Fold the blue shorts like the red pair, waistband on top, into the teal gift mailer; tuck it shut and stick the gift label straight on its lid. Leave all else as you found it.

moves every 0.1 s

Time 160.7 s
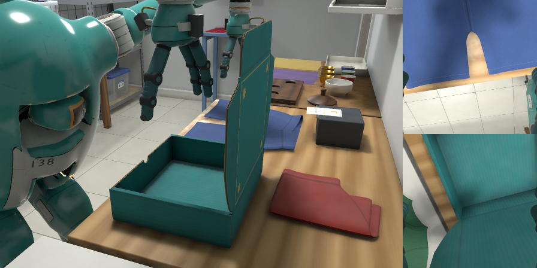C523 R489543387501600500555500583126t500425646i512574647m488574647e440499333 L523555498501600499445500417126t500575645i512426647m488426647e475516552

hold
B500501500
B499504501
B497508501
B496512502
B495516502
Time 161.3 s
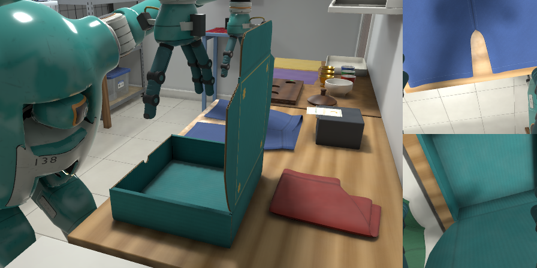C523 R490543389501600500555500584126t500425646i512574647m488574647e441499336 L524555500501600499445500416126t500575645i512426647m488426647e476516556

B494520503
B493523503
B492526504
B491528504
B490531504
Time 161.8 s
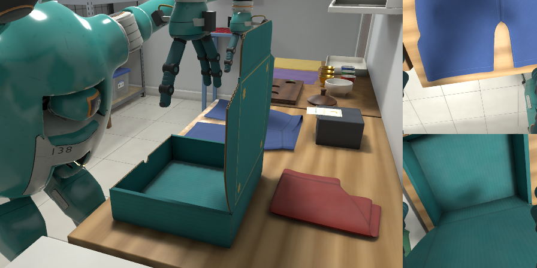C523 R494543403501600500554500584126t500425646i512574647m488574647e446499349 L527555514501600499446500416126t500575645i512426647m488426647e478516570

B489533505
B489535505
B489537505
B488538505
B488538506
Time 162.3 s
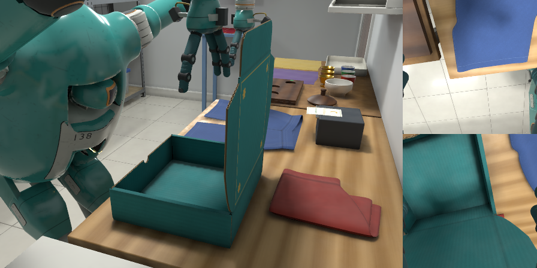C523 R501543426501600500552500585126t500425646i512574647m488574647e453499370 L531556538501600499448500415126t500575645i512426647m488426647e481516591

B488538506
B488538506
B488537505
B489536505
B489535505
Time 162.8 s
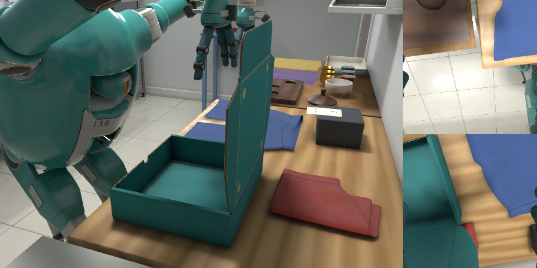C523 R507543449501600500550500586126t500425646i512574647m488574647e461499392 L535556562501600499450500414126t500575645i512426647m488426647e484516614

B490533505
B490530504
B491528504
B492525504
B493522503
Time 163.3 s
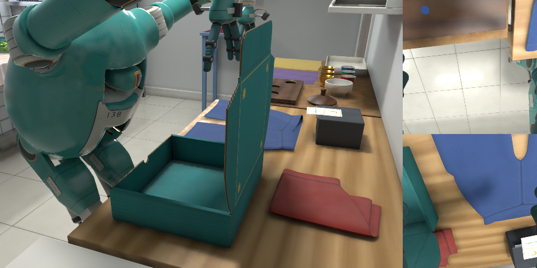C523 R511543467501600500549500587126t500425646i512574647m488574647e466499410 L537556580501600499451500413126t500575645i512426647m488426647e485516631

B494519503
B496515502
B497511502
B498507501
hold
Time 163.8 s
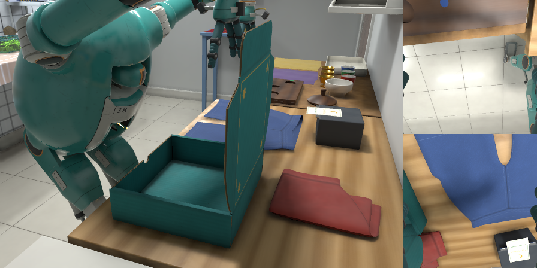C523 R513543476501600500548500588126t500425646i512574647m488574647e468499418 L538556589501600499452500412126t500575645i512426647m488426647e486516640

hold
hold
hold
hold
L500501500
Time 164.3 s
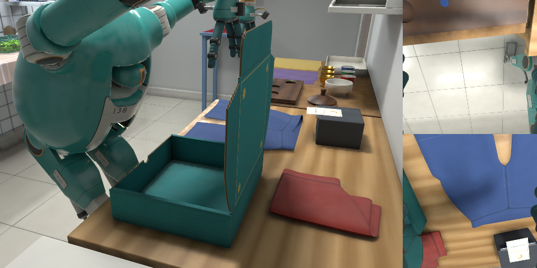C523 R513543476501600500548500588126t500425646i512574647m488574647e468499418 L538555589501600499452500412126t500575645i512426647m488426647e486516640

L500501499499500500500
L501502499e501505501
L501503499498500501500e502507501
L501503498498500501500e502505500
L501503497498500501500e503506500
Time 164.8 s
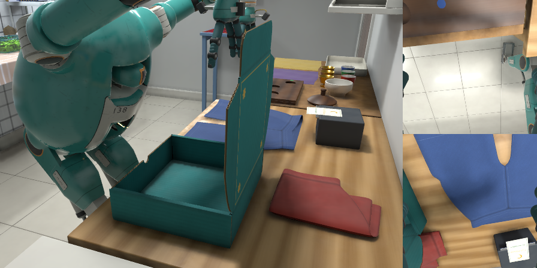C523 R513543476501600500548500588126t500425646i512574647m488574647e468499418 L539557588500600497452497412126t500575645i512426647m488426647e487518640

L501504496497500501500e503507500
L502505496497500501500e503510501
L502506496497499501500e504510500
L502505495496500501500e504511500
L502506494496500501500e504511500
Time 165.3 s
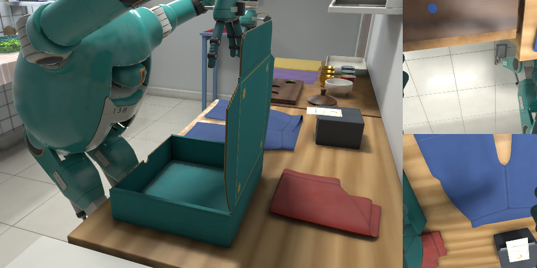C523 R513543476501600500548500588126t500425646i512574647m488574647e468499418 L540559586498600491452491413126t500575645i512426647m488426647e489523640

L502506493496500501500e505511499
L503507492496501502500e507511498
L503507491495501502500e507513498
L504507489495501502500e509514497
L504507488495501502500e510513496
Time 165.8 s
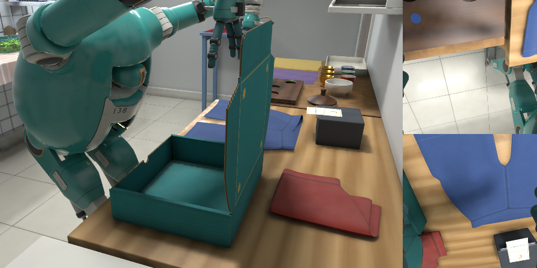C523 R513543476501600500548500588126t500425646i512574647m488574647e468499418 L541563581495599484452483414126t500575645i512426647m488426647e493529639

L504506487496502502500e512515495
L504506486496502502500e510514496
L504506485495502502500e512513494
Re500500500 L504506483495503502500e512513493
Re500500500 L505505482495503502500e514513492
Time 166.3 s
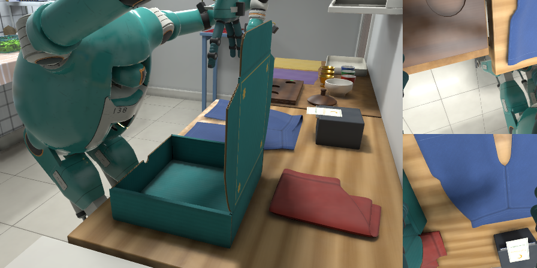C523 R513543476501600500548500588126t500425646i512574647m488574647e468499418 L543566573490596475449474418126t500575645i512426647m488426647e499536636

L505504481496503502500e515512490
Re501502500 L505503480496504501500e516511489
L504502479496504501500e515510489
L504502478497504502500e516508488
L505502478497503502500e517507486
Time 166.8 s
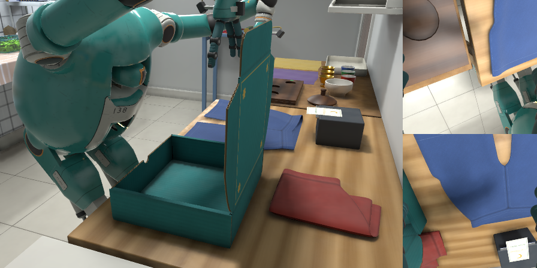C523 R513543476501600500548500588126t500425646i512574647m488574647e469499418 L546568561484594469444466424126t500575645i512426647m488426647e508541630

L505500477498503501500e517505486
L504500477499503501500e518504484
L504500478500502502500e517502485
L505499478500501502500e517499484
L505499479501500502500e517498483
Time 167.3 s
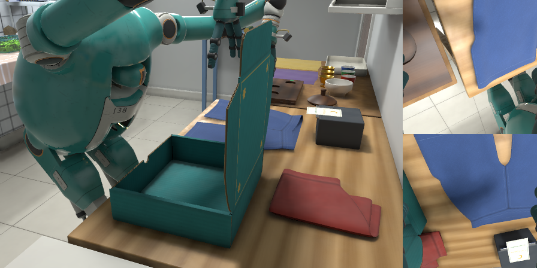C523 R513543476501600500548500588126t500425646i512574647m488574647e469499418 L548568550480593469442463427126t500575645i512426647m488426647e518542621

L505498480502500501500e516497483
L504498481503499500500e514494485
L504497482504499500500e514492484
L505496483504499500500e514490483
L505495484504498499500e512489485
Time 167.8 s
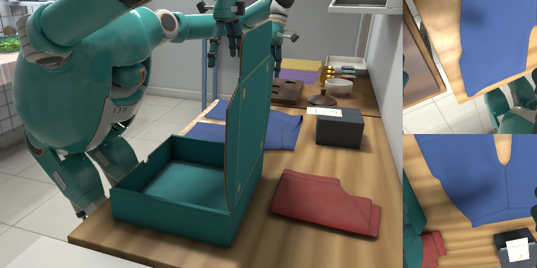C523 R513543476501600500548500588126t500425646i512574647m488574647e469499418 L551566539479594475443467425126t500575645i512426647m488426647e526539612

L505495486504498499500e510486487
L505493487504498499500e509485487
L505492488504497498500e509485486
L505493489504497498500e508486487
L505493491504497498500e506485490
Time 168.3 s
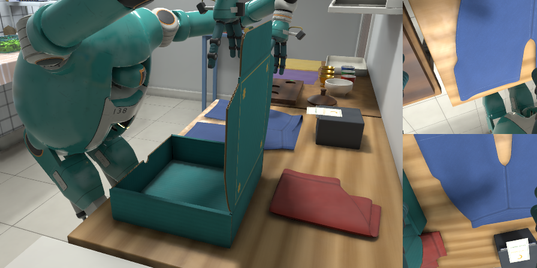C523 R513543476501600500548500588126t500425646i512574647m488574647e469499418 L554563532482597482446475420126t500575645i512426647m488426647e531532605

L505491493504497497500e505484491
Re500499500 L505491494505496497500e504484491
L505491495505496497500e503484491
L506491496504496497500e501485494
L506491497503496497500e501486494
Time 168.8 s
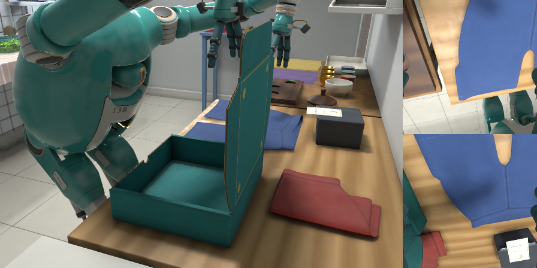C523 R513543476501600500548500588126t500425646i512574647m488574647e469499418 L557558529488599489451485414126t500575645i512426647m488426647e533523600

L505491498503496497500e501485493
L505491498503496497500e500484494
L505491499503496497500e500488495
L504491500503496497500e499488496
L504492501503496497500e498488498
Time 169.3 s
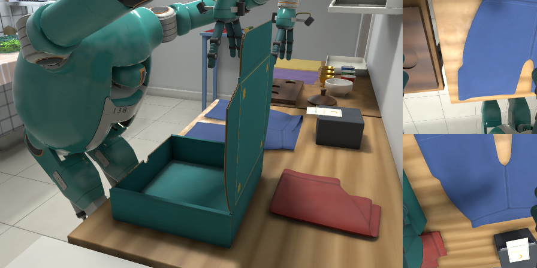C523 R513543476501600500548500588126t500425646i512574647m488574647e469499418 L559554528493600494456492410126t500575645i512426647m488426647e533516597

L504492501503496497500e498488498
L504493501502497498500e498489498
L503494501502497498500e499493498
L503494502502497498500e499495499
L502495501501498498500e499495499
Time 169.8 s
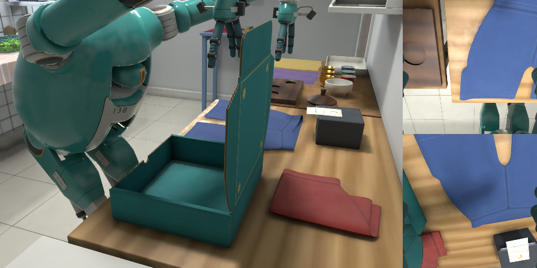C523 R513543476501600500548500588126t500425646i512574647m488574647e469499418 L561550529498600499463498407126t500575645i512426647m488426647e533511596

L502496501501498499500e498494500
L502496501501498499500e498494500
L501497501
L501498501
hold
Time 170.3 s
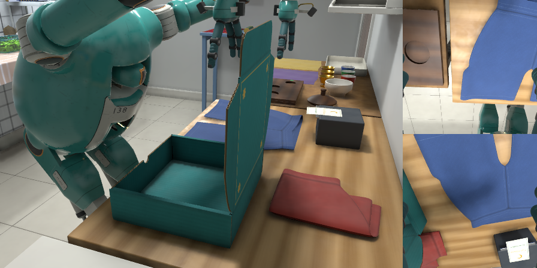C523 R513543476501600500548500588126t500425646i512574647m488574647e469499418 L562548530500600500465500406126t500575645i512426647m488426647e532508595

hold
R499503508500499500500t500501500i500499500m500499500 L500504497t500498500i500502500m500502500
R498505517t500510500i500490500m500490500 L500508494t500490500i500510500m500510500
R498507521500498500500t500512500i500488500m500488500 L501510494t500488500i500512500m500512500
R499507522500498500500t500511499i500489499m500489499 L501509494t500489500i500511500m500511500
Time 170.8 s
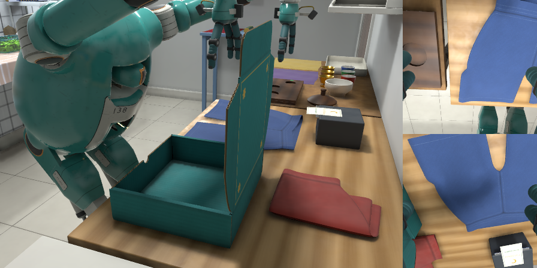C523 R513544480501600500547500588119t500431646i512567647m488567647e471499421 L562550528500600500465500406119t500569646i512433647m488433647e533509594

R499508523500498500500t500508499i500490499m500490499e508499515 L501510492t500492500i500511500m500511500
R499509523500498500500t500506500i500489500m500489500 L501511492t500494500i500511500m500511500
R499509524500498500500t500506500i500488500m500488500 L501511493t500495500i500511500m500511500
R499510525500498500500t500506500i500488500m500488500 L501511492t500494500i500511500m500511500
R500511525500498500500t500507500i500488500m500488500 L501512491t500493500i500511500m500511500
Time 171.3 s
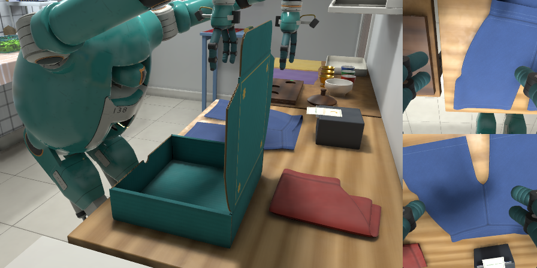C523 R512549493500600499543500590089t500444646i512550647m488550647e476500430 L563556524500600500465500406090t500557646i512450647m488450647e535511591

R500512525501498500500t500508500i500488500m500488500 L501512491500499499500t500492500i500511500m500511500
R501512525501497500500t500509500i500488500m500488500 L501512492t500492500i500512500m500512500
R502513525500497500500t500509500i500490500m500490500 L501512492t500491500i500511500m500511500
R502514525500498500500t500509500i500495500m500495500e507502522 L501513491t500491500i500505500m500505500
R503514525500498500500t500509500i500497500m500497500e506503521 L501513491t500491500i500504500m500504500
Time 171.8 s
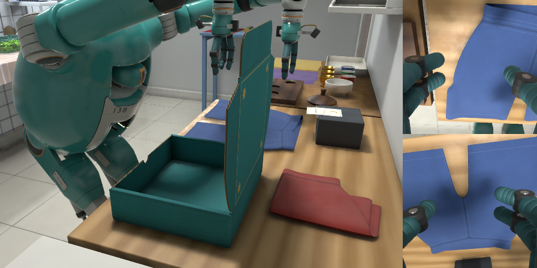C523 R512556507500600500539500592060t500456646i512533647m488533647e481503441 L564562519500600500466500406062t500545646i512466647m488466647e537513588

R504513524500497500500t500503500i500499500m500499500 L501512491t500489500
R504514523t500507499i500492499m500492499 L501512490t500497499i500505499m500505499
R505515523501498500500t500503500i500499500m500499500 L501513491t500487497i500513497m500513497
R506515523t500505500 L501513491t500496499i500503499m500503499
R506515522500499499500t500507499i500497499m500497499 L502512491t500498501i500497501m500497501
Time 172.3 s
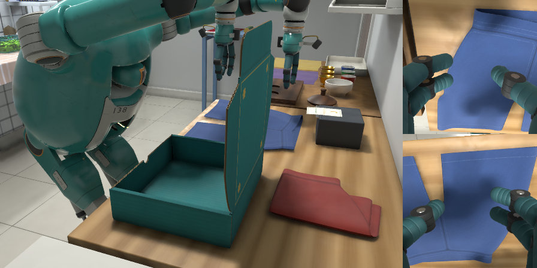C523 R515565521499600500535500593047t500465645i512530646m488530646e484508453 L564570514500600500466500406037t500530644i512476645m488476645e539516584

R506515521t500503500i500501500m500501500 L502512492t500503501
R506516520 L501512492e502501493
R506516519 L500512492i500498500m500498500
R506516518 L500510492
R507516518e500507521 L501510492
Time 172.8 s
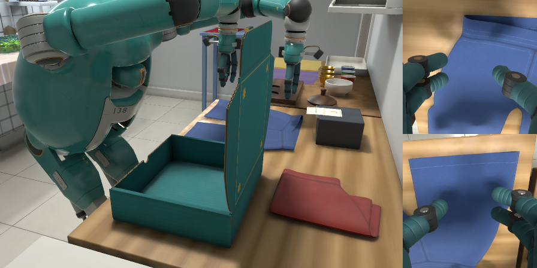C523 R518572531500600500535500594045t500468645i512530646m488530646e485514465 L565576510500600500466500406046t500532645i512469647m488469647e540518580

R507516517i500501500m500501500 L501510492
R507514516 L501510493
R506514514 L501510494
R506513512 L501508495
R504508507 L501505496
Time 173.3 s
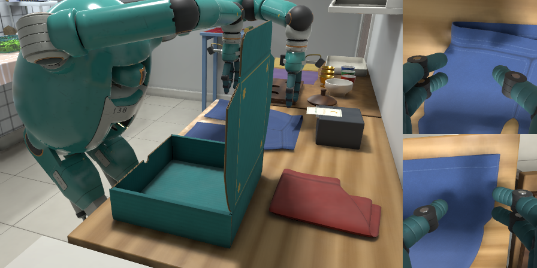C523 R522581540500600500535500594045t500468645i512531646m488531646e485519476 L566581505500600500466500406046t500532645i512469647m488469647e541520576

R501502503
L500500500
hold
hold
hold
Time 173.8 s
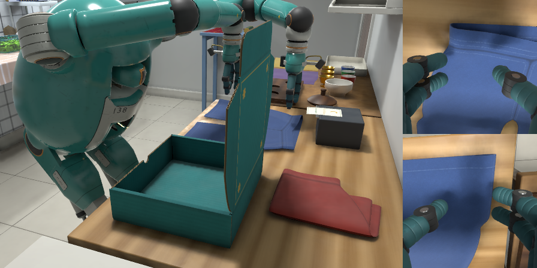C523 R522582541500600500535500594046t500468645i512531646m488531646e485519476 L566582505500600500466500406046t500532645i512469647m488469647e541520576

R500504499 L499504500
R500508499 L498508500
R500511499 L498511499
R500512499500499501500 L499512499
R500513499 L499512499500501500500
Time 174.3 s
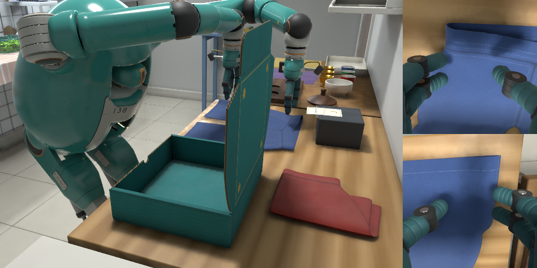C523 R522587540499600500534500594046t500468645i512531646m488531646e485522476 L565587505500600500466500406046t500532645i512469647m488469647e542522576

R500512499 L498511500
R500511499 L498511500
R500509499 L499509499
R500506500 L500505499
hold
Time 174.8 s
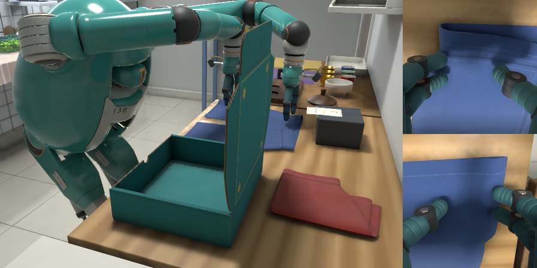C523 R522591540499600500534500594046t500468645i512531646m488531646e486525476 L564591504500600500465500406046t500532645i512469647m488469647e542524576

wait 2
L500501500
R500501500 L500502500
R500503500 L500503500
R500504500 L500504500
R500503500 L500504500
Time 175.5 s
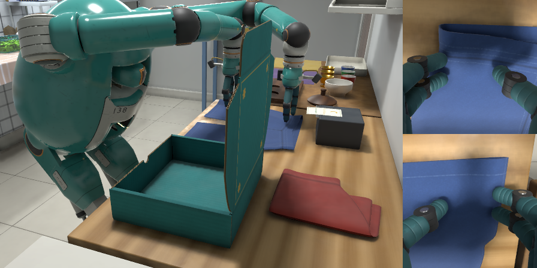C523 R523592540499600500534500594046t500468645i512531646m488531646e486526476 L564592505500600500465500406046t500532645i512469647m488469647e542525576

R500503500 L500503500
R499503500 L500503500
R499503500 L500504500
R500503500 L500504500
R500503500 L500503500
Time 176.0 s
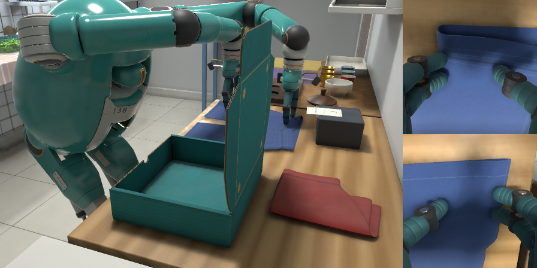C523 R522594540499600500534500594046t500468645i512531646m488531646e486527476 L565594505500600500465500406046t500532645i512469647m488469647e542526576

R500503500 L500503500
R500503500 L500504500
R500503500
Lt500499500
R500503500500500500500
Rm500501501
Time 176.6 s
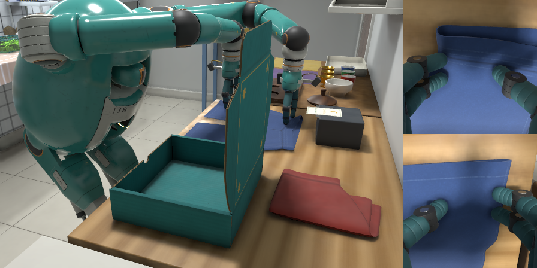C523 R522594540500600500534500594045t500468645i512531646m488531646e486527475 L565595505501600500465500406046t500532645i512469646m488469646e542526575

Ri500501501
Lm500501500
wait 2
R500504499t500505500i500495500m500495500 L499504500t500495500i500505500m500505500
R500503498 L499504499
R499503497 L499503498t500495500
R499503496t500505500i500495500m500495500 L499503497t500495500i500505500m500504500
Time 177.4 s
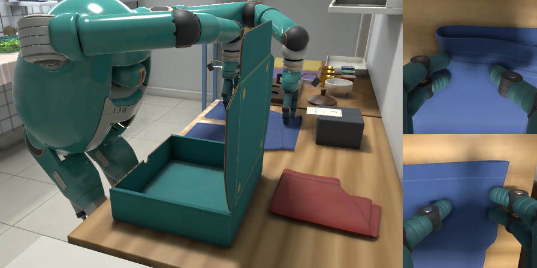C523 R522594539500600501535499594038t500472645i512527646m488527646e486527475 L564595504501600500465500406039t500528645i512472646m488472646e542526575

R499503496t500505500i500495500 L499504497t500495500m500504500
R499503496t500505500i500495500m500495500 L499503497t500495500i500504500m500504500
R499503496t500505500i500495500m500496500 L499503497t500495500i500504500m500504500
R499504497t500505500i500496500m500496500 L499504497t500495500i500504500m500504500
R499503497t500505500i500496500m500496500 L499503497t500495500i500504500m500504500
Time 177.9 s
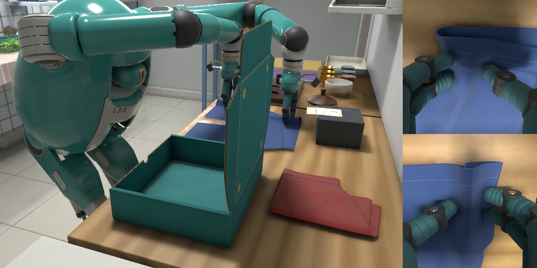C523 R522594538500600500534500594025t500479645i512521646m488522646e486527473 L563595502501600500465500406027t500521645i512477646m488476646e543526574

R499503496t500505500i500496500m500496500 L499503497t500495500i500504500m500504500
R499504496t500505500i500496500m500496500 L499504497t500495500i500504500m500504500
R499504497t500505500i500496500m500496500 L499504497t500495500m500504500
R499503497t500505500i500496500 L499503497t500495500i500504500m500504500
R499503497t500505500i500496500m500496500 L500503497t500495500m500504500
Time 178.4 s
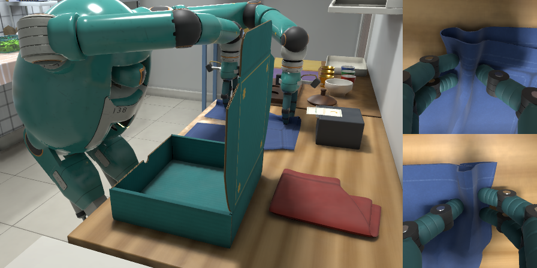C523 R521594536500600500534500594013t500486645i512516646m488517646e487526471 L563595501500600500465500406016t500514645i512481646m488480646e543526572

R499504497t500505500i500496500 L500504497t500495500i500503500m500504500
R499504497t500505500i500496501m500496501 L499503498t500495500i500503501m500504500
R499503497t500505500i500496501 L500503498t500495500i500503501m500504500
Rt500505500i500495500m500496500 Lt500495500i500504500m500504500
Rt500506500i500494500m500495500 Lt500495500i500505500m500505500
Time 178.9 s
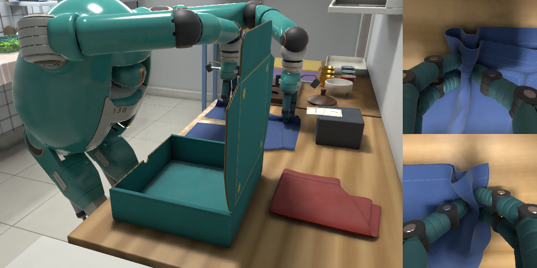C523 R521594535500600500534500594005t500491646i512512647m488513647e487526469 L562594500500600500465500406007t500508646i512484646m488484647e543526571

Rt500506500i500494500m500495500 L501504500t500495500i500505500m500505500
Rt500501499i500494500m500495500 Lt500494500m500505500
Ri500493499m500494499 Lt500499500i500505500m500506500
Ri500497499m500493499 L501504500t500500499i500506499m500502499
hold
Rm500494499 L501504500i500507499
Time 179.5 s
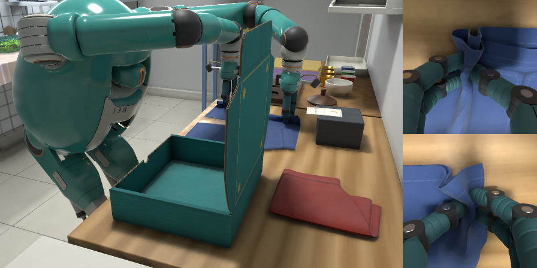C523 R521594535500600500535500594001t500489646i512507647m488508647e487526469 L562594500500600500465500406003t500507646i512488647m488486647e543526571

Rt500508497i500494498m500495498 Lt500493497i500505498m500505498
Rt500520490i500485493m500486493 Lt500481490i500514494m500515494
Rt500530481i500476487m500478487 Lt500471482i500522489m500523490
Rt500533479i500475486m500476486 Lt500470479i500525487m500525488
Rt500532479
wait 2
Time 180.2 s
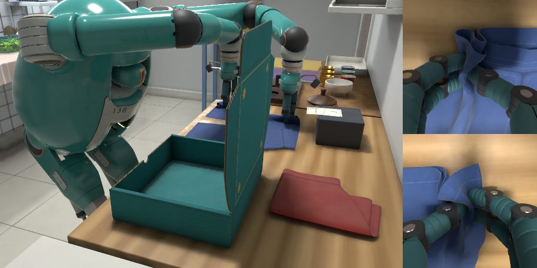C523 R521594535500600500535500594000t500491646i512505646m488506646e487526469 L562594500500600500465500406000t500505645i512489646m488489646e543526571

R499494499502500500500 L501499500501500500500
R498486498503500500500 L500494499502500500500
R499481497504500499500 L500492498503500500500
R498480496504500499500 L500491497502500499500
R497480495504501499500 L500491497502500499500
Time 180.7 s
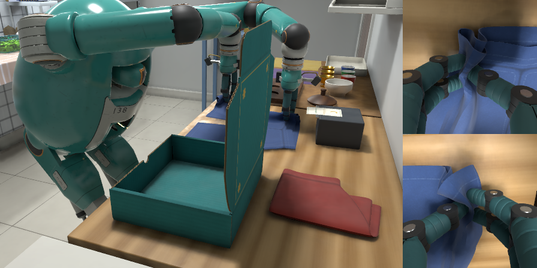C523 R520587534501600505534494594000t500491645i512505646m488506646e487523464 L562592499501600503465504406000t500505645i512489646m488489646e543525569

R497481493503501499500 L499491496502500499500
R497482491503500499500 L499491495503500499500
R496482490504500499500 L499491495503500499500
R496483489504500499500 L498492494502500499500
R495483488503500499500e496488480 L498493494502500499500
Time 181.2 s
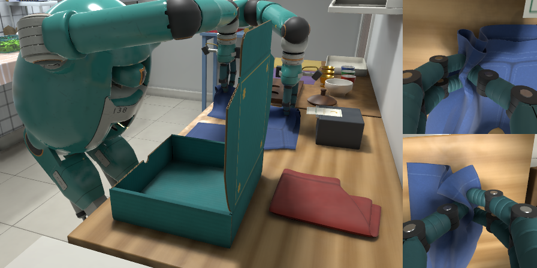C523 R518577529504599512535487593000t500491645i512505646m488506646e486518453 L561587497502600508465508407000t500505645i512489646m488489646e543523565

R494484487503500499500 L498493494502500499500
R494485486504500499500 L498493493502500499500
R494487484504500499500 L498494492503500499500
R494487483504500499500 L497495492503500499500
R493488482503500499500 L497495491502500499500
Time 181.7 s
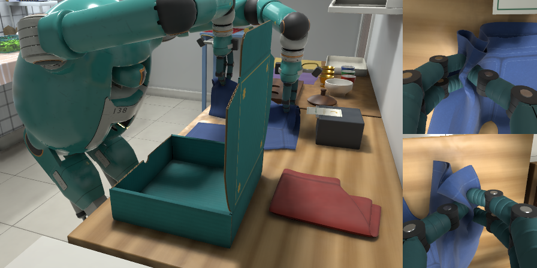C523 R515569521507598519534480592000t500491645i512505646m488506646e484514440 L560583493504599513465513407000t500504645i512489646m488489646e543521559

R493489482503500499500 L498495491502500499500
R493491481504500499500 L497496491503500499500
R492492480504500499500 L497497491
R492493480503500499500e489499474 L497497490502500499500
R492494480503500499500e488497476 L497497491503500498500
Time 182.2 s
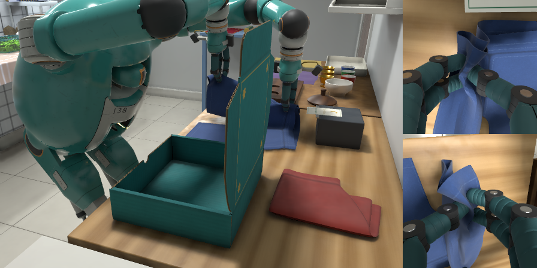C523 R512565511509596525534474590000t500492645i512505646m488506646e479514426 L559581489505599516466517408000t500504645i512489646m488489646e543520552

R491495480504500499500 L497498490
R491497479504500499500 L496500490502500499500
R492497479504500499500 L497499490502500499500
R492499478503500499500 L497500490503500499500
R491501478503500499500 L497500490503500499500
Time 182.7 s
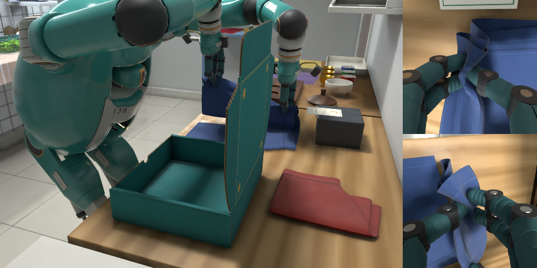C523 R507563499512594532533466588000t500492645i512505646m488506646e471516412 L556580483507597522466523409000t500504645i512489646m488490646e541520545

R491502479504500499500 L497501490502500499500t500471480
R492504479504500499500 L498502490502500499500
R492504481503500499500 L498503491502501499500m500522489
R495503488 L499502495
L501501499501500499500
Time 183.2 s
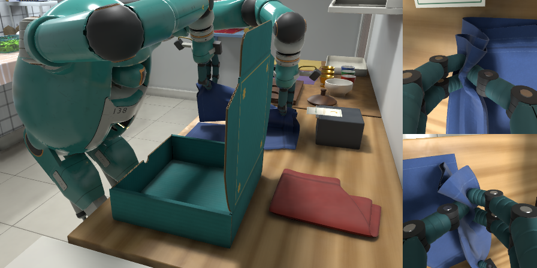C523 R504564489514592537532460586000t500492645i512505646m488506646e463520401 L554580478508596525466526410000t500504645i512489646m488490646e540521538

hold
hold
hold
hold
L501501501
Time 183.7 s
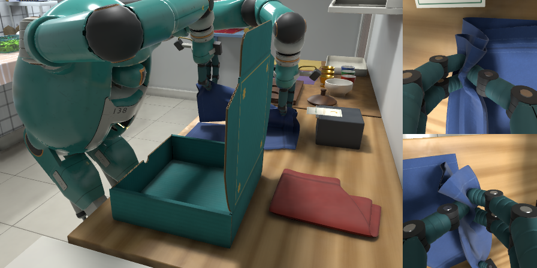C523 R504564489514592537532460586000t500492645i512505646m488506646e463520401 L554580478509596526466527410000t500504645i512489646m488490646e540520538

hold
hold
hold
R499504500501500500500 L501502499
R499509500502500500500 L500503498501500499500
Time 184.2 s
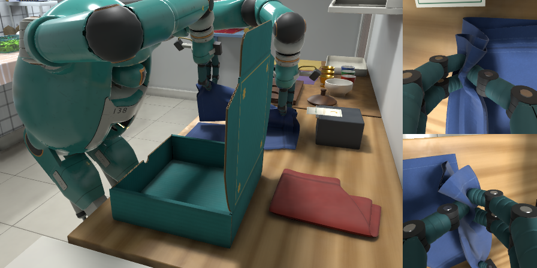C523 R504565489514592537532460586000t500492645i512505646m488506646e462521401 L554580478509596526466527410000t500504645i512489646m488490646e540521537

R498512499503500500500e495507494 L500504497
R498512498503500499500 L500504497501500498500
R498512497503500499500 L499504497502500498500
R498513497503500499500 L498504497
R498513495503500499500 L499503496502501499500
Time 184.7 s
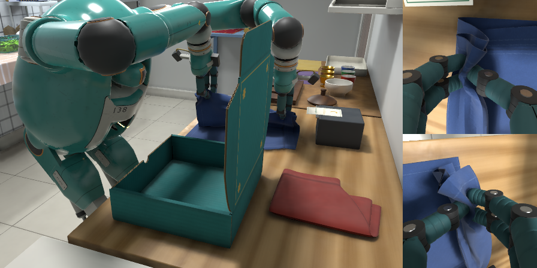C523 R503571488515589543531455583000t500492645i512505646m488506646e459526397 L554582476511595528467530411000t500504645i512489646m488490646e539521534

R497512494503500499500 L499504496
R497511492503500499500 L498504495502500499500
R497511490503500498500 L498504496502500499500
R496511489503500498500 L498504496502500499500
R495511488503500499500 L498504495502500499500
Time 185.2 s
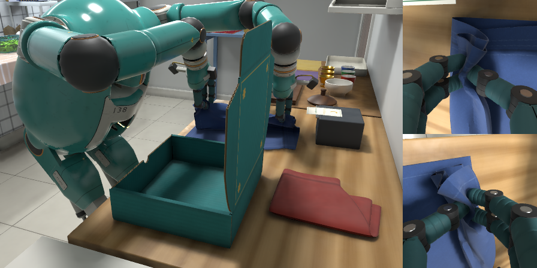C523 R501578483517586548530449581000t500492645i512505646m488506646e453532391 L553584474513594532467534412000t500504645i512489646m488490646e537522530

R495510488503500499500 L499504495502500499500
R495510488504500499500 L499504496502500499500
R495510489503500499500 L499504496502500499500
R495510489502500499500 L498505496502500499500
R496510489502500499500 L498505497
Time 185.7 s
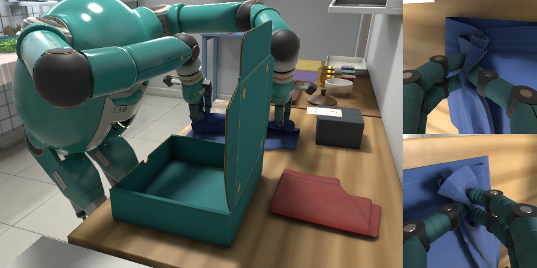C523 R499583478519583552529444578000t500492645i512505646m488506646e444536386 L552586472514593535468538413000t500504645i512489647m488490646e535524525

R496509489503500500500 L499505497501500500500
R495509490502500500500 L500504497502500500500
R495508490502500499500 L499504497502500499500
R495508490e486501494 L499504497
R495507491502500500500e488498495 L500504497501500499500
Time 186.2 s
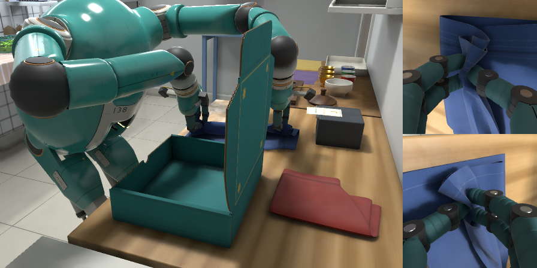C523 R497587472521580556528441576000t500492645i512505646m488506646e436539383 L551589470514591538468541414000t500504645i512489647m488490646e534525522

R495507491502500500500e487501495 L501504498
R495506492502500500500 L501503498501501499500
R496504495
hold
hold
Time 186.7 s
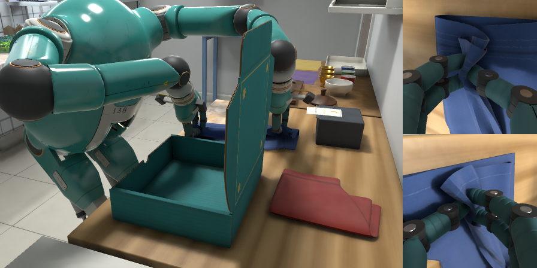C523 R496590468521579558527438574000t500492645i512505646m488507646e431539381 L550590469515591539468542415000t500504645i512489647m488490646e533527520

hold
R498499501t500526484i500480489m500480489 L502500502t500476484i500521489m500518491
R499498502t500507494i500498496m500497496 L503499503t500495494i500506496m500503497
R499498503t500485500i500519500m500517500 L503498503t500519500i500487499m500486500
R499498503t500476501i500525501m500523500 L503498503t500527501i500480500m500479501
R500498502t500473502i500526502m500524501 L502498503t500529502i500478501m500478502
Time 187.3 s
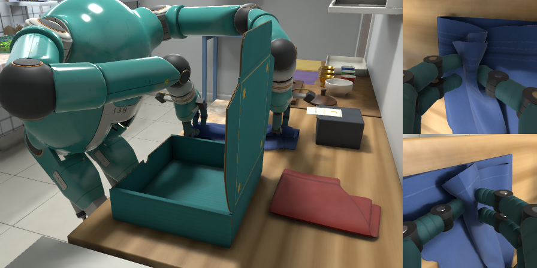C523 R496589469521579558528438574020t500481645i512518646m488519646e432539381 L551590470516591539468542415022t500519644i512480646m488480645e533526521

R501498502t500486501i500514501m500513501 L501498502t500515501i500488501m500488501
R501498502t500496500i500505500m500504500 L501498502t500504500i500496500
R501497502 L501499502
R501497502 L501499502m500500501
R501498502 L500498503
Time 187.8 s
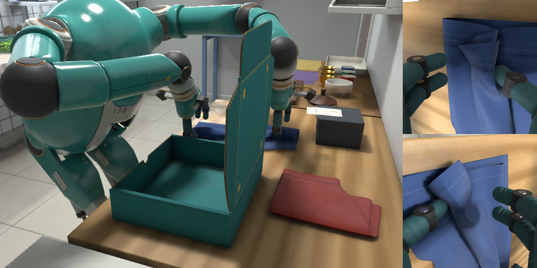C523 R496588470521579558528439574047t500467646i512531647m488531647e433539382 L552589472516591539468542415047t500533645i512469646m488468647e534526522

R501498502 L500498503m500501500
R501498502 L501498502
R501498502 L501499502
R501498502 L501499503
R501498502 L501498503
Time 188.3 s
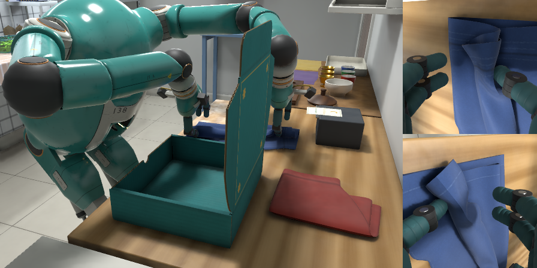C523 R497587471521579558528439574047t500468646i512531647m488531647e434539382 L552588473516591539468542415047t500533645i512469646m488469647e535525524

R501498502 L501498502
hold
hold
hold
R503500503494500502500 L499500501497499502500
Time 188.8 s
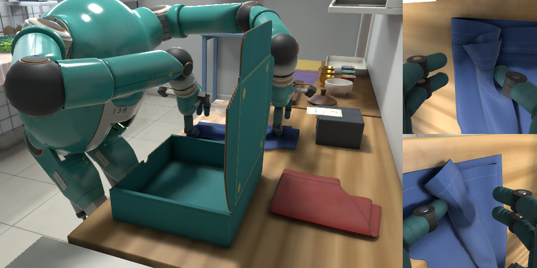C523 R497586472520580557528439574047t500468646i512531647m488531647e435538382 L552587473515591539468542415047t500533645i512469646m488469647e535525524

R506499505488500505500 L498500501493499503500
R509499505485500505500 L499501502491500504500
R508499504485500505500 L498501501491500504500
R507499504485500506500 L497500500491500504500
R507499504485500506500 L498500500492500503500
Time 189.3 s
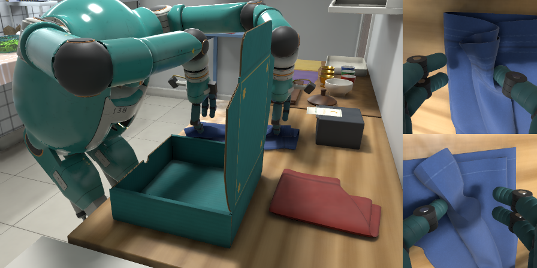C523 R501586474513592536532462587046t500468646i512531647m488531647e451532391 L551588473509596525467527410046t500533645i512469646m488469647e539524533

R507500505485500505500 L498501501492500503500
R507501504485500505500e530483526 L498501501491500504500e505497518
R506500503485500505500 L498500501491500504500
R506500503485500505500 L498500501491500504500
R505502503487500505500 L498502500492500504500
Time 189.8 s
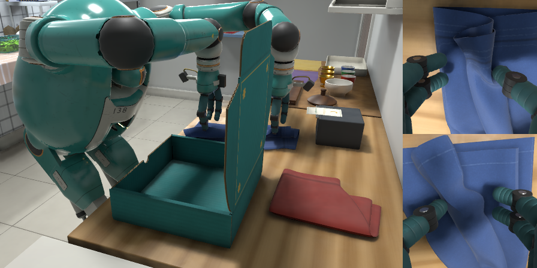C523 R504586475502600506535493593046t500468646i512531647m488531647e467525404 L550588473502600508465508407046t500533645i512469646m488469647e541524543

R505503503489500505500 L498502500492500503500
R505503502490500504500 L498503500492500503500
R505505502489500503500 L498503501492500503500
R504505502489500503500 L498504501492500503500
R504506502490500504500 L498504500492499503500
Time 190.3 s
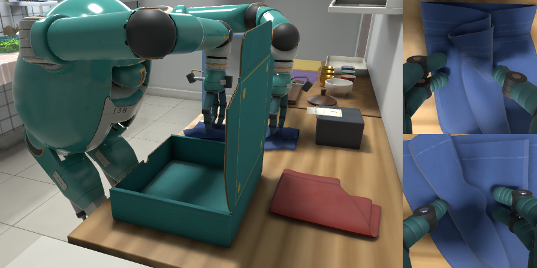C523 R506589476495599486535514593046t500468646i512531647m488531647e475523416 L548590473497600493465492407046t500533645i512469646m488469647e543527551

R504504501490499504500 L498503500492500503500
R503503500490499504500 L499502499492500503500
R502501499493500502500 L499500497495500502500
R500501496496500501500 L497500495498500501500
R498500492498500501500 L496500491499500501500
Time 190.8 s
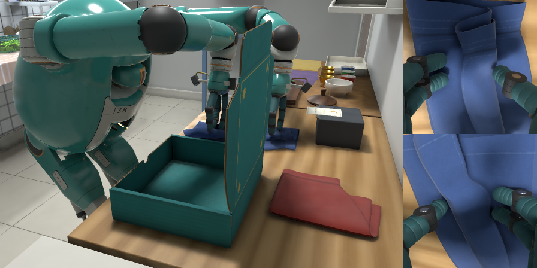C523 R507590475490596474534528590046t500468646i512531647m488531647e480522424 L547590472494598484466482408046t500533645i512469646m488469647e544529556

R497500490498500501500 L496500489
R495500488 L496500488499500500500
R494500487498500501500 L495500487
R494500486498500501500 L495500486499500500500
R494500485498500501500 L495500486
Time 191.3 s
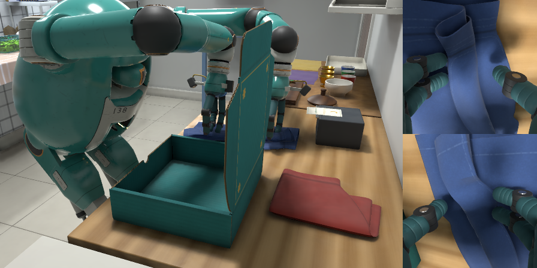C523 R505590467489595471533532589046t500468646i512531647m488531647e477522420 L545590464493598482466481408046t500533645i512469646m488469647e543530550

R494500486498500501500e495494493 L495500487499500500500
R495499487497500501500e495494493 L495500488499500500500
R495499489 L496500488498500501500
R495500489498500501500 L496500488
R496500489498500501500 L496500488
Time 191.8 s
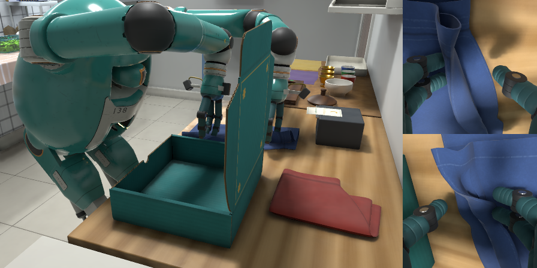C523 R502589461488594467533535588046t500468646i512531647m488531647e475520416 L542590458492598480466478408046t500533645i512469646m488469647e542531545

R496500489497500501500 L495500488499500500500
R495499488 L496500489498500500500
R496499488498500501500 L496499489498500501500
R496499489498500501500 L496499490
R496499491497500501500 L496499490499500500500
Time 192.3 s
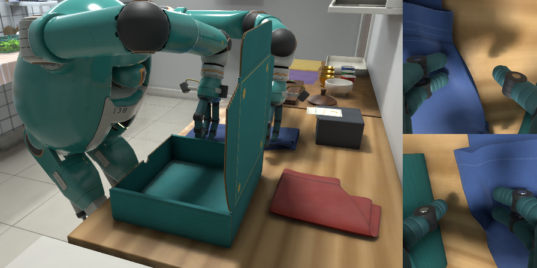C523 R500589454486592463532540586046t500468646i512531647m488531647e473519413 L540590451491597478466476409046t500533645i512469646m488469647e541532540

R497499492 L497499492498500500500
R497499493498500501500 L498499493
R497498493 L498498495
R498496494 L498496495
R498494495 L498494496
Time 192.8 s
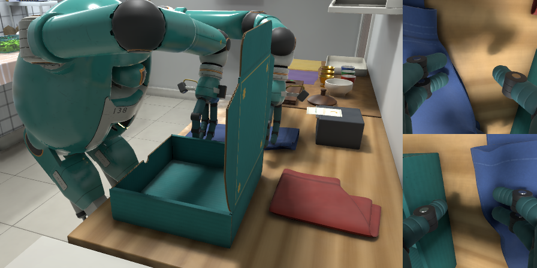C523 R498588451485591461532542585046t500468646i512531647m488531647e471518411 L539589448491597476467474409046t500533645i512469646m488469647e541532537

R498493496 L499493496
R499492496 L500492497
R499492497 L499492498
R500495498
R500498500 L500498500
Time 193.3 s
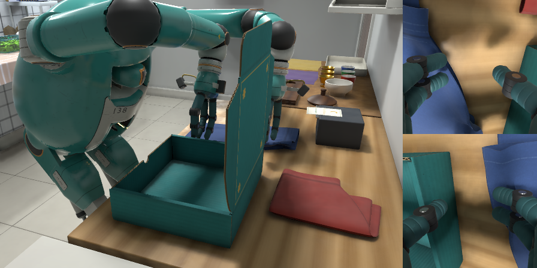C523 R498584449485591461532542585046t500468646i512531647m488531647e469516409 L538585447491597476467475409046t500533645i512469646m488469647e540530536

hold
hold
R503496501503496500500t500498500i500502500m500502500 L504496511500495501500t500502500i500498500m500497500
R506492503506491501500 L509492523501490502500
R507490504507489501500e494493495 L511490528502489502500
R507490504508489501500 L509490527503489502500
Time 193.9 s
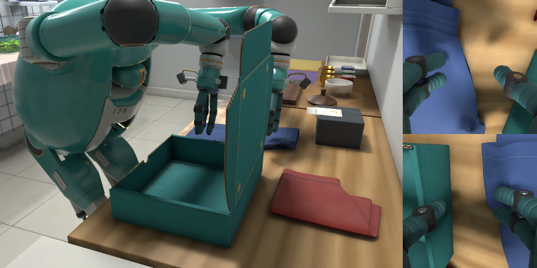C523 R500581450488593466522536591049t500466646i512533647m488533647e468515408 L541582455492597476478475406050t500534645i512467646m488467647e542528544

R506491503508489501500 L508491525503489502500
R506492503508489500500 L507491523502489502500
R506493503508489500500 L506493521502489503500e502492518
R506495503507489501500 L504494519502489503500e501493515
R506496502507489501500 L501496515503489502500e500493513
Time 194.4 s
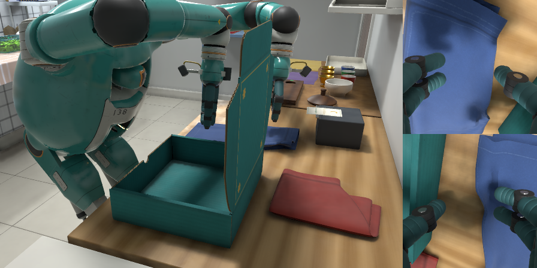C523 R503578452493597477503524597050t500466646i512533647m488533647e465515405 L545579466492597478497478402050t500534645i512467646m488467647e543525554

R506497502507489500500 L498497511502489502500e500495508
R505500501506487501500 L495501509502487502500e500497507
R506500501505486500500 L494499507502486502500e500497505
R505500501504486499500 L493499505502486502500
R504501501503485499500 L493501506503486502500
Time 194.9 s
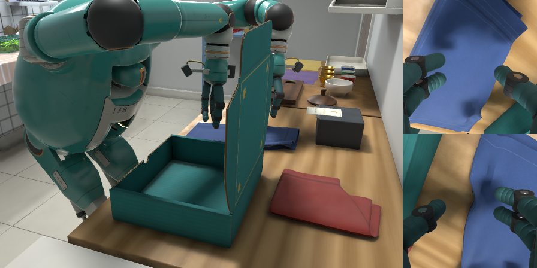C523 R506577453496599486480513597050t500466646i512533647m488533647e463516402 L543577472493598480521482404050t500534645i512467646m488467647e543522558

R505499502503485499500 L493499506502485502500
R505501501503485499500 L493501506502485502500
R505501501503485499500 L493501506502485502500
R505501501504485499500 L492501506502486502500
R505501501504485499500 L492501506502486502500
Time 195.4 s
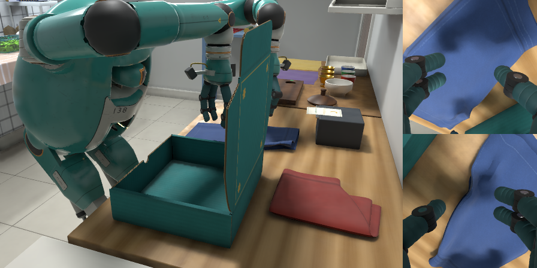C523 R509577454501600491453508588050t500466646i512533647m488533647e462518401 L539578475495598483548487413050t500534645i512467646m488467647e543521560

R505501500503485500500 L492501506502485502500
R505501500503486500500 L492501506502485502500
R504502501503486499500 L491501506502486502500
R504503500504485499500 L491502506502486502500
R504503500504485499500e497502497 L491503506502485502500
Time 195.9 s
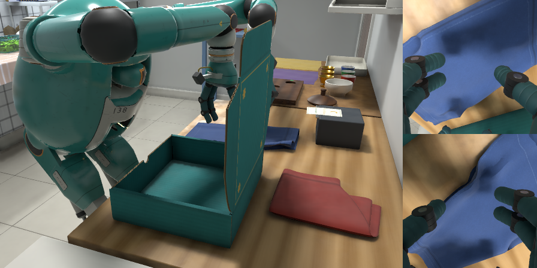C523 R511578455503600499428503570050t500466646i512533647m488533647e461521399 L534578479496599485572492431050t500534645i512467646m488467647e543520562

R505503500503485499500 L491503506502485502500
R505503500503485499500 L490503507502485502500
R504505499503485499500 L490504507502486502500e499495502
R503505499504485499500 L490504507502486502500
R503506499504485499500 L490505507502485502500
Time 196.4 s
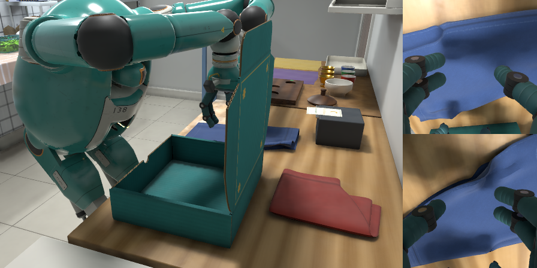C523 R514580455504600506412501547050t500466646i512533647m488533647e459524397 L528580482496599487588497453050t500534645i512467646m488467647e543518564

R503506499503486500500 L490505506501486502500
R503504499502492500500 L494503503501492502500
R501501500 L498501501
hold
L500500500500500500500
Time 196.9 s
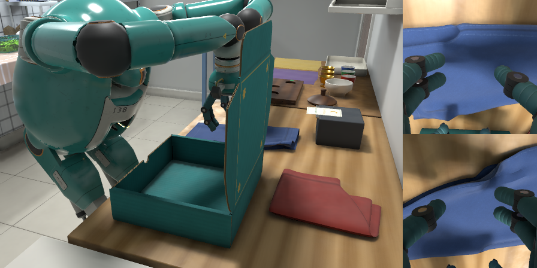C523 R515582454503599510406500535050t500466646i512533647m488533647e459526397 L526582484495599488594500465050t500534645i512467646m488467647e543519564

hold
hold
R501503501 L500503500
R502506502 L501506501
R502508503 L501508501500500501500
R502508504501500501500 L502508501
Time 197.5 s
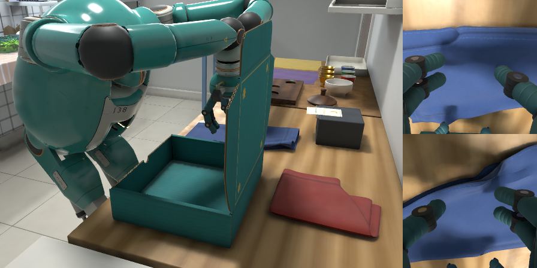C523 R515584455503599510406499535050t500466646i512533647m488533647e460527397 L526584484495599488594501465050t500534645i512467646m488467647e543520564

R502508503 L502508500500500501500
R502508503 L501508500
R502508503 L501509500500500501500
R502509504501499500500 L501508501
R502508503 L501507501499500501500
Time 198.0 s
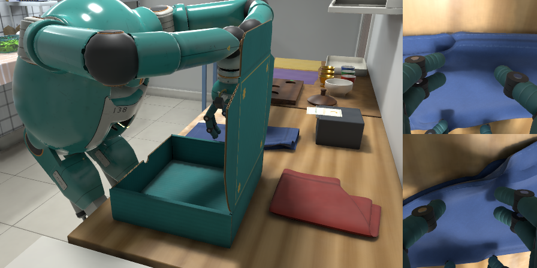C523 R516588457502599511406498534050t500466646i512533647m488533647e461530399 L527588484493599488594502465050t500534645i512467646m488467647e543522565

R502506502501500501500 L501506500
R501503502 L501504500500500501500
hold
R500500500
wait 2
R500502500 L500501500
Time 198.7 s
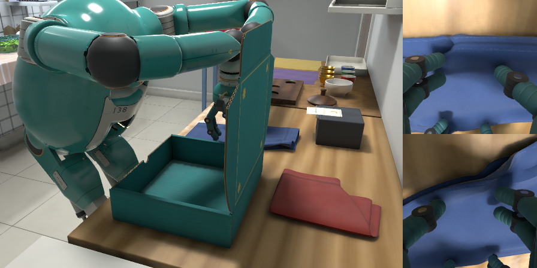C523 R517590458502599512406497534050t500466646i512533647m488533647e462531399 L527590484492599488594503465050t500534645i512467646m488467647e543524565

R500503501 L499503500
R500504501 L499504500
R500504501 L500504499
R500504500 L500504499
R500504500 L500503500
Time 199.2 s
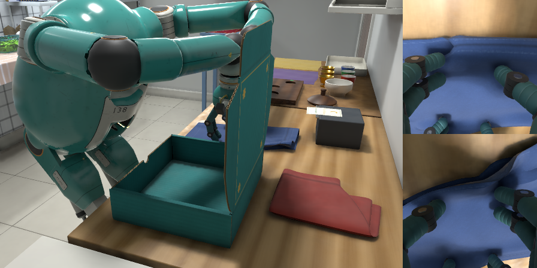C523 R517592458502599512406497534050t500466646i512533647m488533647e462533399 L527592484492599488594503465050t500534645i512467646m488467647e543525565

R500504500 L500503500
R500504501 L500504500
R500504501 L499504499
R500504500 L499503499
R500504500 L500504500
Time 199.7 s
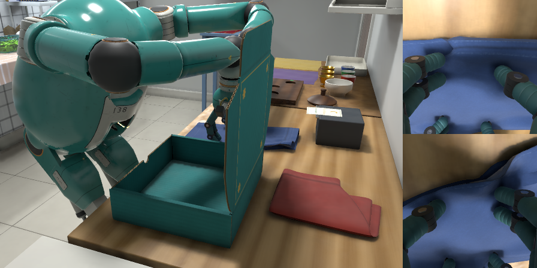C523 R517594458502599512406497534050t500466645i512533646m488533647e462533399 L526594484492599488594503465050t500534645i512467646m488467647e544526564

Rt500499500i500501500 L500504500
L500504500
R500504500
Lt500501501
R500504500500500500500 Li500499501
hold
Ri500501501
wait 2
Rt500504500i500496501m500495500 Lt500496500i500505500m500505500
Lt500495500
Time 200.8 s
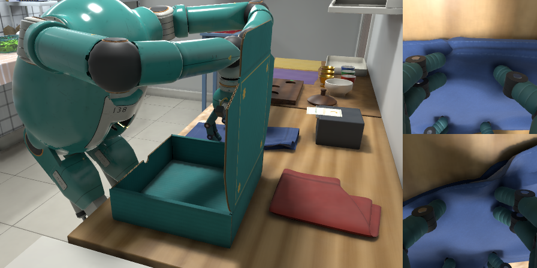C523 R517594458502599512406498534048t500467645i512533646m488531647e462534399 L527594484493599487594502466048t500533645i512468647m488469647e544526564

Rt500505500i500495500m500495500 L500503500i500505500m500505500
Rt500505500i500495500m500495500 Lt500495500i500506500m500505500
R500503500t500505500m500495500 L500504500t500495500i500506500m500505500
Rt500505500i500495500m500495500 Lt500495500i500506500m500505500
R500504500t500505500i500495500m500495500 Lt500495500i500506500m500505500
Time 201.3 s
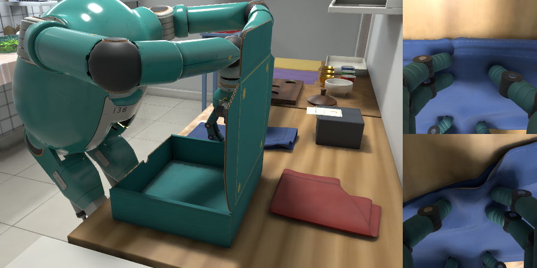C523 R517594458502599512406497534037t500473645i512530646m488524647e463534400 L527594484493599487594503466036t500528645i512474647m488476647e544526564

Rt500505500i500495500m500495500 Lt500495500i500506500m500505500
Rt500505500m500495500 Lt500495500i500506500m500505500
Rt500505500i500495500m500495500 Lt500495500i500506500m500505500
Rt500505500m500495500 Lt500495500i500506499m500505500
Rt500505500i500495500m500495500 Lt500495500i500506499m500505500
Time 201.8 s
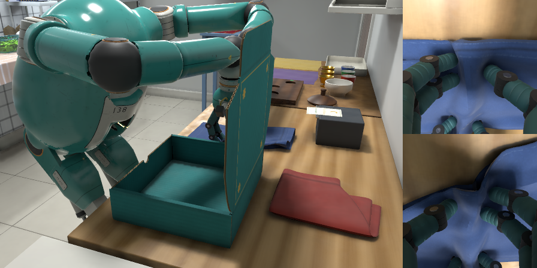C523 R517594459502599512406497534026t500479646i512527646m488518647e463534400 L527594484492599487594503465024t500523645i512481647m488483647e544526564

Rt500505500i500499500m500495500 Lt500495500i500506500m500505500
Rt500505500i500501500m500495500 Lt500495500i500505500m500505500
Rt500505500m500494500 Lt500495500i500505500m500505500
Rt500505500m500494500 Lt500495500i500506500m500505500
Rt500505500m500493499 Lt500495500i500506500m500506500
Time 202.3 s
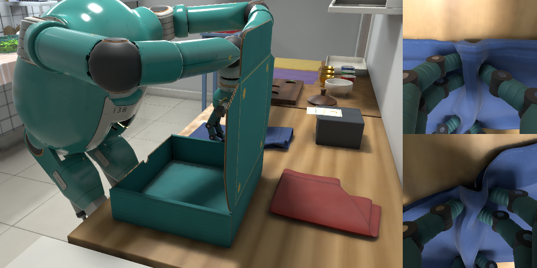C523 R517594458502599512406498534018t500485646i512526646m488513648e463534400 L527594484492599487594503465013t500517646i512486647m488489647e544526564

Rt500506500m500492499 Lt500495500i500506500m500506500
Rt500506500m500492499 Lt500501500i500507500m500506500
R500505499t500506500m500497499 Lt500501500i500507499m500507499
Rt500507497i500497500m500492497 Li500508499m500508499
R500504499t500519490i500487497m500482492 L501504501i500507499m500507499
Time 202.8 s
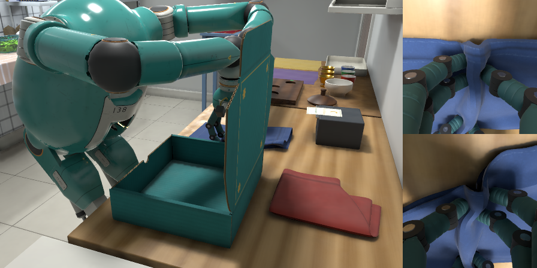C523 R517594458502599512406498534009t500491645i512525646m488510648e462534399 L526594484492599487594503465008t500518646i512492648m488495648e544526564

Rt500528482i500478493m500474486 Lt500498500i500502499m500503499
R500504499t500528482i500478492m500472485 Lt500486495i500511495m500512494
Lt500474488i500520490m500520489
R500504499i500484494 Lt500467481i500526485m500526484
hold
hold
hold
L501505501t500470483
hold
L501504501
hold
hold
hold
hold
hold
hold
R500505499
hold
R500504499
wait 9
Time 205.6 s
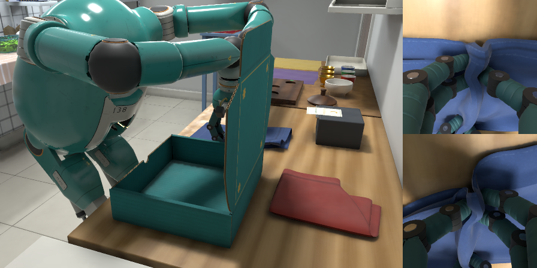C523 R517594459502599512406498534001t500495643i512516644m488509647e462534400 L526594484492599487594503465003t500515645i512494647m488497647e544526564

R500501499 L501501501
R500498499 L501498501501500500500
R501495499 L501496501
R500492499 L500493501
R500491499 L500491501
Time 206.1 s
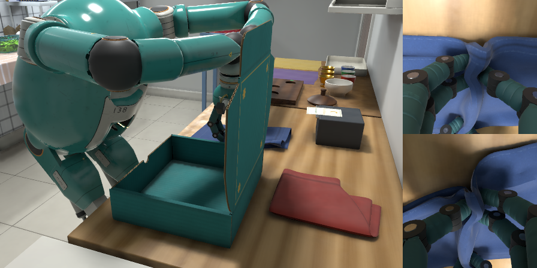C523 R517591459502599512406497534000t500495643i512516644m488509647e463533399 L526592484492599488594503465002t500515645i512494646m488497647e544525564

R500492499 L500491501
R500491499 L501491500
R500490499 L500490500i500524486
R500490500 L500490501501500500500
R500490500500501500500 L500490501
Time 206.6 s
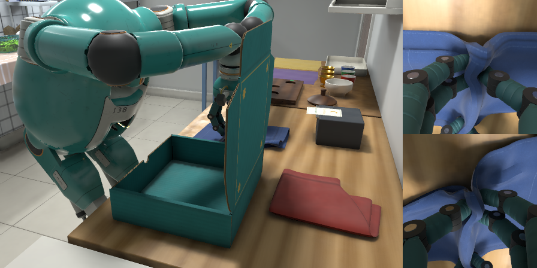C523 R517586459502599512406498535000t500495643i512515644m488509647e462530400 L526586484492599489594503465002t500515645i512494646m488497647e543522564

R500489499 L501489500
R500488499 L501488500
R500488500 L500488500
R500488500 L500488500
R500488499 L501487501
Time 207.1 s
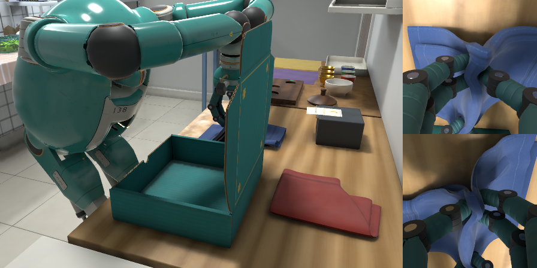C523 R517580458502599512406498535000t500495643i512515644m488509647e462527400 L526580484492599489594503465002t500515645i512494646m488497647e543520564

R500487499 L501487501
R500486500 L500487500
R500486499 L500487500
R500486499 L501486500
R500486499 L501485500
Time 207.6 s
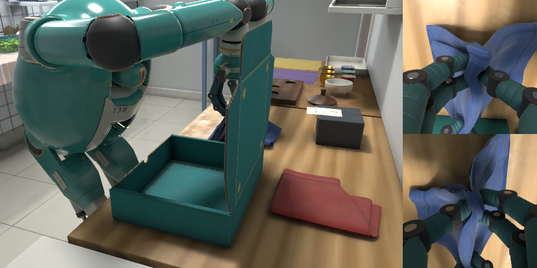C523 R517572458502599512406498535000t500495643i512515644m488509647e462524400 L527572484492599489594503465002t500515645i512494646m488497647e542517564

R500485500e500488502 L500485501
R500484500 L500484501
R500484500 L501484500
R500485499 L500484500
R500484499 L500483500
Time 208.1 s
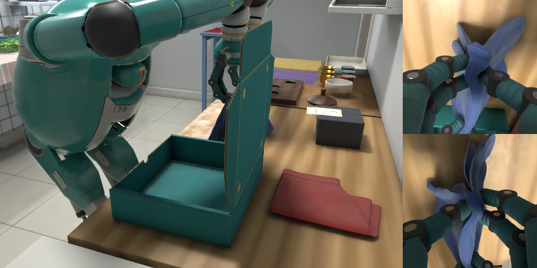C523 R517565458502599512406498535000t500495643i512515644m488509647e462519401 L526565484492599489594503465002t500515645i512494646m488497647e541513564

R500483500 L500483500
R500482500 L500483500
R500482500 L501482500
R500482500 L500481500
R500482500 L500481500
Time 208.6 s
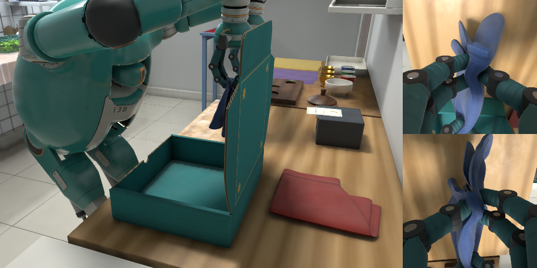C523 R517554458502599512406498535000t500495643i512515644m488509647e463515402 L526554484492599489594503465002t500515645i512494646m488497647e540509564

R500481500 L500481500
R500481499 L500480500e496489500
R500480500e500487505 L501480500
R500480500 L500480500
R500478499 L500479500
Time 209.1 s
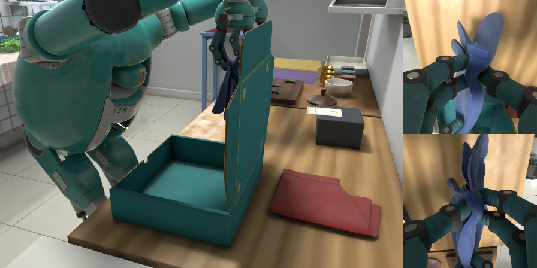C523 R517544458502599512406498535000t500495643i512515644m488509647e462509404 L527544484492599489594503465002t500515645i512494646m488497647e539504563

R500481500 L500481500
R500489500 L500488500
R500496500 L500496501
L500499500
hold
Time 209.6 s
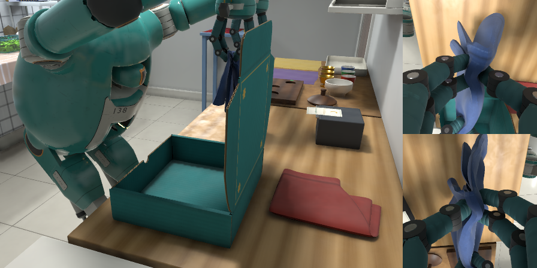C523 R517539458502599512406498535000t500495643i512515644m488509647e463507406 L526539484492599489594503465002t500515645i512494646m488497647e538502562

hold
hold
hold
hold
hold
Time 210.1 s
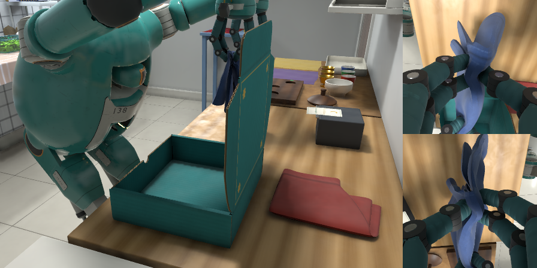C523 R517539458502599512406498535000t500495643i512515644m488509647e463507406 L526539484492599489594503465002t500515645i512494646m488497647e538502562

hold
hold
hold
hold
B500496500
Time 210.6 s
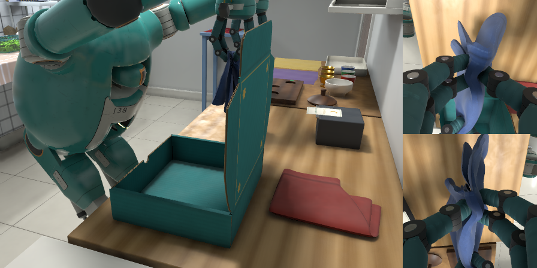C523 R517539458502599512406498535000t500495643i512515644m488509647e463507406 L526539484492599489594503465002t500515645i512494646m488497647e538502562

B501492500
B501487500
L500500499 B501483500
B502479500
B502476500
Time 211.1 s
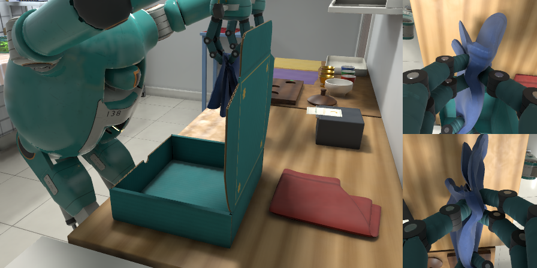C523 R514539452502599512406498535000t500495643i512515644m488509647e460507399 L523539477492599489594503465002t500515645i512494646m488497647e535502555

B503472500
B503469500
B503467499
B503466499
B503464500
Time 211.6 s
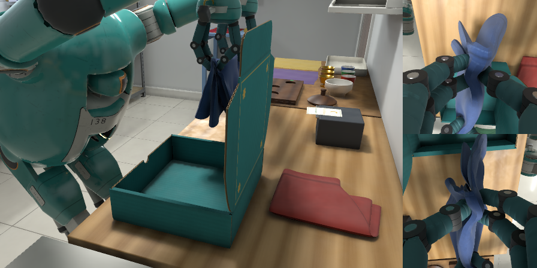C523 R506539434502599512406498535000t500495643i512515644m488509647e453507383 L516539459492599489593503465002t500515645i512494646m488497647e528502539

B503463500
B503462500
B503462500
B503463500
B503464500
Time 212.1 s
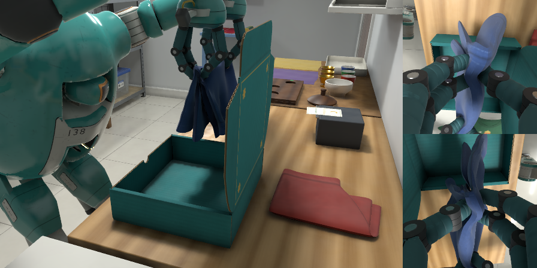C523 R498539415502599512406498535000t500495643i512515644m488509647e444507364 L507539441492599489593503465002t500515645i512494646m488497647e520502521

B503466500
B503468499
B503470499
B503473500
B502477500
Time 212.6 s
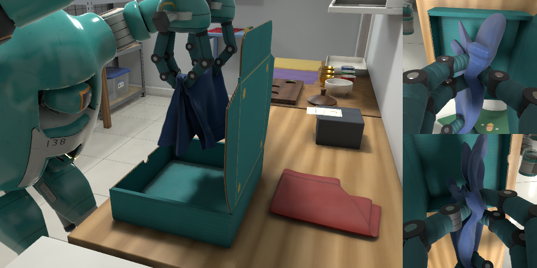C523 R491539400502599513406498535000t500495643i512515644m488509647e437507349 L501539425492599489593503465002t500515645i512494646m488497647e513502505

B502480500
B501484500
B501488500
B501493500
R500500501
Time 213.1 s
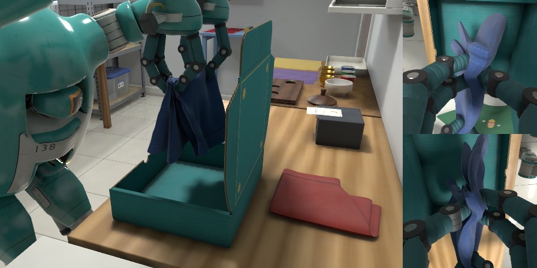C523 R489539394502599513407498535000t500495643i512515644m488509647e434507341 L498539419492599489593503465002t500515645i512494646m488497647e510502497

hold
hold
hold
hold
hold
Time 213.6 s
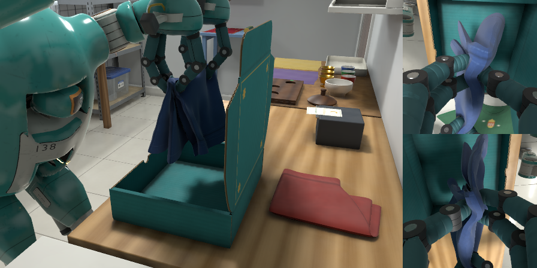C523 R489539394502599512407498535000t500495643i512515644m488509647e434507341 L498539419492599489593503465002t500515645i512494646m488497647e510502498

hold
L500500500
hold
hold
R500500500
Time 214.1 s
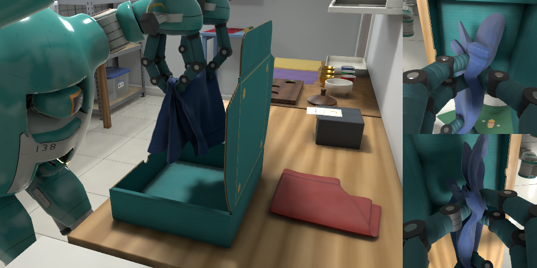C523 R489539394502599512406498535000t500495643i512515644m488509647e434507341 L498539419492599489593503465002t500515645i512494646m488497647e510502497

hold
hold
hold
hold
hold
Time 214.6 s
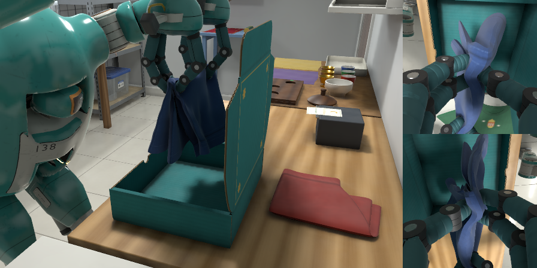C523 R489539394502599512407498535000t500495643i512515644m488509647e434507341 L498539419492599489593503465002t500515645i512494646m488497647e510502497

hold
Ri500485494
hold
R501500499500500499500 L501500500500500499500
R505502497498500496500 L505502498498500496500
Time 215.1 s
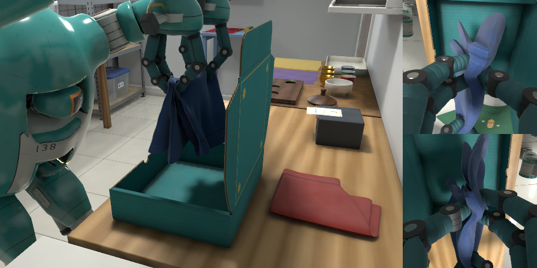C523 R489539394503599512406499535000t500495643i512515644m488509647e434507341 L499539419493599489593502464002t500515645i512494646m488497647e510502497

R509504495497500493500 L509503495497500493500
R510505495497500492500 L510504495497500492500
R509505494497500491500m500472485 L510504495497500491500
R509505495497500491500 L509505495496499491500
R509506495496500492500 L509506496496499492500
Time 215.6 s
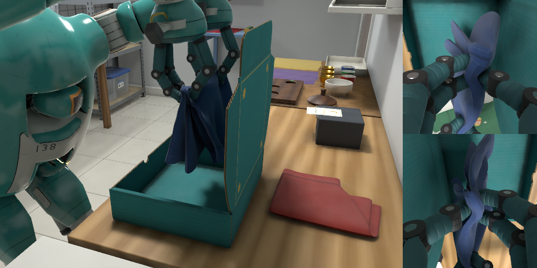C523 R495542391519598506408515535000t500495643i512515644m488509647e432508339 L504542416509598482593485465002t500515645i512495646m488497647e510502498

R508507496496500492500 L509507496496500492500
R508507496497500491500 L508507496497500491500
R507508496497500491500 L507507497497500491500
R507508496497500492500 L507507497497500492500
R507508497497500493500 L507508497497500494500
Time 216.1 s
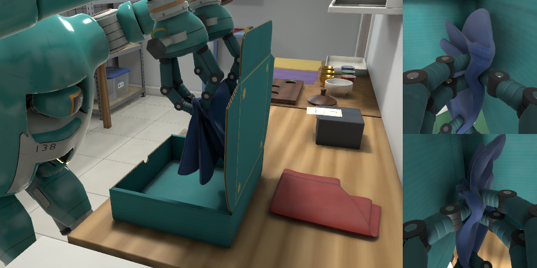C523 R499546389534594501411531533000t500495643i512515644m488509647e430510336 L509546414523594477589470467002t500515645i512495646m488497647e510503500

R508509497498500494500 L507509497497500495500
R508510496498500495500 L508510497498500494500
R508511496498500495500 L508511497498500494500
R507512497498500495500e498504497 L508512497498500495500
R506513498498500495500e498504497 L507512498498500495500
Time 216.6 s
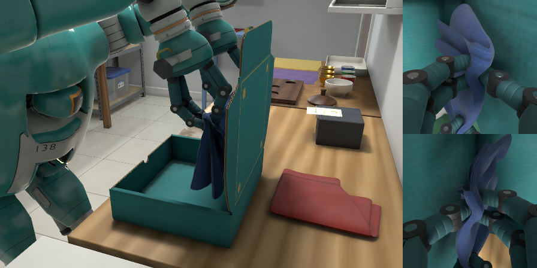C523 R504552387542591497415541532000t500495643i512515644m488509647e430513335 L513552412532591473586460468002t500515645i512495646m488497646e511506500

R506512498498500495500e498504497 L506512499498500494500
R505513498498500495500e499507497 L505512499498500494500
R503513499498500494500 L503513499498500495500
R501512499498500495500 L502512500498500496500
R500511500 L500511500
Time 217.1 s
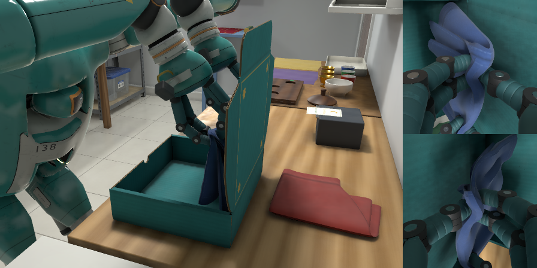C523 R506558386551586494419550530000t500495643i512515644m488509647e429516333 L515558411540587470582451469002t500515645i512495646m488497646e512509501

R500511500 L500511500e501503500
R500511500 L500511500e500500500
R499511500 L500510501e500501500
R499511500 L499510501e501504500
R499510500 L499511501e502507500
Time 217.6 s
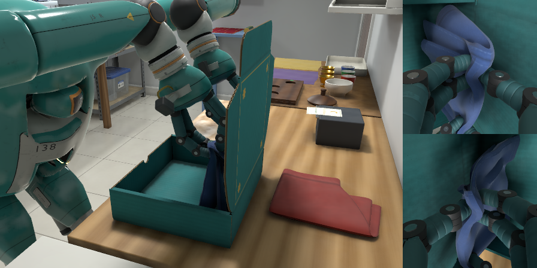C523 R506564386551586494419550530000t500495643i512515644m488509647e429519332 L515564411540586470582451469002t500515645i512495646m488497646e513510501

R499511500 L499511500e502507499
R498511500 L499510500e501504499
R498510501 L498510501
R498509501 L498509501
L499505501
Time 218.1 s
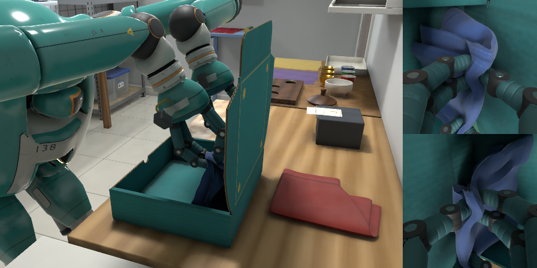C523 R505569387550586494419550530000t500495643i512515644m488509647e429522332 L514569412540586470582451469002t500515645i512495646m488497646e513513500

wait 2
L500500500
hold
R499500500 L499500500
R496501501501500502500 L496501502500500501500
R493501502501500503500 L493501503501500503500
R492502503501500504500 L493501503502499504500
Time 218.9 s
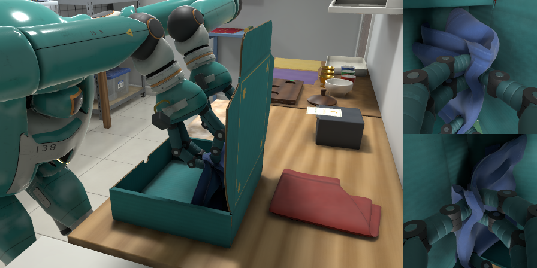C523 R504570387548587495418547531000t500495643i512515644m488509647e429523332 L513570412539587471583453469002t500515645i512495646m488497646e513513501

R492502503501500504500 L493502503502499504500
R492502502502500504500 L492503503501500504500
R492503502502500505500 L492503503501500505500
R492503503501500505500 L493503503502500505500
R493503503501500504500 L493503503502500504500
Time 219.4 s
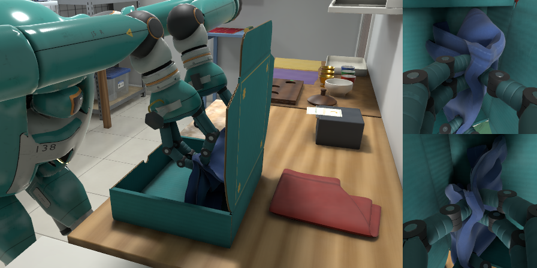C523 R499572389541591498414540532000t500495643i512515644m488509647e429523332 L508572414531591474587461468002t500515645i512495646m488497646e513514501

R493503503502500504500 L493503503501500504500
R492503502502500505500 L492503503501500504500
R493503502502500505500 L493504503502500505500
R493504503502500505500 L493504503502500506500
R493505503502500506500 L494504503502500506500
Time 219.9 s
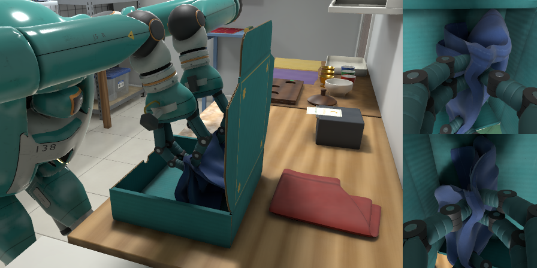C523 R495574390533594501411531533000t500495643i512515644m488509647e429523332 L504574415523594476590470467002t500515645i512495646m488497646e514515501

R494504502502500506500 L494504503502500506500
R494505502502500506500 L494505502503500506500
R493506502502500507500 L493506502503500506500
R493506502502500507500 L493506503502499506500
R494506502502500506500e501499501 L494506503502499506500
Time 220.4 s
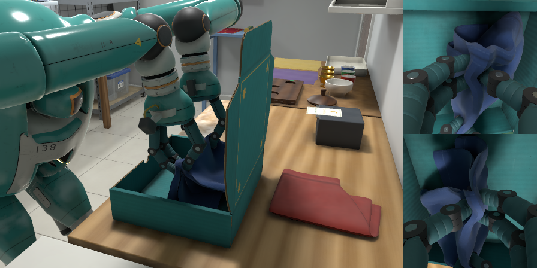C523 R491576392521598505408519534000t500496643i512515644m488509647e430525332 L500577417512597480592482466002t500515645i512495646m488497646e514517500

R494506502503500506500 L495506502502500506500
R495505502502500505500 L495506502502500506500
R497504501501500503500i500485494m500471485
hold
R499500500
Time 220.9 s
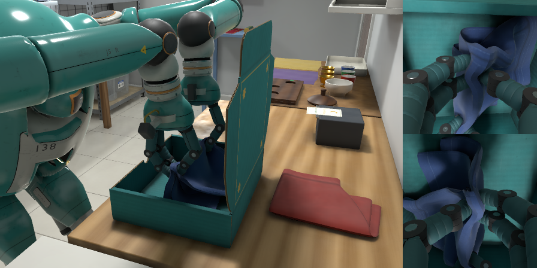C523 R489579393514599508407511534000t500496643i512515644m488509648e431525333 L498579418505598483593490466002t500515645i512495646m488497646e514518500

Rt500526483 L500500500
hold
hold
R499501500500500501500 L498501501501500502500
R497503501501500503500 L497502502501500503500
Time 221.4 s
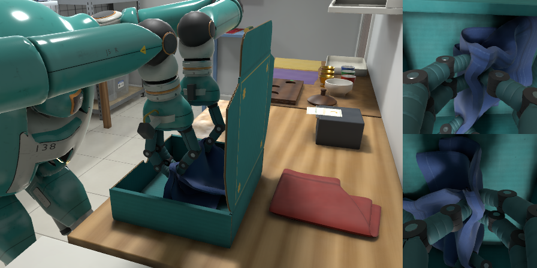C523 R488579393514599508407510534000t500496643i512515644m488509648e431525333 L497579418503599484594491466002t500515645i512495646m488497647e514518500

R496504501501500504500 L496503502501500503500
R496503501501500503500 L496504502501500503500
R495503501501501503500m500471484 L496504502502500503500
R495504501501501503500 L496503502502500503500
R496504501501500503500 L496503502501500503500
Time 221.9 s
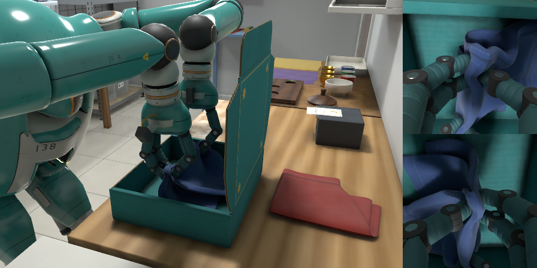C523 R486581394508599510406504535000t500496643i512515644m488509648e431526333 L495581419498599486594497466002t500515645i512495646m488497647e515519500

R496504501501500504500 L497504502501500504500
R496504501501500504500 L497504502502500504500
R496504501501500503500 L496503502502501503500
R496504501502500503500 L496504502501501503500
R496504501502500504500 L497504502501500504500
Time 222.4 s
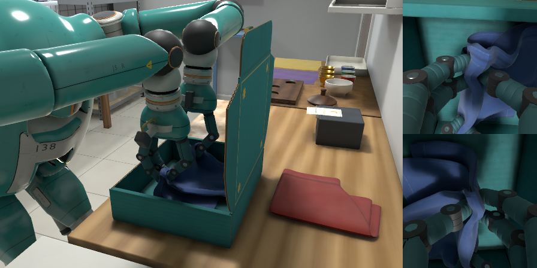C523 R484583394501599513406497535000t500496643i512515644m488509648e431528333 L493583420491599488593504465002t500515645i512495646m488497647e515521499

R497504501501500503500 L497504501501499503500
R497504501500500503500 L497504501501500503500
R496504501501500503500i500484493 L496504502501500503500
R496504501501500502500 L497504502501500502500
R496504501501500502500 L497504502501500502500
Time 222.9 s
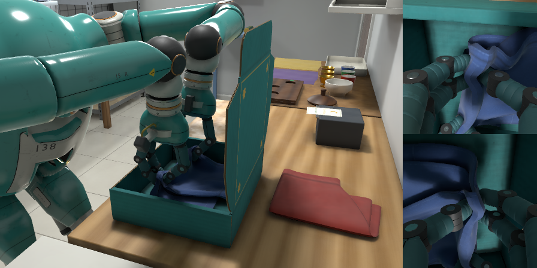C523 R482585395497599514407492535000t500496643i512515644m488509648e432530333 L491585420486599490593509465002t500515645i512495646m488497647e515523499

R496504501501500502500 L497504502501500502500
R497505501501500502500 L497505501501500502500e500499499
R497505501500500503500 L497505501501500503500
R497504501500500503500 L497504502501500503500
R497504501501500502500 L497505502501500502500
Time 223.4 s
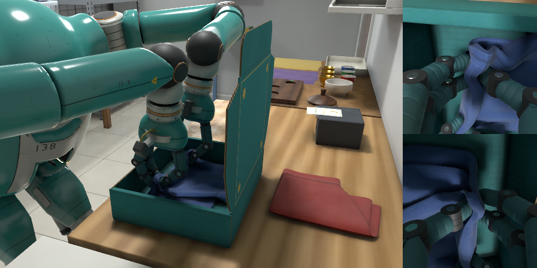C523 R480587396492599515407487535000t500496643i512515644m488509648e432531334 L489587421482598492593514465002t500515645i512495646m488497647e515524499

R497505501501500502500 L497505501501500502500
R497505501501500502500 L497504501501500502500
R498503500 L499503501
R499501500
L500500500
hold
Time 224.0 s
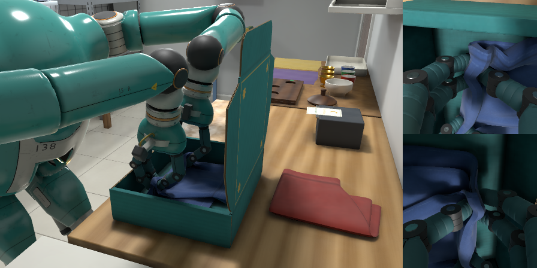C523 R479589396490598517407485534000t500496643i512515644m488509648e432533334 L488589421480598493592516465002t500515645i512495646m488497647e515525499

R500500500500500501500 L500500500501499501500
R500500500501500504500t500517489i500489496m500479489 L500500500502499504500t500477488i500516491m500517490
R499499500503501507500t500499498i500498500m500497496 L501499500503500507500t500493497i500499498m500498497
R499499500504500509500t500483502i500505502m500510499 L501499500503500509500t500506500i500486500m500484499
R499498500503500510500t500481502i500507502m500513499 L500499500503500509500t500510501i500484500m500482500
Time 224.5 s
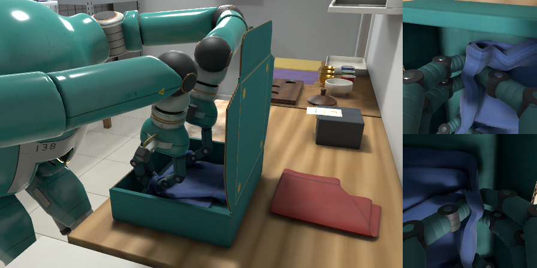C523 R478589396481596520409475534005t500491643i512516645m488511646e434534335 L488589421471596496591526466007t500514644i512490646m488491646e516526498

R500498501503500510500t500481503i500507502m500514500 L500498500503500509500t500511502i500485501m500483501
R500497501504500509500t500492501i500504501m500507500 L500497500503500509500i500492500m500492500
R499497500504500509500t500499500m500502500 L500497500503500509500t500501500i500498500m500498500
R499497500503500509500t500501500i500499500 L500498500504500509500t500499500i500501500m500501500
R500498500503500509500t500506498i500495499m500496499e507500507 L500498500504499509500
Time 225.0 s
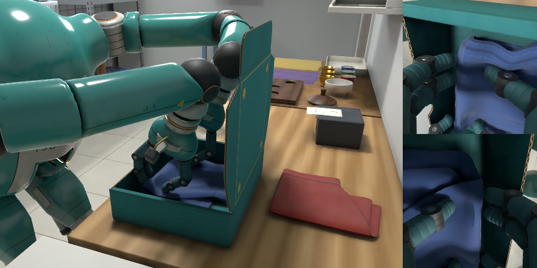C523 R478587397465590526415457532029t500476645i512522647m488522646e437536339 L488587422455589502585543468030t500524645i512477646m488477646e516529495

R500497500503500508500t500511497i500491498m500492498 L500497500503499508500m500501500
R499496500502500505500t500500501i500501500m500500501 L499496501502500505500
R498495501501500502500m500503501 L498495501
R498495501t500494502 L496495501
R498495501 L496495501
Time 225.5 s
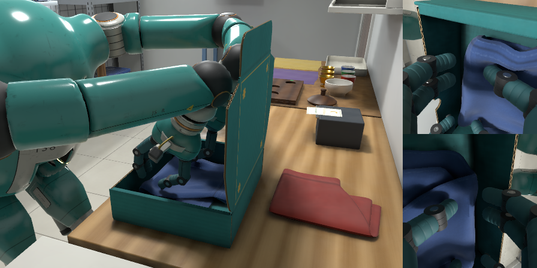C523 R477585397457586529419450530026t500478646i512521646m488521646e439536340 L487585422448586504581550470028t500523645i512478646m488478646e516530495

R499494500 L498494501
R499493499 L499493501
R499492499499500498500 L499492501499500498500
R499491499499500495500 L499491501498500496500
R500490497499501493500 L501490501497499494500
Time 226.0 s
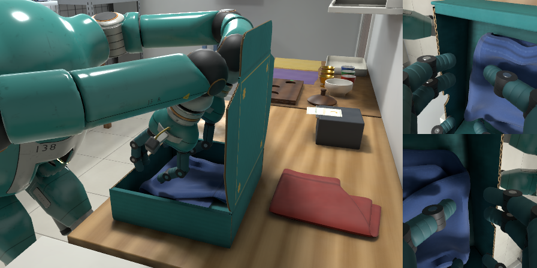C523 R476582397459587528418452531028t500477646i512522646m488522646e437533339 L486582423450587503582548470028t500523645i512478646m488478646e516528496

R501489496498501493500 L502489501497499493500
R501488495498500493500 L503488501497500494500
R501487494499500493500 L503487501497500494500
R502486493499501493500 L504485501497500494500
R502485493498501493500 L505484500497500494500
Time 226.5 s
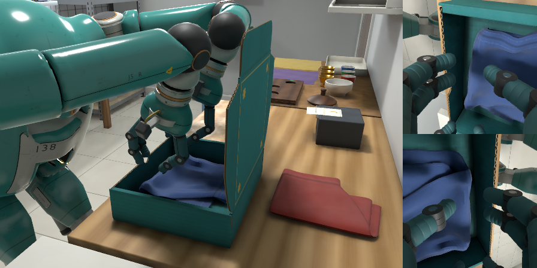C523 R477574394473593526412465533028t500477646i512522646m488522646e433529335 L488574423462592497588535468028t500523645i512478646m488478646e515522500

R502484492498500494500e491485494 L506484501497500494500
R503483491499500494500e492485495 L507484501497500494500
R504482490499500493500e491489494 L508483501497500494500
R504483490499500494500 L508483500497500494500
R503488493499501496500 L506488500
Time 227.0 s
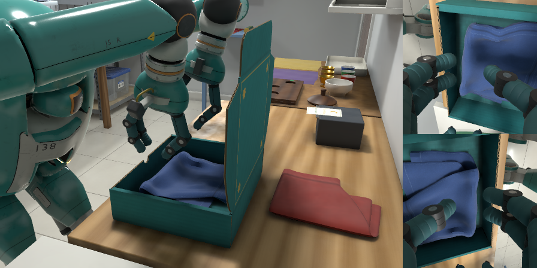C523 R479565389485596524409477534028t500477646i512522646m488522646e429522331 L492565423473596492591523466028t500523645i512478646m488478646e514516503

hold
L500500500500500500500
L500500500
R500501500 L500501500
R500507502498499499500 L500506500500500498500
R501513505497499498500 L499513500501500496500
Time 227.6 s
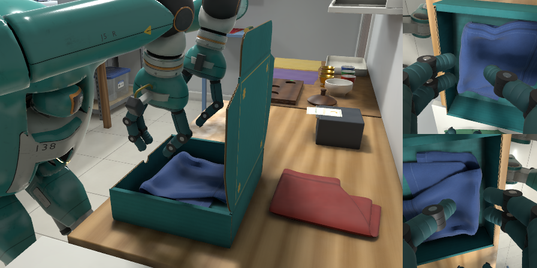C523 R480565388487596523409479535028t500477646i512522646m488522646e428522331 L493565423474596491592521466028t500523645i512478646m488478646e514516503

R501517506497499497500 L499517499501500495500
R502517505496499497500 L500517499501500495500
R502517505496500497500 L500517499501500495500e500500495
R502517506496500497500 L499517500501501496500
R501517506496499498500 L499516499501501496500
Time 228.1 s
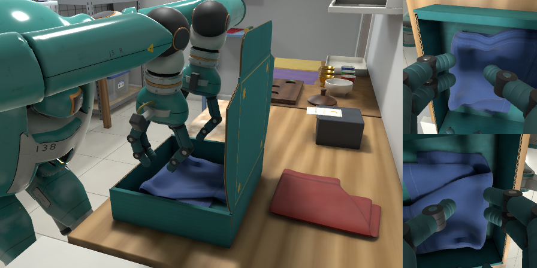C523 R481575391492598515407487535028t500477646i512522646m488522646e430526332 L492575423484598494593513466028t500523645i512478646m488478646e514517501

R501516506496499498500e504503503 L499517499501500495500
R501517505496499497500e504503503 L499517500501500495500
R501516505497499497500e504504503 L499516500501500495500
R501510503498500498500e502501502 L500510499
Re501501501 L500504499
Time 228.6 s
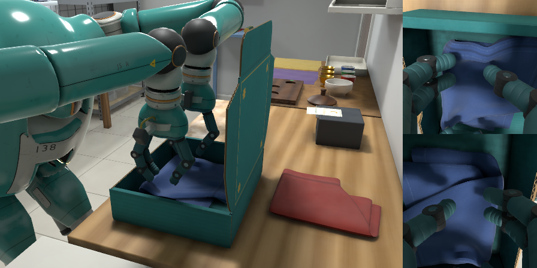C523 R481583394496600509406493534028t500477646i512522646m488522646e433527334 L492583423491600495594507466028t500523645i512478646m488478646e515519498

R500501500
hold
hold
hold
R500501500 L500501500
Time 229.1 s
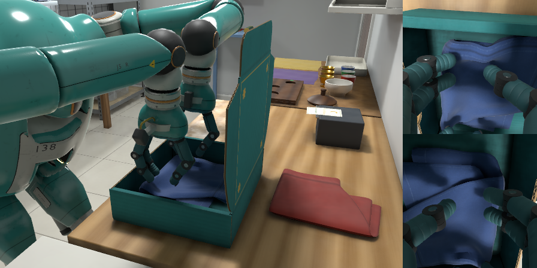C523 R481583394496600509406493534028t500477646i512522646m488522646e433528334 L492583423491600495594506466028t500523645i512478646m488478646e515520498

R500503500 L500503501501501500500
R500505500 L500505501
R500506500499500500500 L500506500500500499500
R500506500 L500506500
R500506501 L500506500
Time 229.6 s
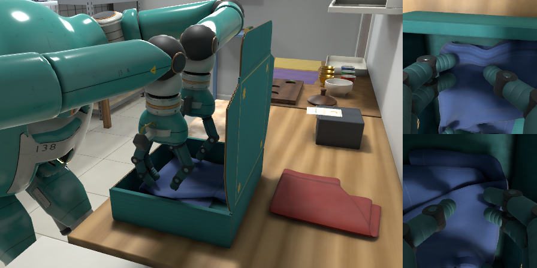C523 R481586394496600508406494534028t500477646i512522646m488522646e433529334 L492586423492600496594506466028t500523645i512478646m488478646e515521498

R500506500 L500506500
R500506500 L500506500501500500500
R500505500 L500505500
R500505500499500500500 L500505500500501499500
R500506500 L500506500
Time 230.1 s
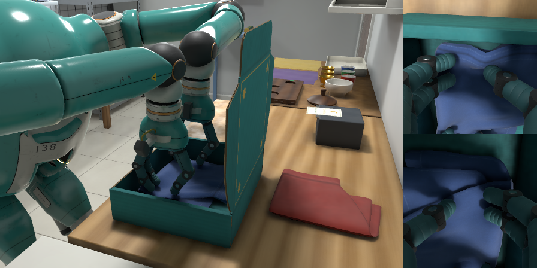C523 R481589394496600507406494534028t500477646i512522646m488522646e433530335 L492589423493600497593505465028t500523645i512478646m488478646e515522497

R500506500 L500506500
R500506500 L500506500501500500500
R500506500500500499500 L500506500
R500504500 L500504500
hold
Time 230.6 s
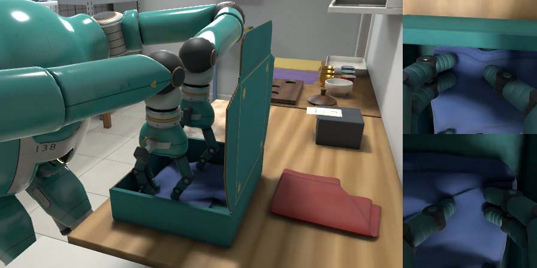C523 R481591394497600507406495535028t500477646i512522646m488522646e433532334 L492591423493600498593506465028t500523645i512478646m488478646e515524496

hold
R500490499t500496500i500504500m500504500 L500492500498500500500t500504500i500496500m500496500
R500480499501501499500m500505500 L500484500497500500500i500495500
R500476499502501498500m500504500e495485497 L501480501497500500500m500497500
R500477498503500498500m500501500 L501480501497500500500i500499500
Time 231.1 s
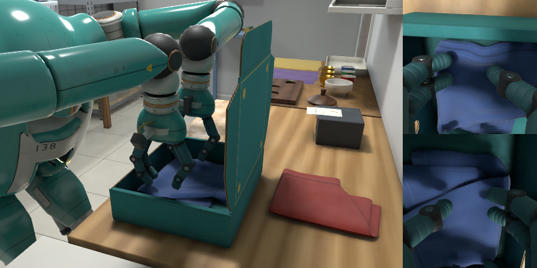C523 R481583393499600509407496535036t500473646i512525646m488526647e432528333 L493585423493600494593504465036t500527645i512473647m488474647e515521499

R501478498503500498500 L501479500497500501500
R500480497502500499500 L502479501497499501500
R500481498502500499500 L503477501497499500500
R500483497503500499500 L502477501497500500500
R500484496503500498500 L502477502495500501500
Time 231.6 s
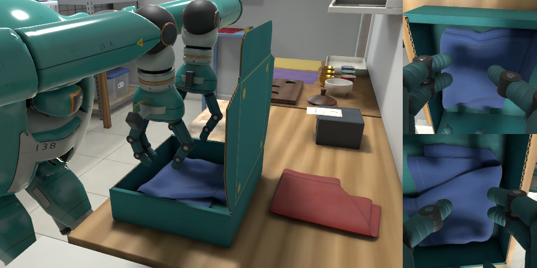C523 R482573392502599514406497535036t500473646i512526646m488526647e429524331 L494573424492599487594503465036t500527645i512474647m488474647e514516504

R500485495503500498500 L504475502493500502500
R499486494503500499500 L505473503492500503500
R499487492503501498500 L505471504492500503500
R499488491503500498500 L506470504492500503500
R499489491503500498500 L507469504492500503500
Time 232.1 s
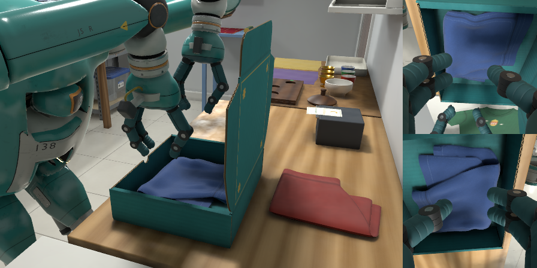C523 R481566389505598519406498535036t500473646i512526646m488526647e424522328 L496559425488596474594502465036t500527645i512474647m488474647e511513514

R499489490503500499500 L508469505493500503500e493491518
R498490488503500499500e488496492 L508468506493500502500
R498490487503500498500e485495493 L509468506492499502500
R498490487503500498500 L509468505492499503500
R498490487503500498500 L510469505492500503500
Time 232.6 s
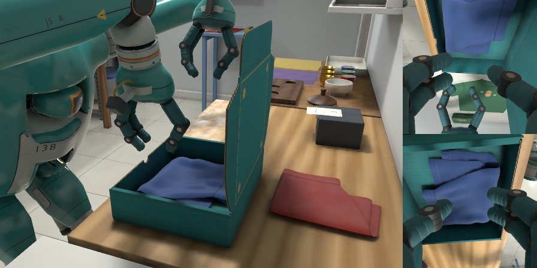C523 R480560382508596525406499535036t500473646i512526646m488526647e417520324 L501539428484590459594501465036t500527645i512474647m488474647e508509523

R498491487503500499500 L510471505492500502500
R499491487504500499500 L511472505492500502500
R499491486504500498500 L511474505492500503500
R499491486503500498500 L511477505493500503500
R499490487503500498500 L510479504493500502500
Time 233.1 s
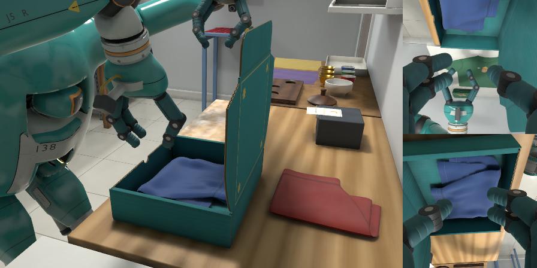C523 R480555375512594532406500535036t500473646i512526646m488526647e411520321 L506525431480582446594500465036t500527645i512474647m488474647e505509528

R499490488503500498500 L510482503492500502500
R500491488503501499500 L510484502492500502500
R501491489503500499500 L511486500493500503500
R501491489503500499500 L512489499494500503500
R501490488503500499500 L513490498495500502500
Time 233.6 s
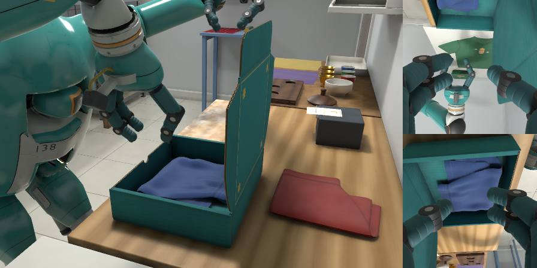C523 R480549368514592537406500535036t500473646i512526646m488526647e407520319 L512517431476573436594500465036t500527645i512474647m488474647e504509530

R501490489503500499500 L514490497495500501500
R501491489502500499500 L516490495495500502500e502499495
R502491489502500499500 L518491494494500502500
R502490489503500499500 L519492493494499502500
R502491489503500499500 L519493493495499502500
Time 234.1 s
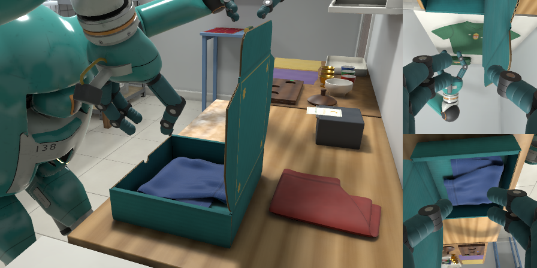C523 R481544363516589542406500535036t500473646i512526646m488526647e405520319 L522511428474565429594500465036t500527645i512474647m488474647e506510527

R502491488503500499500 L519494492495500502500
R502491488503500499500e498496500 L520496492494500502500
R503491489503500499500 L521497491494500502500
R503492490502500499500 L520498491495500502500
R502495494501500499500 L512500494
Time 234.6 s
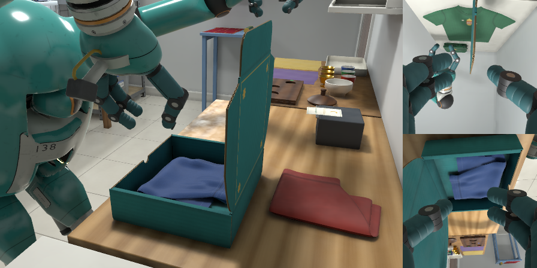C523 R482539357517587546406500535036t500473646i512526646m488526647e404519319 L532509423471557423594500465036t500527645i512474647m488474647e509512521

L504500498
hold
hold
L499503497t500496500i500504500m500504500
L498505493t500495500i500510500m500510500
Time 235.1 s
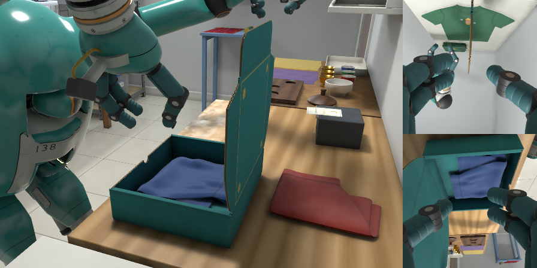C523 R482539357517587546406500535036t500473646i512526646m488526647e404518319 L532510423471557423594500465034t500526645i512475647m488475647e510512520

L496507491t500495500i500505500m500505500
L496507491t500495500i500505500m500505500
L496507490t500495500i500504500m500503500
L495508489t500497499i500503499m500503499
L495508489t500488496i500510497m500510497
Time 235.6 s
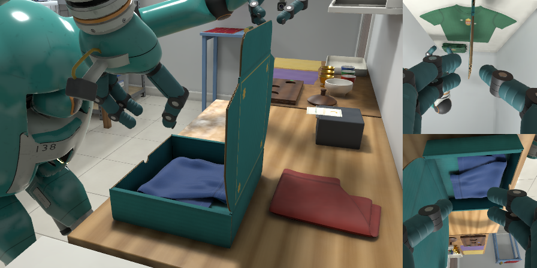C523 R482539357517587546406500535036t500473646i512526646m488526647e404518319 L530514417471557423594500465017t500518645i512484646m488483646e510514518

L496508490t500496499i500503499m500503499
L496507490t500489496i500508497m500508497
L496507490t500505503i500496502m500496502
L496506491t500505502
L496506493499499500500t500507503
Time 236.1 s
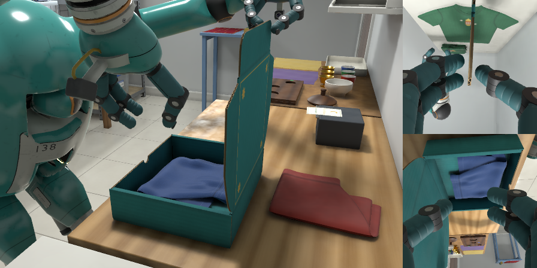C523 R482539357517587546406500535036t500473646i512526646m488526647e404518319 L528518411471557423594500465013t500515645i512485646m488485646e511515516

L498504496
L500501499
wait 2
Lt500495500i500505500m500505500
hold
Lt500494500i500506500m500506500
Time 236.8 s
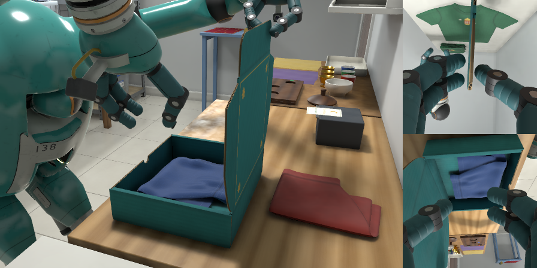C523 R482539357517587546406500535036t500473646i512526646m488526647e404518319 L527518411472557423594500466008t500513646i512488647m488488647e511516516

Lt500495500i500506500m500506500
Lt500495500i500506500m500506500
Lt500495500i500506500m500506500
Lt500495497i500504498m500504498
Lt500489494i500507496m500507496
Lt500485492i500511494m500511494
Lm500510495
Li500511495m500511495
Lt500486493
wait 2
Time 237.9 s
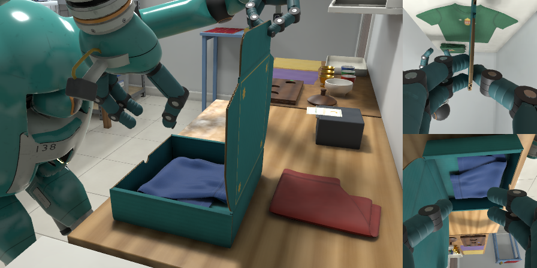C523 R482539357517587546406500535036t500473646i512526646m488526647e404518319 L527518411472557423594500466000t500508645i512493646m488493646e511516516

L498500501499500495500
L496500502497500490500
L495500502495500488500
L495500502495500488500
L495501502495501488500
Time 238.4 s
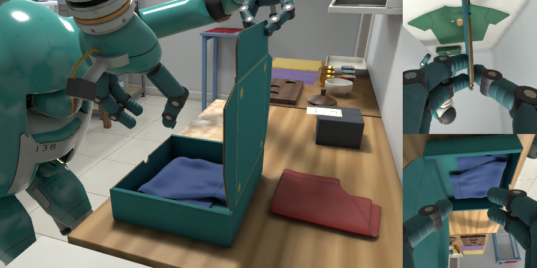C523 R482539357517587546406500535036t500473646i512526646m488526647e404519319 L526518411481556419592482466000t500508645i512492647m488494646e510516522

L496501502495500488500e494497515
L496502502496500488500
L495502502496500488500i500513494m500508496
L496503502495500488500
L496503502495501487500
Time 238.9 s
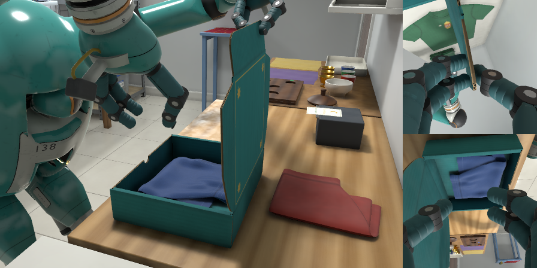C523 R482539357517587546406500535036t500473646i512526646m488526647e404518319 L523519412494552415586459469000t500508645i512491647m488495646e507515529

L496504502496501487500
L496505502496500488500i500515494m500506498
L496505502496500488500
L497506501496500488500
L498507501495500488500
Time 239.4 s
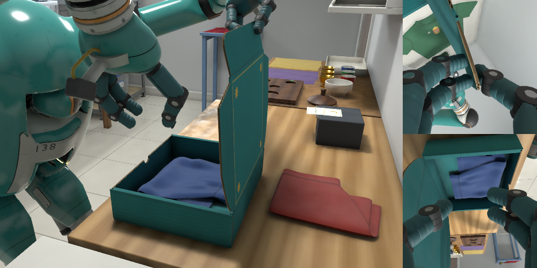C523 R482539357517587546406500535036t500473646i512526646m488526647e404518319 L521519413505545411574438473000t500510646i512491647m488497645e503515535

L498508501495500488500t500484492i500514494m500503498
L498509501496501488500
L498509501497501488500m500501499
hold
L501507500500500498500
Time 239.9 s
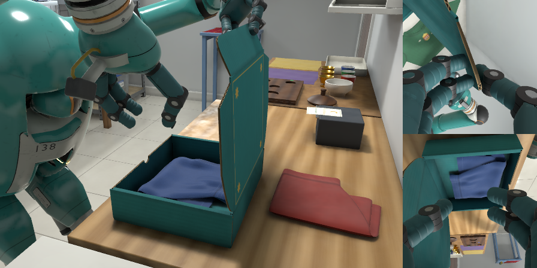C523 R482539357517587546406500535036t500473646i512526646m488526647e404518319 L519520414512536408560423478000t500510646i512491646m488498645e501515540

hold
hold
L502507500500500496500t500479489i500517493m500503499
L501508500499500493500t500472483i500522489m500509496
L500508500499499492500t500471482i500523488
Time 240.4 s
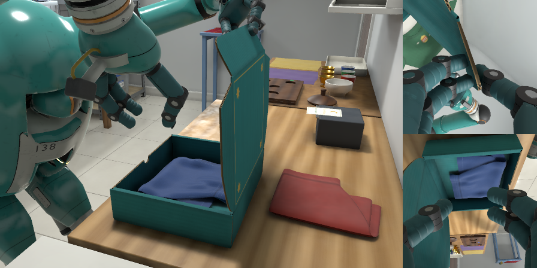C523 R482539357517587546406500535036t500473646i512526646m488526647e404518319 L519521414514533407556419480000t500510646i512492646m488498645e500516541

L500508500498499492500m500509496
L500508501498500491500
L500508501498500491500
L501508500498500492500
L501508500498500492500
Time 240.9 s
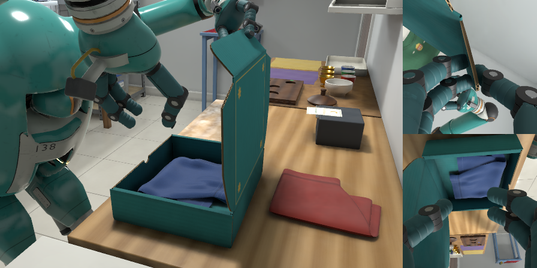C523 R482539357517587546406500535036t500473646i512526646m488526647e404518319 L518522414519526405542411484000t500509645i512492646m488498645e499516543

L501508500498499491500
L501508501498499490500
L501508501497500491500
L501508500497500491500
L501508500497500490500
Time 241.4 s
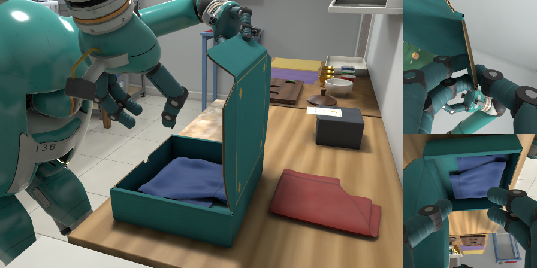C523 R482539357517587546406500535036t500473646i512526646m488526647e404518319 L518524414522517404527404489000t500509645i512493646m488497645e498519545

L501508500497499490500
L501508500497499491500
L502508500497500492500
L502506500498500495500
L502504500499499498500
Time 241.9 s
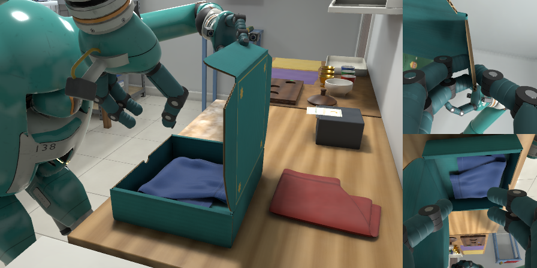C523 R482539357517587546406500535036t500473646i512526646m488526647e404518319 L517527415524507403510401495000t500509645i512493646m488496645e499526546

hold
hold
L502504500499499497500
Re501500500 L502506500497499493500e503524499
L502506500496499491500e503533498
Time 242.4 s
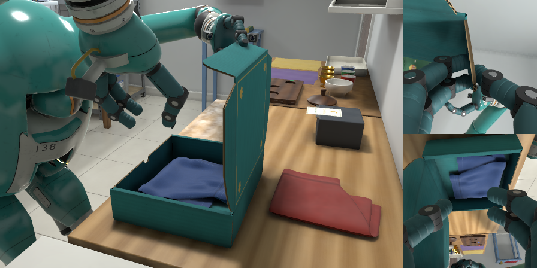C523 R482539357517587546406500535036t500473646i512526646m488526647e404518319 L517527415525503403504400498000t500509645i512493646m488496645e499531546

L502506500496499491500e502534497
L502506499497499491500e501532498
L502506499497499491500e500532497
L502506499496500491500e499532495
L502507499496500492500e497535497
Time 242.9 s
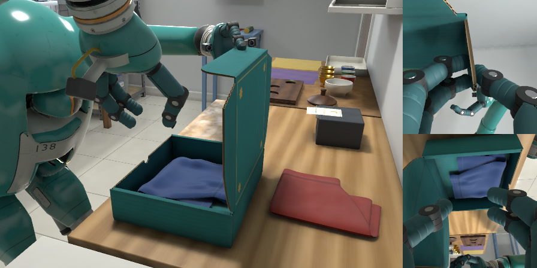C523 R482539357517587546406500535036t500473646i512526646m488526647e404518319 L517529415525492403487401505000t500509645i512493646m488496645e499547545

L502506499497499492500e497532495
L502506499497499491500e496530494
L503507499497499491500e494531494
L503507499497499492500e494528494
Le496518496
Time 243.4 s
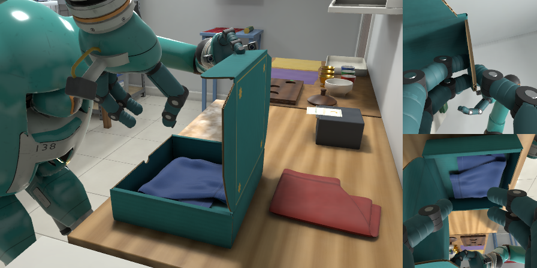C523 R482539357518587546406500535036t500473646i512526646m488526647e404518319 L517531415523483404471405510000t500509645i512493646m488496645e497562542

L503504499499500499500
hold
hold
L502501500502499504500t500478488i500516492m500508497
L502499500503499508500t500492497i500506498m500503499e503492501
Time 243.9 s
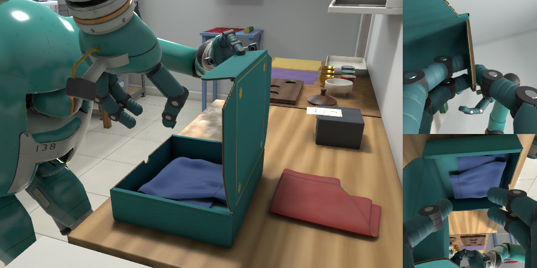C523 R482539357517587546406500535036t500473646i512526646m488526647e404518319 L517531415523483404471405510000t500509645i512493646m488496645e497562542

L502498501504499510500t500501500i500499500m500499500e503493500
L502498501504499510500t500502500i500498500m500498500
L502497501503499509500t500502499i500497500m500497500e503492499
L502497501503499509500t500502499i500495500m500495500e502495499
L502498501504500510500t500510499i500488501m500485501
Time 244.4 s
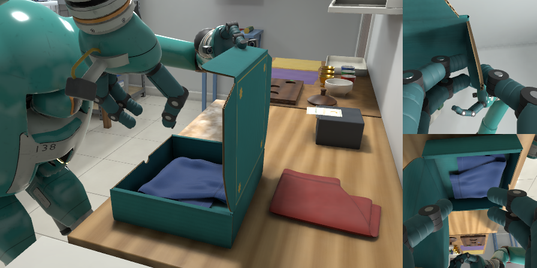C523 R482539357517587546406500535036t500473646i512526646m488526647e404518319 L517529415525491404486401505006t500515646i512491646m488494645e498558542

L502497501504500510500t500517498i500483500m500480501
L501497502504499509500t500517498i500485500m500483501
L500496502503500509500t500512498
L500496501503500509500t500505499
L501496501503500509500t500497501m500498500
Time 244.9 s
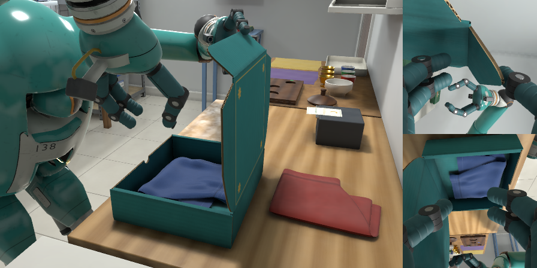C523 R482539357517587546406500535036t500473646i512526646m488526647e404518319 L518528416526503403505400498046t500536644i512473646m488473647e500550543

L500496501503500509500t500494501
L500496501503500508500
L500497501502500505500
L500499500501500502500t500498500
hold
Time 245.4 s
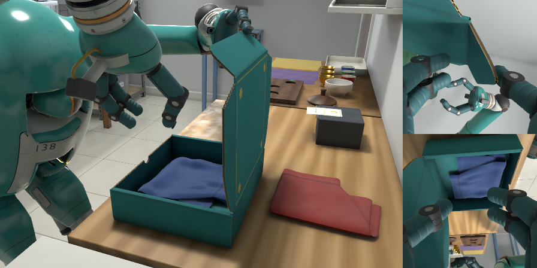C523 R482539357517587546406500535036t500473646i512526646m488526647e404518319 L517526416525510404517402494041t500530645i512472646m488472647e501544544

hold
L501499507501500502500t500497500i500502500m500502500
L502497513502500504500t500494499i500505499m500505499
L502496516502500505500t500486496i500511497m500512497
L502497516502500506500t500479493i500516495m500517495
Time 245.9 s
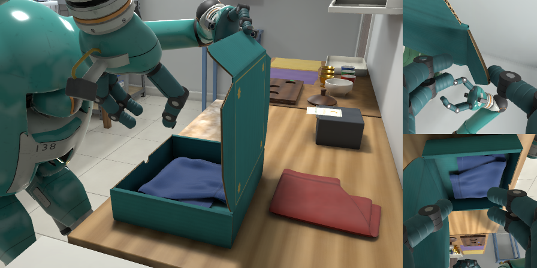C523 R482539357517587546406500535036t500473646i512526646m488526647e404518319 L518526420525513404521402492034t500526645i512475646m488475646e497537549

L502498515502500506500t500504501i500497501m500497501
L502497515502500505500t500512504
L502497515502500505500t500515505e481468514
L501497514501501505500t500505501e485484511
L500498509e493500506
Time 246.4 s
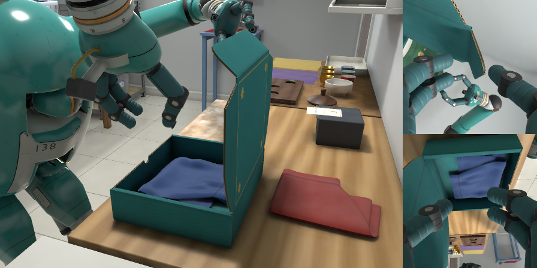C523 R482539357517587546406500535036t500473646i512526646m488526647e404518319 L519524429522519404531406489037t500528646i512475646m488475647e488522557

Le499504501
Lt500499500
hold
R500499500 L500500500
R500495500e504506500 L500495500e500497500
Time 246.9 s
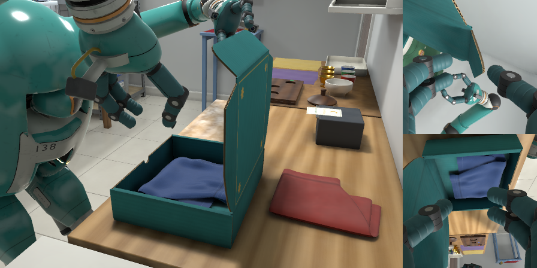C523 R482539357517587546406500535036t500473646i512526646m488526647e404518319 L519524430522519404532406489036t500527645i512474646m488475647e488523557

R500487500e508509501 L500487500e501492500
R499479500500500499500e510504503 L499479501500500499500e501487500
R499473500e510497505 L499473501e501485499
R499473500e511494507 L500473501e503488498
R500475501e509490507 L500474500e503490498
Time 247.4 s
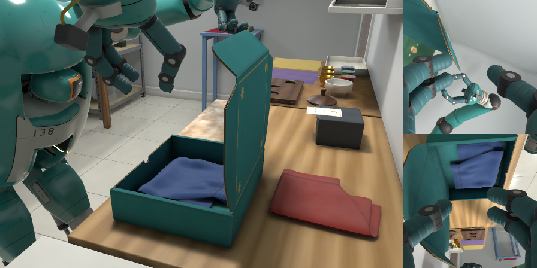C523 R482525357519587546406501535036t500473646i512526646m488526647e410519321 L518510430522519404531406489035t500527645i512474646m488475647e488517557

R500478501e506488507 L500478500e502490498
R500479500499500500500e505487507 L499479500e502491498
R500480500e504486507 L500480500e502492498
R500483500500500500500e503488507 L500483500e501494497
R501486500e503490509 L501486500e501496496
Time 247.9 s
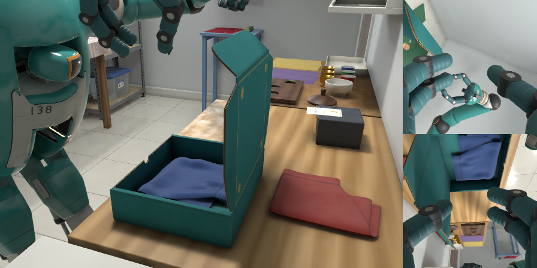C523 R482514357519587546406502535036t500473646i512526646m488526647e412512325 L518499430522519404531406489035t500527645i512474646m488475647e489513555

R501492499500500501500e502492510 L502492499e500499496
R502501499e503500507 L502500499501500501500e501505496
R501505499501500501500e503505503 L501504499
hold
L500496500
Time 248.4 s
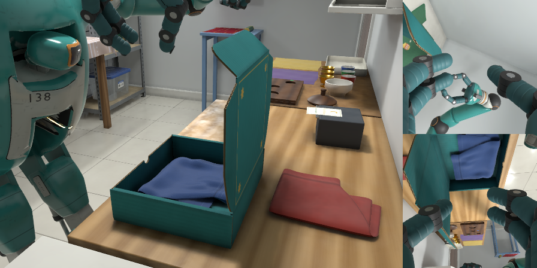C523 R482515356517587547406500535036t500473646i512526646m488526647e413511328 L519499429522520404532406488036t500527645i512474646m488475647e490514554

hold
hold
hold
L502500500501500498500
L504502500503500496500
L506504500504501495500
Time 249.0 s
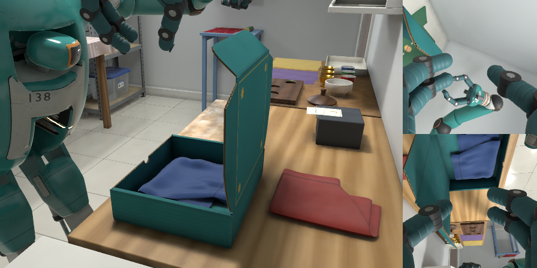C523 R482514357518587547406500535036t500473646i512526646m488526647e413511328 L520500429522521405529405486036t500527645i512474646m488475647e490513553

L508506500505501493500
L509507499507502491500
L511508499508502490500
L512510500509503489500
L513511500511505487500
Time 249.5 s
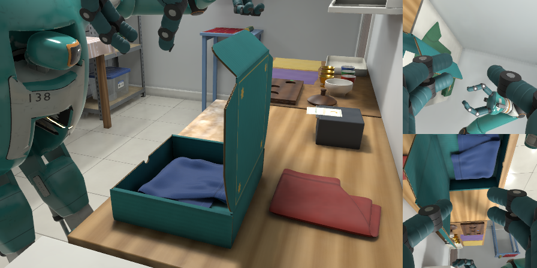C523 R482514356518587547406500535036t500473646i512526646m488526647e413511328 L525504429523530407513405472036t500527645i512474646m488475647e492513551

L513511500512506486500e506496492
L513512500512507485500e506494492
L513513501513509484500e506494492
L512514501514511484500e507494490
L512512501514512484500e507493489
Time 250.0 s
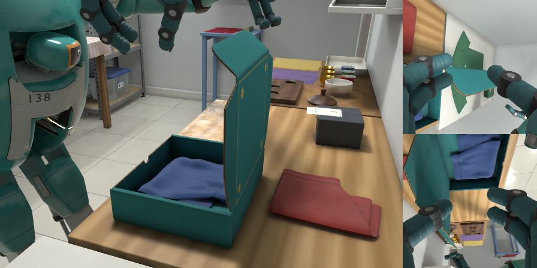C523 R482514357518587547406500535036t500473646i512526646m488526647e414511328 L532511429520545413480415451036t500527645i512474646m488475647e496511546

L511513502515514483500e507493489
L510512503515516482500e507493488
L508512504514518483500e506493490
L507510504513519484500e506491489
L506509505513521484500e506491489
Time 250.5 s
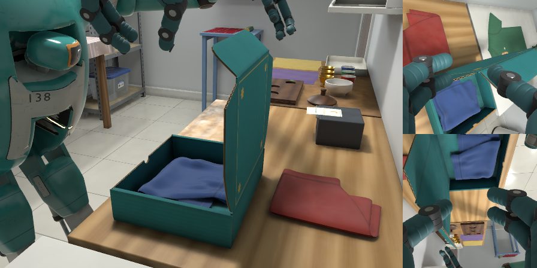C523 R482514357518587547406500535036t500473646i512526646m488526647e413511328 L537519431511563423440442444036t500527645i512474646m488475647e499507540

L505506505512522484500e506489488
R500500500 L504506506511523485500e505490489
L504503506510523486500e505489488
L502503507509523488500e504488489
L501502507507523489500e503490491
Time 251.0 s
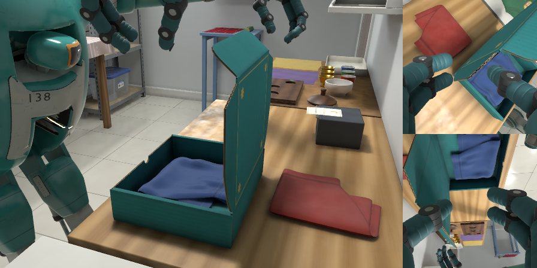C523 R482514357518587547406500535036t500473646i512526646m488526647e413511328 L539522435499575434409472468036t500527645i512474646m488475647e502501534

L501499507506523489500e503490491
L501499507505522490500e503490491
L500497507504521491500e502489492
L500495507503520492500e502490492
L500496506503518493500e502492492
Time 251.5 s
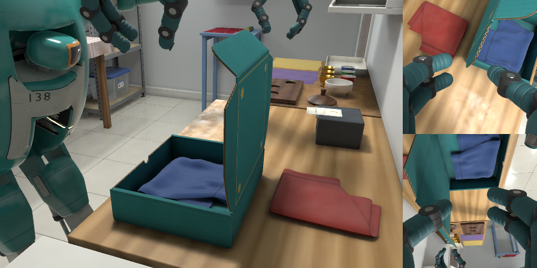C523 R482514357518587547406500535036t500473646i512526646m488526647e413511328 L539521439489582444401491506036t500527645i512474646m488475647e503496530

L499497505502516495500e501493494
L499495505501514495500e501493495
L500496505501512496500e501495495
L500496503501509497500e501495495
L500497502500507498500e500494497
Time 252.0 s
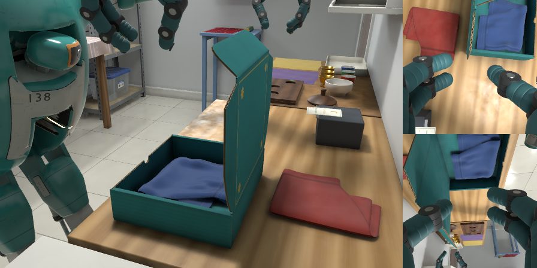C523 R482514357518587547406500535036t500473646i512526646m488526647e414511328 L538519441483584449404498529036t500527645i512474646m488475647e504493527

L499499502500505499500
hold
hold
hold
R508502493t500502500i500498500m500498500e502494501 L500502499t500498500i500502500m500502500
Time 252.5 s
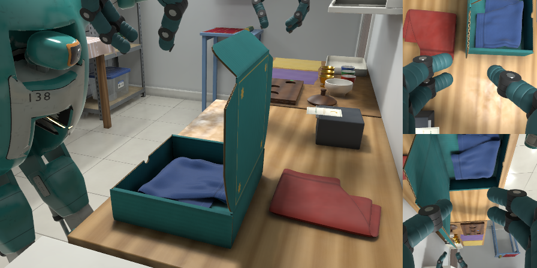C523 R482514357518587547406500535036t500473646i512526646m488526647e413511328 L538518442481585450406500535036t500527645i512474646m488475647e504492527

R517504485t500505499i500497500m500497500e504488502 L499504497t500495499i500503500m500504499
R520506482501501500500t500502500i500499500m500498500e505484502 L499506497t500499500i500502500m500501500
R519507484e506488504 L499506497
R517505486501500499500e507488505 L499505497
R515507488e507489505 L498506497
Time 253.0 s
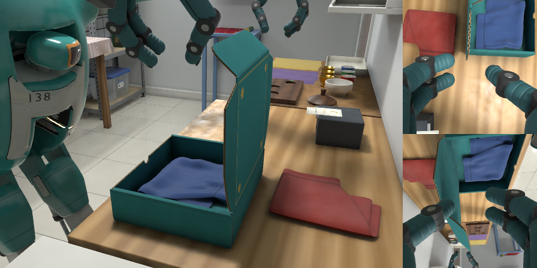C523 R492517349518586548406500535031t500475646i512524646m488524646e417504330 L538521440481585450406500534032t500525645i512476646m488476646e504493526

R513507490501500499500e507493505 L498506497500501499500
R512507492 L499505496
R511508494 L499506496500500500500
R510509496 L499505497
R510509498 L499505497
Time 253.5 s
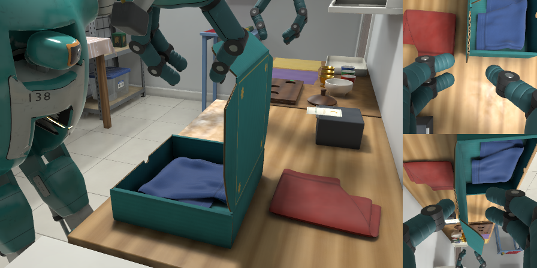C523 R498521345518585549406500535031t500475646i512524646m488524646e421502333 L537524439482585450406500535032t500525645i512476646m488476646e505494526

R510509500 L498506497
R510509502 L498506497
R510510504 L499505497
R509510506 L499505497
R508510507 L499505497
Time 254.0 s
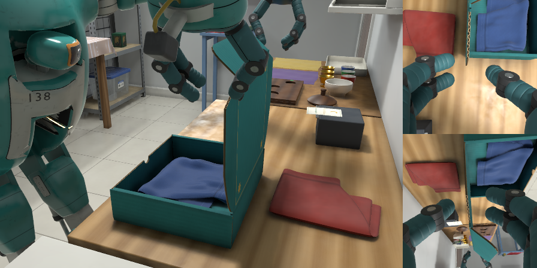C523 R503526346518585549406500535031t500475646i512524646m488524646e425503337 L536527437482585450406500535032t500525645i512476646m488476646e505495526

R504506504 L499503498
R501502501 L500501499
hold
hold
R501504502t500505500i500496500m500496500 L499504498t500496500i500503500m500504500
R502507505m500495500 L499507496t500495500i500504500m500505500
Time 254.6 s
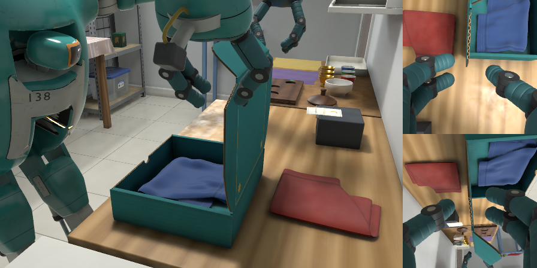C523 R505529347519585549406500535030t500476646i512524646m488523646e426505337 L536529436482585450406500535031t500525645i512477646m488477647e505496525

R502510506t500505500i500496500 L498510495t500495500i500504500m500505500
R502510506t500505500i500496500m500495500 L498510494t500495500i500504500m500505500
R502511507i500496500m500496500 L498511494t500496500i500504500m500504500
R503511507t500501500i500499500m500499500 L498511494t500499500i500500501m500501500
R503512507t500507498i500496499m500496499 L498512494t500493497i500505498m500506498
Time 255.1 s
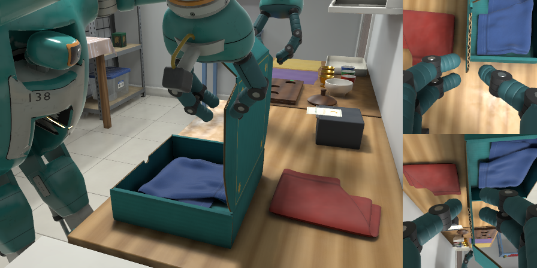C523 R506534351518585549406500535017t500483646i512518646m488517646e426509337 L535534433482585450406500535018t500518645i512482646m488483647e506498524

R503511507501500500500t500501500i500498500m500499500 L498512493t500499500i500502500m500501500
R502511506t500505498i500497499m500497499 L498511494t500495499i500505499m500504499
R502510506t500497501i500499501m500500501 L498510494t500490496i500508497m500508497
R502509506 L498509494t500502501i500500501m500499501
R502508505 L498508495
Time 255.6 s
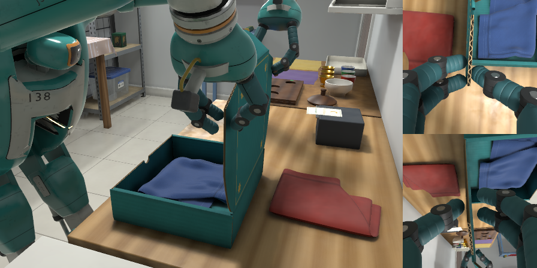C523 R507539354518585550406500535012t500486645i512515646m488515646e426513337 L534540430482585450406500535003t500509642i512489644m488489644e506501522

R501506503 L499505497
hold
Li500499500
hold
Rt500505500i500495500m500495500 Lt500496500i500505500m500505500
Ri500494500m500494500 Lt500495500
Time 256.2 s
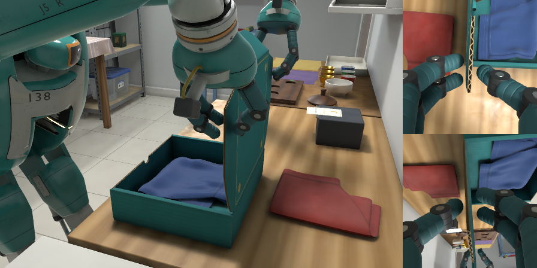C523 R508541355518585550406500535010t500486646i512513647m488513647e426514337 L534541429482585450406500535011t500515645i512487647m488487647e507502522

Rt500506500i500494500m500494500 Lt500495500i500505500m500506500
Rt500505500i500494500m500494500 Lt500495500i500506500m500506500
Rt500506500i500494500m500494500 Lt500495500i500505500m500506500
Rt500502499i500499499m500498499 Lt500495500i500505500m500505500
Rt500512494i500491495m500490495 Lt500495498i500505498m500505498
Rt500523486i500482490m500481490 Lt500483491i500514493m500514493
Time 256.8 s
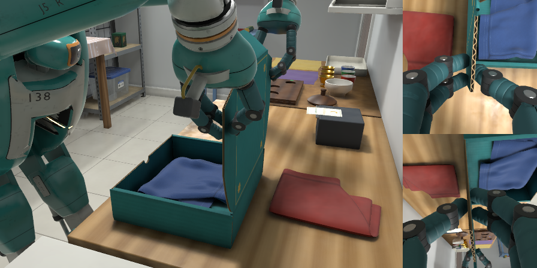C523 R508541355518585550406500535000t500491646i512508647m488508647e426514337 L534541429482585450406500535000t500509646i512492648m488492648e507502522

Rt500530480i500476487m500475486 Lt500473482i500522487m500522487
Rt500528481i500477487m500476486 Lt500471480i500524486m500524486
Rt500528481m500476486 Lt500471480i500524486m500525485
L500500501t500471481m500525486
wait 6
R498499499499508500500 L498500501501493500500
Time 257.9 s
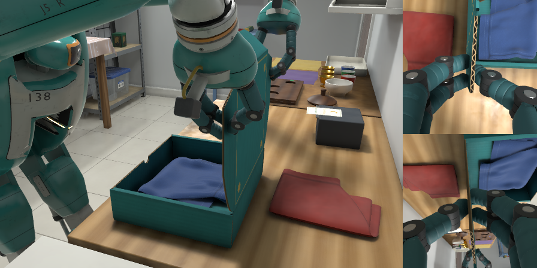C523 R508541355519585550407500536000t500493644i512506646m488507646e426514337 L534541429482585450406500534000t500507645i512494646m488494647e507502522

R496499499499515500500e481505484 L496500502501485501500
R495498500500518500500 L494499502500482500500
R495499501500518500500 L495500502500482500500
R495499502500518499500 L496499502500483500500e495490511
R495500502500517500500 L496500502500484500500e495490510
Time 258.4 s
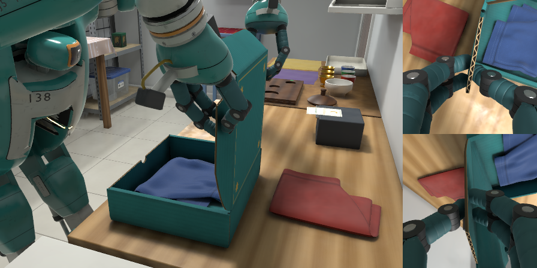C523 R506541356534585540423501563000t500493644i512505645m488508646e416517330 L531541429499585447400500503000t500507645i512495646m488493647e504498529

R496500501500515500500 L496499501500485500500
R496500501500513500500i500480489m500474486 L495500501500487501500i500522488m500527484
R496500502500512500500 L496500501500488501500
R497499502500512500500 L496499500500488500500
R497500502500512500500 L495499500500489500500
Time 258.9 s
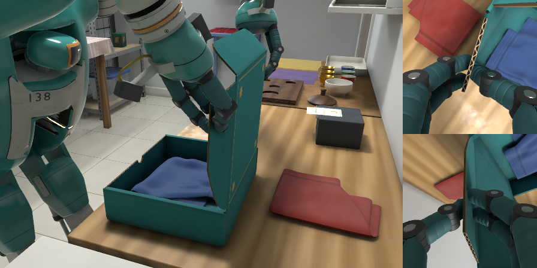C523 R504541357542585532439501579000t500493645i512505645m488508647e410518327 L529541429511585449402500480000t500507645i512496646m488491647e503496531

R497500503500512500500 L495499500500489500500i500521488m500529483
R497500504500512500500 L496500499500488500500
R497500504500512500500 L496500499500488500500
R497500504500511500500 L495499499500488500500
R497500504500511500500 L495499499500488500500
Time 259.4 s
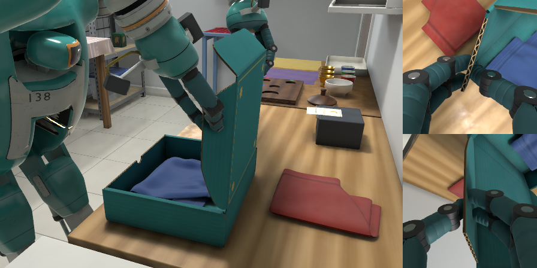C523 R503541359548585522457501590000t500492645i512505645m488508646e407518325 L527541429522585452408501460000t500507644i512496646m488491648e503494531

R498500504500512501500 L496500498499489500500
R498500504500512501500 L496500498499489501500
R498499505500511500500 L496500498500488501500
R498500504500510500500i500481490m500473485 L496499498500489500500
R499500502500507500500 L497499498500493500500t500472482m500530482
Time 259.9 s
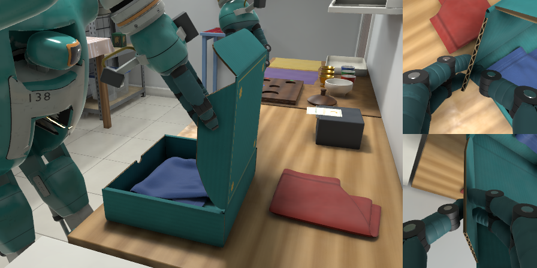C523 R502541360551585513476500597000t500492645i512505645m488508646e407517325 L525541429530585457418500443000t500507644i512496646m488491647e503494529

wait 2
L500500500
R500500501 L500500500499499500500
R500500504501505499500 L498500498499494500500
R500500506501511499500 L497500497498489500500e502497491
R499500507500513500500e505496502 L496500496499487500500
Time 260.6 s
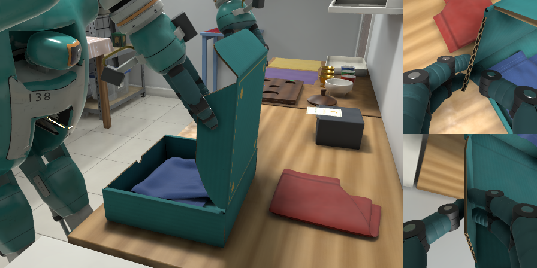C523 R502541361553584509484500599000t500492645i512505645m488507646e408518325 L525541428534585459423500436000t500507644i512496646m488491647e504493527

R499500507500513500500 L496500496499486500500
R500500506500513500500 L496500496499486500500
R500501506500513500500 L496500495500486500500
R500499506500513500500 L496499495500487500500
R500499506500513500500 L496499495499487500500
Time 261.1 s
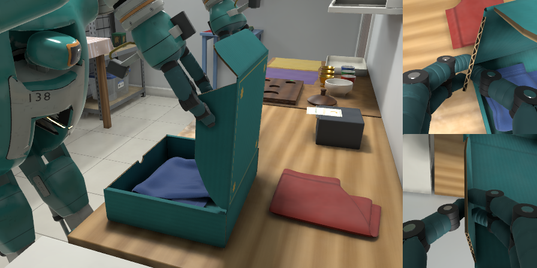C523 R501541364553584497506500600000t500492645i512505645m488507646e411516327 L523541426542585468440500420000t500507644i512495646m488492647e506493519

R500500507500514500500 L496500496499486500500
R500500507500514500500 L497500495500486500500
R501500506500513500500 L498499495500487500500
R501500506500513500500 L497499495499487500500
R501500506500513500500 L497500495499486500500
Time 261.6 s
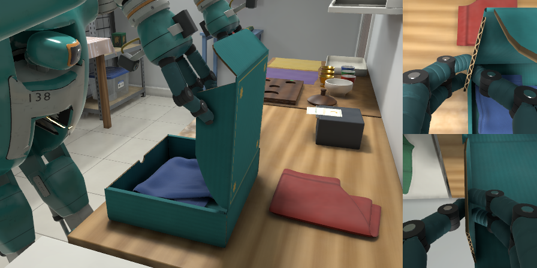C523 R501541366551585483532500595000t500492645i512505645m488507646e417516331 L521541424549585480463500407000t500507644i512495646m488492647e508493509

R502500506500513500500 L498500495500486499500
R502500505500513500500 L498499494500487499500
R502500505500513501500 L498499494499488500500
R501499504500508500500 L499499497499492500500
R500499502500503500500
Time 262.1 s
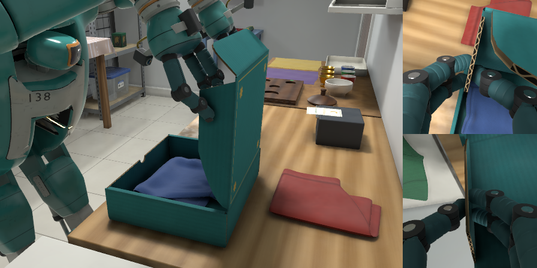C523 R502541369546585473552499586000t500492645i512505646m488507646e424515336 L521541422552585491483500401000t500507644i512495646m488492647e509493500

hold
hold
R496502502499500497500 L496501501499500497500
R492503504498500494500 L492503503498500494500
R490503504497500493500 L489504503497499493500e500499500
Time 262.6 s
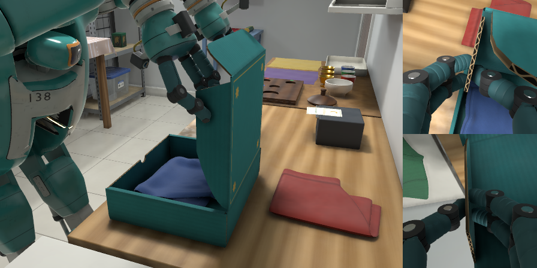C523 R500542369549582472552499586000t500492645i512505646m488507646e422517334 L519542423556582490483499401000t500507644i512495646m488492647e509493500

R490503504497500492500 L489503503496499492500
R490504504497500492500 L490504503497500492500t500473483i500521488m500530482
R490505504497500493500 L490505504497500493500
R490504504497501493500 L490505504497500493500
R490504504497501493500 L490505504497500493500
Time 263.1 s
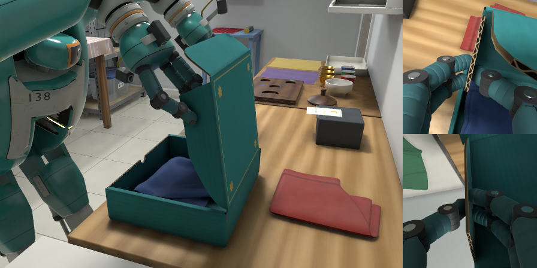C523 R495544371560573467552496586000t500492645i512505646m488507646e418520332 L514544425567573486483496401000t500507645i512495646m488492647e509494499

R491506504497500493500 L491506503497500493500
R491506504498500492500 L491506503497500492500
R491506504498500492500 L491506503497500492500e500503491
R491506504497500493500 L491507503496500493500e499500490
R492507504497500493500 L492507503496499493500e499500488
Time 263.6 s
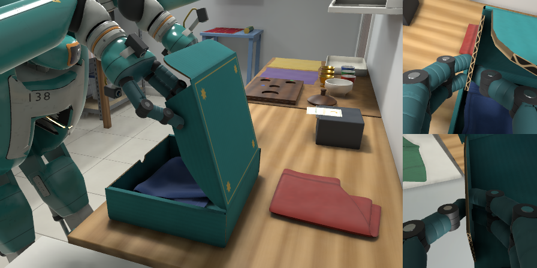C523 R490547373570562464551493586000t500492645i512505646m488507646e414525330 L509547426576562482482493402000t500507645i512495646m488492647e509496495

R492507504497500493500 L492507503497499493500e500502487
Le500501492
L499502500499500498500
R501500500500500499500
hold
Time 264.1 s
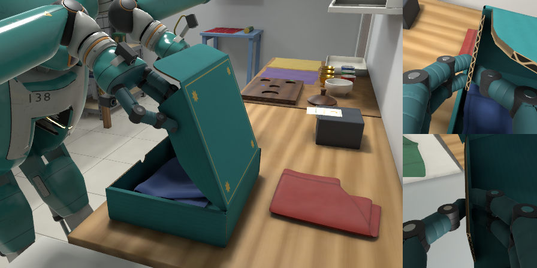C523 R488548374574556462550492586000t500492645i512505646m488507646e412527330 L507548427581556481482492402000t500507645i512495646m488492647e509496492

hold
R497503502498501497500e500500500 L497504502499500497500e499501495
R493506504497501494500 L494507504497500494500e499502489
R491507504497500492500 L492509504497500492500e499504484
R491508503497500492500 L491509503497500492500e497503479
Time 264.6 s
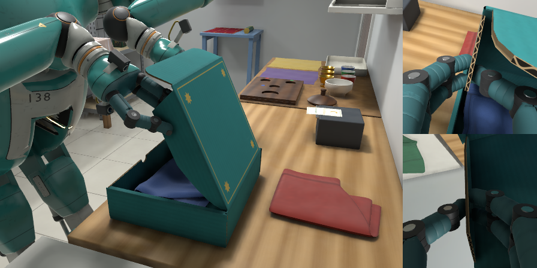C523 R486550375577551461550491586000t500492645i512505646m488507646e411530330 L505550428583551480482491402000t500507645i512495646m488492647e508497487

R491508503497500492500 L490509502496500493500e493491472
R492509503497500492500i500481491m500474484 L491510502496500493500e487479463
R492509503497500492500 L491510503497500492500e482475456
R493509503497500492500 L493510503497500492500e476477452
R493510503497500492500 L493511503497500492500e471482449
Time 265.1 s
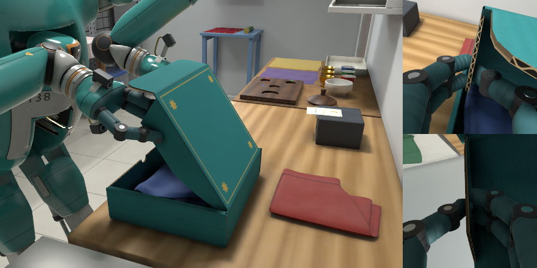C523 R481555376584535458548489587000t500492645i512505646m488507646e408536330 L500555430590536476479488403000t500507645i512495646m488492647e501488467

R493509503497500492500 L494510503497499492500e468487450
R493509503497501492500 L494510502497499493500e465494453
R493511503498501492500 L494510502497499492500e464501455
R494511502498500492500 L494511502497499492500e464507459
R495510502497500493500 L495509502497500492500e466509465
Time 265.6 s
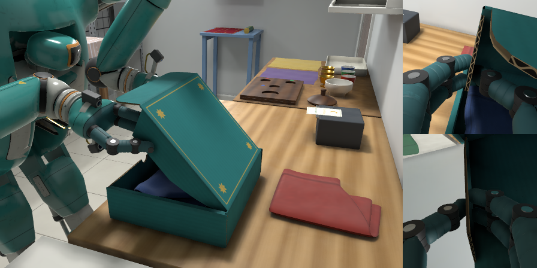C523 R478560378588521457546486587000t500492645i512505646m488507646e405543332 L496561431595521475478486403000t500507645i512495646m488492647e482486442

R497506502 L497505501e478506480
hold
R500500500500500499500 L500500500499499500500
hold
hold
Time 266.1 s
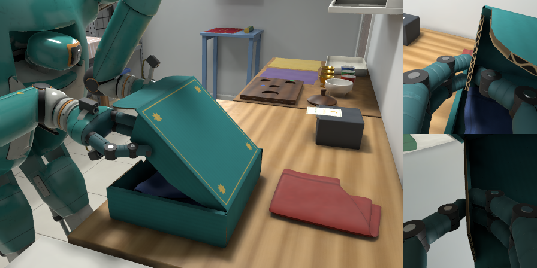C523 R477561378589516456546485588000t500492645i512505646m488507646e404545332 L496562432595517475478486404000t500507645i512495646m488492647e477488437

Rt500522487i500486493m500480489
Rt500508496i500495498m500493497
Rt500499500i500501500m500501500
Rt500498500i500502500m500502500
Rt500498500i500504500m500503500
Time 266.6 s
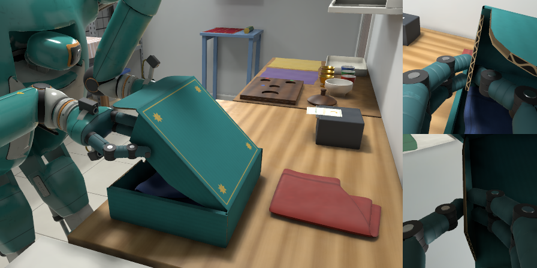C523 R477561378588516456546485588001t500489645i512506646m488509647e404545332 L496562432595517476478486404000t500507645i512495646m488492647e477488437

Rt500498499i500505500m500504500 L500500500
Rt500490499i500512500m500511500
Rt500489499i500511501
Rt500490500
Rt500498500
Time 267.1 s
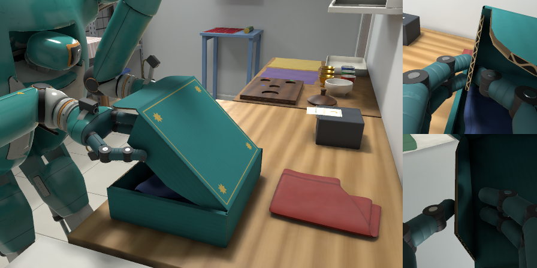C523 R477561378589516456546485588024t500477645i512518646m488519646e404545333 L496562432595517475478486404000t500507645i512495646m488492647e477488437

Rt500502500
Rt500503500i500501500
R499500500
R499501500
hold
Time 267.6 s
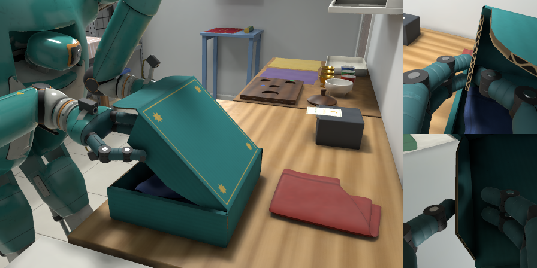C523 R477562378589516456546485588024t500479645i512520647m488520647e404545333 L496562432595517475478486404000t500507645i512495646m488492647e477488437

R498502501
R497504502
R495506503
R493507504e492512503
R491509505e487518505
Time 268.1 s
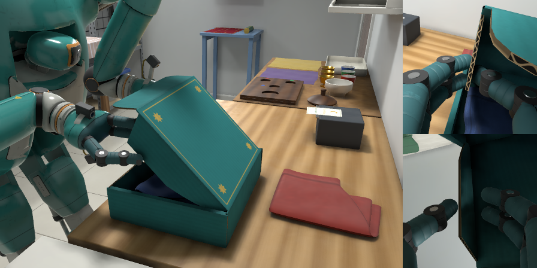C523 R474564379588516456546485588024t500479645i512520647m488520647e402549334 L496562432595517475478486404000t500507645i512495646m488492647e477488437

R490510505e484520506
R491510504e484517505
R492509503e486514504
R493508501e488511503
R495507499e488508501
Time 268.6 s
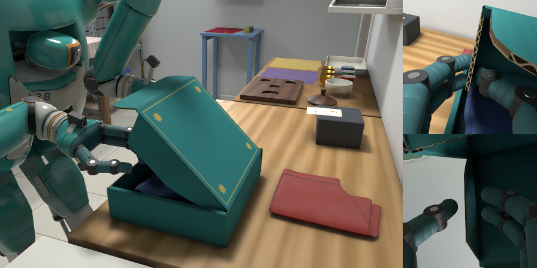C523 R470569381588516456546485588024t500479645i512520647m488520647e394557336 L496562432595517475478486404000t500507645i512495646m488492647e477488437

R496505496500499500500e486504498
R496503494500498500500e484500495
R494502489500498500500
R493502485500498500500
R492502481500498500500
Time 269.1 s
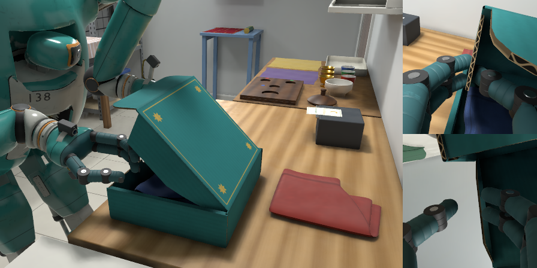C523 R467571376590516459544486589024t500479645i512520647m488520647e385556332 L496562432595517475478486404000t500507645i512495646m488492647e477488437

R492502478500498500500
R491502475500498500500
R491501473e477472482
R491501470500498500500e477468483 Lt500473484m500530481
R492501471e478469485
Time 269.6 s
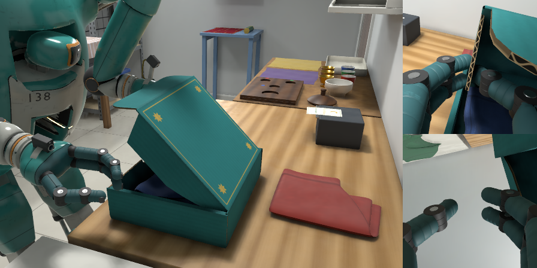C523 R463572363591516462540486590024t500479645i512520647m488520647e373542323 L496562432595517475478486404000t500507645i512495646m488493647e477488437

R495501481e485482492
R499499493
hold
hold
R509495495499498505500t500491500i500509500m500509500
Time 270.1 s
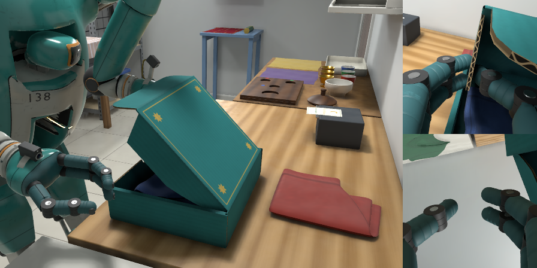C523 R461572358591516462540486591024t500479645i512520647m488520647e369537321 L496562432595517475478486404000t500508645i512495646m488493646e477488437

R518489489499495510500t500483500i500518500m500517500
R521486487499494512500t500479500i500522500m500521500
R520487488499495512500m500516500
R519487489499495512500t500492500
R518487489499495512500
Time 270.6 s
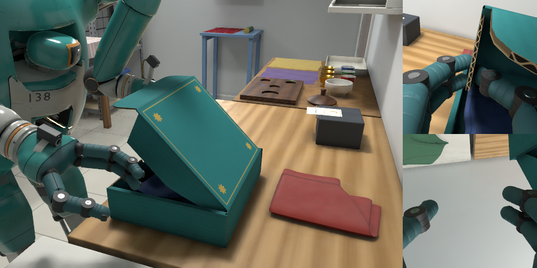C523 R472566352589534470533495594068t500457645i512542647m488542647e373521317 L496562432595517475478486404000t500508645i512495646m488493646e477488437

R517487491499495512500i500501500
R517487492499495512500
R516487493499495512500
R514487494499495512500
R512487496499495512500
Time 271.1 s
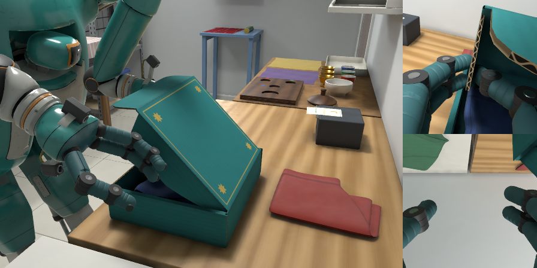C523 R480559348582552477525504597069t500456645i512543647m488543647e377507316 L496562432595517475478486404000t500508645i512495646m488493646e477488437

R510487498499495512500
R508487499499495512500e511477503
R506488500499494511500
R504487502498492511500
R502487504498490510500
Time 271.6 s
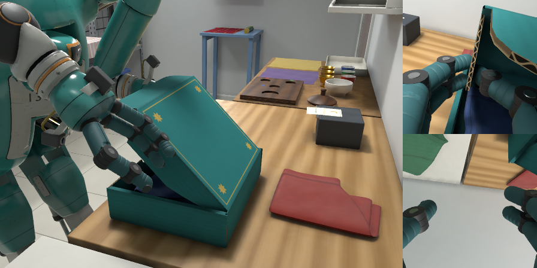C523 R484553348573567483514510599069t500456645i512543647m488543647e381496317 L496562432595517475478486404000t500508645i512495646m488493646e477488437

R502486505498490510500
R502486505498489510500
R502485507498489509500
R502485507498489509500
R502484508497489510500
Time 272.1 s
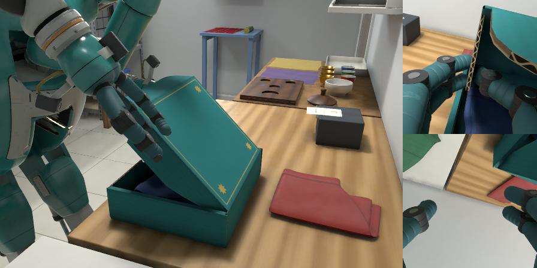C523 R484544351561579494489515598069t500456645i512543647m488543647e384489319 L496562432595517475478486404000t500508645i512495646m488493646e477488437

R502484509497489510500
R501485510498489509500
R501486510498489509500
R501485511498489510500
R501485512498489510500
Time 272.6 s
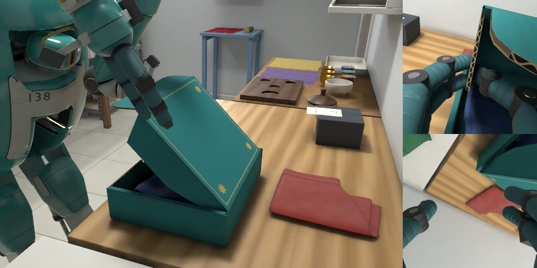C523 R485536357546589501466516593069t500456645i512543647m488543647e392484322 L496562432595517475478486404000t500508645i512495646m488493646e477488437

R501487512497489509500
R501488513497489509500
R501489513498489510500e520490509
R501490513498489510500
R501492513497489509500
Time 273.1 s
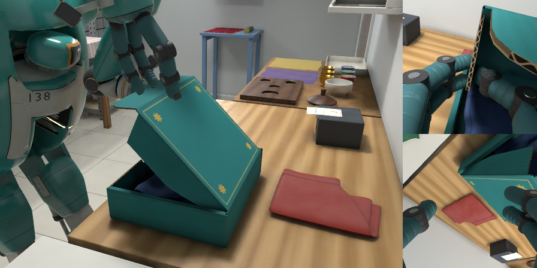C523 R484530364528596505445512583069t500456645i512543647m488543647e402479327 L496562432595517475478486404000t500508645i512495646m488493646e477488437

R501494514497489509500
R502496513498489509500
R502498514498490509500
R501499514500491509500
R501501514501491509500
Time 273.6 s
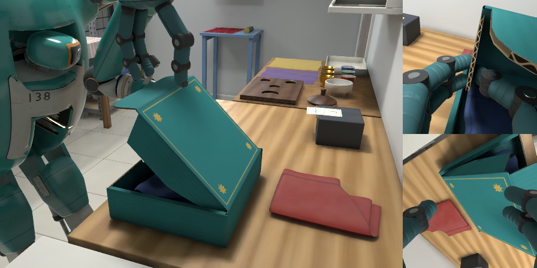C523 R484528372511599506428504570069t500456645i512543647m488543647e413478333 L496562432595517475478486404000t500508645i512495646m488493646e477488437

R502503515502491508500
R502504516503492508500
R502506517503492508500
R502507518503492508500
R501508518503491508500e519502515
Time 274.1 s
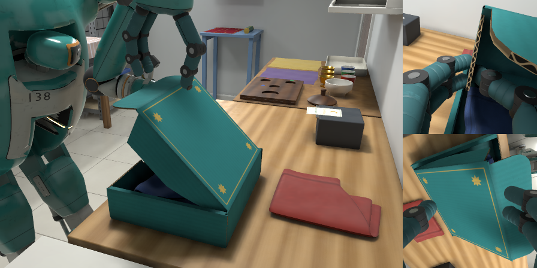C523 R485531381494599511419489557069t500456645i512543647m488543647e423481340 L496562432595517475478486404000t500508645i512495646m488493646e477488437

R501510518502491508500
R502511520502492508500
R502512521503492508500
R502514521503492508500
R502515521503492508500
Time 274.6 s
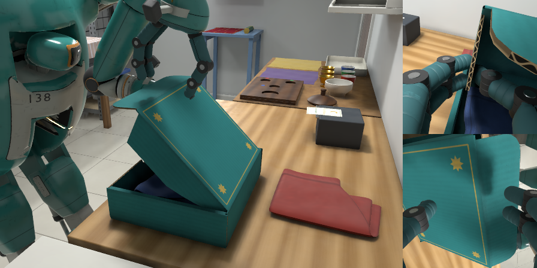C523 R485537392477596513414473543069t500456645i512543647m488543647e434485349 L496562432595517475478486404000t500508645i512495646m488493646e477488437

R502516521502492508500
R501516520502492507500
R500510513502495505500
hold
R500500500500500500500
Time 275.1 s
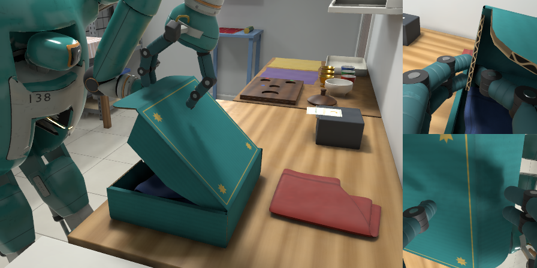C523 R485543400465593513413463532069t500456645i512543647m488543647e440490357 L496562432595517475478486404000t500508645i512495646m488493646e477488437

hold
hold
R500501500
R499502500
R497503501
R497503501
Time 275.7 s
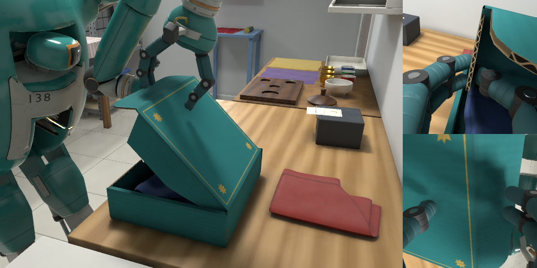C523 R485544400465593513413463532069t500456645i512543647m488543647e440491356 L496562432595517475478486404000t500508645i512495646m488493646e477488437

R498503501
R498503501
R498503501
R498503500
R498503501
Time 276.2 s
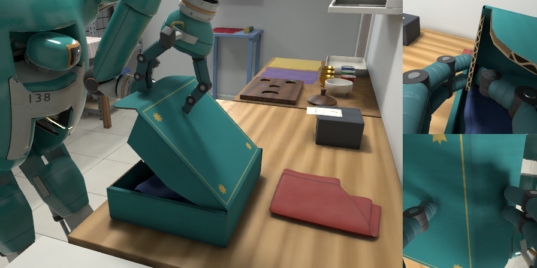C523 R483545400465593513413463532069t500456645i512543647m488543647e440492355 L496562432595517475478486404000t500508645i512495646m488493646e477488437

R497503501
hold
R500501500
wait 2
Lt500479488i500516491m500523488
Lt500492497i500506498m500508497e495498497
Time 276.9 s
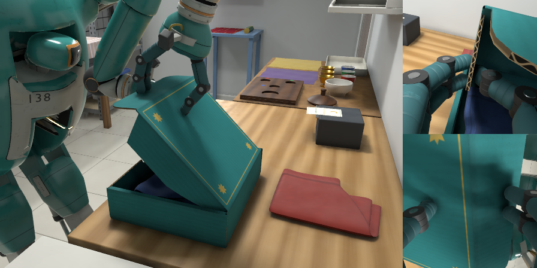C523 R483546400465593513413463532070t500456645i512543647m488543647e439492355 L496562432595517475478486404000t500508645i512495646m488493646e477488437

Lt500501500i500499500m500499500
Lt500502500i500498500m500498500
Lt500503499i500497499m500498499
Lt500504500i500496499m500498499
Lt500511500i500486499m500490499
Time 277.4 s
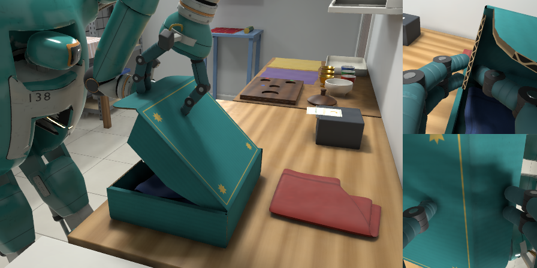C523 R483546401465593513413463532070t500456645i512543647m488543647e439492355 L496562432595517475478486404004t500511645i512492647m488488647e476487436

Li500487500m500490499
Li500491500m500491499
Lm500498500
Le496500498
hold
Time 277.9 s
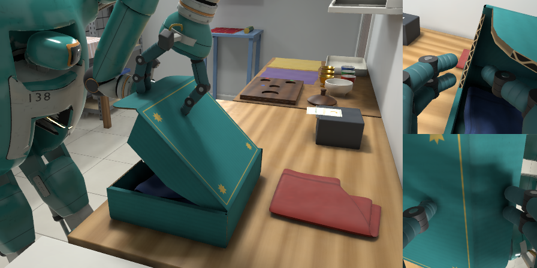C523 R483546400465593513413463532070t500456645i512543647m488543647e439492355 L496562432595517475478485404025t500521645i512479646m488479646e475487436

Rt500499501 L500500500i500501500e492496495
Le489497494
L499501500m500501500e490498494
L498502500e490499494
Ri500499500m500499500 L497503500500500501500e490499494
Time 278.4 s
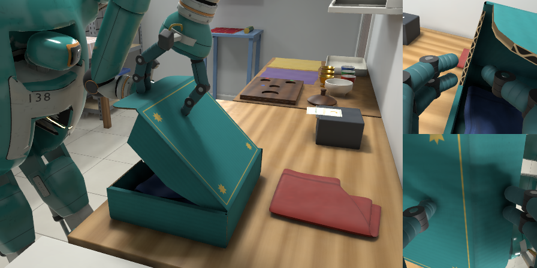C523 R483546400465593513413463532071t500455646i512543647m488543647e439492355 L495562432595517475478485404024t500521645i512480646m488480646e470486433

Rt500505500i500496500m500496500 L495504501501500501500e490501494
Rt500510499i500492500m500492500 L494506502501500501500e490502493
Rt500512498i500490499m500490499 L494506502501500502500
Rt500507499i500495500m500495500 L494507503501499502500
Rt500501500i500500499m500500499 L494507503501499502500
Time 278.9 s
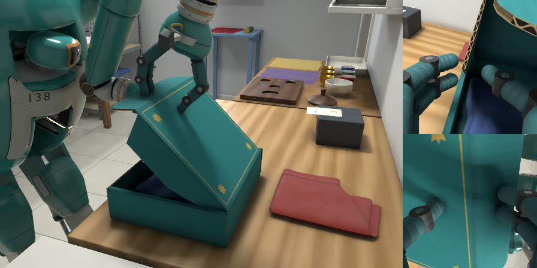C523 R483546400465593513413463532054t500464645i512536646m488536646e439492355 L492566433595520476478486403024t500521645i512480646m488480646e467488430

Rt500497500i500503500m500503500 L494508503501499502500
Rt500496500i500504500m500504500 L495509507501497502500
Rt500496500 L496511511500494503500
Rt500496500i500503500m500503500 L499510514499493504500
L503508516500492503500
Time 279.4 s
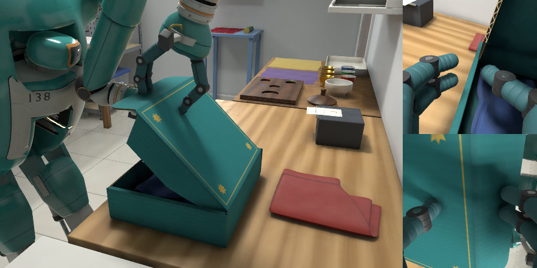C523 R483546400465593513413463532062t500461645i512540646m488539646e439492355 L490570436595524482485486402024t500521645i512480646m488480646e469492431

L506506518501492503500
Rt500497500i500502500m500503500 L508504518501492504500
Ri500502500 L510502519502491505500
L512501518503492506500
L512500514504494506500
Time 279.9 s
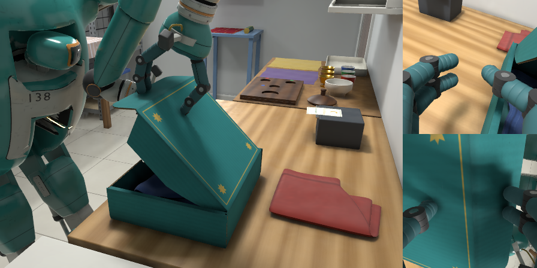C523 R483546400465593513413463532069t500457645i512542646m488543646e439492355 L495573448595533499503488401024t500521645i512480646m488480646e477490436

L511499510504496505500
L509499507503496505500
L509499506503496506500
L510498506503497507500
L510497505503498508500
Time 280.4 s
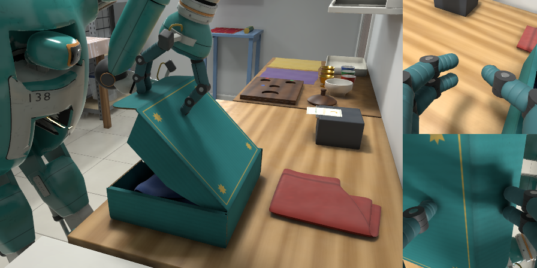C523 R483546400465593513413463532069t500456645i512543646m488543646e439492355 L500573452590542508511495401024t500521645i512480646m488480646e483482444

L510497505504498508500
L511497504504498508500e513483524
L512497502503499510500e519484534
L512497501502501511500e523484541
Rt500499501 L512496501502501511500e521486544
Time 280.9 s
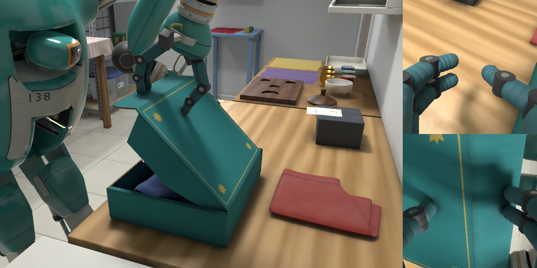C523 R483546400465593513413463532069t500456645i512543646m488543646e439492355 L505571454582555512513503401024t500521645i512480646m488480646e491472460

L512496501502501511500e516488542
L508497499e510492527
hold
L500499500500500500500
L500500500
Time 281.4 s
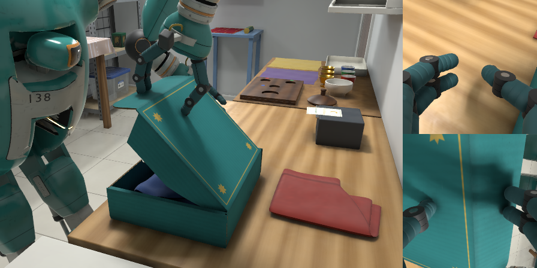C523 R483546400465593513413463532070t500455646i512543646m488543646e439492355 L509570454575564512511506401024t500521645i512480646m488480646e496469472

hold
Rt500501499 L501500500500500501500t500505500i500495500m500495500
L507499500500502506500t500514500i500486500m500486500e507495524
L514497500500504512500t500521500i500479500m500479500e512493548
Rt500501500 L517496500500505515500t500525500i500474500m500475500e511494557
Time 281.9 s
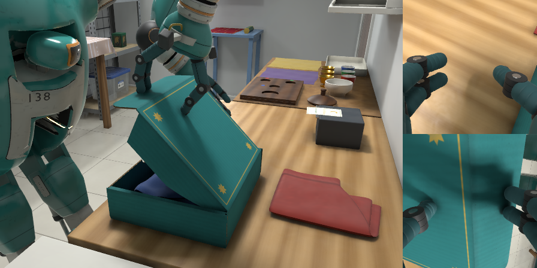C523 R483546400465593513413463532070t500456645i512543646m488543646e439492355 L513570454567573510507507400055t500537645i512465646m488465647e498467482

L517496499500506514500i500481500e508498553
L515495497499508512500t500510500m500489500e506503550
Rt500500501 L514496496498510510500e504506545
L514497496497511509500e502508541
L514496496497511509500e501511540
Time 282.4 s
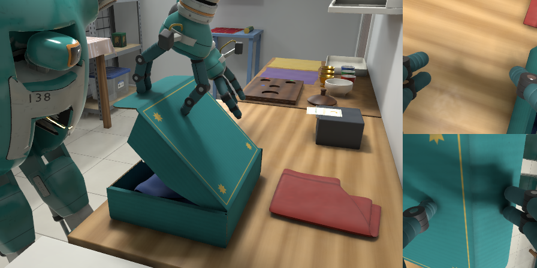C523 R483546400465593513413463532070t500456646i512543646m488543646e439492355 L520568452552586497488504401083t500551645i512450646m488450647e501469507

L514496495496510509500e500512536
L513497494497510509500e499509526
L512497493498509507500e499506516
L511498493498507505500e499502508
L511498493498505504500
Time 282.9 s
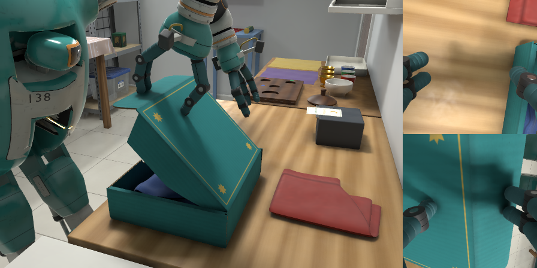C523 R483546400465593513413463532070t500456646i512543646m488543646e439492355 L526566448539591487474497404083t500551645i512450646m488450647e500473519

L510498492499505504500
L510499492499506504500
L510498492499506504500
L510498492499505504500
Rt500500499 L509498491499505505500
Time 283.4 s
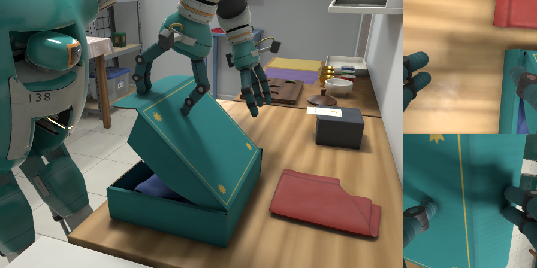C523 R483546400465593513413463532070t500456646i512543646m488543646e439492355 L532565443530594481464493407083t500551645i512450646m488450647e501474519

L509499491499505505500
L508499491499505504500
L508499491499505504500
L508499491499505504500
L507499490499505504500
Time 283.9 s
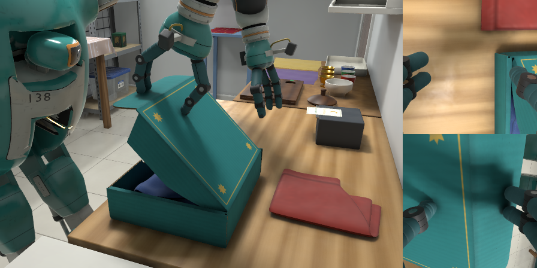C523 R483546400465593513413463532070t500456645i512543646m488543646e439492355 L536564438520595477456488411083t500551645i512450646m488450647e503476516

Rt500500501i500500501 L506500490499505504500
L506501488501503504500
L504501485503501505500
L502502481505500505500e504502471
L500503478505500505500
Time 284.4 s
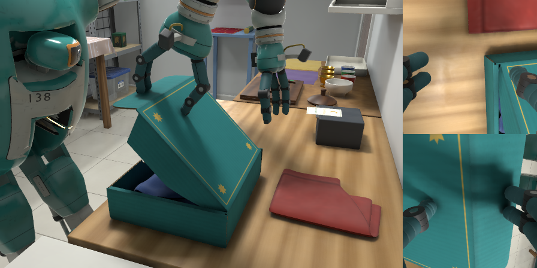C523 R483546400465593513413463532070t500456646i512543647m488543646e439492355 L538565430510598481453488412083t500551645i512450646m488450647e505479507

Ri500499500 L497504475505500505500
L496505474505499505500
L495505472505499504500
L494505472505500504500
Ri500499499 L493505474505500505500
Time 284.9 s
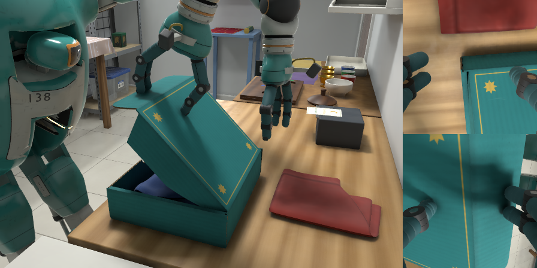C523 R483546400465593513413463532070t500456646i512543647m488543646e439492355 L535568416501600490455492411083t500551645i512450646m488450647e506484488

L493505476504500505500
L492505478503500503500
Rt500500499 L492505479503500501500
L493505480503500501500
L493505480502500501500
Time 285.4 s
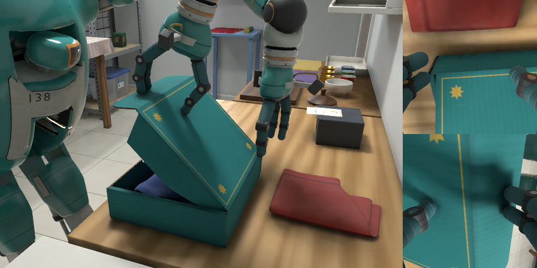C523 R483546400465593513413463532070t500456645i512543646m488543646e439492355 L531571404496600497456495411083t500551645i512450646m488450647e503490472

L492505480502501501500
L492505481502501501500
Rt500500501i500500501 L491506481502500501500
L491506482502500500500
L491505482502501500500
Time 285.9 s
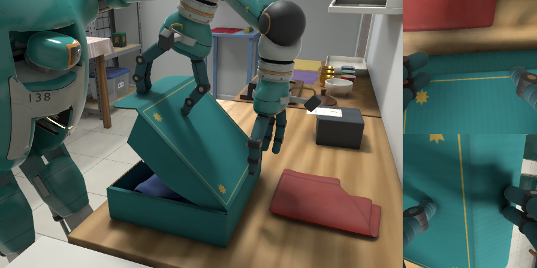C523 R483546400465593513413463532070t500456646i512543647m488543646e439492355 L526574394494600500455498411083t500551645i512450646m488450647e499496460

L491505484502501501500
L494504489
hold
hold
hold
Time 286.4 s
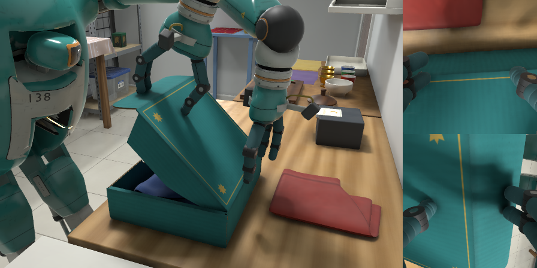C523 R483546401465593513413463532070t500456646i512543647m488543646e439492355 L524575390493600502454498411083t500551645i512450646m488450647e495500454

L500501500
L500503500
L500505500
Rt500500499i500500499 L500506500
L500506500501500500500
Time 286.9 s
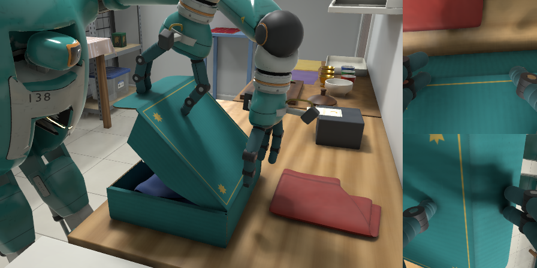C523 R483546400465593513413463532070t500456645i512543647m488543646e439492355 L524577390493600502454498411083t500551645i512450646m488450647e495501454

L499506500
L499506499
L500506500500500499500
L500506500
Rt500501501 L499506501
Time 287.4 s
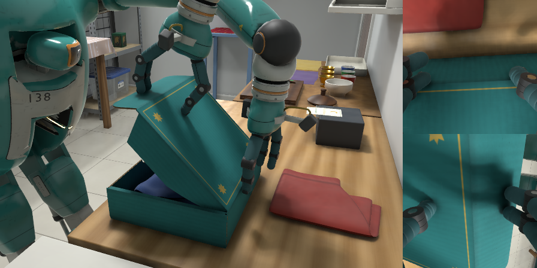C523 R483546400465593513413463532070t500456645i512543646m488543646e439492355 L524580390494600503454499411083t500551645i512450646m488450647e495503453

L499506501
L499505500
L499504500
L499503500
hold
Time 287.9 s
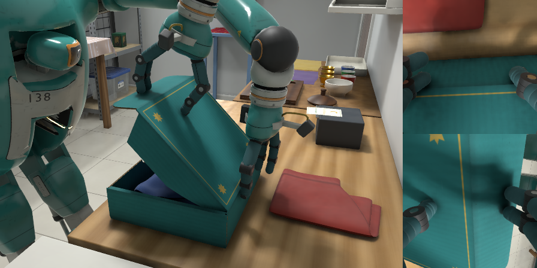C523 R483546400465593513413463532070t500456646i512543646m488543646e439492355 L524582390494600503454499411083t500551645i512450646m488450647e495504453

hold
hold
R496504501498500497500
R493508502497500493500e492494490
R493509502497500492500
R494509502497500492500i500500501
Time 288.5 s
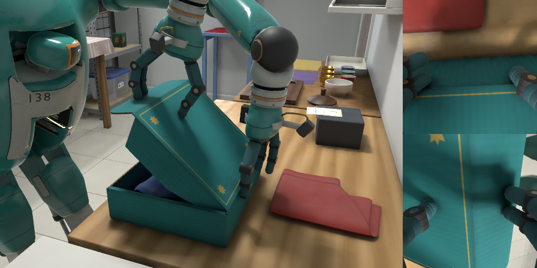C523 R481548401473596509410471533070t500456646i512543646m488544646e437490351 L523582390494600503454499411083t500551645i512450646m488450647e495504453

R495509502497500492500m500499501 L500501500
R495509502497500492500t500499500
R495509501497500492500
R495509501497500492500i500499500
R496509501497500493500 Lt500501500
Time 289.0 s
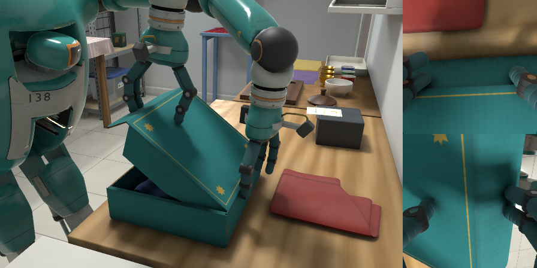C523 R479553402488599504407487535070t500456646i512544647m488544647e433489347 L523583390494600503454499411083t500551645i512450646m488450647e495504453

R496510501498500493500
R497510501498500493500i500499500m500498500
R497509501497500493500e496496497
R497509501497500493500
R497509501498500493500
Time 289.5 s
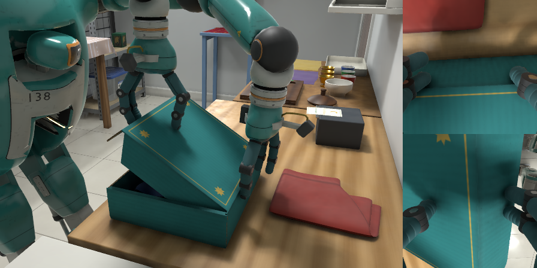C523 R477558402501600499406501535070t500456646i512544647m488543647e431488345 L523582390494600503454499411084t500551645i512450646m488450647e495504453

R498511501498500494500i500498500
R499509500498499494500 L500500500
R499506500498499496500
hold
hold
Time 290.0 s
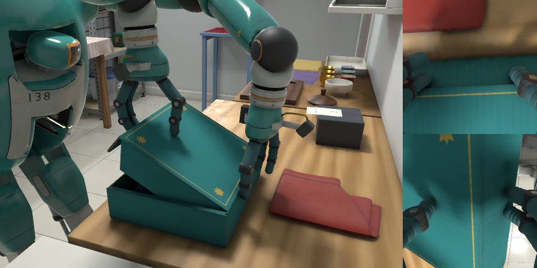C523 R476561403509600496407509534070t500456646i512543647m488543647e431489344 L523583391494600503454499411084t500551645i512450646m488450647e495504453

Rm500498500
hold
R501503499500501498500m500497499
R502506499500501497500
R502507499499500496500
R502507500498500496500
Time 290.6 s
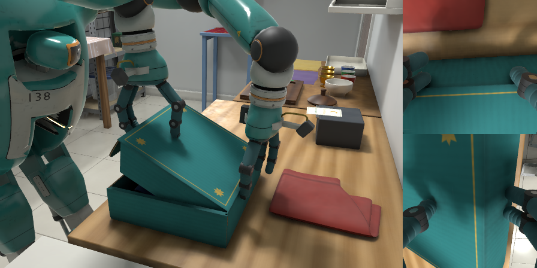C523 R477563403513599495407514535070t500456646i512543647m488543646e430490344 L523583390494600503454500411084t500551645i512450646m488450647e495504453

R502506500498500496500i500498500
R502506499499500496500 Lt500499500
R502506499499500496500i500497500
R502506499499500497500
R503506499499500497500m500497501
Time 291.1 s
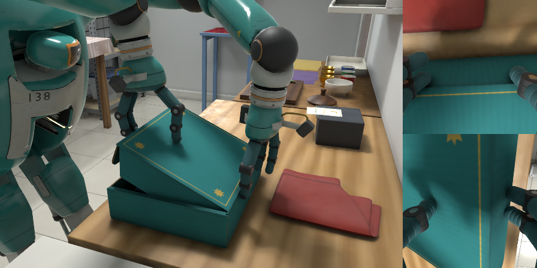C523 R477566402518598493408519534071t500456646i512544646m488544646e431491344 L523583390494600503454500411084t500551645i512450646m488450647e495504453

R503506499499500497500
R503506499499500497500m500496501
R503506499499500497500i500496500
R503504499
Ri500495500m500495500
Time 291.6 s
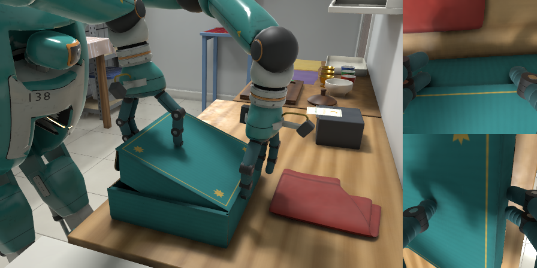C523 R478568402521597492409523534071t500456646i512544646m488544647e431492344 L524583390494600503454500411084t500551645i512450646m488450647e495504453

hold
hold
R502502499499500499500m500495500
R503503498499500498500i500495500 Lt500501500
R504505498499500497500i500494500m500495500
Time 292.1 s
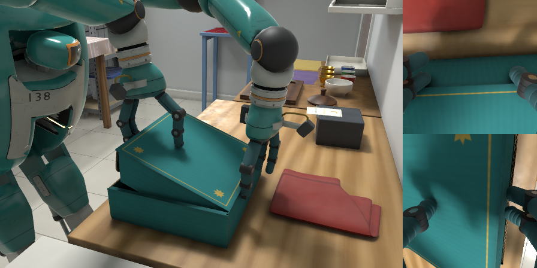C523 R478569402522597492409524534071t500456646i512544646m488544647e431492344 L524583390494600503454500411084t500551645i512450646m488450647e495504453

R503505498498500497500m500494500
R502505499498500497500
R501505499499500496500
R500506500499500496500e501500501
R501506500498500496500
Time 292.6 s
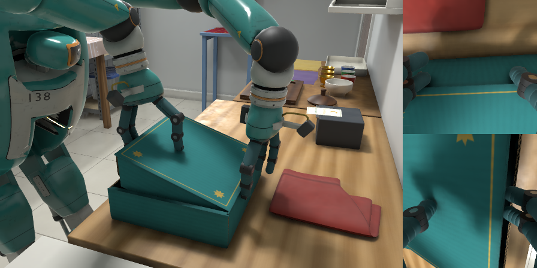C523 R478572402528596490410530533070t500456646i512542646m488542646e431493344 L524583390494600503455500411084t500551645i512450646m488450647e495504453

R501505500498500497500
R500505500499500497500
R500505500499500496500m500496500
R500505500499500496500
R500503500499500497500i500497500m500497500
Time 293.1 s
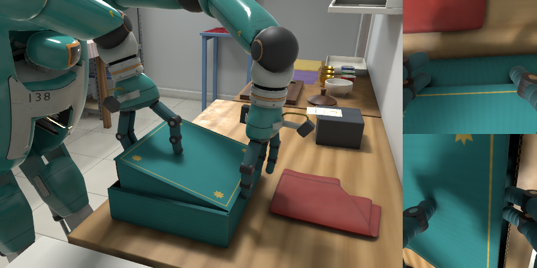C523 R478574402533594488412535532069t500455646i512542646m488542646e432494344 L524583390494600503454500411084t500551645i512450646m488450647e495504453

R501502500 Lm500500499
Rt500501500
Ri500498501
hold
R502500499500500500500t500492500i500507501m500507501
R502500499501500502500t500489499i500510500m500511500
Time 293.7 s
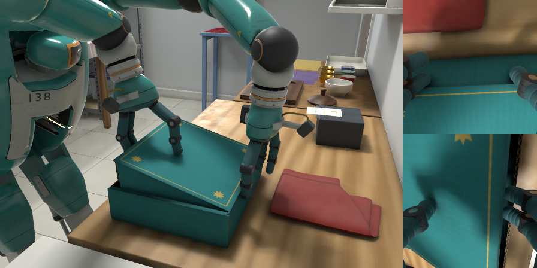C523 R478574402533594488412535532073t500454646i512544647m488544647e432494344 L524583390494600503454499411084t500551645i512450646m488450646e495504453

R501500500501500503500t500490499i500511500m500512500 Lm500500501
R499500501501501504500t500496500i500507500m500508500
R497500502502500504500m500503500
R497500501502500505500i500500499m500499499
R497500501502500505500t500501500i500498499
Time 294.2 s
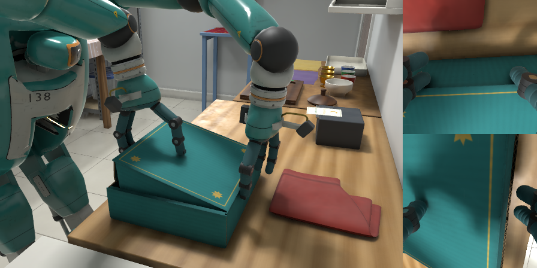C523 R477574402526596490410527534092t500445646i512555647m488555647e432494344 L523583390494600503454499411084t500551645i512450646m488450647e495504453

R497500502502500505500m500498500
R497500501502500506500 Lt500500501
R498501501502500507500
R498501500503500507500 Lt500499500
R498502500503500507500t500504501
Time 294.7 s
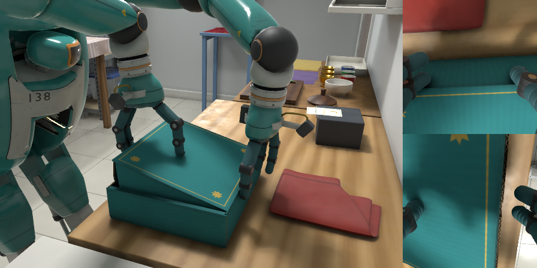C523 R476574403516599494408517535093t500443645i512553646m488553647e432495344 L523583390494600503454499411084t500551646i512450646m488450647e495504453

R498502500502500506500t500505501
Rt500506501
hold
Rt500507501
hold
R499503500t500507501
R498505501t500507501
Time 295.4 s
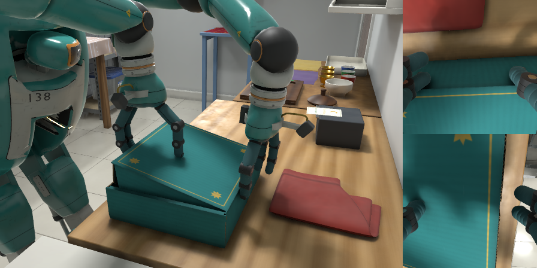C523 R476574403511599496407512535092t500444645i512553646m488553647e432495344 L523583390494600503454499411084t500551646i512450646m488450647e495504453

R498507501t500507501
R498507500t500507500
R499505500t500505500
R498506500
R498507500
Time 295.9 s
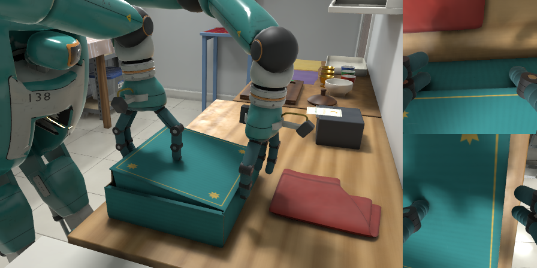C523 R475576403511599496407512535088t500448646i512553646m488553647e433496344 L523583390494600503454499411084t500551646i512450646m488450647e495504453

R498506500t500503500
R498505501
R498506501t500502500
R498507500
R498506500
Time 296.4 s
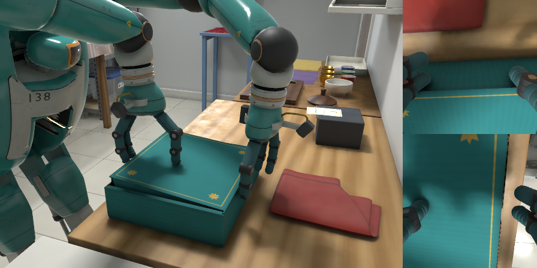C523 R475578403511599496407512535088t500448645i512553646m488553647e433498344 L523583390494600503454499411084t500551646i512450646m488450647e495504453

R498506500t500502501
R498506500t500501501
R499506500
R499506500
R499505500
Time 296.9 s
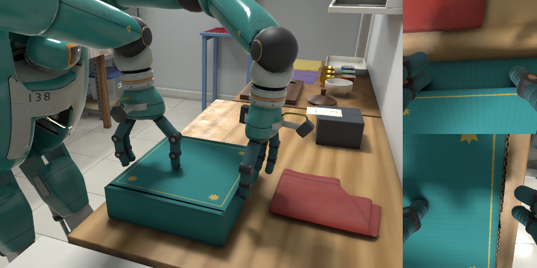C523 R474580404511599496407512535089t500447646i512553646m488553647e433499344 L523583390494600503454499411084t500551646i512450646m488450647e495504453

R499503500
Rt500501500
hold
hold
R500497500501500502500t500506500i500494500m500495500 L501493500t500492500i500509500m500508500
R500492500501500503500t500505500 L502485500500500499500t500489500i500512500m500512500
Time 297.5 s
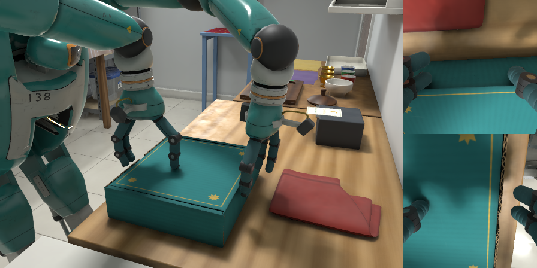C523 R474579404510599496407510535084t500449646i512550646m488551647e433499344 L524581391494600503454500411076t500547646i512454646m488454647e495503453

R500488500501500503500m500495500e499490500 L503481500499500499500t500490500i500512500m500512500e501483503
R500488500501500502500t500502500i500494500m500495500 L502483502499500499500t500494500i500512500m500512500
R501490499501500502500i500495500m500495500 L502484503t500495500i500512500m500512500
R501491499501500502500t500502500i500495500m500495500 L503485503500500499500t500489500i500512500m500512500
R501491500501500502500t500503500i500495500m500495500 L502487503t500488500i500511500m500512500
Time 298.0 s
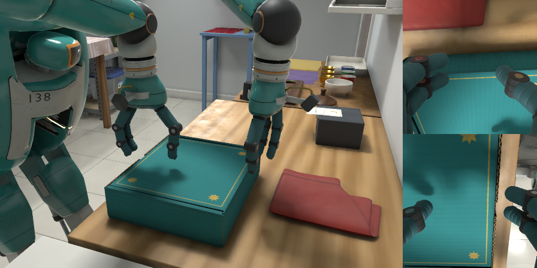C523 R474574404506600498407506535075t500452646i512544646m488544647e432495344 L525572391496600502454500411049t500536646i512471647m488470647e496495456

R501492500501499502500t500503500i500495500m500495500 L503488505499500499500t500488500i500505500m500506500
R500493498502500502500t500504500i500495500m500495500 L503489507499504497500t500494500i500504500m500504500
R500494496503500501500t500504500i500495500m500495500 L503490510500508494500t500498500i500501500
R500495493503500501500t500504500i500495500m500495500 L504491514500510493500t500494498i500506499m500507498
R500495491503500501500t500505500i500495500m500495500 L505491518499510493500t500499500i500501500m500501500
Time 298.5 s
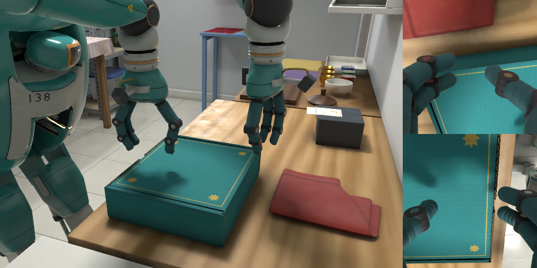C523 R474570401503600503406502535061t500458646i512536646m488536647e430494342 L527566397505600500444503417027t500523645i512479646m488480646e498487463

R501495488504500501500t500505500i500495500m500495500 L506492523499510494500t500493498i500504499m500504499
R501495486504500501500t500505500i500495500m500495500 L507492526499510494500t500501501i500499501m500498501
R501495484503500502500t500505500i500495500m500495500 L507492528499510493500
R502495483503500501500t500505500i500495500m500495500 L507492531500510493500
R502496482504500501500t500505500i500495500m500495500 L508492534500510494500t500501500i500499500
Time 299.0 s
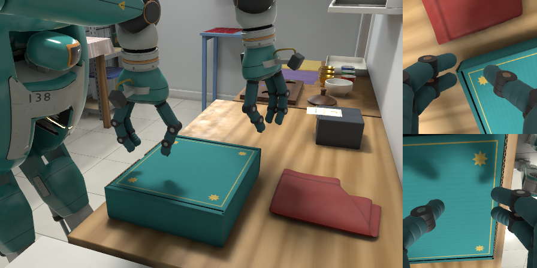C523 R475567393501600509406498535047t500465646i512529646m488529647e424495336 L531561412518598497430511429027t500523646i512478647m488479647e502477479

R501497481504500501500t500505500i500495500m500495500 L509494534500510494500
R502497481503500501500t500505500i500495500m500495500 L509495534499510494500e500486535
R503496482503501501500t500506500i500495500m500495500 L509495534499510493500
R503497483503501502500t500506500i500495500m500495500e491498494 L509495533499510493500
R503498484503500502500t500506500i500495500m500495500 L509497532500510494500
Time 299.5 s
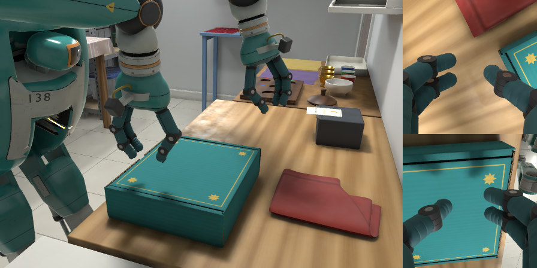C523 R476565384498599516407493535031t500474646i512522646m488522647e418496331 L536558431529595491420519443028t500523645i512478647m488479647e502470499

R504498486504500501500t500506500i500495500m500495500 L510499530500509494500
R504499487504500501500t500506500i500495500m500495500 L510499528500509493500
R504499488503500501500t500506500i500495500m500495500 L509500526502510492500
R504499489502500502500t500506500i500495500m500495500 L508502524503509491500
R505499490502500502500t500506500i500495500m500495500 L509505524504509491500e499508522
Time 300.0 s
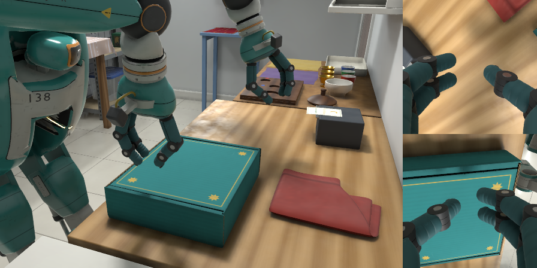C523 R478565377495597522407488534015t500483646i512514647m488515647e416497330 L541559445541590487415533459028t500523645i512478647m488479647e500470515

R506499490502500502500t500506500i500495500m500495500 L510506524505509490500e500513524
R507499490502500502500t500503500i500499500m500498500 L510507525505508490500e499514526
R507500490502501502500t500508497i500494498m500493498 L510508525504508490500e498515525
R507499489502501501500t500502500i500498500m500498500 L510509525504509490500e496511523
R506500490502500502500t500508497i500494498m500494498 L510511525504509491500
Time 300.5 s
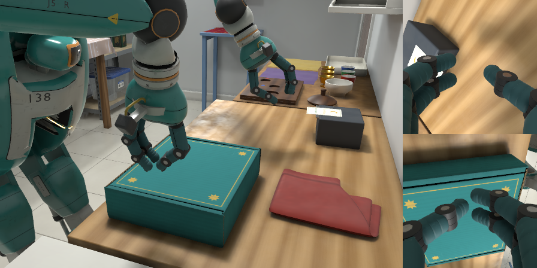C523 R482564372492596526408483535002t500490645i512509646m488509646e417499330 L547563459555582487418552477028t500523645i512478647m488479647e499477528

R506500491502500502500t500498501i500502501m500501501 L510511523504509491500
R506500491502500502500t500498501i500502501 L509511523504508490500e495515523
R506500491502500502500 L509512522504508490500e495516522
R506500492502500502500 L509511521505509490500e495515518
R505500494502501502500 L508511518505509490500e495514517
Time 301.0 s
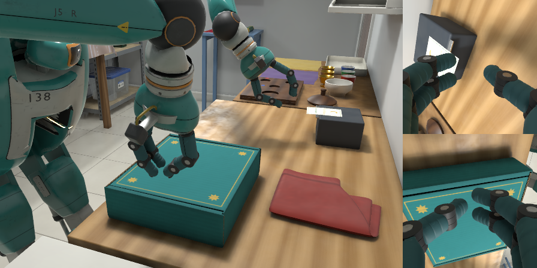C523 R485564367488595530408478534004t500489645i512510647m488510647e420500332 L553568471567572483426567495028t500523645i512478647m488479647e496484539

R505500494502501502500 L508510517504509490500
R505499495502500502500 L507509515504509490500
R504500497502500501500 L506508512504508491500e496511511
R503500497501500501500 L506508510503506493500e496517513
R502500497 L506507509502504496500e495519514
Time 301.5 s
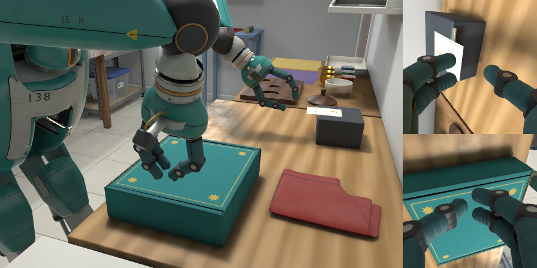C523 R487564365486593533409475533004t500489645i512510647m488510647e422502334 L557573477575563478438578509028t500523645i512478647m488479647e493491547

R503500498e501501501 L505506507502502497500e494521514
Re503499502 L505505506502502497500e493524514
R502499499500500501500e501498503 L506504505502502497500e493525514
R502500499e503500502 L506505505501502497500e491526512
Re502501501 L505506502501502497500e492530512
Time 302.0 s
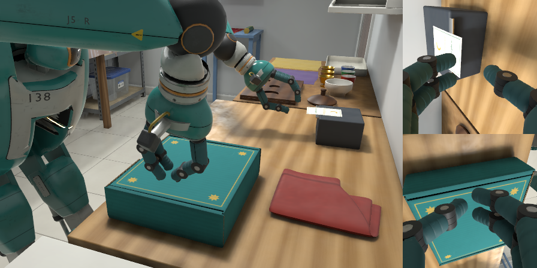C523 R488564364485593533410474533004t500489645i512510647m488510647e423502335 L560576480577559477442580514028t500523645i512478647m488479647e490504554

R501500499 L505505502502502497500e491533511
R501499499501500500500 L504502504501501497500e491526509
Le495512505
hold
hold
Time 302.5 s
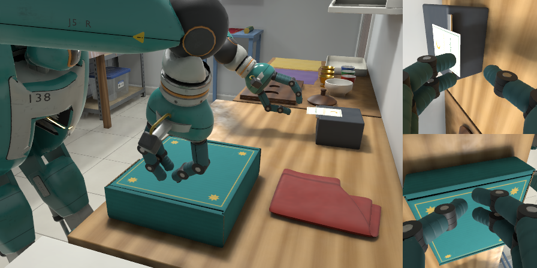C523 R488564364485593534410473533004t500489645i512510647m488510647e424502335 L561577481579557477445582516028t500523645i512478647m488479647e486514558

Lt500499500i500501500m500501500
L504501499t500497499i500502499m500503499
L508502497501500501500t500492498i500507498m500507498
L509503496t500498499i500502499m500502499
L508503496t500494498i500505499m500505499
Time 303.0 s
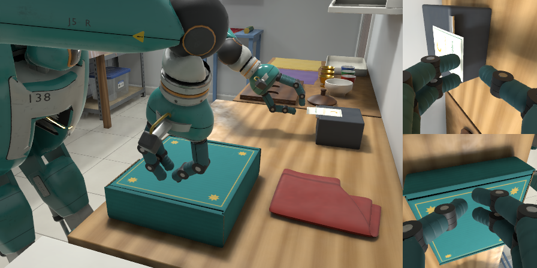C523 R488564364485593534410473533004t500489645i512510647m488510647e424502335 L564578480578558477444581517019t500518644i512482645m488483646e488515556

L508502496500500501500t500503501i500498501m500497501
L508500497
L507500497t500504502
L507501497
L507500498
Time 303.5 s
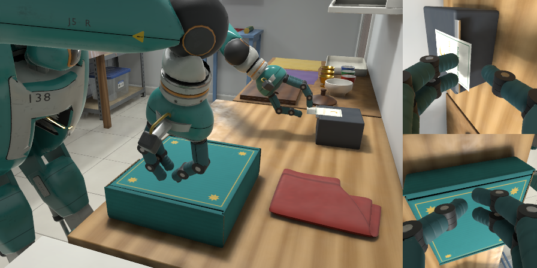C523 R488564364485593534410473533004t500489645i512510647m488510647e424502335 L568578478578559477444581517024t500521646i512480646m488480646e490517554

L507500498
L507500498
L506500498
L506500499
L506500499
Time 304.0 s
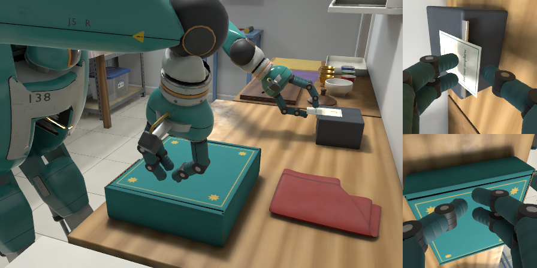C523 R488564364485593534410473533004t500489645i512510647m488510647e424502335 L572578478578559477444581517024t500521646i512480646m488480646e491519552

hold
hold
hold
L501500500t500495500i500504500m500505500
L502500500
Lt500495500i500504500
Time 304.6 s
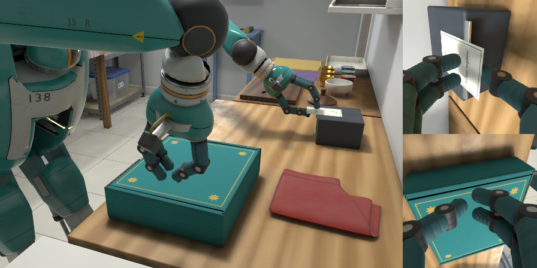C523 R488564364485593534410473533004t500489645i512510647m488510647e424502335 L573578477578559477444581517016t500517646i512483646m488484646e491519552

L501500499t500495500i500504500m500505500
L501500499t500495500i500504500m500505500
Lt500495500i500504500m500505500
Lt500495500i500505500m500505500
Lt500495500i500505500m500505500
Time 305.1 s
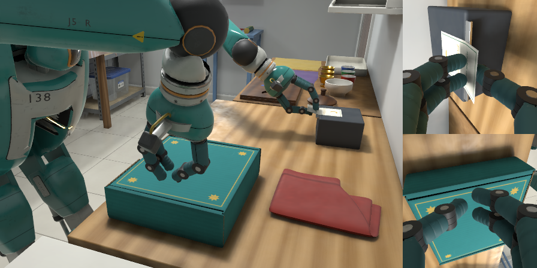C523 R488564364485593534410473533004t500489645i512510647m488510647e424502335 L573578477578559477444581517003t500510646i512489646m488491647e491519551

Lt500495500i500505500m500505500
Lt500496500i500505500m500505500
Lt500499499i500501499m500502499
Lt500496498i500503499m500504498
Lt500492496i500505498m500506497
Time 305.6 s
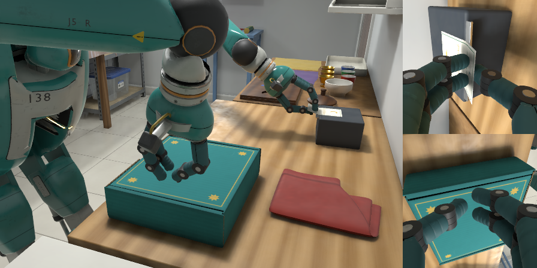C523 R488564364485593534410473533004t500489645i512510647m488510647e424502335 L573578477578559477444581517000t500508646i512492647m488492647e491519551

Lt500491496i500505498
Lm500507497
Li500506497
hold
Lt500493497
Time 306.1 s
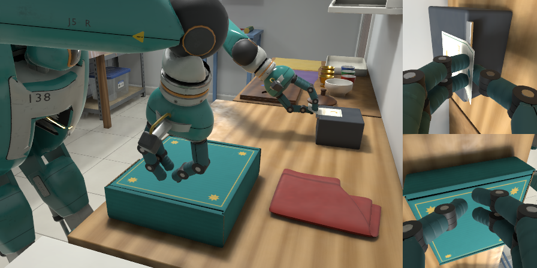C523 R488564364485593534410473533004t500489645i512510647m488510647e424502335 L573578477578559477444581517000t500507645i512492646m488492647e491519551

hold
hold
L500499500
L501497500
L501495500500500501500
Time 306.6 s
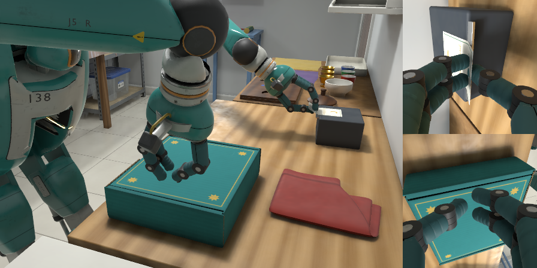C523 R488564364485593534410473533004t500489645i512510647m488510647e424502335 L573577477578559477443581517000t500506645i512492646m488493647e491519551

L501494500
L501494500
L502494500500499501500
L502494499
L502494499501500501500t500496498i500502499m500505498
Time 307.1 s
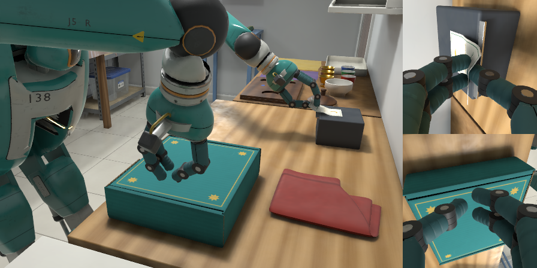C523 R488564364485593534410473533004t500489645i512510647m488510647e424502335 L574574477577560478442580516000t500506645i512493646m488493647e492517551

L502494500501500502500
L502494500
L502495499500500501500i500503499
L502495499500500502500
L502495500
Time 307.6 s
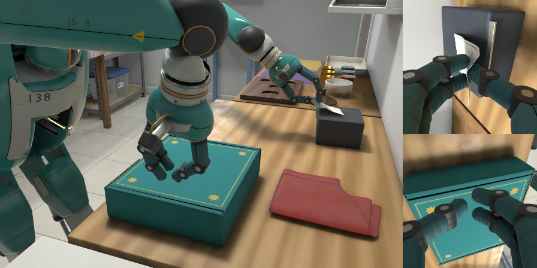C523 R488564364485593534410473533004t500489645i512510647m488510647e424502335 L575571477575563479439578517000t500506645i512492646m488494646e493515550

L501495500501500501500
L502494499501500501500
L502494499500500502500
L502495500500500502500
L501495500
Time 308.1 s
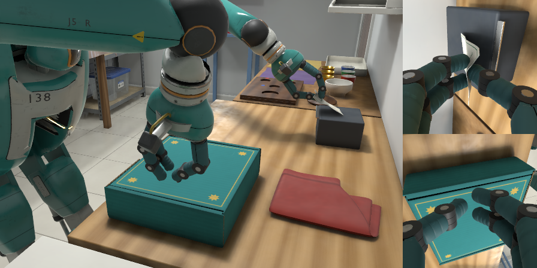C523 R488564364485593534410473533004t500489645i512510647m488510647e424502335 L576568476573565479437576518000t500506645i512492646m488494646e493513550

L500495500501500501500
L500495500
L500495500500500501500
L500494500500500501500
L499494500500500501500
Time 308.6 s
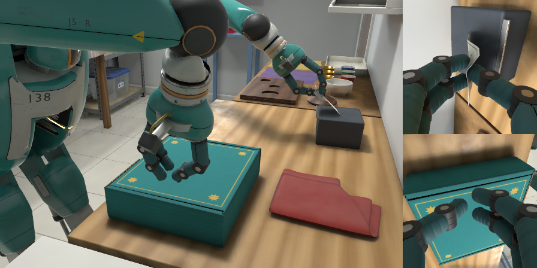C523 R488564364485593534410473533004t500489645i512510647m488510647e424502335 L576565476572566479436575518000t500506645i512492646m488494646e493511550

L499494500
L499495500
hold
hold
hold
L499495500500500501500
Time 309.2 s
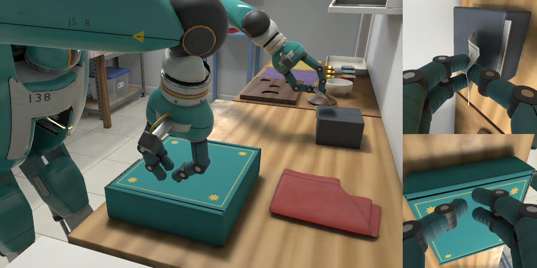C523 R488564364485593534410473533004t500489645i512510647m488510647e424502335 L575564476572567479436575518000t500506645i512492646m488494646e493510550

L497491501
L495489500
L494490499501500501500t500497499i500505499
L494491498
L493492497
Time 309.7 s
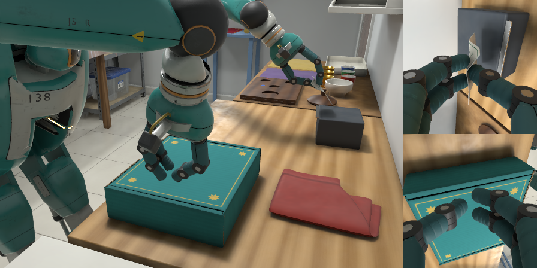C523 R488564364485593534410473533004t500489645i512510647m488510647e424502335 L573559476571568480435573519000t500506645i512492647m488494646e492507551

L492493497
L491494497500500501500
L490496495
L488497493500501501500
L485498490
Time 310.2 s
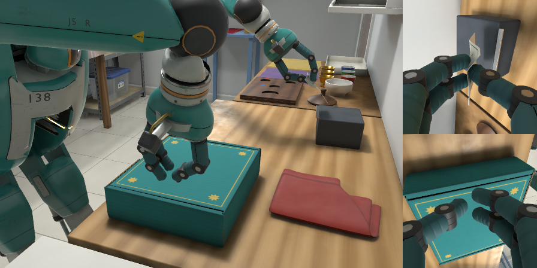C523 R488564364485593534410473533004t500489645i512510647m488510647e424502335 L567556474570569480434573519000t500506645i512493647m488494646e492505551

L482498488
L480498486
L478497484501501501500
L476498481
L475498480
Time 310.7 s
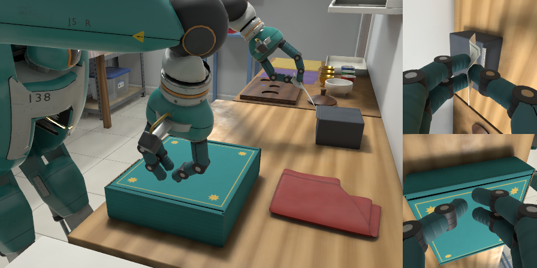C523 R488564364485593534410473533004t500489645i512510647m488510647e424502335 L557555467569569479434572521000t500506645i512493647m488494646e494507549

L474499479500501501500
L473499478
L473499477
L473499477500501501500
L474499477t500496498i500504498m500503499
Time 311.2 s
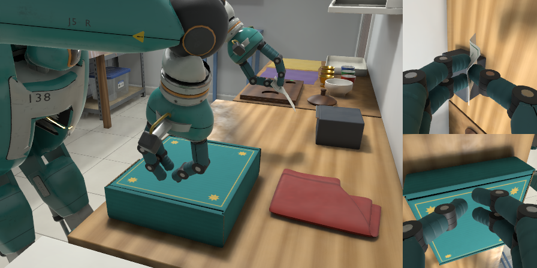C523 R488564364485593534410473533004t500489645i512510647m488510647e424502335 L541554453568570478433571522000t500506645i512493647m488494646e499512541

L474500478e511508477
L475500478
L477500479500501501500
L478500479500501500500
L479500480
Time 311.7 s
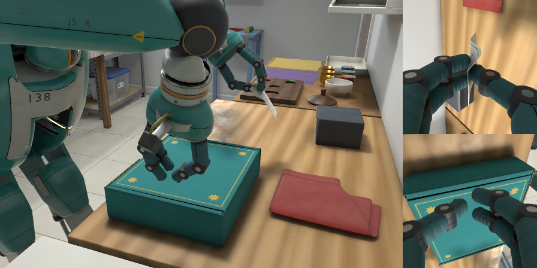C523 R488564364485593534410473533004t500489645i512510647m488510647e424502335 L528554442567571477433571522000t500506645i512493646m488494647e504517528

L479501480500500499500
L479502481500501499500
L479502480
L480502480499500499500e505503470
L480502480499500498500e505493470
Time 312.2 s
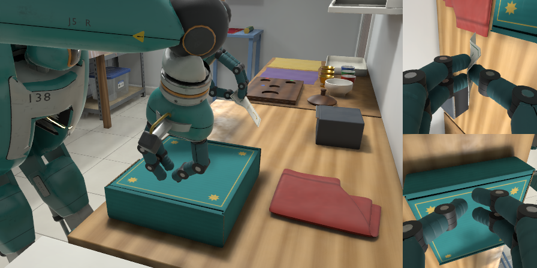C523 R488564364485593534410473533004t500489645i512510647m488510647e424502335 L518555432568570477434572523000t500506645i512493646m488494647e508522513

L479503480e505486469
L480503480500501499500e504483468
L480504480e502484467
L480504480500501499500e500483466
L481504480499500499500e498482466
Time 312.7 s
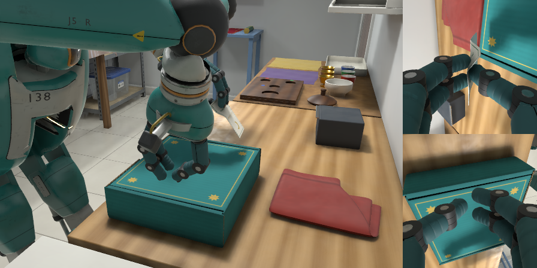C523 R489563364485593534410473533004t500489645i512510647m488510647e424502335 L506556420570567475437574523000t500506645i512493646m488493647e509513495

L481505480499500499500e497482465
L481504479e494481464
L481505479500501499500e492481464
L481505479e489480464
L481506479500501499500e487481464
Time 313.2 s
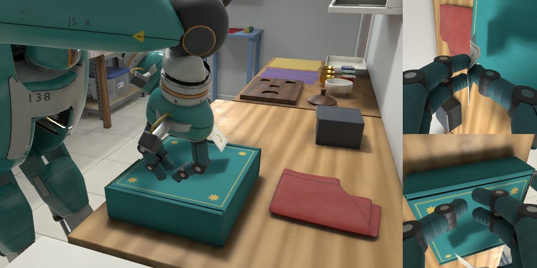C523 R488564364485593534410473533004t500489645i512510647m488510647e424502335 L496559408571565474439576523000t500506645i512493646m488493647e506503475

L482504480499501499500e486482467
L489504488e491489481
hold
hold
hold
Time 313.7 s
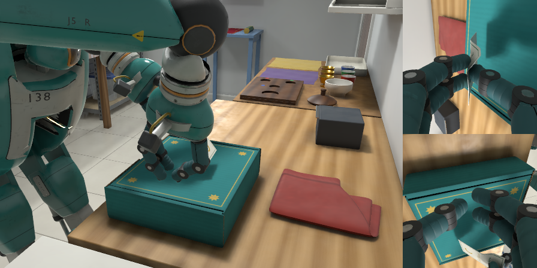C523 R488564364485593534410473533004t500489645i512510647m488510647e424502335 L491561403572565473440576523000t500506645i512493646m488493647e502498466

hold
hold
L499501500
L499503499e498496497
L500505499500501500500e497493496
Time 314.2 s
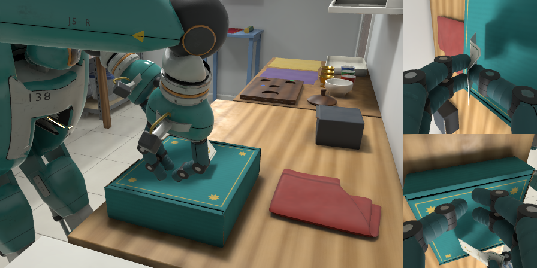C523 R488564364485593534410473533004t500489645i512510647m488510647e424502335 L491562403572565473440576523000t500506645i512493646m488493647e501498465

L500505498e497493496
L499506499500501500500e498497496
L500504499
L500505500500501500500
L500504499i500505498
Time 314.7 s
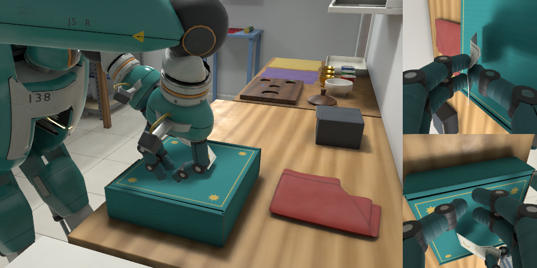C523 R488564364485593534410473533004t500489645i512510647m488510647e424502335 L491564402571564472440577524000t500506645i512493646m488493647e501497464

L500505500
L500505500
L500505500
L500505500
L499506501
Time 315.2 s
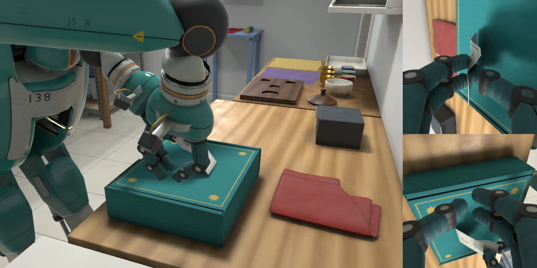C523 R488564364485593534410473533004t500489645i512510647m488510647e424502335 L491567402571564472440577524000t500506645i512493646m488493647e501498463

L498506501
L498505501
L497504501500500501500
L496504501
L496504501
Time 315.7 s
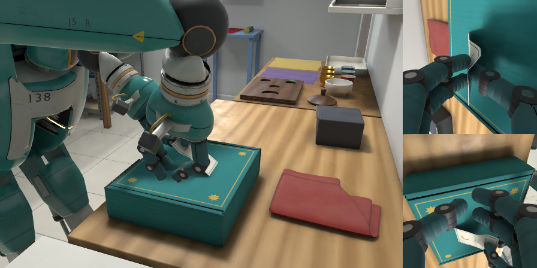C523 R488564364485593534410473533004t500489645i512510647m488510647e424502335 L489569403571565472439576524000t500506645i512493646m488493647e500500463

L497504502501500501500
L497504502
L497505501
L497505501
L497505501500500501500
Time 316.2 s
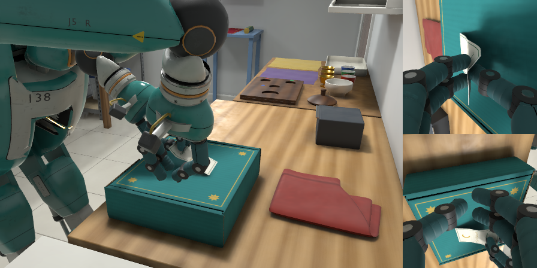C523 R488564364485593534410473533004t500489645i512510647m488510647e424502335 L488572403570566472439575524000t500506645i512493646m488493647e500502462

L497505501
L498505501
L498504501
L498504501501500501500
L499504501
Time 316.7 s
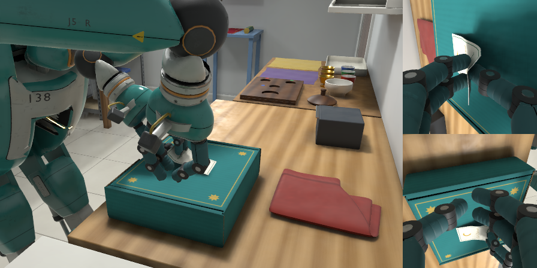C523 R488564364485593534410473533004t500489645i512510647m488510647e424502335 L486575404569567473438574525000t500506645i512493646m488493647e500504461

L499504500
L499503500500500501500
L499503500
hold
L500502501
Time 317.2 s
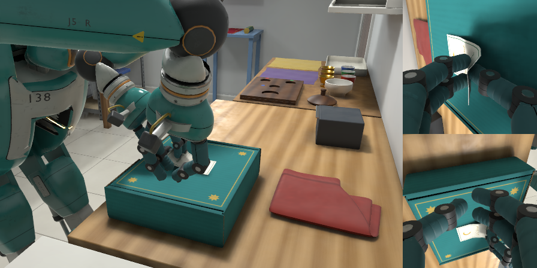C523 R488564364485593534410473533004t500489645i512510647m488510647e424502335 L486576404568568473437573525000t500506645i512493646m488493647e500505461

hold
L500500500
hold
hold
L500500500500501500500
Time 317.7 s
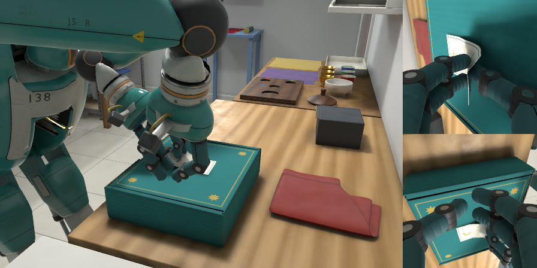C523 R488564364485593534410473533004t500489645i512510647m488510647e424502335 L486576404568568473437573525000t500506645i512493646m488493647e500505461

L500500500500502500500
L500500500500503500500
hold
L500500501500502500500
L500500501500503500500
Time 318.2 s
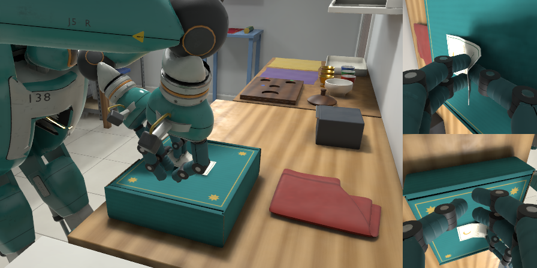C523 R488564364485593534410473533004t500489645i512510647m488510647e424502335 L486576404567568470438573528000t500506645i512493646m488493647e500504462

hold
L501500500500502500500
hold
L500500500
hold
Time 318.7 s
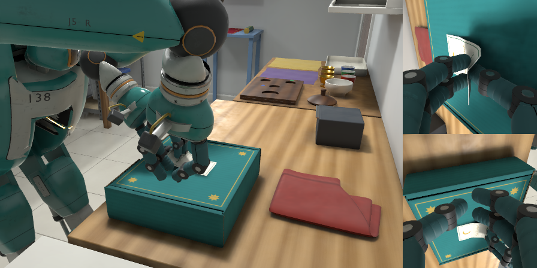C523 R488564364485593534410473533004t500489645i512510647m488510647e424502335 L486576404566568468439574529000t500506645i512493646m488493647e501504463

hold
R505502512499500501500
R510504524498500502500
R512504529498499502500
R511504528498499501500
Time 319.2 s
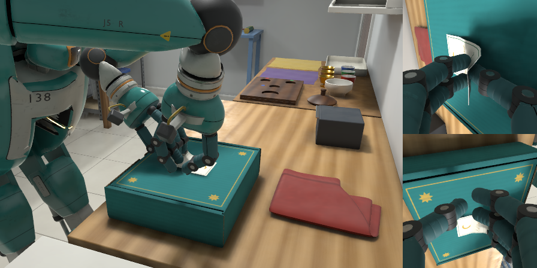C523 R492565374482593531410472533004t500489645i512510647m488510647e429503340 L486576404566568468439573529000t500506645i512493646m488493647e501504463

R509505526498499501500e515499516
R508506524498500501500e515499516
R508505522498500501500e514501516
R507506521498499502500e513503516
R506506519e512503515
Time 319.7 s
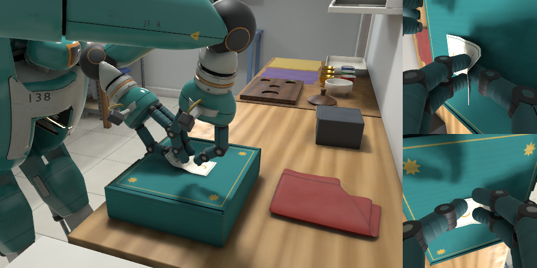C523 R496568386479594527410470533004t500489645i512510647m488510647e437504349 L486576404566568468439573530000t500506645i512493646m488493647e501504463

R505507518499500501500
R505505517498500501500
R504507517
R504506515499499501500
R503507514499499501500
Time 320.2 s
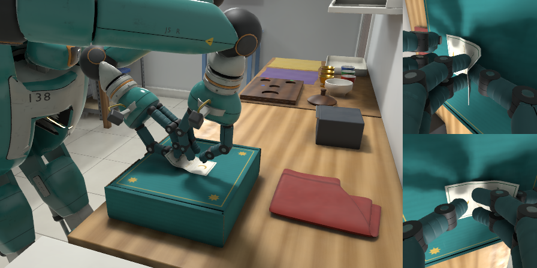C523 R499572395477594525411469533004t500489645i512510647m488510647e442506356 L486576404566568468439573529000t500506645i512493646m488493647e501504463

R502508513498499501500
R501507511
R500504507
hold
hold
hold
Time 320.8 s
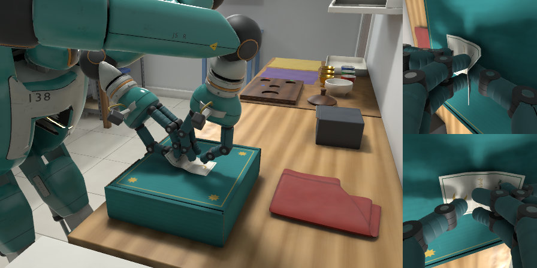C523 R499574399476594523411469533004t500489645i512510647m488510647e444508360 L486576404566568468439573530000t500506645i512493646m488493647e501504463

R500501500
R501503500
R501504500
R501504500
R501504500
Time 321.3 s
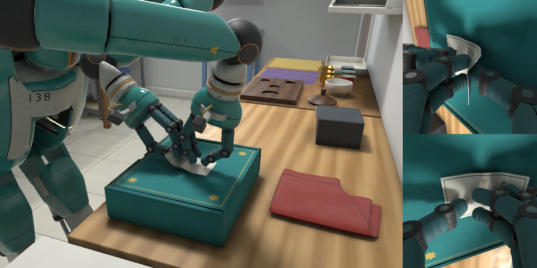C523 R499575399476594524411469533004t500489645i512510647m488510647e444509360 L486576404566568468439573529000t500506645i512493646m488493647e501504463

R500504500
R500504500
R501504500
R501505501
R500500500
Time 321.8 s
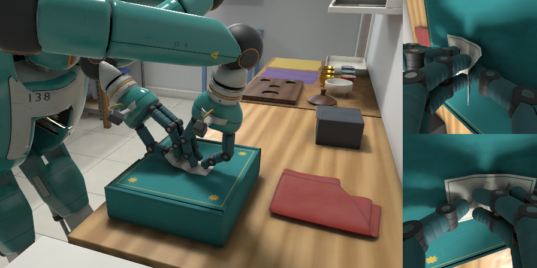C523 R500577399477594523411470533002t500491644i512510647m488510647e444510361 L486576404566568468439573529000t500507645i512493646m488493647e501504463

hold
hold
Rt500498501
hold
Rt500497501
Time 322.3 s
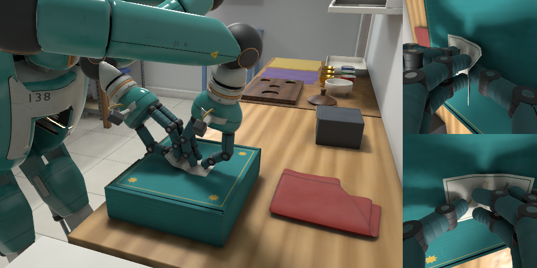C523 R499577399476594523411469533003t500490645i512510647m488510647e444510361 L486576404566568468439573530000t500507645i512493646m488493647e501504463

hold
R500501501
hold
R499502501
hold
hold
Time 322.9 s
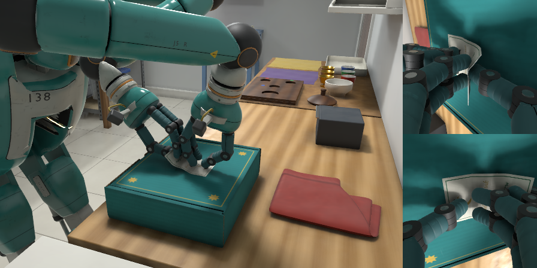C523 R499577399477594523411470533004t500489645i512510647m488510647e444510360 L486576404566568468439573530000t500507645i512493646m488493647e501504463

Rt500497502
hold
hold
hold
hold
hold
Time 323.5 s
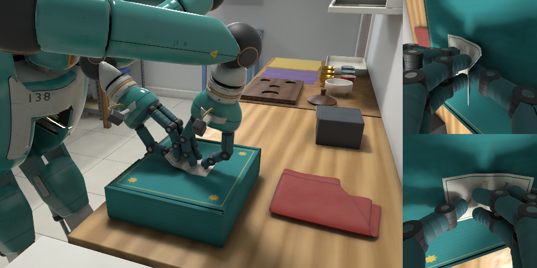C523 R499577399477594523411470533003t500489646i512510647m488510647e444510360 L486576404566568468439573530000t500507645i512493646m488493647e501504463

Rt500497501
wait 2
Lt500498499i500503498m500502499
Lt500499500i500501500m500501500
Lt500501500i500499500m500499500
Lt500502500i500497500m500497500
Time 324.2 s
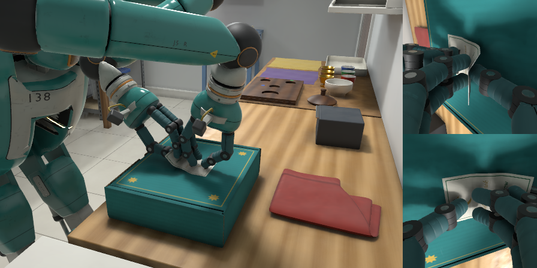C523 R499577399477594523411470533004t500489645i512510647m488510647e444510360 L486576404566568468439573530000t500507646i512493646m488493647e501504463

Lt500504500i500496500m500496500
Lt500505500i500495500m500495500
Lt500508500i500494500m500494500
Lt500508500m500493500
Rt500496501m500501500 Lt500507500i500494501m500493501
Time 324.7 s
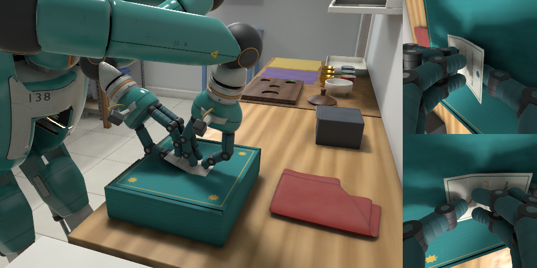C523 R499577399476594524411469533003t500489645i512510647m488509647e444510360 L486576404566568468439573530010t500516646i512489646m488489646e501504463

Li500494502m500493501
Lm500493501
Li500495501
Rm500503500 L500499500t500501500i500495501m500494501
Li500495501
Rt500498501 L500498500t500500499m500494502
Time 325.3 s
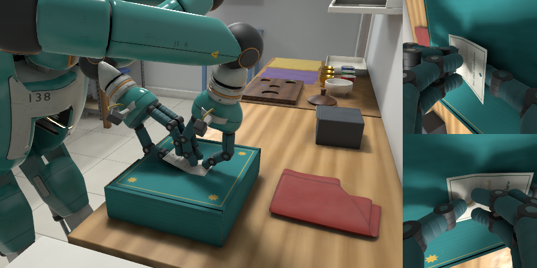C523 R500577399476594524411469533003t500488645i512509646m488508646e444510361 L486576404566568468439574529016t500518645i512485647m488485646e501504463

R499502501m500504501 L499498500t500499500
L498497500
L497496501
Ri500501500m500503501 L495495502t500499500i500499500m500496501
Rm500503501 L494495503t500498500i500502500m500497501
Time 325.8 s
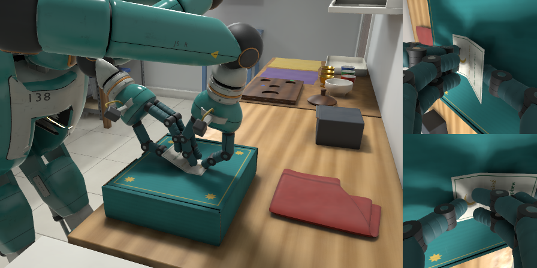C523 R499577399476594524411469533005t500489645i512510647m488511646e444510361 L484574405567568468439574529019t500518646i512482647m488482647e501503463

Rm500502501 L493494503m500499501
R500502500m500499500 L491493504i500503499m500503499
R500502500t500498502m500498500 L491493505m500504499
L491493505m500504499e497493495
R500503500i500499500 L492493504e496490494
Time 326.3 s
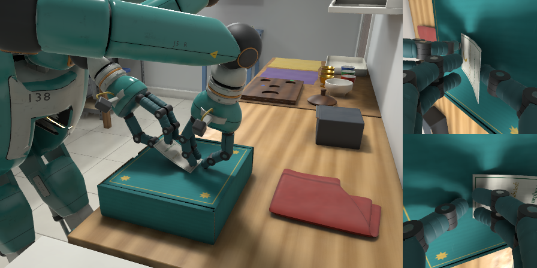C523 R499577399477594523411470533004t500490646i512510647m488511647e444510360 L480571407566568468439573529015t500516646i512485646m488484647e500501461

Rt500497501m500499500 L495496502e497493496
R499502500t500496501
hold
Rt500496501
R499503500
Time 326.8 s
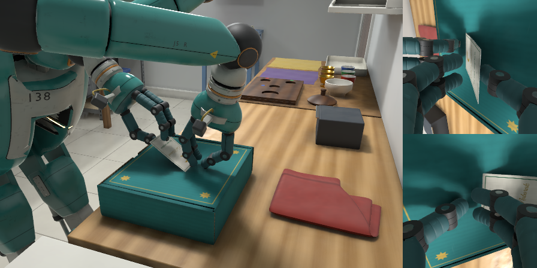C523 R499577399477594523411470533003t500490645i512510647m488510647e444510361 L478570408566568468439573530014t500516646i512485646m488485647e499499460

R499502500500500501500 Li500504500m500505500
R500500500t500496502 L500499500
R500497500500500502500 Li500504500m500506500
R500495500500500502500t500496501 Li500505500m500506500
R499495500500500502500t500499500 Lm500506500
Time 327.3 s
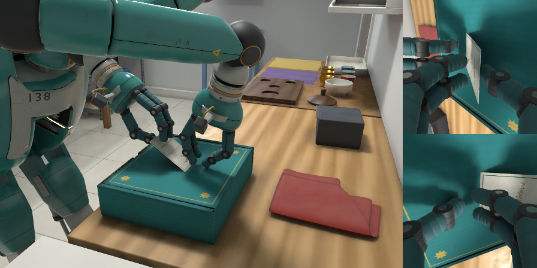C523 R499576399474594523412467533007t500486647i512510647m488510647e445510362 L478570408566568468439573530008t500516646i512490646m488492647e499499460

R499495500501500502500t500502499 Li500505500m500505500
R500495501501500502500t500503499 Li500505500
R500496501500500502500 Lt500498499i500500499m500502499
R499497500500500502500 L500500500t500495498i500501499m500503498
R499498500500500502500 Lt500492497i500503498m500505497
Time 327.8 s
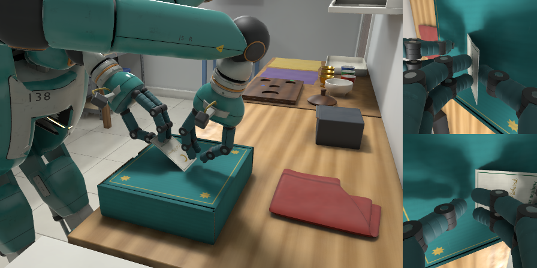C523 R499573399471593524413464533004t500488646i512510647m488510647e445509363 L478570408566568468439573530000t500513644i512494646m488497646e499499460

R499499500500499502500
R499500501500499502500
R499501501501500502500 Li500503499m500503499
hold
R499500500500500501500 L501501500
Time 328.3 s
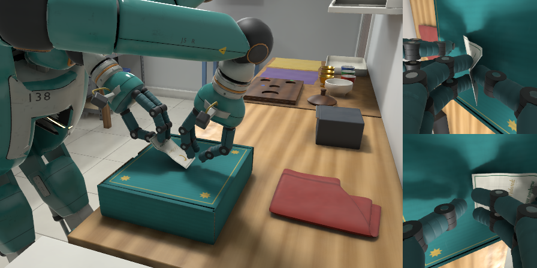C523 R498573400468591525414461532004t500488646i512510647m488510647e446510365 L478570408566568468439573530000t500511644i512495645m488499645e499499460

L501502499
R499500501500500501500 L502503499
R498501501500500502500 L502503499
R498501501 L502503499
R498500501500500501500 L503504499
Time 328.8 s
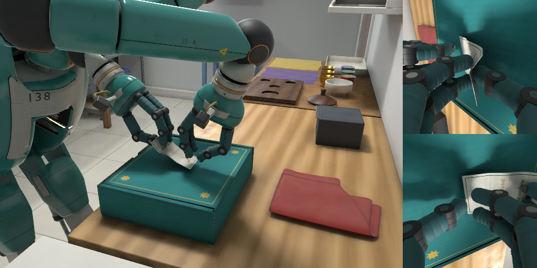C523 R497573400466591525415459532004t500488646i512510647m488510647e446510366 L479571407566568468439573530000t500511644i512495645m488499645e499499460

R498500501500500501500 L503505499
R498501501 L504505499
R498501501500500501500 L504506498
R498500501501500502500 L504506498
R498501502 L503507498
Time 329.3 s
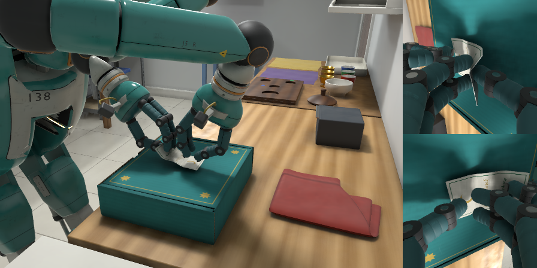C523 R496574401463590525416457532004t500488646i512510647m488510647e446511366 L482574406566568468439573529000t500511644i512495645m488499645e499501461

R498501502500500501500 L504507499
R498501501500500501500 L504506499
hold
hold
L500500499
R501499500 L501499499t500498500i500501500m500501500
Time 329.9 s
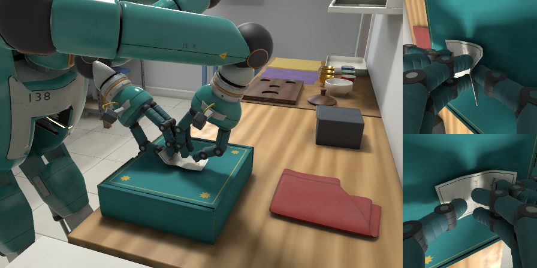C523 R495574401462589525416456532004t500488646i512510647m488510647e446511366 L483576406566568468439573529000t500511644i512495645m488499645e500502461

L501498499t500501500i500499500m500499500
R501499500 L501497499t500502500i500498500m500498500
R501500499 L501498499t500503500i500497500m500497500
R501500499 L501499499t500504500i500496500m500496500
R501500500 Li500497500m500497500
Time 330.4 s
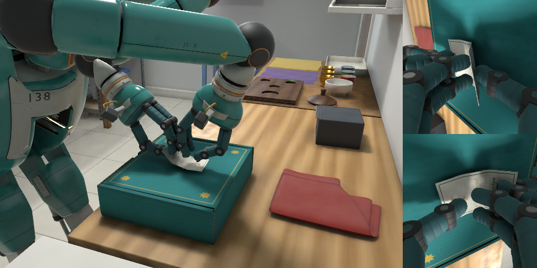C523 R496574401463589525416456532004t500488646i512510647m488510647e447511367 L483575405566568468439573530003t500514644i512492645m488496645e500502461

L500499500
hold
hold
hold
hold
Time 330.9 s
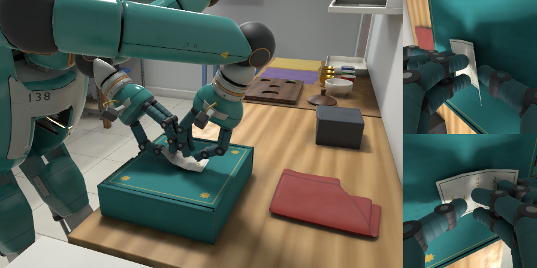C523 R496574401463589525416456532004t500488646i512510647m488510647e447511367 L483575405566568468439573530006t500516644i512491645m488494645e500501461

hold
hold
R500500500500499501500 L500500500500501500500
R500500500500499502500 L501500500500502500500
R500500500500499502500 L501500500500503500500
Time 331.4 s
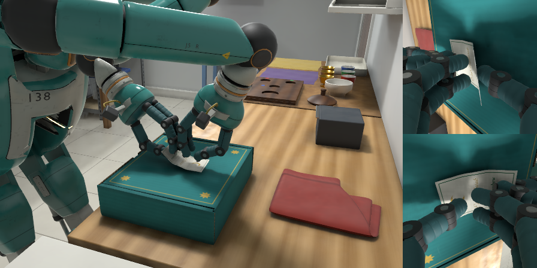C523 R496574401461588525417454531004t500488646i512510647m488510647e447511368 L484575405566568467440574531006t500516644i512491645m488494645e500501462

R500500500499499502500 L500500500500503500500
R499500500499499503500 L500500500500503500500
L500500500500503500500
R500501501500499502500 L500500500500503500500
R500501500500499503500 L500500500500503500500
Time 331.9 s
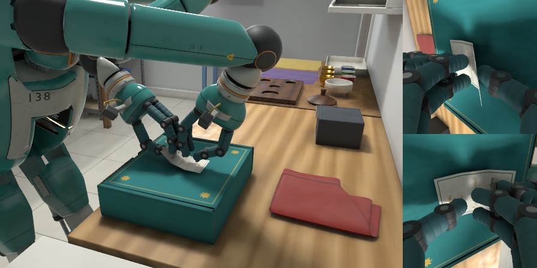C523 R496574401456587524418451530004t500488646i512510647m488510647e449512372 L483575405564568463441574534006t500516644i512491645m488494645e501500464

hold
hold
L500500500
hold
hold
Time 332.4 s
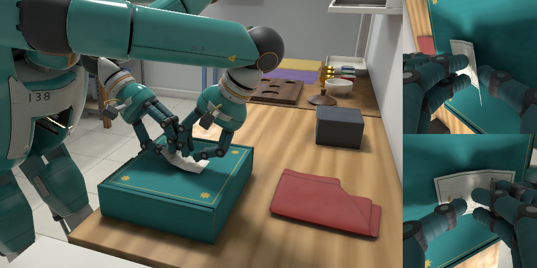C523 R496574401455586523419450530004t500488646i512510647m488510647e449513374 L484575405563568462442574535006t500516644i512491645m488494645e501500464

R500502500
R500504500 L501500501500501500500
R500505500 L501500501500502500500t500499500
R500504500
R500503500
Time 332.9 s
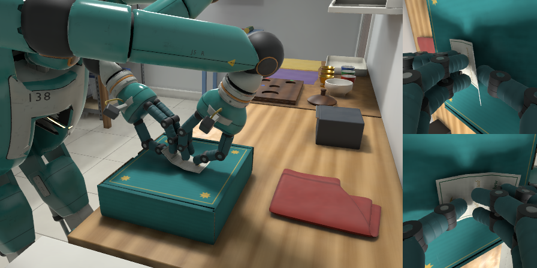C523 R496576401455586523419450530004t500488646i512510647m488510647e449514375 L484575405563568461442574536005t500515644i512491645m488494645e501500465

R500503500
hold
R500502500 Lt500501500
R500502500
R500502500
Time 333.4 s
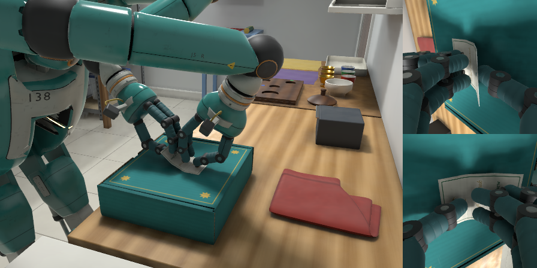C523 R496577401455586523419450530004t500489646i512510647m488510647e449515375 L484575405563568461442574536006t500515644i512491645m488494645e501500465

R500502500
R500502500
hold
hold
hold
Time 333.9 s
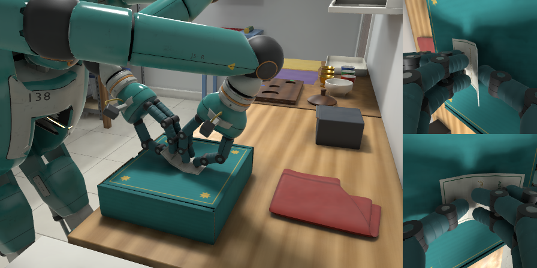C523 R496577401455586523419450530002t500490645i512510647m488510647e449515375 L484575405563568461442574536006t500516644i512491645m488494645e501500465

Rt500498501
L500500499500499500500
Rt500497501 L499500499500498500500
L499500499
L500500499500499500500
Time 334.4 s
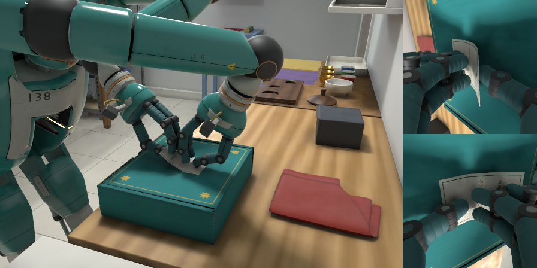C523 R496577401455586523419450530002t500490645i512510647m488510647e449515375 L483575405563568463442574535006t500516644i512491645m488494645e501500464

L500500499500498500500
Rt500496502 Lt500499499
hold
hold
hold
R500502500
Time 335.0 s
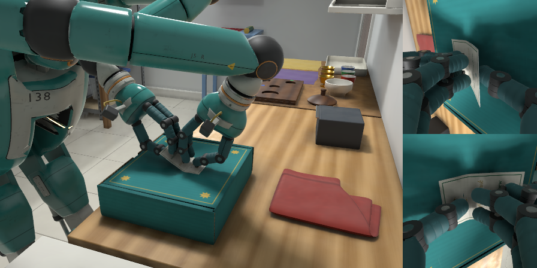C523 R496577401455586523419450530003t500490645i512510647m488510647e449515375 L483575405564568464441574534005t500515643i512491645m488494645e501500463

Rt500495502 Lt500500501
R500503500
hold
R500504500t500494502 Lt500501500
hold
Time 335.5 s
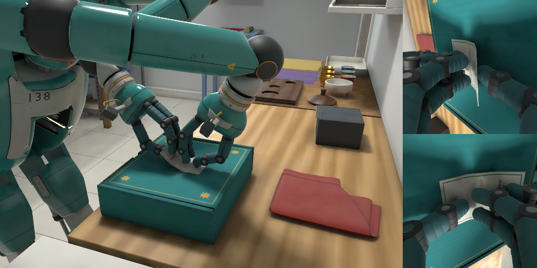C523 R496577401455586523419450530002t500490645i512510647m488510647e449515376 L483575405564568464441574534006t500515644i512491645m488494645e501500463

hold
Rt500493503
hold
Rt500492503
Lt500499500
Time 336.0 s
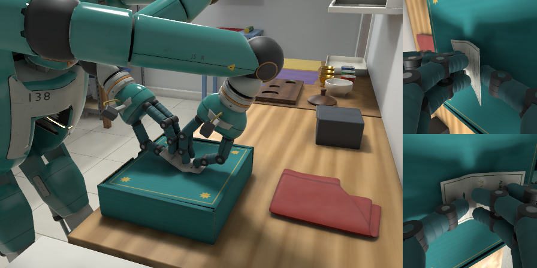C523 R496577401455586523419450530002t500490645i512510647m488510647e449515376 L483575405564568464441574534006t500516644i512491645m488494645e501500463

hold
Rt500491503
hold
hold
Rt500491503
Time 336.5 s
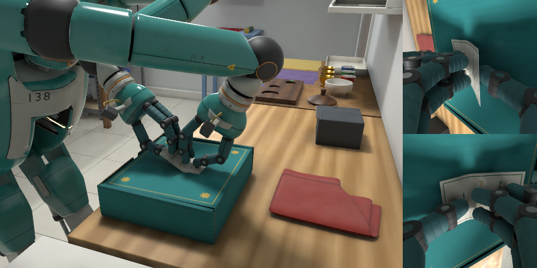C523 R496577401455586523419450530003t500490645i512510647m488510647e449515376 L483575405564568464441574534006t500515644i512491645m488494645e501500463

hold
hold
Rt500490503 L500500500500500501500
L500500500501500502500
L499500501501500502500
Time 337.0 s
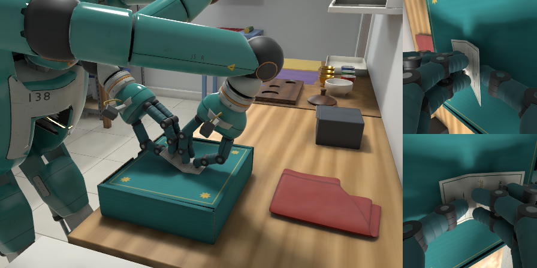C523 R496577401455586523419450530003t500490645i512510647m488510647e449515376 L483575405563569464440573534006t500515644i512491645m488494645e501500464

Rt500490504 L498500501501500502500
L498500501501500503500
L498499501501500503500
Rt500489504 L497499501501500503500
R500503499 L497500501501500503500t500499499
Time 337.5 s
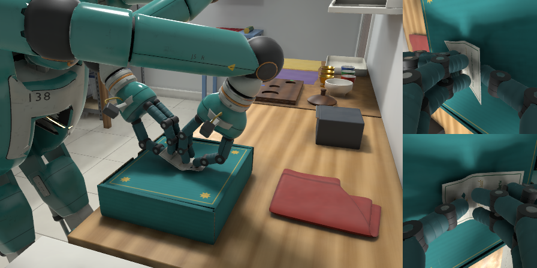C523 R496577401455586523419450530003t500490645i512510647m488510647e449515376 L483575405560572465437570535006t500516644i512491645m488494645e502500465

R500500500 L501500500500500499500
hold
hold
hold
hold
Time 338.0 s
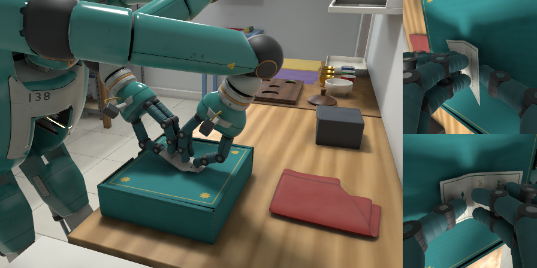C523 R496577401455586523419450530005t500488646i512510647m488510647e449515376 L483575405561572465438570535005t500515643i512491645m488494645e502500465

Rt500491502
Rt500492502
R501502499
R501500499t500493502 Lt500501500
R502498499
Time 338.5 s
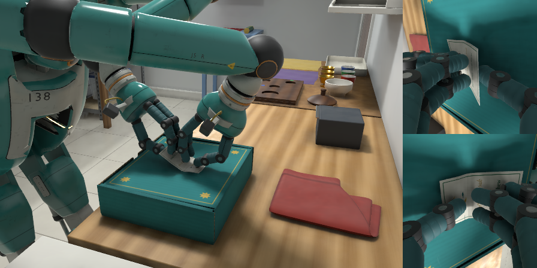C523 R496577401455586523419450530005t500487646i512510647m488510647e449515376 L483575405561572465438570535005t500515643i512491645m488494645e502500465

R502496498t500494502
R502495498t500497501
R503494498t500499500
R503493497500500499500t500505499
R502492494501501497500t500506498
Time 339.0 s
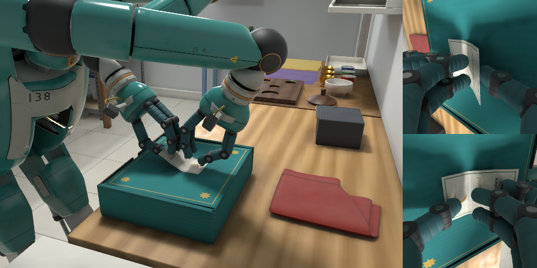C523 R497574400456587523418450530009t500483647i512510647m488510647e450513376 L483575405560572465437570535006t500516644i512491645m488494645e502500465

R500491489501502495500t500506498
R499490484502502495500
R498489480502502495500
R497488477501502495500 Lt500499500
R496488476501502494500
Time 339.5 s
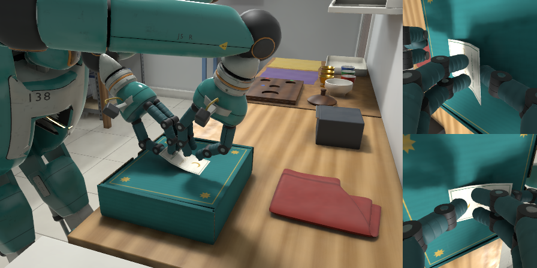C523 R497568391465590527415458532004t500489645i512510647m488510647e444509361 L483575405560572465437570535006t500516644i512491645m488494645e502500465

R496490476502502494500e485490473
R495491476501501495500e485490476 Lt500500501
R494491476500501497500e486492480
R493493477500502498500e487494482
R493491477499502497500
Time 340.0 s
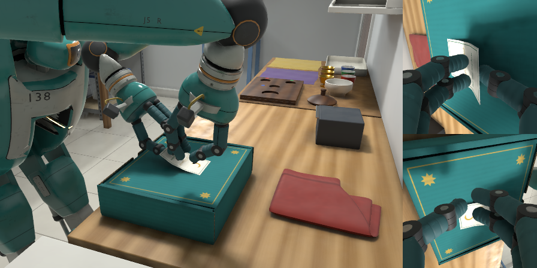C523 R494563378474592529413464534004t500489645i512510647m488510647e436504348 L483575405560572465437570535006t500515644i512491645m488494645e502500465

R492492476499502497500
R491493474499502498500
R491493473499502498500 Lt500500499
R490493473499502497500
R489494473499502497500
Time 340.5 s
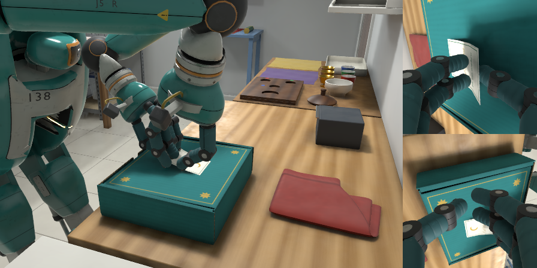C523 R490559364480594528412470538004t500489645i512510647m488510647e427501339 L483575405560572465437570535006t500515644i512491645m488494645e501500465

R488494472499502498500e482493485
R487494471499502498500e481492485
R486494470499502497500
R486494469499502497500
R485495469499502498500
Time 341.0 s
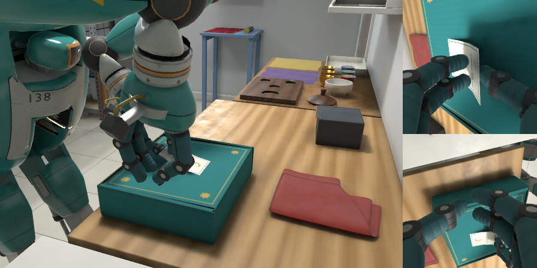C523 R484556350486595527412475541004t500489645i512510647m488510647e416498330 L483575405560572465437570535006t500515643i512491645m488494645e502500465

R487497475499502498500
R493498487
hold
hold
L501500500500500502500t500501501
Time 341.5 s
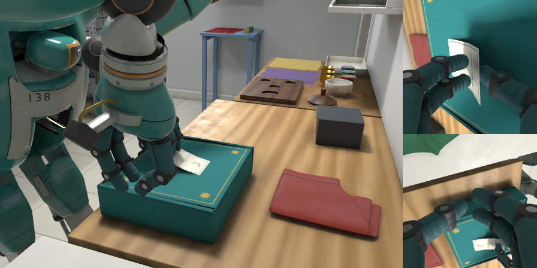C523 R479555341488596526413478543004t500489645i512510647m488510647e412498327 L483575405560572465437570535006t500515643i512491645m488494645e502500465

L501500499501500504500
L502500499503500505500
L502500499504500507500
L503500499505499510500
L504500499506499512500
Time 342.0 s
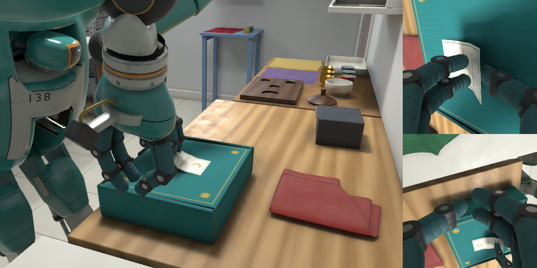C523 R479555341488596526413477543004t500489645i512510647m488510647e412498327 L484575405552580470430560538007t500516644i512491645m488494645e503498469

L504500498507499513500t500499499
L504500498507499514500
L503500498507500514500
L503501499507500514500
L504501499507499514500
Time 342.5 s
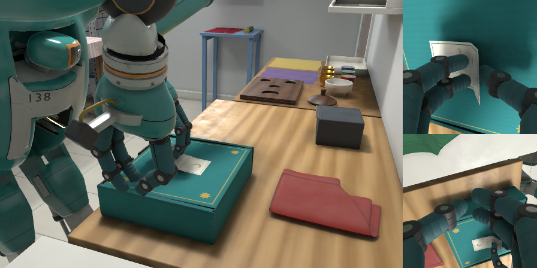C523 R479555341488596526413477543004t500489645i512510647m488510647e412498327 L485576404529594482417535544006t500515644i512491645m488494645e505496475

L504501498507499514500
L504501498507499514500
L503501499506499513500
L502501499505500511500
L502501499505500510500
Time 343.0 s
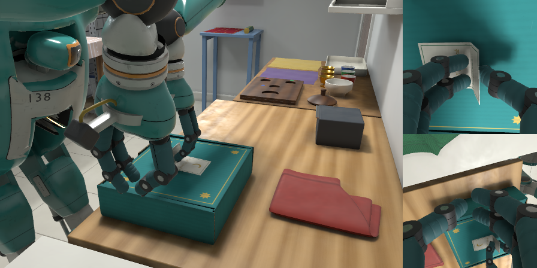C523 R479555341488596526413477543004t500489645i512510647m488510647e412498327 L486576404506600493411508545006t500515643i512491645m488494645e506499476

L502501499504500508500
L501501499503499505500
hold
L500500500500500501500
hold
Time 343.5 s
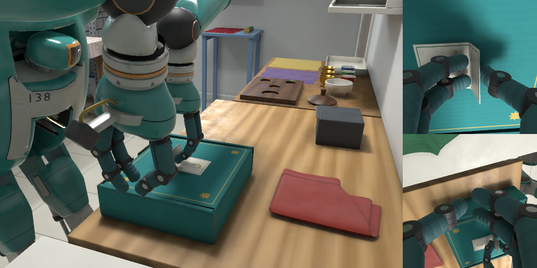C523 R479555341488596526413477543004t500489645i512510647m488510647e412498327 L486577404497600498411498545006t500515643i512491645m488494645e506500476

hold
hold
L500501500t500500501
L501502500
hold
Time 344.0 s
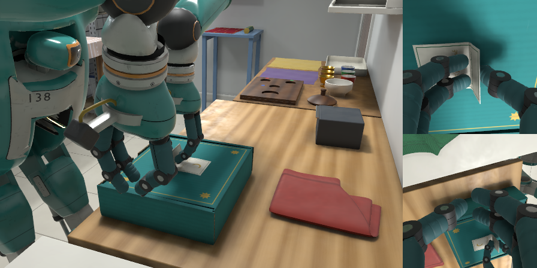C523 R479555341488596526413477543004t500489645i512510647m488510647e412498327 L487577404497600498411498545006t500515644i512491645m488494645e506501476

L500502500
hold
L500503501
hold
L501503500i500499500m500499500
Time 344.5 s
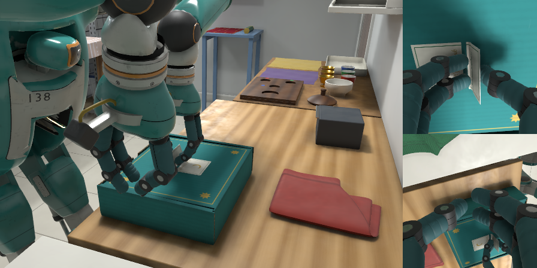C523 R479555341488596526413477543004t500489645i512510647m488510647e412498327 L487578404497600498411498545006t500515644i512491645m488494645e506501476

L500502499i500496501m500493501
R500500500 Lt500499501
Lm500494501
L500500500t500499500
hold
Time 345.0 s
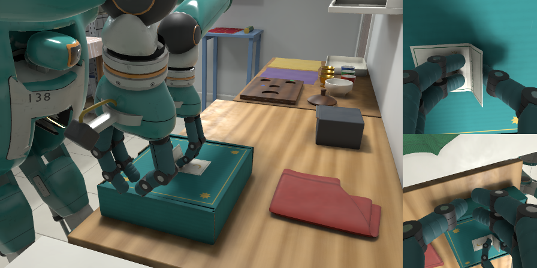C523 R479555341488596526413477543004t500489645i512510647m488510647e412498327 L487579404497600498411498545010t500515645i512487646m488487646e506502476

hold
hold
hold
L500501500
hold
L500501500
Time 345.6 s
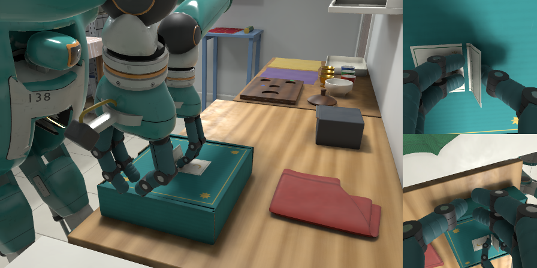C523 R479555341488596526413477543004t500489645i512510647m488510647e412498327 L487579404497600498411498545010t500514645i512487646m488487646e506502476

hold
L500502500
hold
hold
L499503500
hold
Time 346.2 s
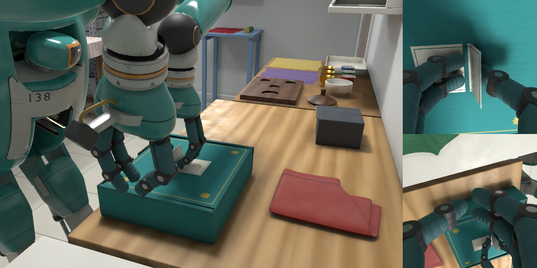C523 R479555341488596526413477543004t500489645i512510647m488510647e412498327 L487579404497600498411498545010t500514645i512487646m488487646e506502476

L500500500m500498501
hold
L500500500500500500500
hold
hold
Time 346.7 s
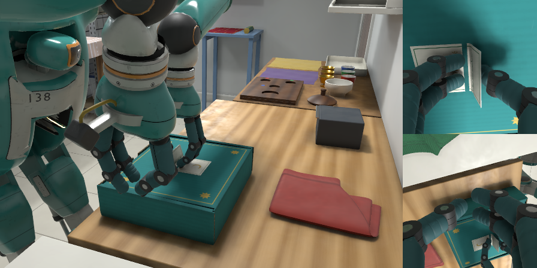C523 R479555341488596526413477543004t500489645i512510647m488510647e412498327 L487579404497600498411498545010t500514645i512487646m488487646e506502476

hold
hold
L500501500
L500502500m500498501
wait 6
Lm500497501
hold
hold
Lt500505500
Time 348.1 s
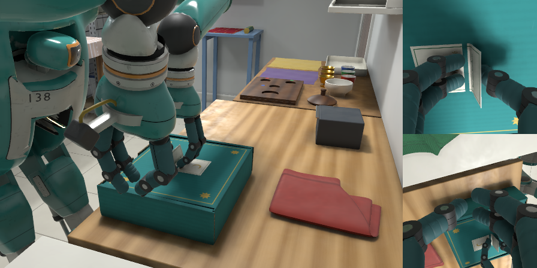C523 R479555341488596526413477543004t500489645i512510647m488510647e412498327 L487579404497600498411499545010t500514645i512487646m488487646e506502475

hold
Lt500505501
Lt500506501
hold
hold
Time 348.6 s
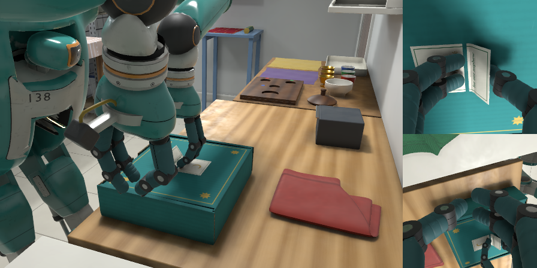C523 R479555341488596526413477543004t500489645i512510647m488510647e412498327 L487579404497600498411499545019t500523646i512487646m488487646e506502476

hold
hold
hold
Lt500507501
Lt500508501
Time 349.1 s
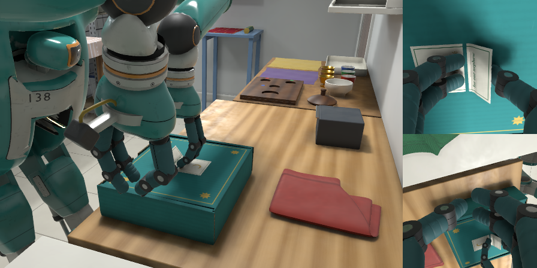C523 R479555341488596526413477543004t500489645i512510647m488510647e412498327 L487579404497600498411499545023t500527646i512487646m488487646e506502476

Lt500508501
Lt500507500
Lt500506500
Lt500506500
Lt500506500
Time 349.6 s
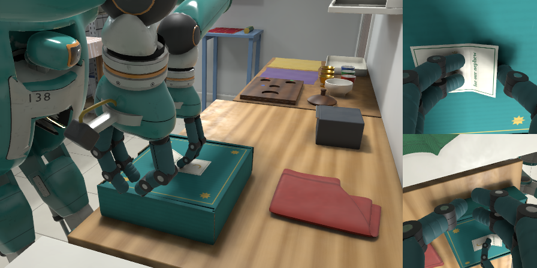C523 R479555341488596526413477543004t500489645i512510647m488510647e412498327 L487579404497600498411499545033t500537647i512487646m488487646e506502476

hold
hold
hold
hold
L499499500
L499498501
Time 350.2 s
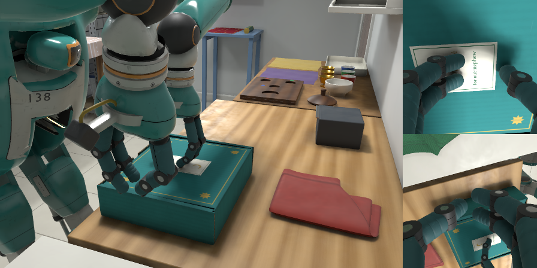C523 R479555341488596526413477543004t500489645i512510647m488510647e412498327 L487579404497600498411498545037t500540647i512487646m488485646e506502475

L499498501t500505499
L498498501
L497498501t500505499
Lt500504499
hold
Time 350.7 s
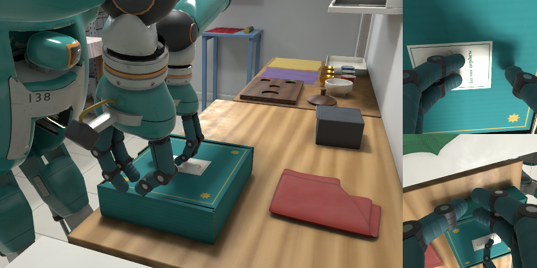C523 R479555341488596526413477543004t500489645i512510647m488510647e412498327 L486578404497600498411498545043t500546646i512487646m488485647e506501476

Lt500501500
R500500500
L500502500
hold
L500503500
hold
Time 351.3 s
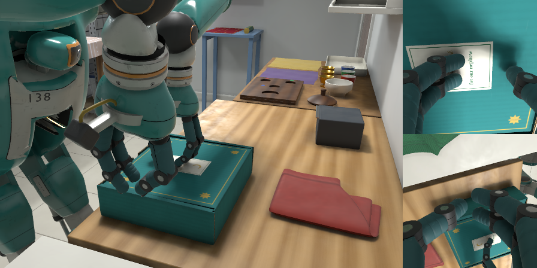C523 R479555341488596526413477543004t500489645i512510647m488510647e412498327 L486579404497600498411498545044t500547646i512487646m488485647e506502476

L500502500
L499503500
hold
L499502500
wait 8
L499499500
L499498500
L498497501
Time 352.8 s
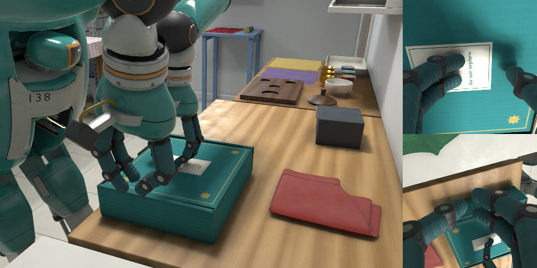C523 R479555341488596526413477543004t500489645i512510647m488510647e412498327 L485578404497600498411498545045t500547646i512487646m488484647e506501476

L497497501
L496498501
L495499502501500501500
L492499502502500502500
L491499502502500502500
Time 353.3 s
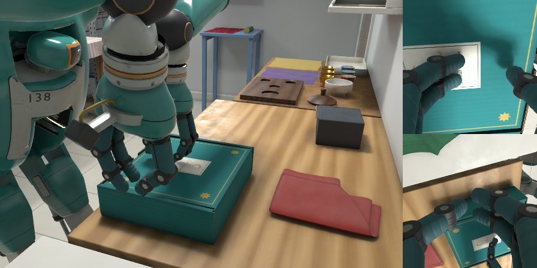C523 R479555341488596526413477543004t500489645i512510647m488510647e412498327 L482577405495600499411496545045t500547646i512487646m488484647e506501475

L492500502502500501500
L493500502501500501500
L495501502501500501500
L497501501
L498502501
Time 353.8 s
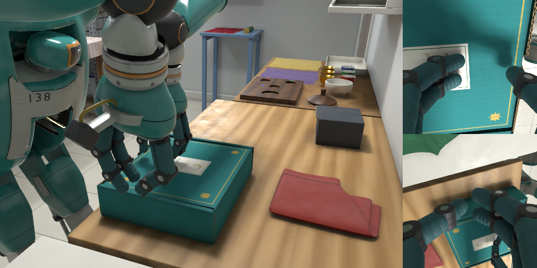C523 R479555341488596526413477543004t500489645i512510647m488510647e412498327 L480577406494600501411494545045t500547646i512487646m488484647e506501475

L498503501
L499504501
L499504500
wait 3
L500501500
hold
L500502500
hold
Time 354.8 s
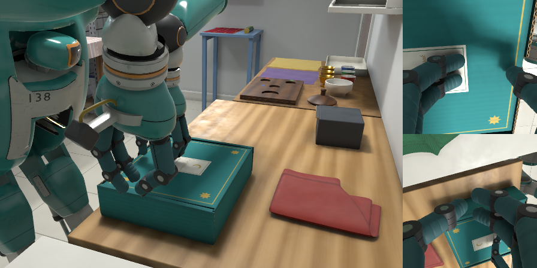C523 R479555341488596526413477543004t500489645i512510647m488510647e412498327 L479579406494600501411494545044t500547646i512487646m488485646e505502474

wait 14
L499501500501500500500
L499502500502500500500
L499502499502500500500
L500501500502500500500
L500501500
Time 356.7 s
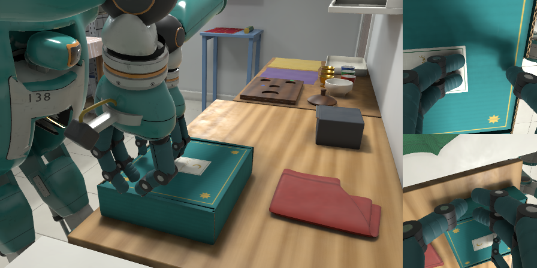C523 R479555341488596526413477543004t500489645i512510647m488510647e412498327 L479579406495600504411494545044t500547646i512487646m488485646e505502473

hold
hold
L500502500
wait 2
L500501500
L501501500
L502502499
L504501499
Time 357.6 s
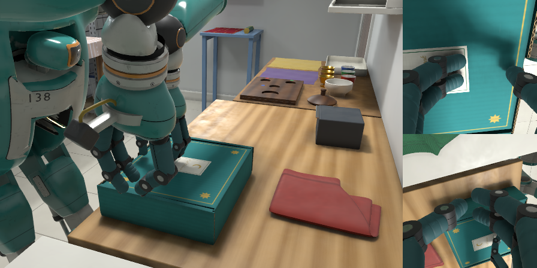C523 R479555341488596526413477543004t500489645i512510647m488510647e412498327 L479579406495600504411493545043t500547646i512488646m488486646e505502472

L504501499i500498501
L505502498
L505502498
L505502499
hold
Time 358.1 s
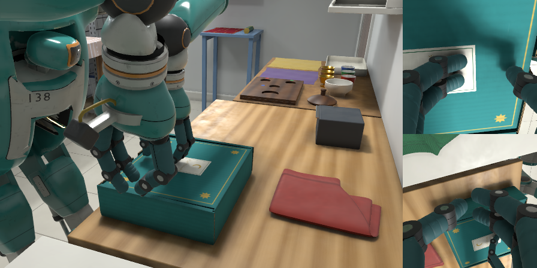C523 R479555341488596526413477543004t500489645i512510647m488510647e412498327 L481579405494600504411493545042t500547646i512489646m488487646e505502472

hold
hold
L502501499
L504502499
L505502498
L506502498
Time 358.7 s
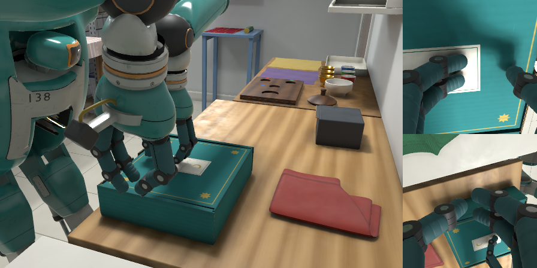C523 R479555341488596526413477543004t500489645i512510647m488510647e412498327 L483579405494600504411493545042t500547646i512489645m488487646e505502472

L507502498
L507502497
L508502497
L508502497
L509503497
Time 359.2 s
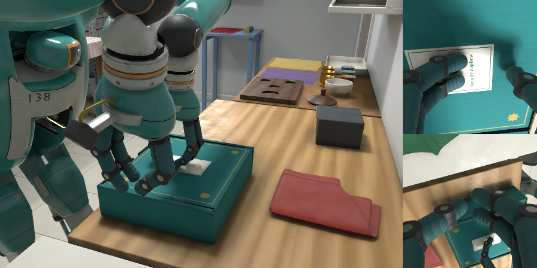C523 R479555341488596526413477543004t500489645i512510647m488510647e412498327 L486579403494600504411493545041t500547646i512489645m488488646e505503472

L509503497
L509502497
L509502497
L509502497
L509503498
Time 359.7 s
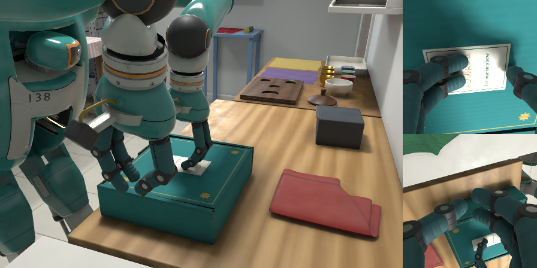C523 R479555341488596526413477543004t500489645i512510647m488510647e412498327 L490579401494600504411493545041t500547646i512490645m488488645e504503471

L509503498
L509502498
L508503498
L507503498
L506503498
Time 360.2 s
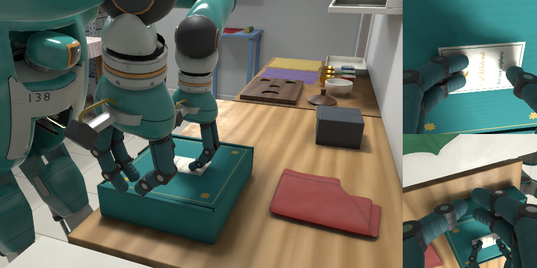C523 R479555341488596526413477543004t500489645i512510647m488510647e412498327 L494579400494600504411493545040t500547646i512491645m488489645e504504471

L506503498
L505503498
hold
L502502500
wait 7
L501503500
hold
hold
L501504501
L500504501
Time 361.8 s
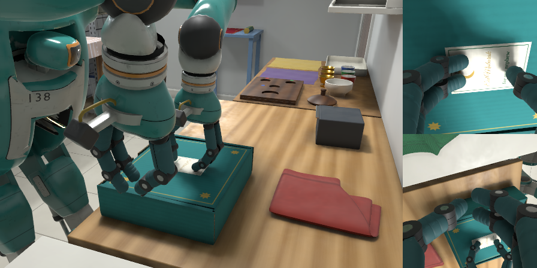C523 R479555341488596526413477544004t500489645i512510647m488510647e412498327 L495579400495600504411493545040t500547646i512491645m488489645e504504470

hold
Lm500497502
Li500497501
hold
hold
hold
Lm500498501
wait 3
L501504502500500500500
L503503505498500501500
L504502507496500502500
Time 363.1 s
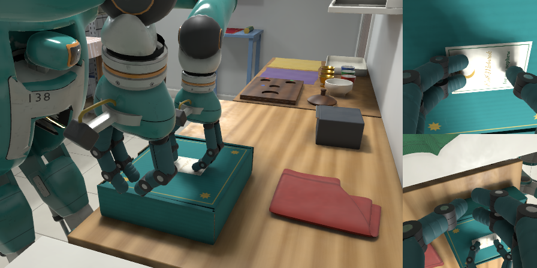C523 R479555341488596526413477543004t500489645i512510647m488510647e412498327 L495579400495600502411494545040t500547646i512490645m488489645e505504472

L503502507496500502500
L500502506497500502500
L497503505i500499500
L494503505i500499500m500498501
L492503506
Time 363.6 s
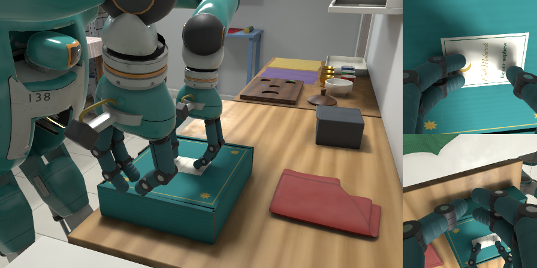C523 R479555341488596526413477543004t500489645i512510647m488510647e412498327 L495579403493600498411494545042t500547646i512488646m488488645e506504477

L500500500500500500500
hold
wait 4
L500501500
L500502500
L500503500
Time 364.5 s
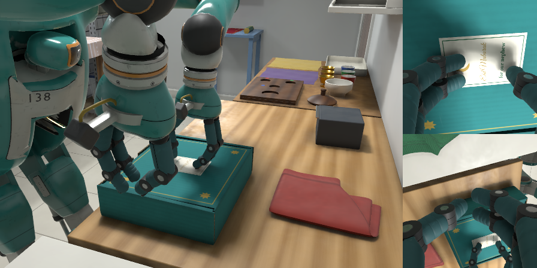C523 R479555341488596526413477544004t500489645i512510647m488510647e412498327 L495579403493600498411495545042t500547646i512487646m488488645e506504477

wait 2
L499503500m500499501
L498503501
L497503502
L494502503
L491502504
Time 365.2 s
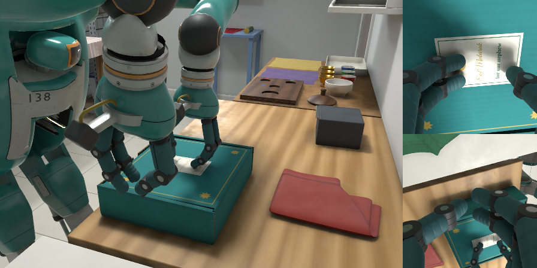C523 R479555341488596526413477543004t500489645i512510647m488510647e412498327 L493579403493600498411495545042t500547646i512487646m488488645e506504477

L490502505
L488502506
L486502507
L485502507
L486501506
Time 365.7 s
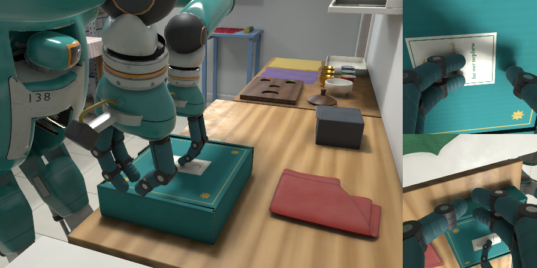C523 R479555341488596526413477543004t500489645i512510647m488510647e412498327 L487579406493600498411495545042t500547646i512487646m488488645e507504479

L486501505
L487501504
L489501503
L490501501
L491501498
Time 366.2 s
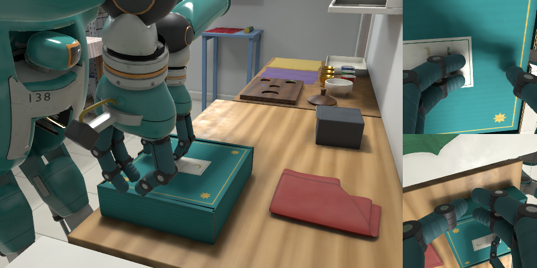C523 R479555341488596526413477543004t500489645i512510647m488510647e412498327 L481579408493600498411495545042t500547646i512487646m488488645e507504479

L493501495
L494501493
L495501492
L496501492m500499500
L497501492
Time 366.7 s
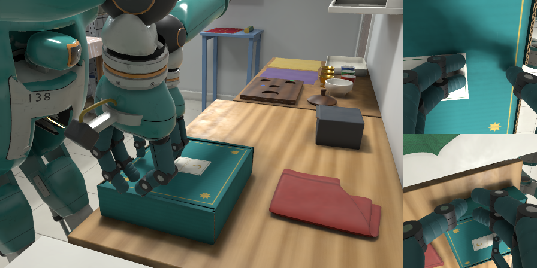C523 R479555341488596526413477543004t500489645i512510647m488510647e412498327 L478579404493600498411494545042t500547646i512487646m488489645e506504475

L497501492
L498501492
L498501492
L500502492
L502502492
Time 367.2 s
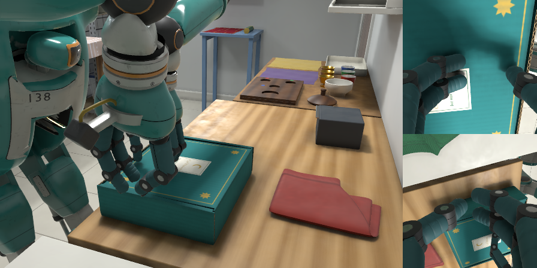C523 R479555341488596526413477543004t500489645i512510647m488510647e412498327 L477579400493600498411494545041t500547646i512488645m488490644e504505471

L505502492
L507502493i500499501
L510502495
L512502495
L513503495
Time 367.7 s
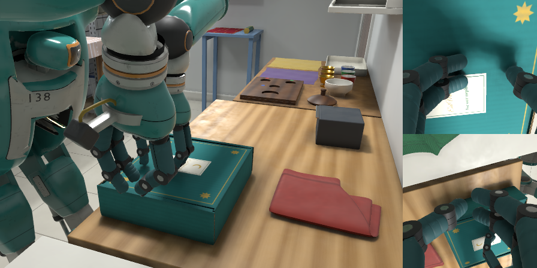C523 R479555341488596526413477543004t500489645i512510647m488510647e412498327 L481579397492600498411494545040t500547646i512489645m488491644e504506469

L514503496i500497501
L514503496m500496502
L514503496i500495502
L513503496
L513503497
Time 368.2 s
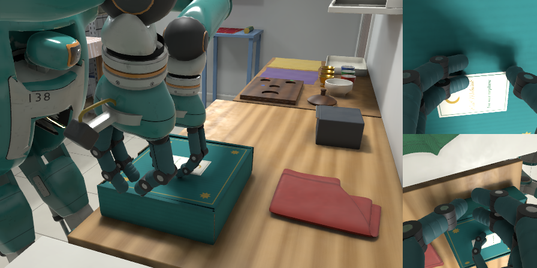C523 R479555341488596526413477543004t500489645i512510647m488510647e412498327 L488579394492600498411494545039t500547646i512490645m488492643e503506468

L511503498
L510503498
L509503498
L507503499
L506503500
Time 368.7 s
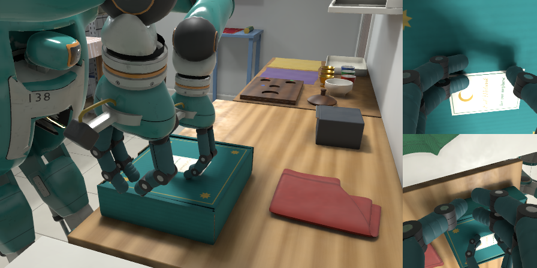C523 R479555341488596526413477543004t500489645i512510647m488510647e412498327 L492579393492600498411494545039t500547646i512490645m488492643e503507468

L505503500
L504503500
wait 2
Rt500499500i500501500m500501500 L502502501
R500499500t500491500i500510500m500509500 L502500501i500498501m500498501
R499499500t500482500i500518500m500518500 L502497501i500500499m500500499
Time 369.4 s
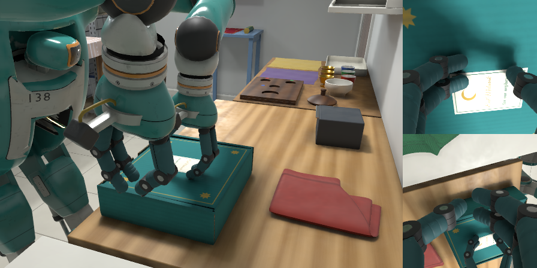C523 R479555341488596526413477543008t500487645i512512647m488512647e412498327 L493579393492600498411494545040t500547646i512489645m488491644e503507468

R498498499t500476500i500525500m500524500 L502494500t500502500i500499500m500499500
R497498499t500474500i500527500m500527500 L501492500t500507500i500488500m500487501
R497498500t500473500i500528500m500528500 L500491501t500515500i500470502m500469503
R497498500t500474500i500528500m500528500 L500490501t500521500i500464503m500460503
R497498500t500473500i500524500m500528499 L501488503t500519501i500460501m500460502
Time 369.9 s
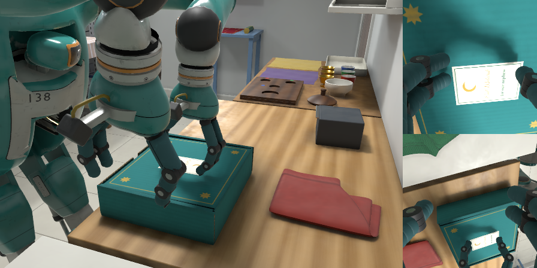C523 R478554341488596526413478544077t500452646i512546647m488546648e410497326 L493575393493600498411495545068t500557646i512472647m488473646e503504468

R496498500499501499500t500479500i500523499m500520499 L501487505i500467500m500469501
R495497500m500514499 L501485509t500507499i500473498m500473499
R495497499t500493499 L502483512t500504499i500484499
R495497499499500499500t500496499 L503483515i500492499
R495497500t500498500m500501500 L504484517t500501500
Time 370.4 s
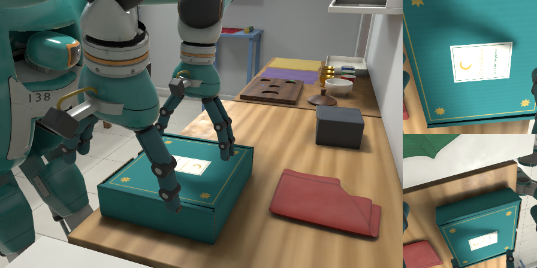C523 R475552341490596525413480545126t500426645i512574646m488573647e407496325 L494566399493600497411495545126t500576646i512426647m488426647e505500474

R494496500499501499500 L504485518t500499500
R494496499 L504487519
R493496498499501499500 L504489519
R493496499 L505491520
R493496499500501499500 L505491521499500501500
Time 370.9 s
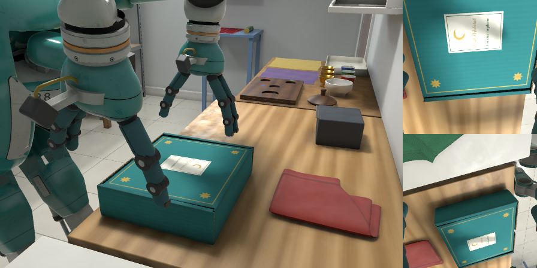C523 R472550340492597523413482546126t500425646i512574646m488574646e402495323 L496559409493600497411495545126t500575646i512426647m488426647e508496485

R493495500500501499500 L505492522
R492495500499500499500 L506492524
R491495499499500499500 L507492525
R491495499499501499500 L508493527e500492528
R491495498499501499500 L508493528499500501500
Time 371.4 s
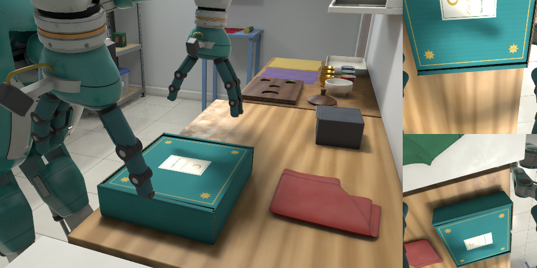C523 R468547340495597522413485548126t500425646i512574646m488574646e396493321 L500555422492600496411495545126t500575646i512426647m488426647e509493499

R491494498 L508493529
R490495499499500499500 L509494531
R490494499 L510494532500500500500
R489494498500501499500 L510494533
R489493499500501499500 L510495534499500501500
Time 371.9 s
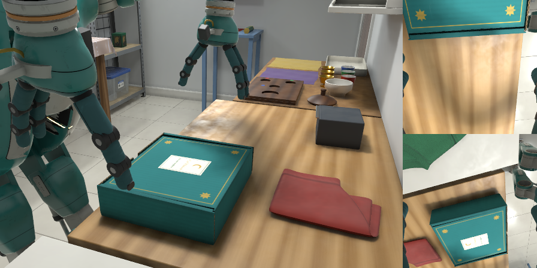C523 R462544339497598521414487549126t500425646i512574646m488574646e390491320 L505552439492600494411495546126t500575646i512426647m488426647e506491517

R488493499499501499500 L510496536
R488493499 L511497537
R488493498 L512498538e486495534
R488493498499501499500 L512498540500500501500e483494534
R489493498 L511498538e482495533
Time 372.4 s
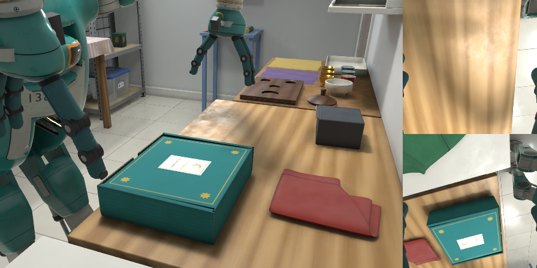C523 R456540338499598519414489550126t500425646i512574646m488574646e382489319 L511550460491599493411495546126t500575646i512426647m488426647e499489537

R493495499 L507499524499500500500
L502501508500500500500
hold
hold
hold
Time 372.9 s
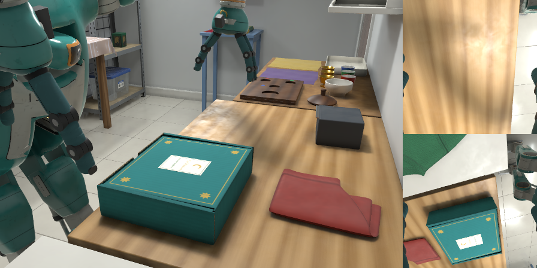C523 R454539338499598519414490550126t500425646i512574646m488574646e380488319 L512550466491599493411495546126t500575646i512426647m488426647e496488542

hold
hold
hold
hold
hold
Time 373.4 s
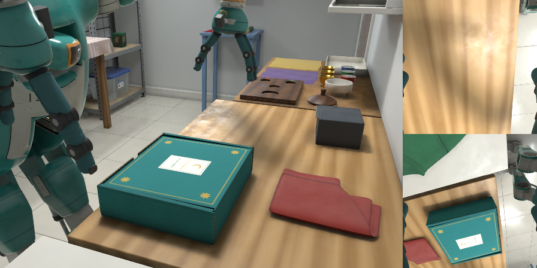C523 R454539338499598519414490550126t500425646i512574646m488574646e381488319 L512550466491599493411495545126t500575646i512426647m488426647e496488542

hold
hold
hold
hold
hold
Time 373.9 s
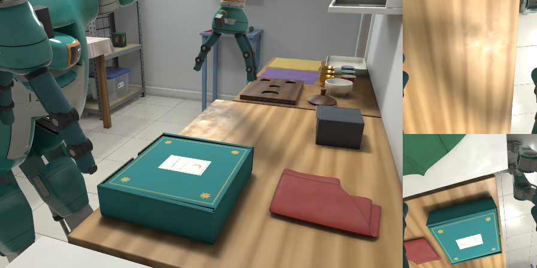C523 R454539338499598519414490550126t500425646i512574646m488574646e381488319 L512550466491599493411495545126t500575646i512426647m488426647e496488542

done
